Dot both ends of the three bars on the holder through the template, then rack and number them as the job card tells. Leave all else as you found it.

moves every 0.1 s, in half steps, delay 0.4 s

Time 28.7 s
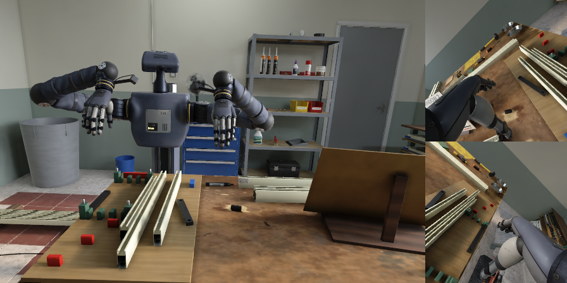C513 R406543476500600500503500400096t515488623i521606624m504606625r487607622l472604602e329519517 L505547468500600500497500600096t515512623i521394624m504394625r487393622l472396602e556541538

hold
R500496500 L500496500
R500486500e500486500 L500486500e500486500
R500472500e500472500 L500474500e500472500
R499460501e500462500 L499462501e500462500
R499452501e500456500 L499452501e499456499
R500446500e503452500 L500444500e497452497
R500454500e503456500 L500454500e499458499
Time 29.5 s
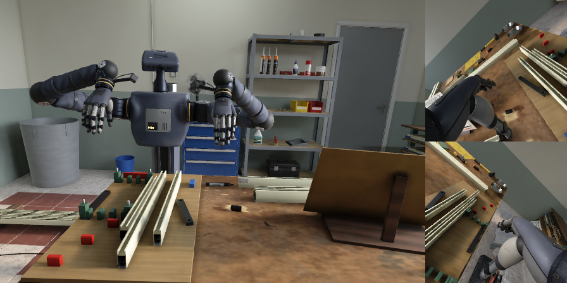C513 R406539476500600500503500400096t515488623i521606624m504606625r487607622l472604602e329516517 L506543467500600500497500600096t515512623i521394624m504394625r487393622l472396602e556537538

R501460501e500462500 L500460500e500462500
R501464501e500464500 L500462500e500462500
R500464500e500464500 L500464500e500464500
R500466500e500464500 L500466500e500466500
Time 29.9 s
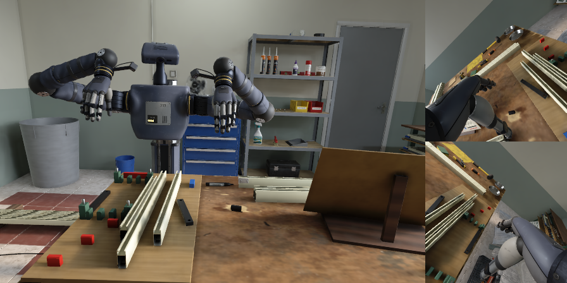C513 R405529476500600500503500400096t515488623i521606624m504606625r487607622l472604602e329506517 L505533468500600500497500600096t515512623i521394624m504394625r487393622l472396602e556528538

R500466500e500464500 L500466500e501466501
R500464500e500464500 L500464500e500464500
R499464501e500464500 L500464503e501464501
R499462501e500462500 L499462501e500462500
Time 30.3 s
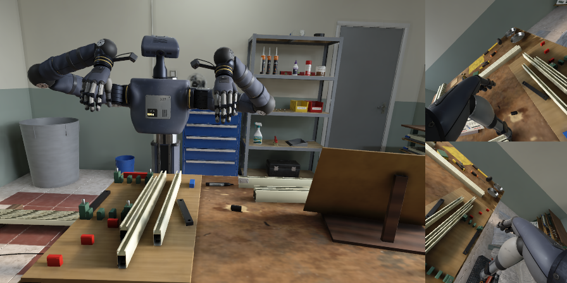C513 R406521476500600500503500400096t515488623i521606624m504606625r487607622l472604602e329498517 L505526467500600500497500600096t515512623i521394624m504394625r487393622l472396602e555520538

R500462500e500462500 L500462500e500462500
R500464500e500464500 L500464500e500464500
R500466500e500464500 L500466500e501464501
R500470500e499466499 L500468500e503464503
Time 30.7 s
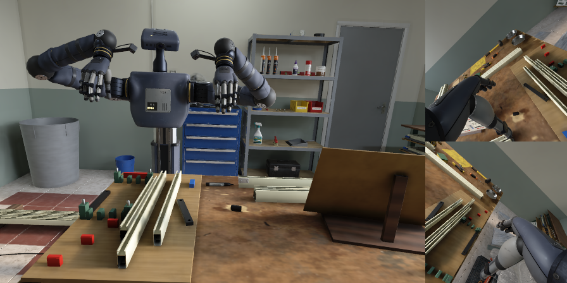C513 R406513476500600500503500400096t515488623i521606624m504606625r487607622l472604602e329490517 L505518468500600500497500600096t515512623i521394624m504394625r487393622l472396602e556512538

R500478500e497472500 L500478500e504472504
hold
hold
hold
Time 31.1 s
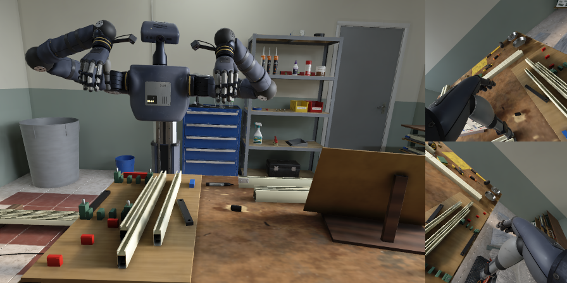C513 R406506476500600500503500400096t515488623i521606624m504606625r487607622l472604602e329483517 L505510468500600500497500600096t515512623i521394624m504394625r487393622l472396602e556504538

hold
hold
hold
B500500504
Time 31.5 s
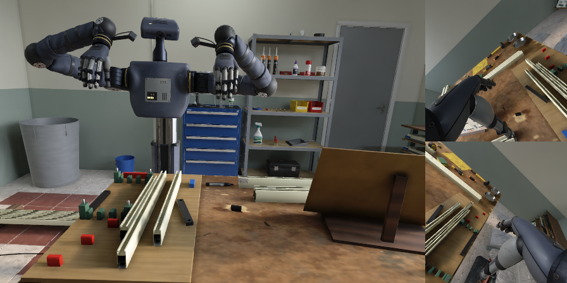C513 R406505476500600500503500400096t515488623i521606624m504606625r487607622l472604602e329481517 L505509467500600500497500600096t515512623i521394624m504394625r487393622l472396602e556503538

B500500510
B499500518
B499500525
L504498504 B499500531
R503500503 B499500537
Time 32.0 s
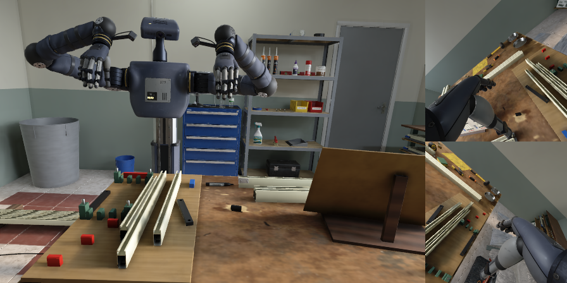C513 R406505476500600500504500400096t515488623i521606624m504606625r487607622l472604602e330481515 L506509468500600500496500600096t515512623i521394624m504394625r487393622l472396602e557503540

B499500544
R503500500 B499500550
L503500500 B498500555
B498500560
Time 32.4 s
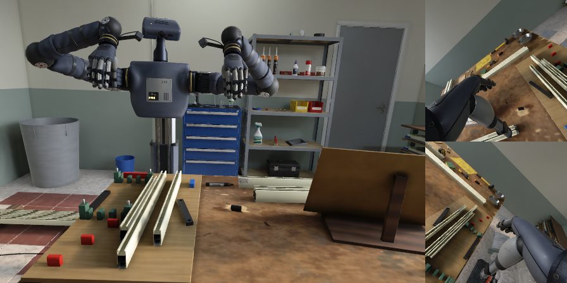C513 R418505475500600500513500401096t515488623i521606624m504606625r487607622l472604602e338481507 L519509476500600500487500599096t515512623i521394624m504394625r487393622l472396602e562503552

B498500565
B498500569
B498500573
B498500576
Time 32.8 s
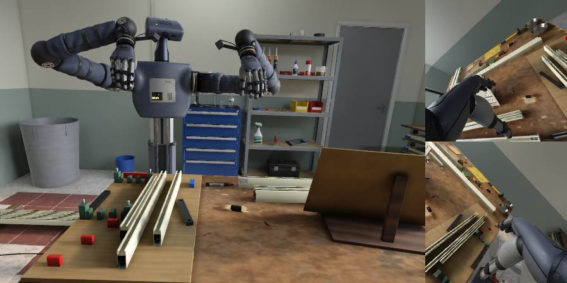C513 R436505475500600500527500404096t515488623i521606624m504606625r487607622l472604602e354481494 L535509490500600500473500596096t515512623i521394624m504394625r487393622l472396602e568503574

L500500503 B497500579
B497500582
R500498503 B497500584
B498500585
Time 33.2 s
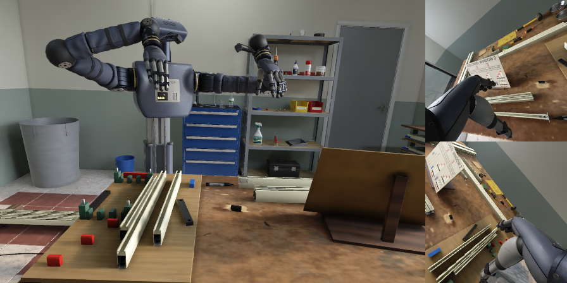C513 R466505481500600500549500413096t515488623i521606624m504606625r487607622l472604602e379481481 L558509519500600500451500587096t515512623i521394624m504394625r487393622l472396602e570503605

B497500586
B497500586
B497500585
B498500584
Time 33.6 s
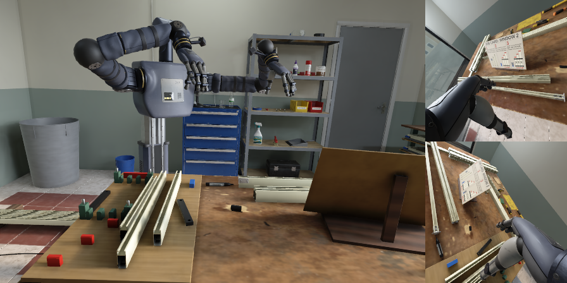C513 R491505492500600500567500426096t515488623i521606624m504606625r487607622l472604602e410481473 L573509550500600500433500574096t515512623i521394624m504394625r487393622l472396602e565503641

B498500583
B497500581
B497500578
B498500574
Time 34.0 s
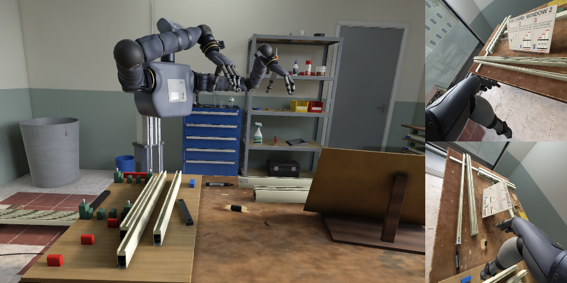C513 R516505512500600500583500445096t515488623i521606624m504606625r487607622l472604602e443481473 L581509588500600500417500555096t515512623i521394624m504394625r487393622l472396602e550503674

B498500571
B498500566
B498500562
B498500556
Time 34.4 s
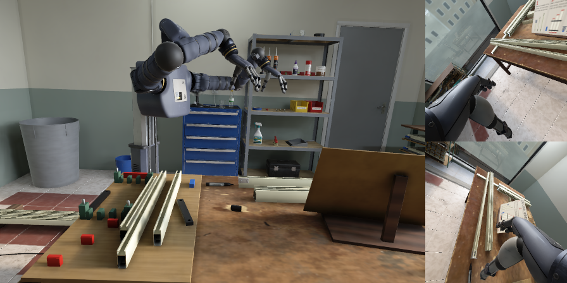C513 R535505536500600500594500466096t515488623i521606624m504606625r487607622l472604602e473481480 L580509625500600500406500534096t515512623i521394624m504394625r487393622l472396602e530503701

L500498497 B498500551
R497500497 B498500545
L500500497 B499500540
B499500533
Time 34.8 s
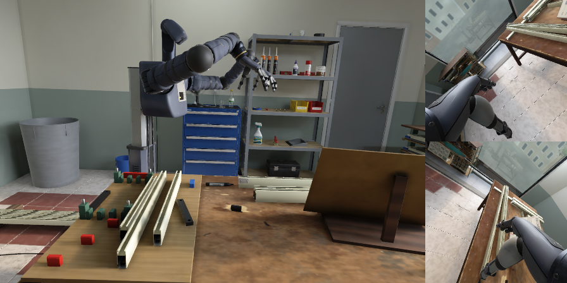C513 R547505560500600500599500487096t515488623i521606624m504606625r487607622l472604602e494481491 L571509658500600500401500513096t515512623i521394624m504394625r487393622l472396602e509503719

B499500526
B499500519
L500498497 B500500513
R499498496
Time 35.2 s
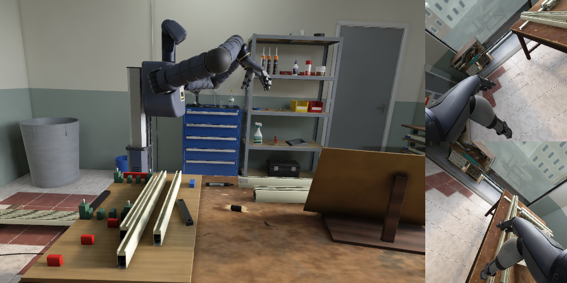C513 R550505574500600500600500498096t515488623i521606624m504606625r487607622l472604602e507481500 L564509673500600500400500502096t515512623i521394624m504394625r487393622l472396602e494503728

L502500496 B504500501
B514500499
B526500499
L510504502 B537500499
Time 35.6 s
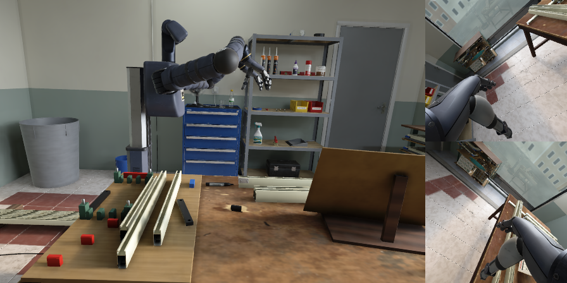C513 R551505580500600500600500503096t515488623i521606624m504606625r487607622l472604602e511481503 L560509680500600500400500496096t515512623i521394624m504394625r487393622l472396602e489503730

B546500499
B554500498
B560500499
B564500499
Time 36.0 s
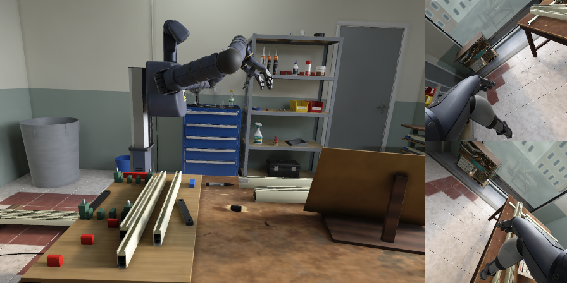C513 R560504580500600500600500504096t515488623i521606624m504606625r487607622l472604602e521481503 L569509680500600500400500496096t515512623i521394624m504394625r487393622l472396602e499503730

B565500499
B563500499
B559500500
B554500500
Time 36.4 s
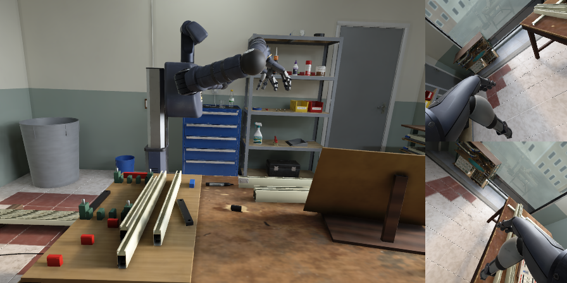C513 R586505581500600500600500503096t515488623i521606624m504606625r487607622l472604602e546481504 L595509681500600500400500496096t515512623i521394624m504394625r487393622l472396602e524503731

B546500500
R494498500 B537500500
B526500500
B514500500
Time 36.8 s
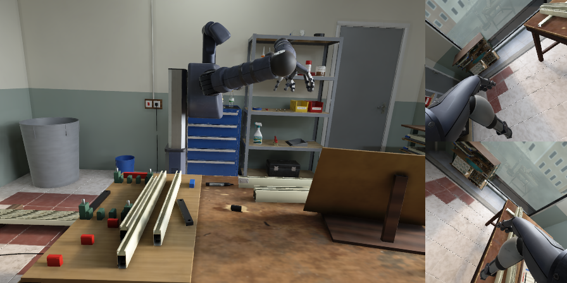C513 R610505582500600500600500503096t515488623i521606624m504606625r487607622l472604602e572481505 L619509682500600500400500497096t515512623i521394624m504394625r487393622l472396602e550503732

B504500499
B499500495
B498500488
B499500480
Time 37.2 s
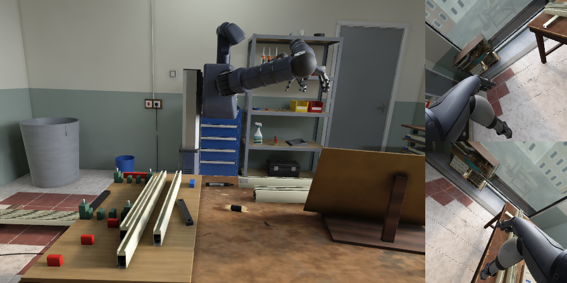C513 R625505582499600500600501503096t515488623i521606624m504606625r487607622l472604602e584481505 L634510682499600500400499497096t515512623i521394624m504394625r487393622l472396602e562503732

R504502496 B499500473
B499500466
L500500497 B499500460
L497498497 B499500453
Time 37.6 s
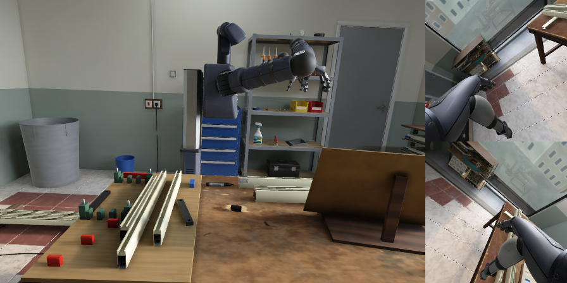C513 R622505579500600500600500501096t515488623i521606624m504606625r487607622l472604602e580481502 L634509679500600500400500499096t515512623i521394624m504394625r487393622l472396602e566503730

L497498497 B498500448
B498500442
R500500497 B498500438
B498500433
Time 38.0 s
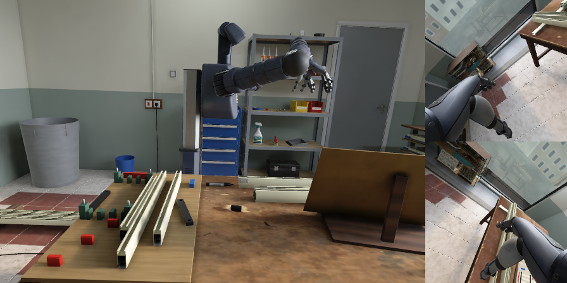C513 R619505566500600500600500490096t515488623i521606624m504606625r487607622l472604602e566481494 L641509664500600500400500510096t515512623i521394624m504394625r487393622l472396602e580503721

B498500429
L499498499 B498500424
B497500421
L499500499 B497500419
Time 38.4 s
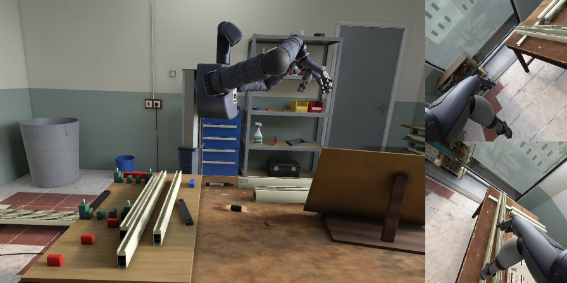C513 R609505545500600500596500473096t515488623i521606624m504606625r487607622l472604602e543481483 L648509638500600500404500527096t515512623i521394624m504394625r487393622l472396602e598503705

R497500500 B497500418
B498500416
B498500415
B497500414
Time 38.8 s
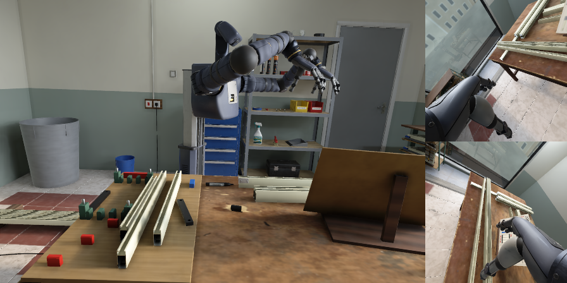C513 R590505522500600500587500451096t515488623i521606624m504606625r487607622l472604602e512481476 L650509603500600500413500549096t515512623i521394624m504394625r487393622l472396602e617503679

B497500414
B497500415
B497500417
B497500419
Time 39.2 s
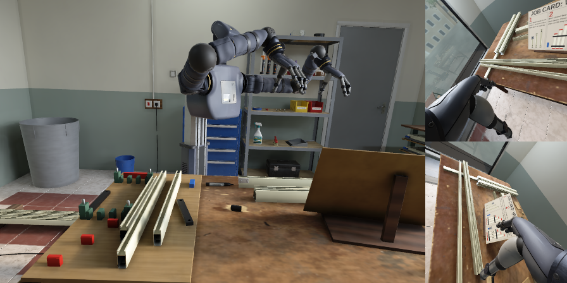C513 R561505500500600500570500429096t515488623i521606624m504606625r487607622l472604602e477481478 L641509561500600500430500571096t515512623i521394624m504394625r487393622l472396602e630503647

B498500422
B498500425
B498500429
B498500433
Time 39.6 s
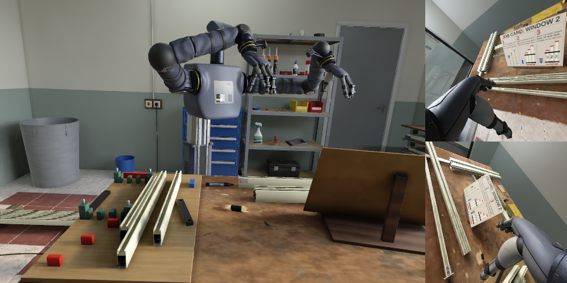C513 R535505489500600500553500415096t515488623i521606624m504606625r487607622l472604602e444481487 L626509531500600500447500585096t515512623i521394624m504394625r487393622l472396602e634503614

B498500438
B498500443
B498500448
R503500500 B498500454
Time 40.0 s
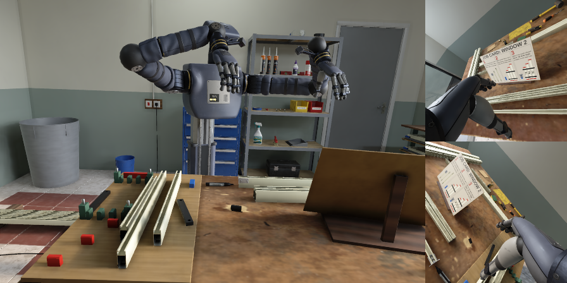C513 R507505484500600500533500406096t515488623i521606624m504606625r487607622l472604602e419481502 L605509505500600500467500594096t515512623i521394624m504394625r487393622l472396602e632503584

L501500501 B498500460
B499500467
L503500503 B499500473
B500500480
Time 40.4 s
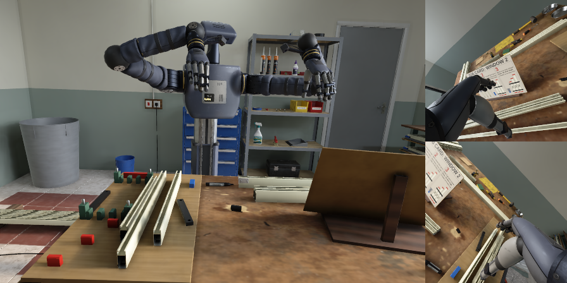C513 R485505485500600500517500401096t515488623i521606624m504606625r487607622l472604602e402481516 L586509489500600500483500599096t515512623i521394624m504394625r487393622l472396602e626503564

R503498500 L503500500 B500500487
L503500500
R503500500
hold
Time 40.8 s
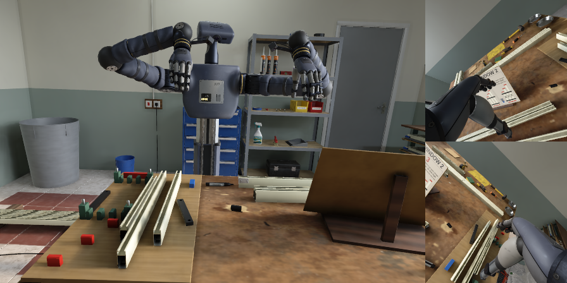C513 R473505486500600500507500400096t515488623i521606624m504606625r487607622l472604602e395481524 L574509482500600500492500600096t515512623i521394624m504394625r487393622l472396602e621503554

R501500501
hold
hold
hold
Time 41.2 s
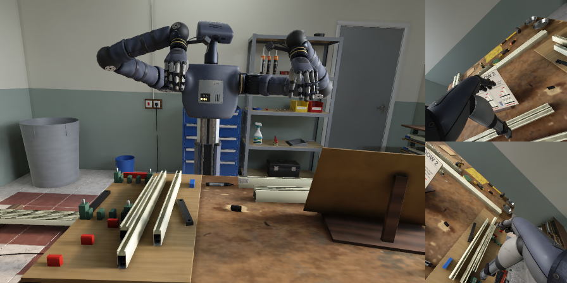C513 R472505487500600500506500400096t515488623i521606624m504606625r487607622l472604602e394481525 L572509480500600500494500600096t515512623i521394624m504394625r487393622l472396602e621503552

Ri501500500r500495501
Rm501500500r500472499l501485506
Ri502500500m502500500r501440477l505454502
Rr502441452l507437478
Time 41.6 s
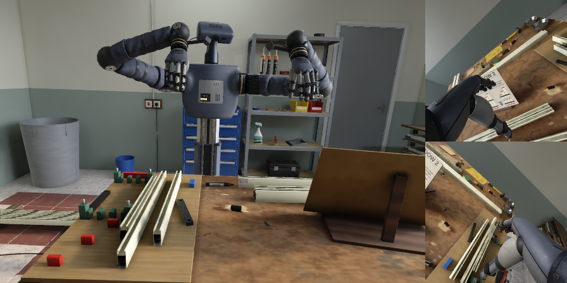C513 R472505487500600500506500400096t515488623i521606624m504606625r487607622l472604602e394481525 L572509480500600500494500600096t515512623i521394624m504394625r487393622l472396602e621503553

Rr505466447l506453454
Rr503492468l504481457
Rr500500492l500499478
Rr500500498l501500496
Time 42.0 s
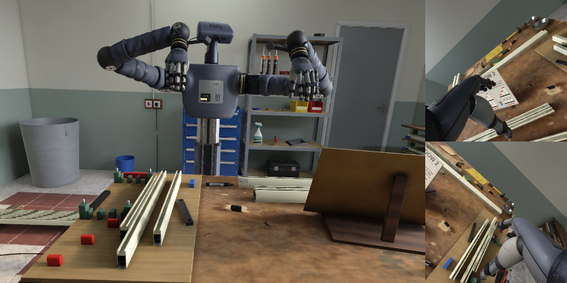C513 R472505487500600500506500400096t515488623i523605624m506606625r488548600l474557604e394481525 L572509481500600500494500600096t515512623i521394624m504394625r487393622l472396602e621503553

Rr499501498l501501498
Li501500500r500505501
Rl500500499 Lm501500500r500528499l501515506
Rl500500499 Li502500500m502500500r501560478l505546502
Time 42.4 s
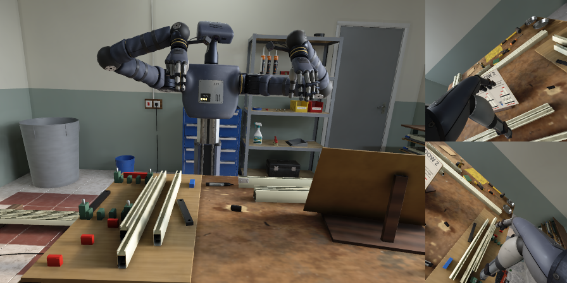C513 R472505487500600500506500400096t515488623i523606624m506606625r490540568l479538562e394481525 L572509481500600500494500600096t515512623i521394624m504394625r487393622l472396602e621503553

Lr502559452l507563478
Lr504534448l506547454
Ll503519457
Ll500500479
Ll500498495
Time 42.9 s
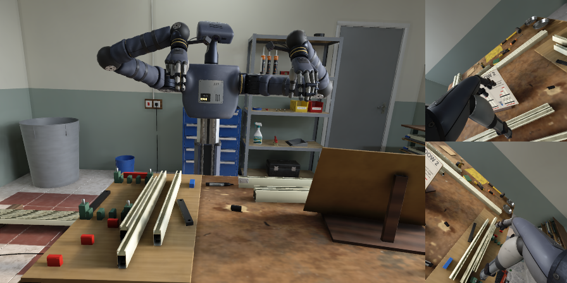C513 R472505487500600500506500400096t515488623i523606624m506606625r490540566l479539560e394481525 L572509481500600500494500600096t515512623i523395624m505394625r486441611l474428608e621503553

R500502497500496500500t500506501i501490501m500493500 L497504503499502501500t500494501i501510501m500507500r500500499l501500498
R500510492501488501500t500512501i501485501m500488500 L491518508497506503500t500488501i501515501m500512500r500500499l501500498
R502520482504476504500t500512501i500486500m500488500 L484536515493512504500t500488501i500514500m500512500
R502532470506460506500t500513500i500489500m500488500 L474556525490518507500t500487500i500511500m500512500
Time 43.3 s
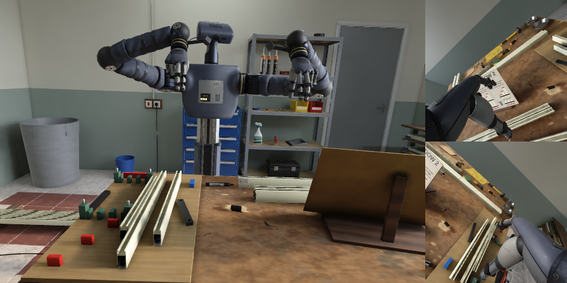C513 R472505487500600500506500400096t515488623i523606624m506606625r490540566l479539560e394481525 L572509481500600500494500600096t515512623i523394624m506394625r490460567l478461562e621503553

R505540462508450506500t500512500i500488500m500488500 L465574530488524508500t500488500i500512500m500512500
R505546459508444506500t500513500i500487500m500488500 L461582534487526510500t500487500i500513500m500512500
R507548458507442507500t500513500i500488500m500488500 L461586534488524511500t500487500i500512500m500512500
R505552456504442507500t500511500i500489500m500488500 L458588534490522510500t500489500i500505500m500512500
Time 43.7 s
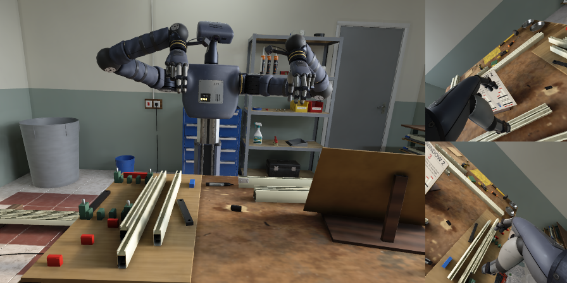C513 R472508484498600502519503402078t515500624i524590625m506594625r490540566l479539560e393485525 L569515483498600496500504600077t515500624i524410625m506406625r490460566l479461560e624507558

R507554455501442507500t500510500i500495500m500488500 L457588533491520508500t500491500i500505500m500507500
R507558455500440506500t500507500i500496500m501495500e517530486 L458586531493516507500t500498500i500504500m500505500
R508562454498440507500t500502500m501496500 L457586530496510504500t500497500m500503500
R508566454494442506500i500499500m500499500 L455588529t500495499i500503499m500504499r500500499l500500499e492530500
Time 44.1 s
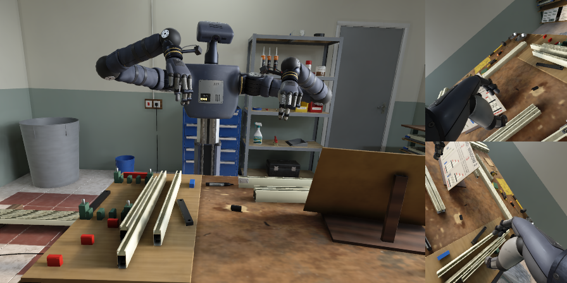C513 R473518475490599506557510418047t515515624i524575625m506579625r490540566l479539560e394493522 L561532490490599489518513598047t515485624i524425625m506421625r490460566l479461560e629513571

R510570452491442503500t501508498i499495499m500494498r500500498l500500499 L453588526503498497500t500499500i500501500m500501500r500500499e482542481
R510576449487442501500t500502500i500499500m500499500r500500499l501500500 L451586521510486490500t500494499i500503500m500503499e469558455
R510584449482444498500t500509498i500496499m500496499r500500498l500500499 L450586520516478488500t500501500i500499500m501500500r500500501
R511590451478448494500t499497501i500502501m500502501r500500501l500500501 L451584519517474486500i500499500r500500501
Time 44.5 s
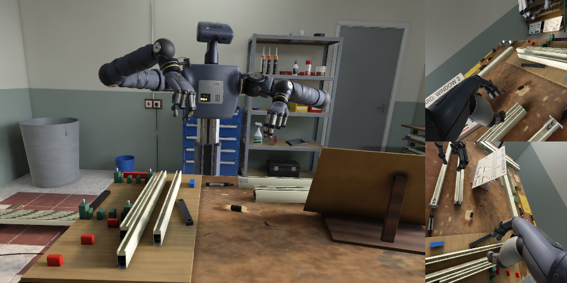C513 R475531465484599500586514450033t515523624i524570625m507570625r490540566l479539560e399500519 L551551496485598486527518595035t515479624i524429625m506428625r490460566l479461560e629519575

R513592452472452491500 L458580523515476486500
R513594455468456486500 L470572529512482489500
R514592457466460485500i500501500 L481560532507488493500
R511592459471464486500 L492546529504494496500
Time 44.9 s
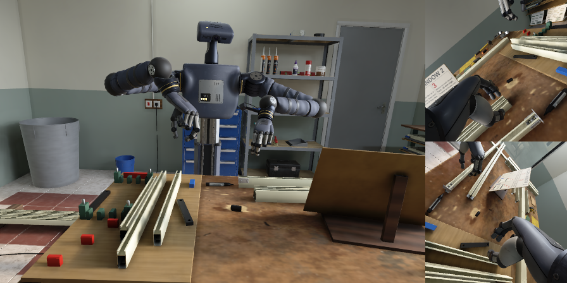C513 R478550452489598482599510492023t515529623i524566625m506567625r490540565l479539559e405511516 L540572502494600494514507599031t515476624i524430625m507430625r490460566l479461559e620533564

R511590468475470488500 L499530523
R508586476482478492500e530544505 L500514511
R503576486489486497500 L500504503e501496499
R502558493493494498500
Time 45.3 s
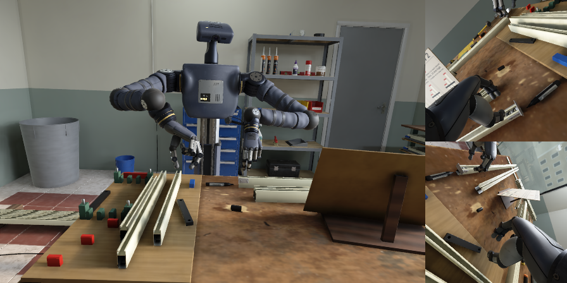C513 R481570442507591460598501521030t515524624i523569626m506569625r490540566l478539560e411525517 L536586508500600500505500600033t515477624i524430625m507430625r490460566l479461559e613543562

R500540497
R499520501
R500504503500500500500
hold
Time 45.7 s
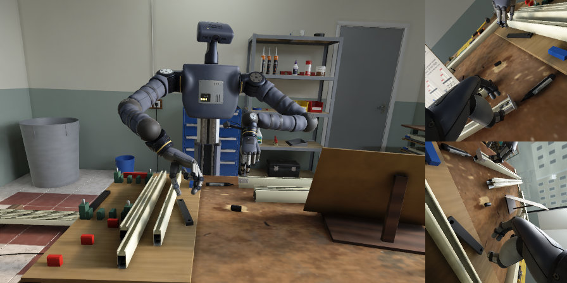C513 R482585438516587453595500532030t514524624i523569626m506569625r490540566l478539560e417533518 L536588509500600500505500600033t515477624i524430625m507430625r490460566l479461559e613543562

R500500500
hold
hold
R500514500 L500514500
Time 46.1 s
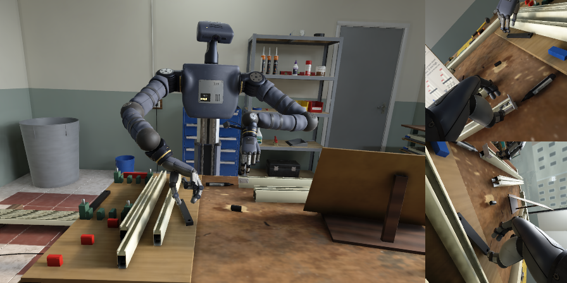C513 R482589438516587453595500532030t514524624i523569626m506569625r490540566l478539560e417535519 L536588510500600500505500600033t515477624i524430625m507430625r490460566l479461559e613543562

R500532500 L500530500
R501542501 L500536500
R501540499 L500534500
R500532500 L499528501
R500522500 L499518501
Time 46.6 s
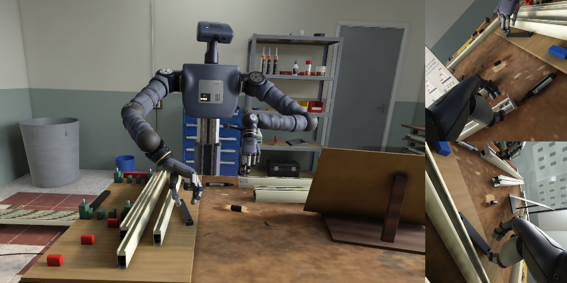C513 R482592438516587453595500532030t514524624i523569626m506569625r490540566l478539560e419536519 L536591509500600500505500600033t515477624i524430625m507430625r490460566l479461559e613544563

R500510500 L501510501
hold
Ri501501500 L499500499
hold
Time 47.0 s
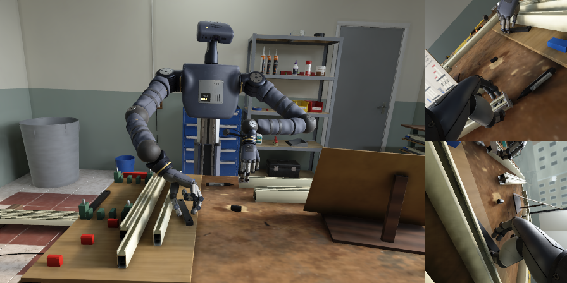C513 R483599438516587453595500532030t514524624i523569625m506569625r490540566l478539560e422539520 L536597510500600500505500600033t515477624i524430625m507430625r490460566l479461559e613546565

Rt501505500i501497500m500496500
Rt501506500i501496500m500495500
Rm500495500
Rt500505500i500495500m500495500
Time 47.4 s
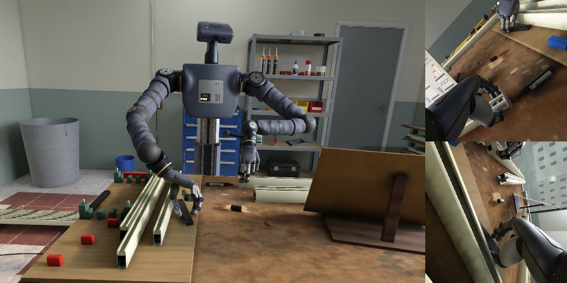C513 R483599438516586453595499532030t514524624i523568625m506569625r490540566l478539560e422539520 L536597510500600500505500600033t515477624i524430625m507430625r490460566l479461559e613546565

Rt500504500i500495500m500495500
Rt500505500i500495500m500495500
Rt500502499i500498499m500499499
Rt500506498i500497499m500498499r500500499l501500499
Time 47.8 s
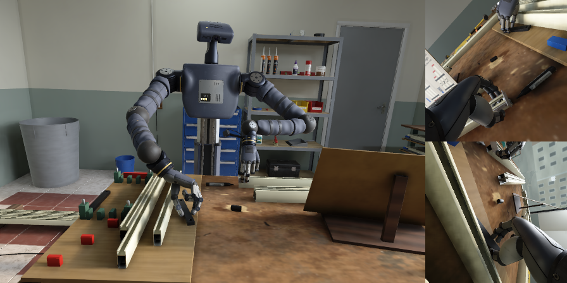C513 R483599438517586453595499532020t515530625i524566625m506563625r490540566l478539560e422539520 L536597510500600500505500600033t515477624i524430625m507430625r490460566l479461559e613546565

Rt501511497i499495499m500496498r500500497l501500497
Rt501511497i499494499m500495498
Rr500500497l501500497
Rm499494498r500500497l501500497
R496504498
R496490498r500500497l500500498
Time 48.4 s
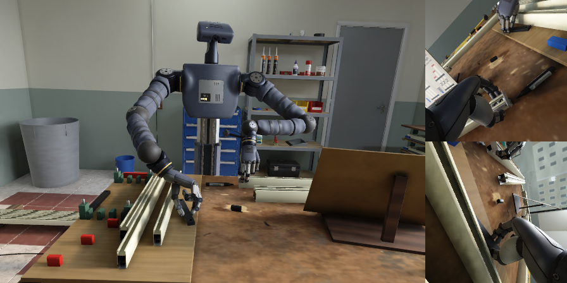C513 R483599438517586452595499532017t515532624i524564626m507562625r490540564l479539558e422539520 L536597510500600500505500600033t515477624i524430625m507430625r490460566l479461559e613546565

R497470500r500500497l500500498
R500450500t501509497m500496498l500500498
R501440504t501507498i500495498r500501498l500501498
R507432516501500504500e465466495
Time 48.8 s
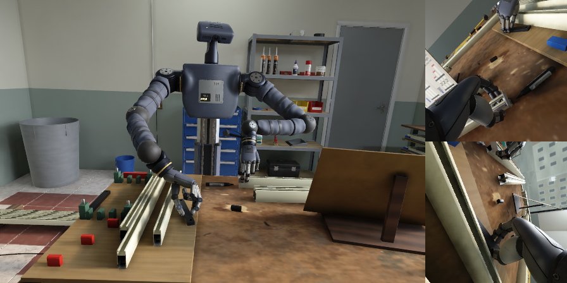C513 R483599438516587453595500532016t515532624i523564626m506561625r490540561l479539555e422539520 L536597510500600500505500600033t515477624i524430625m507430625r490460566l479461559e613546565

R513428529501500510500m500497499l500501499
R525432553501502516500i499496499r500502499l500501500
R536440573499504520500
R546450586499508520500 L501500501
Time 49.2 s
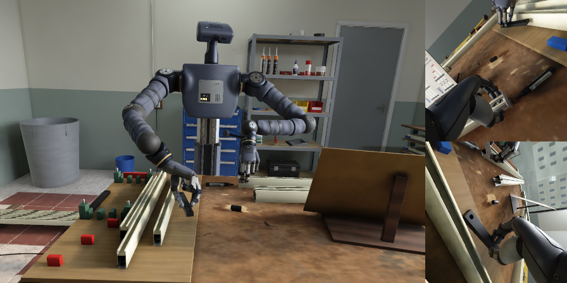C513 R483588438516587453595500532016t515531624i524564626m506561625r490540558l479540552e416534519 L536597510500600500505500600033t515477624i524430625m507430625r490460566l479461559e613547565

R550462585501514516500t501509498i499495499m500496499
R549498558500526497500t501510497m500495498l500501499
R546538528498536480500t501509498r499501499
R534570509498532474500t500508498m500496498r499500499
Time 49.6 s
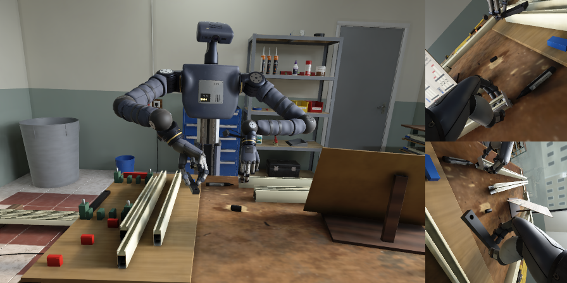C513 R489574451504588452595512530017t515531624i524564625m506561625r490542557l478541552e408525518 L536597509500600500505500600033t515477624i524430625m507430625r490460566l479461559e613547565

R520580501498522477500e504554521
R509582497499512487500t501510497i499494498m500495498e507544519
R504578499499506496500e511538514
R503574500499502499500e512534513
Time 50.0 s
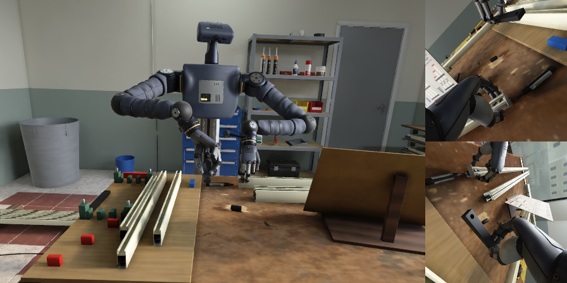C513 R499579461498587451600506508016t515531624i523564626m506561625r490543556l478542551e408530520 L536597510500600500505500600033t515477624i524430625m507430625r490460566l479461559e613547565

R500566500t501507499i500496499m500496499
R499550501
R499532501t501507498r500500501
R500514500t501508498l501499501
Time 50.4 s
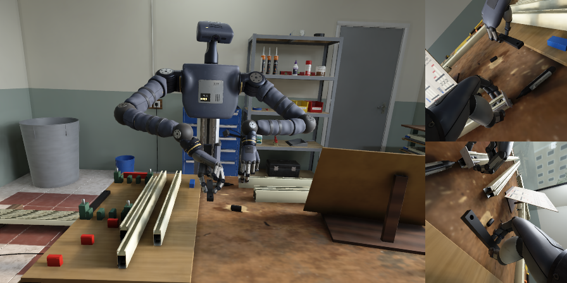C513 R501594461500587450600500501016t515532624i523564625m507561625r490543556l478542551e410539523 L536597510500600500505500600033t515477624i524430625m507430625r490460566l479461559e613546565

hold
Rt501510497
Rt501512497i499496499r500501499l500501499
R500500500500500500500
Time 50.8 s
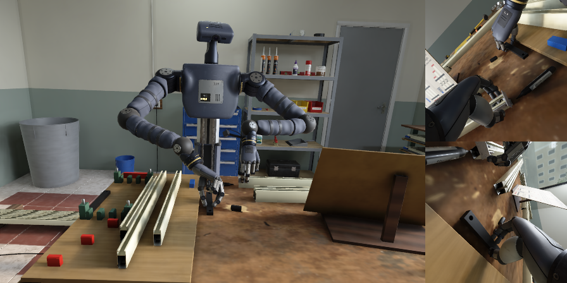C513 R501603461501586450600500502017t515530625i524563625m507561625r490542557l478542551e412542525 L536597510500600500505500600033t515477624i524430625m507430625r490460566l479461559e613546565

hold
Ri499495499m499496498r500500499
Ri499495498m499495498
R500500500
hold
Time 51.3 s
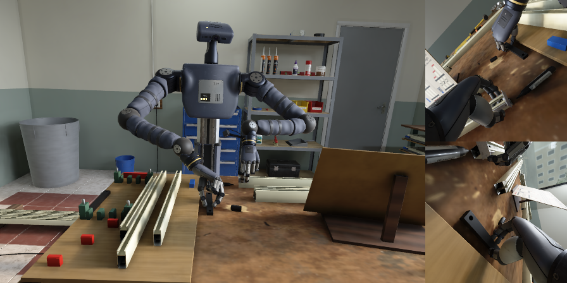C513 R501603461501586449600500502016t515531625i524563626m507561626r490543556l478542551e412542525 L536597510500600500505500600033t515477624i524430625m507430625r490460566l479461559e613546565

hold
hold
Rt501510497
Rt501505499i500497499m500498499
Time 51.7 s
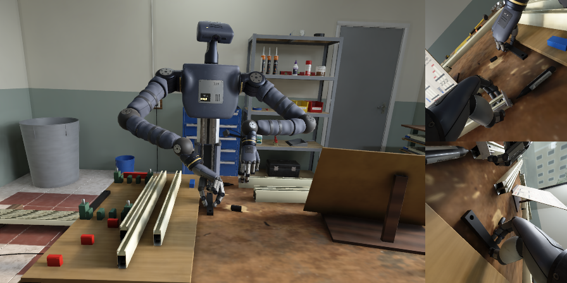C513 R501603461501586450600500502016t515532625i523564625m506561626r490543556l478542551e412542525 L536597510500600500505500600033t515477624i524430625m507430625r490460566l479461559e613546565

Rt500499500i500501500m500501500
Rt500498500i500502500m500502500
Rt500497500i500503500m500503500
Rm500503500
Rt500498500i500501500m500503500r500499501l500499501
Ri500499500r500499502l500500503
Rr500498506l500499504
R500492500r500499504l501498506
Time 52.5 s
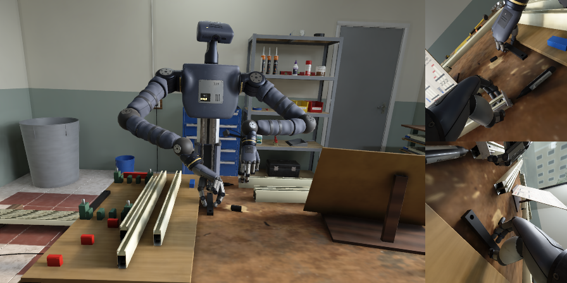C513 R501603461501586450600500502022t515528625i524567625m506564625r490543556l478542551e412542525 L536597510500600500505500600033t515477624i524430625m507430625r490460566l479461559e613546565

R497478500r500497504
R497464500r500498503l500500502
R499452501r500499503l500500502
R497442500503500500500
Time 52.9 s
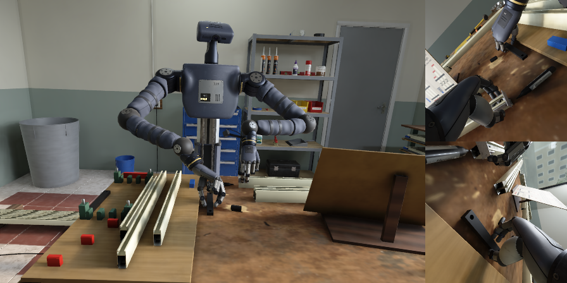C513 R501602461501586450600500502023t515528625i524566625m506566625r490541561l478541555e412542525 L536597510500600500505500600033t515477624i524430625m507430625r490460566l479461559e613546565

R496438498504502502500l501499502
R489436497510506505500r500501501
R475432494518512508500r500501501
R454440486528520512500r500501501
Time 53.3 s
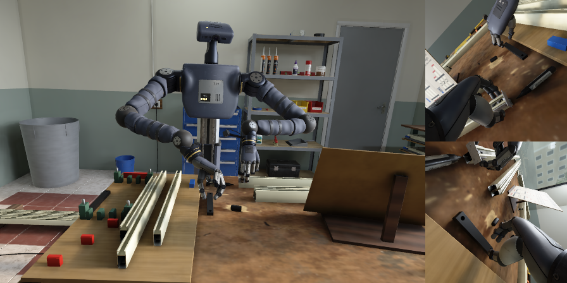C513 R500592461501587450600500502023t515528625i524566625m506566625r490539564l478540559e409538523 L536597510500600500505500600033t515477624i524430625m507430625r490460566l479461559e613546565

R435460481536524515500
R418478481531516509500r500500501
R404492483514500498500
R401512486497486489500
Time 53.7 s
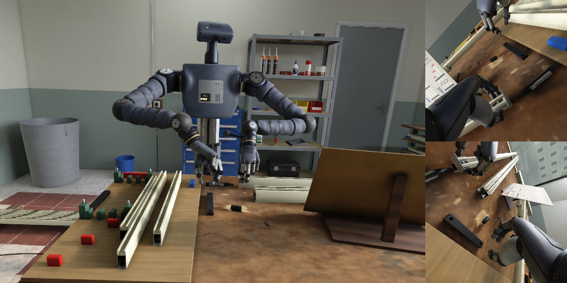C513 R493578459490593465599507491024t515528625i524566625m506566625r490540565l479539560e408530520 L536597510500600500505500600033t515477624i524430625m507430625r490460566l479461559e613546565

R411530491485476484500e435516545
R439540494485480487500e457518536
R472542496492490494500e484522521
R494532500
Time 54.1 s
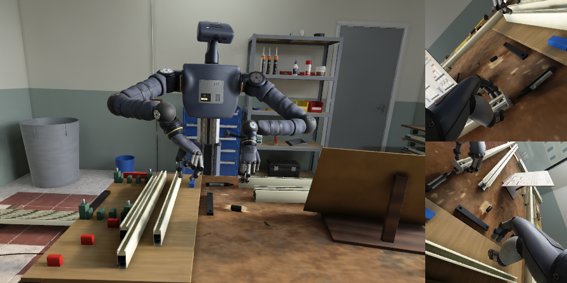C513 R475577457491596473599507492024t515528625i524566625m506566625r490540566l479539560e399527524 L536597509500600500505500600033t515477624i524430625m507430625r490460566l479461559e613546565

R500514500
R500502500500500500500
hold
hold
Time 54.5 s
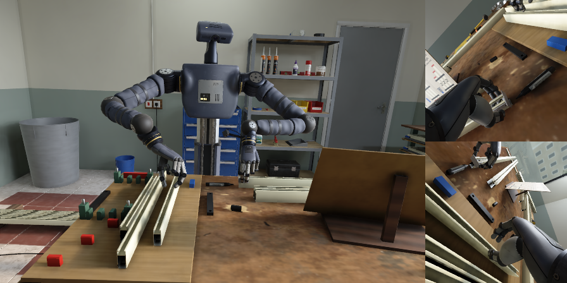C513 R467585456500594466600500501024t515528625i524566625m506566625r490540566l479539560e394531529 L536597510500600500505500600033t515477624i524430625m507430625r490460566l479461559e613546565

R500506500
R503516500
R501524501
R501526501
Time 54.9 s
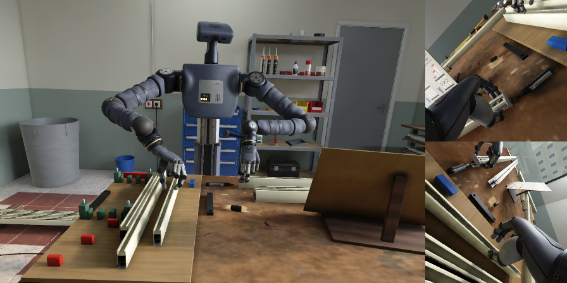C513 R467586456500594466600500501024t515528625i524566625m506566625r490540566l479539560e394531529 L536597510500600500505500600033t515477624i524430625m507430625r490460566l479461559e613546565

R500522500
R500516500
R500510500
hold
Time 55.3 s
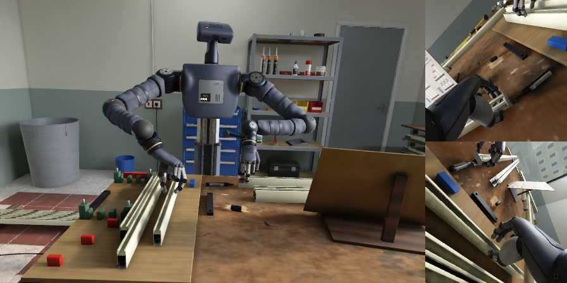C513 R468590456500594466600500501024t515528625i524566625m506566625r490540566l479539560e395534529 L536597510500600500505500600033t515477624i524430625m507430625r490460566l479461559e613546565

hold
R499500501t500502500m500499500
Rt500506500i500495500m500495500
R500500500
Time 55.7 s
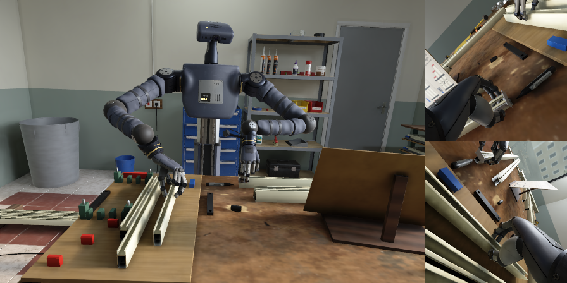C513 R468593456500594466600500501024t515528625i524566625m506566625r490540566l479539560e395535530 L536597510500600500505500600033t515477624i524430625m507430625r490460566l479461559e613546565

Rt500506500i500495500m500495500
Rt500503499i500499500m500498499
Rt501514495i499495498m500494497r500500498l500500498
Rt503525491i498490496m500489495r500500497
Rt503530488i498487495m499486494l501500497
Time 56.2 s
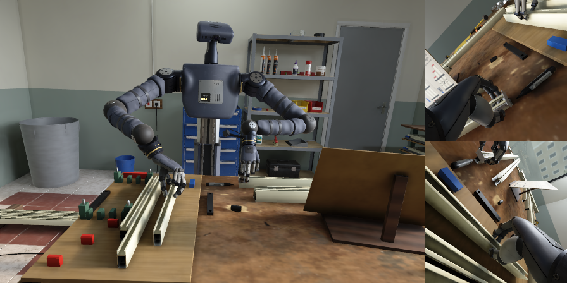C513 R468592456500594466600500501017t515530625i524562626m506562626r490540566l479539560e395535530 L536597510500600500505500600033t515477624i524430625m507430625r490460566l479461559e613546565

Rt503528488i498487495r500500497
Ri498486495m499486493r500500497l501501497
Rr500500497
R500490500t503527489r500500497l500500498
R500474500r500500497l500500498
R500456500
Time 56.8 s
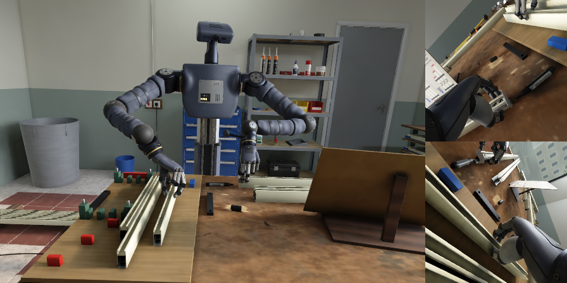C513 R468593456500594466600500501014t515533624i523562625m506562626r490540562l479539557e395535530 L536597510500600500505500600033t515477624i524430625m507430625r490460566l479461559e613546565

R500444500r500501498l500501498
R509440486
R521444467
R537462446r499501499l500501499
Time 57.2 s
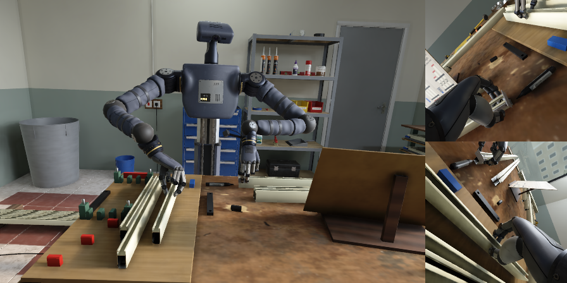C513 R468589456500594466600500501014t515533624i523562625m506562625r490540559l479540554e394533529 L536597509500600500505500600033t515477624i524430625m507430625r490460566l479461559e613546565

R546484426
R546510426e586494457
R537532443r500501499e579500467
R521544467
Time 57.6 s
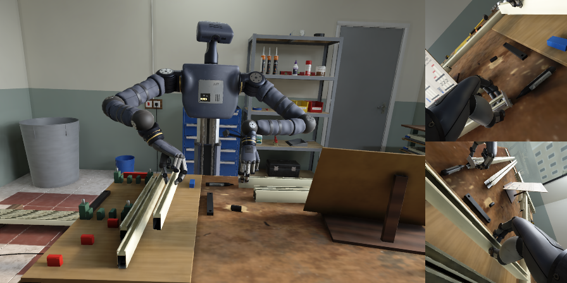C513 R470578451500594466600500501014t515533624i523562625m506562625r490541557l479541552e400529524 L536597510500600500505500600033t515477624i524430625m507430625r490460566l479461559e613546565

R507542487
R500528497
R497512500
hold
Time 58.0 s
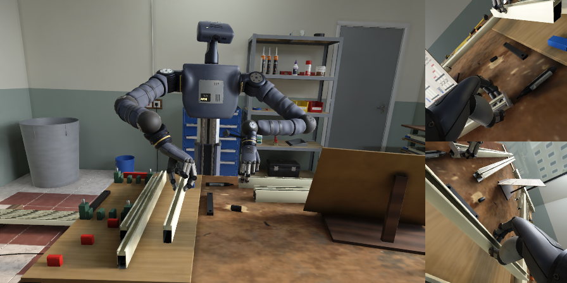C513 R479581437500594467600500502014t515533624i523562625m506562625r490542556l478542551e416529517 L536597509500600500505500600033t515477624i524430625m507430625r490460566l479461559e613546565

hold
R501500501
R500514500501498499500
R500528500
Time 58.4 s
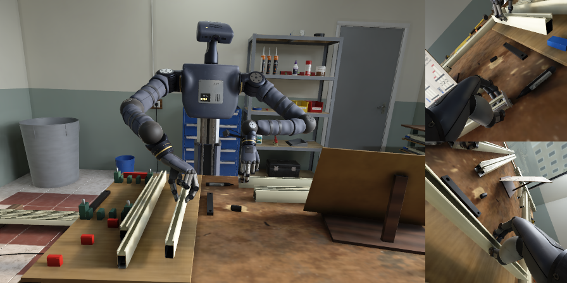C513 R479587436500594466600500501014t515533624i523562625m506562625r490542556l478542551e418531517 L536597509500600500505500600033t515477624i524430625m507430625r490460566l479461559e613546565

R500530500
R500520500
R501510501500498500500
hold
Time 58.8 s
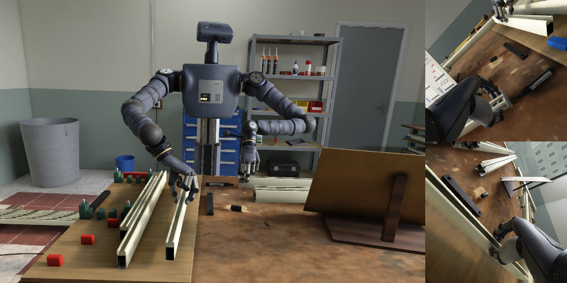C513 R479590436501594467600500502014t515533624i523562625m506562625r490542556l478542551e419533517 L536597510500600500505500600033t515477624i524430625m507430625r490460566l479461559e613546565

hold
hold
Rt502521493i499490497m500490496r500501500
R499502501t500507498i500496499m500496499
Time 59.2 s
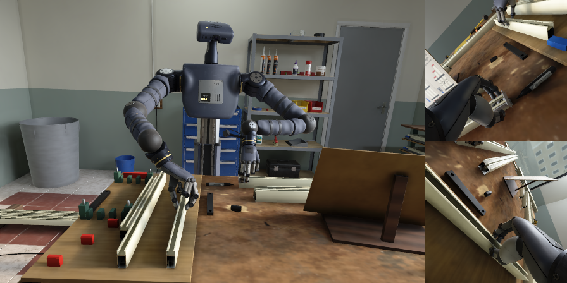C513 R480593436501594467600500503014t515533624i523562625m506562625r490542556l478542551e421534517 L536597510500600500505500600033t515477624i524430625m507430625r490460566l479461559e613546565

Rt500499500i500501500m500501500r500499500
Rt500498500i500502500m500502500r500499500
Rt500497500i500503500m500503500
Rt500497500i500504500m500504500
hold
Rt500498500i500501500m500501500r500499502l500499502
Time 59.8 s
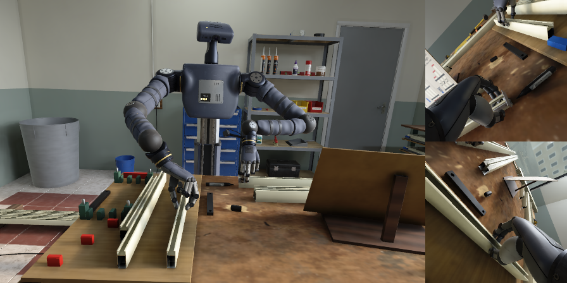C513 R480593436501594467600500503018t515530624i524564625m506563626r490542556l478542551e421534517 L536597510500600500505500600033t515477624i524430625m507430625r490460566l479461559e613546565

R500494500r500499506l500499503
R501480499l500499503
R500464500l501497503
R497450508r500500502l501498503
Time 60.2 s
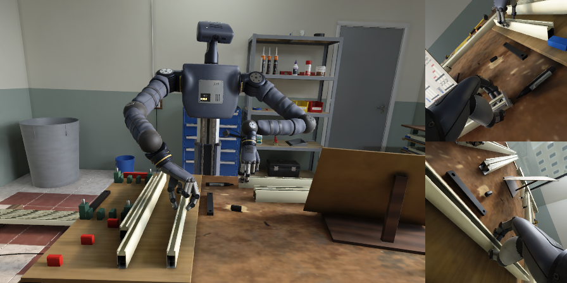C513 R479593436501594467600500503025t515528624i524567625m506567626r490541557l478541552e421534517 L536597510500600500505500600033t515477624i524430625m507430625r490460566l479461559e613546565

R491444520503500500500r500500502l501499503
R476454547508502500500r500500502e436480514
R465474577514502500500r500500502l500500502e417488529
R456488594516500499500r500500502e411494540
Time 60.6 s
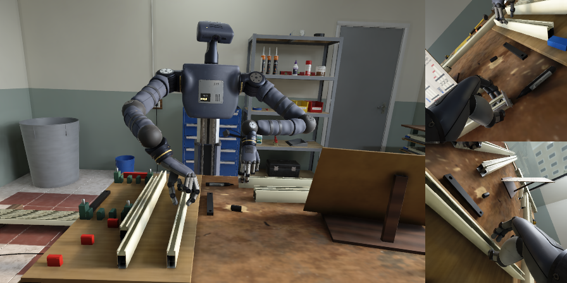C513 R479586437501594467600500503025t515527624i524567625m506567626r490540562l479538556e418532517 L536597509500600500505500600033t515477624i524430625m507430625r490460566l479461559e613546565

R455494598516500499500
R455496601517500500500l500501501
R458496601517500500500
R456496599517500500500
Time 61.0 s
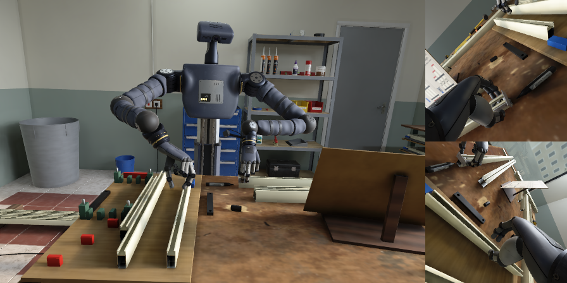C513 R473579451501597474600500502025t515527624i524567625m506566626r490540565l479538559e402529523 L536597510500600500505500600033t515477624i524430625m507430625r490460566l479461559e613546565

R456496599517500500500
R455496598517500500500
R456498596517500500500e443478556
R461508589517500500500
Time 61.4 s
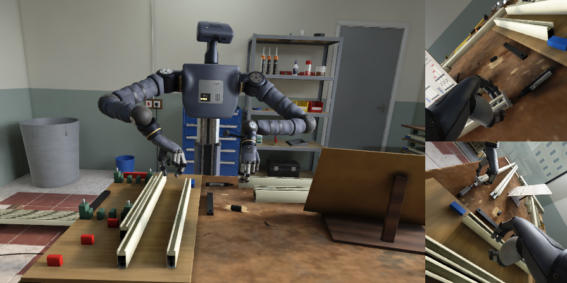C513 R462578476500599486600500502025t515527624i524567625m506566626r490540566l478539559e386528534 L536597510500600500505500600033t515477624i524430625m507430625r490460566l479461559e613546565

R465520577514500500500
R477534549
R491538520504500502500
R498526504503500500500
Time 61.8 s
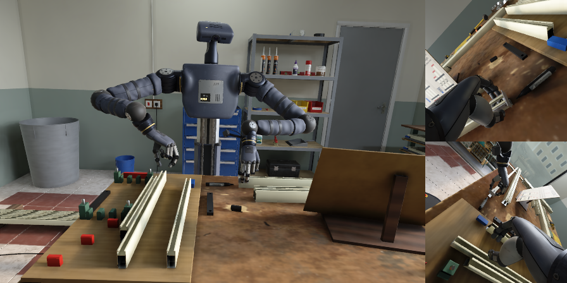C513 R454579496500600497600500502025t515527624i524567625m506566626r490540566l478539560e374524546 L536597510500600500505500600033t515477624i524430625m507430625r490460566l479461559e613546565

hold
hold
hold
R500512500
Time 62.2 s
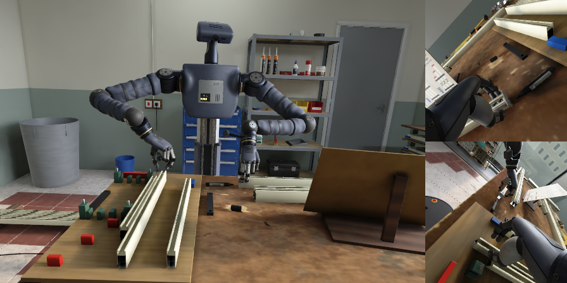C513 R451585500500600500600500502025t515527624i524567625m506566626r490540566l478539560e371525551 L536597510500600500505500600033t515477624i524430625m507430625r490460566l479461559e613546565

R500524500
R500530500
R500528500
R500522500
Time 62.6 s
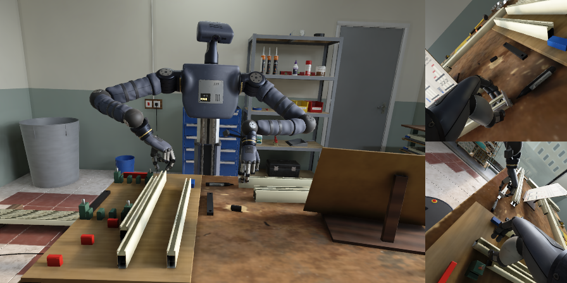C513 R451586500500600500600500501025t515527624i524567625m506566626r490540566l478539560e371525551 L536597510500600500505500600033t515477624i524430625m507430625r490460566l479461559e613546565

R500516500
hold
hold
R500500500
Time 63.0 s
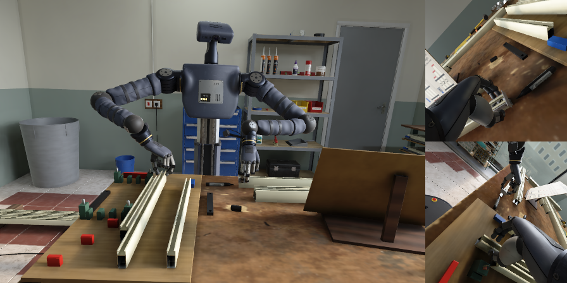C513 R451591500500600500600500502025t515527624i524567625m506566626r490540566l478539560e372528551 L536597510500600500505500600033t515477624i524430625m507430625r490460566l479461559e613546565

hold
Rt500505500i500496500m500495500
Ri500495500
Rt500505500i500495500m500494500
Rt501500500i500495500m500499500
Rt501507498i499497499m500496498
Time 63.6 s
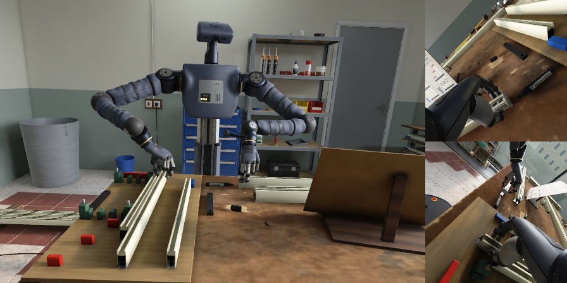C513 R451593500500600500600500502023t515528624i524566625m506566626r490540566l478539560e372528551 L536597510500600500505500600033t515477624i524430625m507430625r490460566l479461559e613546565

Rt502520493i498492497m499491495r500500498l501500498
Rt503532487i498487495m499486493r500500497
Rt504533485i498485494m499484492l501500497
Rt504532486i498484494r500500497
Rr500500497l501500498
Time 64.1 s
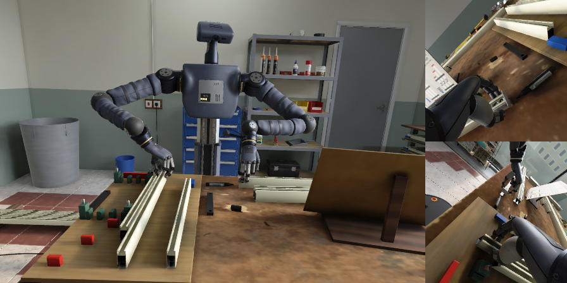C513 R451593500500600500600500502016t515531624i523562625m506562625r490540565l479539559e372528551 L536597510500600500505500600033t515477624i524430625m507430625r490460566l479461559e613546565

R503498500l500500498
R510496502r500500497l500500498
R520496501
R525496501r500501497l500501498
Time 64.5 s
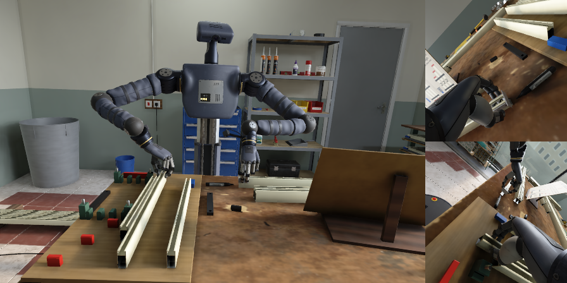C513 R451593500500600500600500502014t515532624i524561625m506561625r490540562l479539556e372528551 L536597510500600500505500600033t515477624i524430625m507430625r490460566l479461559e613546565

R525498501
R516498502
R506498500m499485493r499501498l500501498
hold
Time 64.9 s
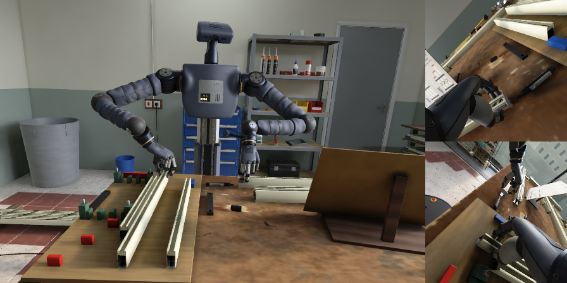C513 R455592500500600500600500501014t515532624i524561625m506561625r490540559l479540554e374529549 L536597510500600500505500600033t515477624i524430625m507430625r490460566l479461559e613546565

hold
R508500500500496500500t502532486r500502499l500501499
R517500500500492500500
R520502501499490501500
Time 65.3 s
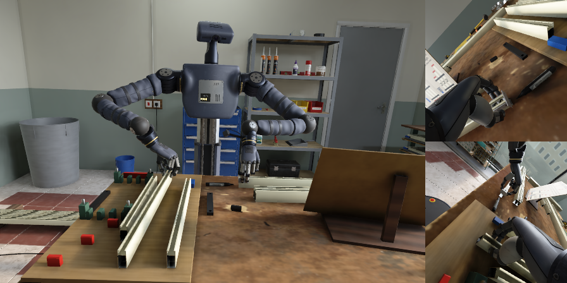C513 R457592500500600500600500501014t516532624i524561625m507561625r490542556l478541551e375530548 L536597510500600500505500600033t515477624i524430625m507430625r490460566l479461559e613546565

R516504502499492501500
R510502502500494500500
hold
hold
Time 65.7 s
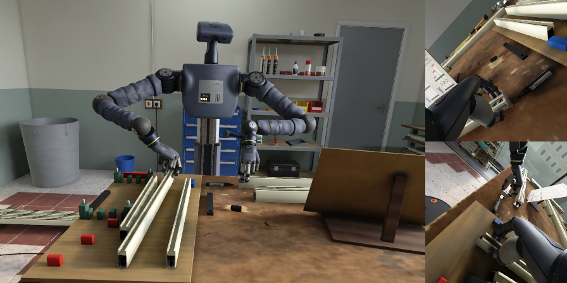C513 R460593500499600500600501506014t517532624i524562625m507560625r490543556l478542550e377531546 L536597509500600500505500600033t515477624i524430625m507430625r490460566l479461559e613546565

R500500500t499525490i498487495m499490495
Rt499509498i499496499m500497499
Rt500499500i500501500m500501500
Rt500498500i500502500m500502500
Rt500497500i500503500m500503500
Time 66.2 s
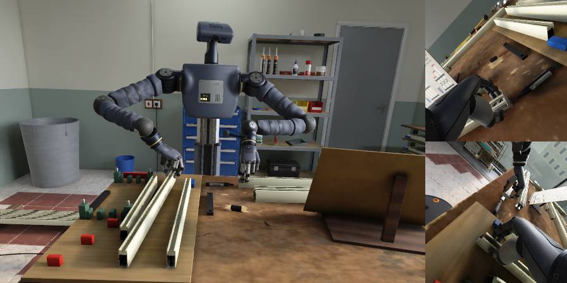C513 R461593500500600500600500508016t517531625i524562625m506560625r490543556l478542550e378531545 L536597510500600500505500600033t515477624i524430625m507430625r490460566l479461559e613546565

Rt500496500i500504500m500504500
Rt499496500i500504500m500505500r500498504l500498504
Rt498497500i500502500l501497504
Rt498499500r500498507l500499504
Rm500501500r500500504l500500502
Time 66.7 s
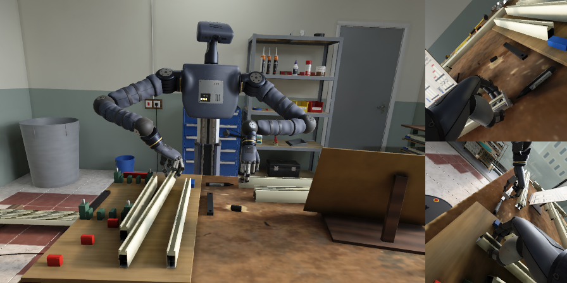C513 R461593500500600500600500508022t517528625i524566626m506564625r490543556l478542550e378531545 L536597510500600500505500600033t515477624i524430625m507430625r490460566l479461559e613546565

R500498500r500500504l500500502
R500484500r500500502
R500466500r500500502l501500502e494482497
R499450493r500500502e492472494
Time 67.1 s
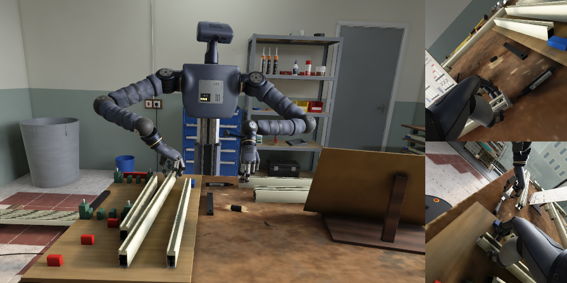C513 R461593500500600500600500508028t515525625i524568625m506567625r490541562l478540555e378531545 L536597510500600500505500600033t515477624i524430625m507430625r490460566l479461559e613546565

R499444482499502499500l500500502e497478491
R498456452497504500500r500499501e509486480
R495472419494506500500r500499501
R496486399494508500500l501500501
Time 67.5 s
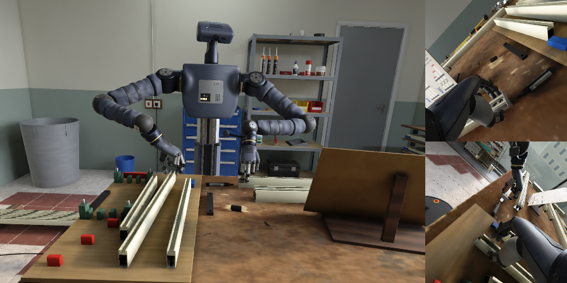C513 R461585499500600500600500508028t515525625i524568625m506567625r490541565l479540557e377528544 L536597510500600500505500600033t515477624i524430625m507430625r490460566l479461559e613546565

R494492395493508498500
R494494395492508500500
R494492395492508500500l500499501
R494492395492508500500
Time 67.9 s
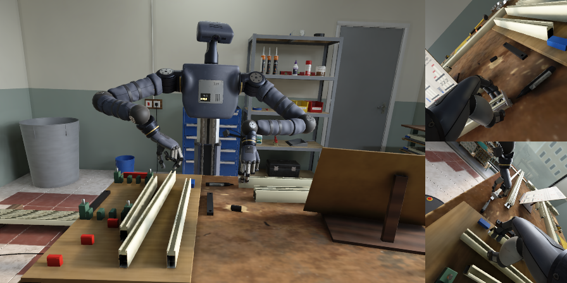C513 R460579482500600496600500503028t515525625i524568625m506568625r490540566l479540559e381527538 L536597510500600500505500600033t515477624i524430625m507430625r490460566l479461559e613546565

R494496398492506500500e558492453
R495508405493506501500e561490456
R495520419493506501500
R497534450
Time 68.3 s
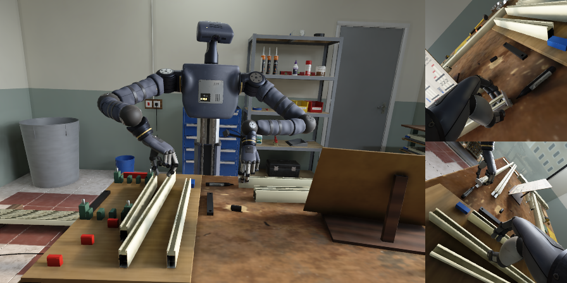C513 R458578462501600492600499498028t515525625i524568625m506568625r490540566l479539560e392527529 L536597510500600500505500600033t515477624i524430625m507430625r490460566l479461559e613546565

R499536479496502501500
R499524496
R497508500
hold
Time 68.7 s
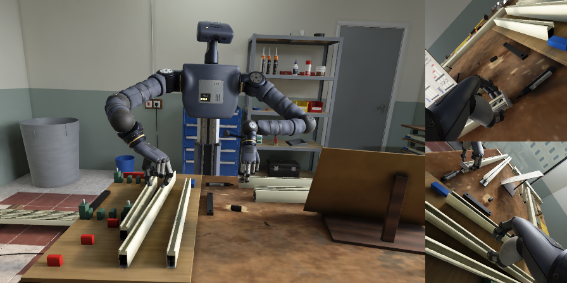C513 R458582445500599488600499495028t515525625i524568625m506568625r490540566l479539560e404527521 L536597509500600500505500600033t515477624i524430625m507430625r490460566l479461559e613546565

hold
R501512501t500501500
R501524501
R501530501
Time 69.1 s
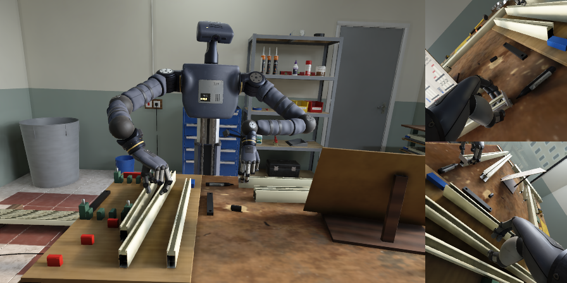C513 R457585444500599487600499494028t515525625i524568625m506568625r490540566l479539560e405528521 L536597510500600500505500600033t515477624i524430625m507430625r490460566l479461559e613546565

R501528501
R501524501
R499516501
R500508500
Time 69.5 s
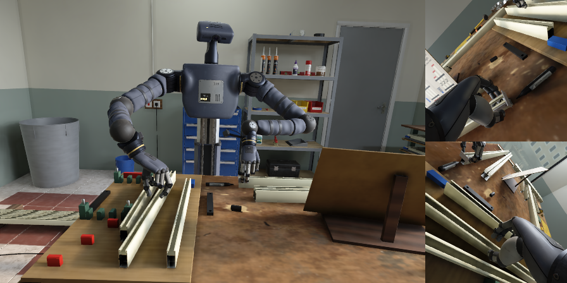C513 R457589444500599487600500494027t515526625i524568625m506568625r490540566l479539560e406530521 L536597510500600500505500600033t515477624i524430625m507430625r490460566l479461559e613546565

R500502500
hold
hold
Rt500505500i500495500m500496500
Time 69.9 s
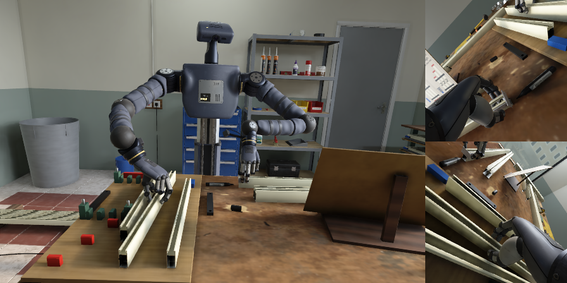C513 R458593445500599487600500494027t515526625i524568625m506568625r490540566l479539560e407532521 L536597510500600500505500600033t515477624i524430625m507430625r490460566l479461559e613546565

hold
Rt500505500i500494500m500496500
Rt499500500i500494500m500496500
Ri500496500m500496501
Ri500500499m500495500
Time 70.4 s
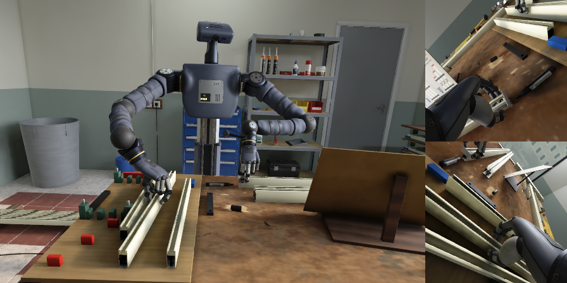C513 R458593445500599487600500494020t516530625i524563626m506564625r490540566l479539560e407532521 L536597510500600500505500600033t515477624i524430625m507430625r490460566l479461559e613546565

Rt500508498i499497499m500499499r500500499l500500499
Rt501516496i499493498m500497498r500500497l501501498
Rt502523493i498489497m499494496l501500497
Rm499492496r500500497l501501497
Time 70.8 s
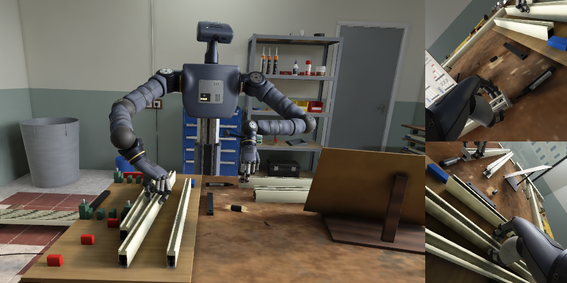C513 R458593445500599487600500494018t515528625i524561625m506561626r490540566l479539560e407532521 L536597510500600500505500600033t515477624i524430625m507430625r490460566l479461559e613546565

Rt502521493i498488496m499491496r500500497
Rr500500497l501500498
R504498499499498501500r500500497l500500498
R513494499499494501500r500500497l500500498
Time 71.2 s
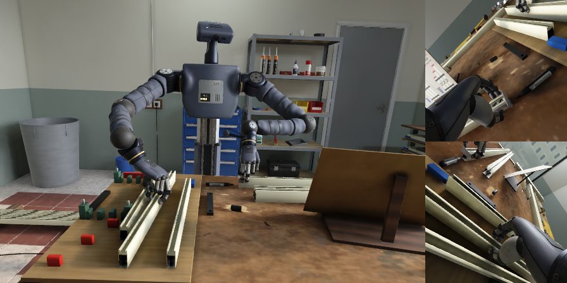C513 R458593445500599487600500494015t515531624i524561626m506561625r490540563l479539557e407532522 L536597510500600500505500600033t515477624i524430625m507430625r490460566l479461559e613546565

R514492500500494500500
Rr500501497l500501498
hold
R500496500
Rr499501499l500501498
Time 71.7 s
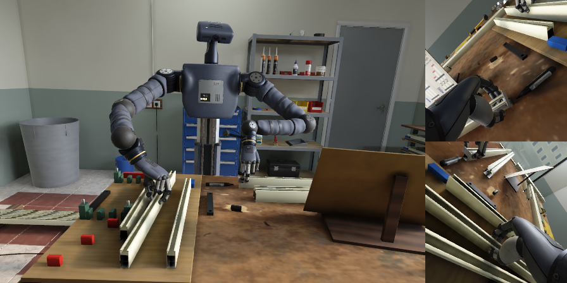C513 R459592444499599486600500497015t515531625i524561626m506561625r490540559l479540554e408532521 L536597509500600500505500600033t515477624i524430625m507430625r490460566l479461559e613546565

R503498500500498500500
R508498500501496499500
R513500499t503521493r500502499
R510504499
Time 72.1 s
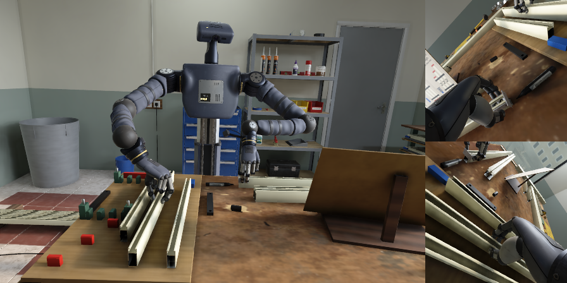C513 R460592444500599487600500497015t515531625i524560626m506561625r490541557l479541552e409532521 L536597510500600500505500600033t515477624i524430625m507430625r490460566l479461559e613546565

R503506500501500499500
hold
hold
R500500500t502516495i498491497m500493497 Lt500497500i500503500m500503500
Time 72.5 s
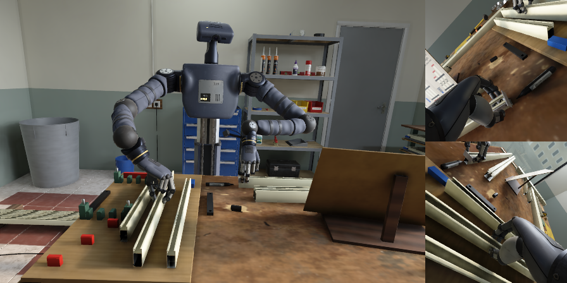C513 R462592444501599487600499499015t515531625i524560626m506561625r490542556l478542551e411532520 L536597509500600500505500600033t515477624i524430625m507430625r490460566l479461559e613546565

Rt501505499i499497499m500498499 Lt500496500i500504500m500504500
Rt500499500i500501500m500501500 Li500504500m500504500
Rt500498500i500502500m500502500 Lt500497500i500504500m500504500
Rt500497500i500503500m500503500 Lt500497500i500504500m500504500
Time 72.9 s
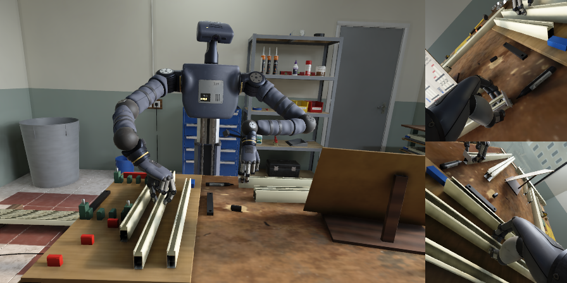C513 R462593444501599488600499499015t515531625i524560626m506561625r490543556l478542551e412532520 L536597510500600500505500600033t515477624i524430625m507430625r490460566l479461559e613546565

Rt500496500i500504500m500504500 Lt500500501i500505500m500504500
Rt500495500i500507500m500506500r500498504l500499504 Lt500499500i500501500m499500500
Rt500497500r500499504l500499503 Lt501494498i499502499m499502499r500499498l500500499
Rr500498507l501498506 Lt501489497i499502498m499503498r500500497l501500497
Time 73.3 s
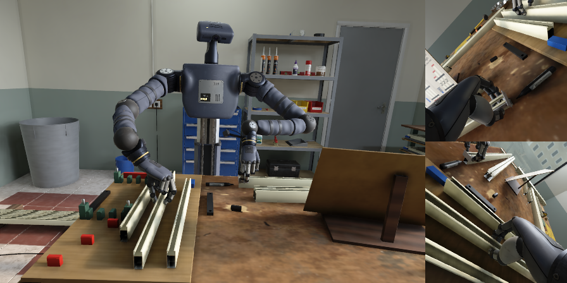C513 R462593444501599488600499499019t515529625i524562626m506563625r490543556l478542551e412532519 L536597510500600500505500600024t515473624i524434625m507434625r490460566l479461559e613546565

Rl500499503 Li499503499
R501498501r500500503 Li500505499m500505499r500500497
R500482500r500500502l500500502 Lr500500497l500500498
R497464500r500500502 L500496500r500500497l500500498
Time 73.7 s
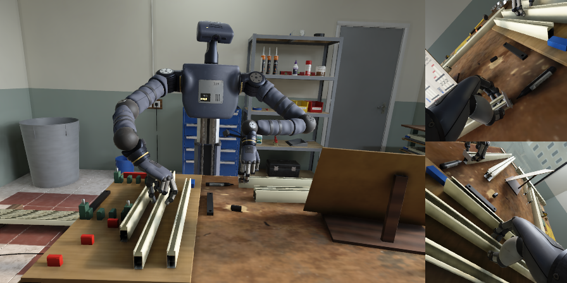C513 R462593444501599488600499499030t515524625i524569626m506569625r490542559l478540554e412532519 L536597510500600500505500600023t515473624i524435625m506435625r490460565l479461559e613546565

R490446501 L500482500t500491498i499505499r500500497l500500498
R476442506501502499500r500500502l501500502 L499466499r500500497l500499498
R443454513502504496500e446480518 L496452498500504500500
R410476519502506493500e433490531 L490446493501510501500r500499498l500499498
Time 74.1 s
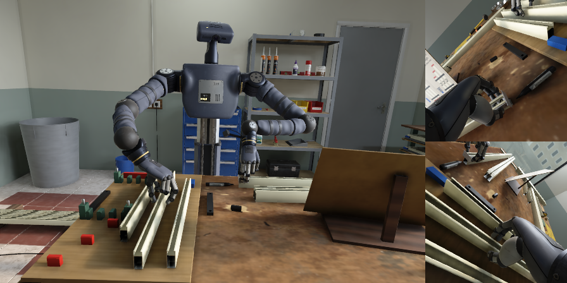C513 R462590444501599488600499499031t515524625i524570626m506569625r490541564l478539557e410531519 L536597510500600500505500600022t515472624i524435625m506436625r490460562l479461555e613546565

R391488521502506493500e433494536 L477450478505526509500
R388494521e441494537 L463462466508544514500
R389494520e450492534 L459472459508552517500r499499499l500499499
R392494520497498503500e454490533 L457476458507554519500
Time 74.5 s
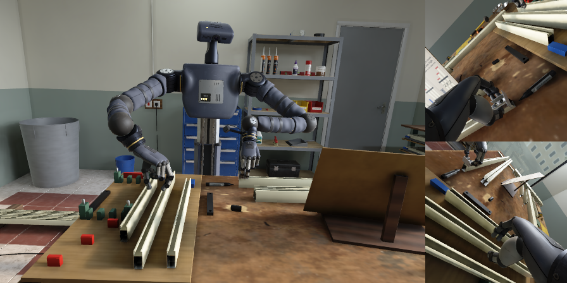C513 R453580446503599488600497497031t515524625i524570626m506569625r490541566l479539559e399527523 L535589509499600500507500600022t515472624i524436625m506436625r490460558l479460553e613543562

R393494521494494506500e458488531 L450478459505556520500
R396500521493492507500e464488529 L442482462504556518500r500499499
R413522516494494508500 L433486464500556517500
R436544511496496507500 L426490465495556515500
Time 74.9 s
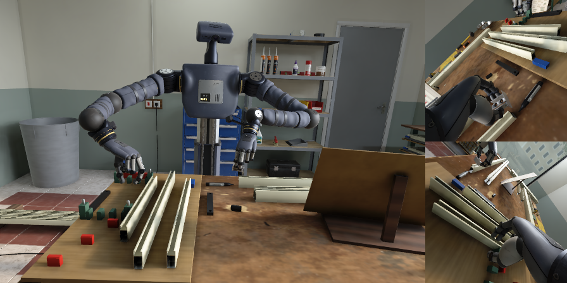C513 R429578450505599488600495495031t515524625i524570626m506569625r490541566l479539560e388525531 L527582502491599507538497592022t515472624i524436625m506436625r490459557l478459552e613537556

R466552505 L419496467494554514500
R487546501 L414500471490554512500
R500526500 L410502475487556512500
L409504476486554511500
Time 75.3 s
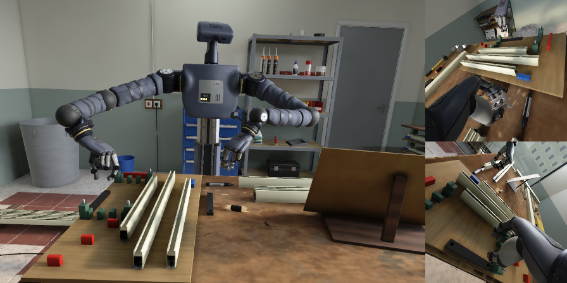C513 R408582455500599483600500500031t515524625i524570626m506569625r490541566l479539560e382525536 L512578494483597515576503565022t515472624i524436625m506436625r490458556l478458551e606536546

R501500501 L413508478486550511500
L424514481487544510500
L449522487491530505500
L475528494494516503500
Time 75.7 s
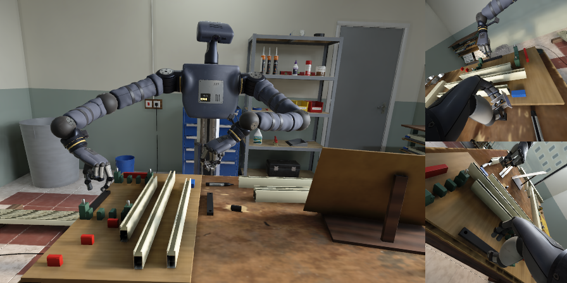C513 R406589455500599483600500500031t515524625i524570626m506569625r490541566l479539560e384528536 L495578489481597515593513534022t515472624i524436625m506436625r490458556l478458551e588539534

L493520498
hold
hold
hold
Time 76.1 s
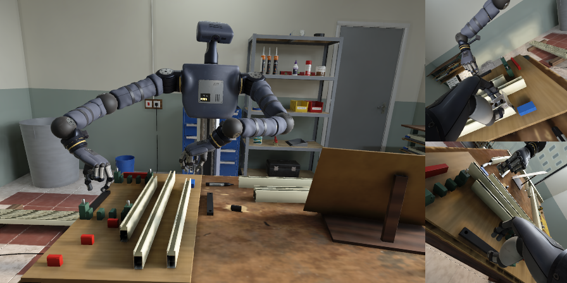C513 R406589455500599483600500500031t515524625i524570626m506569625r490541566l479539560e384528536 L481582485479597514598520506022t515472624i524436625m506436625r490458556l478458551e573542529

R499516499497500500500 L499510499500502500500
R499534499494500500500 L499520499501504501500
R500544500494500500500 L500518500
R499542501494500500500 L500510500
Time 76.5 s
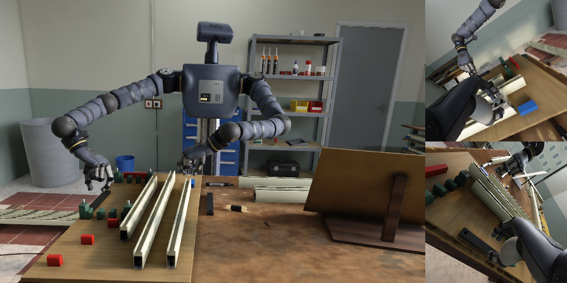C513 R406589455500599483600500500031t515524625i524570626m506569625r490541566l479539560e384528536 L480583485479597513598521504022t515472624i524436625m506436625r490458556l478458551e572543529

R499532501 L497504500
R500522500 L494502500499500499500
R501510499 L492502500499500487500
L492504500501502477500
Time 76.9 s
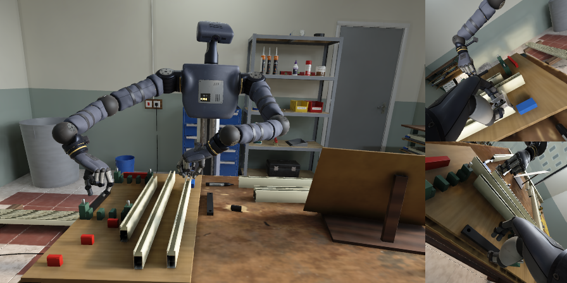C513 R406597454500598479600500500031t515524625i524570626m506569625r490541566l479539560e385531537 L480587485479597514598521503022t515472624i524436625m506436625r490458556l478458551e571544530

L490506498501504475500
Ri499501500 L490506498501504475500e470466477
L494506500500502483500
L500506500
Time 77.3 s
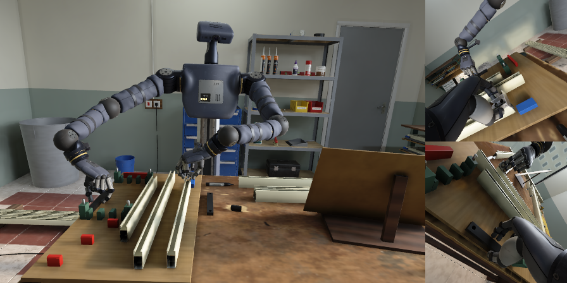C513 R406599454500598478600500500030t515524625i524569626m506569625r490541566l479539560e386533536 L479587485485598514599515502022t515472624i524436625m506436625r490458556l478458551e568542528

L503510500
L500512500497500500500
L500514503489500500500
L500514506483500500500
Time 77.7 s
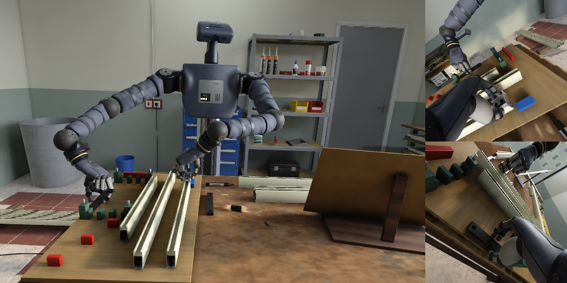C513 R406599454500598478600500500031t515524625i523569625m506569625r490541566l479539560e386533536 L478589485500599515600500500022t515472624i524436625m506436625r490458556l478458551e563537524

Ri501501500 L500512503484500501500
L500510497489500500500
L502506496494500500500
Lt500492498m500505497r500499499
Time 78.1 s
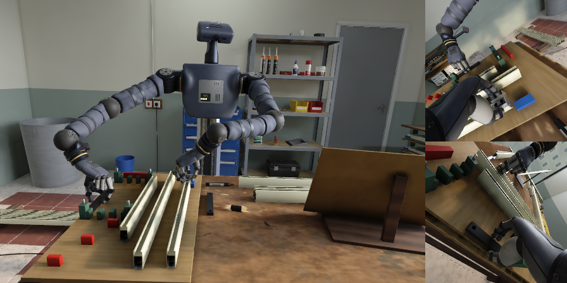C513 R406599454500598479600500500031t515524625i523569625m506569625r490541566l479539560e386533536 L478592485500600509600500500022t515472624i524436625m506436625r490458556l478458551e565539526

hold
hold
Rt500507499i500496500m500495500 Lt500496499i500502499m500502499
Lt500499500i500499500m500500501r500501500
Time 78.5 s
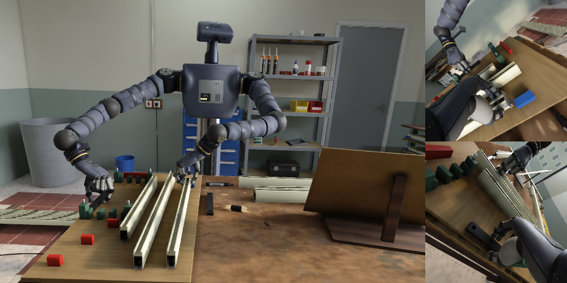C513 R406599454500598478600500500031t515524625i524569625m506569625r490541566l479539560e386533536 L478593485500600502600500500022t515472624i524436625m506436625r490458556l478458551e567540526

Rt500506500m500495500 Lt500501500i500498500m500498501
Rt500504500i500496500m500495500 Lt500503500i500497500m500497500
Rt500498500i500496500m501500500 Lt500504500i500497500m500497500
Ri500495500m500501500 Lt500503500i500497500
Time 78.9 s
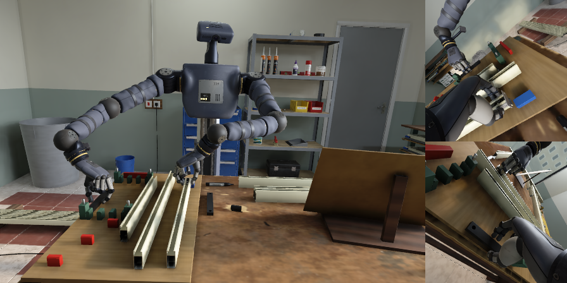C513 R406599454500598478600500500026t515527624i524568625m506567625r490541566l479539560e386533536 L478593485499600502600500500022t515473624i524436625m506436625r490457556l478458551e567540526

Ri500495500 Lt500501500i500497500m500497500r500502503l500501504
Ri500494500 Lr500501506l500501503
Rt501501500i500498500m500499500 Lr500501505l501502506
Rt501506499i499498499m500497499r500500499l500500499
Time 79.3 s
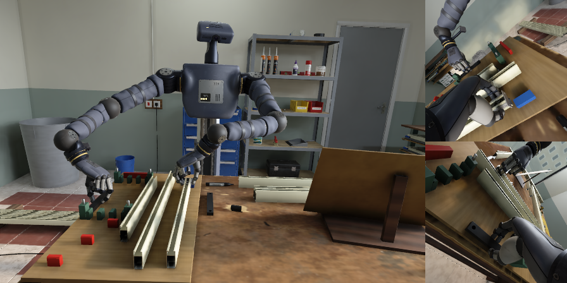C513 R406599454500598478600500500021t515529625i524565625m507565626r490541566l479539560e386533536 L478593485500600502600500500029t515476624i524432625m506432625r490458556l478458551e567540526

Rt501511498i499496498m500495498r500500497l500500497 Lr500499504l500500503
Rt501511497i499495498m500495498 Ll500500502
Ri499493498r500500497l501500497 L499492499r500500502
Rt501509498r500500497l501501498 L500476500r500500502
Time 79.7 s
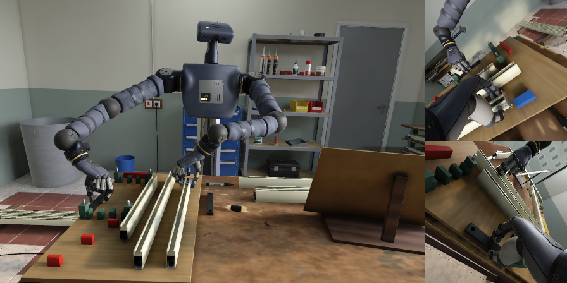C513 R406599454500598478600500500022t515527624i524562626m506565626r490541566l479539560e386533536 L479593485499600502600500500032t515477624i524430625m506430625r490460561l478460556e567540526

R497494500l501501498 L507464504501490501500r500501501l500500501
R496478501i499494499r500500497l500500498 L518462510504472502500r500501501
R500458500t501508498l500500498 L529470516510456502500
R504444502t501506499i499496499m500498500r500500497l500500498 L535480522511448503500
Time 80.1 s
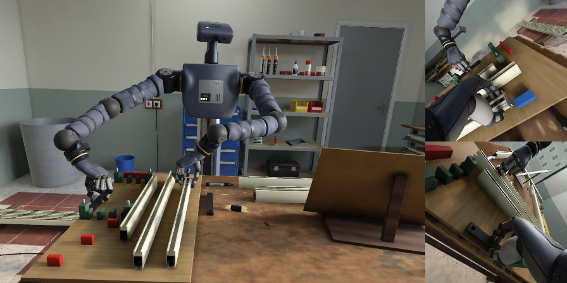C513 R406599454500598478600500500018t515530624i524563625m506563625r490541563l479539556e386533536 L478592485500600502600500500032t515477624i524430625m506430625r490459565l478461559e567539526

R514438503l500501498 L539488524511444503500
R530440505r500501498e478474512 L538490525511444503500
R555452509e483478508 L536492524510444502500
R583472512 L535492522507442502500
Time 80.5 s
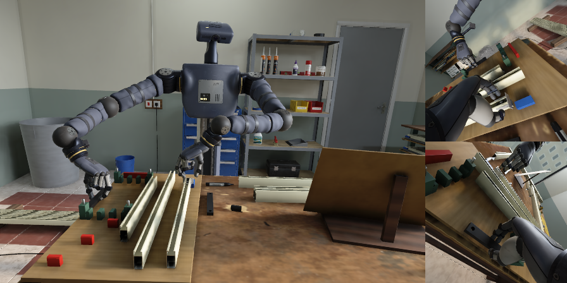C513 R406592454500598478600500500018t515530624i524562626m506563625r490540559l479540553e383530537 L483585488497600507596501528032t515477624i524430625m506430625r490460566l478461560e578538528

R601486514 L533494524506442500500
R607494514 L532498525503442497500
R607496514 L532500525502442493500
R606496516e519504482 L529500525500444492500e498518510
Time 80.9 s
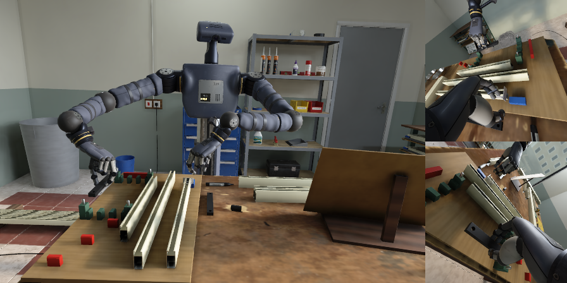C513 R414582456500598479600501500019t515529625i523562626m506563625r490541558l479541552e380526539 L490583492492599511579500561032t515477624i524430625m506430625r490460566l478461560e588540535

R606496516499498499500e523502478 L526504525499446490500e489518505
R606494513e529504475 L525508526497446489500e479524504
R607494514 L520516530496450490500e473530506
R607494514 L517532539496458490500e476534512
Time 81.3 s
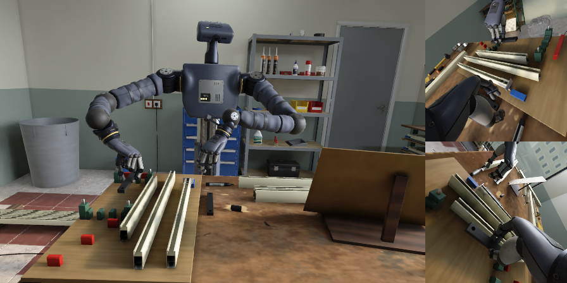C513 R440581459499598479600501500019t515529625i523562626m507563625r490541558l479541552e383528536 L498582498490599508542497591032t515477624i524430625m506430625r490460566l478461560e591544539

R606494516 L513540540497470491500
R606494516 L506540533500484494500
R606496516 L501528521
R607496514 L500514511
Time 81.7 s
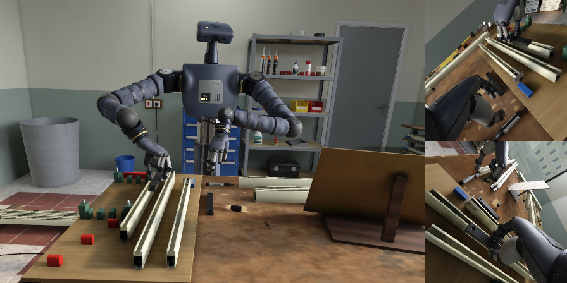C513 R460580461500598478600500501019t515529625i523562626m507563625r490541558l479541552e390529530 L503585503494600502510498600032t515477624i524430625m506430625r490460566l478461560e587550541

R600504513
R589522512e557508476
R562544510
R532560505t500507498i500496499m499497499r499501500
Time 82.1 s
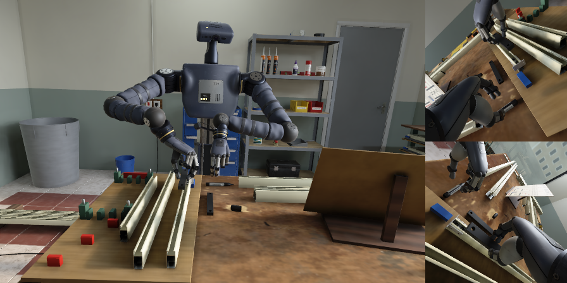C513 R483579465500598478600500501019t515529625i523562626m507563625r490541558l479541552e402531523 L504591509496600501499499600032t515477624i524430625m506430625r490460566l478461560e586554544

R511570503t500508497m499497498r499501499
R501568501t500507498
R500556500
R500538500t501506499m500497499
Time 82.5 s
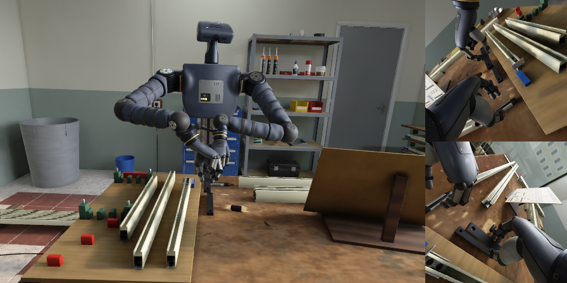C513 R500586467500598478600500501019t515529625i523562626m506563625r490541558l479541552e412534520 L504592509497600502499498600032t515477624i524430625m506430625r490460566l478461560e586554544

R500520500
R499508501
R499502501
hold
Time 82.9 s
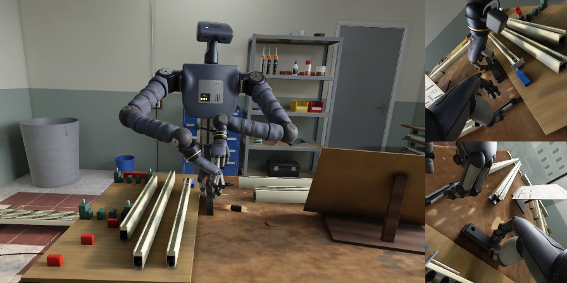C513 R501600467500598478600500501019t514529624i524562626m506563625r490542557l479541552e415540522 L504592509497600502499498600032t515477624i524430625m506430625r490460566l478461560e585554544

R500502500
Lt500501500i500498500m500499500
Lt500509502i500490502m500494501r500501505l501501501
Lt500521502i499481502m499482502r499498527l502503513
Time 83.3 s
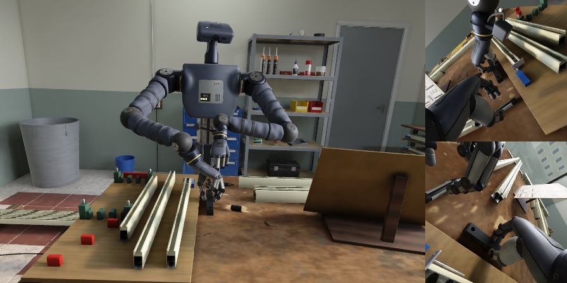C513 R501601467500598478600500501019t514529624i524562626m506563625r490542557l479541552e415540523 L504592509497600502499498600032t515477624i524430625m506430625r490460566l478461560e585554544

Lt500530500i498471500m498475502r496472551l499491538
Lt500527497i497475497m498475500r496443549l493459547
Lm498480498r498442528l491438529
Lr501459505l494446505
Lr501481498l498471493
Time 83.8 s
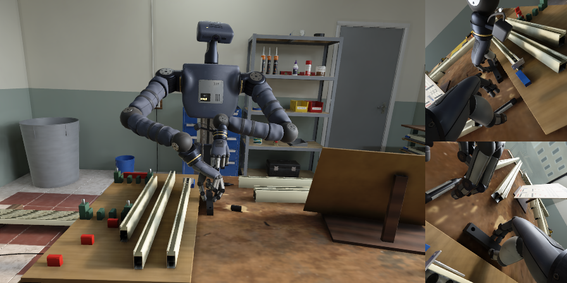C513 R501600467500598478600500501019t514529624i524562626m506563625r490542557l479541552e415540522 L504592509497600502499498600081t515502626i523404627m505409628r488449608l479460587e586554544

Ll501489495
Rt500504499i500498499m500499500 L500502500t500488501i500508501m500508500r500508499l501509504
Rt501500500i500499500m500499500 L500508500t500484501i500512501m500512500r500511500
Rt500498500i500502500m500502500 L500512500t500485501i500513501m500511500r500511500
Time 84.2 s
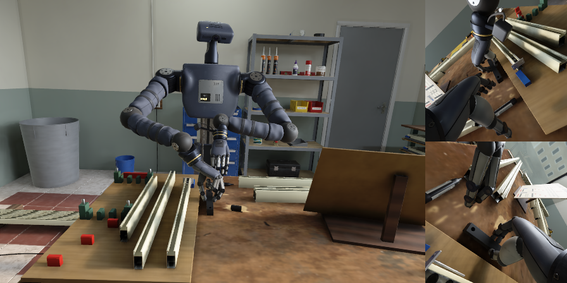C513 R501600467500598478600500501019t514529624i524562626m506563625r490542557l479541552e415540522 L504592509497600502499498600096t515512623i521395624m504394626r488396622l471399604e586554544

Rt500497500i500503500m500503500 L500514500t500488500i500511500m500511500r500512500l500510502
R500492500t500496500i500504500m500504500 L500514500t500487500i500511500m500512500r500511500l500513501
R500474500i500505500m500504500r500500501 L500512500t500487500i500510500m500512500r500511500l500513500
R500454500i500505500r500500502l500499502 L500512500t500489500i500511500m500512500r500512500l500511500
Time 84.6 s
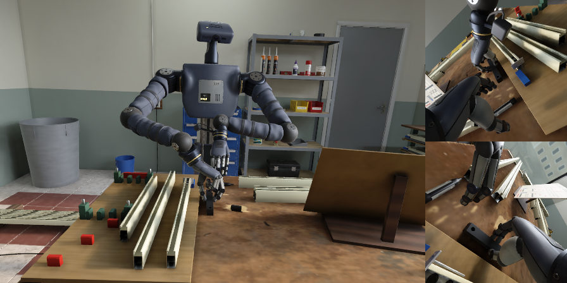C513 R501601467500598478600500501020t514528624i524562626m506563625r490542557l479541552e415541522 L504593509497600502499498600077t515498624i521406626m504404626r488405622l472407608e586554544

R500444500t501500500m500502500r500498506l500498505 L500512503t500491500i500511500m500512500r500512500l500505500
R497440500 L501512501t500501500i500501500m500501500r500506500l501500500
R491436503501504499500r500500504l500500503e479466492 L500512500t501496499i500503499m500502499r500505500l500501500
R476446509503518494500r500500502l500501503 L500514500t500501500i500502500m500502500l500502500
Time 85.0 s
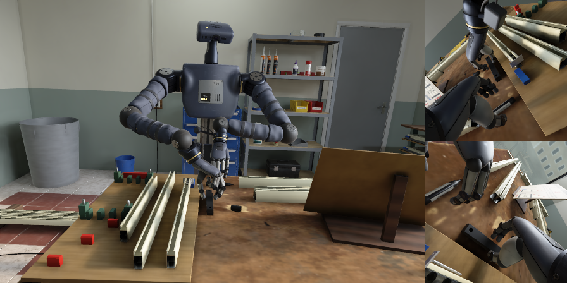C513 R501594467500598478600500501030t514524624i524569626m506568625r490542559l478540553e414539522 L504596509497600502499498600046t515482624i521422626m504420626r488421622l472424609e586555545

R450468517505536487500r500500502l501500502 L499512501499502501500t500496500i500505500m500504500
R431496524506548483500r500500502 L499512501t500493499i500506499m500504499
R423518526506554480500r500500502l501500501 L499512501500500500500t500499500i500501500m500501500
R420532529506556480500l500500501 L500514500t500497500i500502500m500502500
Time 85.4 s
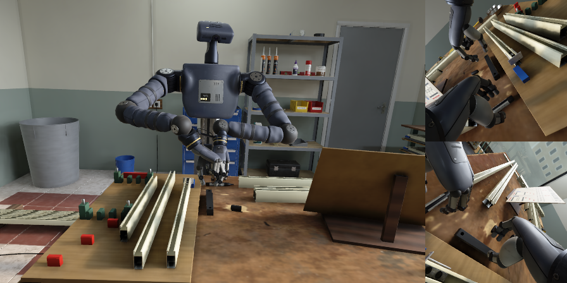C513 R497582468501598479600497492030t515524624i524570626m506569625r490541564l478540558e409533521 L504599509496600502499498600039t515480624i521426625m504425625r488428622l472426609e586556546

R420534529508556482500 L500514500t500502501i500499501m500502501
R421524530510558485500 L500512500t500498500i500502500m500501500
R420510532513558490500 L500512500t500501500i501500500m500501500
R420486532517556498500 L501510501t500501500e503498497
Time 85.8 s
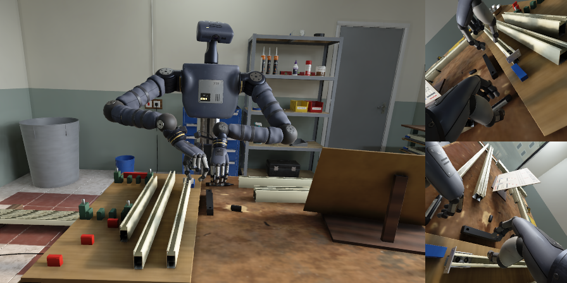C513 R482585473506598481590486458030t515524624i524570626m506569625r490540566l479539559e391536534 L504601509496600501500499600033t515476624i521429625m504427625r488428622l472427609e586557548

R426460529524550505500 Li500499500
R443462524524538511500
R466486516518522510500
R483504508511512506500 Lm500501500
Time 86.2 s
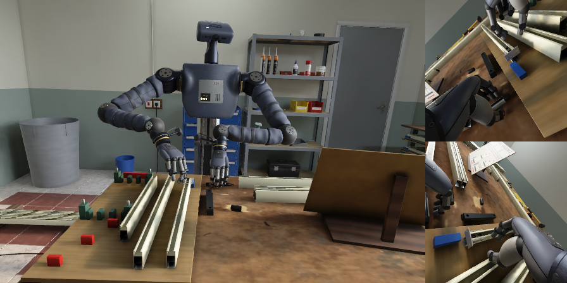C513 R465587480507599487563486424030t515525624i524570626m506569625r490540566l478539560e379539549 L504604509496600501500499600032t515476624i521430625m504429625r488428622l472427609e586557548

hold
R499502501
hold
hold
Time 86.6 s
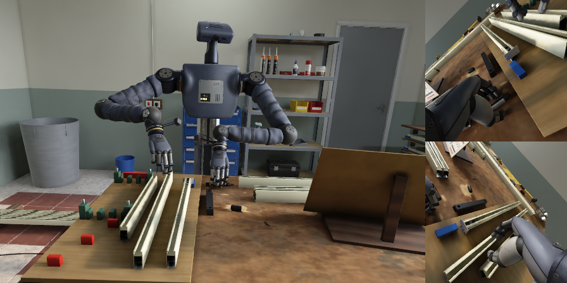C513 R456583485500600499547499412030t515525624i524570626m506569625r490540566l478539560e376535550 L504604509496600501500499600033t515477624i521429625m504429625r488428622l472427609e586557547

Lt500495500i500505500m500505500r500506500l500505500
hold
Lt500495500i500505500r500506500l500505500
Lt500496500i500506500m500504500r500506500l500505500
Lt500496500i500506500m500504500r500506500l500505500
Lt500496500i500506500m500504500r500506500l500505500
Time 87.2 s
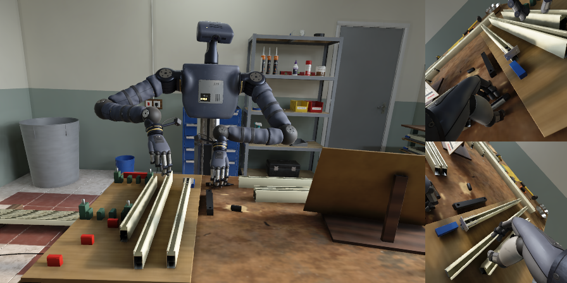C513 R456583485500600500547500412030t515525624i524570626m506569625r490540566l478539560e376535550 L504604509496600501500499600028t515475624i521431626m504431625r488431622l472429609e586557547

Lt500496500i500507499m500504500r500506500l501505500
Lt500496500i500507499m500504500r500506500l501505500
Lt500501500i500502499m500505500r500506499l500505500
Lm500505500r500500499l500505500
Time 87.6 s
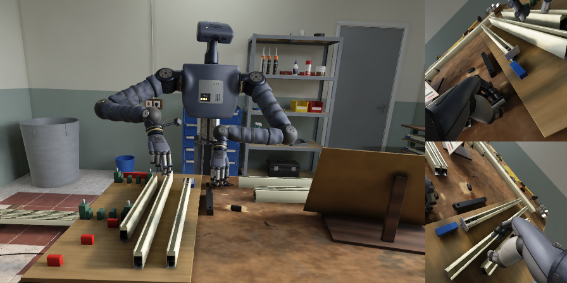C513 R456583485500600500547500412030t515525624i524570626m506569625r490540566l478539560e376535550 L504604509496600501500499600016t515469624i521438626m504437625r488440622l472436609e586557548

Lt500500499m500505500l500505500
Lt500493499i500502500m500499500r500501500l500502500
Lt501485496i500506498m500500499r500501500
Lt501479494i500509497m500502498r500502499
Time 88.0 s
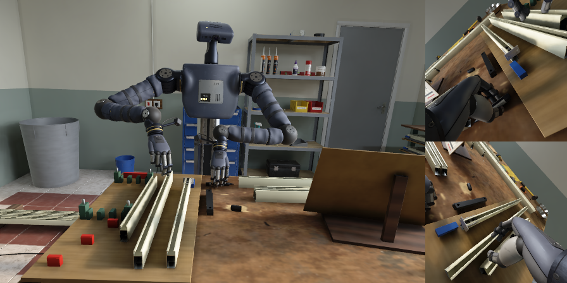C513 R456583485500600500547500412030t515525624i524570626m506569625r490540566l478539560e376535550 L504604509496600501500499600014t515470625i521440626m504442625r487445622l472442609e586557548

Lt501480493i499511496m500504498r500503499
Lm500505498
L499492499r501503499
L500476500m501505498r501503499
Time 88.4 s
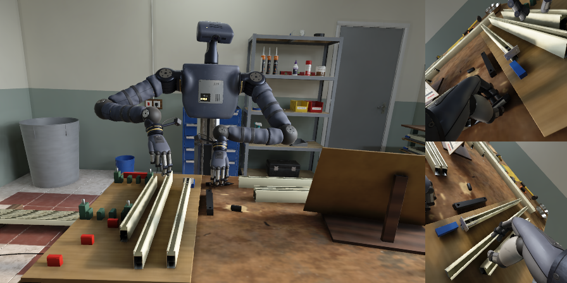C513 R456583485500600500547500412030t515525624i524570626m506569625r490540566l478539560e376535550 L504604510496600501500499600012t516468625i521440625m504442625r487444622l472445609e586557548

L500456497
L500440492
L502428479
L505416462e498460463
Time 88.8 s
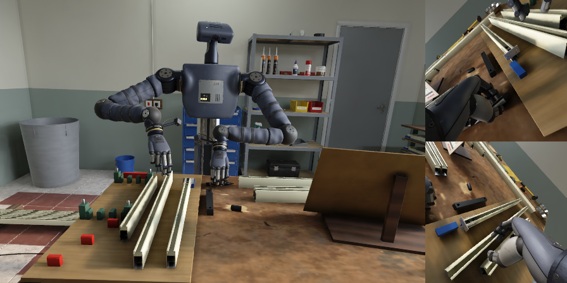C513 R456583485500600500547500412030t515525624i524570626m506569625r490540566l478539560e376535550 L504603510496600502500498600011t516467624i520440625m503442625r487445622l472444609e586557547

L504414455504506510500e514454468
L501416455508516523500
L501432466512522536500
L498450480513526543500
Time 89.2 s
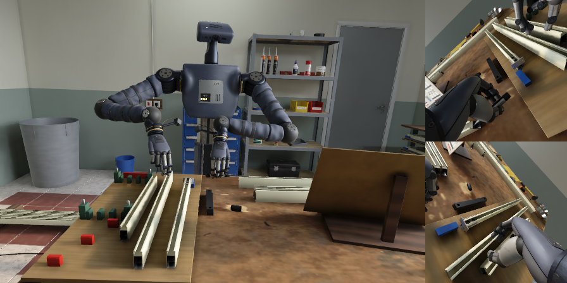C513 R456583485500600500547500412030t515525624i524570626m506569625r490540566l478539560e376535550 L505589506496600501500499600011t516467624i520440625m504442625r488445622l472444609e586551542

L495466491514528547500t500483494i500512496
L492474494513528548500
L489478491514526550500
L486482488513526551500
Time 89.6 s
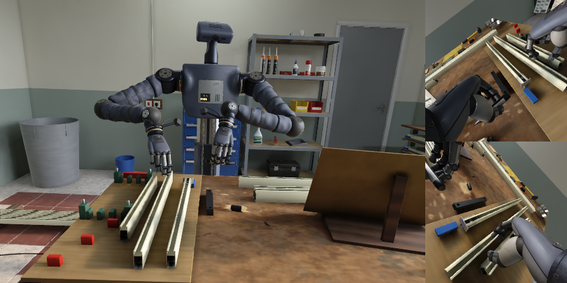C513 R456583485500600500547500412030t515525624i524570626m506569625r490540566l478539560e376535550 L504573498478597509513493599011t516467624i520440625m504442625r488445622l472444609e595545542

L482484487514522553500
L478488485514518553500
L471490481516514554500
L465494478517512556500
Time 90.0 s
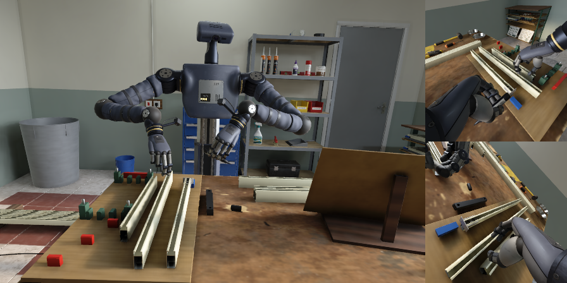C513 R456583485500600500547500412030t515525624i524570626m506569625r490540566l478539560e376535550 L500567497450582527536492593011t516467624i521440625m504442625r488445622l472444609e601545549

L458498476517508556500
L453502473517504556500
L451506472517500553500
L453510476516500549500
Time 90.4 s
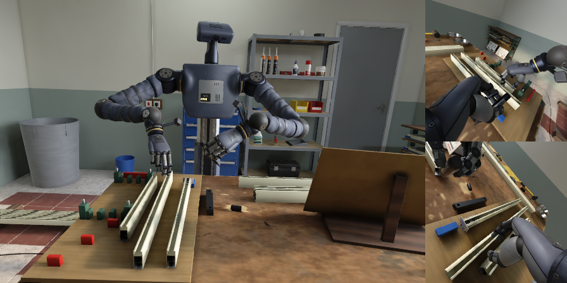C513 R456583485500600500547500412030t515525624i524570626m506569625r490540566l478539560e376535550 L494563494427554542550499587011t516467624i521440625m504442625r488445622l472444609e595554551

L461518482513500537500
L476528489508500523500t499482494
L490526495504498513500
L499514499501498504500
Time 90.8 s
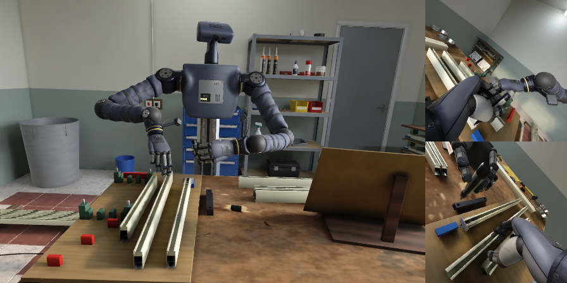C513 R456583485500600500547500412030t515525624i524570626m506569625r490540566l478539560e376535550 L483562488414511549550509586011t516467624i521440625m504442625r488445622l472444609e577566553

L500502500
hold
hold
L500516500496500501500
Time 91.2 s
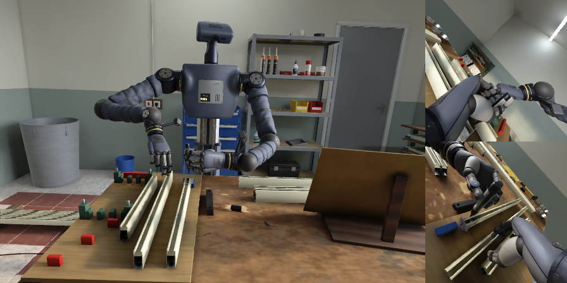C513 R456583485500600500547500412030t515525624i524570626m506569625r490540566l478539560e376535550 L479566486413499549549512587011t516467624i521440625m504442625r488445622l472444609e568570555

L500532503493500504500
L500532503
L500522503
L500514500
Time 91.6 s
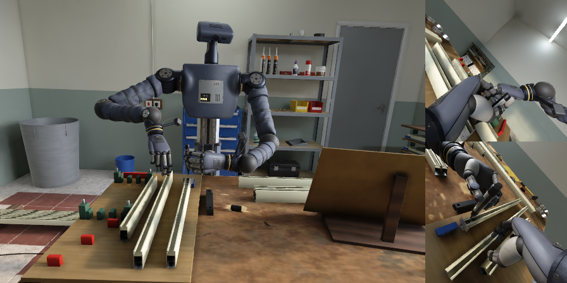C513 R456583485500600500547500412030t515525624i524570626m506569625r490540566l478539560e376535550 L479566486413500549549512587011t516467624i521440625m504442625r488445622l472444609e567570555

L500512500
hold
hold
L500494500499500499500
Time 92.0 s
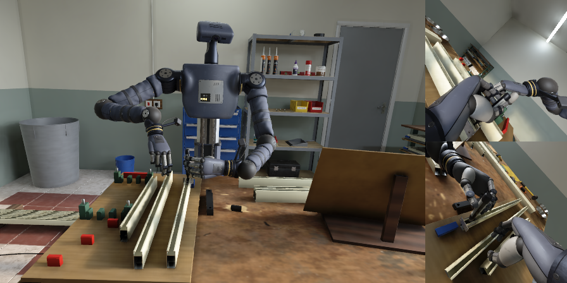C513 R456583485500600500547500412030t515525624i524570626m506569625r490540566l478539560e376535550 L479573487413499549548515586011t516467624i521440625m504442625r488445622l472444609e565571556

L500486500499500496500
L500482497
L502486493
L502494482
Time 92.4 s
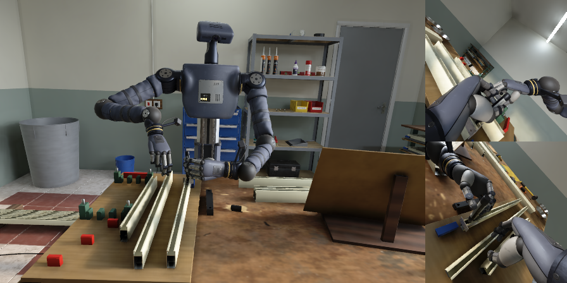C513 R456583485500600500547500412030t515525624i524570626m506569625r490540566l478539560e376535550 L479573487413499549548516586011t516467624i521440625m504442625r488445622l472444609e565571555

L501500475
L501508480
L499512493
L500514500t498483494
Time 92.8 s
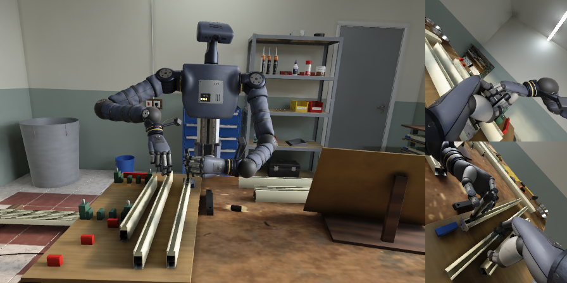C513 R456583485500600500547500412030t515525624i524570626m506569625r490540566l478539560e376535550 L479570485413501549549515586011t516467624i521440625m504442625r488445622l472444609e565570554

L500512500
L500508500
hold
hold
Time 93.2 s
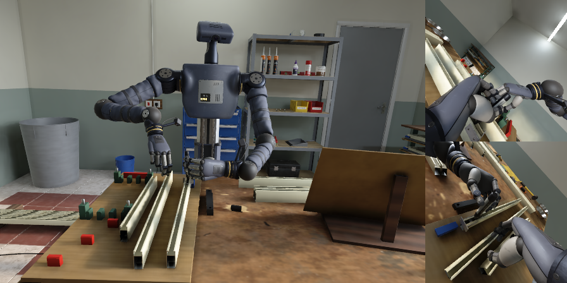C513 R456583485500600500547500412030t515525624i524570626m506569625r490540566l478539560e376535550 L479572482413501549549515586011t516467624i521440625m504442625r488445622l472444609e563569552

R506500500500490500500 L500486500
R514500500500480500500 L504470502e518494496
R524500499500468500500 L518456502e531492498
R533500499500456500500 L540456504500500503500e540494504
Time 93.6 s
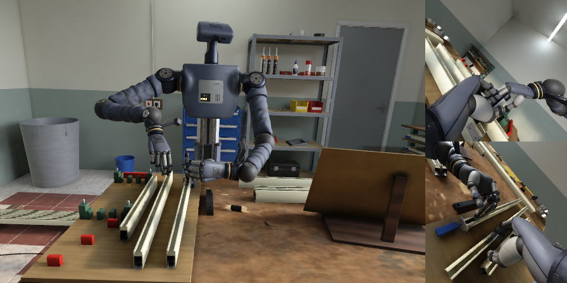C513 R456583485500600500547500412030t515525624i524570626m506569625r490540566l478539560e376535550 L479573482413501549549515586011t515467624i521440625m504442625r488445622l472444609e562569551

R538500500500450500500 L569468506
R540500501500446500500 L593484508503500503500
R540500501500446500500 L602490508
R541500500500446500500 L595492510501502504500
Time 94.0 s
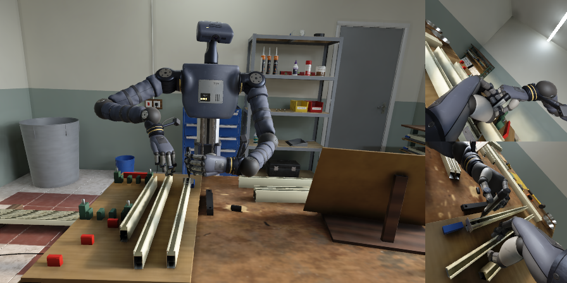C513 R460583485500600500566500425030t515525624i524570626m506569625r490540566l478539560e378534547 L483565482413501549549515586011t515467624i521441625m504442625r488445622l472444609e568568552

R538502500500444500500 L573494508501502504500
R538502500500444500500 L548496504
R537504501501448499500 L524498502
R534512501500454500500
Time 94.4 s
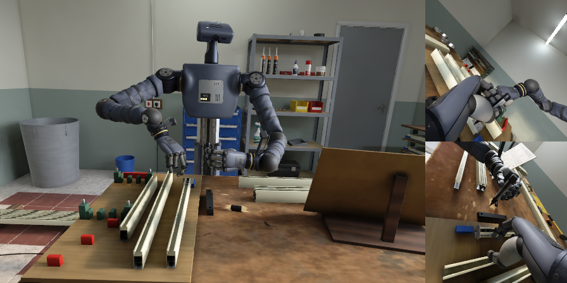C513 R470584485499600500592501461030t515525624i524570626m506569625r490540566l478539560e383534540 L505562484413498549548515586011t515467624i521441625m504442625r488445622l472444609e580567557

R523528501499468499500
R511540500500484500500
R501540501500494500500e510510499
R500530500 Lt500483495i500512496m500504499
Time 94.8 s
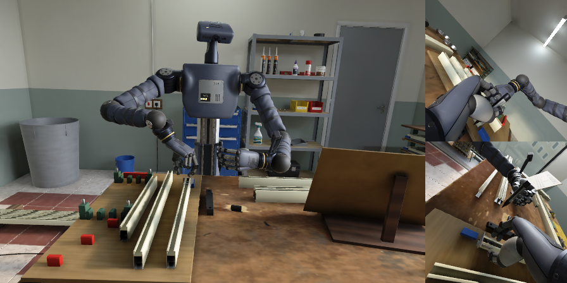C513 R477585485500600500600500493030t515525624i524570626m506569625r490540566l478539560e392536533 L510562485413498549548515586011t515467624i521441625m504442625r488445622l472444609e583567558

R499516499
R500506500
hold
hold
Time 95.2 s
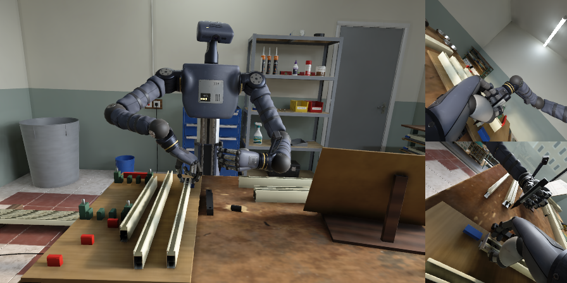C513 R479593485500600500600500501030t515525624i524570626m506569625r490540566l478539560e395539532 L510562485413497549548515586011t515468625i522441625m504442625r488445622l472444609e583567558

Rt500505500i500494500m500496500
hold
Ri500494500m501496501
Rt500501500i499498500m500500501
Rt501505499i499497499m500499499r500500499l501500499
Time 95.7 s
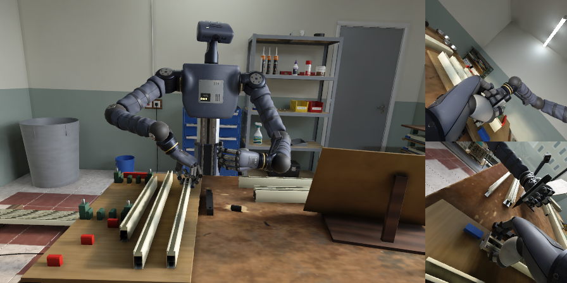C513 R479593485500600500600500501030t515525624i524570626m506569625r490540566l478539560e395539532 L510562485413497549548515586011t515468625i522442625m504443625r488445622l472444609e583567558

Rt501510497i499495498m500497498r500500497l501500497
Rt501511497m500496498
Ri499494498m500495498r500500497l501500497
R500490500r500500497l501500497
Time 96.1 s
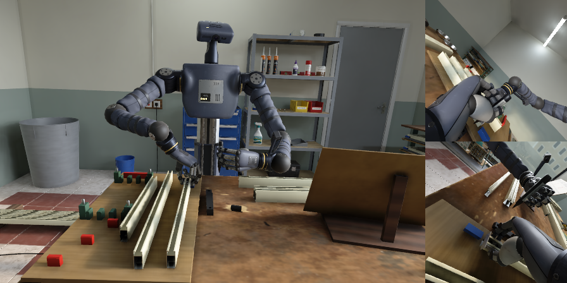C513 R479593485500600500600500501024t515527625i524565626m506566626r490540566l478539560e395539532 L510562485413497549548515586011t515468625i522442625m504443625r488445622l472444609e583567558

R500474500
R496456504m500496499r500500497l500500498 L493498507
R488446508503500497500r500501497l500500498 L483498517
R468454525506500492500 L465500533t501482494e504512521
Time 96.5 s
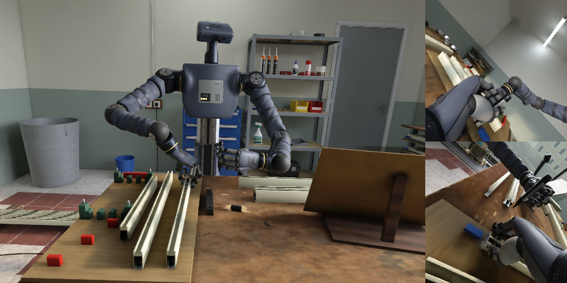C513 R479593485500600500600500501022t515529624i524565625m506565625r490540563l479539556e395539532 L510562485413497549548515586011t515468625i522442625m504443625r488445622l472444609e583567558

R439474549510498485500r500501497l500501498 L446500548e502518531
R419492563513498479500 L435498559e496522537
R415498564515498478500 L430496560501498501500e492522538
R431504555513498482500r500501499l500501499 L441498554
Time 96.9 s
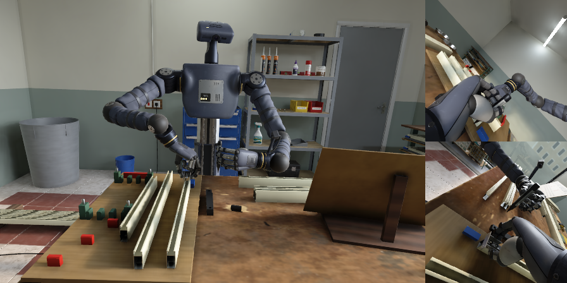C513 R477584486502600501600498501022t515529624i524565625m506565625r490541559l479539553e390535534 L507562487413497549548515586011t515468625i522442625m504443625r488445622l472444609e583568560

R455512537509500486500 L459500539
R477514519 L478500521
hold
L499502501
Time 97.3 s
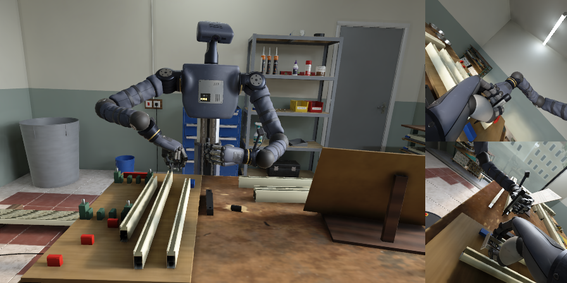C513 R461582499516598510599484501022t515529624i524565625m506565625r490541557l478540552e375533550 L494561499413497549548515587011t515468625i522442625m504443625r488445622l472444609e582572568

hold
hold
R500510503503498500500 L500498500
R500518503
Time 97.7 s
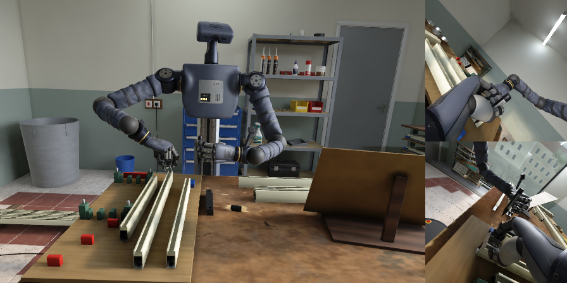C513 R457584503520597512598480501022t515529624i524565625m506565625r490542556l478541551e373533553 L489562503413497549548515587011t515468625i522442625m504443625r488445622l472444609e581573570

R500518500
R501512499
R504506502
R507502502
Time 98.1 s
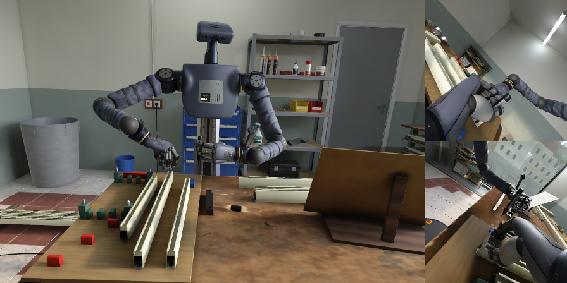C513 R457585503520597514598480501022t515529624i524565625m506565625r490542556l478541551e374534553 L489562503413497549548515587011t515468625i522442625m504443625r488445622l472444609e581573570

R508502500500498511500
R508502500499498523500
R510504499498496527500
R508506500498496527500
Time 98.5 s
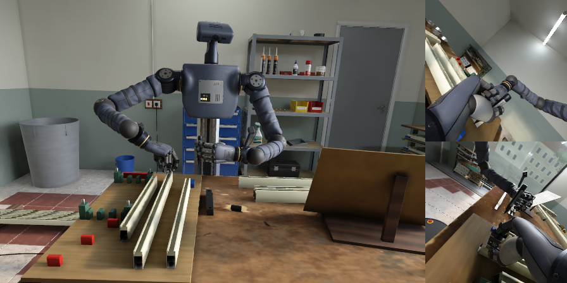C513 R457587503520597514598480501022t515529624i524565625m506565625r490542556l478541551e374535553 L489561503413497549548515587011t515468625i522442625m504443625r488445622l472444609e581573570

R506506500500498517500e509490480
R500506500
R499508501
R500510503497500500500
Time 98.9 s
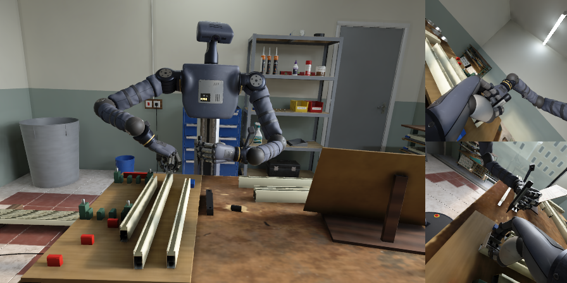C513 R458588503505599513600495504022t515529624i524565625m506565625r490542556l478541551e377534547 L489562503413497549548515587011t515468625i522442625m504443625r488445622l472444609e581573570

R500514503489500500500
R500516506483500500500
R500512503484500498500i500495499m499495498r499501499l500501500 Lt502482494i498512495m500504498
R499508499487500498500
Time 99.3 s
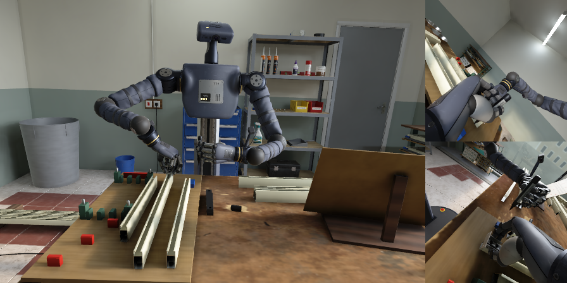C513 R458590503499599513600500504022t515529624i524565625m506565625r490542556l478541551e378534546 L489562503413497549548515587011t515468625i522442625m504443625r488445622l472444609e581573570

hold
hold
hold
hold
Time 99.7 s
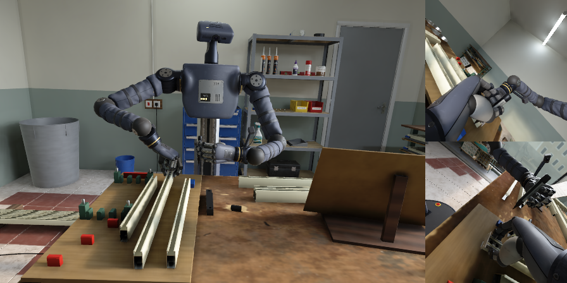C513 R458593503500600503600500504022t515529624i524565625m506565625r490543556l478542551e376534549 L489561503413497549548515587011t516468625i521442625m504443625r488445622l472444609e581573570

R500500500t500505499i500497499m500498499
Rt501500500i499500500m500499500
Rt500498500i500502500m500501500
Rt500497500i500503500m500503500
Rm500503500
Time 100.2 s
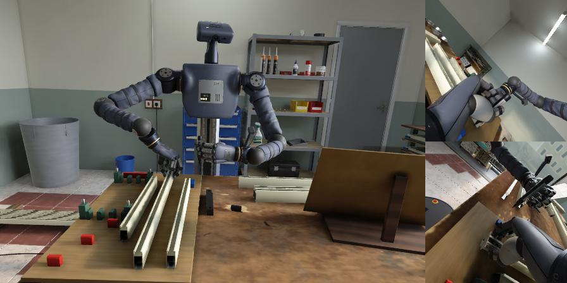C513 R458593503500600501600500504022t515529624i524565626m506565625r489543556l478542551e376534550 L489561503413497549548515587011t516468625i520441625m504443625r488445621l472444609e581573570

Ri500502500
Rt500499500i500502500r500499502l500500502
Rr500498506l501498505
R500490500r500499505l501497505
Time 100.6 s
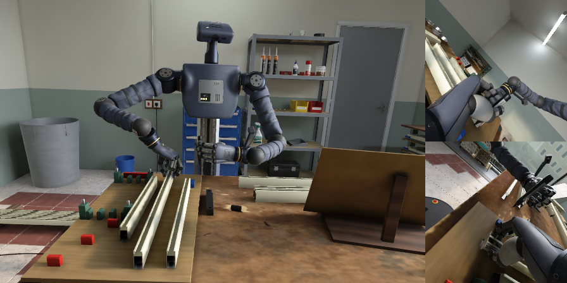C513 R458593503500600501600500504027t515526624i524567626m506567625r489543556l478542551e376534550 L489562503413497549548515587011t516468625i520441625m504443625r488445621l472444609e581573570

R500474500l501498505
R492466500500512500500r501498503l500500503
R479466501500530500500r501498504l500500502 Lt500482494
R467474501499544501500i499499500l500500502 L493500501
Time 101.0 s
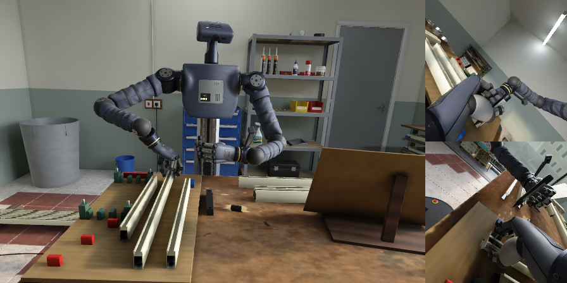C513 R458593503500600501600500504030t515525624i524570626m506569625r490541561l478540555e376534550 L489562503413497549548515587011t516468625i520441625m504443625r488445621l472444609e581573570

R460484502499552501500r500500502 L477500502499500499500
R458492502500556500500r499501501l501500501 L459498503
R458494499500558500500 L439498503499500499500
R459496500500558500500 L424498504497500497500
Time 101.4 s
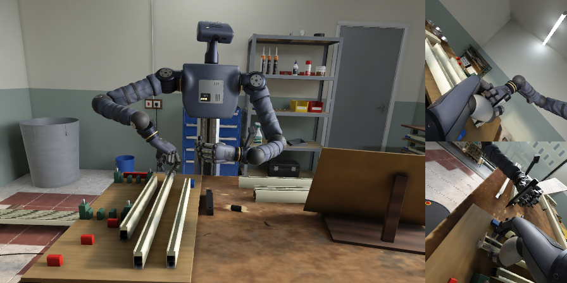C513 R454586503500600501599500485030t515525624i524570626m506569625r491539565l478539558e371529554 L489562503413497549548515587011t516468625i520441625m504443625r488445621l472444609e581573570

R459494500500558500500 L414498505
R459494500500556500500 L414500505497500497500
R460494502499554501500 L419506505e457500478
R467494501499546501500 L442516503e465502486
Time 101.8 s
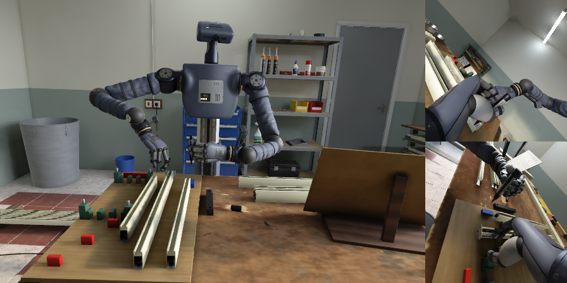C513 R445585503500600501584501445029t515525624i523569626m506569625r490540566l479540559e364522564 L477561504413498549548516586011t516468625i520441625m504443625r488445621l472444609e574574567

R477496499500534500500 L470524501e475504499
R487498498500522500500 L490524501e487504507
R494500500 Le496502504
L503502500500500497500
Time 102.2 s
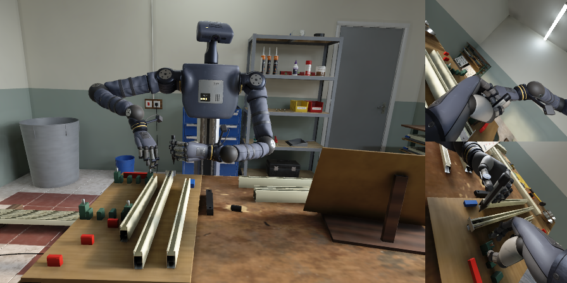C513 R436583503500600500554500416029t515525624i523569626m506569625r490540566l479540559e361518571 L459564505413500549549516586011t516468625i520441625m504443625r488445621l472444609e564575562

hold
L500500500
L500510500
L501526499501498501500
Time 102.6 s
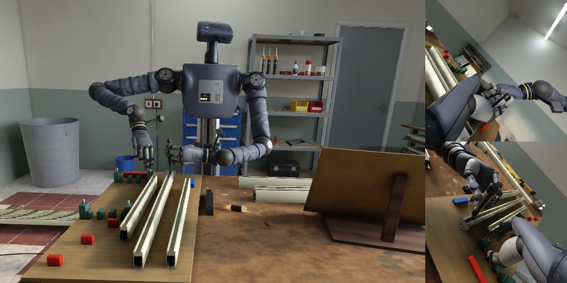C513 R435583503500600500548500412029t515525624i523569626m506569625r490540566l479540559e361517572 L459566505413501549549515586011t516468625i520441625m504443625r488445621l472444609e563575563

L501532499
L500526500501500501500
L500518500
L500512500
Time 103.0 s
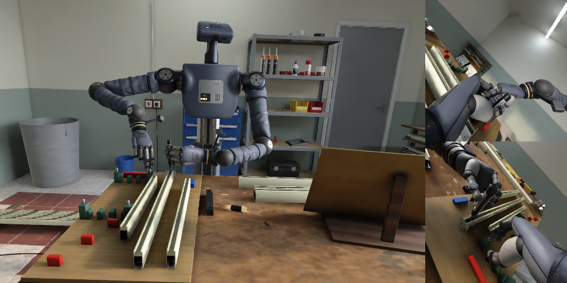C513 R435583503500600500548500412029t515525624i523569626m506569625r490540566l479540559e361517572 L459569505413501549548515586011t516468625i520441625m504443625r488445621l472444609e562576564

L500508500
hold
hold
L503494500t499483494
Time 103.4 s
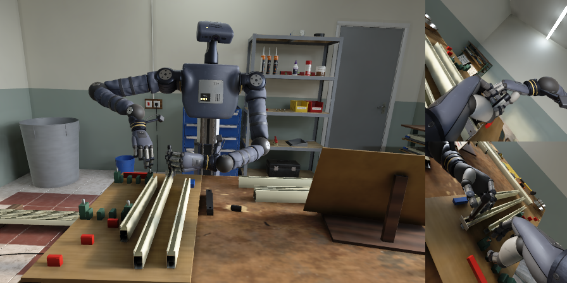C513 R435583503500600500548500413029t515525624i523569626m506569625r490540566l479540559e361517572 L459573504413500549548515586011t516468625i520441625m504443625r488445621l472444609e560577565

L501486499
L500482497
L500486492
L500494483
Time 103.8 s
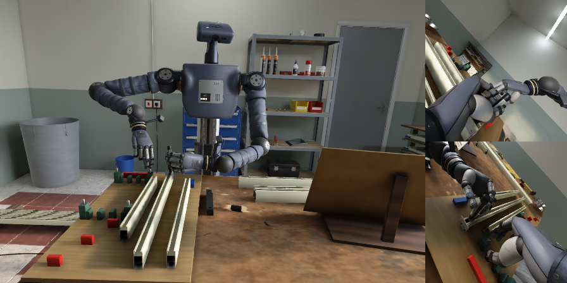C513 R435583503500600500548500413029t515525624i523569626m506569625r490540566l479540559e361517572 L459573505413500549548515586011t515468625i520441625m504443625r488445621l472444609e560577565

L502502476
L502508482
L500512492
L499514499
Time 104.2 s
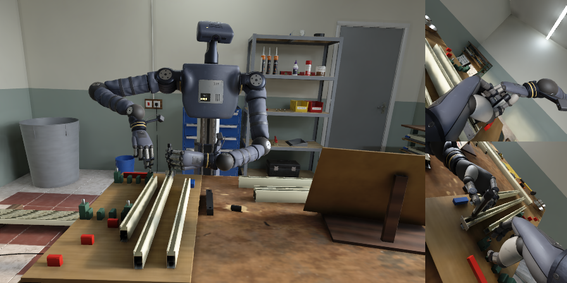C513 R435583503500600500548500413029t515525624i523569626m506569625r490540566l479540559e361517572 L459570503413500549548515586011t515468625i520442625m504443625r488445622l472444609e560576563

L500514500
hold
hold
R507500499500492500500 L500488500
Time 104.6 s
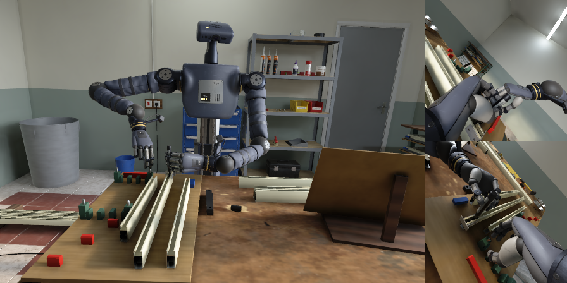C513 R435583503500600500548500413029t515525624i523569626m506569625r490540566l479540559e361517572 L459573500413500549548515586011t515468625i520442625m504443625r488445621l472444609e558576562

R514500500500480500500 L503470500
R525500501500468500500 L518456502
R534500501500456500500 L540456504
R540500501500450500500 L569468506501500501500
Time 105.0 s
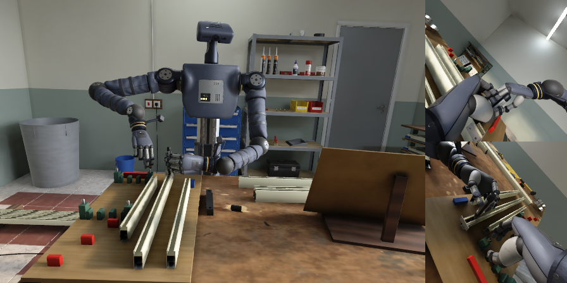C513 R436583503500600500552500415029t515525624i523569626m506569625r490540566l479540559e361518571 L459571500413500549548515586011t515468624i520442625m504443625r488445622l472444609e558576562

R541500500500446500500 L593482508503500503500e569496523
R541500500501444499500 L602492508503500503500e569496529
R541500500500444497500 L595492510501502504500e559494530
R541500500499446499500 L573494508501502504500e542494524
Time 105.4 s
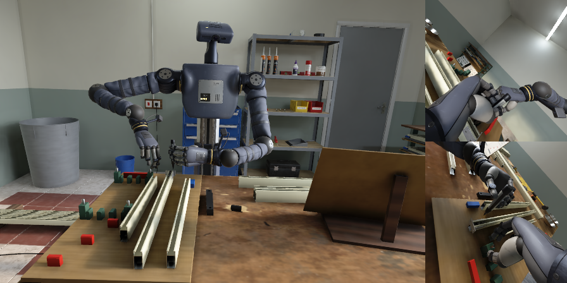C513 R442583503499600500574500432029t515525624i523569626m506569625r490540566l479540559e362520567 L467564501413500548548515586011t515468624i520442625m504443625r488445622l472444609e567575563

R540502501500446500500 L548494504
R537506501500448500500 L524498502
R533512499500454500500
R524526499500468500500 L500500500
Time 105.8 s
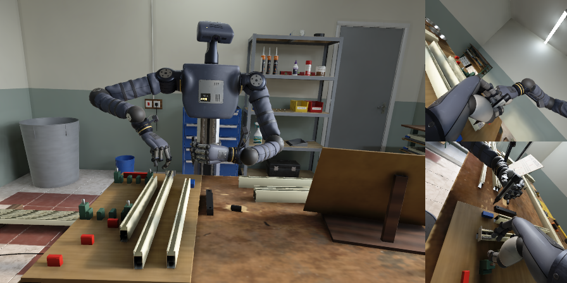C513 R451583503500600500595500467029t515525624i523569626m506569625r490540566l479540559e367525559 L487562502413497548548515587011t515468624i520442625m504443625r488445622l472444609e580573569

R514540500500482500500e517516483
R504540502
R500530500
R499518501
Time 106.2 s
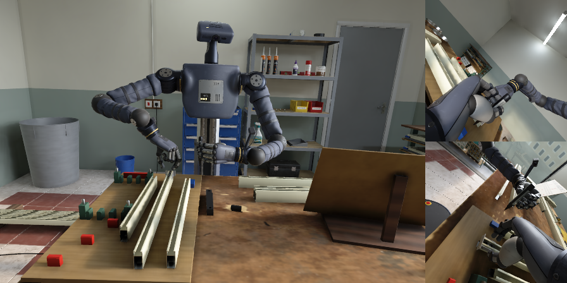C513 R458588503500600501600500501029t515525624i523569626m506569625r490540566l479540559e374531551 L490562503413497549548515587011t515468624i520442625m504443625r488445622l472444609e581573570

hold
hold
hold
Rt500505500i500495500m501496500
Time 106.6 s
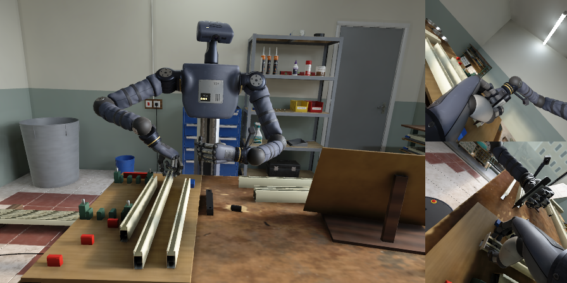C513 R459593503500600500600500503029t515525624i523569626m506569625r490540566l479540559e375533550 L490562503413497549548515587011t515468624i520442625m504443625r488445622l472444609e581573569

hold
Ri500494500m500496500
Rt500501500i500499500m499500500
Rt500505499i500497499m500498499
Rt501510497i500496498m500496498r500500497l500500497
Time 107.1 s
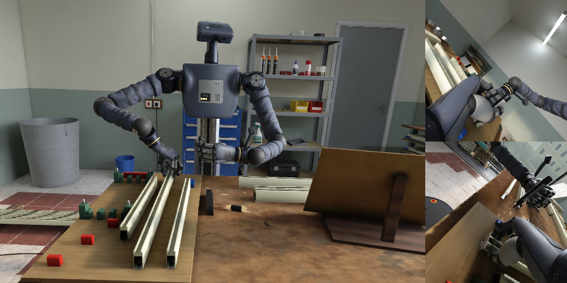C513 R458593503500600500600500503024t515527624i523566626m507566625r490540566l479540559e375533550 L490562503413497549548515587011t515468624i520442625m504443625r488445622l472444609e581573569

Rt501511497i499495498
Ri499494499m500495499r500500497l501500497
R500492500i499494499r500500497l501501498 Lt501482494r500502499
R500478500l501501498
R499462499r500500497l500500498
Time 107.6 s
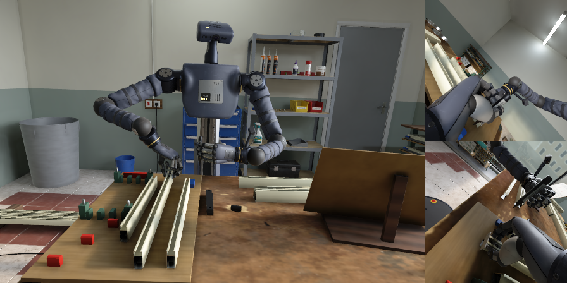C513 R458593503500600500600500503022t515528624i524565625m506566625r490540564l479540558e375533550 L490562503413497549548515587011t515468624i520442625m504443625r488445622l472444609e581573569

R497452497r500501497l500500498
R485456481504500493500 L493500493500498500500
R463470458510502485500r500501498l500501498 L482500478500494500500
R444484440513504479500 L466500461500490500500
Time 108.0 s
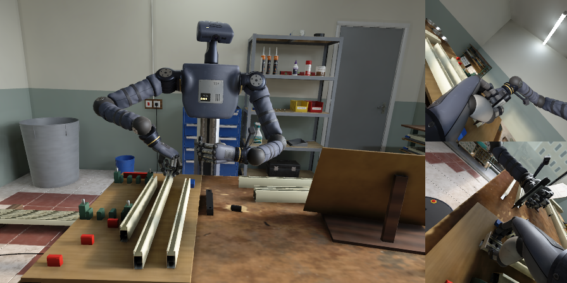C513 R458590503500600500600500503022t515529624i524565626m507565625r490540561l479540555e375532550 L490562503413497549548515587011t515468624i520442625m504443625r487445621l472444609e581573569

R438494435513504476500 L449502441501484501500
R448502445513504479500r500501499l500501498 L448500439500484500500
R466512464509502486500 L459500454500486500500
R483512483 L475498471
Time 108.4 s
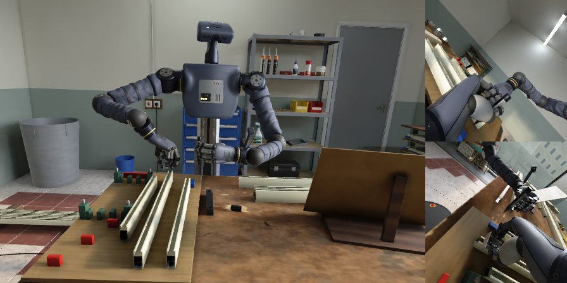C513 R453582497507600505600493501022t515529624i524565626m507565625r490541558l478541553e374530550 L487562500411497546545515588011t515468624i520442625m504443625r487445621l472444609e577573567

R496506496501500499500r500501499 L492498488500496500500
hold
L501500501
hold
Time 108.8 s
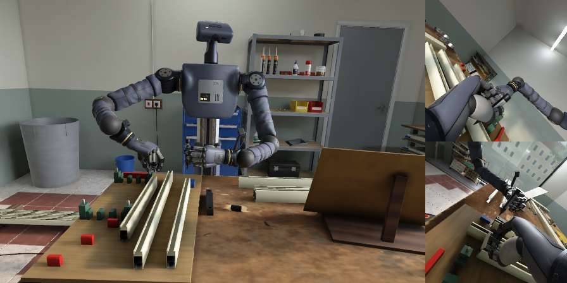C513 R444583487521597512598479498022t515529624i524565626m507565625r490542557l478542551e376533548 L477562488407496537536515592011t515468624i520442625m504443625r487445621l472444609e568573561

R501504499500502503500
R503514500
R503518500
R500514500
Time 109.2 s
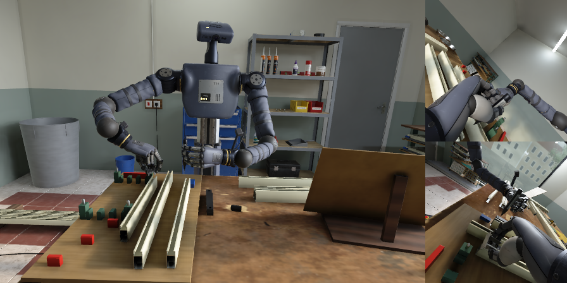C513 R444584487521597513598479498022t515529624i524565626m507565625r490542556l478542550e376533548 L477562487407496536535515592011t515468624i520442625m504443625r487445621l472444609e568573561

R500508500
R504504502
R507502502500500506500
R508504500500498517500
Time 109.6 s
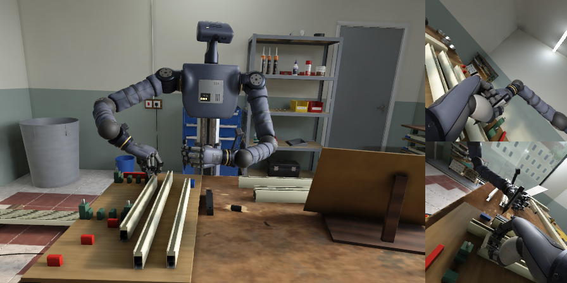C513 R444586487520597513598480497022t515529624i524565626m507565625r490542556l478542550e377534548 L477562487407496536535515592011t515468624i520442625m504443625r487445621l472444609e568573561

R511504500499498525500
R511504500499498528500e509482475
R508504500499498523500
R503506500500498511500
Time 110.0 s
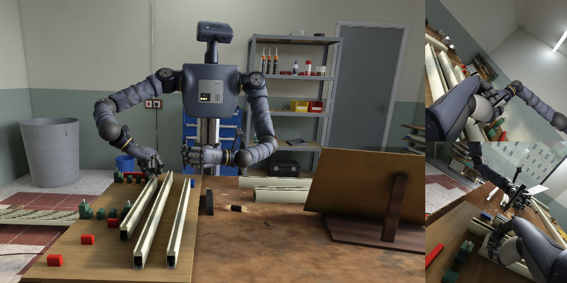C513 R445588487515598513599485498022t515529624i524565626m507565625r490542556l478542550e378534547 L477562487407496536535515592011t515468624i520442625m504443625r487445621l472444609e568573561

R499508501
R499510501
R500512503496500498500
R501514504486500500500
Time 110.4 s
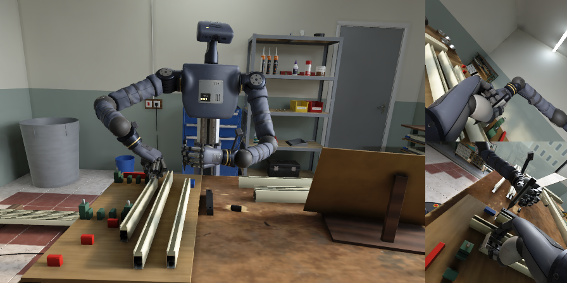C513 R446589487499599512600501499022t515529624i524565626m507565625r490542556l478542550e379531543 L477562487407496536535515592011t515468624i520442625m504443625r487445621l472444609e568573561

R500514503482500501500
R499510501486500500500
R500506497490500498500
hold
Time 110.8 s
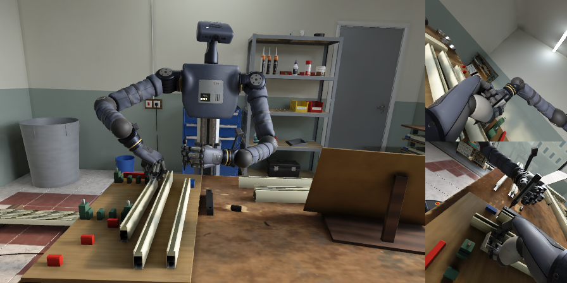C513 R446592487499600508600501499022t515529624i524565626m507565625r490542556l478542550e378532544 L477562487407496536535515592011t515468624i520442625m504443625r487445621l472444609e568573561

hold
hold
Rt500505499i500497499m500498499
Rt500501500i500500501m500499500
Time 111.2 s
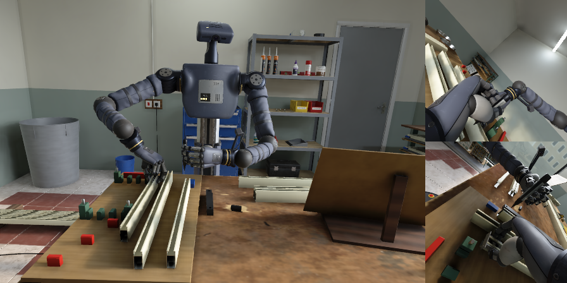C513 R446593487500600501600500499022t515529624i524565626m507565625r490542556l478542550e377532547 L477562487407496536535515592011t515468624i520442625m504443625r487445621l472444609e568573561

Rt500499500i500502500m500502500
Rt500497500i500503500m500503500
Rt500497500i500503499m500504500
hold
Rt500499500
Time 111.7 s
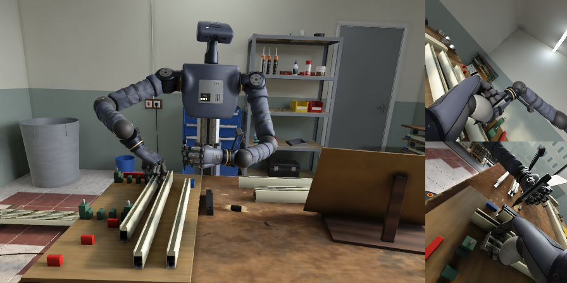C513 R446593487500600501600500499023t515528624i524566626m507565625r490542556l478542550e377532547 L477562487407496536535515592011t515468624i520442625m504443625r487445621l472444609e568573561

hold
R500492500m500501500
R500476500
R492464500500510500500i500501500r500500501l500500501
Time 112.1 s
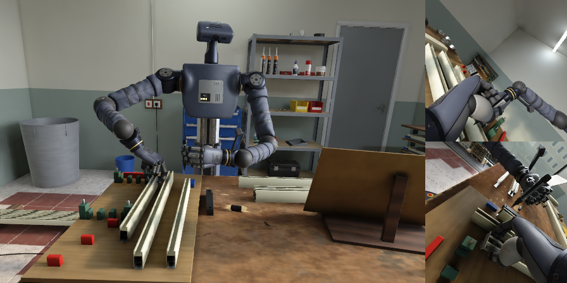C513 R446593487500600501600500499029t515525624i524569625m507569625r490542556l478542550e377532547 L477562487407496536535515592011t515468624i520442625m504443625r487445621l472444609e568573561

R479466501500528500500r500500503l500498504
R467474501500544500500r500499504l501498506 L493500501
R460484502500552500500r500498507l500499503 L480498502
R458492502500556500500l501498503 L459498503
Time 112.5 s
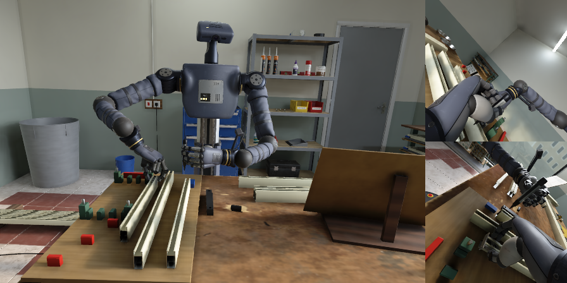C513 R445589487500600501600500497030t515525624i524569625m507570625r490542556l478542551e376531547 L477562487407496536535515592011t515468624i520442625m504443625r487445621l472444609e568573561

R456494500500558500500r500500503l501499503 L439498503500500497500
R456496500500558500500r500500502l501499503 L424498504e464496479
R458494502500556500500r500500502 L415498503499500496500
R460494502500554500500l500500502 L414500505
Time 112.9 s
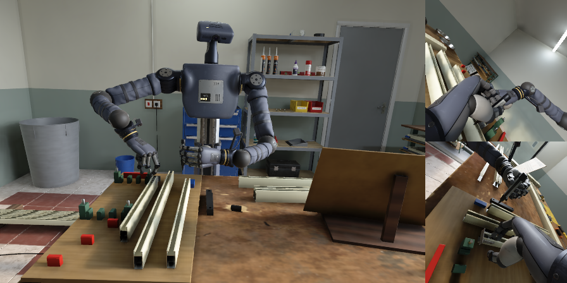C513 R437585487500600501592501461030t515525624i524570625m507570625r490540563l478540556e368525556 L472562487407496536535515592011t515468624i520442625m504443625r487445621l472444609e566574560

R460494502497554500500 L422506505500498497500
R467496501497546500500 L443516504500498497500
R476496501500534500500 L470524501
R486498500500520500500 L490522501
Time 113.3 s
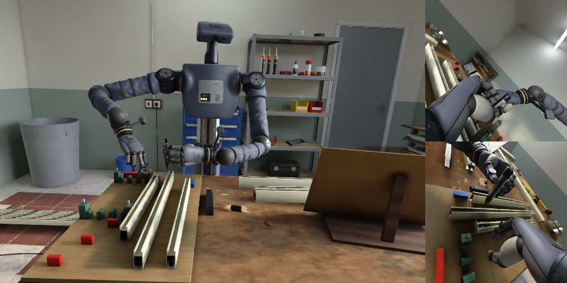C513 R428584487500600501568501427030t515525624i524570625m507570625r490540565l479539559e363519565 L455561488407498537536515592011t515468624i520442625m504443625r487445621l472444609e556573556

R494500500500508500500 L500512500
hold
hold
hold
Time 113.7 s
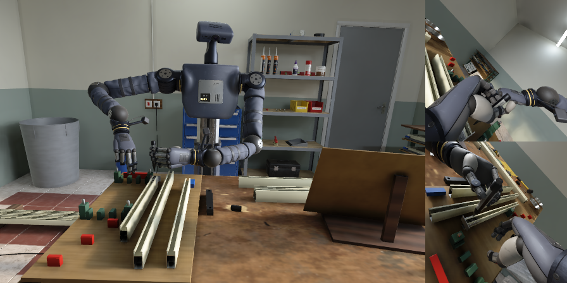C513 R422583487500600500547500412030t515525624i524570625m507570625r490540566l479539560e361517569 L446566489407500536536514592011t515468624i520442625m504443625r487445621l472444609e549573556

L500516500e502498496
L500532500e503496494
L500532500e502496496
L500522500e500498497
L500514500e502498496
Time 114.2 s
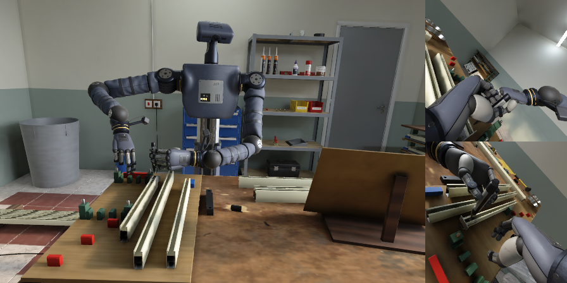C513 R422583487500600500546500411030t515525624i524570625m507570625r490540566l479539560e361517569 L446567489407500536536514592011t515468624i520442625m504443625r487445621l472444609e549573556

R500498500 L500510500
L501506499501500499500
hold
hold
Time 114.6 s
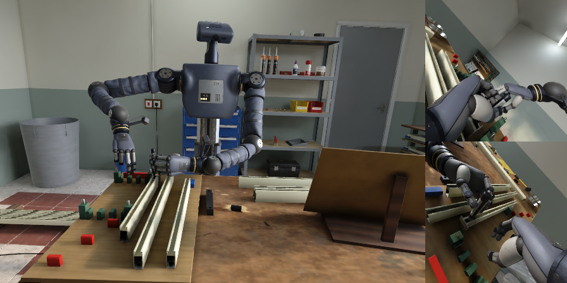C513 R422584487500600500546500411030t515525624i524570625m507570625r490540566l479539560e361517569 L446573489407499536536514592011t515468624i520442625m504443625r487445621l472444609e549572555

L501494501
L501486501500500497500
L500482497
L500486492
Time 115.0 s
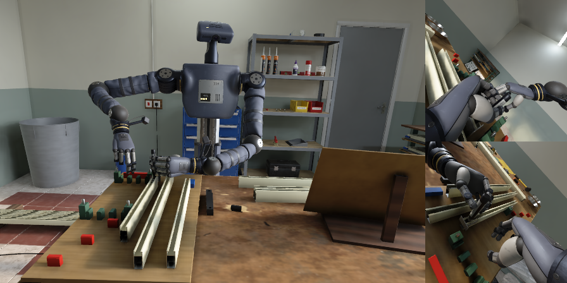C513 R422583487500600500546500411030t515525624i524570625m507570625r490540566l479539560e361517569 L446573489407500536536514592011t515468624i520442625m504443625r487445621l472444609e549572555

L500494483
L499500476
L499508482
L500512492
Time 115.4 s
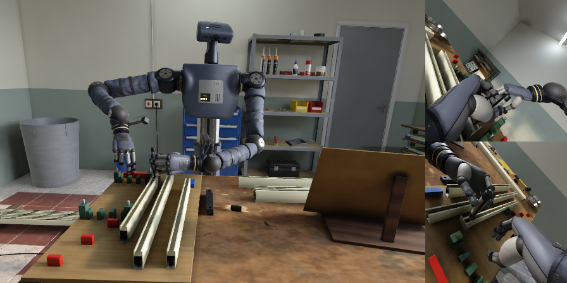C513 R422583487500600500546500411030t515525624i524570625m507570625r490540566l479539560e361517569 L447570488407501536536513592011t515468624i520442625m504443625r487445621l472444609e551571554

L501512499e499498496
L500512500e503496494
L500510500e502498496
hold
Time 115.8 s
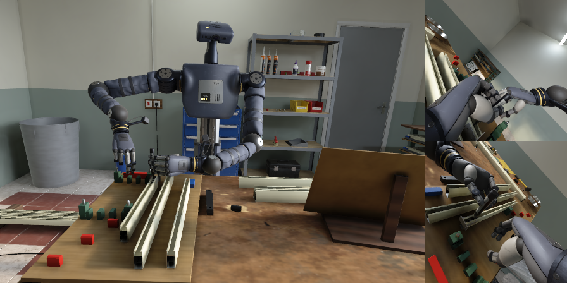C513 R422583487500600500546500411030t515525624i524570625m507570625r490540566l479539560e361517569 L446572484407501536536513592011t515468624i520442625m504443625r487445621l472444609e548570552

hold
hold
R507500499503492500500 L503486500
R516500499504482499500 L506470500
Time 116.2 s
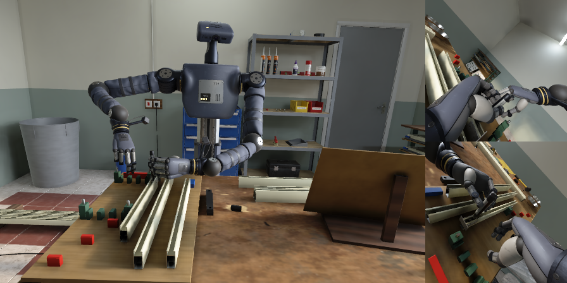C513 R422583487500600500546500411030t515525624i524570625m507570625r490540566l479539560e361517569 L446573484407500536536513592011t516468624i520442625m504443625r487445621l472444609e548569551

R524502499507468496500 L518456502
R533502499509456495500 L540456504t500482495i500511496r500501499
R538500497509450495500e518516461 L569468506501500501500
R541500497509448495500 L595482507501500504500
R543500495510446493500 L602490508
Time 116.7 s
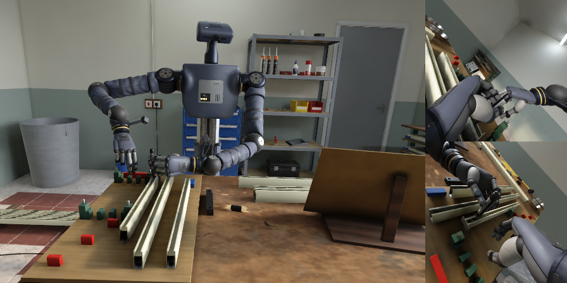C513 R425584487501600503558502418030t515525624i524570625m507570625r490540566l479539560e362518567 L448568484407501536536513592011t515468624i520442625m504443625r487445621l472444609e552569550

R542500498511444495500 L595492510501502504500
R542498498510444493500 L571494508e552500520
R541500497510446493500 L548496504
R538504497509448495500 L524496502
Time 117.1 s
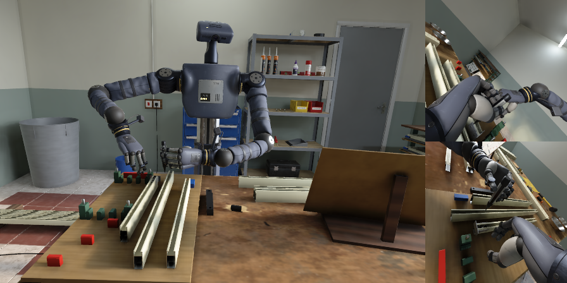C513 R434584487503599511584504446030t515525624i524570625m507570625r490540566l479539560e367523557 L466563486407499536535513593011t515468625i521442625m504443625r487444621l472444609e568569554

R534512498507454496500
R524528499506468497500
R513542502504484499500 L499500501
R504540502503494500500
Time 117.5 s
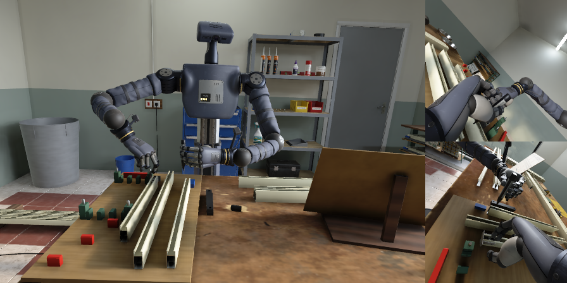C513 R441584487502598519598502479030t515525624i524570625m507570625r490540566l479539560e377529545 L477562487407498536536513593011t515468625i521442625m504443625r487444621l472444609e576569557

R501530501500498500500e507506496
R500516500
R500506500
hold
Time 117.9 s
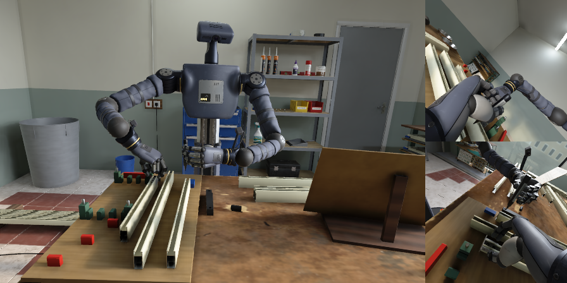C513 R446590487500597523600500500030t515525624i524570625m507570625r490540566l479539560e383534540 L477562487407498536536513592011t515468625i521442625m504443625r487444621l472444609e576569557

Rm499500500
Rt500504500i500496500m499496500 L503500500500498500500
Rt500505500i500495500m500495500 L509502497500492500500
Ri500495500m500495500 L518506496501484499500r500501500
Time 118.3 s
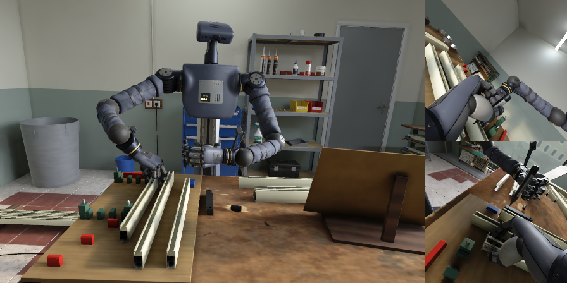C513 R446593487500597522600500500030t515525624i524570625m507569625r490540566l479539560e384534540 L477562487407498536536513592011t515468625i521442625m504443625r487444621l472444609e576569557

Rt499500500i500495500m500498500 L530510497500470497500
Rt500503499i500498499 L544514497500458494500
Rt500508498i499497499m500497499r500500498l500500498 L557510502500452494500
R500496500t501512497i499497499m500496498r500500497l501500497 L566504506500450497500
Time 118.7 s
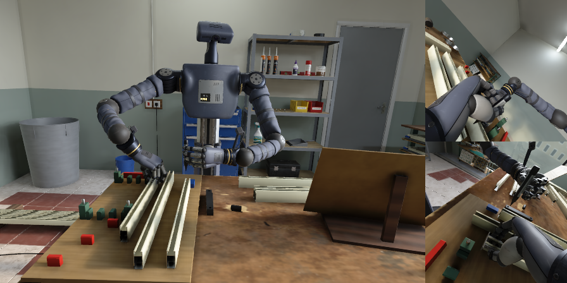C513 R446593487500597522600500500024t515527625i524566626m506566626r490540566l479539560e384534540 L479562486405498531530512595011t515468625i521442625m504443625r487444621l472444609e577570559

R500482500i499496499 L573496513499448499500
R501466499i499495499m500495498r500500497l501501497 L577490520497448500500e552490566
R504452496501506501500r500500497 L581480530497448503500e542492573
R510448490506512506500l500500498 L581476536498450504500e531496576
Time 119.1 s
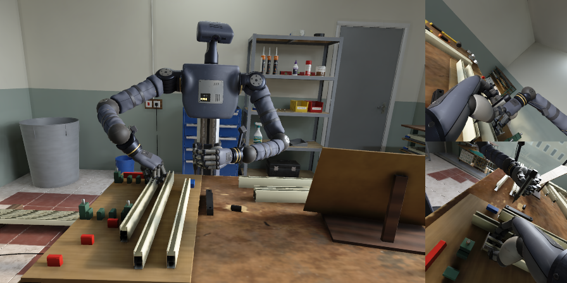C513 R446593487500597523600500500022t515528624i524565625m506565626r490540564l479539558e384534540 L490565485400502497497512599011t515468625i521442625m504443625r487444622l472444609e587571572

R520462478511528512500r500500497l500500498 L575472539497456506500
R533484466517542515500 L568472537497462506500
R538496459519550517500r500501497l500501498 L552476528498472504500
R538498456519550520500 L533484518498482504500
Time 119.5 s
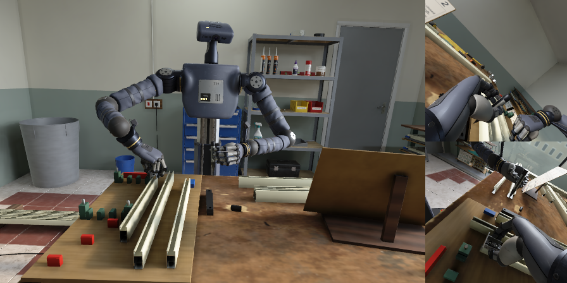C513 R447584486499597524600502496022t515529624i523565626m506565625r490540561l479540555e383530539 L508561489408501460460513591011t515468625i521442625m504442625r487444622l472444609e598569586

R538500456519550520500 L515492507
R538500459518552519500r499501498l500501498 L504496502
R536500460517552517500
R535500461514554517500e533484471
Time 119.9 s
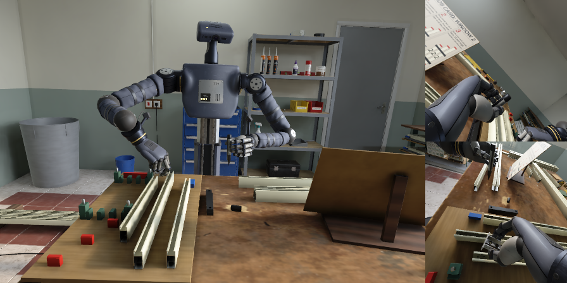C513 R454582478497592538592518464022t515529624i523565626m506565625r491541558l479540553e389529532 L520556495419498441441513580011t515468625i521442625m504442625r487444622l472444609e600568598

R533500466509554516500
R531498468505556514500
R530498471501556513500
R529498472497556514500
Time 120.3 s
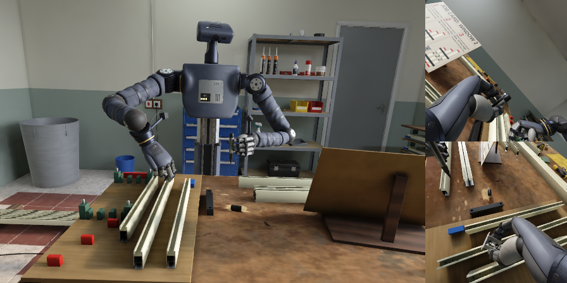C513 R463582469504586551564537433022t515529624i523565626m506565625r490542556l478541551e398527524 L521555495420497441441513579011t515468625i521442625m504442625r487444622l472444609e600568598

R529496475495556513500
R529496478491556511500
R526498481488556511500
R526498484487556512500e517488489
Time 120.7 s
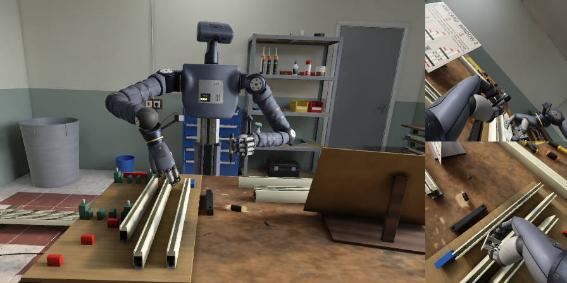C513 R469581463514586548533542415022t515529624i523565626m506565625r490542556l478541551e402525521 L521555495420497441441513580011t515468625i521442625m504442625r487444622l472444609e600568598

R524496485484556512500 Lt502482494r500502499
R524496485481554512500
R524498488481554512500
R524498488481554512500
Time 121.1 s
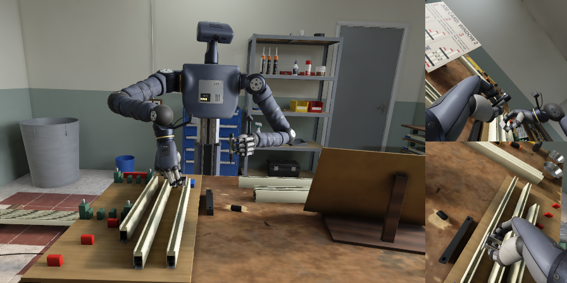C513 R475581458524591534492536407022t515529624i523565626m506565625r490542556l478541551e405523519 L521555495420497441441513580011t515468625i521442625m504443625r487444622l472444609e600568598

R524498488478554512500
R524498488477552514500
R524498491477552514500e568502485
R526500492477550514500
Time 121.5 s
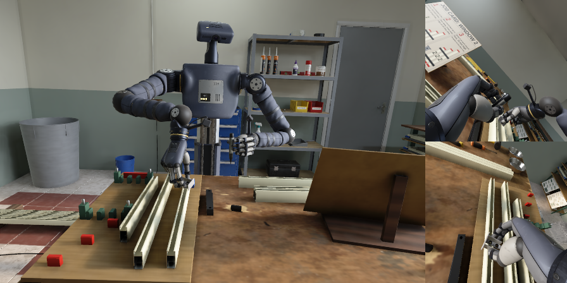C513 R480581454524597511453521414022t515529624i523565626m506565625r490542556l478541551e413523516 L521555495420497441441513580011t515468625i521442625m504443625r487444621l472444609e600568598

R524500491476550515500
R524500491476550515500
R524500491476550512500
R521500493477546514500
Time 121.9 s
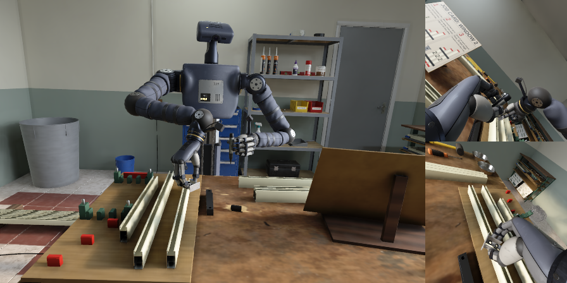C513 R485580451514598486422502437022t515529624i523565626m506565625r490542556l478541551e428525513 L521555495420497441441513580011t515468625i521442625m504443625r487444621l472444609e600568598

R516500496481534512500
R511500497487522507500
R504500499494512503500
hold
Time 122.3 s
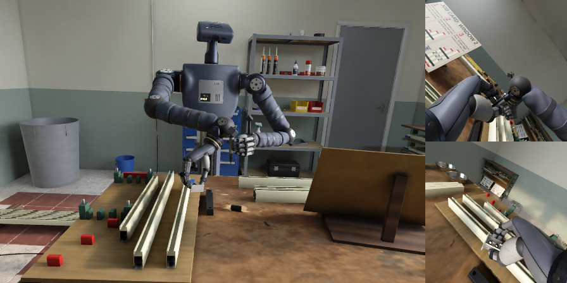C513 R490580448493594466405483473022t515529624i523565626m506565625r490542556l478541551e448527513 L521555495420497441441513580011t515468625i521442625m504443625r487444621l472444609e600568598

hold
hold
B501500500
B509500503
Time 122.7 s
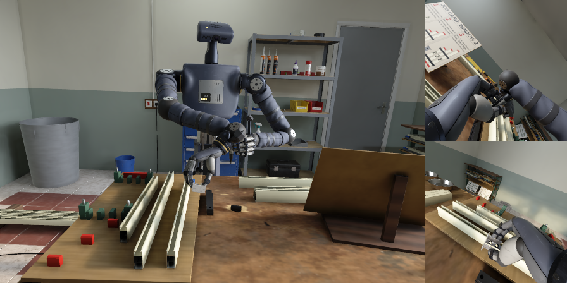C513 R491580447488592463404480481022t515529624i523565626m506565625r490542556l478541551e456528515 L521555495420497441441513580011t515468625i521442625m504443625r487444621l472444609e600568598

B523500508
R500504494500500500500 B538500514
B549501518
B555501521
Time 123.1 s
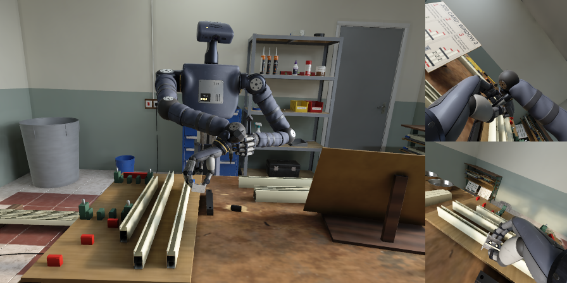C513 R491580447488592462404480481022t515529624i523565626m506565625r490542556l478541551e456528513 L521555494420497440441513579011t515468625i521442625m504443625r487444621l472444609e600568597

B554501519
B547501517
B535501513
B520500507
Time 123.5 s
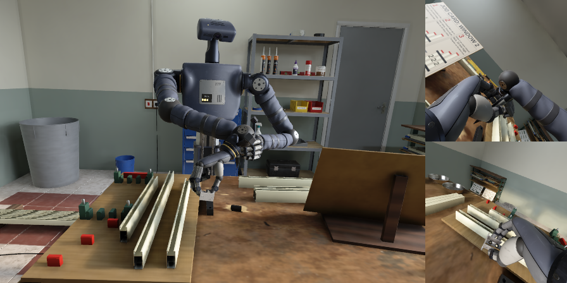C513 R501580426490592462405480476022t515529624i523565626m506565625r490542556l478541551e463528492 L528556476423497436437512576011t515468625i521442625m504443625r487444621l472444609e602568583

B510500496
B514500482
B526499464
R496506490 L496504490 B538498448
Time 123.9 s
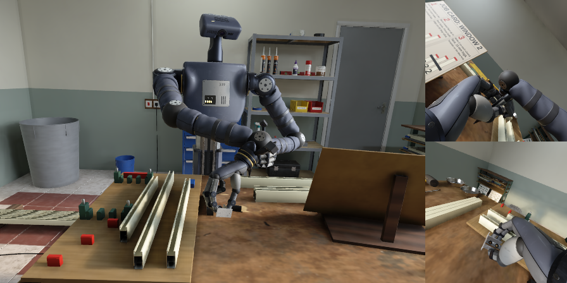C513 R510581411492592462406480472022t515529624i523565626m506565625r490542556l478541551e469528475 L535556461425497434434512574011t515468625i521442625m504443625r487444621l472444609e605568572

B546498440
R495506491 B548498440
B543498444
B533498455
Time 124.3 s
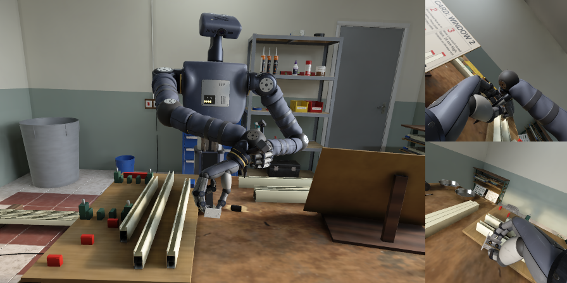C513 R491580399487592463403480484022t515529624i523565626m506565625r490542556l478541551e460528469 L523555446418497443443513581011t515468625i521442625m504443625r487444621l472444609e605568552

R503494509 B520499473
L504496507
R508496506
hold
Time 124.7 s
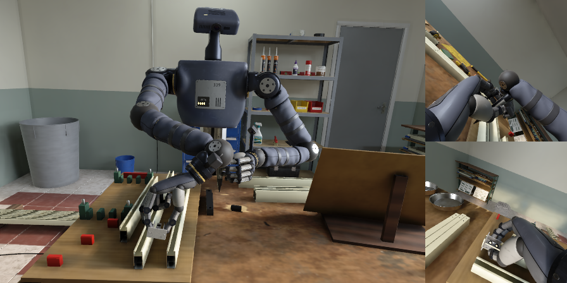C513 R467581385482592465402480497022t515529624i523565626m506565625r490542556l478541551e444528458 L504556427411497455455512588011t515468625i521442625m504443625r487444621l472444609e600568516

hold
hold
R494510497
R494514497500502500500
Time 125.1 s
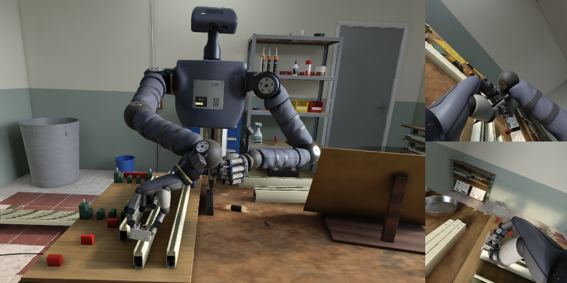C513 R465580385482592465402480499022t515529624i523565626m506565625r490542556l478541551e443528457 L503555426410497456456513589011t515468625i521442625m504443625r487444621l472444609e600568513

R494516500
R494518500
R494520500
R499520499
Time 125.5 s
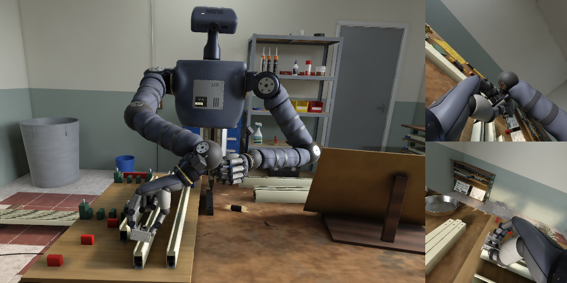C513 R464582384481592465402480500022t515529624i523565626m506565625r490542556l478541551e443529457 L503555426410497456456513589011t515468625i521442625m504443625r487444621l472444609e600568513

R500516500
R501510501
R497506500
R493504498500500497500
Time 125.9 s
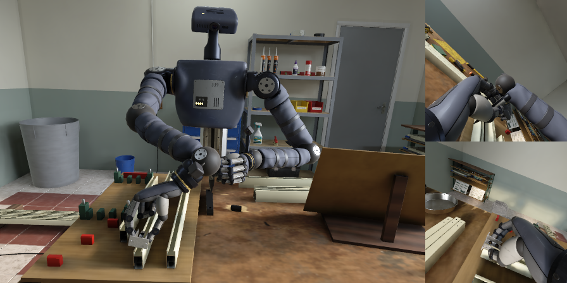C513 R463586384481592466402480500022t515529624i523565626m506565625r490542556l478541551e444531458 L503555426410497456456513589011t515468625i521442625m504443625r487444621l472444609e600568513

R489504500500500489500t500509498i500495498m499495498r500501500
R490504501501498477500
R490504501501496472500
R492504500501496475500
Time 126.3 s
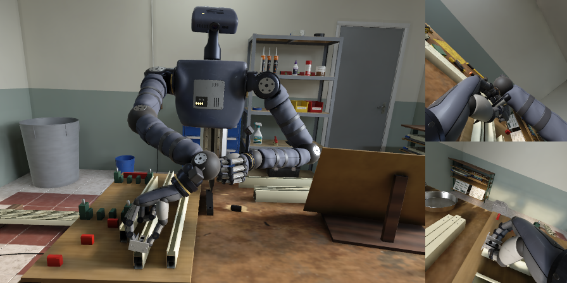C513 R463588384483592466402482500022t515529624i523565626m506565625r490542556l478541551e444531458 L503555426410497456456513589011t515468625i521442625m504443625r487444621l472444609e600568513

R494504500500498483500
R500506500500500494500
R501510499
R501512499501500501500
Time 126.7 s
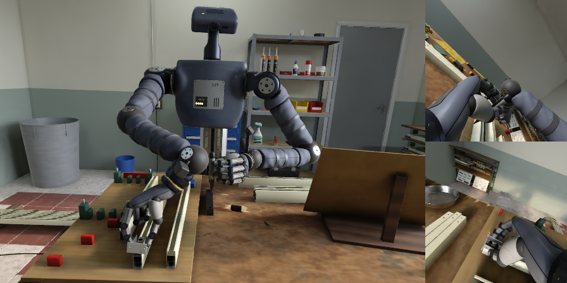C513 R461589384499594466400498498022t515528624i524565625m506565625r490543556l478541551e434533459 L503555426410497456456513589011t515468625i521442625m504443625r487444621l472444609e600568513

R499514499508500500500
R500514497517500500500
R501510499517500500500
R501508501513500499500
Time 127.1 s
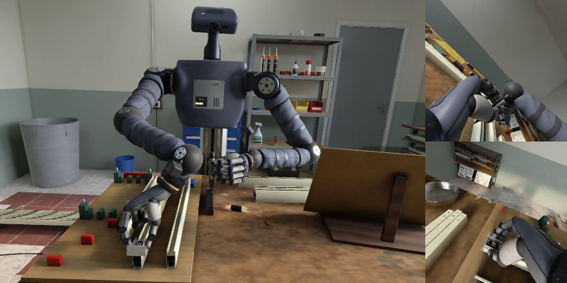C513 R462591384501594466400501498022t515528624i524565625m506565625r490543556l478541551e434533460 L503555426410497456456513589011t515468625i521442625m504443625r487444621l472444609e600568513

R500504503506500500500
hold
hold
hold
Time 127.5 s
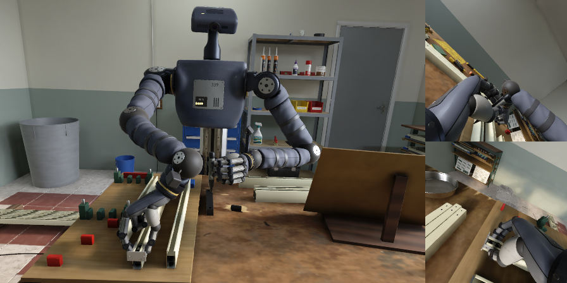C513 R462594384501597477400501498022t515528624i524565625m506565625r490543556l478541551e439533459 L503555426410497456456513589011t515468625i521442625m504443625r487444621l472444609e600568513

Rt501507498i500497499m500497499
Rt500502500i500499500m500499500
Rt500499500i500501500m500501500
Rt500498500i500502500m500502500
Rt500497500i500503500m500503500
Rt500498500
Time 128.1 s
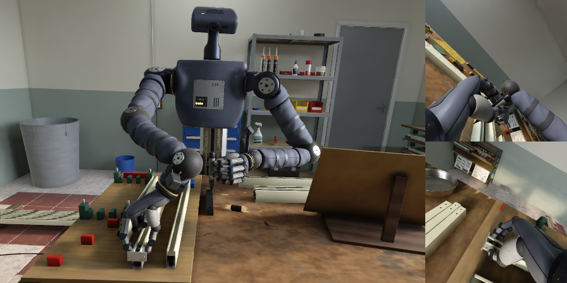C513 R462594384501597477400501498023t515527624i524565625m506566625r490543556l478541551e439533459 L503555426410497456456513589011t515468625i521442625m504443625r487444621l472444609e600568513

R500496500i500501500r500499501l500499501
R500482500t500499500r500497503l501498503
R494466500501496501500i500501500r500498506l500498505e480480494
R477462502503480503500e444478496
R457468505504460504500m501501500r500500503l500500502 L499500499
R446480507506448506500r500500502l500501503 L486500488
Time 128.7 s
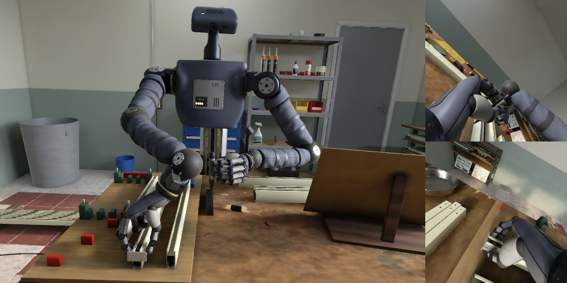C513 R462593384501597477400501498029t515525624i524568625m506568625r490542557l478541551e438532459 L503555426410497456456513589011t515468625i521442625m504443625r487444621l472444609e600568513

R440488507507444507500r500500502 L471502475
R440494507507442507500r500500502l501500502 L454506458
R443494507507442507500r500500502l501500501e404478533 L442510442501500499500
R443492507507442507500r500500502l501500501e410474536 L433508432
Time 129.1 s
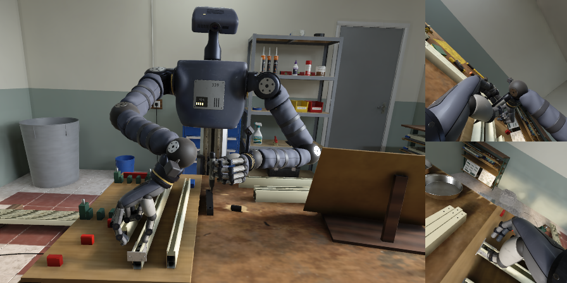C513 R456586385503598480403498478030t515524624i524569625m506569625r490540562l478539556e422529460 L503556426410497456456513589011t515468625i521442625m504443625r487444621l472444609e599569512

R442492506508442506500r500500502l500500501e417476540 L427508429502500496500
R442494508508442506500l500499501e422476543 L426510427t500482494i499512495r501501500
R443490507506442506500e428476546 L427510429
R443492507506440506500e435474545 L427512429503500497500
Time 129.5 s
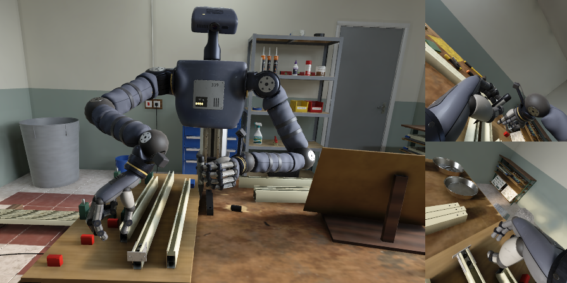C513 R442584387504599487425495434030t515524624i524569625m507569625r490540565l479540559e402524466 L490557413410497456456513589011t515468625i521442625m504443625r487444621l472444609e587573500

R443492507506442506500 L428512430
R443492507506444506500 L437518436
R449494507506446506500 L448526448
R460494505506458506500 L468534467500498497500
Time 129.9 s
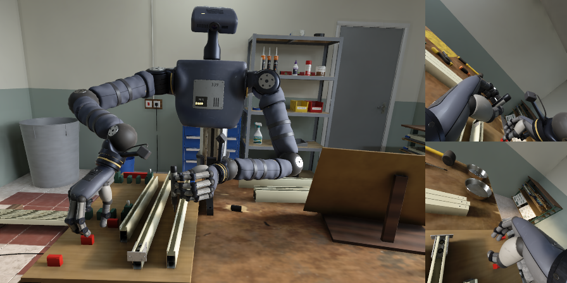C513 R431583389504600494455496411030t515524624i524569625m507569625r490540566l479539560e387519476 L476559400410499457457513589011t515468625i521442625m504442625r487444622l472444609e570574487

R473494504501472504500 L488536487
R489496503501486501500 L500524497501500499500
hold
R501498499500500500500 L503502500
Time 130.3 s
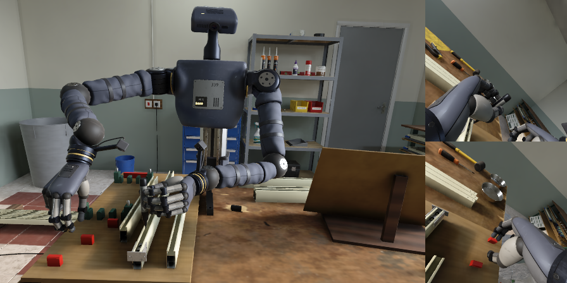C513 R420582390501600499494499400030t515524624i524569625m507569625r490540566l479539560e379515483 L463563387410500457457513589011t515468625i520442625m504442625r488444622l472444609e555573481

R500500500
hold
hold
Le513490485
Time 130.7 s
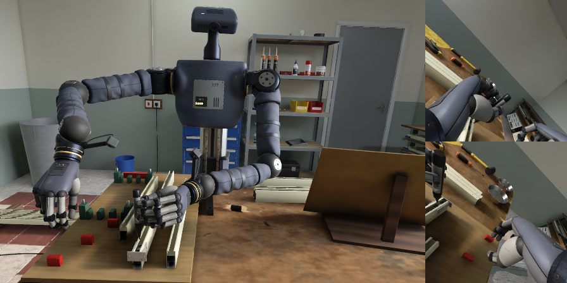C513 R417581391500600500503500400030t515524624i524569625m507569625r490540566l479539560e378515484 L462567386410501457457513589011t515468625i520442625m504442625r488444622l472444609e554574482

Lt502482494r500502499e525480468
L501498499e529474461
Le528472460
Le524470461
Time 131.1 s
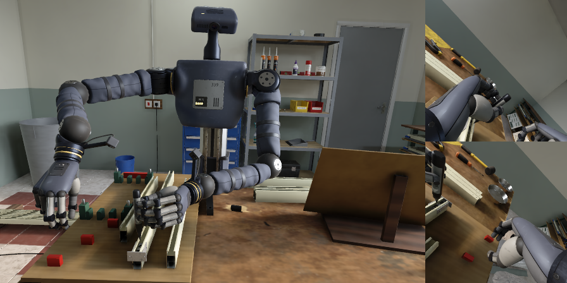C513 R417581391500600500503500400030t515524624i524569625m507569625r490540566l479539560e378515484 L462568387410501457457513589011t515468625i520442625m504442625r488444622l472444609e555573481

hold
Le506492489
hold
hold
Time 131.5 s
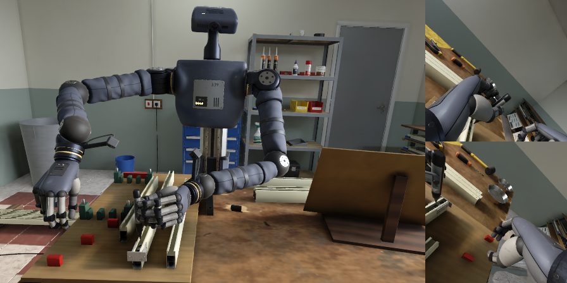C513 R417581391500600500503500400030t515524624i524569625m507569625r490540566l479539560e378515484 L462567386410501456457513589011t515468625i520442625m504442625r487444621l472444609e560567472

hold
L501512499501500501500
L503522497503500503500
L501524499
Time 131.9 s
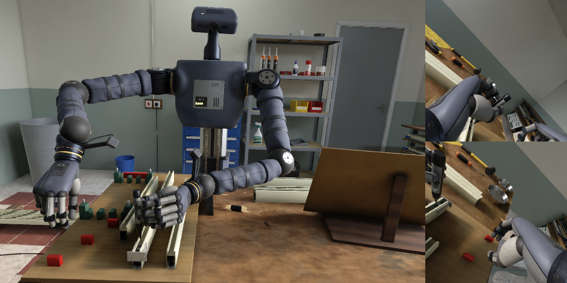C513 R417581391500600500503500400030t515524624i524569625m507569625r490540566l479539560e378515484 L462568386410501457457513589011t515468625i520442625m504442625r487444621l472444609e561566471

L500518500
L500514500
L500512500
hold
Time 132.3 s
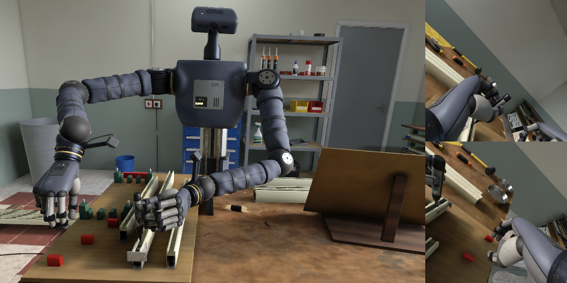C513 R417581391500600500503500400030t515524624i524569625m507569625r490540566l479539560e378515484 L463570386410500457457511590011t515468625i520442625m504442625r487444621l472444609e560567472

hold
hold
L500494500
L501486499501500501500
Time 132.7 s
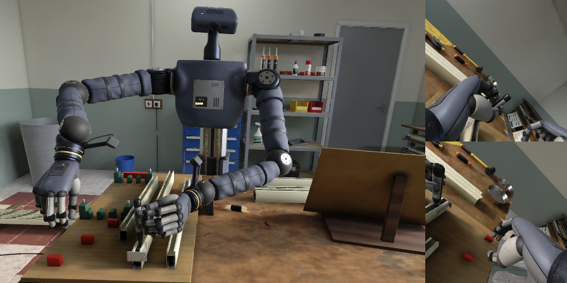C513 R417581391500600500503500400030t515524624i524569625m507569625r490540566l479539560e378515484 L463573386410500457457511590011t515468625i521442625m504442625r487444621l472444609e559567472

L502484496
L502486493
L500494483
L501500475
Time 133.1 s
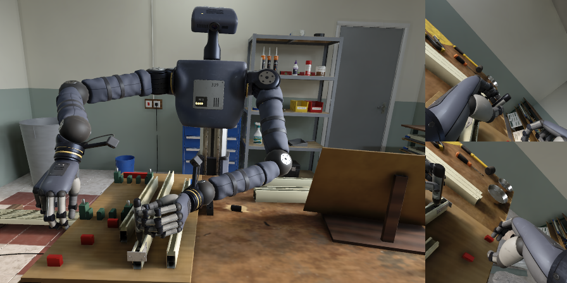C513 R417581391500600500503500400030t515524624i524569625m507569625r490540566l479539560e378515484 L463572386410500457457510590011t515468625i520442625m504442625r487444621l472444609e560567472

L499508482
L500512492
L501514499
L501512501
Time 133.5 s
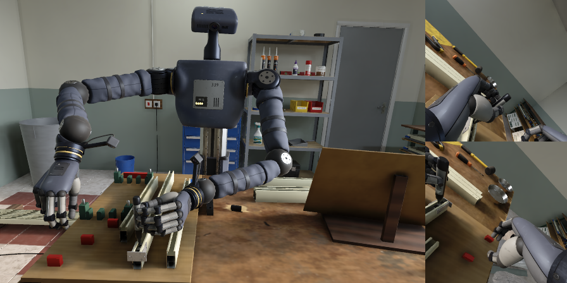C513 R417581391500600500503500400030t515524624i524569625m507569625r490540566l479539560e378515484 L463571382410500457457510590011t515468625i520442625m504442625r487444621l472444609e559566471

hold
hold
hold
R510502499503490503500 L500486500
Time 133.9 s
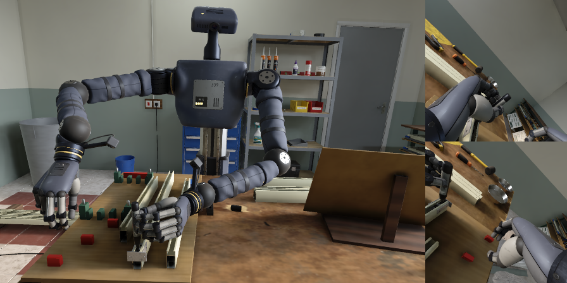C513 R417581391500600500503500400030t515524624i524569625m507569625r490540566l479539560e378515484 L463573381410500457457510590011t515468625i520442625m504442625r487444621l472444609e558566471

R521502496503478506500 L501468504e511494495
R537500492504464510500 L504454521e524496499
R548502493505454511500 L510454546499500501500e535504511
R557502493507448513500 L516468575e544516529
R558502494504444513500 L520478597498500504500e548520542
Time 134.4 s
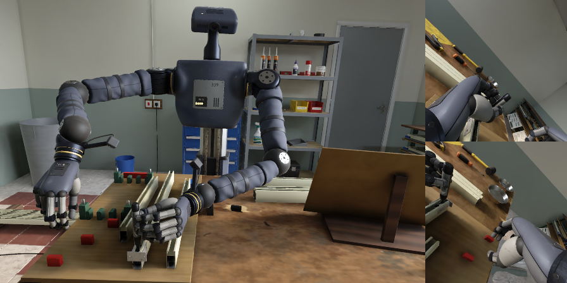C513 R418581391498600501508501400030t515524624i524569625m507569625r490540566l479539560e379514482 L463571382410500457457510590011t515468625i520441625m504442625r487444621l472444609e559566470

R558502494501442513500 L518486604498500504500e545522548
R558504494500442511500 L517488597497500503500e540520548
R558504494497442508500 L514490575497500503500e529514539
R555504494496442507500 L510492551
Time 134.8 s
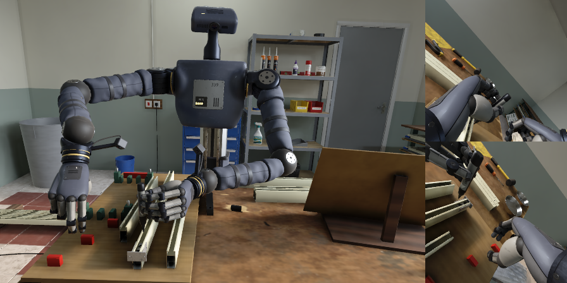C513 R428582389489599503541507409030t515524624i524569625m507569625r490540566l479539560e385514476 L466563393410499456457510589011t515468625i520441625m504442625r487444621l472444609e568568476

R554504496491442505500 L505496526
R554504496487442501500 L500500508
R554504496483444497500
R551504496483444494500
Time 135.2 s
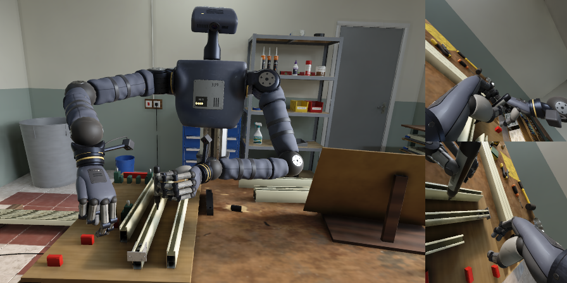C513 R441582387482598495575511434030t515524624i524569625m507569625r490540566l479539560e392516470 L469561412410497456456510589011t515468625i520441625m504442625r487444621l472444609e574571484

R547506497483446494500e526526492
R544512497483450494500e529524489
R531528498487464495500
R518542499493478496500
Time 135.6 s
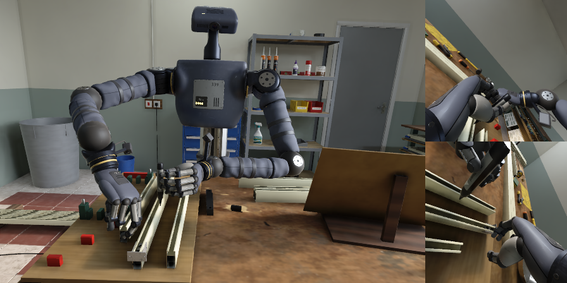C513 R453583386487597478595506470030t515524624i524569625m507569625r490540566l479539560e398521468 L469561414410497456456510589011t515468625i520441625m504442625r487444621l472444609e575572484

R507544499
R501534499
R500518500499500501500
hold
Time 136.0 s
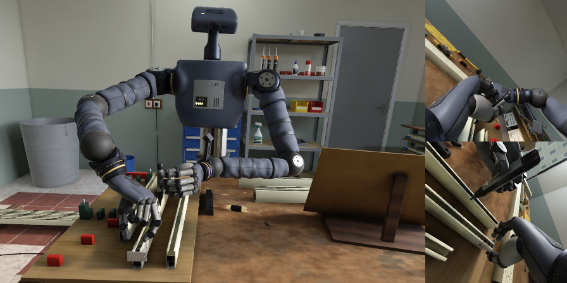C513 R461587385500594467600501501030t515524624i524569625m507569625r490540566l479539560e403527466 L469561414410497456456510589011t515468625i520441625m504442625r487444621l472444609e575572484

hold
hold
Rt500505500i500496500m500495500
hold
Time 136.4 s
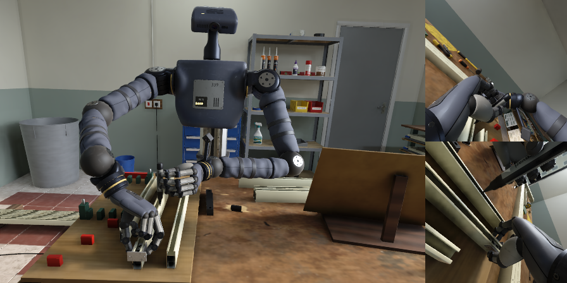C513 R462594384501594466600500504030t515524624i524569625m507569625r490540566l479539560e405530466 L469561414410497456456510589011t515468625i520441625m504442625r487444621l472444609e575572484

Rt500505500i500496500m500495500
Rt500499500i499496500m499500500
Rt500504499i499499500m499498499
Rt501509498i499498500m500496499r500501498l500501498
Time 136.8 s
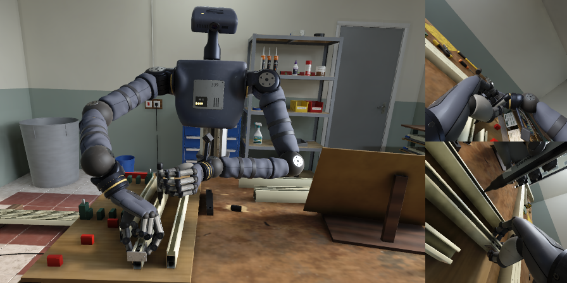C513 R462593384501594466600500503024t515527624i524567625m507566625r490540566l479539560e405530466 L469561414410497456456510589011t515468625i520441625m504442625r487444621l472444609e575572484

Rt501512497i500497499m500495498r500500497l501500497
Rl501501497
Ri499495498m500494498r500500497l501501497
Rr500500497
R501490501r500500497l500500498
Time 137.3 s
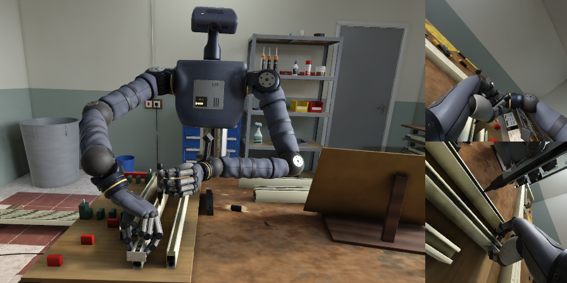C513 R462593384501594466600500503022t515529624i524566626m506565625r490540564l479539557e405530466 L469561414410497456456510589011t515468625i520441625m504442625r487444621l472444609e575572484

R501472501r500500497l500500498
R496456504499500499500 L494494508503498500500
R490446512499500496500r500501497l500501498 L484486521510492496500
R474454536496500490500e437482532 L468480542517484492500
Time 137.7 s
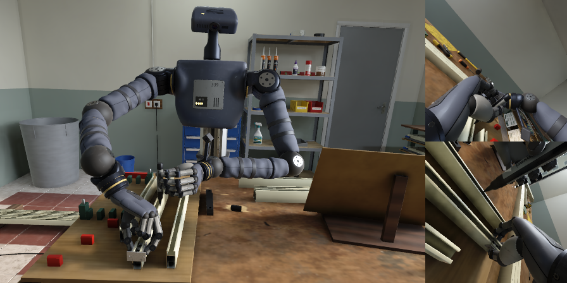C513 R462593385501594466600500503022t515529624i523565625m507565625r490540561l479540555e405530466 L469561414410497456456510589011t515468625i520441625m504442625r487444621l472444609e575572484

R452476565491502484500 L450476567520476489500t500482494m500505498r500501500
R435494586488502478500r499501499l500501498 L440484582512478492500
R431500590489502477500 L440502585497486500500
R444504575491502481500 L456518572484494507500e457516538
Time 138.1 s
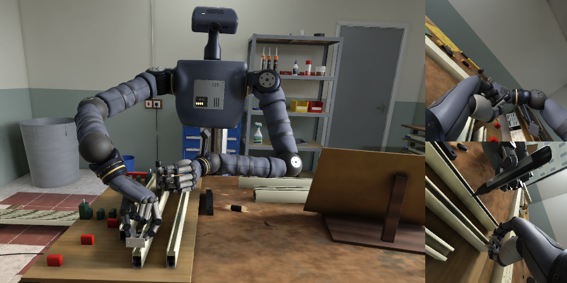C513 R460583388504593464600497503022t515529624i523565625m507565625r490541558l479541553e397526470 L467558418413502451451505587011t515468625i520441625m504442625r487444621l472444609e570574485

R466512551493502487500i500496499r500501499 L475524549479500509500e484508521
R485514525497500491500 L489520527483502508500e497504508
R496510507
hold
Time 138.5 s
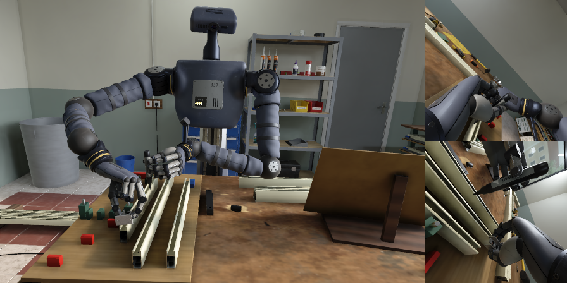C513 R446582405516588456598483502022t515529624i523565625m507565625r490542557l478542551e377529490 L455558435419503441441506581011t515468625i520442625m503442625r487444622l472444609e555579494

R499500501 L500500500500502500500
hold
hold
hold
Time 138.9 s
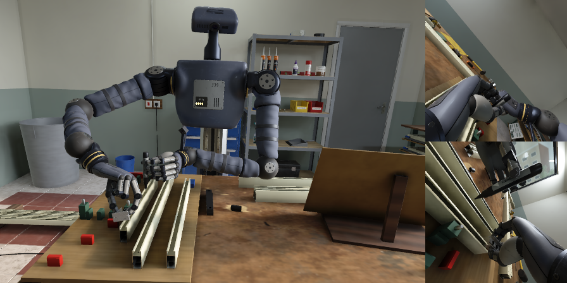C513 R445584408520587455598479502022t515529624i524565625m507565625r490542556l478542551e375531495 L453560438419496442442510581011t515468625i520442625m503442625r487444622l472444609e554580495

R501510499499500501500
R501518499
R503518500499498501500
R503512500
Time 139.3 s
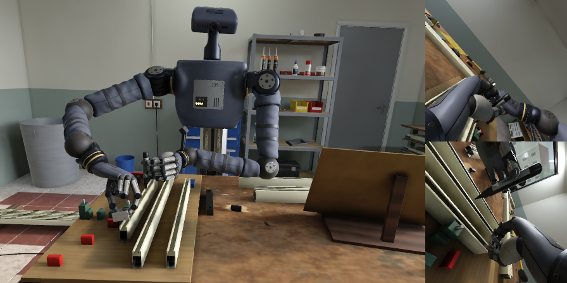C513 R445584409520587455598479502022t515529624i524565625m507565625r490542556l478542551e375531495 L454560438418496442442510581011t515468625i520442625m503442625r487444622l472444609e555580495

R503506500500500500500
R506502500
R508502500500502511500
R510504502499502523500
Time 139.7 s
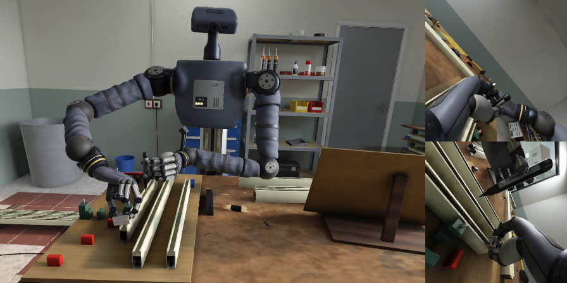C513 R445587408519587454598480503022t515529624i524565625m507565625r490542556l478542551e376533495 L453560438418496442442510581011t515468625i520442625m503442625r487444622l472444609e555580495

R510504499499504528500e502464473
R508506500501504527500e505466473
R504504499501502516500
R500506500500500506500
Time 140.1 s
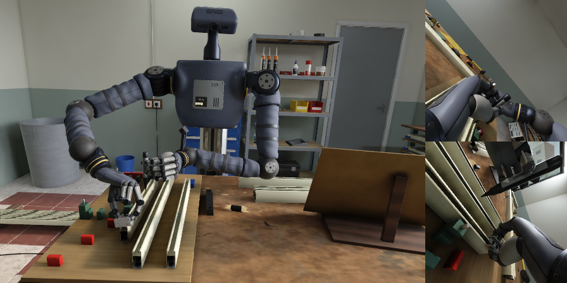C513 R446588408512588454599488502022t515529624i524565625m507565625r490542556l478542551e376531493 L453560438418496442442510581011t515468625i520442625m503442625r487444622l472444609e555580495

R499508501 L499500501
R499510501501500499500 Lt502482494i500511496r500503499
R500514497510500499500
R502514496517500500500
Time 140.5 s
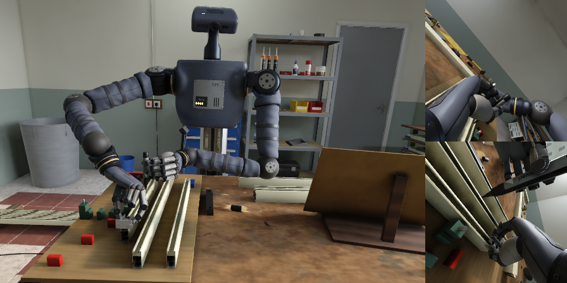C513 R447590408500589454600501501022t515529624i524565625m507565625r490542556l478542551e377526489 L454560438418496442442510581011t515468625i520442625m503442625r487444622l472444609e555579495

R501510499517500500500
R500508503511500500500
R500504503506500500500
hold
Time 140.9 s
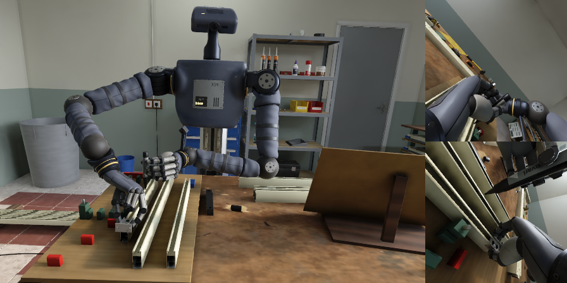C513 R447592408500592460600500501022t515529624i524565625m507565625r490542556l478542551e379528487 L453560438418496442442510581011t515468625i521442625m503443625r487445622l472444609e555579495

hold
hold
Rt500505499i500498500m499497499
Rt499500500i500500501m500499500
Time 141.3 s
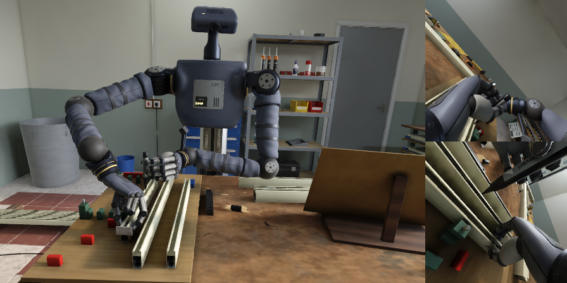C513 R447594409500594465600500501022t515529624i524565625m507565625r490542556l478542551e380528486 L453560438418496442442510581011t515468625i521442625m503443625r487445622l472444609e555579495

Rt500498500i500501500m500502500
Rt500497500i500503500m501503500
Ri500503499m500503500
hold
Rm500502500r500500503l500498504
Rm500501500r500499504l500499503
R500490500t500499500i500500501r500500505l501498506
R500474500r500500504l501499503
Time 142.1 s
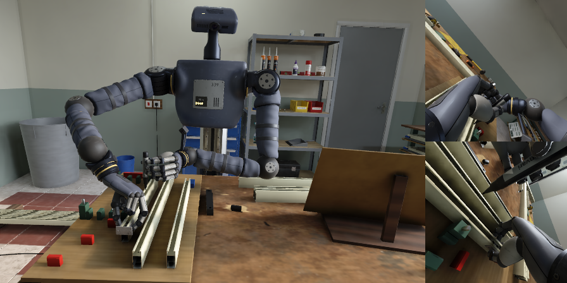C513 R446594409500594465600500501029t515525624i524569625m507568626r490542556l478542551e380528486 L453560438418496442442510581011t515468625i521442625m503443625r487445622l472444609e555579495

R483462500506510497500r500500504l500500502
R456464500516526496500r500500502l500500502
R434472500524540494500r500500502e474470519 L497500494
R421480498527548491500 L495500480
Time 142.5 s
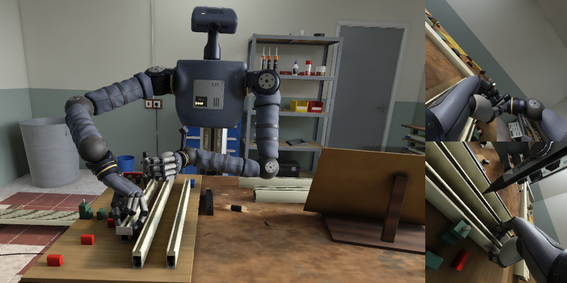C513 R446591408500594465600500501030t515525624i524569626m507569626r490542561l479540556e380527486 L453560438418496442442510581011t515468625i521442625m503443625r487445622l472444609e555579495

R415488498529550492500r500499501l500500502 L491500459501500499500t500482494m501504498r501502499
R418490498529548492500r500499501 L489500439503498497500
R429492498523542492500 L484500425
R448494500517530495500r500499501 L482500415502500496500e477478453
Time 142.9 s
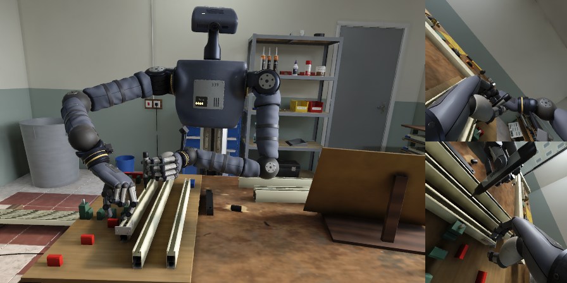C513 R434585409497598480597497474030t515525624i524569626m507569626r490542564l478539558e375522490 L453560436418496442442510581011t515468625i521442625m503443625r487445622l472444609e554579494

R469496499511518497500 L484506419502500496500e479476454
R489498500 L488518432e480480467
R500500500 L491528453501500499500
L498530477501500499500
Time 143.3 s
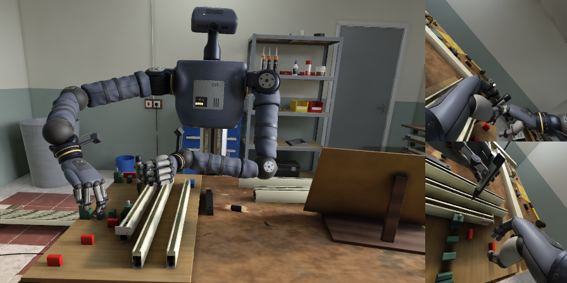C513 R420584409499600497585499448030t514524624i524569626m507569626r490541565l478540559e371519494 L450561423419498442442510581011t515468625i521442625m504443625r487444622l472444609e549576486

R501500501500500500500 L500526494
hold
hold
hold
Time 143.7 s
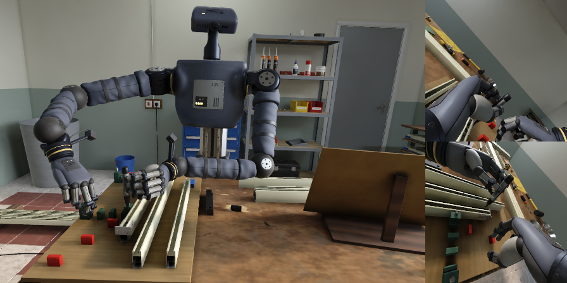C513 R417583409500600500582500443030t514524624i524569626m507569626r490540566l478540560e371519494 L447565410419499442442510581011t515468625i521442625m504443625r487444622l472444609e546573482

L500512503501500499500
L497522506500500497500
L498522504
L499518501
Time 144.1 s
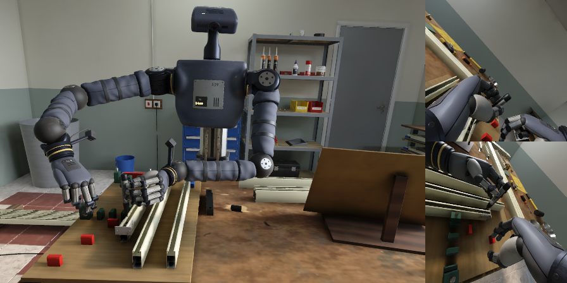C513 R417583410500600500582500443030t514524624i524569626m507569626r490540566l478540560e371519494 L447567410419500442442510581011t515468625i521442625m504443625r487444622l472444609e546574482

L500514500
L500510500
L500506500
L500502500
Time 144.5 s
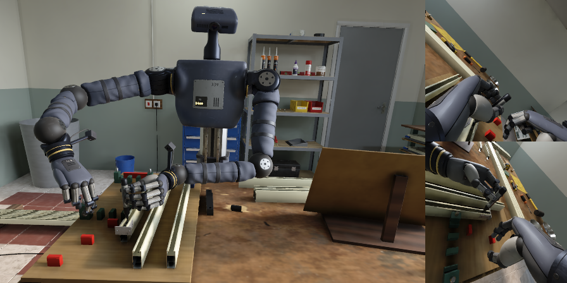C513 R417583410500600500582500443030t514524624i524569626m507569626r490540566l478540560e371519494 L447572411419501442442511581011t515468625i521442625m504443625r487444622l472444609e546574483

hold
hold
L501494499
L501486499
L500482497
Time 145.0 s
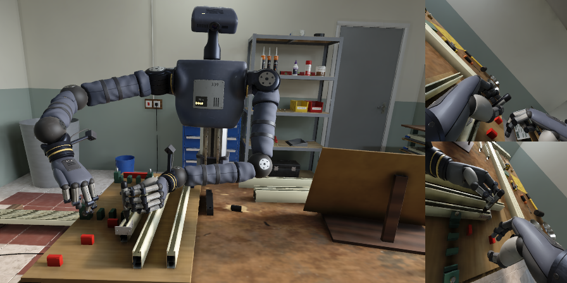C513 R417583410500600500582500443030t514524624i524569626m507569626r490540566l478540560e371519494 L447573411419501442442511581011t515468625i521442625m504442625r487444622l472444609e545574483

L500486492
L500494483
L499500476
L501508480e498492486
L500512492
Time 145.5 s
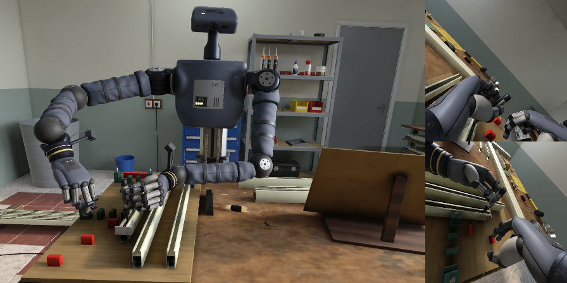C513 R417583410500600500582500443030t514524624i524569626m507569626r490540566l478540560e371519494 L447571410419501442442511581011t515468625i521442625m504443625r487444622l472444609e546574483

L501514499
L500512503
L501508501
hold
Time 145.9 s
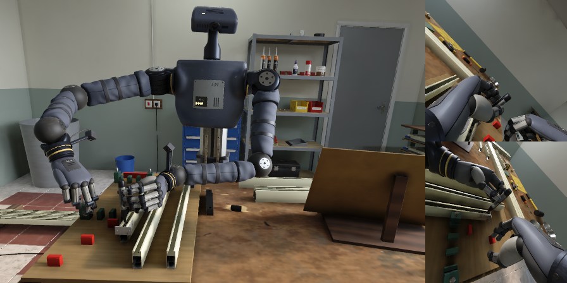C513 R417583410500600500582500443030t514524624i524569626m507569626r490540566l478540560e371519494 L447572406419501442442511581011t515468625i521442625m504443625r487444622l472444609e545573480

hold
L500486500t501482494
L503468500
L518456505
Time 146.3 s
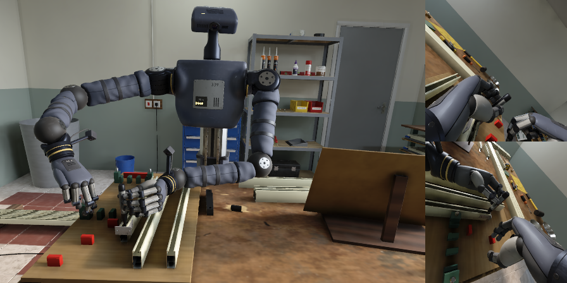C513 R417583410500600500582500443030t514524624i524569626m507569626r490540566l478540560e371519494 L447573406419501442442511581011t515468625i521442625m504442625r487444622l472444609e545573481

R503498500 L538456511
R514496500496492501500 L567466516e568504505
R530494499490482501500 L590480522499500501500e592504512
R550494500486472502500 L603490527497500503500e600502521
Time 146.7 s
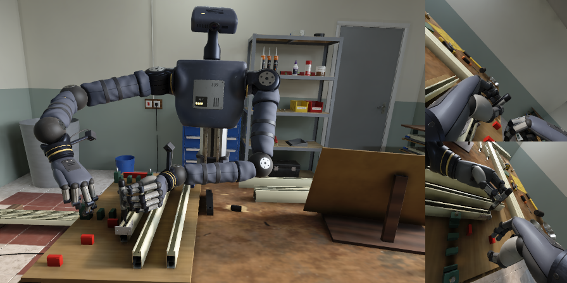C513 R417583410500600500582500443030t514524624i524569626m507569626r490540566l478540560e371519494 L448568406419501442442511581011t515468625i521442625m504443625r487444622l472444609e547573481

R566494500482462504500 L603490527498500504500e600496527
R576496502477456505500 L600490524498500504500e595488528
R579500502476454506500 L591490521497500503500e588484526
R576510502476454509500 L569492517
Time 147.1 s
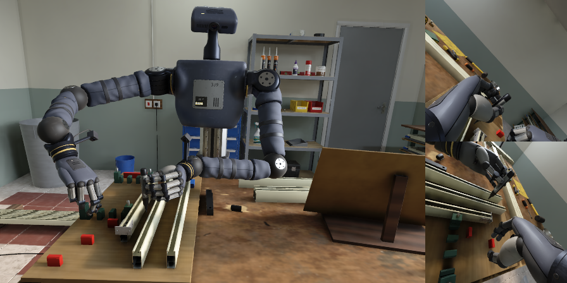C513 R423582409499600494589498454030t514524624i524569626m507569626r490540566l478540560e372520493 L466563411419500442442511581011t515468625i521442625m504443625r487444622l472444609e564574483

R569522500479458509500 L546496511499500501500
R545536501486472505500e522516479 L524498505
R520546501493488501500
R506540500497496500500
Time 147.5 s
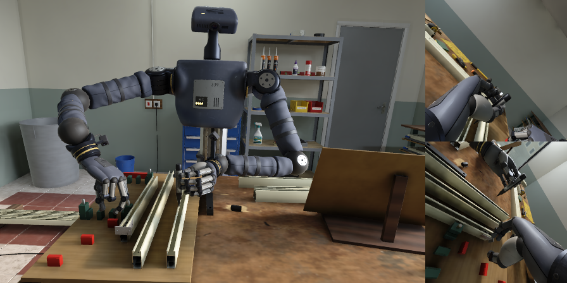C513 R440583409499597476599498486030t514524624i524569626m507569626r490540566l478540560e377522487 L485561416419499442442511581011t515468625i521442625m504443625r487444622l472444609e583571489

R501532501
R500516500
hold
hold
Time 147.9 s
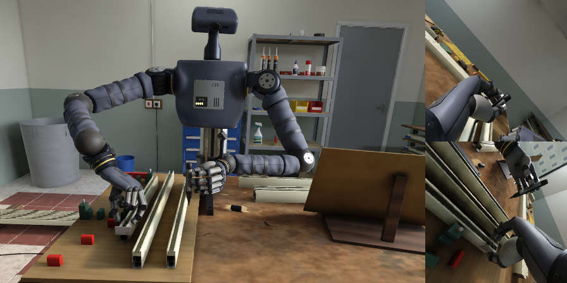C513 R446591409500595470600500500030t514524624i524569626m507569626r490540566l478540560e381526484 L488560416419498442442511581011t515468625i521442625m504443625r487444622l472444609e586570490

hold
R499500501t501504500i500494500m500495500
Rt501505500
Ri500493500m500494500
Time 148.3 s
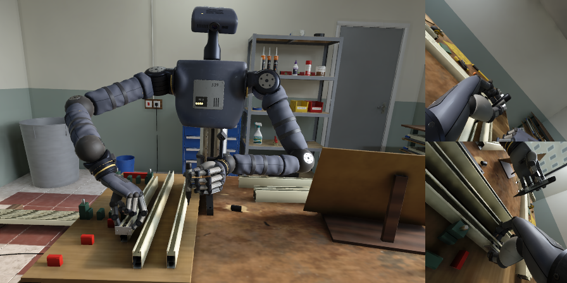C513 R446593408500595470600500500030t514524624i524569626m507569626r490540566l478540560e381528484 L488560416419498442442511581011t515468625i521442625m504443625r487444622l472444609e586570490

Rt500499500i500498499m500494499
Rt500504499i499496499m500498499
Rt501510497i499495498m499498498r500500498l501500498
Rt501513497m499498499r500500497
Rm500496499l501501497
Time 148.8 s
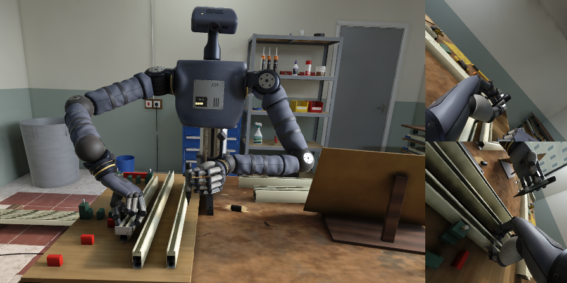C513 R446593409500595470600500500023t515527625i524564626m507565626r490540566l478540560e381528485 L488560416419498442442511581011t515468625i521442625m504443625r487444622l472444609e586570490

R500496500t501510498i499494499r500500497
R500482500m500495498r500500497l501500498
R501466499l500500498
R509452495499500499500i499494498r500500497l500500498 Lt502482494
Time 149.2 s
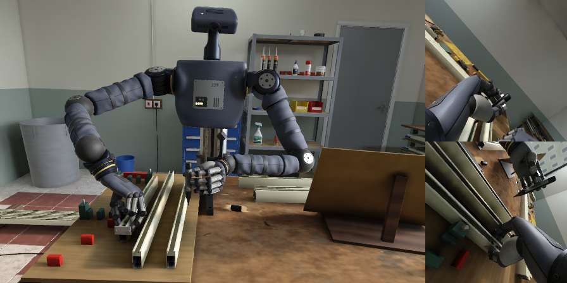C513 R446593409500595470600500500022t515528624i524564626m506565626r490540563l479540557e381528485 L488560416419498442442511581011t515468625i521442625m504443625r487444622l472444609e586570490

R519446488497500497500
R546464470496498493500r500501497l500501498
R573484452493498487500e545510457
R586498443492498483500e558520453
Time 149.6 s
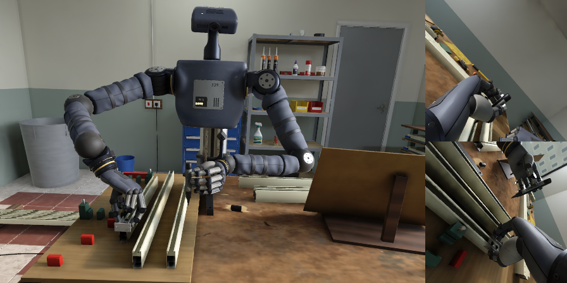C513 R446588408500595470600500500022t515528624i524564626m507564625r490540561l479540555e380525484 L488560416419498442442511581011t515468625i521442625m504443625r487444622l472444609e586570490

R586498440489498483500r500501498l500501498e562526458
R585500444491498484500e568530461
R579500450489498486500e567526464
R559508463492498488500r499502499
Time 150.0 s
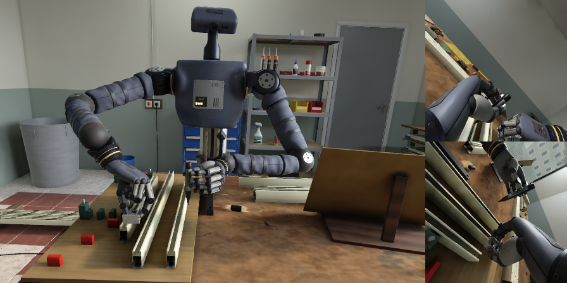C513 R460582399509593465600491501022t515527624i524564626m506564625r490541558l478541553e388526477 L488560416419498442442511581011t516468625i521441625m504443625r488445621l472444609e586570490

R536512477
R514510489497500497500
hold
R499500501
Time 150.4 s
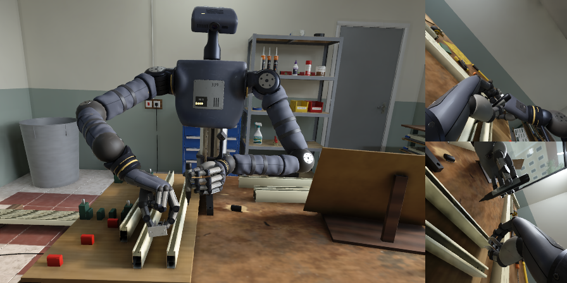C513 R476582389518590460598482504022t515527624i524564626m506564625r490542556l478542551e402532469 L488560416419498442442511581011t516468625i521441625m504443625r488445621l472444609e586570490

hold
hold
hold
R501510501500498500500
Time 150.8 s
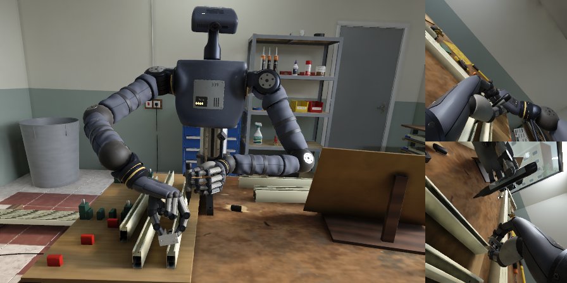C513 R479584387520589459598479504022t515527624i524564626m506564625r490543556l478542551e404534468 L488560416419498442442511581011t516468625i521441625m504443625r488445621l472444609e586570490

R503518503
R503516503499498499500
R501510499
R503506500
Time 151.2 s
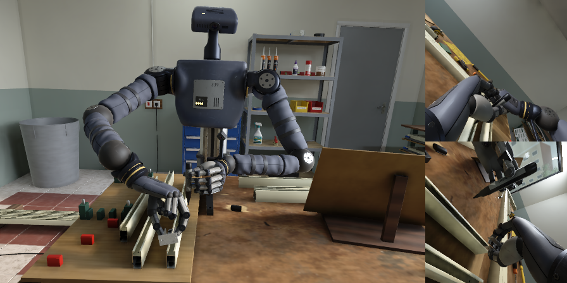C513 R479584387521589459598480505022t515527624i524564626m506564625r490543556l478542551e405534469 L488560416419498442442511581011t516468625i521441625m504443625r488445621l472444609e586570490

R507502502500500503500
R510502502498502513500
R511504500499502523500
R511504500501502527500
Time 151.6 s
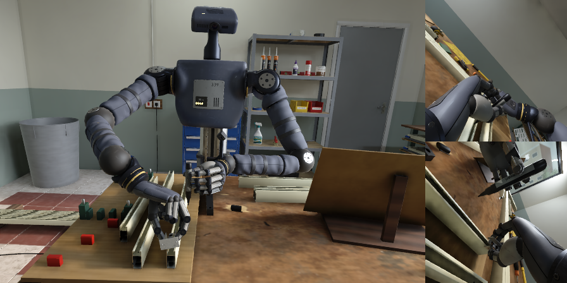C513 R479587387521589459598479506022t515527624i524564626m506564625r490543556l478542551e406536469 L488560416419498442442511581011t516468625i521441625m504443625r488445621l472444609e586570490

R508504500499504525500
R503506500500502517500e509474486
R500506500
R497508500
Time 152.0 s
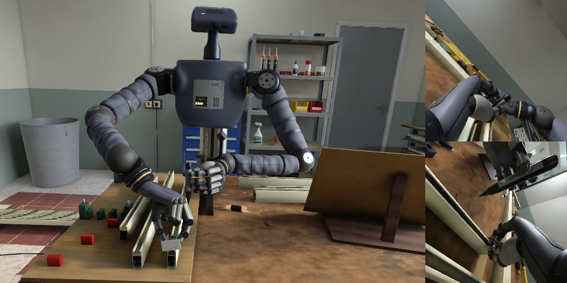C513 R481588387511590458599490505022t515527624i524564626m506564625r490543556l478542551e408531466 L488560416419498442442511581011t516468625i521441625m504443625r488445621l472444609e586570490

R497512500
R500514497508500500500
R502516496517500500500
R501514499517500500500
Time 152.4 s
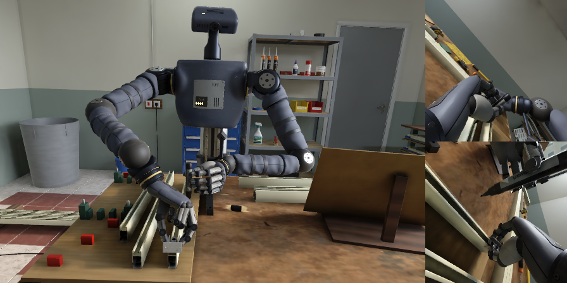C513 R481589387501591458600500504022t515527624i524564626m506564625r490543556l478542551e409528464 L488560416419498442442511581011t516468625i521441625m504443625r488445621l472444609e586570490

R500508503511500500500
R498502504506500500500
hold
hold
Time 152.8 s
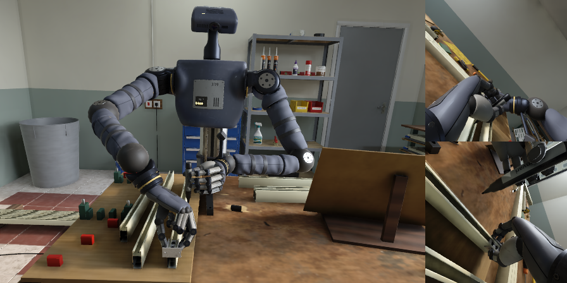C513 R481592386501594466600500503022t515527624i524564625m506564625r490543556l478542551e414530463 L488560416419498442442511581011t516468625i521441625m504443625r488445621l472444609e586570490

hold
Rt500508498i500496499m500497499
R500500500t500503500i500499500m500499500
Rt500499500i500501500m500501500
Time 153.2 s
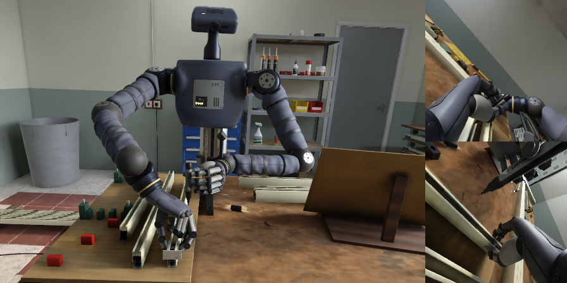C513 R481593387501595469600500504022t515527624i524564625m506564625r490543556l478542551e415530462 L488560416419498442442511581011t516468625i521441625m504443625r488445621l472444609e586570490

Rt500498500i500502500m500502500
Rt500497500i500503500m500503500
Rt500497500i500503500m500503500
Rt500499500i500504500m500503500r500499501l500499501
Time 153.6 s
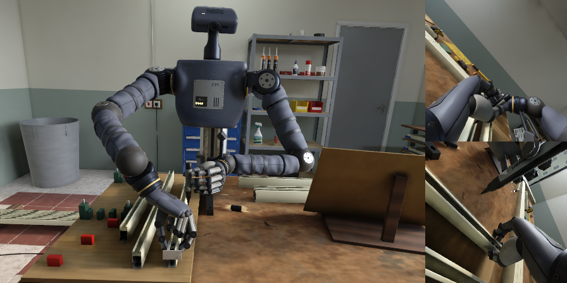C513 R481593387501595469600500503023t515526625i524564626m507565625r490543556l478542551e415530462 L488560416419498442442511581011t516468625i521441625m504443625r488445621l472444609e586570490

Rr500499502l500500503
R500496500r500498506l500499504
R500482500r500499504l501498506
R494466500503504500500r501498504l501498503
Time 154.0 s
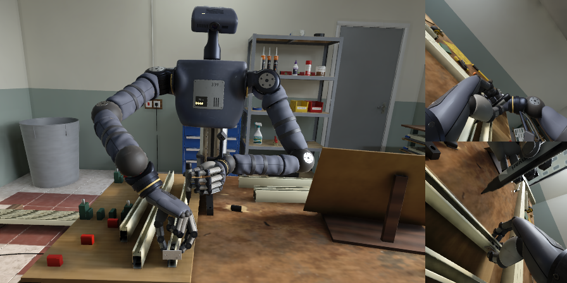C513 R481593387501595469600500503030t514523625i524568626m507568625r490543556l478542551e415530462 L488560416419498442442511581011t516468625i521441625m504443625r488445621l472444609e586570490

R469462499510518499500r500498504l501500502
R443468498517534495500l500500502 L499498499
R424478498523546492500r500500502e447474514 L496500487
R415486498526550492500r500501502 L492500471
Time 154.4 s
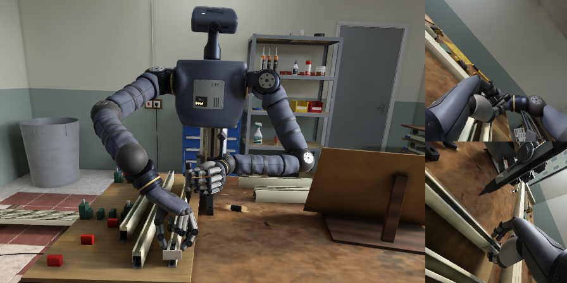C513 R481590387501595470600500502031t514524624i524570626m507569625r490541561l478540557e413528462 L488560416419498442442511581011t516468625i521441625m504443625r488445621l472444609e586570490

R415492498524550494500 L489502450501500499500
R422494499524546494500l501499501 L485500432
R439494500520536495500 L482500417501500499500
R458496499513526496500 L482502415e465484451
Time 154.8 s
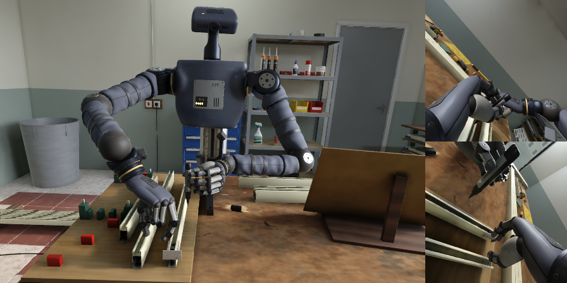C513 R466584387498599485596497472031t514524624i524570626m507569625r490539565l478540559e403523465 L487560413419498442442511581011t516468625i521441625m504443625r488445621l472444609e585570488

R479498498 L485514426503500497500
R494498500501504501500 L489524442
R501498501501500501500 L494530467
L497528489
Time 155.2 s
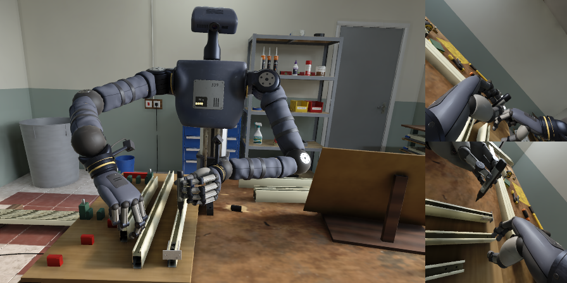C513 R452583388501600500584500445031t514524624i524570626m507569625r490540566l479539560e396521468 L483561395419499442442511581011t516468625i521441625m504443625r488445621l472444609e578568480

L499520499
R500500500
hold
hold
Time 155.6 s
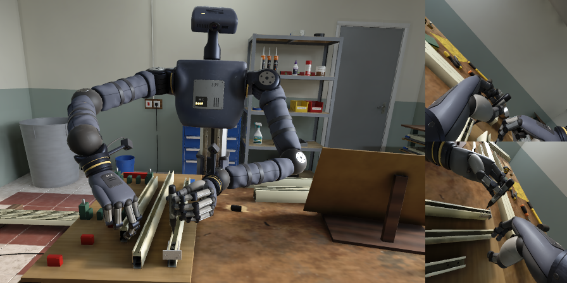C513 R452583388500600501583500445031t514524624i524570626m507569625r490540566l479539560e396520468 L482566388419500442442511581011t516468625i521441625m504443625r488445621l472444609e573567477

L503512503499500499500
L504522504
L503524503499500499500
L499518501
L499516501
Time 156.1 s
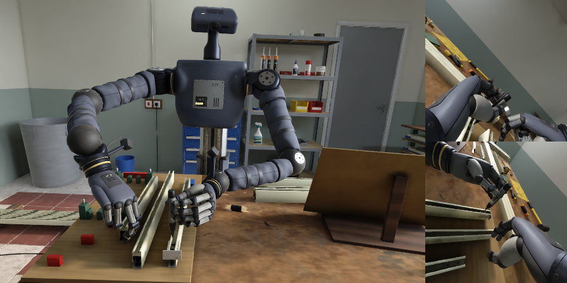C513 R451583388500600501583500445031t514524624i524570626m507569625r490540566l479539560e396520468 L482568388419500442442511581011t516468625i521441625m504443625r488445621l472444609e573568477

L500512500
L500506500
Lt500482494
hold
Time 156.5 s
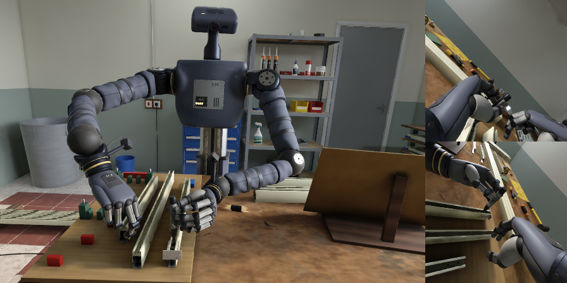C513 R452583388500600501583500445031t514524624i524570626m507569625r490540566l479539560e396520468 L482572389419501442442512581011t516468625i521441625m504443625r488445621l472444609e572569478

hold
L500494500
L500486500
L502482496
L502486493
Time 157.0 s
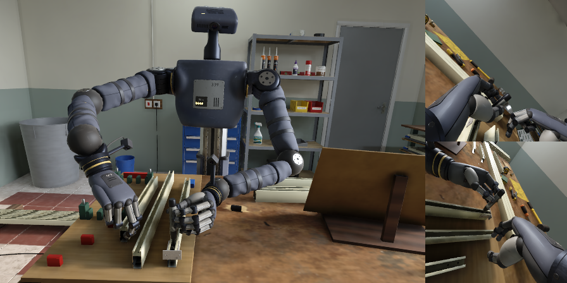C513 R452583388500600500583500445031t514524624i524570626m507569625r490540566l479539560e396520468 L482573389419500442442512581011t516468625i521441625m504443625r488445621l472444609e572569478

L502494482
L501500475
L501506480
L500512492
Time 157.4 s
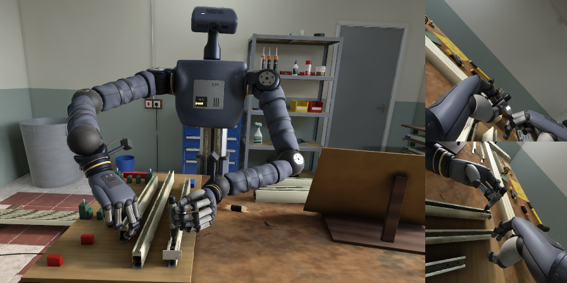C513 R452583388500600500583500445031t514524624i524570626m507569625r490540566l479539560e396520468 L482570388419501442442512581011t516468625i521441625m504443625r488445621l472444609e572568477

L500514500e497498497
L500514503e500498497
hold
L500504500
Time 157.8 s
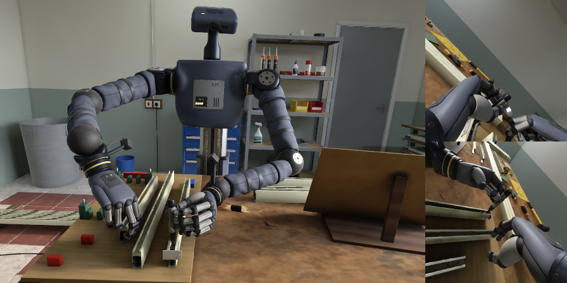C513 R452583387500600501583500445031t514524624i524570626m507569625r490540566l479539560e396520468 L482572384419501442442512581011t516468625i521441625m504443625r488445621l472444609e571568476

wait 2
L500486500
R503500500 L501468504
R514500500496492501500 L504454521
R530500502491482503500 L509454544
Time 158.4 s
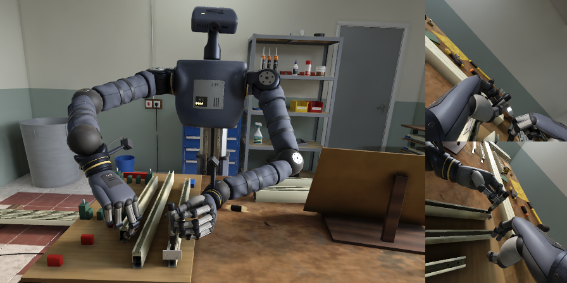C513 R452583388500600500583500445031t514524624i524570626m507569625r490540566l479539560e396520468 L482573384419500442442512581011t516468625i521441625m504443625r488445621l472444609e571567475

R549500503484472504500 L515466574499500501500
R566500503480462505500e529504484 L520478597498500504500e543512545
R576502502479454507500 L521486604497500506500e543512551
R579502502476452506500 L519488598e538510549
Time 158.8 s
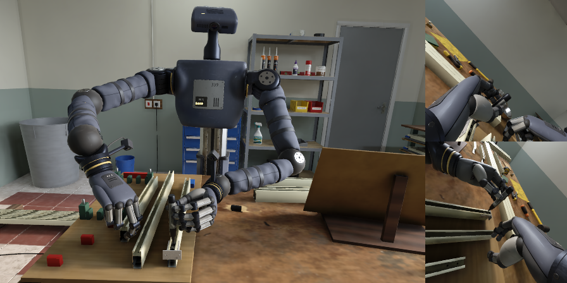C513 R454583387499600498587499450031t514524624i524570626m507569625r490540566l479539560e398521468 L483565389419501442442512581011t516468625i521441625m504443625r488445621l472444609e575567477

R579506502476454506500 L513492578
R569512500479458507500 L509494553
R547528500486472502500 L504498527499500501500
R523542501493486501500
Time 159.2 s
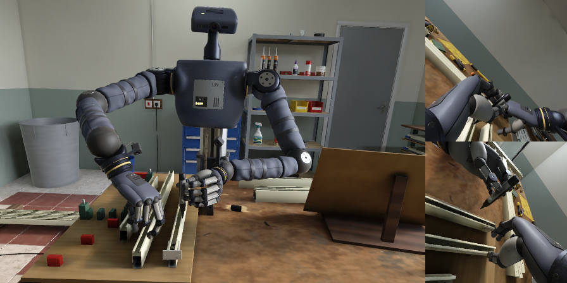C513 R470584387498598481598498480031t514524624i524570626m507569625r490540566l479539560e405523464 L487561410419498441442511580011t516468625i521441625m504443625r488445621l472444609e584570487

R506542500
R500530500
R499516501
hold
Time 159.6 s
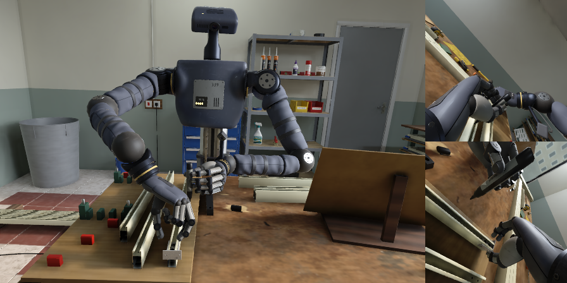C513 R481588387501596470600500502031t514524624i524570626m507569625r490540566l479539560e413527462 L489561417419498441442511580011t516468625i521441625m504443625r488445621l472444609e586570491

hold
R500500500
Rt501505500i500495500m500496500 L497498500499502501500
Ri500494500m500495500 L489490505496510501500
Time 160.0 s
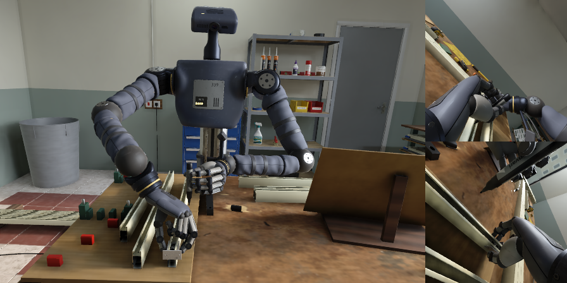C513 R481593387501595470600500503031t514524624i524570626m507569625r490540566l479539560e415530462 L488561417419497441442512580011t516468625i521441625m504443625r488445621l472444609e586570491

Rt500505500i500494500m500495500 L476480509494520503500
Rt500501500i500493500 L460464516490534504500
Rt500505499i499497499 L447452523486546502500
Rt501509497i499496498m500497498r500501498l500500498 L446448527483552500500
R500498500t501512497m499496498r500500497l501500497 L453450528482556495500
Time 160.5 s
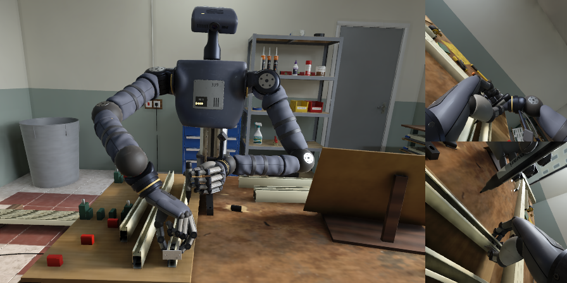C513 R481593387501595470600500503024t515527625i524566626m507566626r490540566l479539560e415530462 L487559418416496446446513583011t516468625i521441625m504443625r488445621l472444609e587569490

R500484500i499495498 L465458530483556488500e528452454
R500468500t501511498i499494499m500495499r500500497l501501497 L479472528486554483500e532448458
R498454504499498499500r500500497 L505496517492548471500e543440467
R498450516496500496500l500500498 L530520505498540460500e550440480
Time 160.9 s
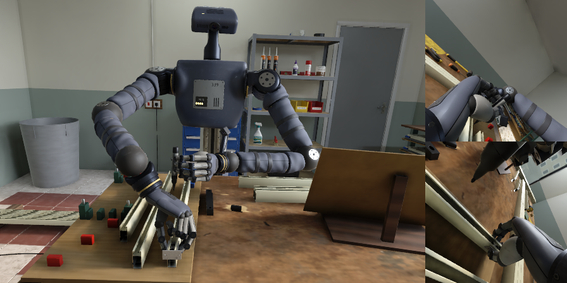C513 R481593387501595470600500502022t515528624i524564625m507565625r490540564l479539558e415530462 L474548425402491483481524595011t516468625i521441625m504443625r488445621l472444609e590563482

R495466547489502486500r500500497l500500498e426492532 L557538499505530456500e557446502
R489490579481502477500e397514559 L578548495508520459500e557460523
R486506601475502471500i499494498m499495498r500501497l500501498e392532581 L589542504506514469500e554484548
R486508607475504468500e403536589 L594536515505512476500
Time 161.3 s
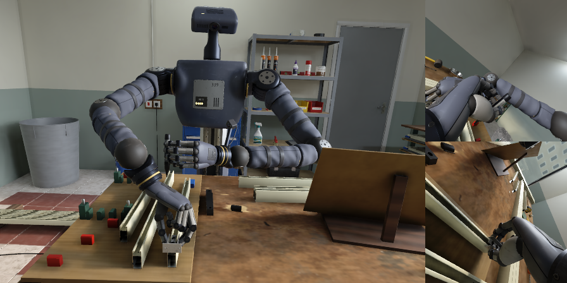C513 R481585388502595469600499503022t515528625i524564626m507565626r490540561l479540555e410526463 L474547430402510518520529594011t516468625i521441625m504443625r488445621l472444609e599551475

R490508606477504470500 L598530522503514483500
R496510603480502473500r500501499l500501498 L601526523503514489500
R506506602486502477500 L598524522503512492500
R516500601495502486500 L590522522502512493500
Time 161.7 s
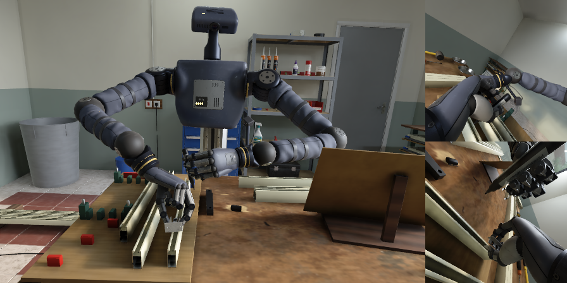C513 R479584404516588455598483502022t515528625i524564626m506565626r490541558l479540553e389530478 L490556430409531529535518592011t516468625i521441625m504443625r488445621l472444609e611546483

R533492596507500496500t501511497r499501499 L570516519502510496500
R547488585520498503500 L548510513500506497500
R556480562529498514500 L524506505
R560478545533498521500
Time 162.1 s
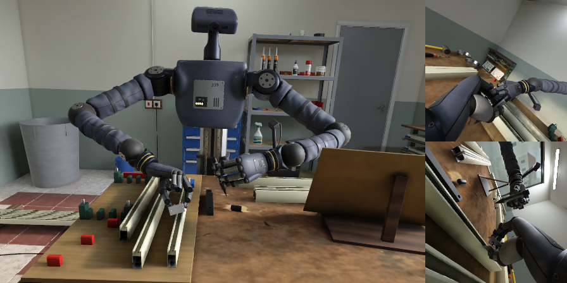C513 R480584428531577444594465503022t515528625i524564626m506564625r490542557l478541551e378537495 L514563436416538539546512588011t516468625i521441625m504443625r488445621l472444609e620542496

R547482530529498519500
R533486518521498513500
R517492509513498507500 Li499512496m500503499
hold
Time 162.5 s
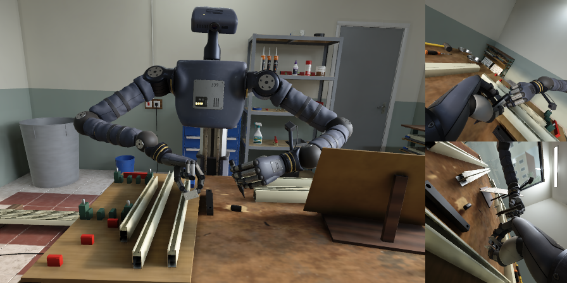C513 R490581443526586457595470499022t515528624i524564626m506564625r490542556l478541551e384545494 L520564438418539541549511587011t516468625i521441625m504443625r488445621l472444609e622540500

hold
hold
B500500501
B499500505
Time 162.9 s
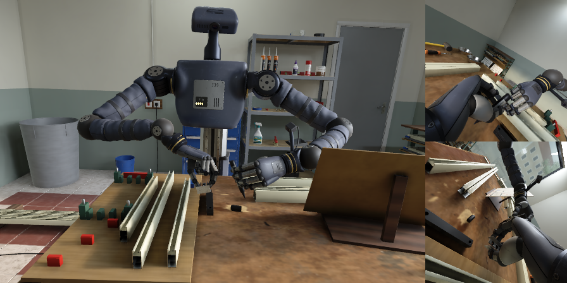C513 R496579447519593470598479497022t515528624i524564626m506564625r490542556l478541551e389545488 L520564438418539541549511587011t516468625i521441625m504442625r488445621l472444609e622540500

B497500514
B495500525
L503500503 B493500535
B491500543
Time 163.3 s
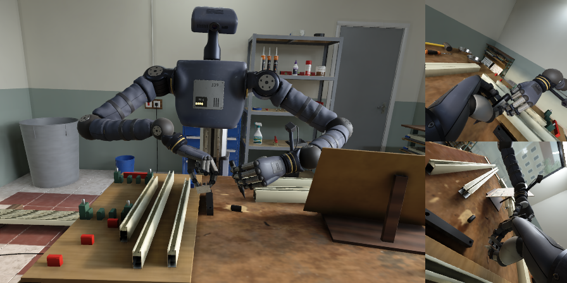C513 R496579446519593470598479497022t515528624i524564626m506564625r490542556l478541551e389545487 L520564438418539541548511587011t515468625i521441625m504442625r488445621l472444609e622540501

L503500503 B490500551
R501500501 B488499558
L501498501 B487499566
B486499570
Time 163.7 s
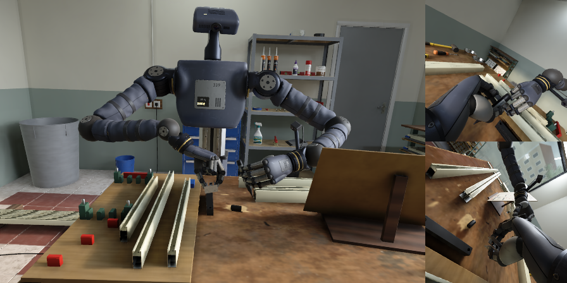C513 R505579449522593471598479506022t515528624i524564626m506564625r490542556l478541551e396545479 L530564443414539534541511591011t515468625i521441625m504442625r488445621l472444609e626540517

B486499574
B485499577
B484499579
B484499580
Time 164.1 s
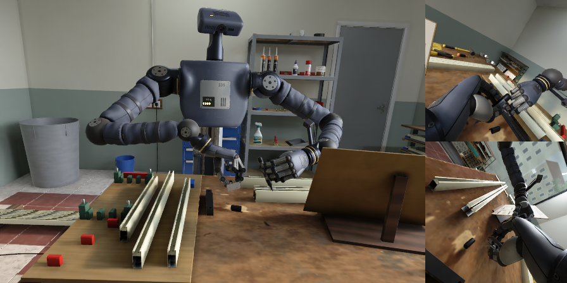C513 R523579457527593476595479524022t515528624i524564626m506564625r490542556l478541551e411545466 L549564456410539517523511597011t515468625i521441625m504442625r488445621l472444609e630540548

R500498503 B485499578
Rt500511497r500501500 B486499575
B487499571
B488499566
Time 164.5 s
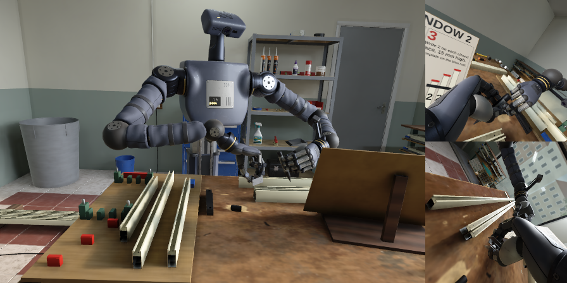C513 R543579472531593483587479545022t515528624i524564626m506564625r490542556l478541551e433545455 L569564477408539495500511599011t515468625i521441625m504442625r488445621l472444609e626540586

B489499560
B490499552
R499500499 B492499543
B494499533
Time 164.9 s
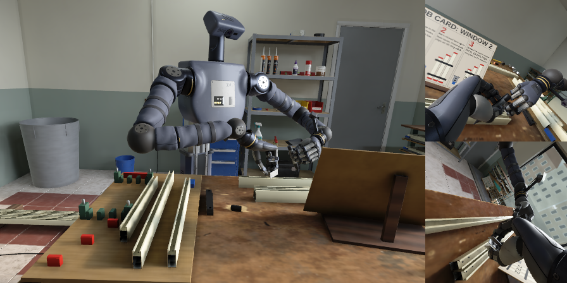C513 R558579491534593490575479563021t514528624i524564626m506565625r490543556l478541551e454545449 L582564501411539475478511597011t515468625i521441625m504442625r488445621l472444609e614540618

R499500496 L499500496 B496499523
B498499513
L499500496 B500499503
R499500499 B499499493
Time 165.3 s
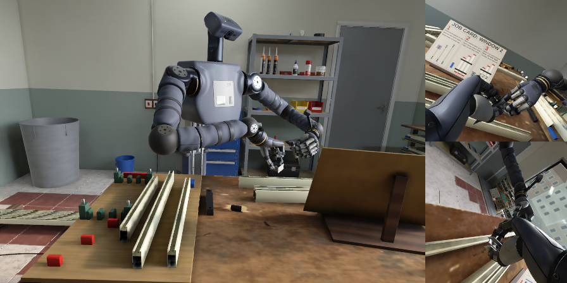C513 R566579504536593495565479573021t514528624i524564626m506565625r490543556l478541551e467545448 L588564518416539463464511593011t515468625i521441625m504442625r488445621l472444609e604540637

B495499481
B492499469
R496498501 B490500456
R496498498 B488500446
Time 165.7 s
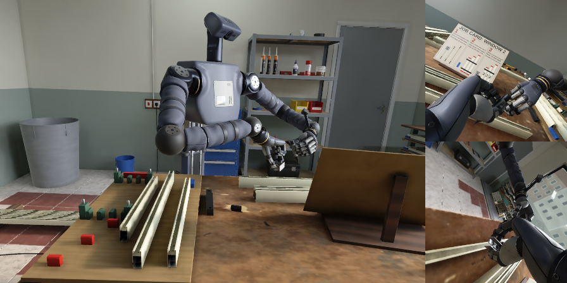C513 R567579506536593496563479575021t514528624i524564626m506565625r490543556l478541551e468545448 L589564520417539461462511592011t515468625i521441625m504442625r488445621l472444609e603540638

L497500497 B485500438
B483500430
B482501422
B481501415
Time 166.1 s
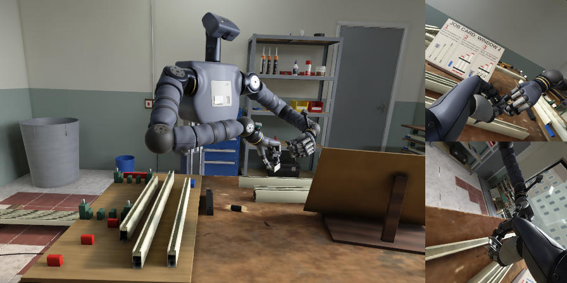C513 R556579501535593492571479567021t514528624i524564626m506565625r490543556l478541551e452545454 L580564513413539470472511595011t515468625i521441625m504442625r488445621l472444609e607540629

R497500500 B479501413
L499500499 B479501411
B479501409
B479502411
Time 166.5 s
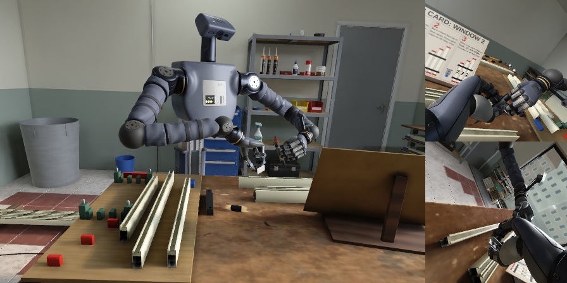C513 R539579495533593486581479554021t514528624i524564626m506565625r490543556l478541551e424545470 L564564503409539486489511599011t515468625i521441625m504442625r488445621l472444609e612541609

B480502414
B481501419
B482501427
B484501434
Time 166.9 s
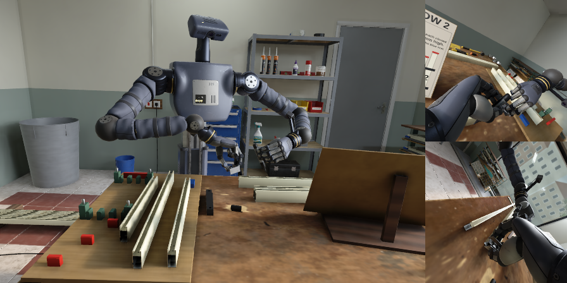C513 R514579493529593479592479533021t514528624i524564626m506565625r490543556l478541551e397544495 L541564494408539508513511599011t515468625i521441625m504442625r488445621l472444609e612541586

B486501442
L503500500 B489501453
R501500499 B491501464
B494501475
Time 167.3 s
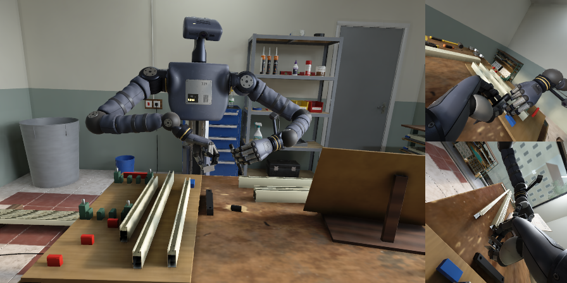C513 R490579496523593472597479511021t514528624i524564626m506565625r490543556l478541551e379544522 L516564491413539529536511593011t515468625i521441625m504442625r488445621l472444609e608541566

R503500500 L503500500 B497500487
R503500500
hold
hold
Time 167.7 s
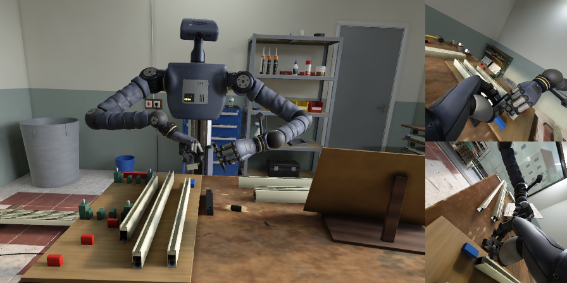C513 R480579499520593470598479500021t514528624i524564626m506565625r490543556l478541551e371545537 L505564491416539538545511588011t515468625i521441625m504442625r488445621l472444609e604541556

hold
hold
hold
hold
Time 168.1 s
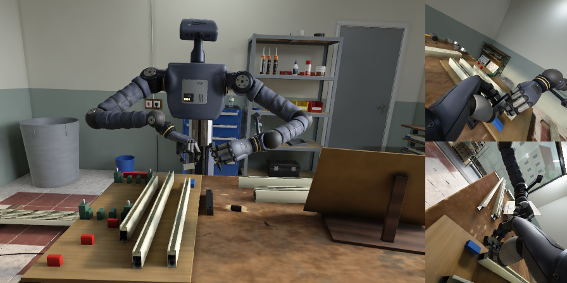C513 R479579499520593470598479499021t514528624i524564626m506565625r490543556l478541551e371545538 L504564491417539539547511588011t515468625i521441625m504442625r488445621l472444609e604540555

R501512499 L503502497499500490500
R503526500500498500500 L506506494498500480500
R506540500 L507512493495500466500
R506546497500498500500 L510518490494500456500
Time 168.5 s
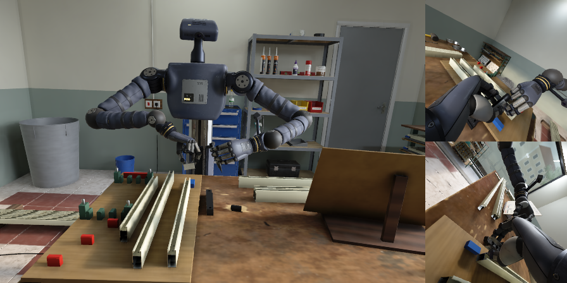C513 R479579499520593470598479499021t514528624i524564626m506565625r490543556l478541551e371545538 L504564491417539539547511588011t515468625i521441625m504442625r488445621l472444609e604540556

R504542499 L512520489493498449500
R504532499499498501500 L513522490492496445500
R503526500 L510522493490494443500
R501522501 L507524496490492443500
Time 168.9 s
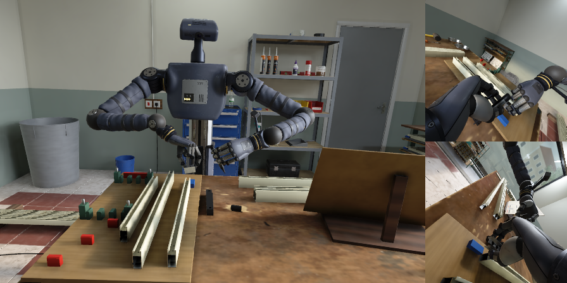C513 R480587499520593470598479500021t514528624i524564626m506565625r490543556l478541551e373547539 L506568490428559538548503588011t515468625i521441625m504442625r488445621l472444609e607532551

R499516501 L503528500489488445500
R499510499 L498532507487484446500
R501506499 L488536522483478450500
R506502500 L479538536479470457500
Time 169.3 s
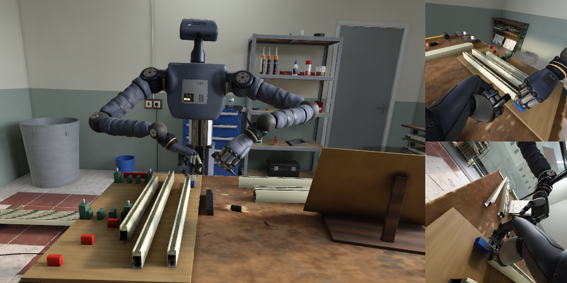C513 R481593499520593470598480501021t514528624i524564626m506565625r490543556l478541551e374550540 L509573488453582532545491589011t515468625i521441625m504442625r488445621l472444609e605528544

R507502502500500511500t502511498m500494498 L472546552475466468500
R508504503499500523500 L470554561475468477500
R510504502499500525500 L476562562482476487500
R510504499499500525500 L486568555490486493500
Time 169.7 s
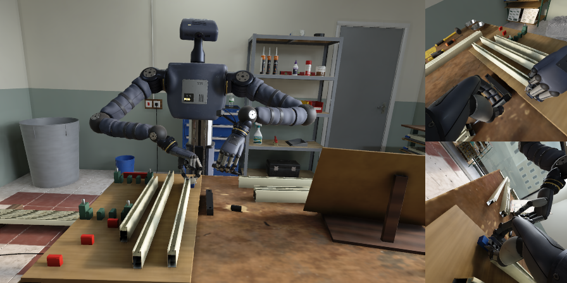C513 R481595499520593470598480501021t514528624i524564626m506565625r490543556l478541551e375550540 L509581491484597518527487595011t515468625i521441625m504442625r488445621l472444609e598537536

R506506500500500517500 L493564545
R503506500 L498556532
R500506500 L500542517
R499506501 L498528507
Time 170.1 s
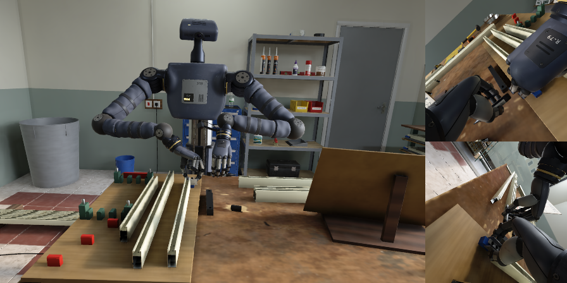C513 R482596499506595470600495501022t515528625i524564625m506564625r490543556l478541551e381551534 L504592502495600501505500600011t515468625i521441625m504442625r488445621l472444609e588552539

L500514503
hold
hold
Rt500509497i500496499m500496498 Lt500487496i500510496r500501500
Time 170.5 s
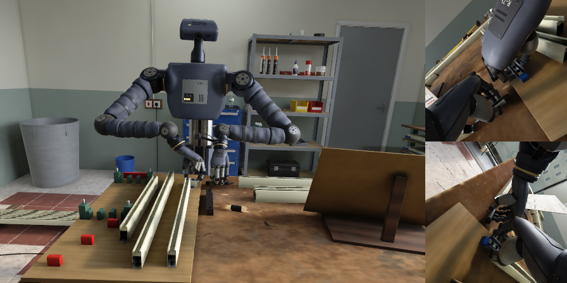C513 R482597499501595470600500501022t515528625i524564625m506564625r490543556l478541551e382551534 L504603507497600500504500600011t515468625i521441625m504442625r488445621l472444609e588556543

Rt500503500i500499500m500499500 Lt500496499i500503499m500501500
Rt500499500i500501500m500501500 Lt500501500i500499500m500499500r500499500l500499500
Rt500498500i500502500m500502500 Lt500502500i499498500m500498500r500498500l500497500
Rt500497500i500503500m500503500 Lt500503500i500497500m500496500r500496500l500496500
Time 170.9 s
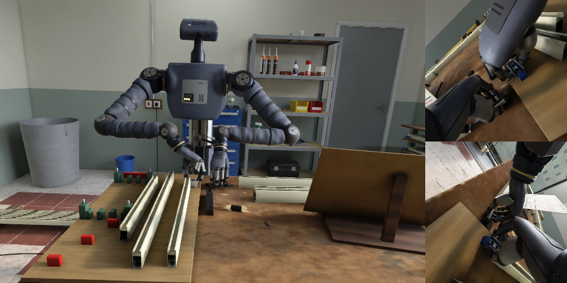C513 R482598499501595470600500501022t515528625i524564625m506564625r490543556l478541551e382551534 L504604507497600500504500600011t515468625i521441625m504442625r487444622l472444609e588556543

Rt500496500i500504500m500504500 Lt500504500i500496500m500495500r500496500l500495500
Ri500504500m500504500r500498503l500500503 Lt500508500i500492500m500490500r500490500l500491500
Rt500499500r500499503l500499503 Lt499509500i500494500m500490500r500491500l500492500
Rr500498507l501498506 Lt499508500m500491500l500491500
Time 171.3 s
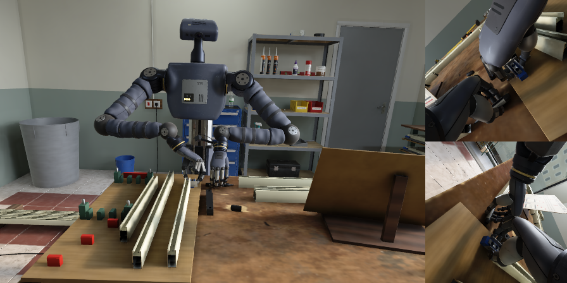C513 R482597499501595470600500501026t515525625i524566626m506566625r490543556l478541551e382551534 L504604507497600500504500600015t516469625i521438626m504440625r487442622l472442609e588556543

Rr500500504l500499503
R500498500r500500504 L500498500
R500482500r500500502l500500502 L500484500t500499500m500500501e500492489
R499464499r500500502 L500464497t500494499i500503499m500501500
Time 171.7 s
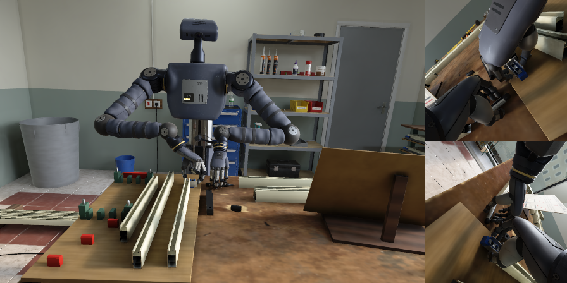C513 R482597499501595470600500501033t515523625i524570626m506570625r490541562l478540555e382551534 L504604508497600500504500600032t515477624i521432625m504429625r487432622l472431609e588556543

R490448495 L500446489t501486498i500506499m500503500
R475440491r500499501l501500502 L499432479t500498500i500499500m500503500
R444446482r500499501 L500422459t500497500i500501500m500502500
R416456469 L497422439501504499500t500505501i500497501m500502500
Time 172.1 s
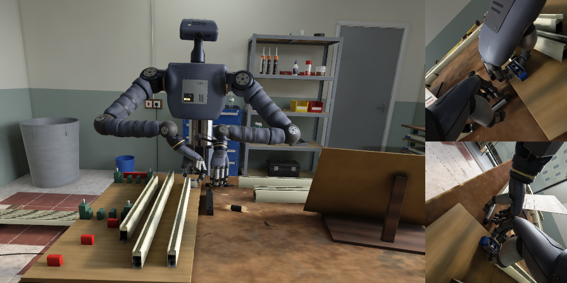C513 R482594499501595470600500501033t515523625i524570626m506570625r490541564l478540557e382549533 L504600507497600500504500600032t515477624i521432625m504428626r487432622l472429609e588554541

R402462466r500500501 L485432423504518502500m500501500
R400464465 L475444416507534502500i500498500e499452449
R402466463 L470464421508546503500
R402466463501500501500 L464482430510554505500
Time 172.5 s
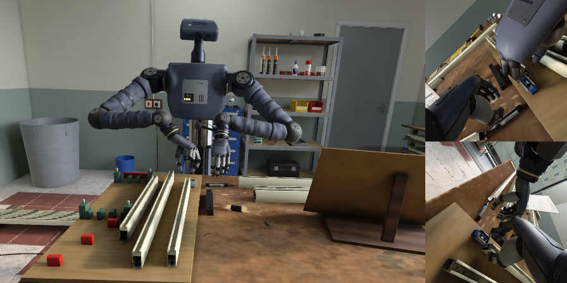C513 R469581494501595469600500501033t515523625i524570626m506570625r490540566l479540559e373541534 L504583497497600501507500600025t515472624i521433625m504431625r487432622l472429609e586550534

R400464465 L458492435511558506500
R402464466 L456494437510558507500
R403466465 L452496438506560506500
R409470468 L449498438504560504500
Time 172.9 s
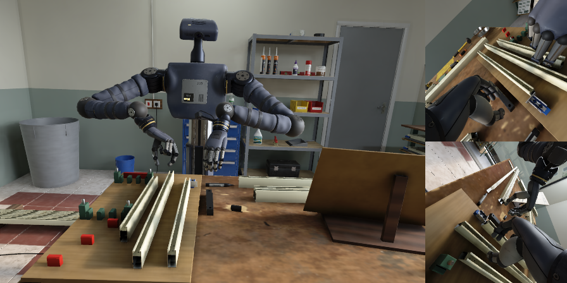C513 R450575487501595470600500501033t515523625i524570626m506570625r490540566l479540559e359531542 L498577483497600508536494593027t515474624i521432625m504432625r487431622l472429609e585542524

R430476475 L445500439501560504500
R452484482 L444500440497558506500
R475492491 L439500442491558505500
L438500443487558504500
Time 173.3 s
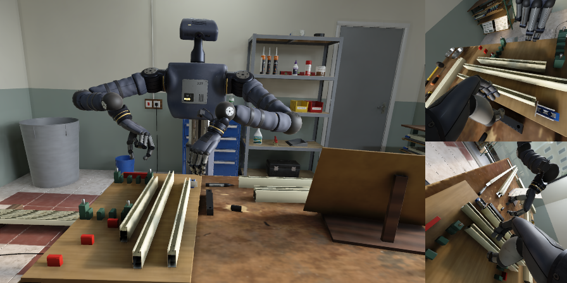C513 R429567480501595470600500502033t515523625i524570626m506570625r490540566l479540559e352524550 L487575469499599516573490568027t515474624i521432625m504432625r487432622l472429609e576538515

L436502445484558504500
L436506447484556504500
L440520452486550505500
L452536461487540504500
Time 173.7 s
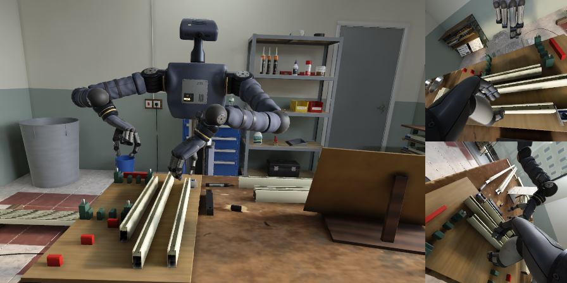C513 R422565478501595470600500502033t515523625i524570626m506570625r490540566l479540559e351523551 L474575457501599511595495531027t515474624i521432625m504432625r487431622l472429609e559536505

L474544475491524503500
L490540490496510501500
L500526497
hold
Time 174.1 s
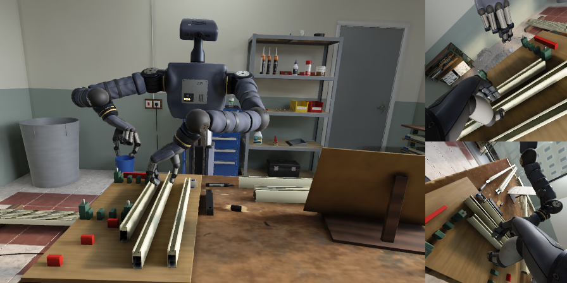C513 R422565478500595470600500501033t515523625i524570626m506570625r490540566l479540559e351523551 L461581445500600501600500492027t515474624i521432625m504432625r487431622l472429609e538533499

hold
hold
R510486499503504494500 L501512501
R523470495506510486500 L501524501500502500500
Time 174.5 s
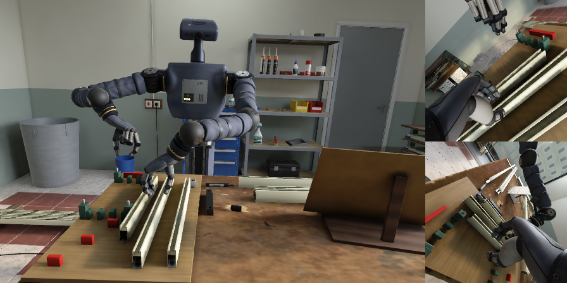C513 R423565478500595470600500501033t515523625i524570626m506570625r490540566l479540559e351523551 L460585445500600500600500490027t515474624i521432625m504432625r487431622l472429609e533534500

R540450490509518478500 L501528501
R553438489514524468500e506492483 L500526503
R558430486515526461500 L500522503
R558430486515524455500 L500516500
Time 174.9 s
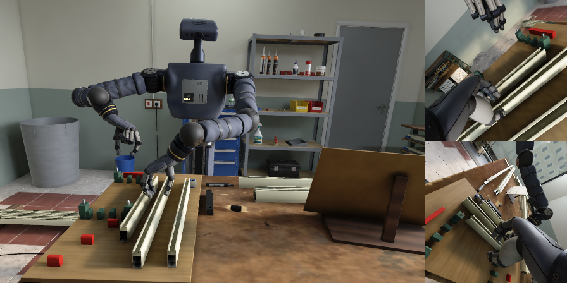C513 R426561477505596473600493496033t515523625i524570626m506570625r490540566l479540559e351523550 L460588445500600500599500489027t515474624i521432625m504432625r487431622l472429609e533535500

R556436486514520451500 L500508500
R549446484511514448500
R541460483506506445500
R537472484503500442500
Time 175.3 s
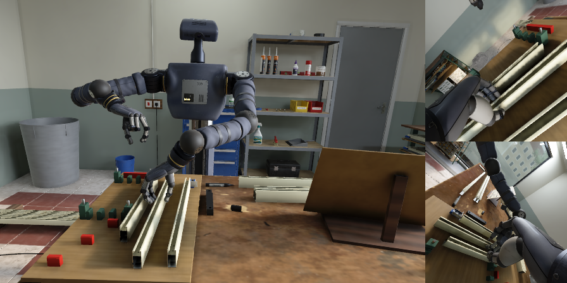C513 R438548475526594480593470479033t515523625i524570626m506570625r490540566l479540559e353522547 L460592445500600500599500489027t515474624i521432625m504432625r487431622l472429609e532537501

R529486484499494443500
R522496485494490445500
R516504485492488445500
R513510485489484445500
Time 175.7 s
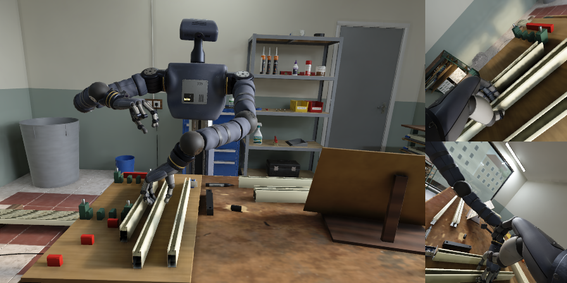C513 R449537471564575483569434471033t515523625i524570626m506570625r490540566l479540559e356532547 L460593445500600500599500489027t515474624i521432625m504432625r487431622l472429609e532538501

R510518485486482447500e612600493
R507522485484480449500e632590485
R505528487483480450500e632564477
R505528487484480454500e617534466
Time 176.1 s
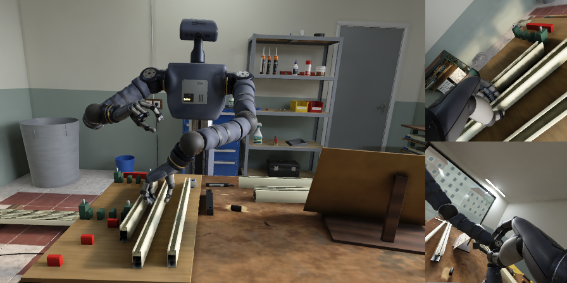C513 R453536468587547486544412480033t515523625i524570626m506570625r490540566l479540559e370552547 L460593445500600500599500489027t515474624i521432625m504432625r487431622l472429609e532538501

R506522492487484466500e583510465
R504514496491488479500
R501506499495494489500
hold
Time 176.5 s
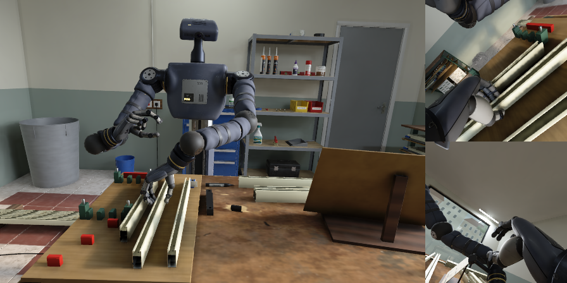C513 R454540465600507498507400496033t515523625i524570626m506570625r490540566l479540559e397566542 L460593445500600500599500489027t515474624i521432625m504432625r487431622l472429609e532537501

hold
hold
Lt500496500i500503500m500504500r500505500l500505500
Li500504500m500505500r500506500
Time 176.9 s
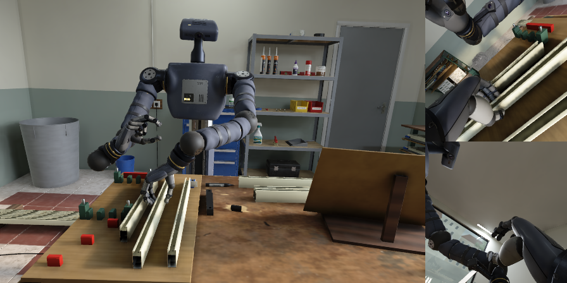C513 R455541465600499501499400500033t515523625i524570626m506570625r490540566l479540559e403566538 L460593445500600500599500489027t515474624i521432625m504432625r487431622l472429609e532537501

Lt500496500i500504500m500505500r500506500l500505500
Lt500496500i500504500m500505500r500506500l501506500
L500500500i500504500m500505500r500506500l501506500
Lt500501500i500499500m500505500r500506500l500506500
Lt500495498i500502499m500501499r500502500l500503500
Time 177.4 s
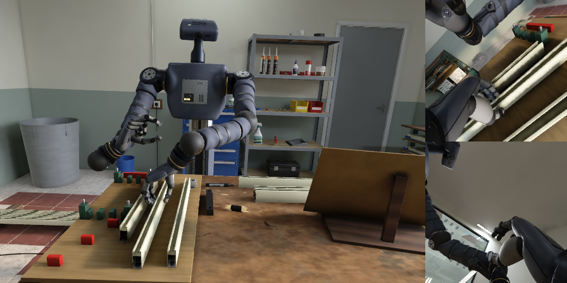C513 R455541465600499501499400500033t515523625i524570626m506570625r490540566l479540559e403566538 L460593445500600500599500489020t515471624i521435625m504436625r487437622l472434609e532537501

Lt501483495i500507498m500503498r500501499
Lt502472490i499513496m500505497
Lt502473490i499513496m500507497r501503499
Lt502473490i499515495m500508497r501505498l500501500
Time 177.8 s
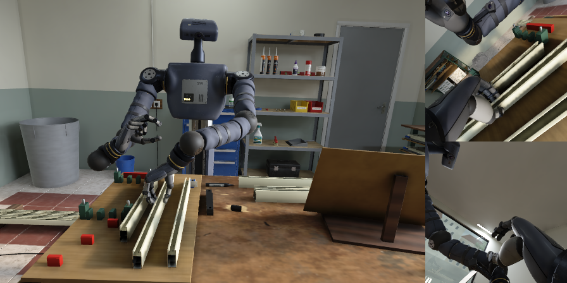C513 R455541465600499501499400500033t515523625i524570626m506570625r490540566l479540559e403566538 L460593445500600500599500489017t516470624i521437625m504439626r487442622l472441609e532537501

hold
L500496500
L500484500t502474489
L499468499
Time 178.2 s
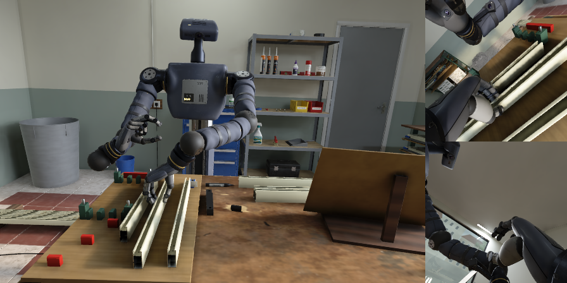C513 R455541465600499501499400500033t515523625i524570626m506570625r490540566l479540559e403566538 L461593445500600500599500489014t516467624i520437625m504439625r487441622l473441609e532537501

L500452500
L500442503e519476491
L504436504500500508500e531480492
L508432509500500517500
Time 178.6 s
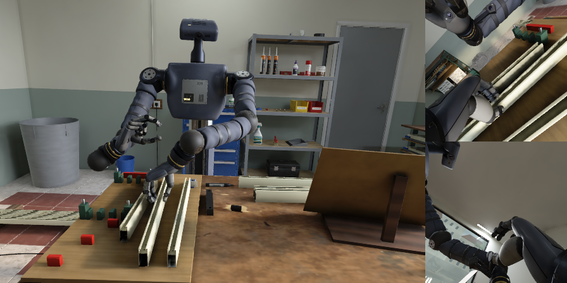C513 R455541465600499501499400500033t515523625i524570626m506570625r490540566l479540559e403566538 L460590445500600500599500489014t516467624i520437625m503439625r488442622l472442609e532536501

L515434516501500530500
L522440520500500544500
L528450523500500552500
L529456528500500555500
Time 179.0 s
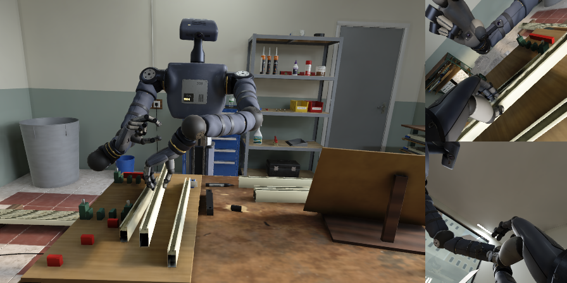C513 R455541465600499501499400500033t515523625i524570626m506570625r490540566l479540559e403566538 L461577446494600499599506489014t517467624i520437625m503439625r488442622l472442609e539533499

L526460528500500555500t500475490i500516494m501508496r500503499
L526464528498500557500
L523466528498502557500
L525466526500500555500
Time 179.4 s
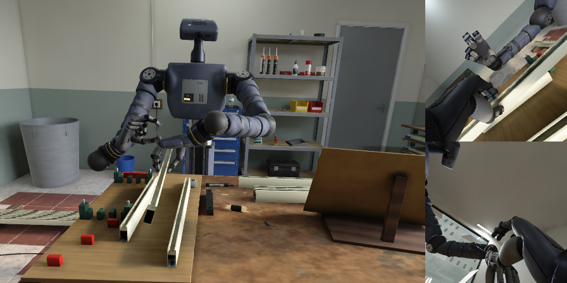C513 R455541465600500501500400500033t515523625i524570626m506570625r490540566l479540559e403566538 L465565451459591499591540489014t517467624i520437625m503439625r488442622l472442609e553543507

L523464528500500555500e500552550
L523466528498502557500e490550548
L522468526498502557500e478548546
L519468526500500555500t499474490m501508497
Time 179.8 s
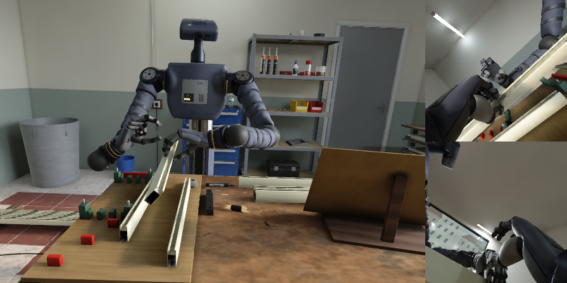C513 R455541465600499501499400500033t515523625i524570626m506570625r490540566l479540559e403566538 L469556456426567498567574489014t516467624i521437625m504440625r487442622l472442609e558556518

L518468527501500554500
L516472526500502550500
L512478519499502540500
L507484513498500527500
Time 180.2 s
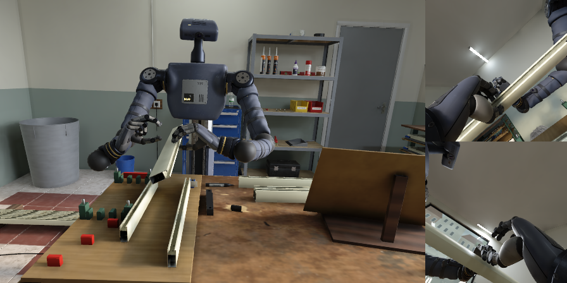C513 R455541465600499501499400500033t515523625i524570626m506570625r490540566l479540559e403566538 L473548462405531498531594488014t516467624i521437625m504440625r487442622l472442609e554566528

L501492507500500514500
hold
hold
hold
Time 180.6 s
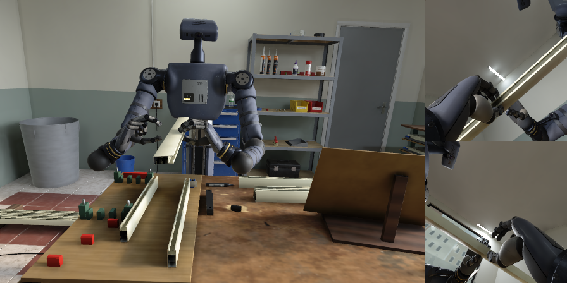C513 R455541465600499501499400500033t515523625i524570626m506570625r490540566l479540559e403566538 L476542466400502498503599487014t516468624i521438625m505440625r487442622l472442609e547572535

hold
hold
L499498501
hold
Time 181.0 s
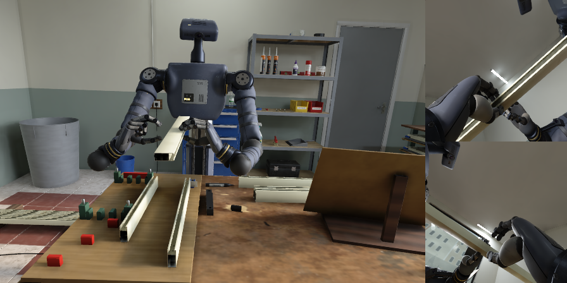C513 R455541465600499501499400500033t515523625i524570626m506570625r490540566l479540559e403566538 L476541466400500498500599488014t516468624i521438625m505440625r487442622l472442609e546573535

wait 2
R516500499501498501500t500501500i500499500m500499500
R530500499503498500500
R540500498504498499500
R538502500503498500500
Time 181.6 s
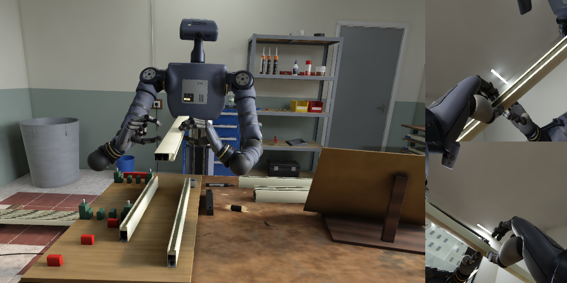C513 R455541465600499501499400500033t515523625i524570626m506570625r490540566l479540559e403566538 L476541466400500498501599488014t516468624i521438625m505440625r487442622l472442609e546572535

R531500501
R521500502
R511500500
hold
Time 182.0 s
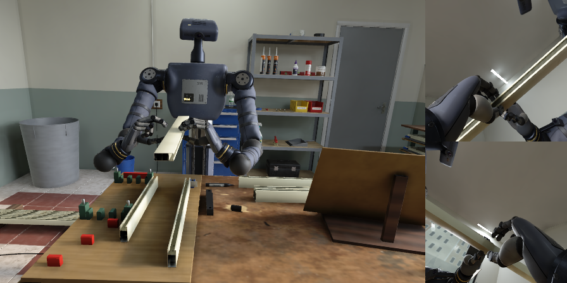C513 R462541465600499503499400498031t515524625i524569626m506569625r490540566l479540559e407566537 L476541466400500498500599488014t516468624i521438625m505440625r487442622l472442609e546573535

R501498501
hold
hold
hold
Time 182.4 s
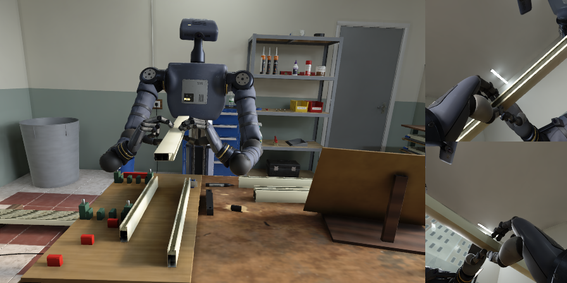C513 R465541465600499503500400498031t515524625i524569626m506569625r490540566l479540559e409566537 L476541466400500498500599488014t516468624i521438625m505440625r487442622l472442609e546573535

hold
Rt500507500i500494500m500495500
hold
Rt500507500i500494500m500495500 Lt499474489m500507497
Rt500507500i500494500m500495500
Rt500501499i500494500m500495500
Rt500501499i500499500m500494500
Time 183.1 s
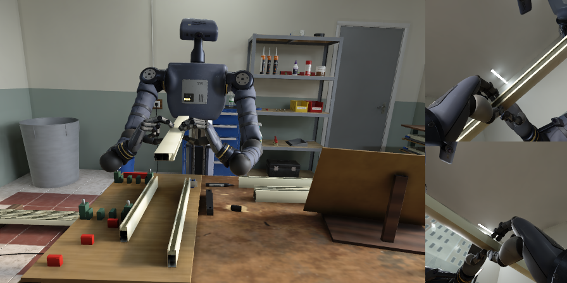C513 R465541465600500503500400498022t515529625i524565626m506566625r490540566l479540559e409566537 L476541466400500498500599488014t516468624i521438625m505440625r487442622l472442609e546573535

Rt501514496i499494498m500496498r500500499l500500499
Rt503526492i498490496m499492496r500500497l500500497
Rt504534486i497485494m499488493
Rt504531487r500500497
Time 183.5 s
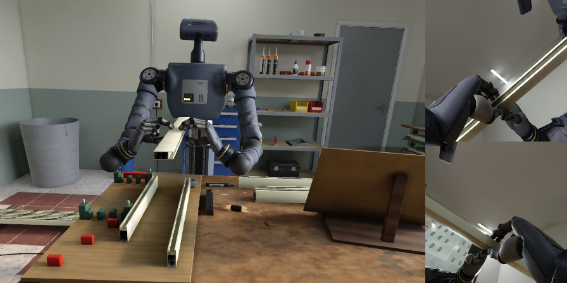C513 R465541465600499503500400498018t515529625i524561626m507561626r490540566l479540559e409566537 L476541466400500498501599488014t515468624i521438625m504440625r487442622l472442609e546573535

Rt504531487i497484494m499487493r500500497l501501498
Rl501501498
Rr500500497l501501498
Rr500500497l500500498
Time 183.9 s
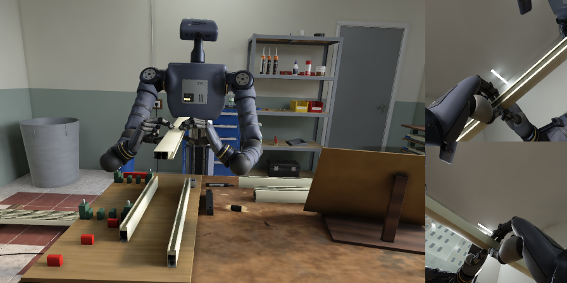C513 R465541465600500503500400498014t515532625i524561626m506562625r490540562l479540556e409566537 L476541466400500498500599488014t515468624i521438625m504440625r487442622l472442609e546573535

hold
Rm500487494r500501497l500500498 Lt499486496i500508498m500504499r500502499
Lt500501500i500501500m500501500r500501500
Lt500501500i500498500m500499500r500498500l500498500
Rr500501499l500501499 Lt500502500i500497500m500497500r500497500l500497500
Lt500502500i500496500m500496500r500495500l500495500
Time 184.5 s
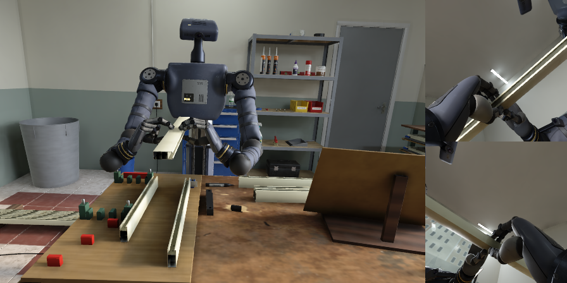C513 R465541465600500503500400498014t515532625i524561626m506562625r490540559l479540553e409566537 L476541466400500498500599488014t515468624i521438625m504440625r487442622l472442609e546572535

Lt500505500i500495500m500493500r500491500l500492500
Rr499501499 Li500498500l500491500
Lt500502500i500499500l500493500
hold
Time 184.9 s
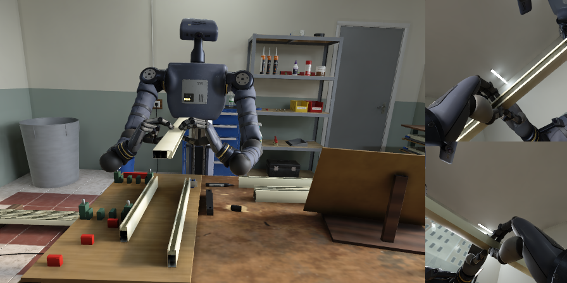C513 R465541465600500503500400498014t515532625i524561626m507562625r490542557l478541552e409566537 L476541466400500498500599488021t515471624i521435625m504437626r487439622l472439609e546572535

hold
L508502500
L523502501500500497500
R493502498501500504500 L531508492500500486500e520494498
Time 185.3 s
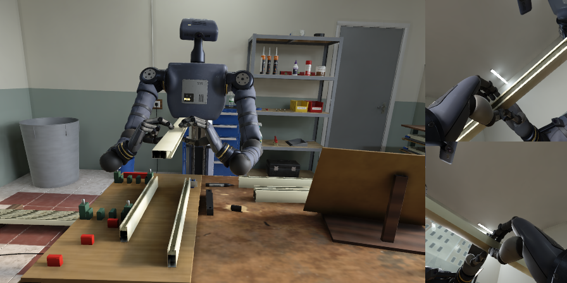C513 R465541465600500503500400498014t515532625i524561626m507562625r490542556l478542551e409566537 L476541466400500498500599488028t515475624i521432625m504431626r487431622l472430609e546573535

R485504495501500513500 L526518481501500469500e533482482
R469508488498500527500 L514526471500500453500
R452514482497498541500 L501532466499500446500
R440518477499498551500 L495534466500498445500
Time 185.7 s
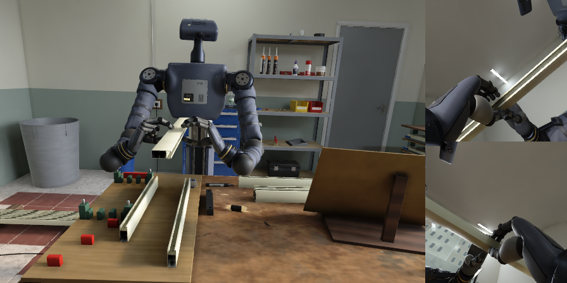C513 R465542465600501503501400497014t515532625i524561626m507562625r490542556l478542551e408566537 L480542466400504498505599488028t515475624i521432625m504431626r487431622l472430609e548572535

R435520478498500557500 L492534466500498445500
R437518477497500558500e433440476 L492532466500498445500
R437520477497500558500e441434473 L494532464499498443500
R438520476497500558500e454434475 L494536464500498442500
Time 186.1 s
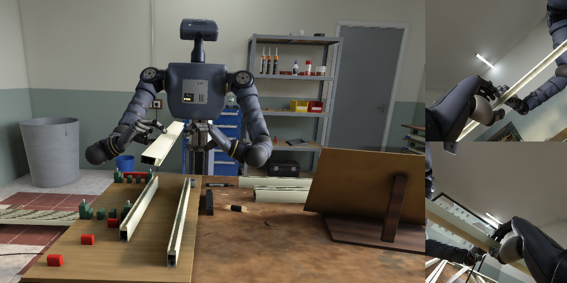C513 R456546461596528504528404498014t515532625i524561626m507562625r490542556l478542551e397559534 L481551459409540498540591488028t515475624i521432625m504431626r487431622l472430609e557564527

R440522477497500558500e465438475 L491536464500498445500
R440522477497500558500e474440475 L491536464500498445500
R441522476497500558500e479440475 L490536466499498443500
R443522477498500557500 L491538467500498445500
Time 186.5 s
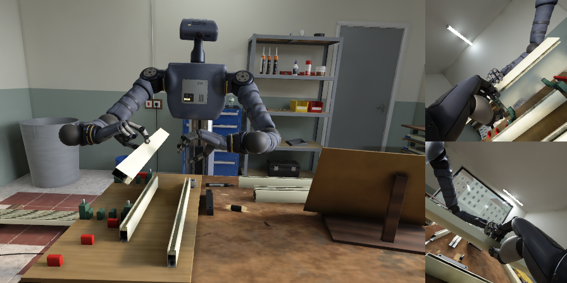C513 R440553455571570503570429500014t515532625i524561626m507562625r490542556l478542551e385546528 L481561450437578497577562488028t515475624i521432625m504431626r487431622l472430609e561553517

R443524477498500557500 L490542469500498448500
R445532477497500555500 L491546470498498452500
R452542479497500552500 L492556474498500458500
R464554485497500541500 L493558481499500470500
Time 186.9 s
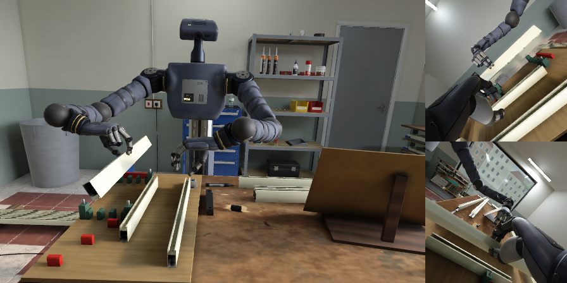C513 R425560450536593502593464501014t515532625i524561626m507562625r490542556l478542551e380534523 L480570442473596497596526490028t515475624i521432625m504431626r487431622l472430609e556541506

R478562491498500524500 L497550491
R489560497498498513500 L501532499499498496500
R497550500 L501514501
R501532501
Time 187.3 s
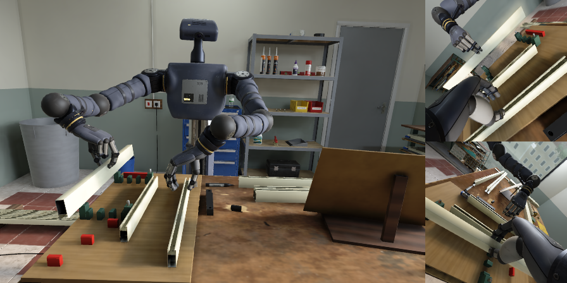C513 R415569446505600501600495501014t515532625i524561626m507562625r490542556l478542551e382527519 L479581438498600497599501490028t515475624i521432625m504431626r487431622l472430609e544535501

R501512501500500500500
R500500500
hold
hold
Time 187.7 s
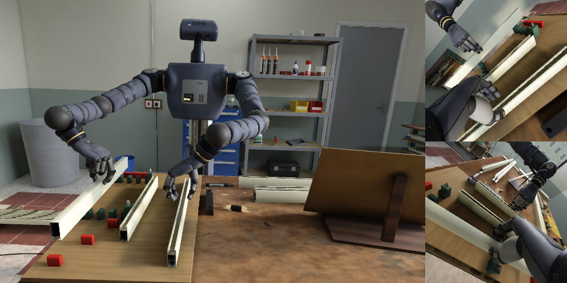C513 R414580446500600500600500502014t515532625i524561626m507562625r490542556l478542551e384530519 L480585437500600496600499491028t515475624i521432625m504431626r487431622l472430609e543536501

hold
hold
R500496500
R500494500
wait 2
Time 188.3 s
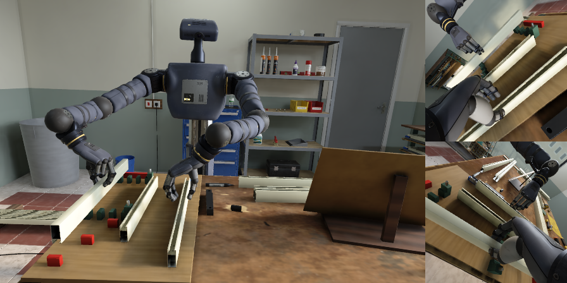C513 R414580446500600500600500502014t515532625i524561626m507562625r490542556l478542551e384530519 L479585437500600496600499491028t515475624i521432625m504431626r487431622l472430609e543536501

R500498503
R500500503 L500500500
R500506500506502497500 L500510500
R501514499510504496500t505530488 L501522501
R501520499 L501528501499502501500
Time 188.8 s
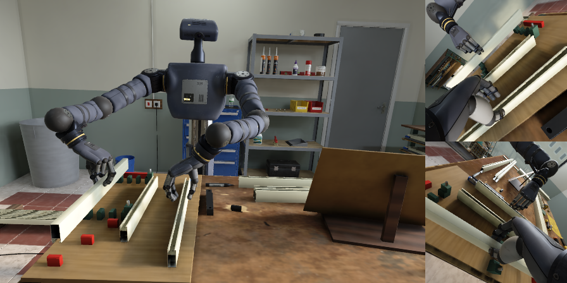C513 R414580446500600500600500502014t515532625i524561626m507562625r490542556l478542551e384530519 L480585437500600496600499491028t515475624i521432625m504431626r487431622l472430609e543536501

R501522501 L500528500
R500520503497500500500 L500522500
R500516503 L500516503
R499512501497500500500
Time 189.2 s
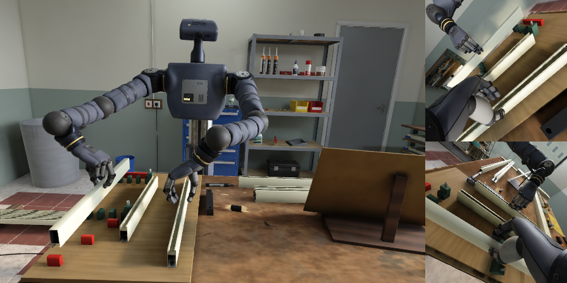C513 R414583446502600505600498500014t515532625i524561626m507562625r490542556l478542551e387530517 L480589437500600496600500490028t515475624i521432625m504431626r487431622l472430609e542537502

R500510503497500500500
R500506506497500500500
R500504508 L500500500
R500508506503500500500
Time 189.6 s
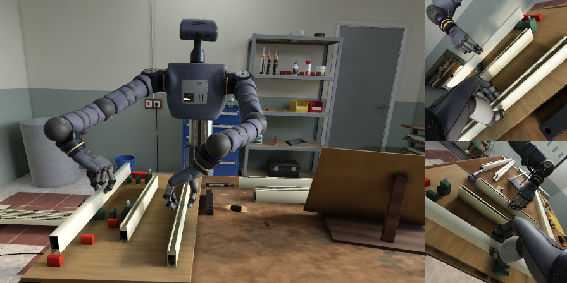C513 R414587446502600503600498500014t515532625i524561626m507562625r490542556l478542551e388532518 L480593437500600496599500490028t515475624i521432625m504431626r487431622l472430609e541539502

R501516501506500500500
R501520499506500500500
R500518500506500500500
R501508501
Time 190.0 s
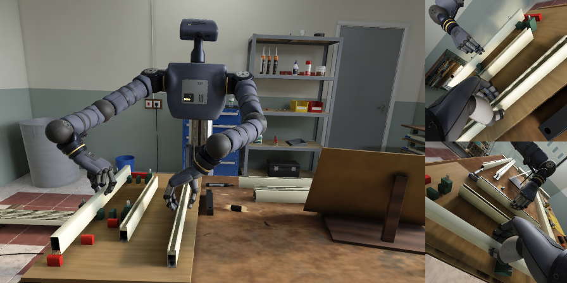C513 R413588447502600503600498500014t515532625i524561626m507562625r490542556l478542551e387533519 L480593437500600495599500490028t515475624i521432625m504431626r487431622l472430609e541539502

hold
hold
hold
hold
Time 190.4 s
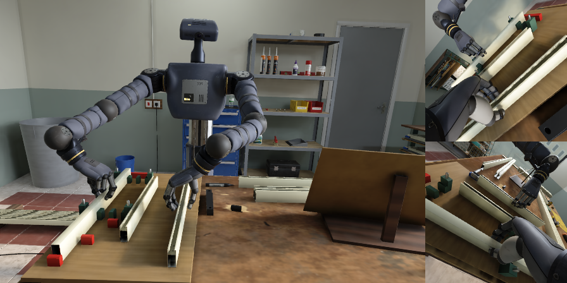C513 R414592447502600506600498500014t515532625i524561626m507562625r490542556l478542551e391532517 L480593437500600495599500490028t515475624i521432625m504431626r487431622l472430609e541539502

hold
R499502501
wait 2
Rt502516495i499492497m499493497 Lt500494500i500504500m500506499r501506500l500505500
Rt501500500i500499500m500499500
Rt500498500i500501500m500501500 Lt500494500i500504500m500506500r500506500l500505500
Rt500497500i500503500m500502500 Lt500495500i500499500m500505500r500506500l500506500
Rt500497500i500504500m500504500 Lt499500500i500499500m500505500r500506500l500506500
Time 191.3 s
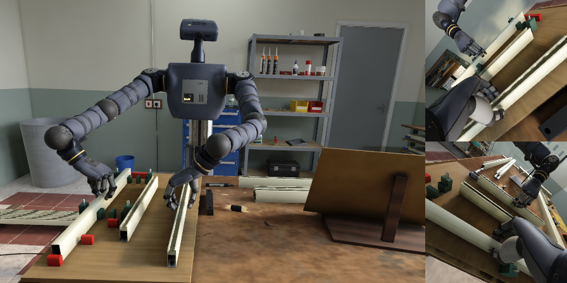C513 R414592447502600506600498500014t515532625i524561626m507562625r490542556l478542551e391533517 L480593437500600495599500490028t515475624i521432625m504431626r487431622l472430609e541539502

Lt500495498i500504499m500501499r500504500
Lt501484495i500510498m500503498r500503499
Rr500499501l500499501 Lt503473490i499514496m500505497
R500490500i499499500m500498500r501497503l500498504 Lt503472489i499514496m500507497r500503499
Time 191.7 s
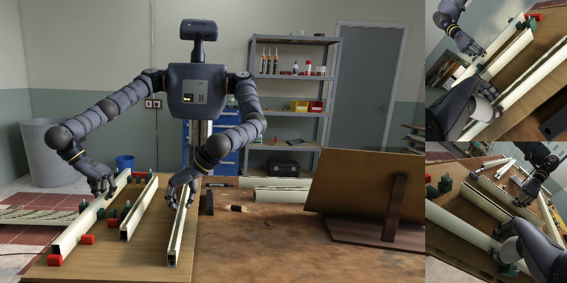C513 R414592447502600506600498500020t515529625i524564626m507564625r490542556l478542551e391533517 L480593437500600495599500490018t515469625i521435625m504438626r487439622l472437609e541539502

R500474500t500501499i499499499r500498506l500499504 Lt503472489i499515495m500508497r501505498l500501500
R506456503499500490500 L500490500
R514444512499500473500r500500503l501499503e468500516 L500472500t502473489m501508497
R522442520500500459500r500500502l501499503e467510523 L500452500
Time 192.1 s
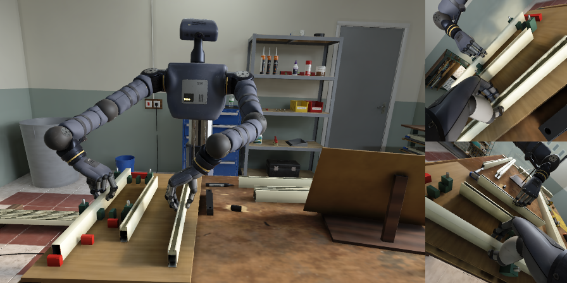C513 R414592447502600506600498500024t515528625i524566626m507567626r490542557l478541552e391533517 L480593437500600495599500490015t516467624i521437625m504438625r487440622l472440609e541539502

R528444523499502449500r500500502l501499503 L499440501e517476492
R532450525499502441500r500500502 L506432506500500508500e531482495
R533454526500502439500r500500502l500500502 L514428512499500520500e548496507
R535454525499502441500i500499500r500500502 L525434520502500534500
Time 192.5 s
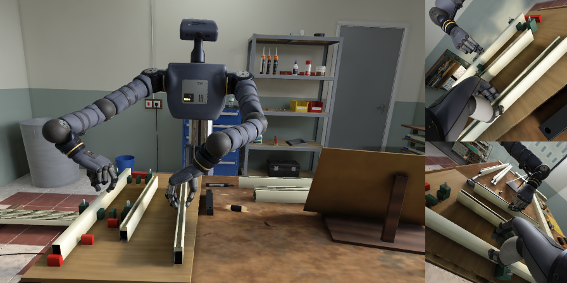C513 R416582448514599506599486500022t515529624i523565625m507565626r490540562l478540557e385533520 L480589437500600495599500490014t517467624i520437625m504439625r488442621l472441609e542537501

R536454524499500441500 L533444529502502548500
R538456525500500439500 L536454535500502558500
R538458525500502439500 L536460535500502561500
R539458527500502439500 L530464538500502561500
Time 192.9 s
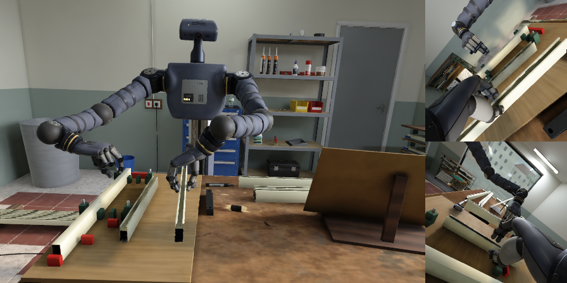C513 R424571453553584504585447499022t515529624i523565625m507565626r490540565l478539559e382541526 L481575439490599495599509490014t517467624i520437625m504439625r488442622l472441609e552536503

R538458525499502441500 L520466539498502562500t500473488i500516494r500502499
R542458524499502441500e539550527 L509464538498502562500
R547458524499500443500e546548525 L499462540500502561500
R553458521500500450500e557548523 L488460542501500562500
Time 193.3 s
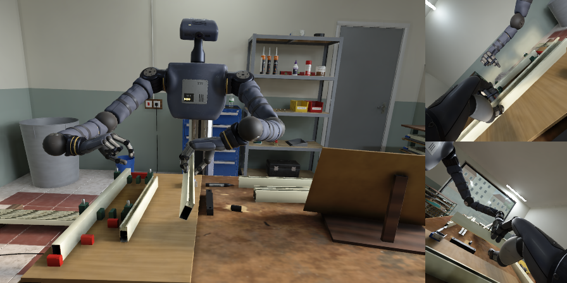C513 R433560458584554503554416499021t515529624i523564625m507565626r490540566l478539560e387551531 L487564446450587495586549488014t517467624i520437625m504439625r488442622l472441609e564548514

R558460517500500462500e566544520 L478460543501500562500
R555464511499502476500e555530514 L471460542500500561500
R547474505500500489500 L462458541500498558500
R530484502 L461464537501498551500t500474489e438542539
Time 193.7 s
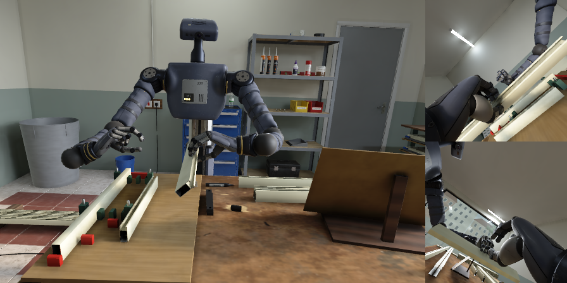C513 R444548464599511502511401500021t515529624i523564625m507565626r490540566l478539560e396562537 L486554456414550495551585487014t516467624i521437625m504439625r488441622l472441609e562561525

R513494502 L467472529500500538500e451528527
L480482516499500523500
L493492507498500510500
hold
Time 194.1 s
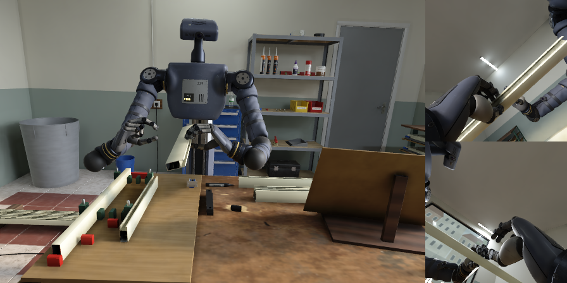C513 R454542465600500502500400500021t515529624i523564625m507565626r490540566l478539560e405566538 L479544464401511494511599488014t516467624i521437625m504439625r488441622l472441609e550572535

L500500500
hold
hold
hold
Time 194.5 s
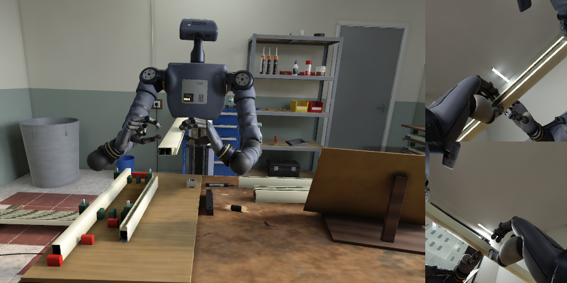C513 R455542465600500502500400500021t515529624i523564625m507565626r490540566l478539560e405566538 L476541466400500494501599488014t516467624i521437625m504439625r488441622l472441609e545574537

L499500501
L499500501
R500498500
hold
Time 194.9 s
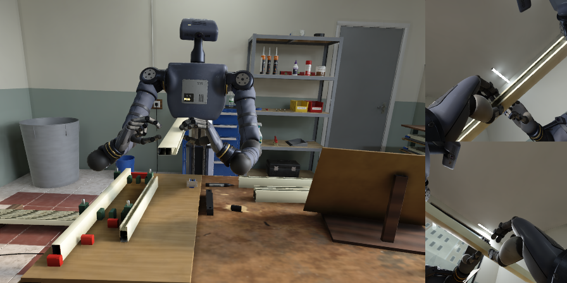C513 R455542465600500502500400500021t515529624i523564625m507565626r490540566l478539560e405566538 L476541466400500494501599487014t516467624i521437625m504439625r488441622l472441609e545574537

hold
R516500499500500497500t500496500i500505500m500505499
R531502498502498496500
R541502500504498496500m500504500
R540500501503498497500
R532500502
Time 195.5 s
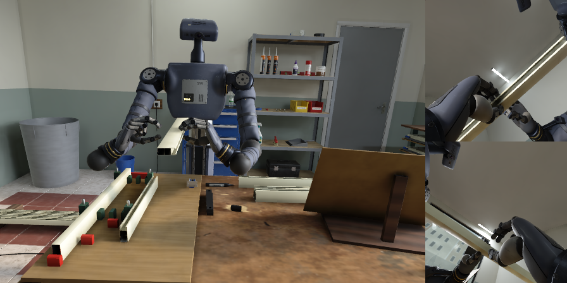C513 R456541465600500502500400500023t515528624i523565625m507565625r490540566l478539560e406566538 L476541466400500494501599488014t516467624i521437625m504439625r488441622l472441609e545574537

R523498501
hold
hold
hold
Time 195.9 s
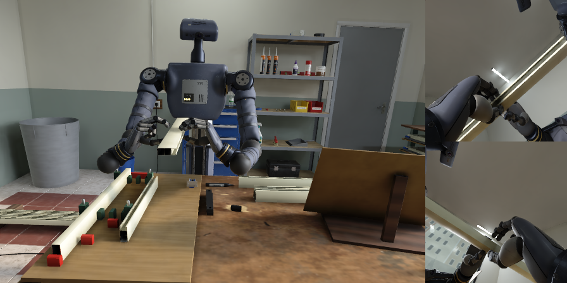C513 R464542465600497503497400498030t515525624i523569625m507570625r490540566l478539560e411567538 L476541466400500494501599488014t516467624i521437625m504439625r488441622l472441609e545574537

R500500500501500499500
Rt500503500i500497500m500496500
Rt500504500i500496500m500495500 Lt499474489
Ri500496500m500495500
Rt500503500i500496500m500495500
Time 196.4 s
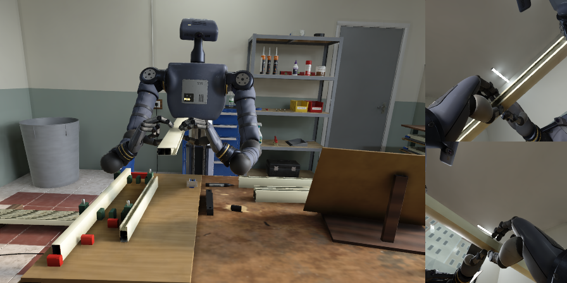C513 R465541465600497503497400498030t515525624i523569625m507570625r490540566l478539560e412567538 L476541466400500494501599488014t516467624i521437625m504439625r488441622l472441609e545574537

Rt500503500i500496500m500495500
Rt500503500i500496500m500495500
Rt500499500i500496500m500500499
Ri500495500
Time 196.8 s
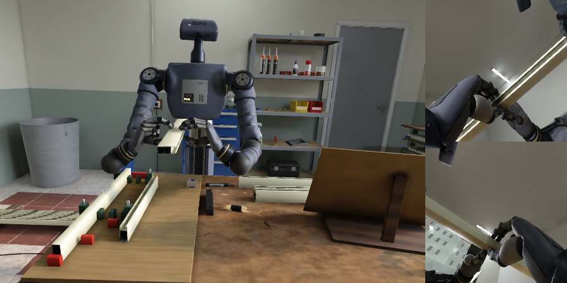C513 R465542465600497503497400497021t515529624i523565625m507564625r490540566l478539560e412567538 L476541466400500494501599488014t515467624i521437625m504439625r488441622l472441609e545574537

Rt501506498i500498499m499495498l501500499
Rt502518495i499494497m499490497r500501498l501500497
Rt503527490i498489495m499486495r500500497
Rt503528490i498488496m499486494r500500497
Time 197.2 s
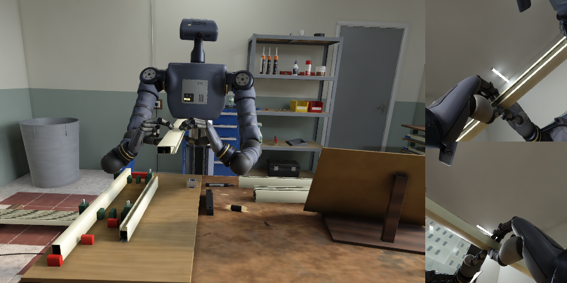C513 R465541465600497503497400497019t515528624i524561626m507563625r490540566l478539560e412567538 L476542466400500494501599488014t515467624i521437625m504439625r488441622l472441609e545574537

Ri498488496r500500497l501500497
Rt503526490r500500497
Rr500500497
Rr500500497l500500498
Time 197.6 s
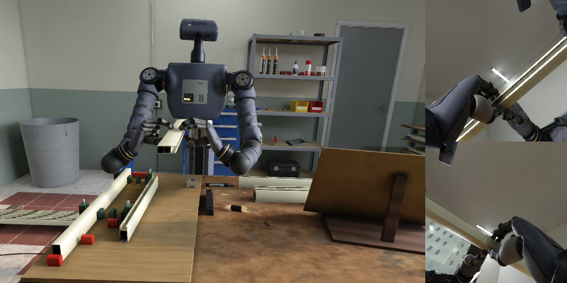C513 R465541465600497503497400498015t515531624i524561625m506561625r490540563l479539557e412567538 L476541466400500494501599488014t515467624i521437625m504439625r488441622l472441609e545574537

hold
Rr500501497l500501498 Lt500480493i499511496m500505498r500503499
Lt500493498i500504499m500502499r500501500
Lt500501500i500499500m500499500r500499500l500499500
Rm500485493r499501499l500501499 Lt500502500i500498500m500498500r500497500l500497500
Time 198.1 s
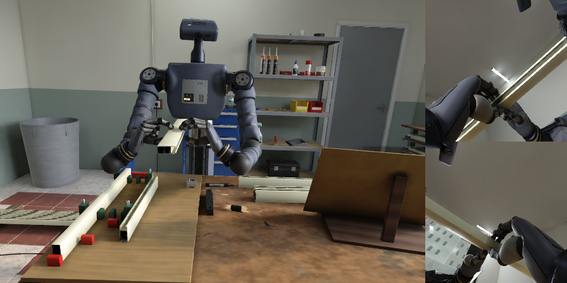C513 R465542465600497503497400498015t515532624i524561625m506561625r490540559l479539553e412567538 L476541466400500494501599488014t515467624i521437625m504439625r488441622l472441609e545574537

Lt500502500i500497500m500496500r500496500l500496500
Lt500503500i500496500m500495500r500495500l500495500
Rt502526490m499486493r500501499l500501499 Lt499505500m500495500r500493500l500491500
Lt499505500l500492500
Lt500502500
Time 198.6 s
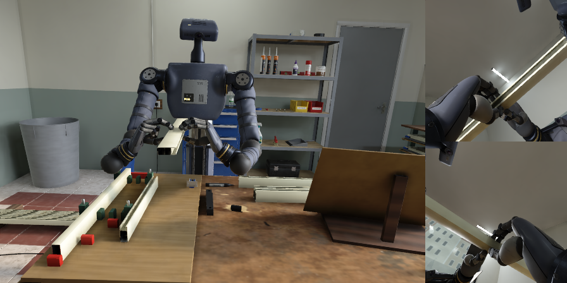C513 R465542465600497503497400497015t515531624i524561625m506561625r490541557l478541552e412567538 L476541466400500494501599488020t515471624i521435625m504437625r487438622l472439609e545574537

hold
L503500500
L517502500500500497500
R499498501499500501500 L530506499500500492500
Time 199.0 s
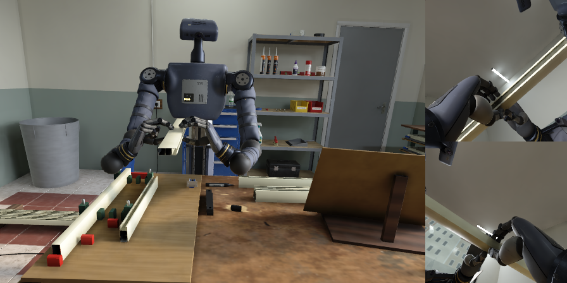C513 R465542465600497503497400497015t515531624i524561625m506561625r490542556l478542551e412567538 L476541466400500494501599487028t515475624i521432625m504432625r487432622l472430609e545574537

R492500500501500510500 L513516493502500473500
R483500497505500520500 L488526484501500455500
R469502494508502534500 L468534478500500442500
R459502492509500547500e419474496 L457538475500500439500e541454450
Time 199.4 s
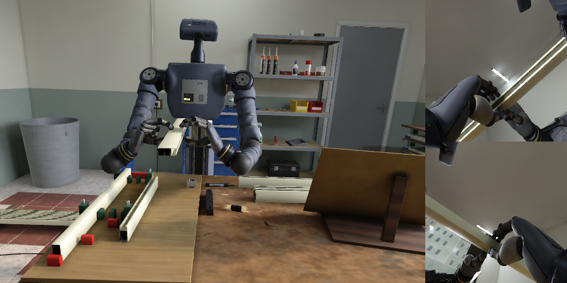C513 R465542465600497503497400498015t515531624i524561625m506561625r490542556l478542551e411567538 L479542466400503494504599488028t515475624i521432625m504432625r487431622l472429609e548573537

R456502489511500555500 L451540477500500439500i500503500
R455502487511500555500 L451542477502500438500
R455508487510500557500 L454538478502500438500
R452514487507500560500t503513494i499493497m500493498r500501500 L457536475500500439500
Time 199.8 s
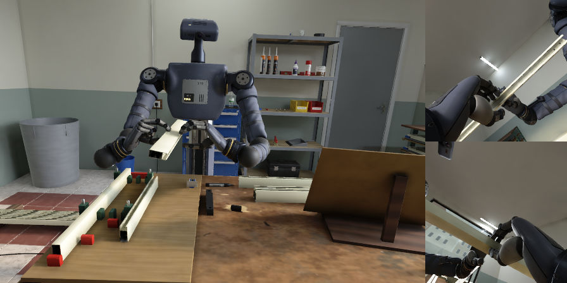C513 R460543464599517503517402493015t514531624i524560625m506561625r490542556l478542551e400564538 L476549463406535494535593488030t515475624i521429626m504431625r487431622l472429609e557566529

R452516487506500558500t500490505i501504503m501504505r500498510l501497509 L455536476500500442500
R469512494502500537500t500493505i501502503m500502504 L471524486500500462500
R487504498t499496504i501501502m500499503 L490506495i500499500
R501500501t499502501i500496500
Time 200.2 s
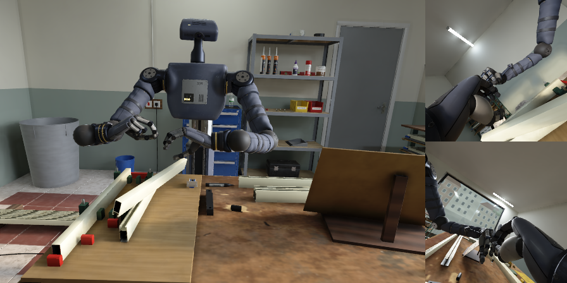C513 R450546461583556506556418487000t515546620i523553623m506552621r490542556l478542551e385553534 L466559458431573496573568488028t515475624i521432625m504432625r487431622l472429609e557554516

Rm500499500
Rt501513495i499493497m499494496r500500498l500500498
Rt503523490i497489496m499489494r500500497
Rt504527487i497490496m499487493l501500498
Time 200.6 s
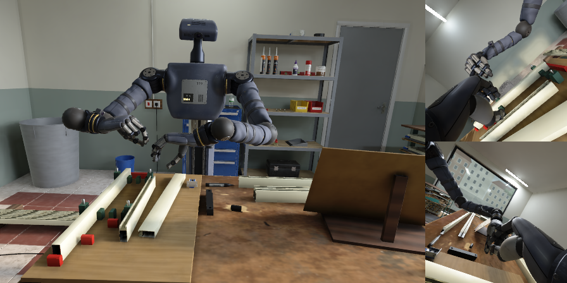C513 R444549460569572507573433485000t515539625i524555625m506552626r490540566l479539560e381548532 L462564455450586496586550488028t515475624i521432625m504432625r487431622l472429609e555549511

Rt502519491i498493497m499489494
Rt501501499i501511503m500503500r500498504l501500501
Rt499472504i502531504m500527505r499501530l502496516
Rt497448502i501547501m499548504r496534556l499511542
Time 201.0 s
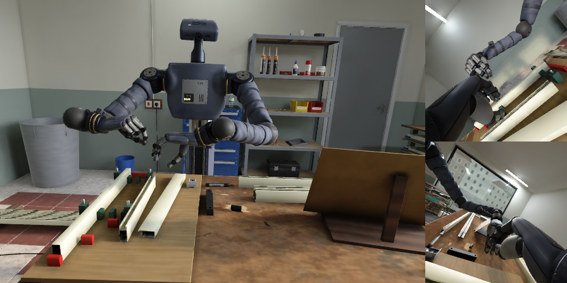C513 R444549460569572507572433486000t515545623i523551625m506550624r490540564l479539558e381548532 L462564455449586495586550488029t515475624i521431626m504432625r487431622l472429609e555549511

Rt499448500i500540497m498549500r497563551l494546548
Rt501466496i497523495r499559527l491567527 L500500500
Rt502485497i497511497m499514497l493551504
Rm500505498r501513498l499521495
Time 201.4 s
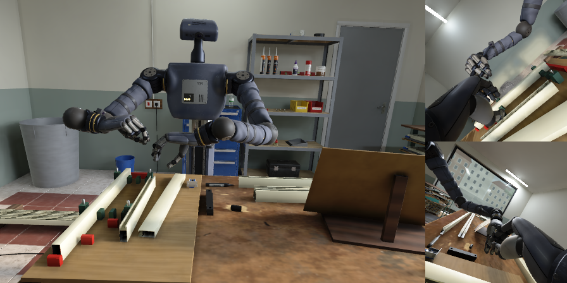C513 R444549460569572507572433486041t514522627i525581629m505574629r489541596l481535577e381548532 L462564455449586495586550488029t515475624i521431626m504432625r487431622l472429609e555550511

Rt500503501i499501500m500500499r500503498l500499500 Lt500501500i500499500m500499500r500499500l500499500
R507504496500498506500t500512501i499491500m500490499r499492499l501492503 L511496503500500506500
R516510491500496514500t500514501i500489500m500488500r500489500 L529490508500500514500
R533520482499494528500t500512500i500489500m500488500r500488500l500491503 L559482513499500525500
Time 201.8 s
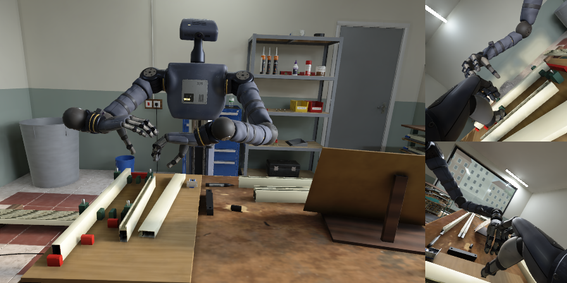C513 R444549460569572507572433486096t515488623i522602625m504605626r488600623l472599605e381548532 L462564455449586495586550488029t515475624i521431626m504432625r487431622l472429609e555550511

R549528476499490540500t500510500i500489500m500487501r500489500 L583474518500502538500
R557540473497488549500t500505500i500495500m500489500r500495500l500495501 L596472522502502545500
R556550472493488554500t500506500i500496500m500495500r500496500 L601470523502502548500
R546562473489490552500t500502500 L603470524502502548500
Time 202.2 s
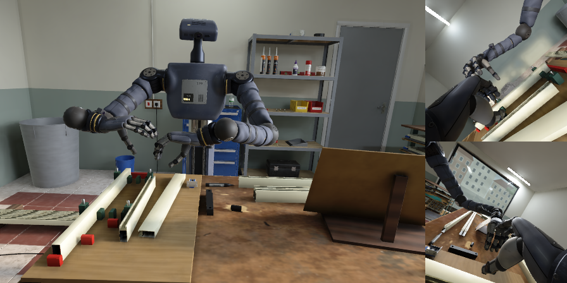C513 R447552458560579509580441488077t515502624i521592625m504594625r488592622l472591608e384545528 L468561456441580495580558488030t515476624i521430626m504431625r487430622l472428609e559553516

R539572477486490549500t500510500i500495500m500499500 L600470524500502550500e524528552
R530578482485490542500t500500499i500500499m500499500 L598470525501502551500e516524546
R523578486485492531500t500510500i500495500m500496500 L600470524501504551500
R514576492491496520500t500497500i500501500m500499500 L597470524500504550500e485528534
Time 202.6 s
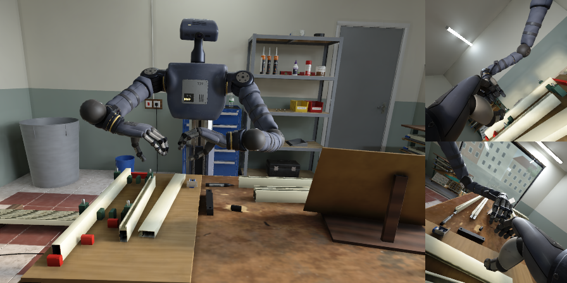C513 R457561453531595510595469496062t515508624i521586625m504585625r488585622l472586609e394536517 L486555460420559496559580488031t515476624i521430626m504431625r487430622l472428609e568561529

R509572497495498510500i500500501 L590470522500502547500e462536527
R501560499i500501500 L572478520500502538500e461528517
R500546500499500501500 L551484515501502527500
R500528500 L528492509501502516500
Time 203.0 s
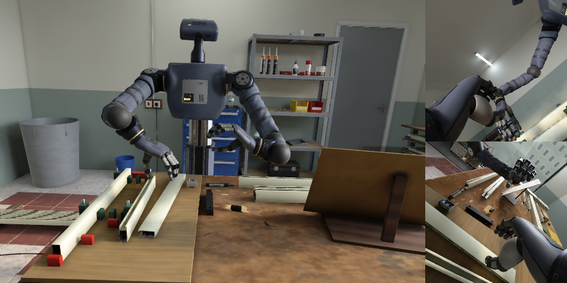C513 R461578449503600501600497504053t515515624i521582625m504583625r488584622l472586609e403536514 L507547466404526497526596487031t515476624i521430626m504431625r487430622l472428609e569566538

L511496503501502507500
hold
hold
L497500500
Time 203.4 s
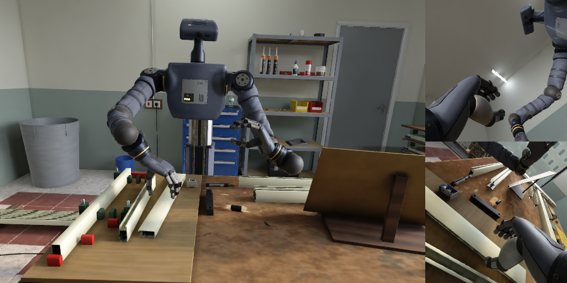C513 R462590448500600500600500505058t515511624i521583625m504583625r488584622l472586609e406539515 L521541469400502498502599487031t515476624i521430626m504431625r487430622l472428609e564570541

hold
L500500500
hold
hold
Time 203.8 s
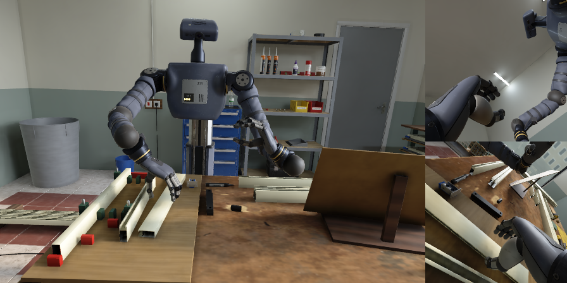C513 R462591448500600500600500505058t515511624i521583625m504583625r488584622l472586609e406539515 L522541469400500498500599488031t515476624i521430626m504431625r487430622l472428609e564570541

R499514499
R499528499
R500534500
R500530500
R499526501
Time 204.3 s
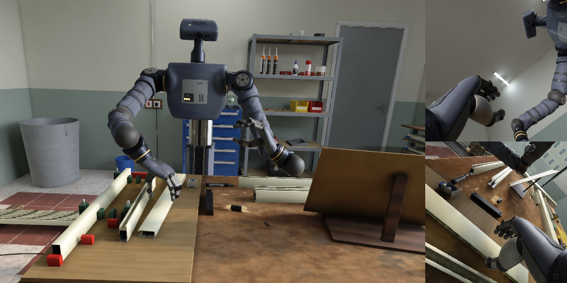C513 R462592448500600500600500504058t515511624i521583625m504583625r488584622l472586609e406539515 L521541469400500498500599488031t515476624i521430626m504431625r487430622l472428609e564570541

R500518503499500499500
R501510501
hold
hold
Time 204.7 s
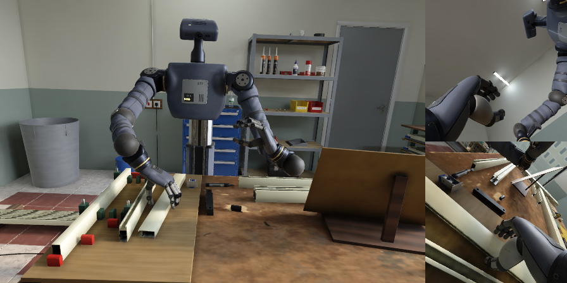C513 R462599448500600500600500504058t515511624i521583625m504583625r488584622l472586609e409541515 L521541469400500498500599488031t515476624i521430626m504431625r487430622l472428609e564570541

hold
Rt500505500i500495500m500495500r500495500l500495500
hold
Rt500505500i500495500m500495500r500495500l500496500
Rt500504500i500495500m500495500r500495500l500496500
Rt500504500i500495500m500495500r500495500l500496500
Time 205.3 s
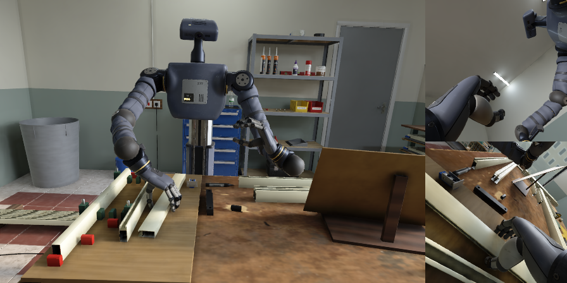C513 R462600448500600500600500504056t515511624i521582625m504582625r488583622l472584609e409542516 L521541469400500498500599488031t515476624i521430626m504431625r487430622l472428609e564570541

Rt500504500i500498500m500495500r500495500l500496500
Rt499500500i500501500m500495500r500495500l500496500
Ri500499500m500499500r500494500l500495500
Rt501515498i500491499m500497499l500495500
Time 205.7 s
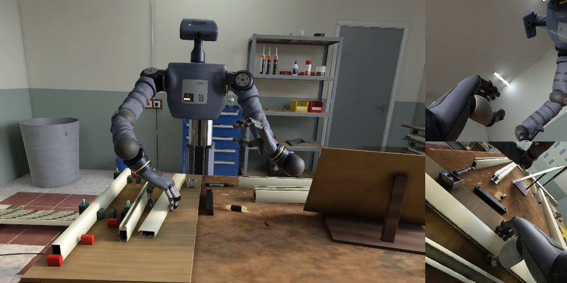C513 R462600448500600500600500504044t515517624i521576625m504575625r488576622l472578609e409542516 L521541469400500498500599488031t515476624i521430626m504431625r487430622l472428609e564570541

Rt503530492i500484497m500493498
Rt504540486i499479495m501490497r500494498
Ri499479494m501490496
R500500500t503538486i499476493m501487496r500493498l500498500
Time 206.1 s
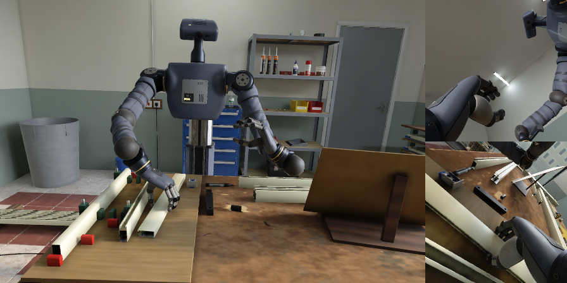C513 R462600448500600500600500504043t515517625i521576626m504573626r488571622l472573609e409542516 L521541469400500498500599488031t515476624i521430626m504431625r487430622l472428609e564570541

Rm500486496
R500490500l500498500
R500476500
R500458500
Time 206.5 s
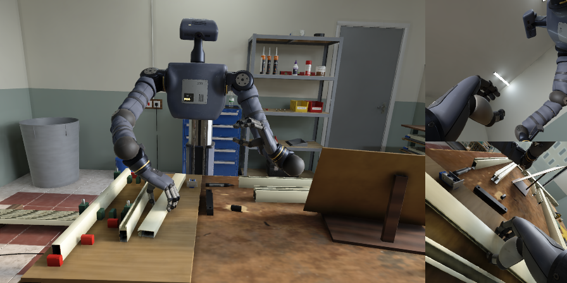C513 R462600448500600500600500505038t516521624i521575625m504573625r487571622l472571609e409542516 L521541469400500498500599488031t515476624i521430626m504431625r487430622l472428609e564570541

R500446500
R501438501e480476491
R506432500
R513426499501498499500
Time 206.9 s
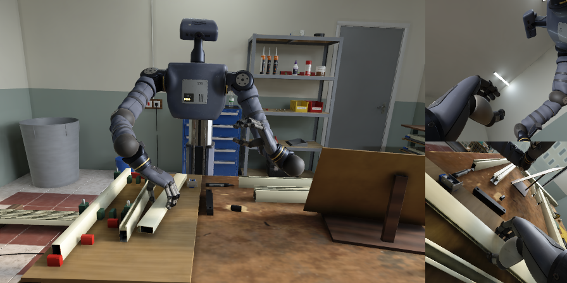C513 R462595448500600499600500505038t516521624i520575625m503573625r487571621l472569609e407541516 L521541469400500498500599488031t515476624i521430626m504431625r487430622l472428609e564570541

R524418499501496499500
R537410498501496499500
R545408498500494497500t501537486
R550408497500494497500
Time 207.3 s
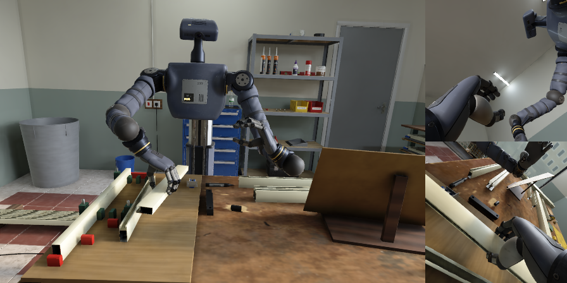C513 R464579448501600499600499505038t516521624i520575625m503573625r487570621l472569609e404536514 L521541469400500498500599488031t515476624i521430626m504431625r487430622l472428609e564570541

R550408497501494499500
R550408497503494500500
R550412497501496501500
R542426498500496503500
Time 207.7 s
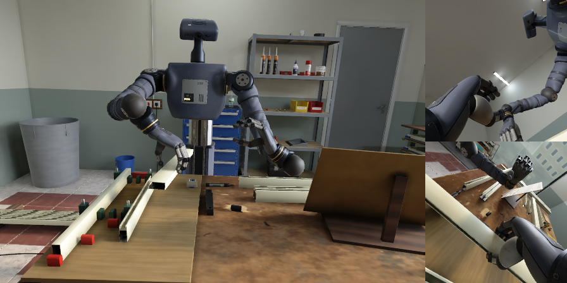C513 R472562447502600499600498509038t516521624i520575625m503572625r487570621l472569609e409527509 L521541469400500498500599488031t515476624i521430626m504431625r487430622l472428609e564570541

R530446499e527450491
R517468500t500537487r501494499e511466495
R506486500e506486497
Re500496500
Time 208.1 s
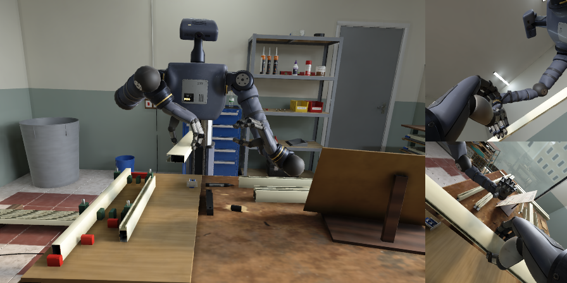C513 R483542447501600500599499513038t516521624i520575625m503572625r487570621l472569609e419515505 L522541469400500498500599488031t515476624i521430626m504431625r487430622l472428609e564570541

hold
hold
R499498501
hold
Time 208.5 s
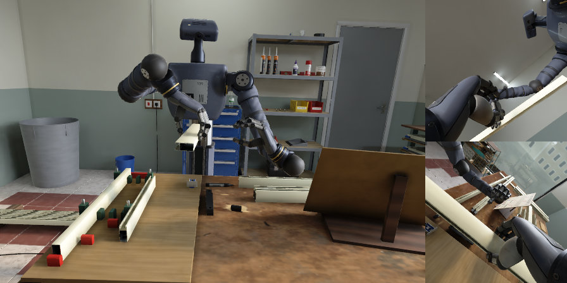C513 R485540447501600500599499513038t516521624i520574625m503573625r487571622l472569609e421511505 L521541469400500498500599488031t515476624i521430626m504431625r487430622l472428609e564570541

hold
hold
R499500501
hold
R499498501
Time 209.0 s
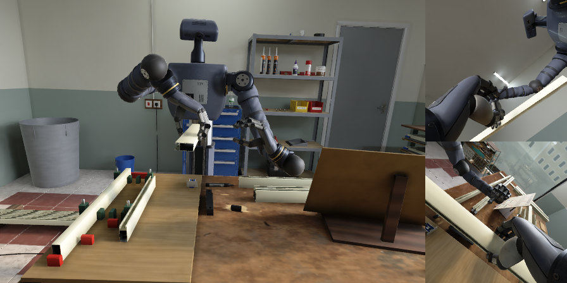C513 R485540447501600500599499513038t516521624i520574625m503573625r487571622l472569609e420511505 L521541469400500498500599488031t515476624i521430626m504431625r487430622l472428609e564570541

Rt500537486
L497500500
L483500500499502501500
L463502499
L438506498494502503500
L417508496493502504500
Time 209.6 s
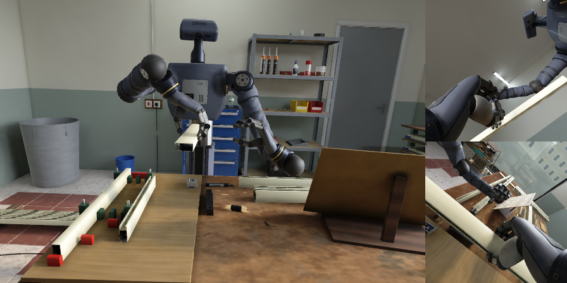C513 R484540447501600500599499513038t515521624i520574625m503573626r487571622l472569609e420511505 L521541469400500498500599488031t515476624i521430626m504431625r487430622l472428609e564570541

L408508496494504503500e451506486
L411506496494502503500e457504486
L428502499
L449500501
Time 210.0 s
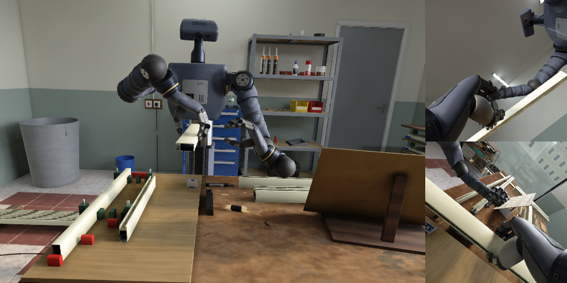C513 R484540447501600500599499513038t515521624i520574625m503573626r487571622l472569609e420511505 L509542469400498500498599485031t515476624i521430626m504431625r487430622l472428609e556572539

L466498502
L477498502
L487500501
hold
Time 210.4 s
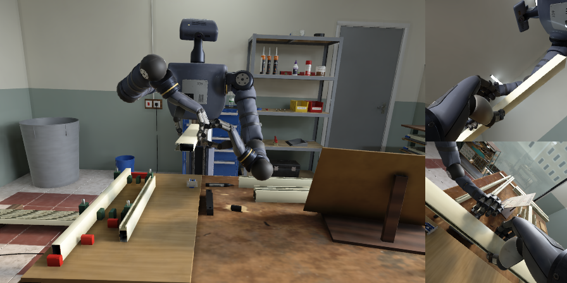C513 R484540447501600500599499513038t515521624i520574625m503573626r487571622l472569609e420511505 L493543468400497501496598482031t515476624i521430626m504431625r487430622l472428609e548573537

hold
hold
hold
hold
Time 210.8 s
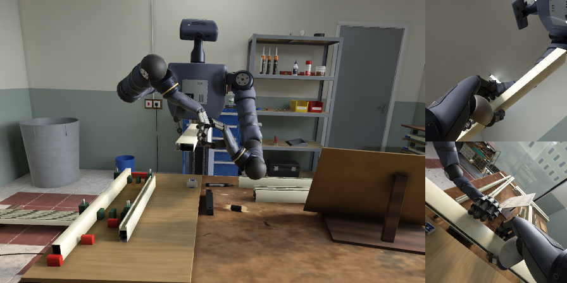C513 R484540447501600500599499513038t515521624i520574625m503573626r487571622l472569609e420511505 L490543468400497501497598482031t515476624i521430626m504431625r487430622l472428609e546574537

L504500502
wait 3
Lt500496500i500505500m500504500r500505500l500504500
Lt500495500m500505500l500505500
Lt500495500i500506500m500505500r500506500l500505500
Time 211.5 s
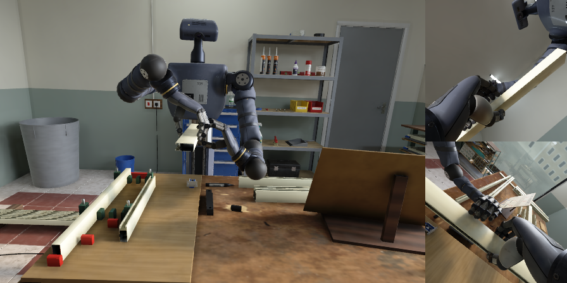C513 R484540447501600500599499513038t515521624i520574625m503573626r487571622l472569609e420511505 L491543469400497501497598482031t515476624i521430626m504431625r487430622l472428609e547574537

Lt500496500i500506500m500505500r500506500l501506500
Rt500537487l499498500 Lt500496500i500506500m500505500r500506500l501506500
Lt500499500i500501500m500505500r500506500l500506500
Lt500501500m500505500r500506500l500506500
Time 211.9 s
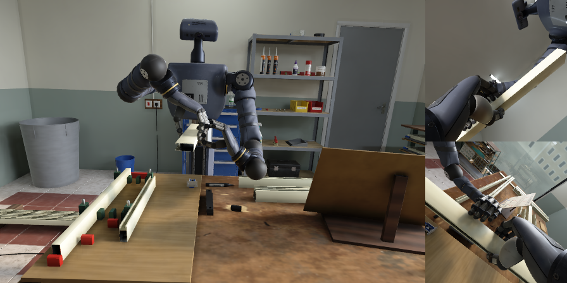C513 R484540447501600500599499513038t515521624i520574625m503573626r487571622l472569609e420511505 L491543469400497501497598482022t515472624i521435626m504435625r487435622l472433609e547574537

R499498501503500500500t501537487l499500500 Lt500493498i500506498m500501499
Lt502481495i499512497m500503498r501503499
Lt503471490i499515495m500505497r501505498
Lt503470488i499516494m500506497
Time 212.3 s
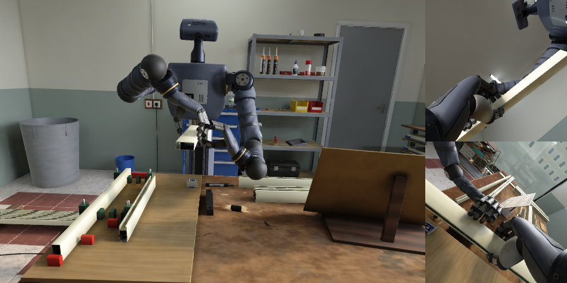C513 R484540447501600500599499513038t514521624i520574625m503573626r487571622l471568609e420511505 L491543469400497501496598482018t515472625i521438626m504440626r487442622l472441610e547574537

Lt503470488i499518493m501507497l500502500
hold
Rl501499500
Lt502471488
R501498501500500500500t500529492i501482496m501490497r500495499
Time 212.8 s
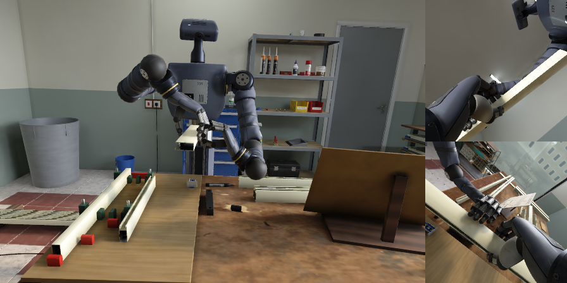C513 R484540447501600500599499513038t514521624i520574625m503573626r487571622l471569609e420511505 L491543469400497501496598482014t516469624i521439626m504440625r487442623l473444609e546574537

Rt500510498i500494499m500496499r500498500l499500500
Rt500499500i500501500m500501500r500501500l499501500
Rt500498500i499502500m500502500r500502500l499503500
Rt500498500i500504500m500504500r500504500l500504500
Rt500497500i500504500m500504500r500504500l500505500 L500498500
R500500500t500490500i500510500m500509500r500511500l500515500
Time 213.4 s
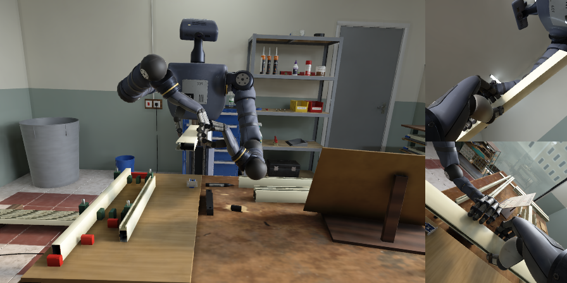C513 R484540447501600500599499513040t515519624i520575626m503573626r487571622l471569610e420511505 L491543469400497501497598482014t515469624i521439626m505440625r487442623l473445609e546574537

Rt500491500i500507500l501513500
Rt500495500i501503500m501505500
Rt501500500
R499498501
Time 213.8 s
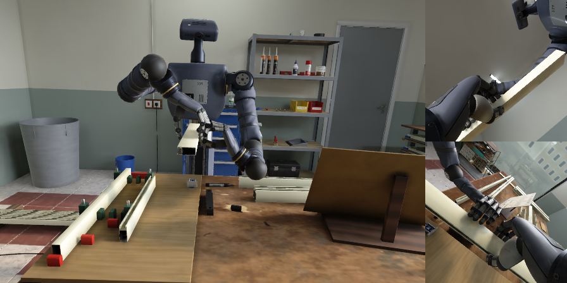C513 R484540447501600500599499513051t514514624i520581626m503579626r487577622l471577610e421510505 L491543468400497501497598482014t517469624i521439626m505441625r488444622l473445609e547574537

R499486501i500499500
R500472500e494472500
R501458501
R496448501 Lt500471488m500506498r500505498
R474452502e480466499
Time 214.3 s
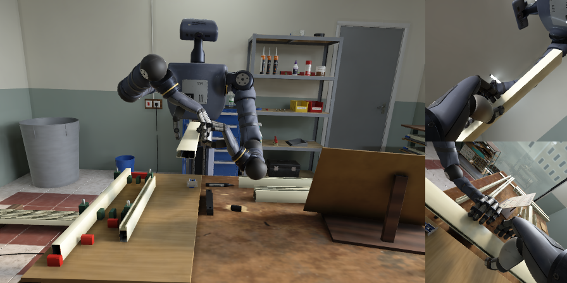C513 R484540447501600501599499513059t515510624i521584626m504584626r487584622l472586610e421510505 L491543468400497501497598482014t517469624i521439626m505441625r488444622l473445609e547574537

R448464500e459476500
R422478499e442494503
R411490502500500500500e435504507 Lt499471489r501505498
R407496503
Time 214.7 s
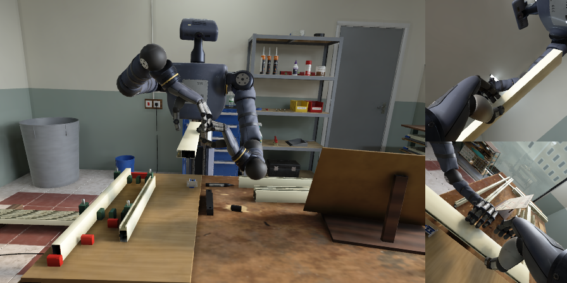C513 R483529447501600500599499513059t515510624i521584626m504584626r487584622l472586610e419502504 L491543468400497501497598482014t517469624i521439626m504441625r487444622l473445609e547573537

R406502509500504500500
R405516516500514500500
R403532523501522501500
R403542529501526501500
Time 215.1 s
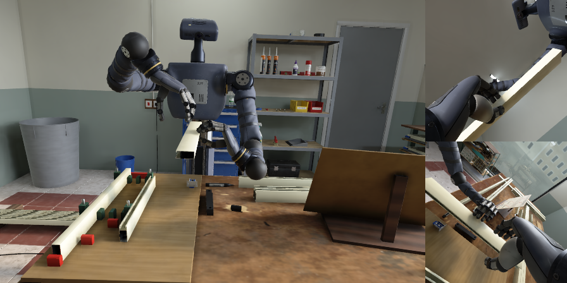C513 R464526447501600500599499513059t515510624i521584626m504584626r487584622l472586610e405502506 L490543468400497501497598482014t517469625i521439626m504441625r487444622l473445609e547574537

R406546531500528500500
R407548533500530500500 Lt498471488
R409548534500530500500
R410548533500530500500
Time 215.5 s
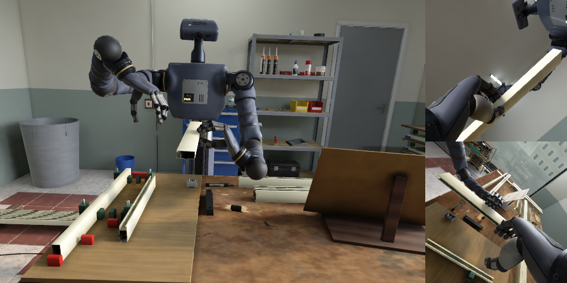C513 R447531451500600500600500501059t515510624i521584626m504584626r487584622l472586610e385510513 L491543468400497501497598482014t516469625i521439626m504441625r487444622l473445609e547573537

R416544530501528501500
R436534522501520501500
R459522514500514500500
R480512508
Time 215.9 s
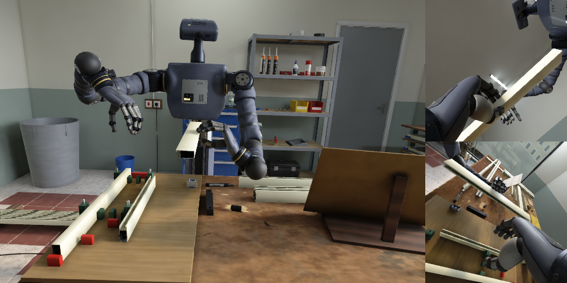C513 R426541458500600499598500479059t515510624i521584626m504584626r487584622l472586610e366519528 L491543468400497501497598482014t516469625i521439626m504441625r487444622l473445609e547573537

R494504503
hold
hold
Lt497471488m500505498
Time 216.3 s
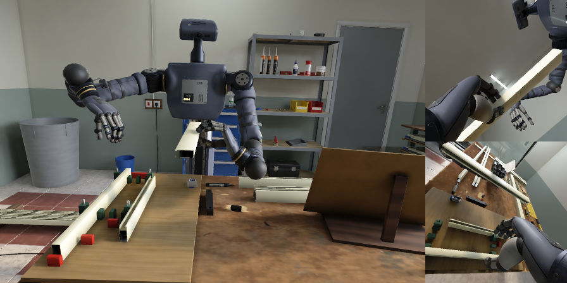C513 R414548462500600499594500465059t515510624i521584626m504584626r487584622l472586610e359521537 L490543469400497501497598482014t516469625i521439626m504441625r487444622l473445609e547573537

hold
hold
R503500500
hold
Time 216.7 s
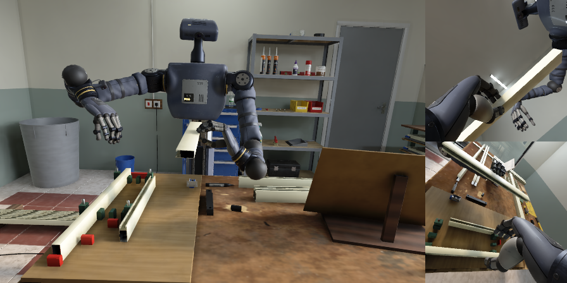C513 R414548462500600500594500465059t515510624i521584626m504584626r487584622l472586610e359521537 L491543468400497501497598482014t516469625i521439626m504441625r487444622l473445609e547573537

hold
hold
L493500498502502490500
L485500495503502480500
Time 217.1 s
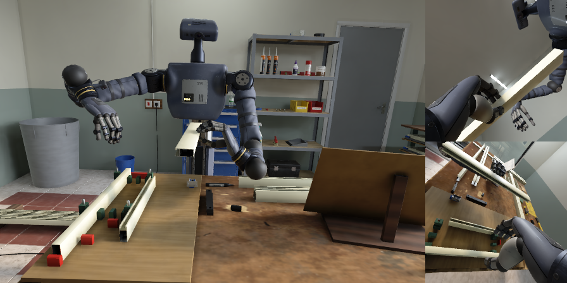C513 R414548462500600500594500465059t515510624i521584626m504584626r487584622l472586610e360521537 L491543468400497501497598482014t516469625i521439626m504441625r487444622l473445609e547573537

L473502492507502466500
L465504489508502454500
L459506486510502447500
L457508486510500444500e542462463
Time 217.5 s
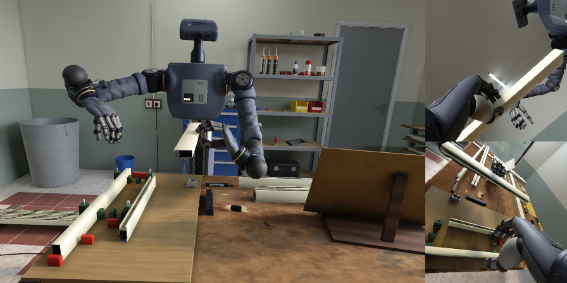C513 R414548462500600500594500465059t515510624i521584626m504584626r487584622l472586610e360521537 L489544468400504502504599484014t515469625i521439626m504441625r487444622l473445609e548573536

L456512489509500442500e541456459
L459516492506500442500
L462522492506500442500
L462526492503500442500t499472489m500507497
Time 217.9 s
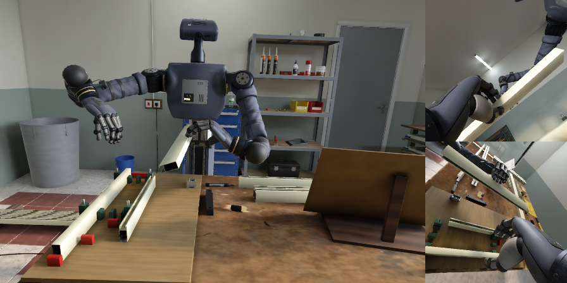C513 R414548462500600500594500465059t515510624i521584626m504584626r487584622l472586610e360521537 L481547465409540505540591490014t515469625i521439626m504441625r487444622l473445609e556567530

L463532496500500442500
L466540499496502443500
L472548502493502443500
L473552504492502445500
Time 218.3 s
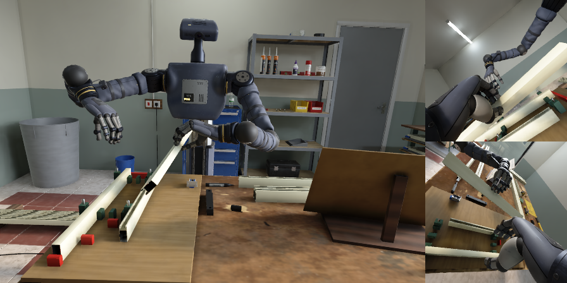C513 R414548462500600500594500465059t515510624i521584626m504584626r487584622l472586610e360521537 L472554463438578508578562493014t514469624i521439626m504440626r487445622l473445609e560556519

R500498500 L474560505491502447500
L479568504490502452500
L484572504492502463500
L489570503495500477500
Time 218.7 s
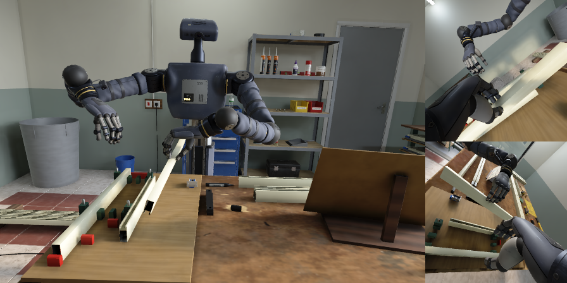C513 R414548462500600500594500465059t515510624i521584626m504584626r487584622l472586610e360521537 L468564464471596506595530490014t514469624i521439626m503440626r487445622l473445609e556547510

L496560501497500489500
L499544501
L501522501t501472489m501508496r501504498
hold
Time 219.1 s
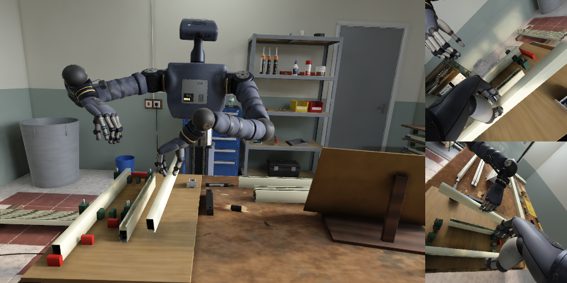C513 R414548462500600500594500465059t515510624i521584626m504584626r487584622l472586610e360521536 L465580464499600501599501488014t513469624i521439626m503440626r487444622l473445609e549545507

hold
Lr501502499
L500500500
L504508502497500508500
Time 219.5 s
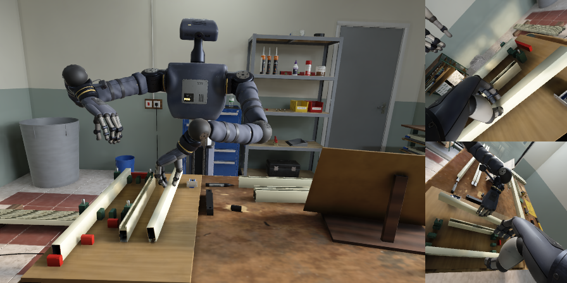C513 R414548462500600500594500465059t515510624i521584626m504584626r487584622l472586610e360521536 L465586464500600500599500488014t514469624i521439626m504440626r487445621l473445609e548547508

L507516504493500515500
L510520507491498517500
L508518506491498517500t501472489i499519493r500501500
L504514504
L500508503498500504500
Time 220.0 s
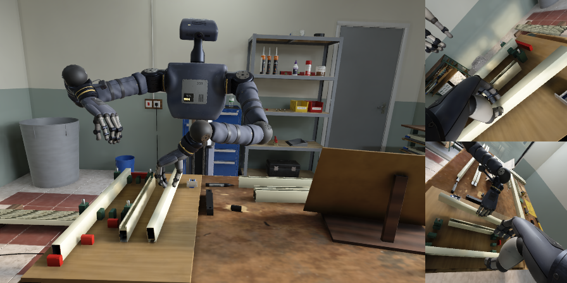C513 R414548462500600500594500465059t515510624i521584626m504584626r487584622l472586610e360521536 L466588464493600497599506488014t514469624i521439626m504440626r488444621l473445609e551550511

L499504501
hold
hold
hold
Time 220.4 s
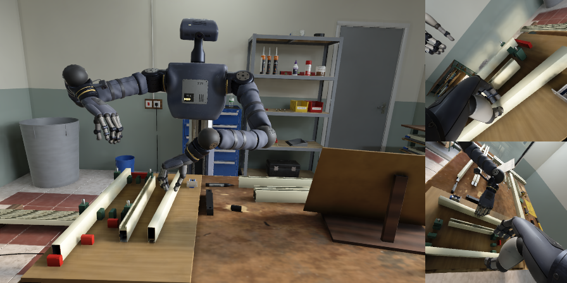C513 R414548462500600500594500465059t515510624i521584626m504584626r487584622l472586610e360521536 L466591465487599493599513489014t514469624i521439626m504440626r488444621l473445609e554554515

Rt500498501i500503501m500501500r500499499 Lt503472489
Rt500491501i501511501m500507500r500484495l501494500
Rt500484500i502517500m501515501r502462477l505469494
Rt500482498i502516498m502519500r502460458l507454472
Rt500487498i502511498m502515499r500474455l505464457
Rt500493498r501492469l501485458
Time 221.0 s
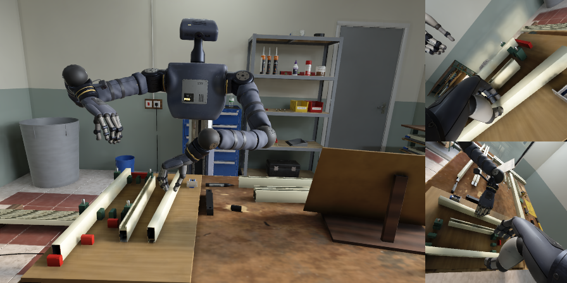C513 R414548462500600500594500465065t515507625i521588627m504586626r487580620l472584610e360521536 L466591465487599493599512489014t514469624i521439626m504439626r488444621l473445609e554554515

Rr501500487l500498479
Rr501500495l500500492
Rt500507502i500493501m500496500r500501497l501500497 Lt503479493i500515495m500507497r500501500
Rt500515502i500485501m500488500r500500498 Lt501493498i500505498m500502499
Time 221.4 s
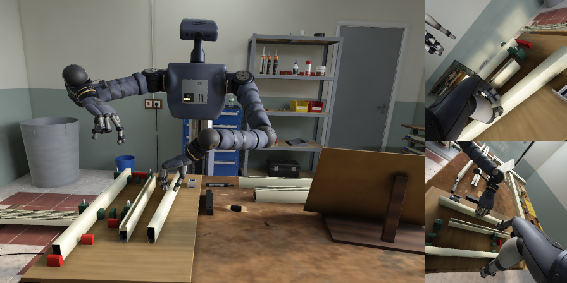C513 R414548462500600500594500465096t515488623i524604625m506605626r489540572l478538569e360521536 L466591465487599493599512489014t514469624i521439626m504439626r488444621l473445609e554554515

Rt500514501i500486501m500488500 Lt500501500i500499500m500499500r500499500l500499500
Ri500488500m500488500 Lt500502500i499498500m500498500r500497500l500497500
Rt500504500i500489500m500488500 Lt500503500i499497500m500497500r500496500l500496500
Ri500489500m500488500 Lt500504500i500496500m500496500r500494500l500495500
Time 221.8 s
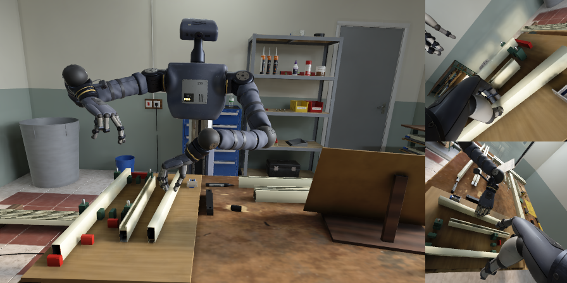C513 R414548462500600500594500465091t515494624i524597626m506601625r490540566l479539560e360521536 L466591465487599493599513489015t514469624i521439626m504439626r488444621l473445609e554554515

Rt500503498i500488500m500488500 Lt501506500i500493500m500494500r500492500l500491500
Rt500508499i500488500m500488500 Lt501503500i501496500r500490500
Rt500511500i500489500m500488500 Lt501501500i500498499r500493501l500492500
Rt500512500i500494500m500493500 Ll500494500
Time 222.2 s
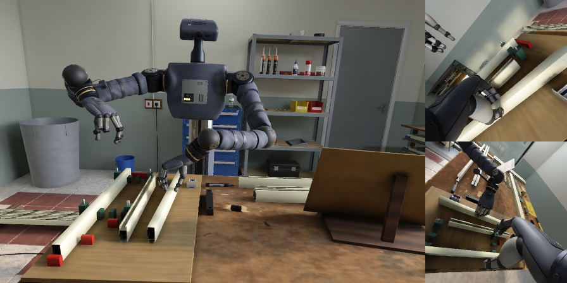C513 R414548462500600500594500465065t515504625i524582626m506585625r490540566l479539560e360521536 L466591465487599493599512489022t514473625i520435626m504436626r488440621l473441609e554554515

Rt500512500i500496500m500495500
Rt500511500m500497500 Lt500499500
Rt500503499i500497499m500497499 Lm500500499
Rt501514497i499492498m500491497r500501498l500501498
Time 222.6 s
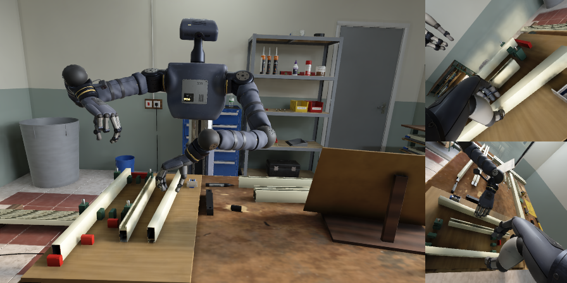C513 R414548462500600500594500465041t515514624i524569626m506571625r490540566l479539560e360521536 L466591465487599493599512489029t515476625i521431625m504431626r488431622l472431609e554554515

Rt500502500i500499500m500499500r500501500l500501500
Rt501512498i499496499m500495499r500500499l500500499
Rt499497502i500505501m500504502r500500501l500500501 L500498500
Rt499497501m500503501 L500486500
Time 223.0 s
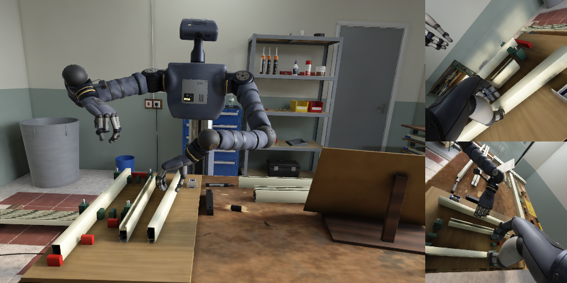C513 R414548462500600500594500465026t516525623i524564625m506566624r490540565l479539559e360521536 L466591465487599493599512489029t515475625i521431625m504431625r488431622l472429609e554554515

Rr500500501 L500470500
L504454499
R503502500 L511446500e517476486
R517508500500498500500 L537448501
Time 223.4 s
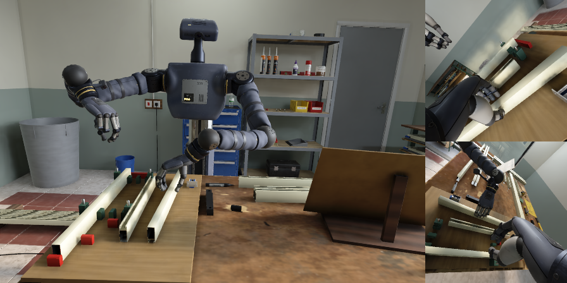C513 R414548462500600500594500465022t515529624i523566625m506566625r490540565l478539559e360521536 L466590465487599493599512489029t515475625i521431625m504431625r488431622l472429609e554554515

R537518498500494500500 L565456502
R565532496500488500500e528514474 L585468502
R588542494501486501500e539514463 L593476502
R598548493501484501500 L592480501
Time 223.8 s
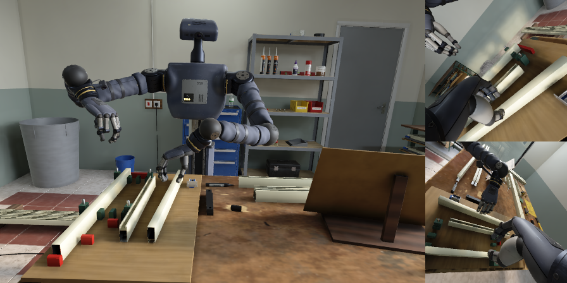C513 R415549462500600500594500466026t515526624i523567625m506567625r490540566l478539560e360522536 L469580465487599493599512489029t515475625i521431625m504431625r488431622l472429609e558549513

R599550491500482500500 L585480502
R598552493499482499500 L565484502
R598552493499484499500 L542490501
R596550494500484500500 L520496501
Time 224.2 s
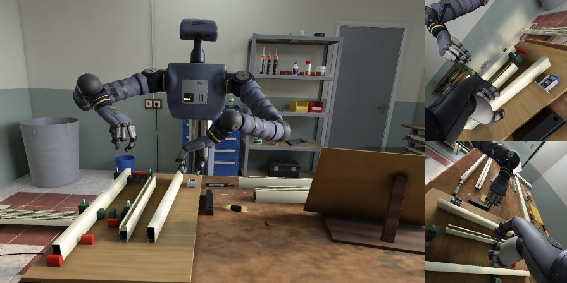C513 R432557461499600501597501475026t515526624i523567625m506567625r490540566l478539560e368525529 L488574465487599493599513489029t515475625i521431625m504431625r488431622l472429609e572546517

R594552494500484500500
R575560495499486499500
R554568496499490499500
R528560498e527518496
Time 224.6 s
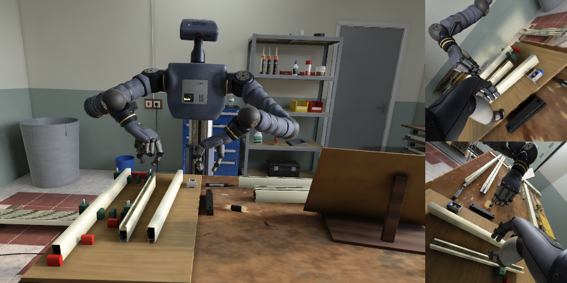C513 R453568459499600501599501488026t515526624i523567625m506567625r490540566l478539560e383531520 L499571466487599493599513489029t515475625i521431625m504431625r488431622l472429609e579544521

R510546502
R500526500
L500500500
R500500500
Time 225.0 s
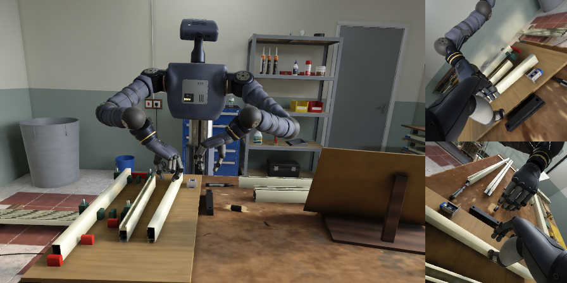C513 R466581458500600501600500496026t515526624i523567625m506567625r490540566l478539560e393536517 L499571466487599493599512489029t515475625i521431625m504431625r488431622l472429609e579544520

hold
hold
R499510501
R499522501500498500500
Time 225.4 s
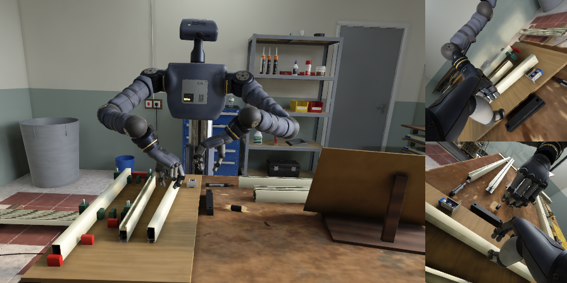C513 R466585458500600500600500496026t515526624i523567625m506567625r490540566l478539560e394537518 L499571466487599493599512489029t515475625i521431625m504431625r488431622l472429609e579544520

R501528501
R501526501
R500520500
R500514500
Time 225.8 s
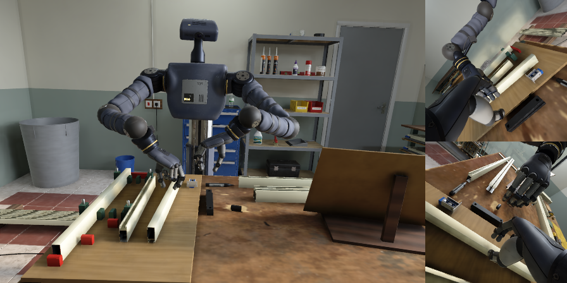C513 R466587458500600500600500496026t515526624i523567625m506567625r490540566l478539560e394538518 L499571466487599493599512489029t515475625i521431625m504431625r488431622l472429609e579544520

R500508500
hold
hold
hold
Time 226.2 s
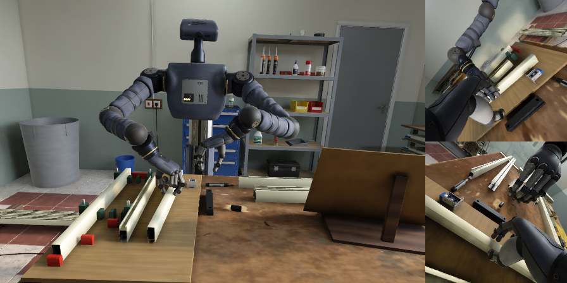C513 R466592458500600500600500496026t515526624i523567625m506567625r490540566l478539560e395540519 L499571466487599493599512489029t515475625i521431625m504431625r488431622l472429609e579544520

Rt500505500i500495500m500495500
hold
Rt500505500i500495500m500495500
Rt500499500i500495500m500495500
Rt500501500i500499500m500499500
Rt501512496i499495498m500495497r500500499l501500499
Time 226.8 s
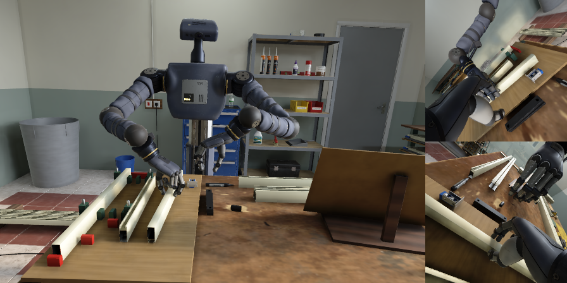C513 R466592458500600500600500496022t515529624i523565625m506565625r490540566l478539560e395540519 L499571466487599493599512489029t515475625i521431625m504431625r488431622l472429609e579544520

R499500501t502524492i499491497m500492496r500500497l501500497
Rt503529488i498487495m499488494
Rt503527489r500500497
Ri498486495m499487494r500500497l501500498
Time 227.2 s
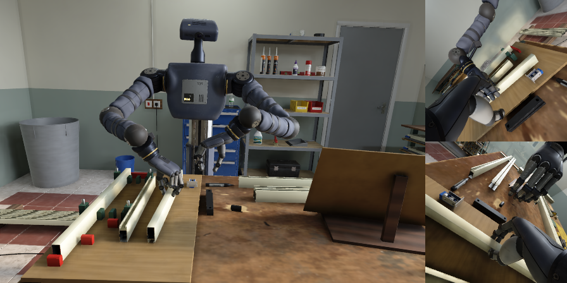C513 R466592458500600500600500496018t515529625i524562626m506562626r490540566l478539560e395540519 L499571466487599493599512489029t515475625i521431625m504431625r488431622l472429609e579544520

R500490500t503526490l501500498
R500476500r500500497l500500498
R500458500l500500498
R500446500r500501497l500500498
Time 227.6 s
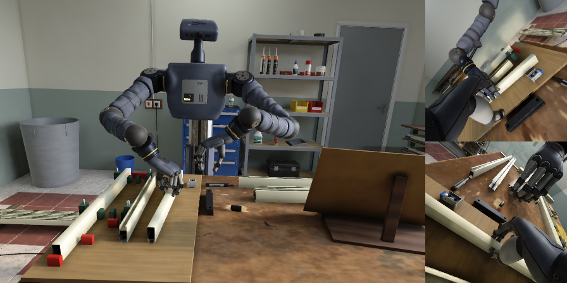C513 R466592458500600500600500496015t515532624i523562625m506562625r490540562l479539556e395540519 L499571466487599493599512489029t515475625i521431625m504431625r488431622l472429609e579544520

R494438500 L490500498503502500500
R486436500r500501498l500501498 L472500491507502502500
R463444499 L447502479511502500500
R434462497501498501500 L420504468514502500500
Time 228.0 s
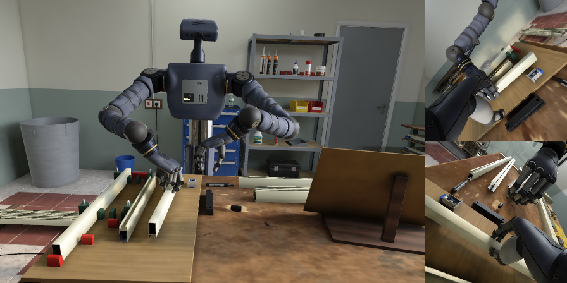C513 R466586458500600500600500496015t515532624i524561625m506562625r490540559l479540554e394538518 L499571465487599493599512489029t515475625i521431625m504431625r488431622l472429609e579544520

R410478495500496500500r499501499l500501499e451480516 L402504463514502498500
R398490494500496500500 L393504463510502496500
R394496496500496500500 L392506465504500493500
R397498496500496500500r500501499 L393508466495498489500
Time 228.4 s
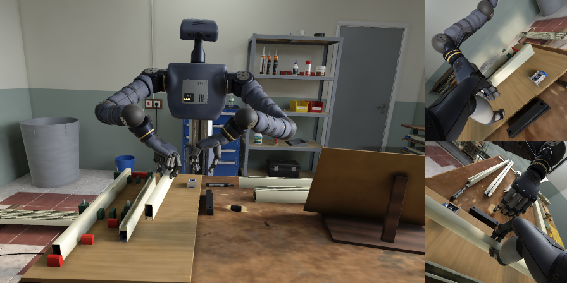C513 R461574458500600500600500497015t515532624i524561625m506562625r490541557l478540552e388533518 L491572463486599500598514488029t515475625i521431625m504431625r488431622l472429609e568544513

R405504496500496500500 L399514469488496487500
R414516496501496501500 L407526472483496485500
R438528498 L431536480485496487500
R472534499 L462540489
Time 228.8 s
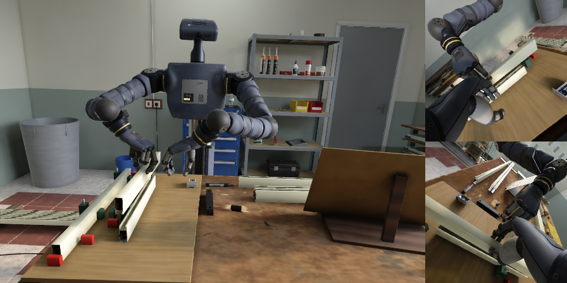C513 R439572457500600500600500499015t515532624i524561625m506562625r490542556l478541551e378531524 L468573455490599507599511488029t515475625i521431625m504431625r488431622l472429609e544540503

R496528501 L489532494494498500500
R504512499 L501516499
R504500499
L501500501
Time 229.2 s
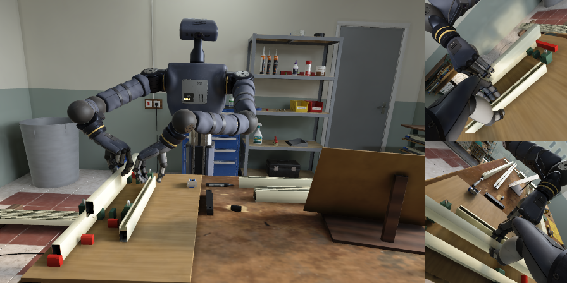C513 R423577456500600500600500502015t515532624i524561625m506562625r490543556l478541551e375532526 L451579449500600498599499490029t515475625i521431625m504431625r488431622l472429609e529537501

hold
R499504501499500499500
R499510501497502494500
R499518501497502494500
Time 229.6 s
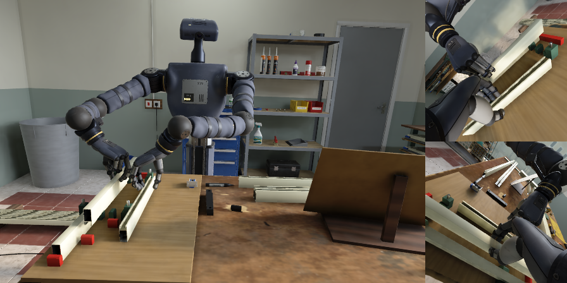C513 R423580456499600500600501502015t515532624i524561625m506562625r490543556l478541551e375532526 L451583449500600496600500490029t515475625i521431625m504431625r488431622l472429609e529538502

R499522501497502497500
R499522501496500498500e496506507
R499518501496500498500e493502507
R500514503496500498500t504526489i497485494r500501500
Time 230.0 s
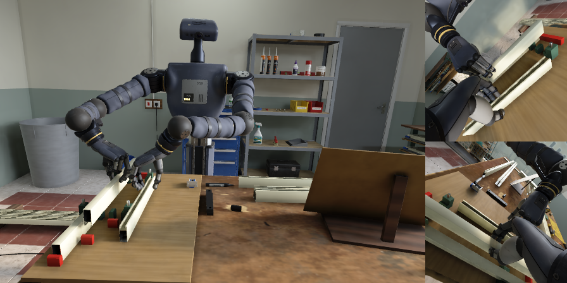C513 R423581456502600499600498501015t515532624i524561625m506562625r490543556l478541551e375534528 L451583449500600496600500490029t515475625i521431625m504431625r488431622l472429609e529538502

R501512504497500500500
R500508506497500500500
R501506507
R500506506501500501500
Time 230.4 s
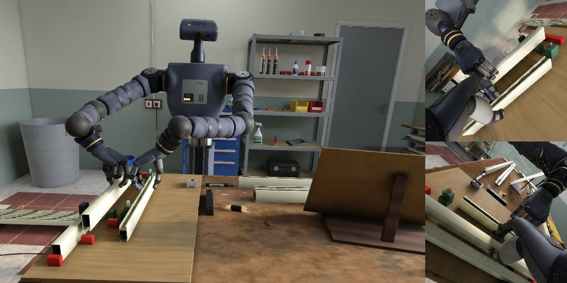C513 R422586456503600496600497501015t515532624i524561625m506562625r490543556l478541551e374535529 L450583449500600496600500490029t515475625i521431625m504431625r488431622l472429609e529538502

R500512503506500500500
R501516499506500500500
R500520497506500500500
R499514499
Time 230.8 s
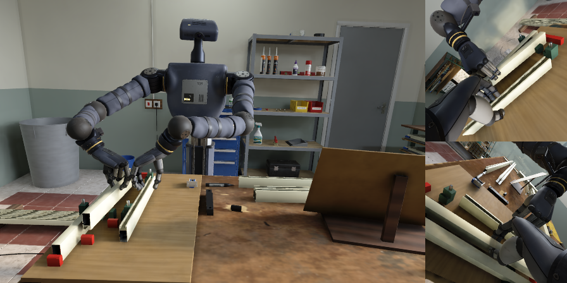C513 R422588457503600495600497501014t515532624i523561625m506562625r490543556l478541551e373537530 L451583449500600496600500490029t515475625i521431625m504431625r488431622l472429609e529538502

R500506500503500500500
hold
hold
hold
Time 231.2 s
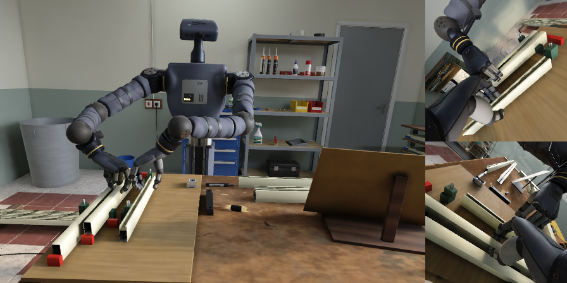C513 R422592457503600499600497501014t515532624i523561625m506562625r490543556l478541551e376538529 L451583449500600496600500490029t515475625i521431625m504431625r488431622l472429609e529538502

Rt502513496i499492497m500493497
Rt499500500i500499500m500499500
Rt500499500i500501500m500501500
Rt500498500i500502500m500502500
hold
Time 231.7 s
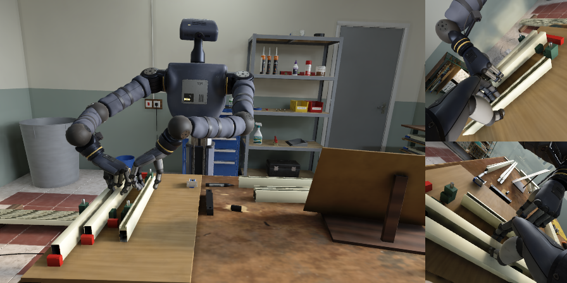C513 R423592457503600500600497501015t515532624i523562625m506562625r490543556l478541551e376537528 L451583449500600496600500490029t515475625i521431625m504431625r488431622l472429609e529538502

hold
Rt500498500
Rt500497500
hold
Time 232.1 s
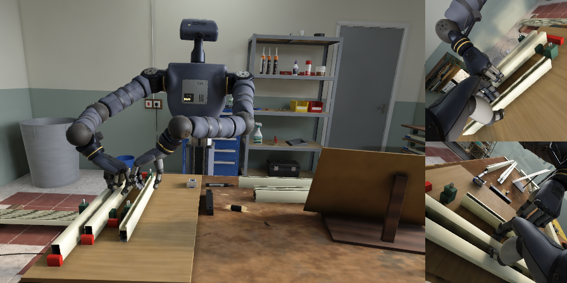C513 R423592457503600500600497501018t515531624i524564626m507565626r490543556l478541551e376537528 L451583449500600496600500490029t515475625i521431625m504431625r488431622l472429609e529538502

Rt500496500
R499492501m499499499
R499476501t500496501
R500456500499500490500t500496501
R506442503501500475500t500500501i500498500m500499500r500497510l501498508
R508440509501500460500t501509498i499495499m500496499r500497508l501498506
R510446510501500449500t500501501i500501500m501501501r500498508l501498507
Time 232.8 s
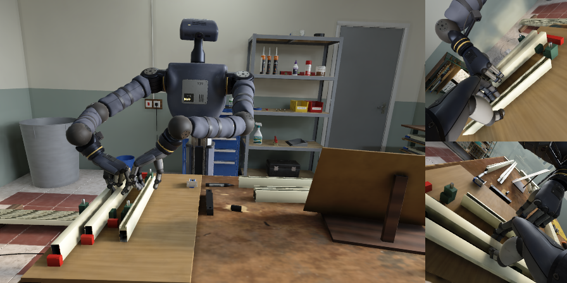C513 R422590457503600500600497501020t515529623i524564625m506564625r490543556l478541551e375537528 L451583449500600496600500490029t515475625i521431625m504431625r488431622l472429609e529538502

R512452510500500442500t500499501r500500502l500500502 L492506500
R512454510502500441500r500500502l500500502 L476516501
R512456510502500441500m500501500e511528512 L467528501
R514456509502500441500e514528509 L473540501
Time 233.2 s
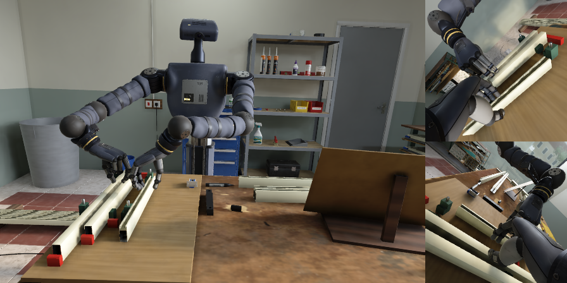C513 R425578458529596500596471501014t515533623i523561625m506562624r490540564l479539558e373538531 L451583449500600496600500490029t515475625i521431625m504431625r488431622l472429609e529538502

R515458510502500441500 L484540501
R517458512502498441500 L494532500
R518458510502498441500 L499516499
R520458509500500442500 L500506500
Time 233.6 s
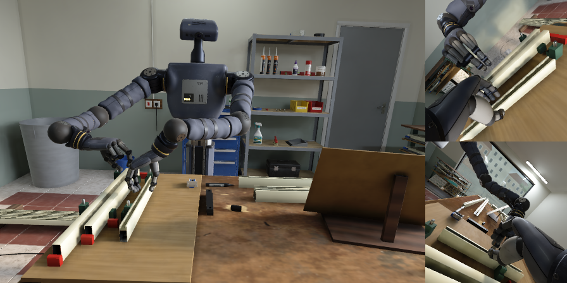C513 R428568460562578500578438500021t515529625i524565625m507565625r490540566l479539559e375544534 L446587449500600496600500490029t515475625i521431625m504431625r488431622l472429609e523539503

R522458509502500443500e555548509
R527458511501500446500e569554509
R535458511501500452500e573552510
R546458508501500463500e568542510
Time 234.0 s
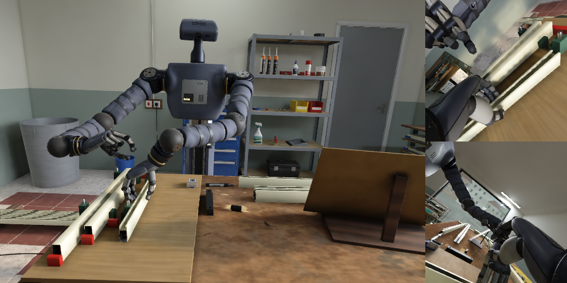C513 R432557462590545501545410500021t515529625i524565625m506565625r490540566l479539560e382552536 L444593449500600496600500490029t515475625i521431625m504431625r488431622l472429609e521540504

R549462506501498475500e556530507
R544472503500498486500e537516504
R530484502 L500500500
R513492502
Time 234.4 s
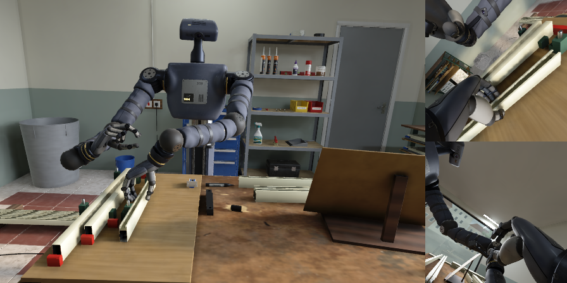C513 R441546464600506501506400500021t515529625i524565625m506565625r490540566l479539560e396563538 L444593449500600496600500490029t515475625i521431625m504431625r488431622l472429609e521540504

hold
hold
hold
Lt500494500i500505500m500504500r500506500l500505500
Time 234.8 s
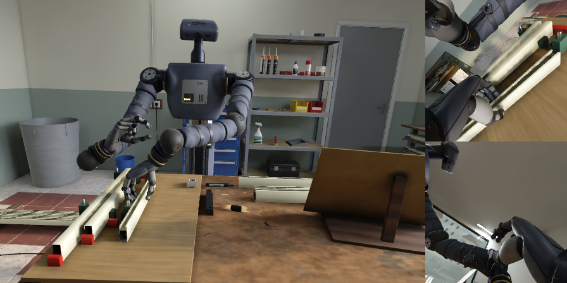C513 R447541465600500502500400500021t515529625i524565625m506565625r490540566l479539560e401565538 L444593449500600496600500490029t515475625i521431625m504431625r488431622l472429609e521540504

hold
Li500505500m500504500r500506500l500505500
Lt500495500i500505500m500505500r500506500l500506500
Lt500500499i500505500r500506500l500506500
Li501500500m500505501r500506500l500506500
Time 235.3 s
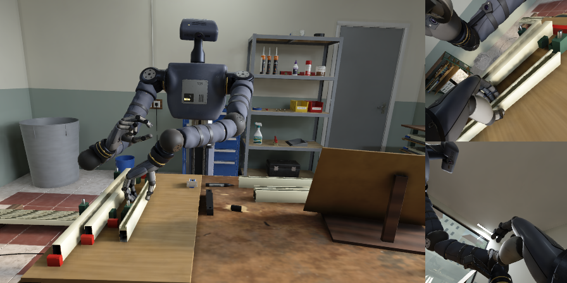C513 R447541465600500502500400500021t515529625i524565625m506565625r490540566l479539560e401565538 L444593449500600496600500490021t515471625i521435625m504434625r488435622l472433610e521540504

Lt500500499m500505500r500506499l500506500
Lm500505500r500501499l500506500
Lt501494499i500505499m501501499r500502499l500502500
Lt502482495i499510497m501503498r500502499
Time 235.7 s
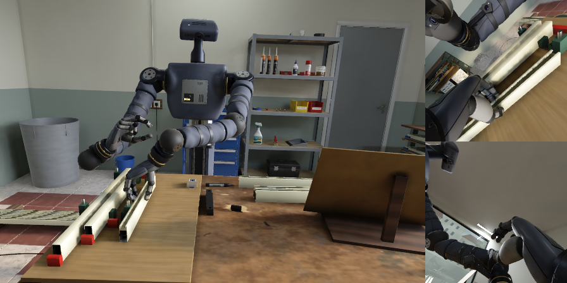C513 R447541465600500502500400500021t515529625i524565625m506565625r490540566l479539560e401565538 L444593449500600496600500490018t515471624i521438626m504439625r488441622l472439610e521540504

Lt503473490i499515495m501506496
Lt503471489i499514495m500507497r500504499
Li499515495m500508497
Lr501505498
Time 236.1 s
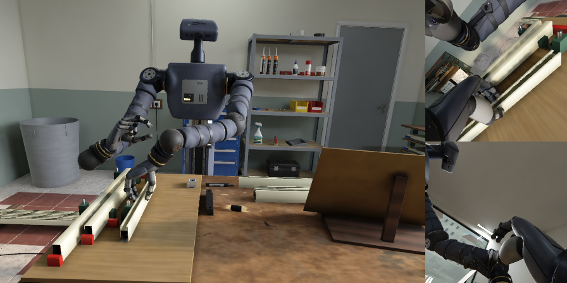C513 R447541465600500502500400500021t515529625i524565625m506565625r490540566l479539560e401565538 L444593449500600496600500490016t515471624i521439625m504441625r488443622l472444610e521540504

L500490500
L500472500
L500454500e516480488
L501442501
L510436505498500507500
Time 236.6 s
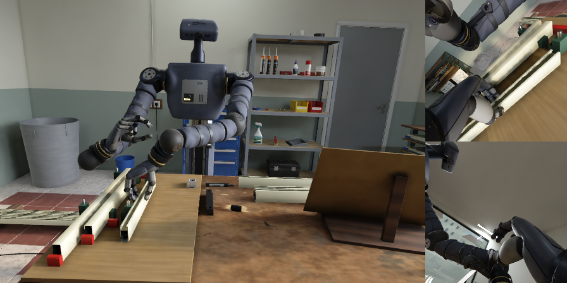C513 R447541465600500502500400500021t515529625i524565625m506565625r490540566l479539560e401565538 L444592449500600496600500490014t516469624i521439626m504441625r488443622l472443610e521540504

L524430511498502521500t501473490i499516494r500503499
L543440517498502535500
L557456523496502548500
L566470526496504556500
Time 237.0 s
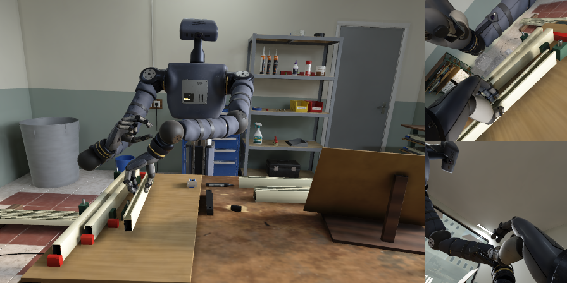C513 R447541465600500502500400500021t515529625i524565625m506565625r490540566l479539560e401565538 L445581449498600495600502490014t516469624i521439626m504441625r488444621l472443610e525537501

L564474527496504559500
L560472526496502562500t500474489
L554468526498502562500
L550462524501502562500
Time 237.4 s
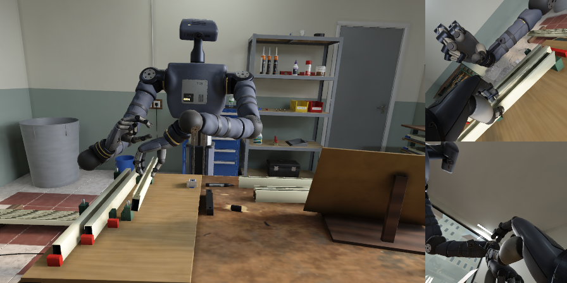C513 R447541465600500502500400500021t515529625i524565625m506565625r490540566l479539560e401565538 L453571453471595493595528488014t516469624i520439626m504441626r487444621l472443610e545548508

L545458524501502562500
L539454521501502562500
L535452519503502564500t499474490m501508496
L531450521504502562500
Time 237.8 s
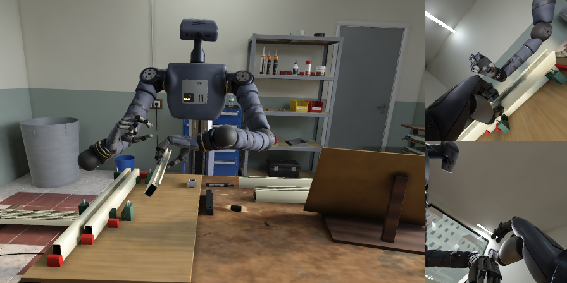C513 R447541465600500502500400500021t515529625i524565625m506565625r490540566l479539560e401565538 L464563458432573492573567486014t516469624i520439626m504441626r487444622l472443610e555562523

L528448521504502560500e461530534
L522454518503502552500e462522527
L514466512502502540500
L507480507502502526500
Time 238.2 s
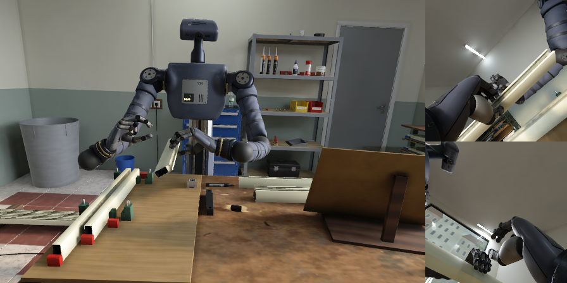C513 R447541465600500502500400500021t515529625i524565625m506565625r490540566l479539560e401565538 L473550464405530493531594486014t515469624i520439626m504441625r487444622l472443610e550571533

hold
hold
hold
R518500499501500499500t500496500i500503500m500504500
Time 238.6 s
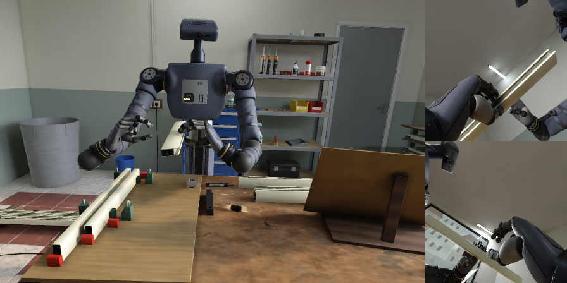C513 R447541465600500502500400500021t515529625i524565625m506565625r490540566l479539560e401565538 L476541466400501494502599488014t515469624i520439626m504441625r487444622l472443610e543574537

R537502501503500497500i500504500m500505500 L499498501
R554504501506500497500t500496500i500504500m500504500
R561502500506498497500
R558502500504498496500
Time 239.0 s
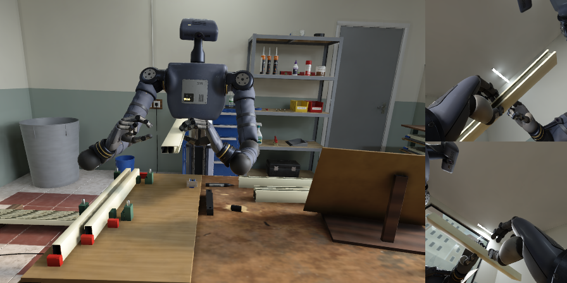C513 R447541465600500501500400500021t515529625i524565625m506565625r490540566l479539560e402565538 L476541466400500495501599488014t515469624i520439626m504441625r487444622l472443610e543574537

R550502500503500497500
R535502502 Lt498474490
R523498501501500499500
R511498500
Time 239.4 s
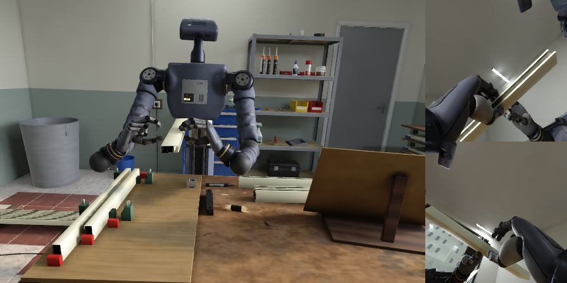C513 R459542465600498503498400496030t515524625i524569625m506569625r490540566l479539560e409567538 L476541466400500495501599488014t515469624i520439626m504441625r487444622l472443610e543574537

R504500502
hold
hold
Rt500506500i500496500m500496500
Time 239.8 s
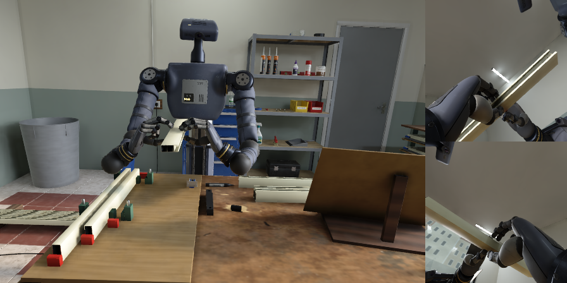C513 R466542465600496503496400494030t515524625i524569625m506569625r490540566l479539560e412568539 L476541466400500495501599488014t514469624i520439625m504441625r487443622l472443610e543574537

Rt500507500i500495500m500495500
Rt500507500i500495500m500495500
Rt500506500i500495500m500495500
Rt500501500i500495500m500495500
Ri500495500m500499500
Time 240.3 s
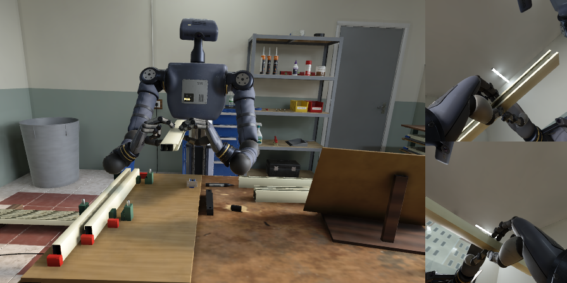C513 R466542465600496502496400494026t515527625i524567625m506567625r490540566l479539560e412568539 L476541466400500495501599488014t514469624i520439625m504441625r487443622l472443610e543574537

Rt501509498i500497499m500497499
Rt502521493i499494497m499493496r500500497l500500498
Rt503530488i498489495m499488494l501500497
Rt503530487i498487495m499487494r500500497
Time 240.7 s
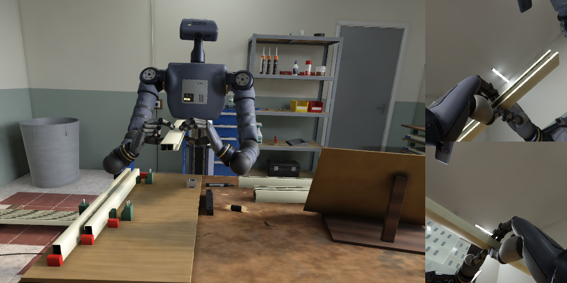C513 R466542465600496502496400494018t515530625i524562626m507563626r490540566l479539560e412568539 L476541466400500495501599488014t514469624i520439625m504441625r487443622l472443610e543574537

Rt503528488i498486495m499486494r500500497l501501497
Rr500500497
Rr500500497l500500498
Rr500500497l500500498
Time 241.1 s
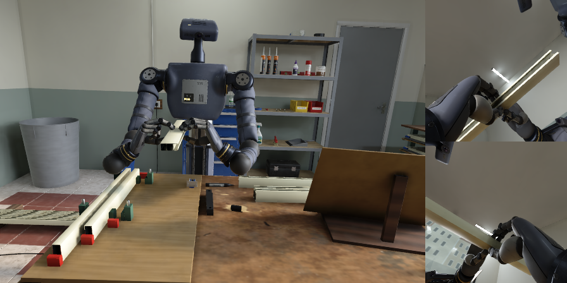C513 R466542465600496502496400494015t515533624i524562625m506563625r490540563l479539557e412568539 L476541466400500495501599488014t514469624i520439625m504441625r487443622l472443610e543574537

hold
Ri497486495r500501497l500501498 Lt499480493i500512495m500506497r501503499
Lt500493498i500504499m500502499r500501500
Lt500501500i500499500m500499500r500499500l500499500
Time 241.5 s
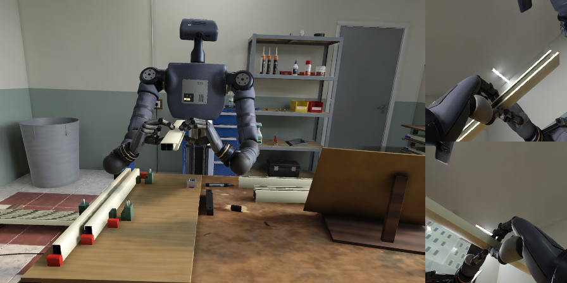C513 R466542465600496502496400494014t515533624i524562625m506563625r490540558l479540553e412568539 L476541466400500495501599488015t514470624i520439625m504441625r487443622l472443610e543574537

Rm500486494r500501499l500501499 Lt500502500i500498500m500498500r500498500l500497500
Lt500503500i500497500m500497500r500496500l500496500
Lt500503500i500496500m500496500r500495500l500495500
Rr499501499l500501499 Lt500507500i500492500m500490500r500490500l500490500
L500500500t500504500r500490500
Li501496500r500492500l501491500
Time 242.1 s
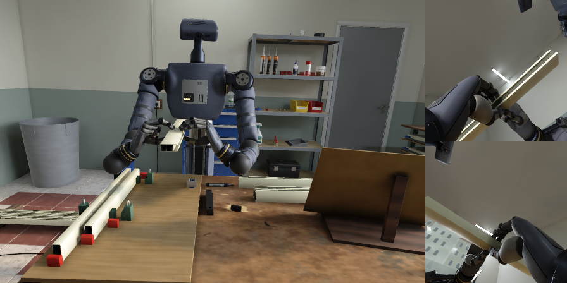C513 R466542465600496502496400494014t515533624i523562625m506563625r490541557l478541552e412568539 L476541466400500495501599488019t514472624i520437625m504439625r487442622l472441610e543574537

Lt501500500l500494500
L503500500
L518500502501498499500
R500500500500500503500 L537500504504498496500
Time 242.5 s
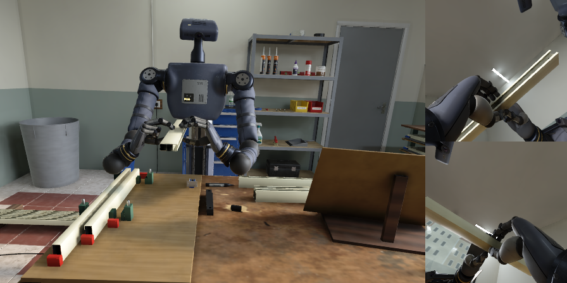C513 R466542465600496502496400494014t515533624i523562625m506563625r490542556l478542551e412568539 L476541466400500495501599488033t514477624i520429626m504429625r487430622l472430610e543574537

R496502501503500511500 L549500508517496483500
R489506503505498520500e460494502 L553502510532492470500
R480512502508498534500 L551504513539488463500
R472518502509498547500 L543502514542488460500e617470533
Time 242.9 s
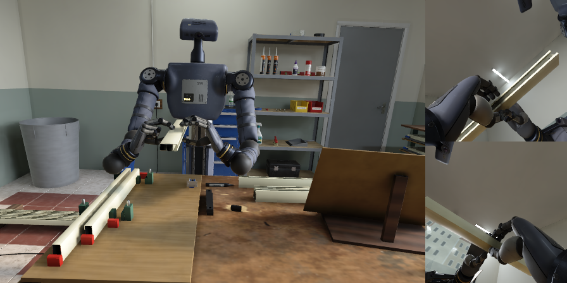C513 R466542465600497502497400494014t515533624i523562625m506563625r490542556l478542551e412568539 L480541467400502494502599490033t515477624i521429626m504429625r487429622l472427610e546575539

R467520501510498554500 L539502512541488459500e623450522
R466522499511498558500 L539504510541488459500
R466522499508496558500 L542506510542488460500
R466524502508496558500 L544506508542486460500
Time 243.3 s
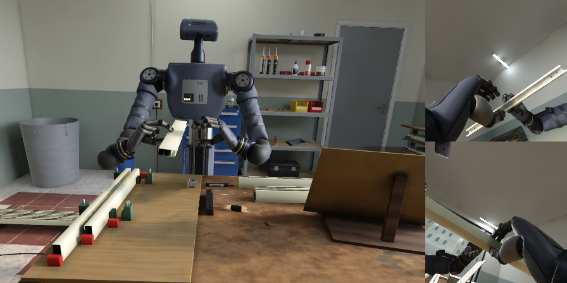C513 R463545465599516504516402490014t515533624i523562625m506563625r490542556l478542551e401566539 L490543468404525491524596513033t515477624i521429626m504429625r487429622l472427610e567572546

R465522500506496558500 L545510510542482460500
R463522502501496559500 L546512511539480460500
R460522502496494559500 L549516514536476460500
R459522503494492558500 L553522516535472458500
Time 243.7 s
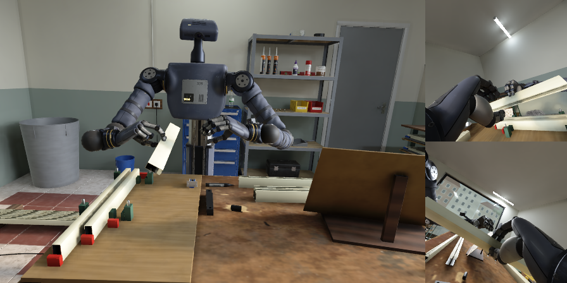C513 R454553465580560510560422484014t515533624i523562625m506563625r490542556l478542551e386557537 L500546471419559497551572547033t515477624i521429626m504429625r487429622l472427610e591555547

R458522502489490555500e469446482 L558528517531468460500
R456524503484490553500e473454487 L562532519528464460500
R456532503483488552500e482466492 L563536520522462460500
R460542505485488545500e487478495 L563540520517458459500
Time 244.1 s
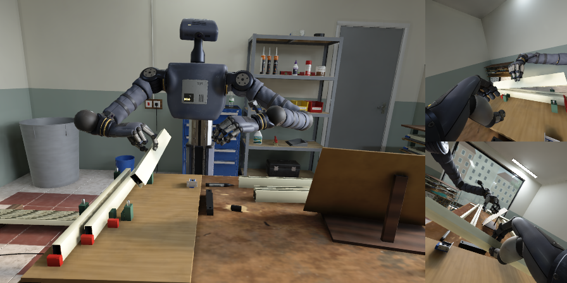C513 R446558466551585511586450487014t515533624i523562625m506563625r490542556l478542551e378546533 L510549473438578503557543570033t515477624i521429626m504429625r487429622l472427610e606531548

R470556503488492534500 L565546522512456461500
R483564502492496521500 L567550522508454462500
R493558501497498511500 L565552522504454463500
R497544500 L560548520500458465500
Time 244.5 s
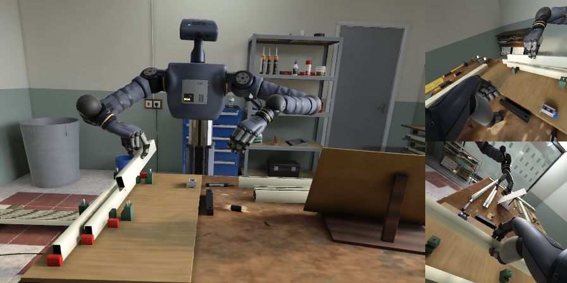C513 R435566466514599504599486498014t515533624i523562625m506563625r490542556l478542551e373538531 L524558477463593505544513589033t515477624i521429626m504429625r487429622l472427610e612519552

R500526500 L548538515501466472500
L531526512501476480500
L515514507499488490500
hold
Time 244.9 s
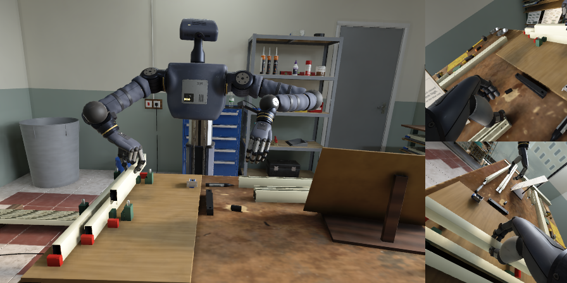C513 R431578466500600499600500501014t515533624i523562625m506563625r490542556l478542551e374541533 L539568482488599501513500599033t515477624i521429626m504429625r487429622l472427610e613517555

L501502501501500499500
hold
hold
hold
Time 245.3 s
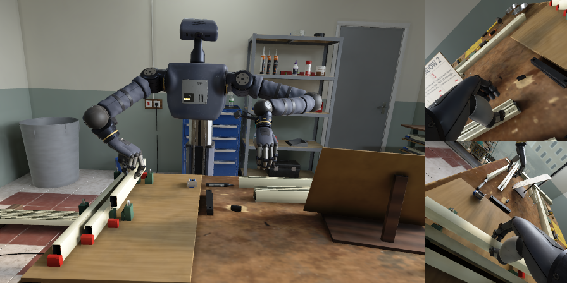C513 R431580466500600499600500501014t515533624i523562625m506563625r490542556l478542551e374541533 L546573484500600499498501600033t515477624i521429626m504429625r487429622l472427610e612519555

hold
R500506500500502497500
R500514500500504494500
R501522501499504496500
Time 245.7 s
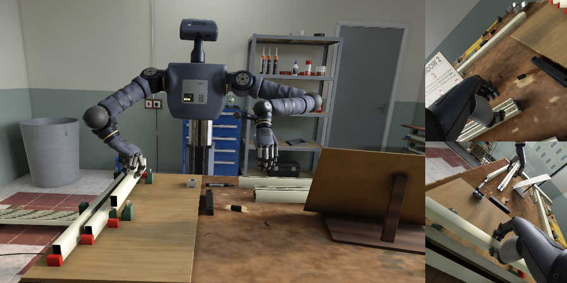C513 R431580466500600499600500501014t515533624i523562625m506563625r490542556l478542551e374541533 L546573484500600500498500600033t515477624i521429626m504429625r487429622l472427610e612519555

R500524503496502498500
R500520503494500500500
R500516503494500500500
R500514503496500498500
R500510503496500498500
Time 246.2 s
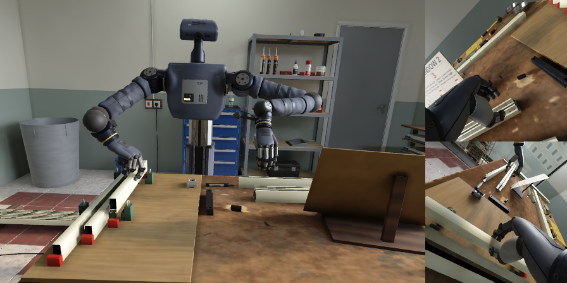C513 R431584466502600499600498499014t515533624i523562625m506563625r490542556l478542551e374544535 L546573484500600500499500600033t515477624i521429626m504429625r487429622l472427610e612519555

R500506506
R498506507
R498510504503500500500
R500514500507500502500
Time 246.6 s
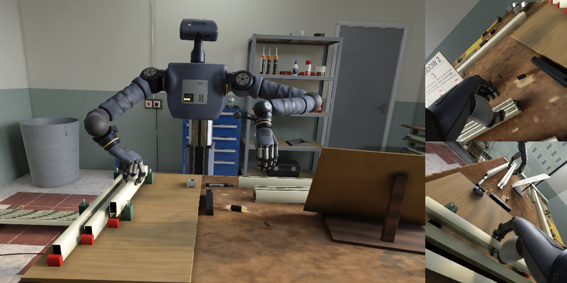C513 R431588466503600495600497499014t515533624i523562625m506563625r490542556l478542551e373545537 L546573484500600500499500600033t515477624i521429626m504429625r487429622l472427610e612519555

R502516496508500500500
R502516496506500500500
R500512500
R499504501503500500500
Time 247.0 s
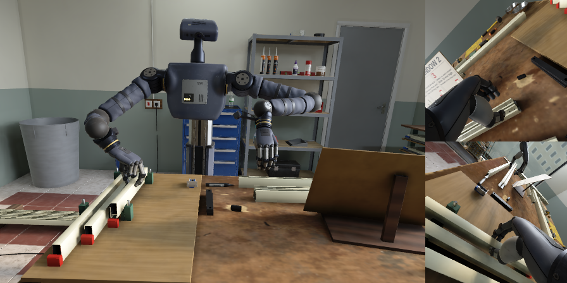C513 R431590467503600497600497499014t515533624i523562625m506563625r490542556l478542551e373546537 L546573484500600500499500600033t515477624i521429626m504429625r487429622l472427610e612519555

R499500501
R500500500500500500500
Rt503520493i499489496m499489495r500501500
Rt501507498i500496499m500496499r500501500
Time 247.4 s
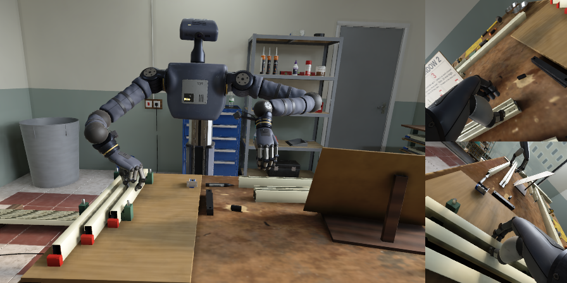C513 R431593467503600499600497499014t515533624i523562625m506563625r490542556l478542551e375546536 L546573484500600500499500600033t515477624i521429626m504429625r487429622l472427610e612519555

Rt500499500i500501500m500501500r500499500
Rt500498500i499502500m500502500r500499500
Rt500497500i499503500m500503500
hold
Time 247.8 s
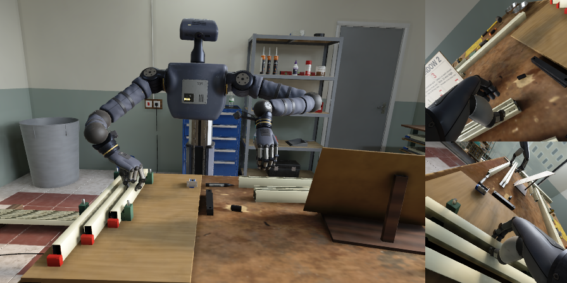C513 R431593467503600500600497499015t515533624i524562625m506563625r490543556l478542551e375546536 L546573484500600500499500600033t515477624i521429626m504429625r487429622l472427610e612519555

hold
Ri500499500m500499500
R499498501t500497500
R499486501t500496500
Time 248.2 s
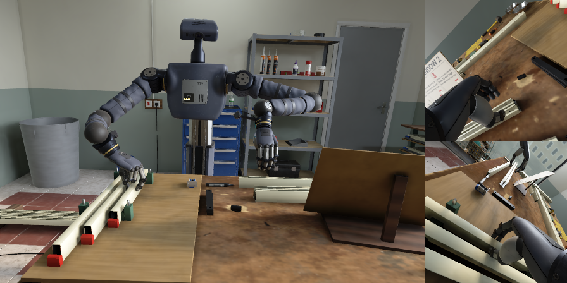C513 R432592467503600500600497499019t515532624i523565625m506566625r490542556l478542551e375546536 L546573484500600500499500600033t515477624i521429626m504429625r487429622l472427610e612519555

R503470500
R527462499503500500500
R555464500507500499500r500500501l500500501
R581474498510502499500r500500503l500498503
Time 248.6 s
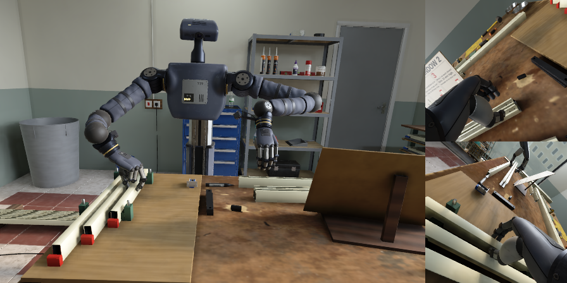C513 R432592467502600500600498499019t515531624i523565625m506565626r490542556l478542551e375546536 L546573484500600500499500600033t515477624i521429626m504429625r487429622l472427610e612519555

R596486497510502499500i501500500r500499503l501498505
R602490497508502500500r500499507l501497504e556498460
R603492499507502499500r500499505l501499504e558496462
R602492500i500501500l501499504
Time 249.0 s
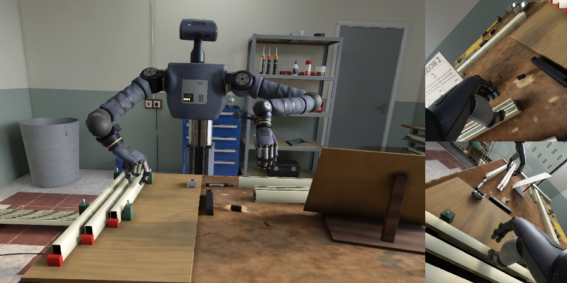C513 R439585467503600503600497498022t515528624i523565625m506565626r490542556l478542551e379545531 L546573484500600500499500600033t515477624i521429626m504429625r487429622l472427610e612519555

R600494501500498500500r500500502l500500503
R603492501496498501500r500500502l500500502
R603494501494498503500r500500502
R602496503491496503500
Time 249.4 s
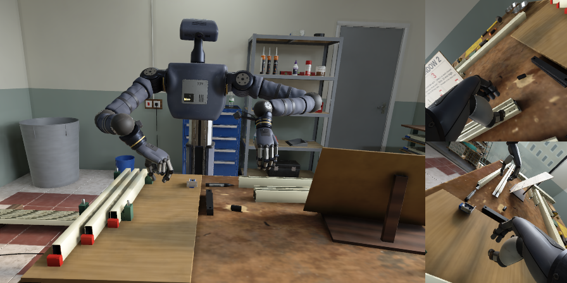C513 R464583467503599510600497497022t515528624i524565625m506565626r490541563l479539557e392545523 L546573484500600500499500600033t515477624i521429626m504429625r487429622l472427610e612519555

R596498503489494503500
R583514504489496503500
R566530503490498501500
R538540502494498500500
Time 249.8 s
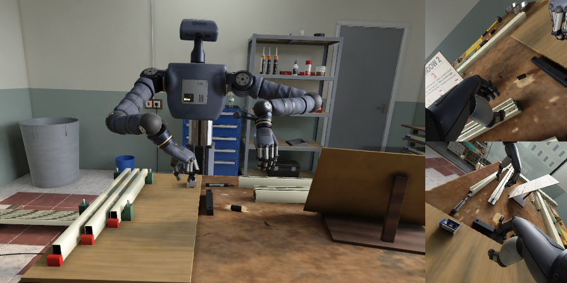C513 R483582467502600507600499499023t515528624i524565625m506565626r490540565l478539559e407544517 L546573484500600500499500600033t515477624i521429626m504429625r487429622l472427610e612519555

R514536500
R501522499
R499508501
hold
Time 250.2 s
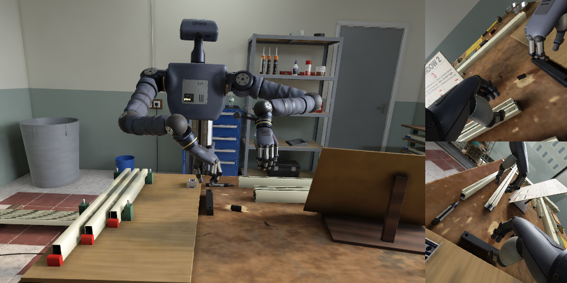C513 R500586467500600500600500502023t515528624i524566625m506565626r490540566l478539559e418545516 L546573484500600500499500600033t515477624i521429626m504429625r487429622l472427610e612519555

hold
R499516499500498500500t500496500i500504500m500504500
R497534500
R497542503500498500500
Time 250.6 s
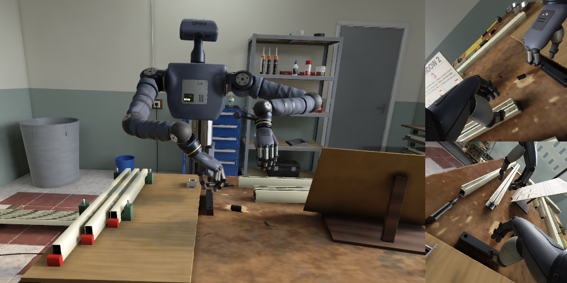C513 R501590467500600500600500502023t515528624i524566625m506565626r490540566l478539559e419546517 L546573484500600500499500600033t515477624i521429626m504429625r487429622l472427610e612519555

R499540501
R499532501
R500522500
R499512499
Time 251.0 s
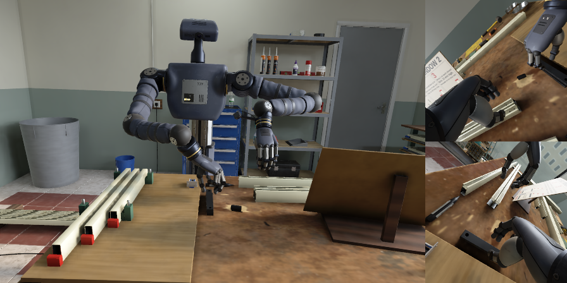C513 R500596467500600500600500503030t515524624i524569625m506569626r490540566l478539559e420548518 L546573484500600500499500600033t515477624i521429626m504429625r487429622l472427610e612519555

hold
hold
hold
Rt500504500i500495500m500494500
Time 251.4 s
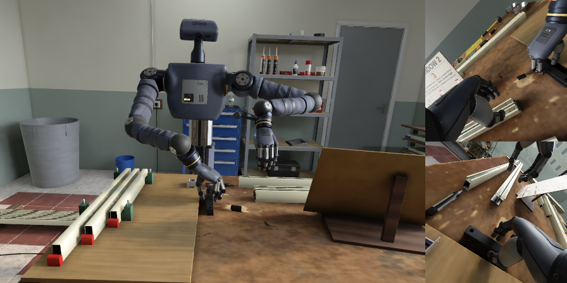C513 R500601467500600500600500503030t515524624i524569625m506569626r490540566l478539559e421549519 L546573484500600500499500600033t515477624i521429626m504429625r487429622l472427610e612519555

hold
Rt500504500i500495500m500494500
Rt500504500i500495500m500494499
Ri500495500m500499499
Rt500499500i500495500
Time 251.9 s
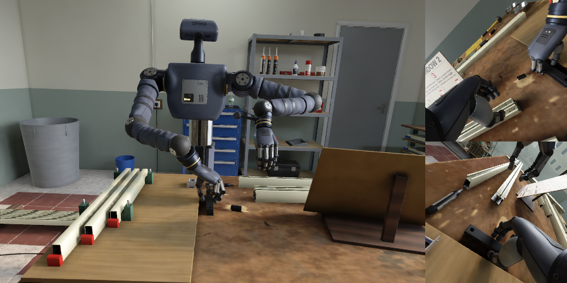C513 R500601467500600500600500503024t515527624i524566625m506565626r490540566l478539559e421549519 L546573484500600500499500600033t515477624i521429626m504429625r487429622l472427610e612519555

Rt501505499i499498499m500496499
Rt502516495i499493497m500491497r500500498l501500498
Rt503527491i498489496m499487495r500500497
R500500500500498500500t503528489i498487495m499487494l501500497
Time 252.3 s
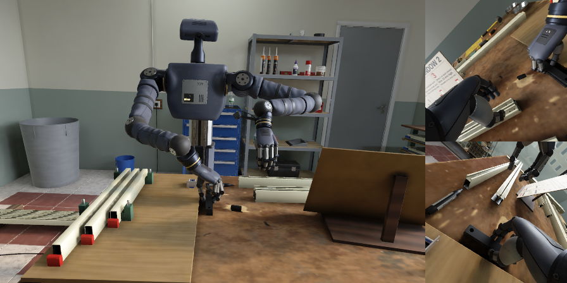C513 R500601467500600500600500503020t515528624i524562626m506563625r490540566l478539559e421549519 L546573484500600500499500600033t515477624i521429626m504429625r487429622l472427610e612519555

Rm499486494r500500497
Rt503527490i498486495r500500497l501500497
R500490500
R500472500r500500497l500500498e489486491
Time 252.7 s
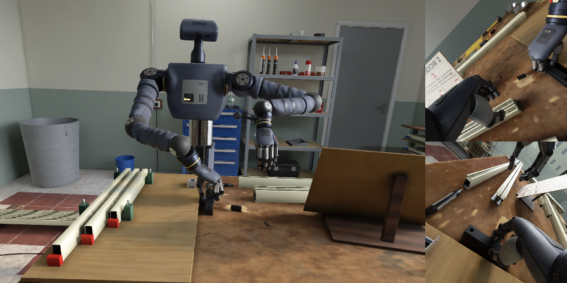C513 R500601467500600500600500503017t515530624i524561625m506561625r490540563l479539558e421549519 L546573484500600500499500600033t515477624i521429626m504429625r487429622l472427610e612519555

R499454501l500500498
R499444501
R496438498501504501500r500501498l500501498
R487434493503510503500
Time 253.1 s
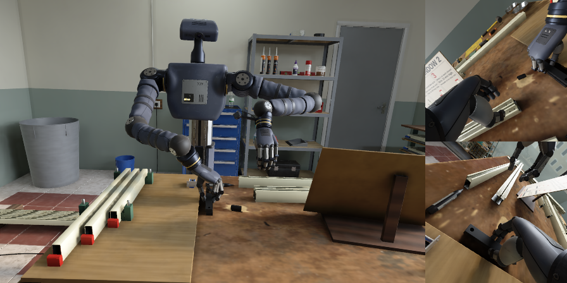C513 R500600467500600500600500504017t515530624i524561625m506561625r490540560l479539555e420548518 L546573484500600500499500600033t515477624i521429626m504429625r487429622l472427610e612519555

R467438482506520506500
R440452469510536510500t502527490r500501499l500501499
R421470457512548513500
R411482452514556515500
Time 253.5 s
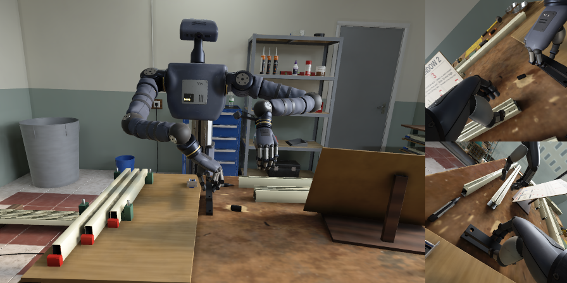C513 R499587467499600500600501502016t515530624i524561625m506561625r490541558l479540552e417544516 L546573484500600500499500600033t515477624i521429626m504429625r487429622l472427610e612519555

R407490451511558514500i497487495m499486493r499501499l500501499
R404494451510558513500
R401494451505558511500
R398496451500560508500e449484507
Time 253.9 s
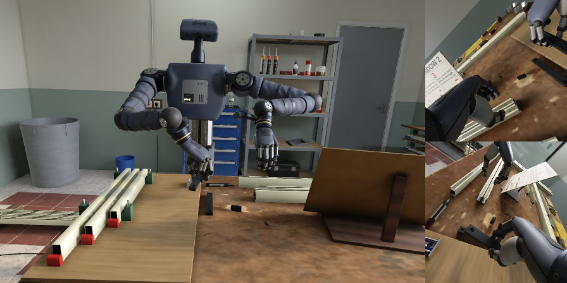C513 R483578459492599510594511469016t515530624i524561625m506561625r490542557l478541551e408539514 L546573484500600500499500600033t515477624i521429626m504429625r487429622l472427610e612519555

R398500453494560506500
R397502455491560503500
R398504456487558501500
R399506458482558501500
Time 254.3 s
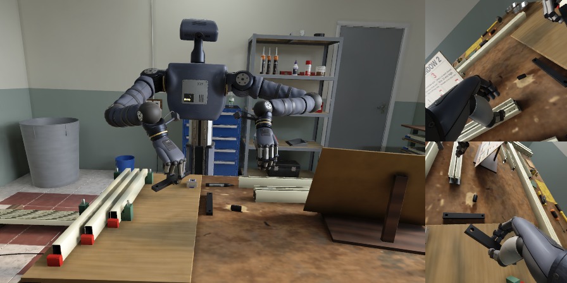C513 R462577448491598519571520432016t515530624i523561625m506561625r490542556l478542550e398536515 L546573484500600500499500600033t515477624i521429626m504429625r487429622l472427610e612519555

R403506459480556499500
R406510462480552499500
R426516471483542500500
R452526485489528500500
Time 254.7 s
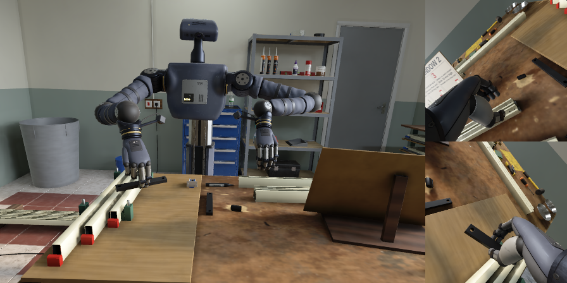C513 R442578440496599514539514409016t515530624i523561625m506561625r490542556l478542550e387537520 L546573484500600500499500600033t515477624i521429626m504429625r487429622l472427610e612519555

R478524494494514500500 L500500500
hold
R500502500499500501500
hold
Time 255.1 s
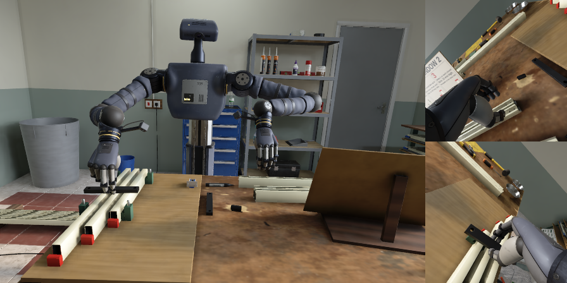C513 R425580432500600502506502400016t515530624i523561625m506561625r490542556l478542550e382540525 L546573484500600500499500600033t515477624i521429626m504429625r487429622l472427610e612519555

hold
R501502499500498500500
R503504494501496499500
R503508494
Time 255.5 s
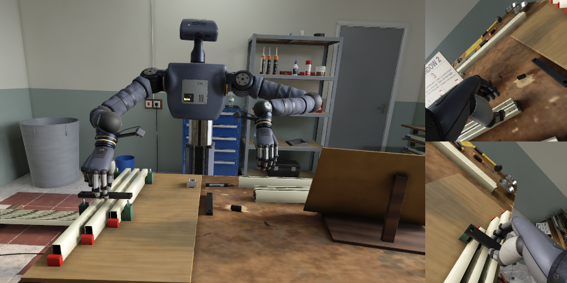C513 R423583431500600500502500400016t515530624i523561625m506561625r490542556l478542550e382541526 L546573484500600500499500600033t515477624i521429626m504429625r487429622l472427610e612519555

R502508496
R499510496
R499508496
R500510500
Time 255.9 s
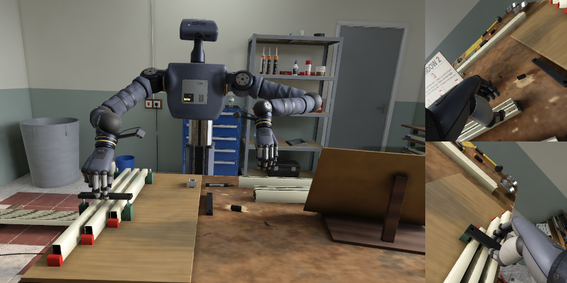C513 R423584431500600500504500400016t515530624i523561625m506561625r490542556l478542550e383541525 L546573484500600500499500600033t515477624i521429626m504429625r487429622l472427610e612519555

R500512503
R500514503
R500510500
R500506500
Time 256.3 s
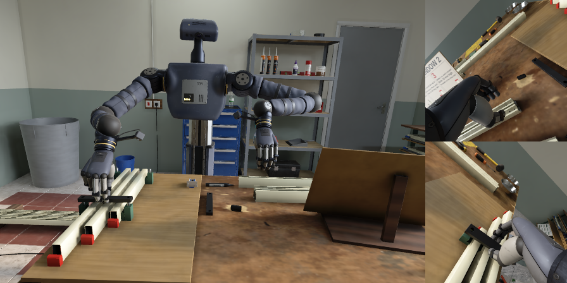C513 R423586430500600501504501400016t515530624i523561625m506561625r490542556l478542550e384541525 L546573484500600500499500600033t515477624i521429626m504429625r487429622l472427610e612519555

hold
Rt501527490i499488496r500501500
hold
Rt501521493i499491497m500489495
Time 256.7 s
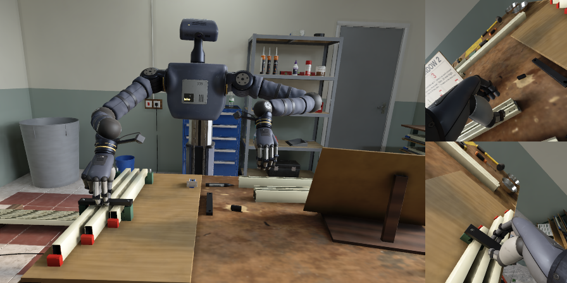C513 R423588430500600501504501400016t515530624i523561625m506561625r490542556l478542550e384542526 L546573484500600500499500600033t515477624i521429626m504429625r487429622l472427610e612519555

Rt500507498i499497499m500496498r500499500
Rt500499500i499501500m500501500
Rt500498500i499502500m499502500
Rt500497500i500503500m500503500
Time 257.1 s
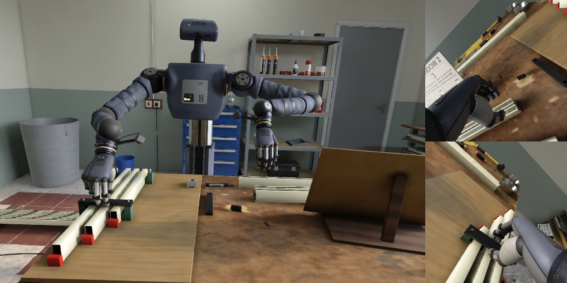C513 R423588430500600500504500400017t515529624i523561625m507561625r490543556l478542550e384542526 L546573484500600500499500600033t515477624i521429626m504429625r487429622l472427610e612519555

Ri500503500m500503500
Rt500498500
Rt501500500i500502500m500503500r500499504l501498502
R500498500l501498505
R500486500i501501500r500497505l500499504
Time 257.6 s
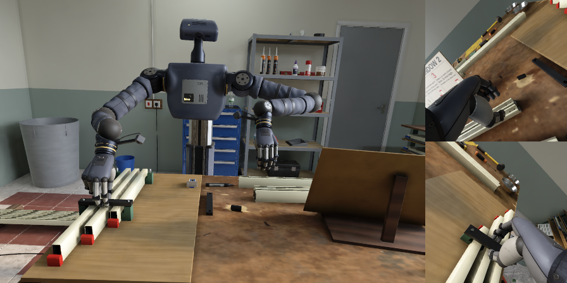C513 R423588430500600501504500400023t514526624i523564625m506564625r490542556l478542550e384542526 L546573484500600500499500600033t515477624i521429626m504429625r487429622l472427610e612519555

R499476499i501501500r500499505l500499503
R499480484499502501500r500500504l500499504
R498490472499504501500r500501504l501499504
R501500475r500500502
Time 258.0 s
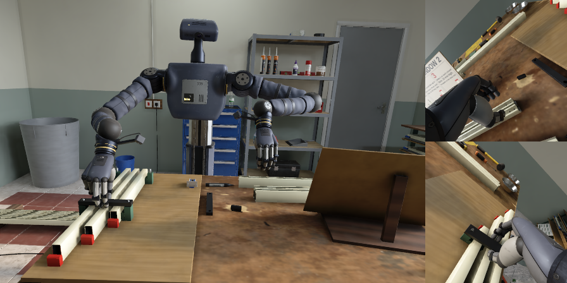C513 R423588430500600501504501400026t515526624i523566625m506567625r490541560l479540554e384542526 L546573484500600500499500600033t515477624i521429626m504429625r487429622l472427610e612519555

R500506489r500500502
R500512497l500500501
R500518500e501500499
R499528501
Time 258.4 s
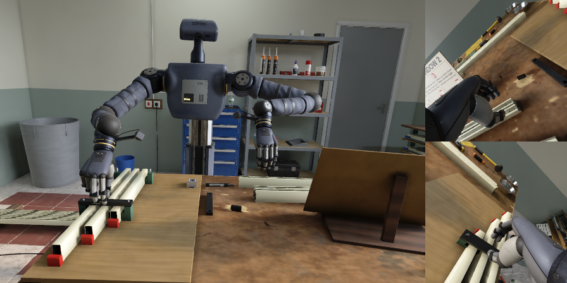C513 R423585426500600500502500400027t515526624i524567625m506567625r490540565l479539559e387540523 L546573484500600500499500600033t515477624i521429626m504429625r487429622l472427610e612519555

R499536501501502501500t501501501
R497540500
R497540500t501501501
Rt502501501
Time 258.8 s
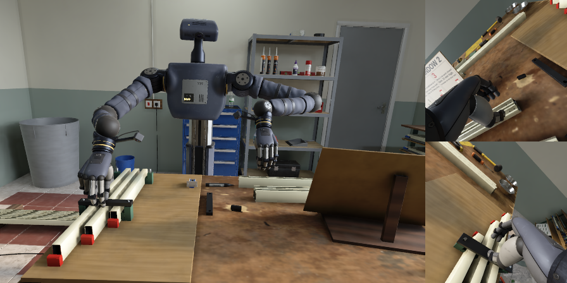C513 R423585426500600499502499400027t514526624i524567625m506567625r490540566l478539559e387539522 L546573484500600500499500600033t515477624i521429626m504429625r487429622l472427610e612519555

Rt503501501
hold
Rt504501501
R494538500t504499501i500502500m500502500
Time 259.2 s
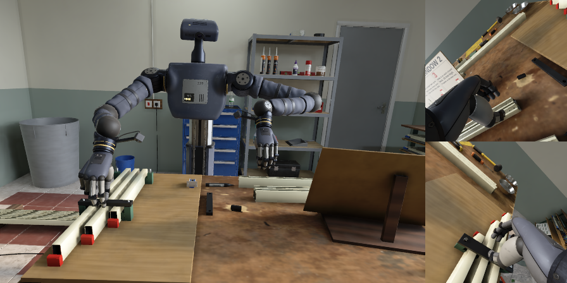C513 R424585426500600500502500400026t513526624i524567625m506567625r490540566l478539559e388539522 L546573485500600500499500600033t515477624i521429626m504429625r487429622l472427610e612519555

R494524500t505499501
R499506501500500500500t505498501
R511482506500492500500
R529462516497482500500
R557464534497468500500t499499499
R581486547499454501500t498500499
R592500551500446500500t497500499
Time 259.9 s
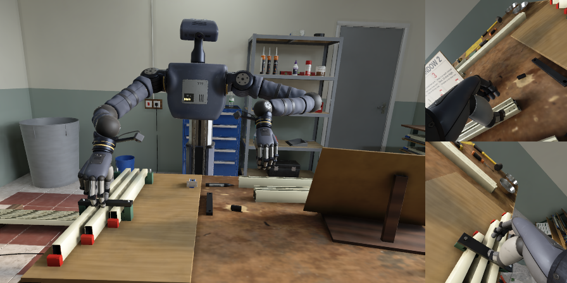C513 R424585426500600501504501400029t517525625i524569625m506569625r490540566l478539559e387539522 L546573483500600500499500600033t515477624i521429626m504429625r487429622l472427610e612520555

R592502548501444499500
R592502548501446499500t499500500e511500495
R595502551500446500500
R593500552500446500500
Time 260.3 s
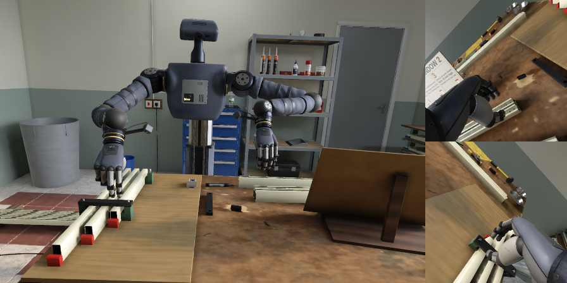C513 R437580433499600500529500404030t516524624i524569625m506569625r490540566l478539559e386540523 L546573484500600500498500600033t515477624i521429626m504429625r487429622l472427610e612519555

R592500551501446499500
R593500549501446499500
R593500549501446499500
R592502551500446500500
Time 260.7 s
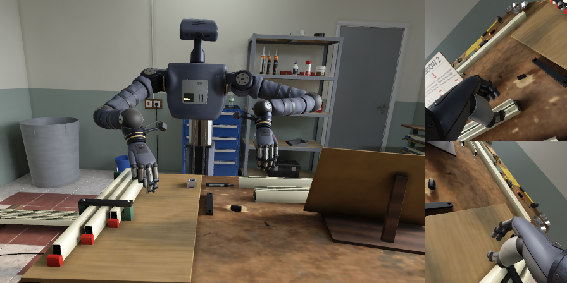C513 R457580444499600500565500424030t515524624i524569625m506569625r490540566l478539559e390540521 L546573484500600500499500600033t515477624i521429626m504429625r487429622l472427610e612519555

R592502551500446500500
R589504550501446499500
R585512546501450499500
R566532534500462500500
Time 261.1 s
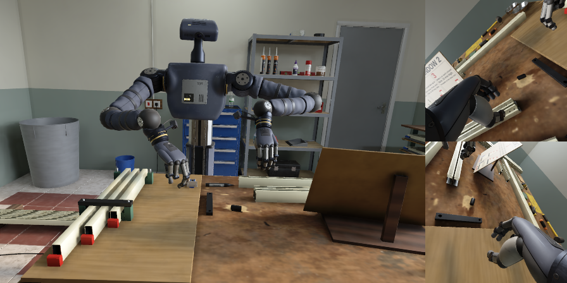C513 R480581456499600500592501460030t515524624i524569625m506569625r490540566l478539559e400541517 L546573484500600500499500600033t515477624i521429626m504429625r487429622l472427610e612519555

R545550524499474499500
R521552513499486499500
R506542506
R499524501
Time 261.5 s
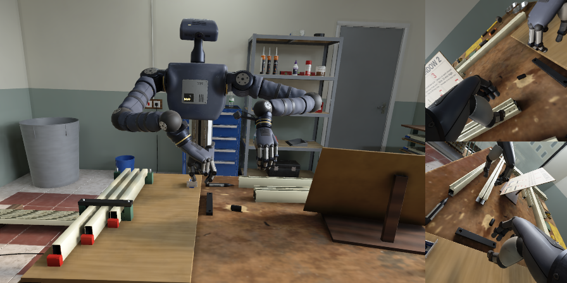C513 R496582465500600500600500493030t515524624i524569625m506569625r490540566l478539559e414541515 L546573484500600500499500600033t515477624i521429626m504429625r487429622l472427610e612519555

hold
R501500499500500500500
hold
hold
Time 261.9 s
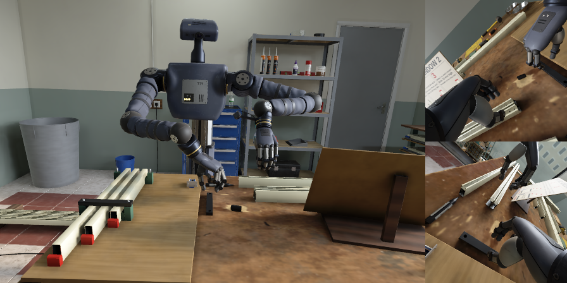C513 R500592467500600499600500501030t515524624i524569625m506569625r490540566l478539559e418545516 L546573484500600500499500600033t515477624i521429626m504429625r487429622l472427610e612519555

R497516500
R497534500
R499544501501500499500
R499542501
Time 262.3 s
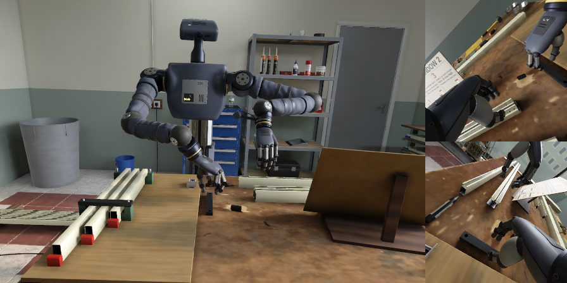C513 R501593467500600499600500502030t515524624i524569625m506569625r490540566l478539559e418545516 L546573484500600500499500600033t515477624i521429626m504429625r487429622l472427610e612519555

R499534501
R500522500e503500500
R500512500e500496497
Re501498499
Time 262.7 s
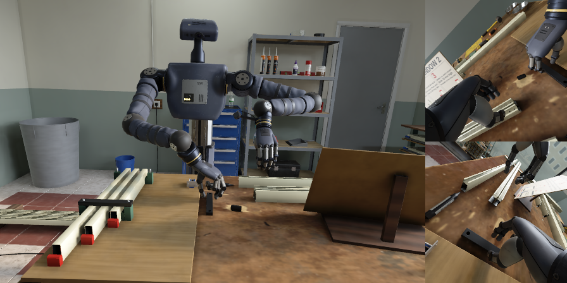C513 R500600467500600500600500502030t515524624i524569625m506569625r490540566l478539559e420548518 L546573484500600500499500600033t515477624i521429626m504429625r487429622l472427610e612519555

hold
hold
hold
hold
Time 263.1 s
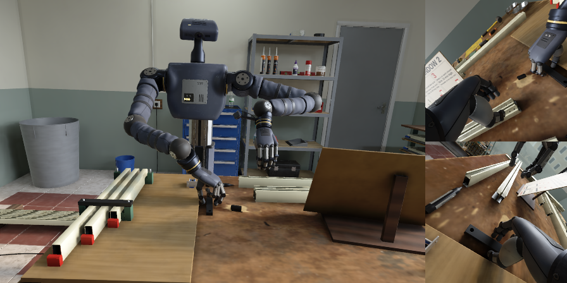C513 R500604467500600500600500501030t515525624i524569625m506569625r490540566l478539559e420548518 L546573484500600500499500600033t515477624i521429626m504429625r487429622l472427610e612519555

Rt500504500i500495500m500495500
hold
Rt500505500i500495500
R500500500500500500500t500505500i500495500m500495500
Rt500505500i500495500m500495500
Rt499500500i500497500m500495500
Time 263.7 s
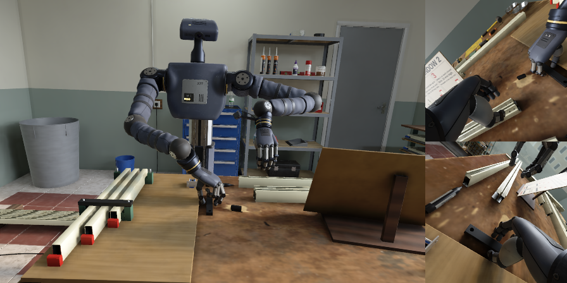C513 R500604467500600500600500501027t515525624i524567625m506567625r490540566l478539559e420548518 L546573484500600500499500600033t515477624i521429626m504429625r487429622l472427610e612519555

Rt500510497i499496498m500497498r500500499l501500499
Rt502521493i498491497m500493496r500500497l501500498
Rt503530488i498488495m499489494l501500497
Rt503528489r500500497
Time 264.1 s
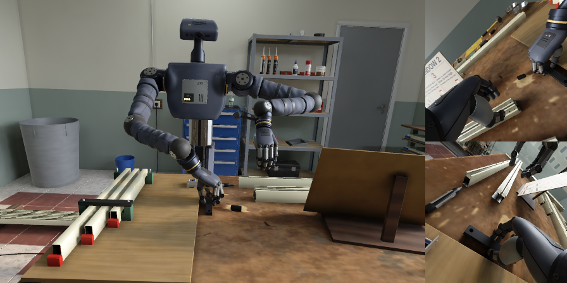C513 R500604467500600500600500502020t515527625i524562626m506562626r490540566l478539559e420548518 L546573484500600500499500600033t515477624i521429626m504429625r487429622l472427610e612519555

Ri498486495m499487494r500500497l501500497
Rr500500497
R500490500r500500497l500501498
R500474500r500500497l500500498
R500456500
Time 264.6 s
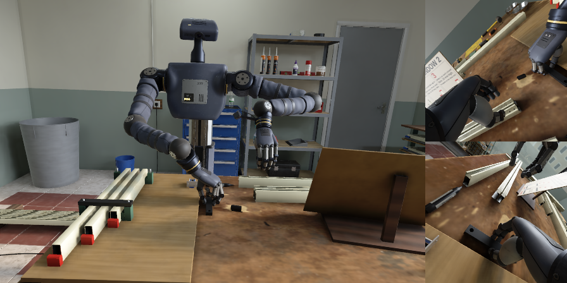C513 R500604467500600500600500501017t515531624i524562625m506562625r490540563l479539557e420548518 L546573484500600500499500600033t515477624i521429626m504429625r487429622l472427610e612519555

R499446501r500501497l500501498
R494440503501502501500
R486434505501508501500
R466438513500520500500
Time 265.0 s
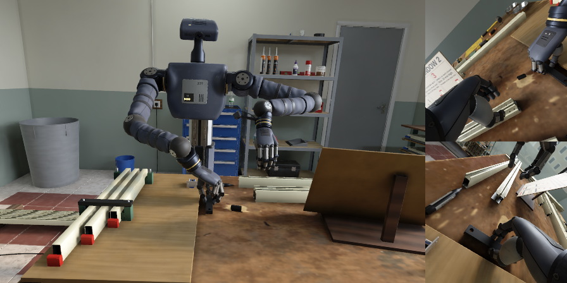C513 R500599467500600500600500502016t515531624i524562625m506562625r490540559l479539553e419546517 L546573484500600500499500600033t515477624i521429626m504429625r487429622l472427610e612519555

R436454528500536500500r499501499l500501499
R413472539501548499500
R401486544501554499500
R398494544500558500500r500502499
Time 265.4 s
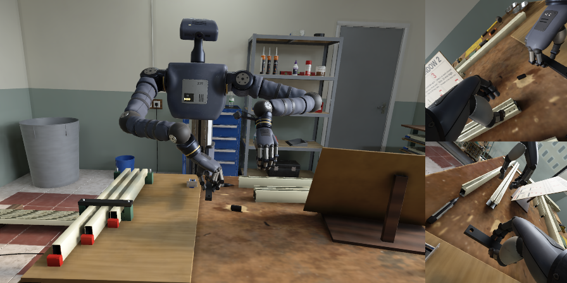C513 R498587468500600500600500497016t515531624i524562625m506562625r490541557l479540552e411543516 L546573484500600500499500600033t515477624i521429626m504429625r487429622l472427610e612519555

R401494544500560500500
R401494544503558500500
R398496544503558500500
R398496544501560501500
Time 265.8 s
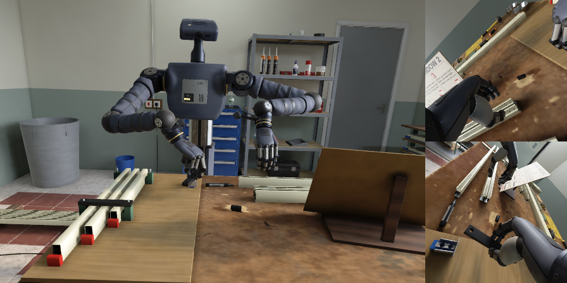C513 R479582476500600500592500462016t515531624i524562625m506562625r490542556l478541551e387547527 L546573484500600500499500600033t515477624i521429626m504429625r487429622l472427610e612519555

R398496544501560501500
R398496544501558501500e437486573
R398496544501558501500e439478572
R401498541501556501500
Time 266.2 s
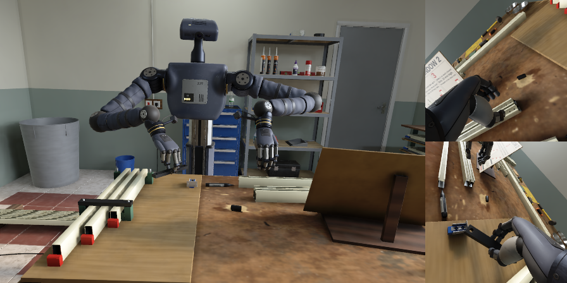C513 R457581485501600500567499426016t515531624i524562625m506562625r490543556l478541551e370548543 L546573484500600500499500600033t515477624i521429626m504429625r487429622l472427610e612519555

R408502540501554501500
R427510533501542501500
R454520524501526501500
R476522512501514501500
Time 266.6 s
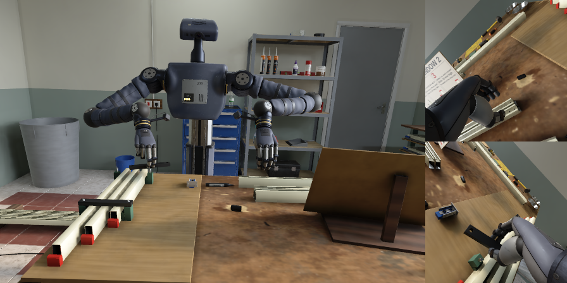C513 R436579495501600499529499404016t515531624i524562625m506562625r490543556l478541551e357544560 L546573484500600500499500600033t515477624i521429626m504429625r487429622l472427610e612519555

hold
hold
hold
hold
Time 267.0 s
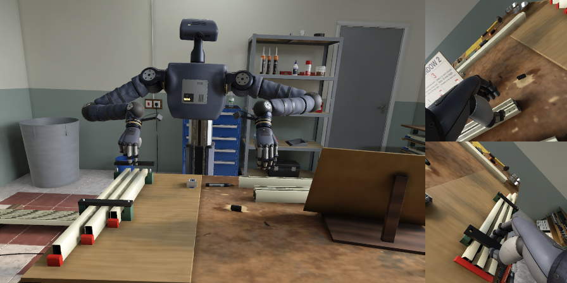C513 R422582502500600500502500400016t515531624i524562625m506562625r490543556l478541551e352541569 L546573484500600500499500600033t515477624i521429626m504429625r487429622l472427610e612519555

R501502499501502499500
R503504497
R502506496500502497500
R502508496
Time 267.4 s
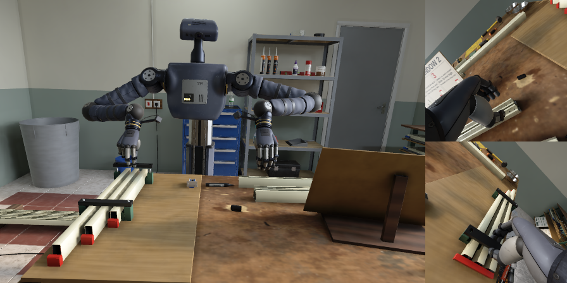C513 R422583502500600500502500400016t515531624i524562625m506562625r490543556l478541551e352542569 L546573484500600500499500600033t515477624i521429626m504429625r487429622l472427610e612519555

R499510496
R500510497
R500510500
R501512501
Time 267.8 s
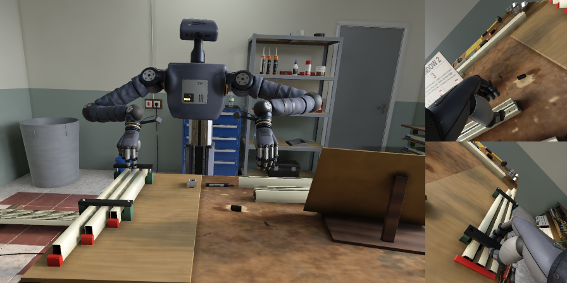C513 R422584501501600500500500400016t515531624i524562625m506562625r490543556l478541551e353542569 L546573484500600500499500600033t515477624i521429626m504429625r487429622l472427610e612519555

R500512503
R500510503
hold
hold
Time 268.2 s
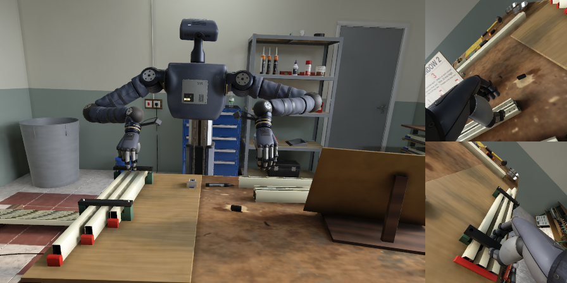C513 R422587501502600500500500400016t515531624i524562625m506562625r490543556l478541551e353543569 L546573484500600500499500600033t515477624i521429626m504429625r487429622l472427610e612519555

hold
R500500500t502514496i499492498m500493497
Rt500499500i500499500m500499500
Rt500499500i500501500m500501500
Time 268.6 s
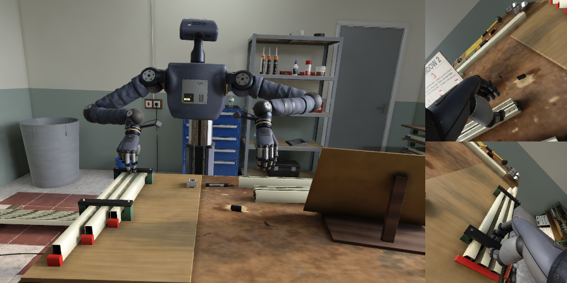C513 R422588501501600500500500400017t515531624i524562625m506562625r490543556l478541551e353544570 L546573484500600500499500600033t515477624i521429626m504429625r487429622l472427610e612519555

Rt500498500i500503500m500503500
Rt500498500i500504500m500504500
hold
Rr500499501l500499501
Rr500499502l501498503
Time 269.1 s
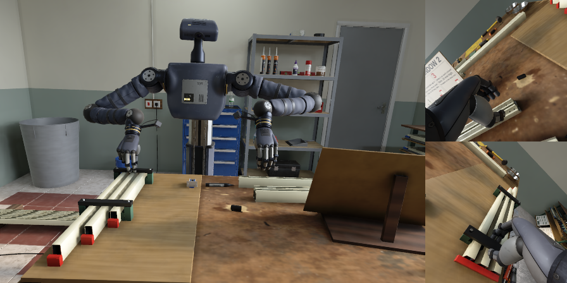C513 R422588501502600500500500400021t515528624i524564626m506564625r490543556l478541551e353544570 L546573484500600500499500600033t515477624i521429626m504429625r487429622l472427610e612519555

R500492500r500498506l501498505
R500480500i499501500r500499504
R500478492r500499506
R501488475500498503500r500499505l500500502
R501498469r500499503
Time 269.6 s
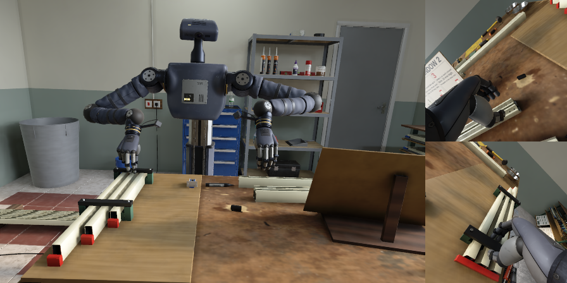C513 R422587501502600500501500400025t515527624i524567626m506567625r490542559l479539554e353543570 L546573484500600500499500600033t515477624i521429626m504429625r487429622l472427610e612519555

R501504480r500500502l500500502
R500510494
R500516500l500500502
R499520501
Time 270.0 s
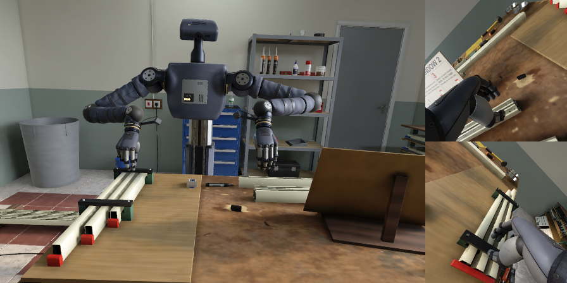C513 R422585497500600500501500400026t515527624i523568626m506567625r490540565l479539557e354544566 L546573484500600500499500600033t515477624i521429626m504429625r487429622l472427610e612519555

R499524501
R497528500
R497528500t501499501
R497528500
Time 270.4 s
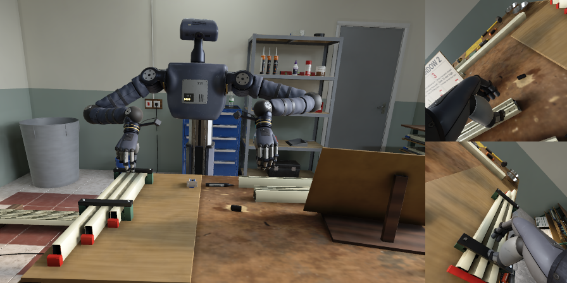C513 R422585496501600500502500400026t514527624i523568626m506567625r490540566l478539559e355544566 L546573484500600500499500600033t515477624i521429626m504429625r487429622l472427610e612519555

hold
R496528501t502499502
hold
Rt503499502
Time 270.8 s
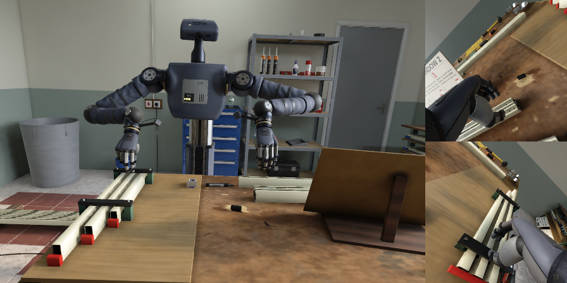C513 R423586496501600500502500400026t514526624i523568626m506567625r490540566l478539559e355545566 L546573484500600500499500600033t515477624i521429626m504429625r487429622l472427610e612519555

R496520501t503497501i500502500m500502500 L490502498
R496504501t503496501 L476506504
R490482495499498501500t503495501m500502500 L454512510
R476458487497494500500t502494501 L432516518501500501500
R454446478497488500500t499499500 L417516526
R432454466500482500500t498501499 L410518530500502503500
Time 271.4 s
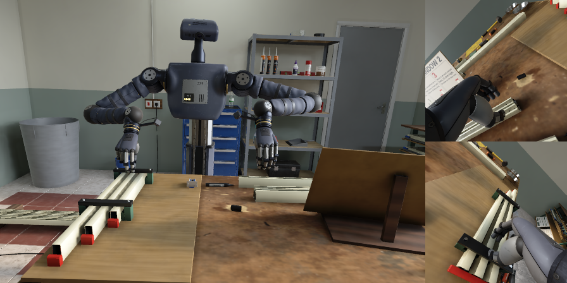C513 R422585496501600501502501400026t515527625i523569626m506568625r490540566l478539559e355544566 L545573485500600500499500600033t515477624i521429626m504429625r487429622l472427610e611522554

R416462455500478500500 L404522530
R411464452499476499500 L404524530501500501500
R412464454499476499500 L413526533501500501500e427568464
R415462454500478500500 L427530539
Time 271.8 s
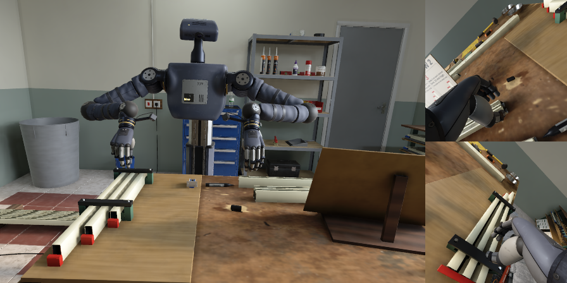C513 R415577492500600500508500400032t517523625i523570626m506569625r490540566l478539559e349535568 L530577489499600501499499600033t515477624i521429626m504429625r487429622l472427610e602538546

R416462455500478500500 L446534545500500503500
R415464454500476500500 L466540551
R416466455499476501500 L483538549
R421466457499478501500 L493530539
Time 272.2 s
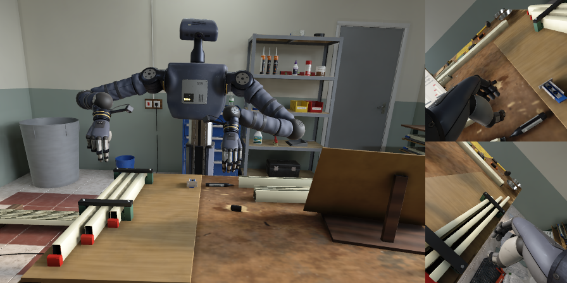C513 R396570482500600501525501403031t515524625i523570626m506569625r490540566l478539559e344524571 L511582496498600501499499600033t515477624i521429626m504429625r487429622l472427610e587553539

R433472464500482500500 L499520525
R453480473500486500500
R471488484500492500500
hold
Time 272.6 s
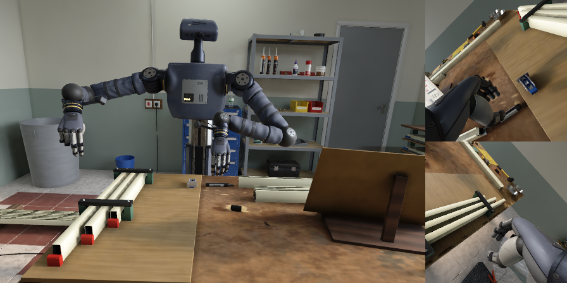C513 R378562472500600500541500409031t515524624i523570626m506569625r490540566l478539559e344522568 L504590506497600501499499600033t515477624i521429626m504429625r487429622l472427610e584560544

hold
R501500501499500501500
hold
hold
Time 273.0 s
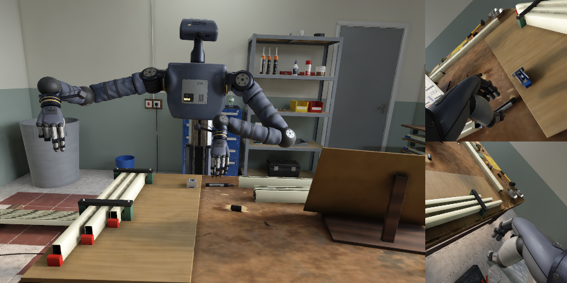C513 R369558467501600501549500413031t515524624i523570626m506569625r490540566l478539559e346523564 L504592508496600501499499600033t515477624i521429626m504429625r487429622l472427610e584560545

hold
R499502501
hold
R500502500
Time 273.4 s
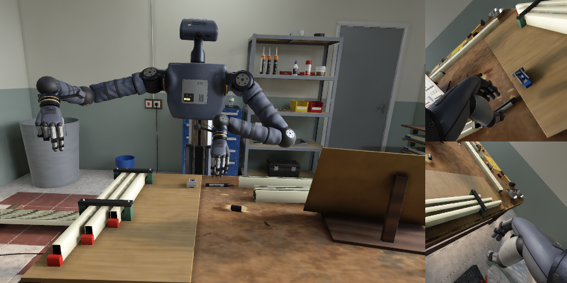C513 R369558467500600500549500413031t515524624i523570626m506569625r490540566l478539559e346523564 L504591508497600501499499600033t515477624i521429626m504429625r487429622l472427610e584560545

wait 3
L500520500500502500500
L500540500
R500498500 L500550500501502499500
L499548499501504501500e505498509
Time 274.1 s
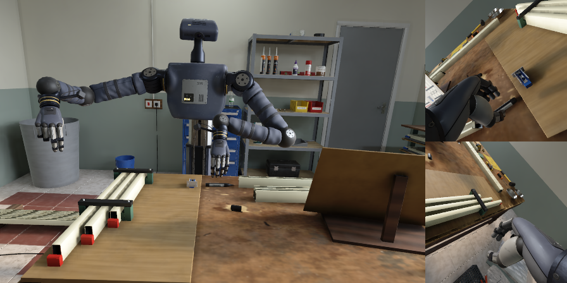C513 R369558467500600500549500413031t515524624i523570626m506569625r490540566l478539559e346523564 L504591508497600501499499600033t515477624i521429626m504429625r487429622l472427610e584560545

L499538499501502501500
L501524499500500500500
L501512501
R500500500
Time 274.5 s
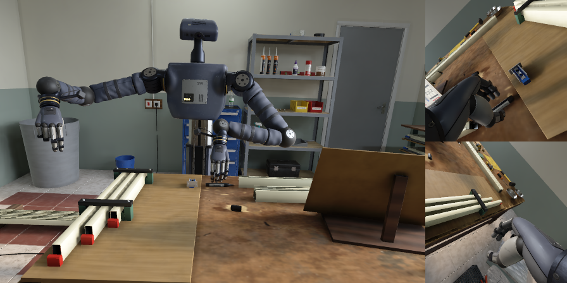C513 R369558467500600500549500413031t515524624i523570626m506569625r490540566l478539559e346523564 L504601508497600502501498600033t515477624i521429626m504429625r487429622l472427610e585560548

hold
hold
Lt500495500i500506500m500505500r500506500l500504499
hold
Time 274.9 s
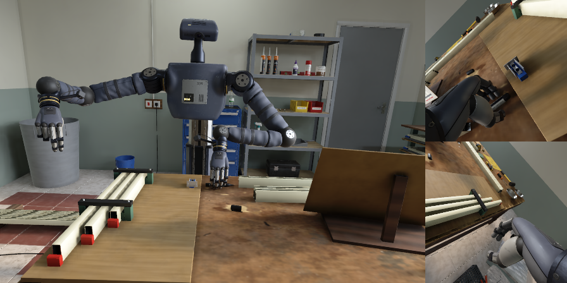C513 R369558467500600500549500413031t515524624i523570626m506569625r490540566l478539559e346523564 L504604508497600502501498600033t515477624i521429626m504429625r487429622l472427610e586560548

Lt500495500i500506500r500506500l500505500
Lt500496500i500506499m500505500r500506500l500505500
Lt500497500i500507499m500505500r500506500l501505500
Lt500497500i500506500r500506500l501505500
Lt500497500i500504500m500504500r500506499l500505500
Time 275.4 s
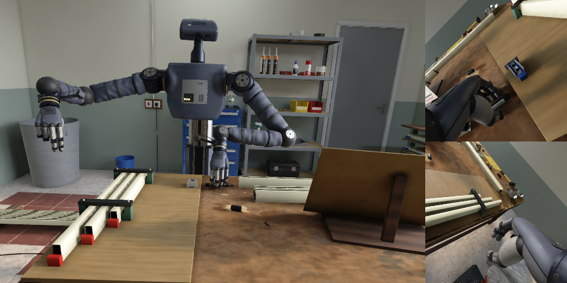C513 R369558467500600500549500413031t515524624i523570626m506569625r490540566l478539559e346523564 L504604508497600501501499600024t515473624i521434626m504434625r487434622l472431609e586560548

Lt500496500m500504500r500506500l500505500
Lt500501500i500499500m500504500r500506500l500505500
Lm500504500r500500499l500505500
Lm500505500r500499499l500505500
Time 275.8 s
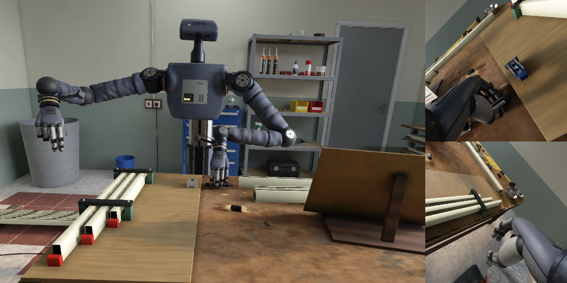C513 R369558467500600500549500413031t515524624i523570626m506569625r490540566l478539559e346523564 L504604508497600502501498600016t515470624i521440626m504438625r487441622l473436609e586560548

Lm500505500l500505500
Lt500492498i500504499m500500499r501500500l500501500
Lt501484496i499507498m500501499
Lt501479494i499510497m500502498r500502499
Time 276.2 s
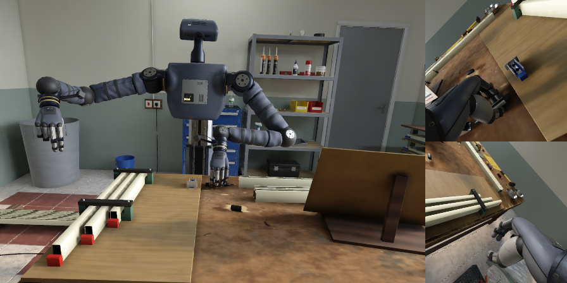C513 R369558467500600500549500413031t515524624i523570626m506569625r490540566l478539559e346523564 L504604508497600502501498600015t515471624i521439625m504443625r487444621l472444609e586560548

Lm500505498
L500502500i500511497m500506498
Li500511496m501507497
L500492500
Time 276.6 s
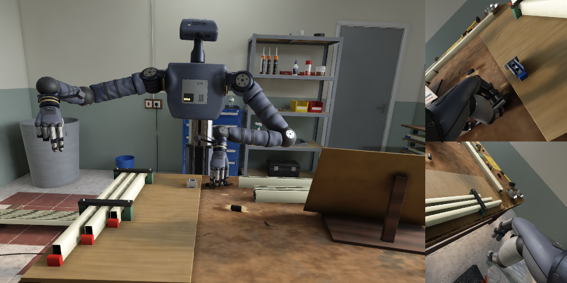C513 R369558467500600500549500413031t515524624i523570626m506569625r490540566l478539559e346523564 L504604508497600502501498600012t516468624i521440625m504443625r488444621l472445609e586560548

L500476500
L500454494
L500436486
L502424468e494482459
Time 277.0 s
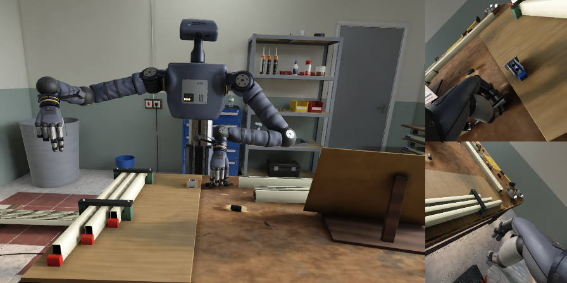C513 R369558467500600500549500413031t515524624i523570626m506569625r490540566l478539559e346523564 L504604508497600502501498600011t516468624i521441625m504443625r487445621l472445609e586560548

L506418445e493474446
L492422433501504501500e485476440
L469430436503510506500e469484438
L442446448503518511500e458494444
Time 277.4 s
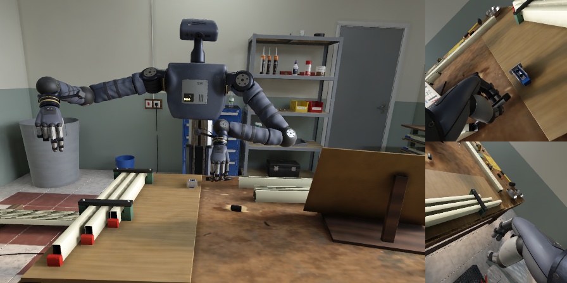C513 R369558467500600500549500413031t515524624i523570626m506569625r490540566l478539559e346523564 L504593506496600502501498600011t516468624i522441625m505443625r487445621l472445609e585558543

Re497494500 L413466467504526516500e447504453
L397482479505530520500e442510462
L394490484505530520500
L394492484505530520500
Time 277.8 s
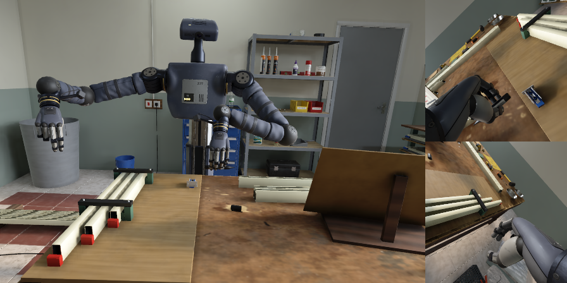C513 R369558467500600500549500413031t515524624i523570626m506569625r490540566l478539559e346523564 L498576492492600504509497600011t516468624i522441625m505443625r487445621l472445609e579555530

L393492483505532520500
L393494483505532520500
L393492486507530521500
L393492486507530521500
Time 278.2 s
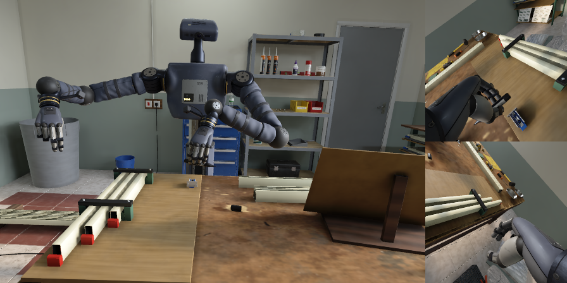C513 R369558467500600500549500413031t515524624i523570626m506569625r490540566l478539559e345522564 L475573488481597511531495595011t516468624i522441625m505443625r487445621l472445609e565557522

L391492484505530520500
L393494483505530520500
L393494483504530521500
L401504486505528520500
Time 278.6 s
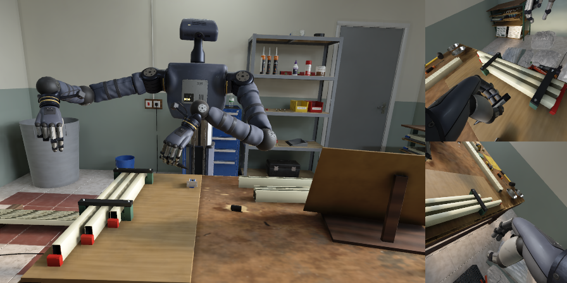C513 R369558467500600500549500413031t515524624i523570626m506569625r490540566l478539559e345522564 L454571485472594521551496586011t516468624i522441625m505443625r487445621l472445609e550557516

L414518488505524517500
L439532491503516511500
L469540494500508506500
L490534498500502503500
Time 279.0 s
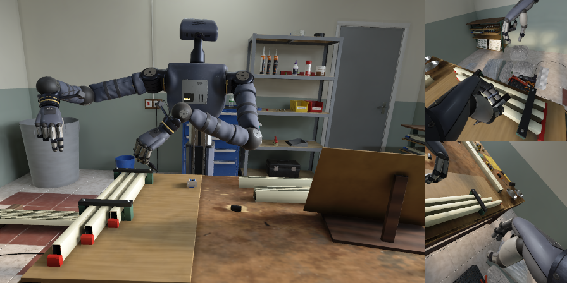C513 R369558467500600500549500413031t515524624i523570626m506569625r490540566l478539559e345522564 L431569482465588532569502572011t516468624i522441625m505443625r487445621l472445609e533555512

L500518500
hold
hold
hold
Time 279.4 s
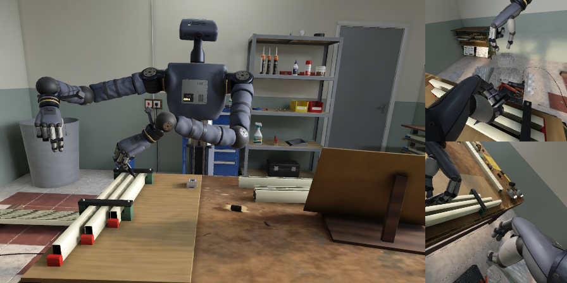C513 R369558467500600500549500413031t515524624i523570626m506569625r490540566l478539559e345522564 L419576481463585538577505564011t516468624i522441625m505443625r487445621l472445609e526555513

Le513486488
Le523468472
L500498500499500501500e526456464
Le525452462
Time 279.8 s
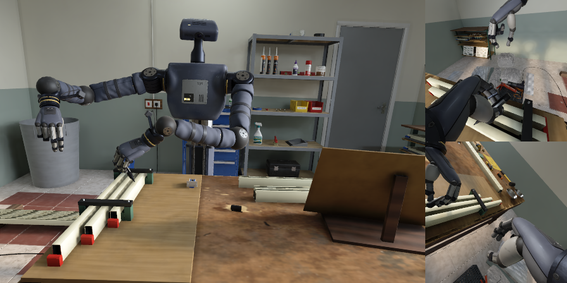C513 R369558467500600500549500413031t515524624i523570626m506569625r490540566l478539559e345522564 L419577481462585538576505564011t516468624i522441625m505443625r487445621l472445609e526556514

Le521448464
Le516446468
Le514444471
Le508454476
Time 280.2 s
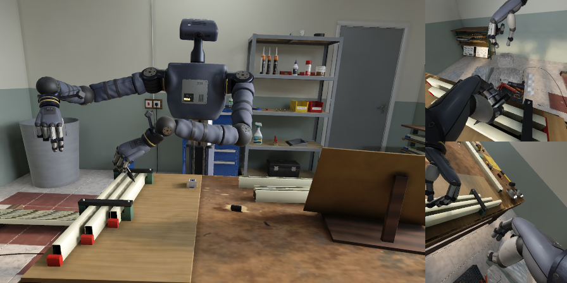C513 R369558467500600500549500413031t515524624i523570626m506569625r490540566l478539559e345522564 L419577481462585537576506564011t516468624i522441625m505443625r487445621l472445609e531547507

hold
hold
hold
hold
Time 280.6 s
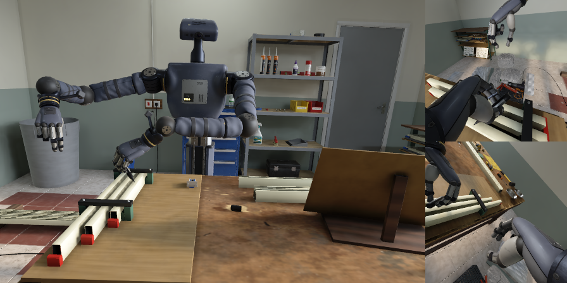C513 R369558467500600500549500413031t515524624i523570626m506569625r490540566l478539559e345522564 L419577481462585537576506564011t516468624i522441625m505443625r487445621l472445609e534536501

L503508500500502500500
L503516500497504500500t500483494r501501500
L500518503
L497512503
L496506498
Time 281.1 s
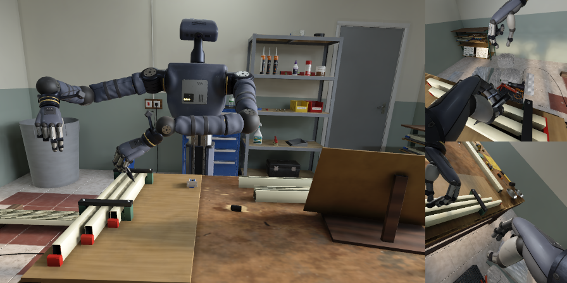C513 R369558467500600500549500413031t515524624i523570626m506569625r490540566l478539559e345522564 L419578481462585538577506564011t516468624i522441625m505443625r487445621l472445609e534536500

L496502496
L496500496
L494500497
L492500500
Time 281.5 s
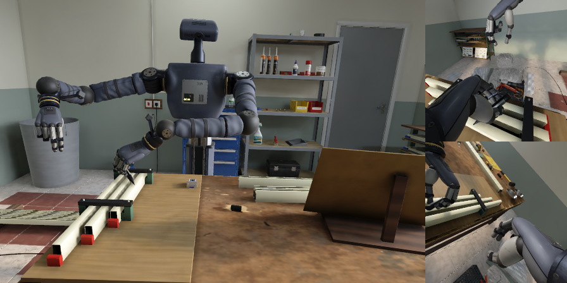C513 R369558467500600500549500413031t515524624i523570626m506569625r490540566l478539559e345522564 L419580481463585537578507563011t516468624i522441625m505443625r488445621l472445609e533537501

L491500503
L494500506
L498500507
L500500508
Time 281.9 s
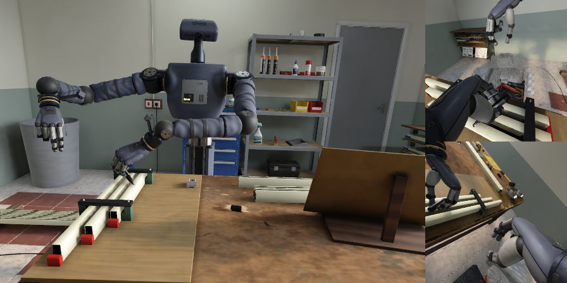C513 R369558467500600500549500413031t515524624i523570626m506569625r490540566l478539559e345522564 L418580480463585537577507563011t516468624i522441625m505443625r488445621l472445609e531537501

L504500510
L507500510
L510500510
L510500507
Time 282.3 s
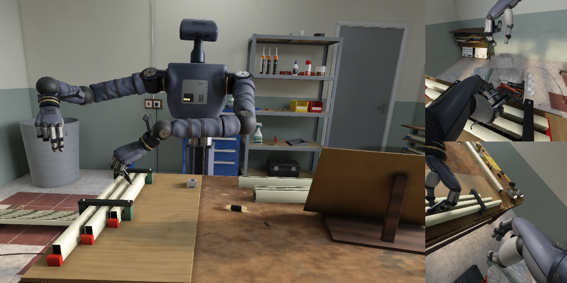C513 R369558467500600500549500413031t515524624i523570626m506569625r490540566l478539559e345522564 L417580481463585537577507563011t516468624i522441625m505443625r488445621l472445609e531538501

L510500507
hold
hold
L494500500
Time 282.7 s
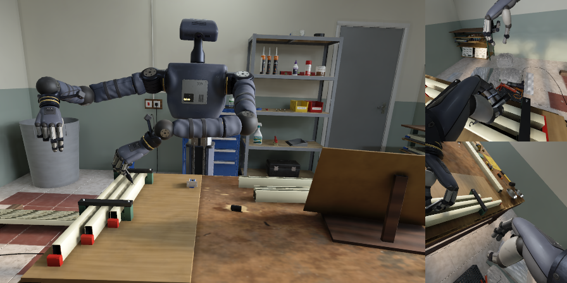C513 R369558467500600500549500413031t515524624i523570626m506569625r490540566l478539559e345522564 L418580483463585537577507563011t515468624i522441625m505443625r488444621l472445609e533538501

L489500500
L487500501
L489498500
L494488497
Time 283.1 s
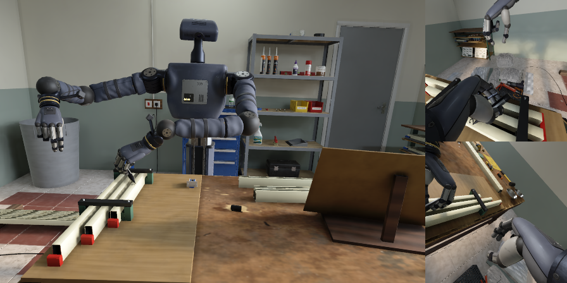C513 R369558467500600500549500413031t515524624i523570626m506569625r490540566l478539559e345522564 L419581484463585537577507563011t515468624i522441625m505443625r488444621l472445609e534538501

L499480496
L490484493
L479492490e475488496
L471496486e468490498
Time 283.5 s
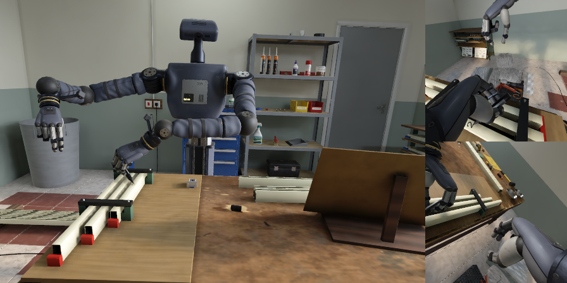C513 R369558467500600500549500413031t515524624i523570626m506569625r490540566l478539559e345522564 L417580484463585537577506563011t516468624i522441625m505443625r488445621l472445609e531538501

L472498488e469494499
L483500494t501484495m500507496r500502499e482498501
hold
hold
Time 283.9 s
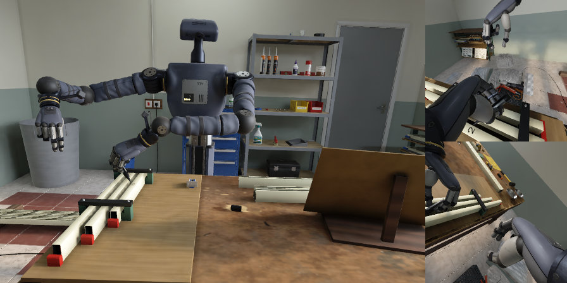C513 R369558467500600500549500413031t515524624i523570626m506569625r490540566l478539559e345522564 L413577482463585537578507563011t515468624i522441625m505443625r488444621l472445609e527536501

hold
L500508500501500501500
L500516500503500503500
L499514501
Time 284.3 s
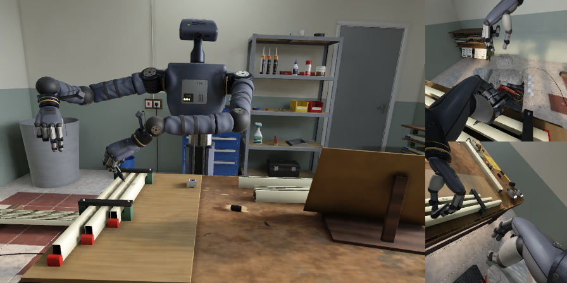C513 R369558467500600500549500413031t515524624i523570626m506569625r490540566l478539559e345522564 L411577481463585537578507563011t516468624i522441625m504443625r488445621l472445609e525535501

L497510503
L497504500
L497502497
L494500494
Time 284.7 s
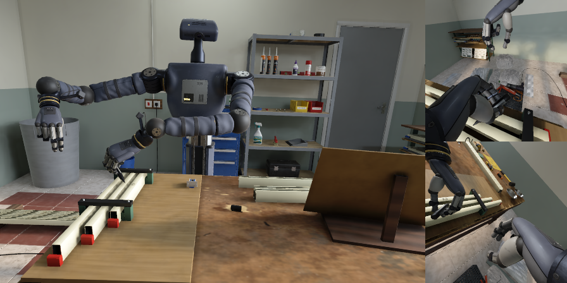C513 R369558467500600500549500413031t515524624i523570626m506569625r490540566l478539559e345522564 L411580481462584538577507563011t516468624i522441625m504443624r488445621l472445609e525537502

L492500497
L492500500
L494500503
L496498504
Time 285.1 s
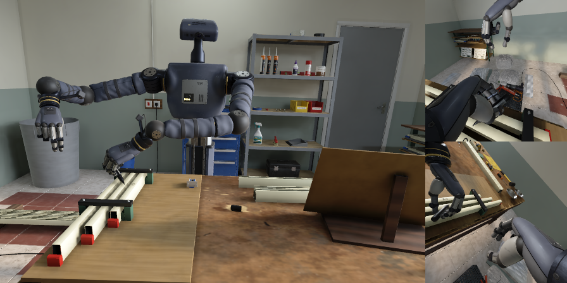C513 R369558467500600500549500413031t515524624i523570626m506569625r490540566l478539559e345522564 L410580481462584538577507563011t516468624i522441625m504443624r488445621l472445609e523537502

L496498507
L500500508
L504500510
L508500509
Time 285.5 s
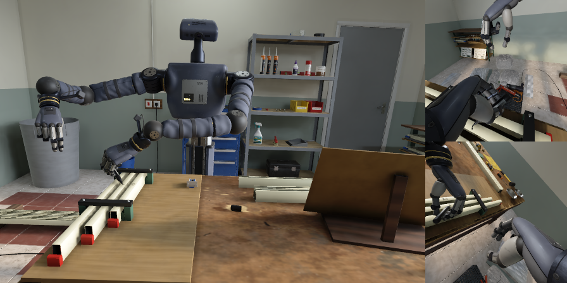C513 R369558467500600500549500413031t515524624i523570626m506569625r490540566l478539559e345522564 L408580481462584538577507563011t516468624i522441625m504443624r488445621l472445609e522537502

L510500510
L511502509
L510502507
hold
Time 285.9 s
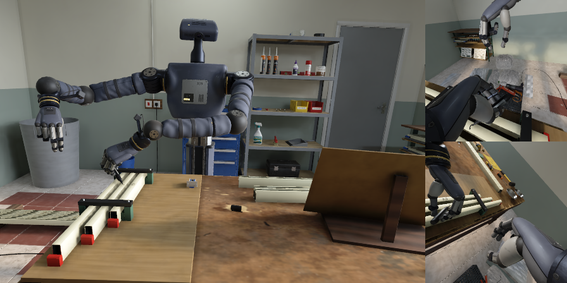C513 R369558467500600500549500413031t515524624i523570626m506569625r490540566l478539559e345522564 L408580482462584538577507563011t516468624i522441625m504443624r488445621l472445609e523538502

hold
L496500501
L490500501
L486498500
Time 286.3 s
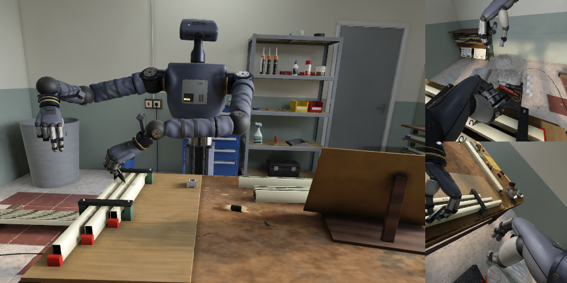C513 R369558467500600500549500413031t515524624i523570626m506569625r490540566l478539559e345522564 L410581484462584538577507563011t516468624i522441625m504443624r488445621l472445609e525538502

L487498498
L494490497
L499482496
L490482493
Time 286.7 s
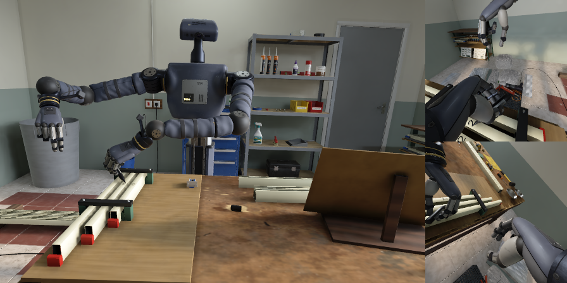C513 R369558467500600500549500413031t515524624i523570626m506569625r490540566l478539559e345522564 L408581484462584538577507563011t516468624i522441625m504443624r488445620l472445609e523538502

L479490490e477488499
L472496488e468480498
L472498488t500483495m500506498e469476496
L482500492e482484498
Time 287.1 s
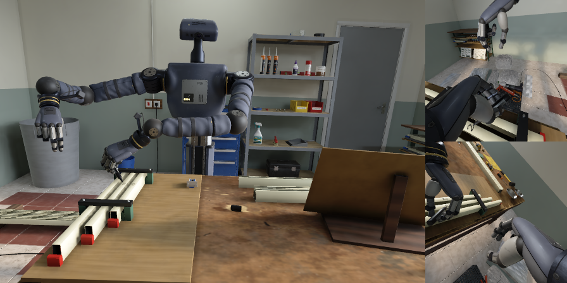C513 R369558467500600500549500413031t515524624i523570626m506569625r490540566l478539559e345522564 L407578483462584538577507563011t516468624i522441625m504443624r488445621l472445609e522537502

Le493494498
hold
L503498500
hold
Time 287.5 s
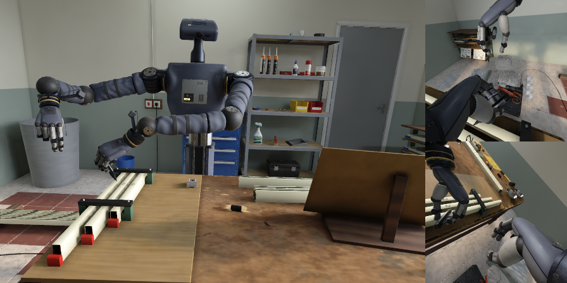C513 R369558467500600500549500413031t515524624i523570626m506569625r490540566l478539559e345522564 L402577481462584538577507563011t516468624i522441625m504443625r488445621l472445609e516533501

L500506500499502501500
L501512499
L500514500
L497510503
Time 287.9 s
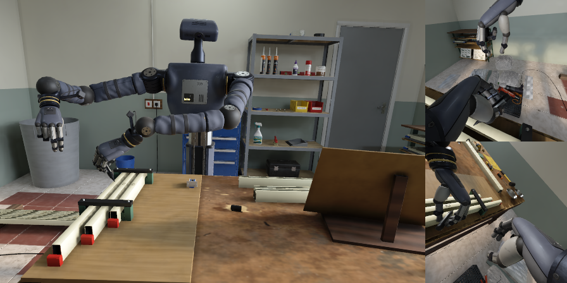C513 R369558467500600500549500413031t515524624i523570626m506569625r490540566l478539559e345522564 L402577481462584538577507563011t516468624i521441625m504443625r488445621l472445609e516533501

L496504501
L497502497
L496500496
L493500496
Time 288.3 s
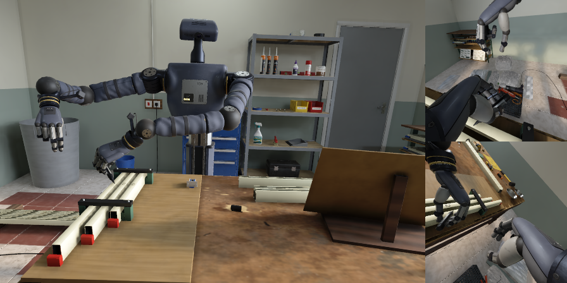C513 R369558467500600500549500413031t515524624i523570626m506569625r490540566l478539559e345522564 L402580481461584538578508562011t516468624i521441625m504443625r488445621l472445609e515534502

L492500500
L491500503
L494500506
L498500507
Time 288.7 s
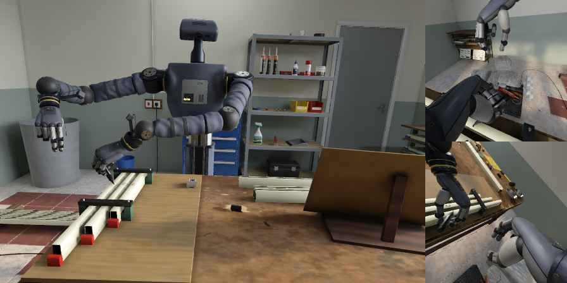C513 R369558467500600500549500413031t515524624i523570626m506569625r490540566l478539559e345522564 L401580480461584538578508562011t516468624i521441625m504443625r488445621l472445609e513534502

L503500509
L504500507501500501500
L507500510
L510500510
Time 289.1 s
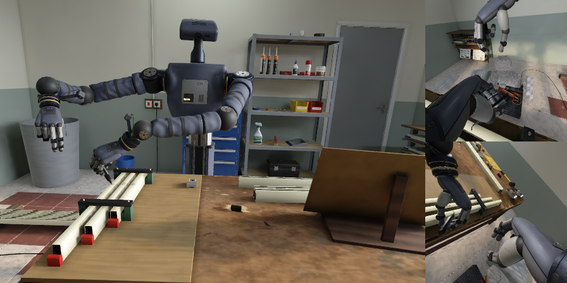C513 R369558467500600500549500413031t515524624i523570626m506569625r490540566l478539559e345522564 L399580481462584538578508562011t516468624i521441625m504443625r488445621l472445609e512534503

L511500509
L508500509
hold
hold
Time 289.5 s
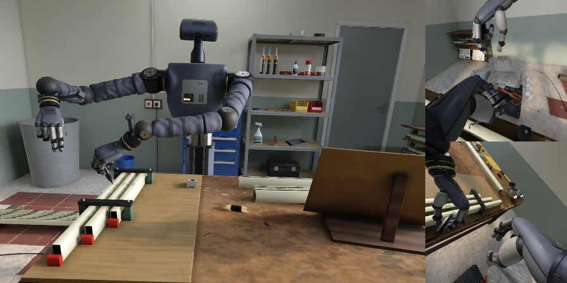C513 R369558467500600500549500413031t515524624i523570626m506569625r490540566l478539559e345522564 L400580483461584538578508562011t516468624i521441625m504443625r488445621l472445609e515535502

L496500498
L490500498
L486500500
L487498501
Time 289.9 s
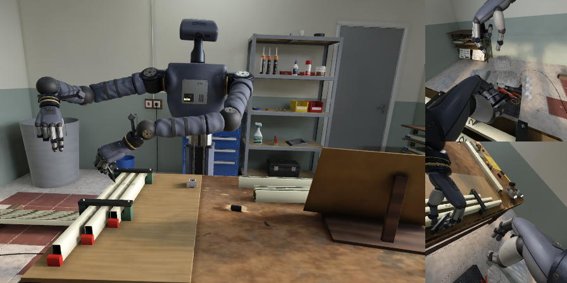C513 R369558467500600500549500413031t515524624i523570626m506569625r490540566l478539559e345522564 L401580484461584538578508562011t516468624i521441625m504443625r488445621l472445609e516535502

L494488500
L502478496e503484492
L504474496e507480490
L501472499
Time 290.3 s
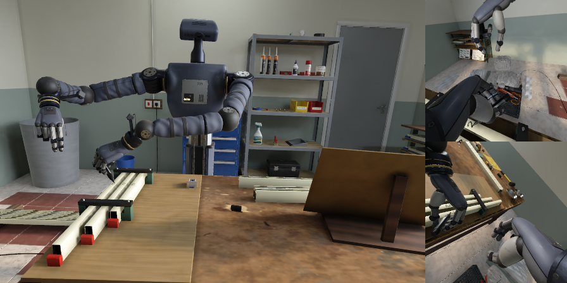C513 R369558467500600500549500413031t515524624i523570626m506569625r490540566l478539559e345522564 L399580484461584538578508562011t516468624i521441625m504443625r488445621l472445609e513535503

L501472501
L500474500
L500484500
hold
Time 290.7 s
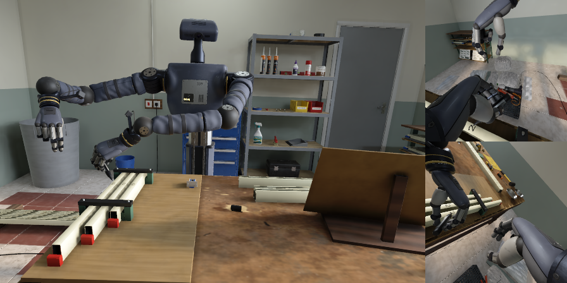C513 R369558467500600500549500413031t515524624i523570626m506569625r490540566l478539559e345522564 L399576483461584538578508562011t516468624i521441625m504443625r488445621l472445609e514532501

hold
hold
hold
L520500503497496497500
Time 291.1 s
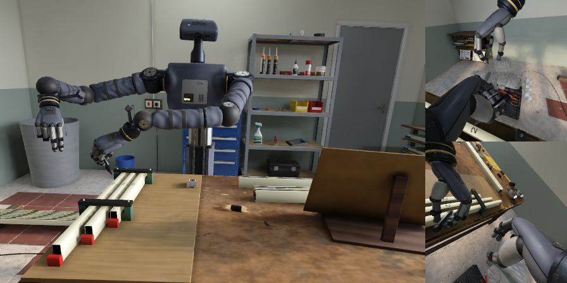C513 R369558467500600500549500413031t515524624i523570626m506569625r490540566l478539559e345522564 L399572483461584538578508562011t516468624i521441625m504443625r488445621l472445609e514530500

L542500504497490494500
L572500506496484490500
L595502510495478486500
L606502510495474483500
L610502511495474483500e588490497
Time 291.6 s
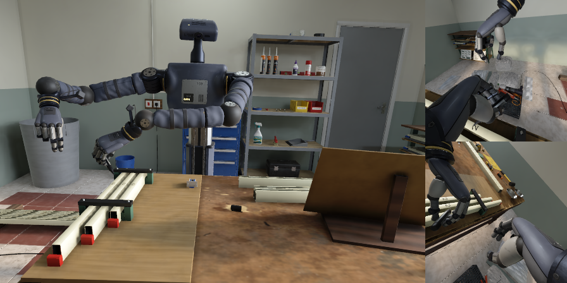C513 R368558467500600500549500413031t515524624i523570626m506569625r490540566l478539559e345522564 L405572483462585535575507566011t516468624i521441625m504443625r488445621l472445609e519529499

L610504511495474483500e585490502
L610504511495474483500e579494508
L610504511495474483500e575496512
L611504510495474483500e573488513
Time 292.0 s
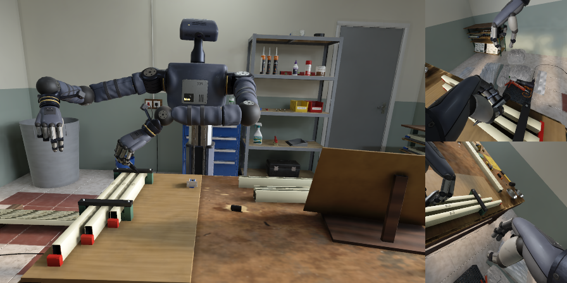C513 R369558467500600500549500413031t515524624i523570626m506569625r490540566l478539559e345522564 L428573485466591524561502579011t516468624i521441625m504443625r488445621l472445609e538527497

L611504510496474482500
L610504511495474480500t500483494r500500501
L610506511495474480500
L609506510496472482500e562490524
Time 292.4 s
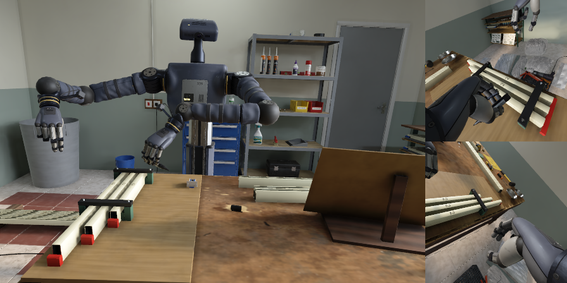C513 R369558467500600500549500413031t515524624i523570626m506569625r490540566l478539559e345522564 L449573487472595515547500588011t516468624i521441625m504443625r488445621l472445609e555526499

L610506509496472482500m501507496r500503499e560484526
L610506511493474481500e559486530
L607516517495476483500e558494536
L598530525498480486500e558504541
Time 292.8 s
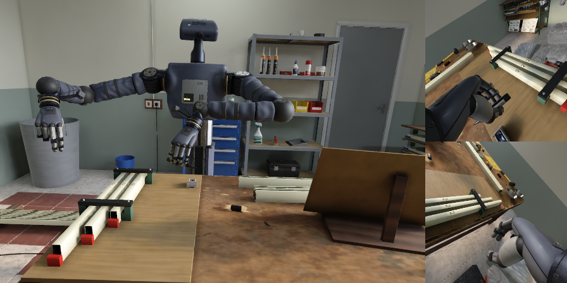C513 R369558467500600500549500413031t515524624i523570626m506569625r490540566l478539559e345522564 L473574488482598507528499596011t515468624i521441625m504443625r488444622l472445609e570524504

L580552537499488490500e551518545
L558570550e537528545
L532578555500498497500e522538535
L516578554e504544524
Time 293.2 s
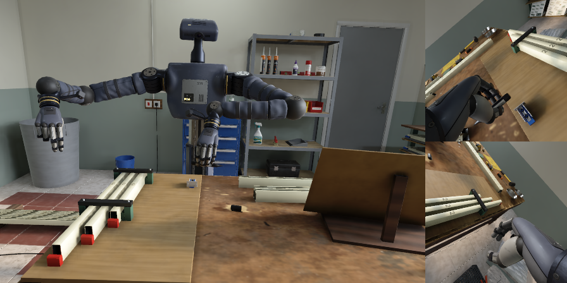C513 R369558467500600500549500413031t515524624i523570626m506569625r490540566l478539559e345522564 L496578492492600500510501600011t515468624i521441625m505443625r488445621l472445609e583523512

L504570545
L500560535
L499544523
L501530510
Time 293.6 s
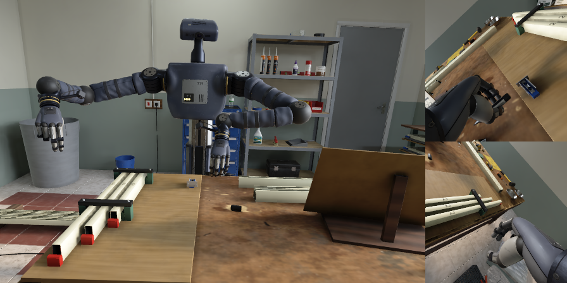C513 R369558467500600500549500413031t515524624i523570626m506569625r490540566l478539559e345522564 L504595504495600500507501600011t515468624i521441625m505443625r488445621l472445609e588530520

L500514503
L500504500
hold
hold
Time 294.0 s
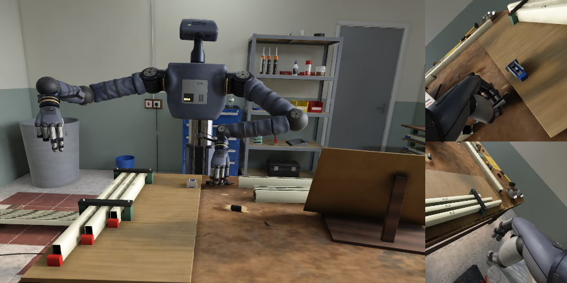C513 R369558467500600500549500413031t515524624i523570626m506569625r490540566l478539559e345522564 L504604508495600500507501600011t515468624i521441625m505443625r488445621l472445609e587536522

Lt500491498i499505499m500503499
Lt499500500i500501500m500501500r500500501
Lt500502500i500499500m500499500r500498500l500498500
Lt500502500i500497500m500497500r500497500l500497500
Lt500503500i500496500m500496500r500495499l500495500
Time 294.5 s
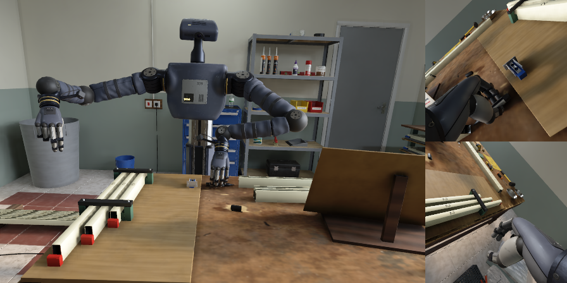C513 R369558467500600500549500413031t515524624i523570626m506569625r490540566l478539559e345522564 L504604508495600500507501600012t516469624i521441625m505443625r488446621l472445609e587537523

Lt500507500i500492500m500490500r500488500l498489500
Lt500506500i500491500m500489500l500489500
Lr500489500l500490500
Ll501493500
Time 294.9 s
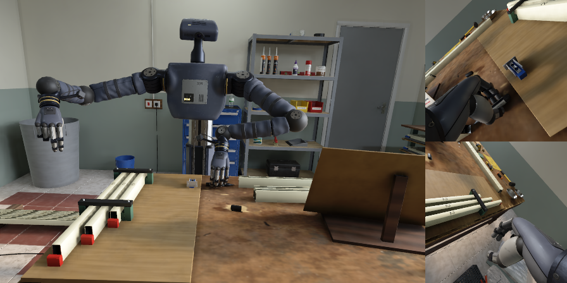C513 R369558467500600500549500413031t515524624i523570626m506569625r490540566l478539559e345522564 L504604508495600500507501600019t515472625i521438625m505440625r488442621l472440609e587537523

hold
hold
hold
L500490500
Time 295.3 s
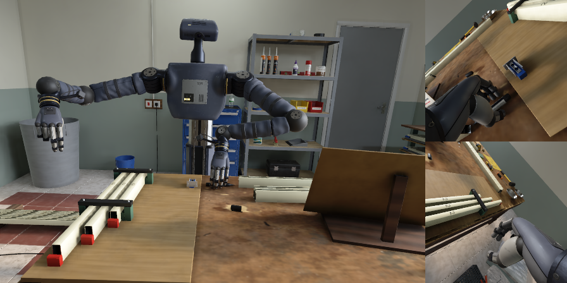C513 R369558467500600500549500413031t515524624i523570626m506569625r490540566l478539559e345522564 L504604508495600500507501600033t515477624i521429625m505430625r488429621l472428609e587537523

L500474500
L503456489501506499500e512468492
L511442473506514497500e524442491
L521436452509520497500
L532436432510522496500
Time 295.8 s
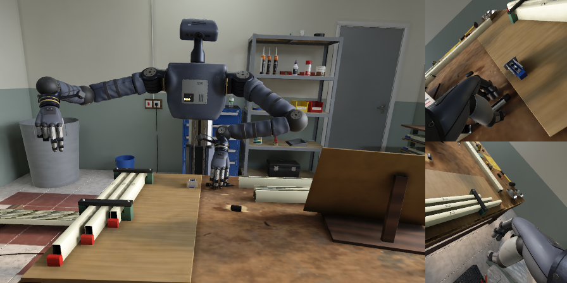C513 R369558467500600500549500413031t515524624i523570626m506569625r490540566l478539559e345522564 L504602508495600500507500600033t515478624i521429625m505430625r488428621l472427609e587536522

L535430426
L533420436497492503500
L525424454491480505500
L518440472490478504500e507476504
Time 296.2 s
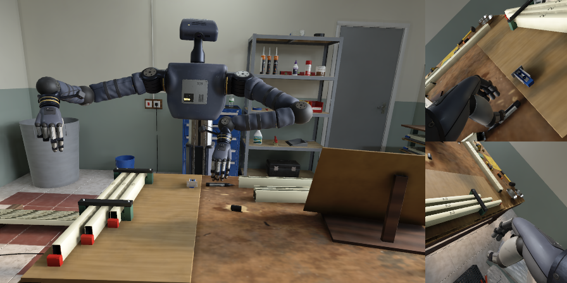C513 R369558467500600500549500413031t515524624i523570626m506569625r490540566l478539559e345522564 L507590501497600505518496598033t515478624i521429625m505429625r488428621l472427609e594522522

L510464485493484501500e503480497
L504486493e500490497
hold
hold
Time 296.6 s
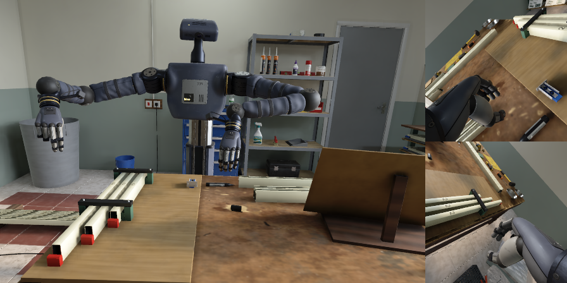C513 R369558467500600500549500413031t515524624i523570626m506569625r490540566l478539559e345522564 L514574488495600502513498599033t515478624i521429625m505429625r488428621l472427609e599513525

hold
hold
hold
hold
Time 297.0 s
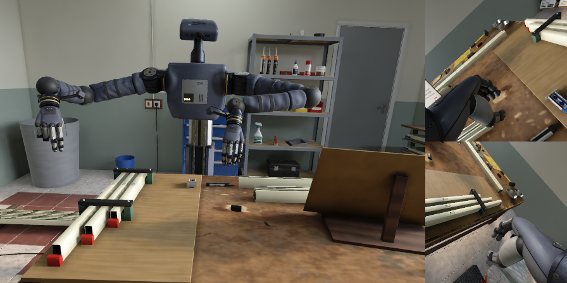C513 R369558467500600500549500413031t515524624i523570626m506569625r490540566l478539559e345522564 L514571487495600500508501600033t515478624i521429625m505429625r488428621l472427609e599512525

hold
hold
hold
hold
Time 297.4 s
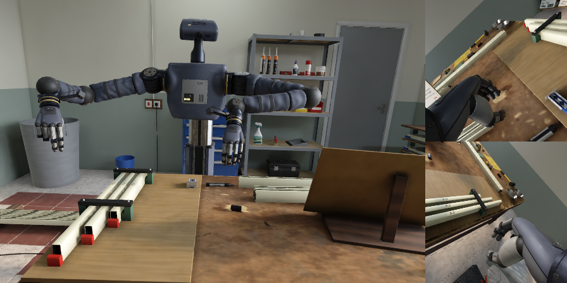C513 R369558467500600500549500413031t515524624i523570626m506569625r490540566l478539559e345522564 L514571487495600500508501600033t515478624i521429625m505429625r488428621l472427609e599512525

hold
hold
hold
hold
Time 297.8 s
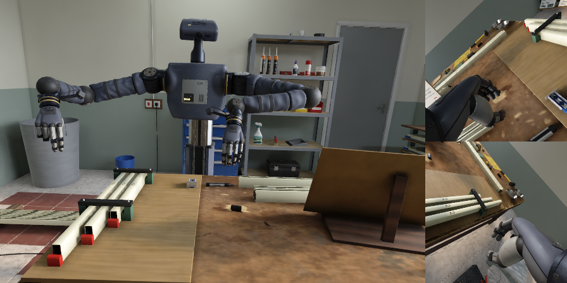C513 R369558467500600500549500413031t515524624i523570626m506569625r490540566l478539559e345522564 L514571487495600500508501600033t515478624i521429625m505429625r488428621l472427609e599512525

done
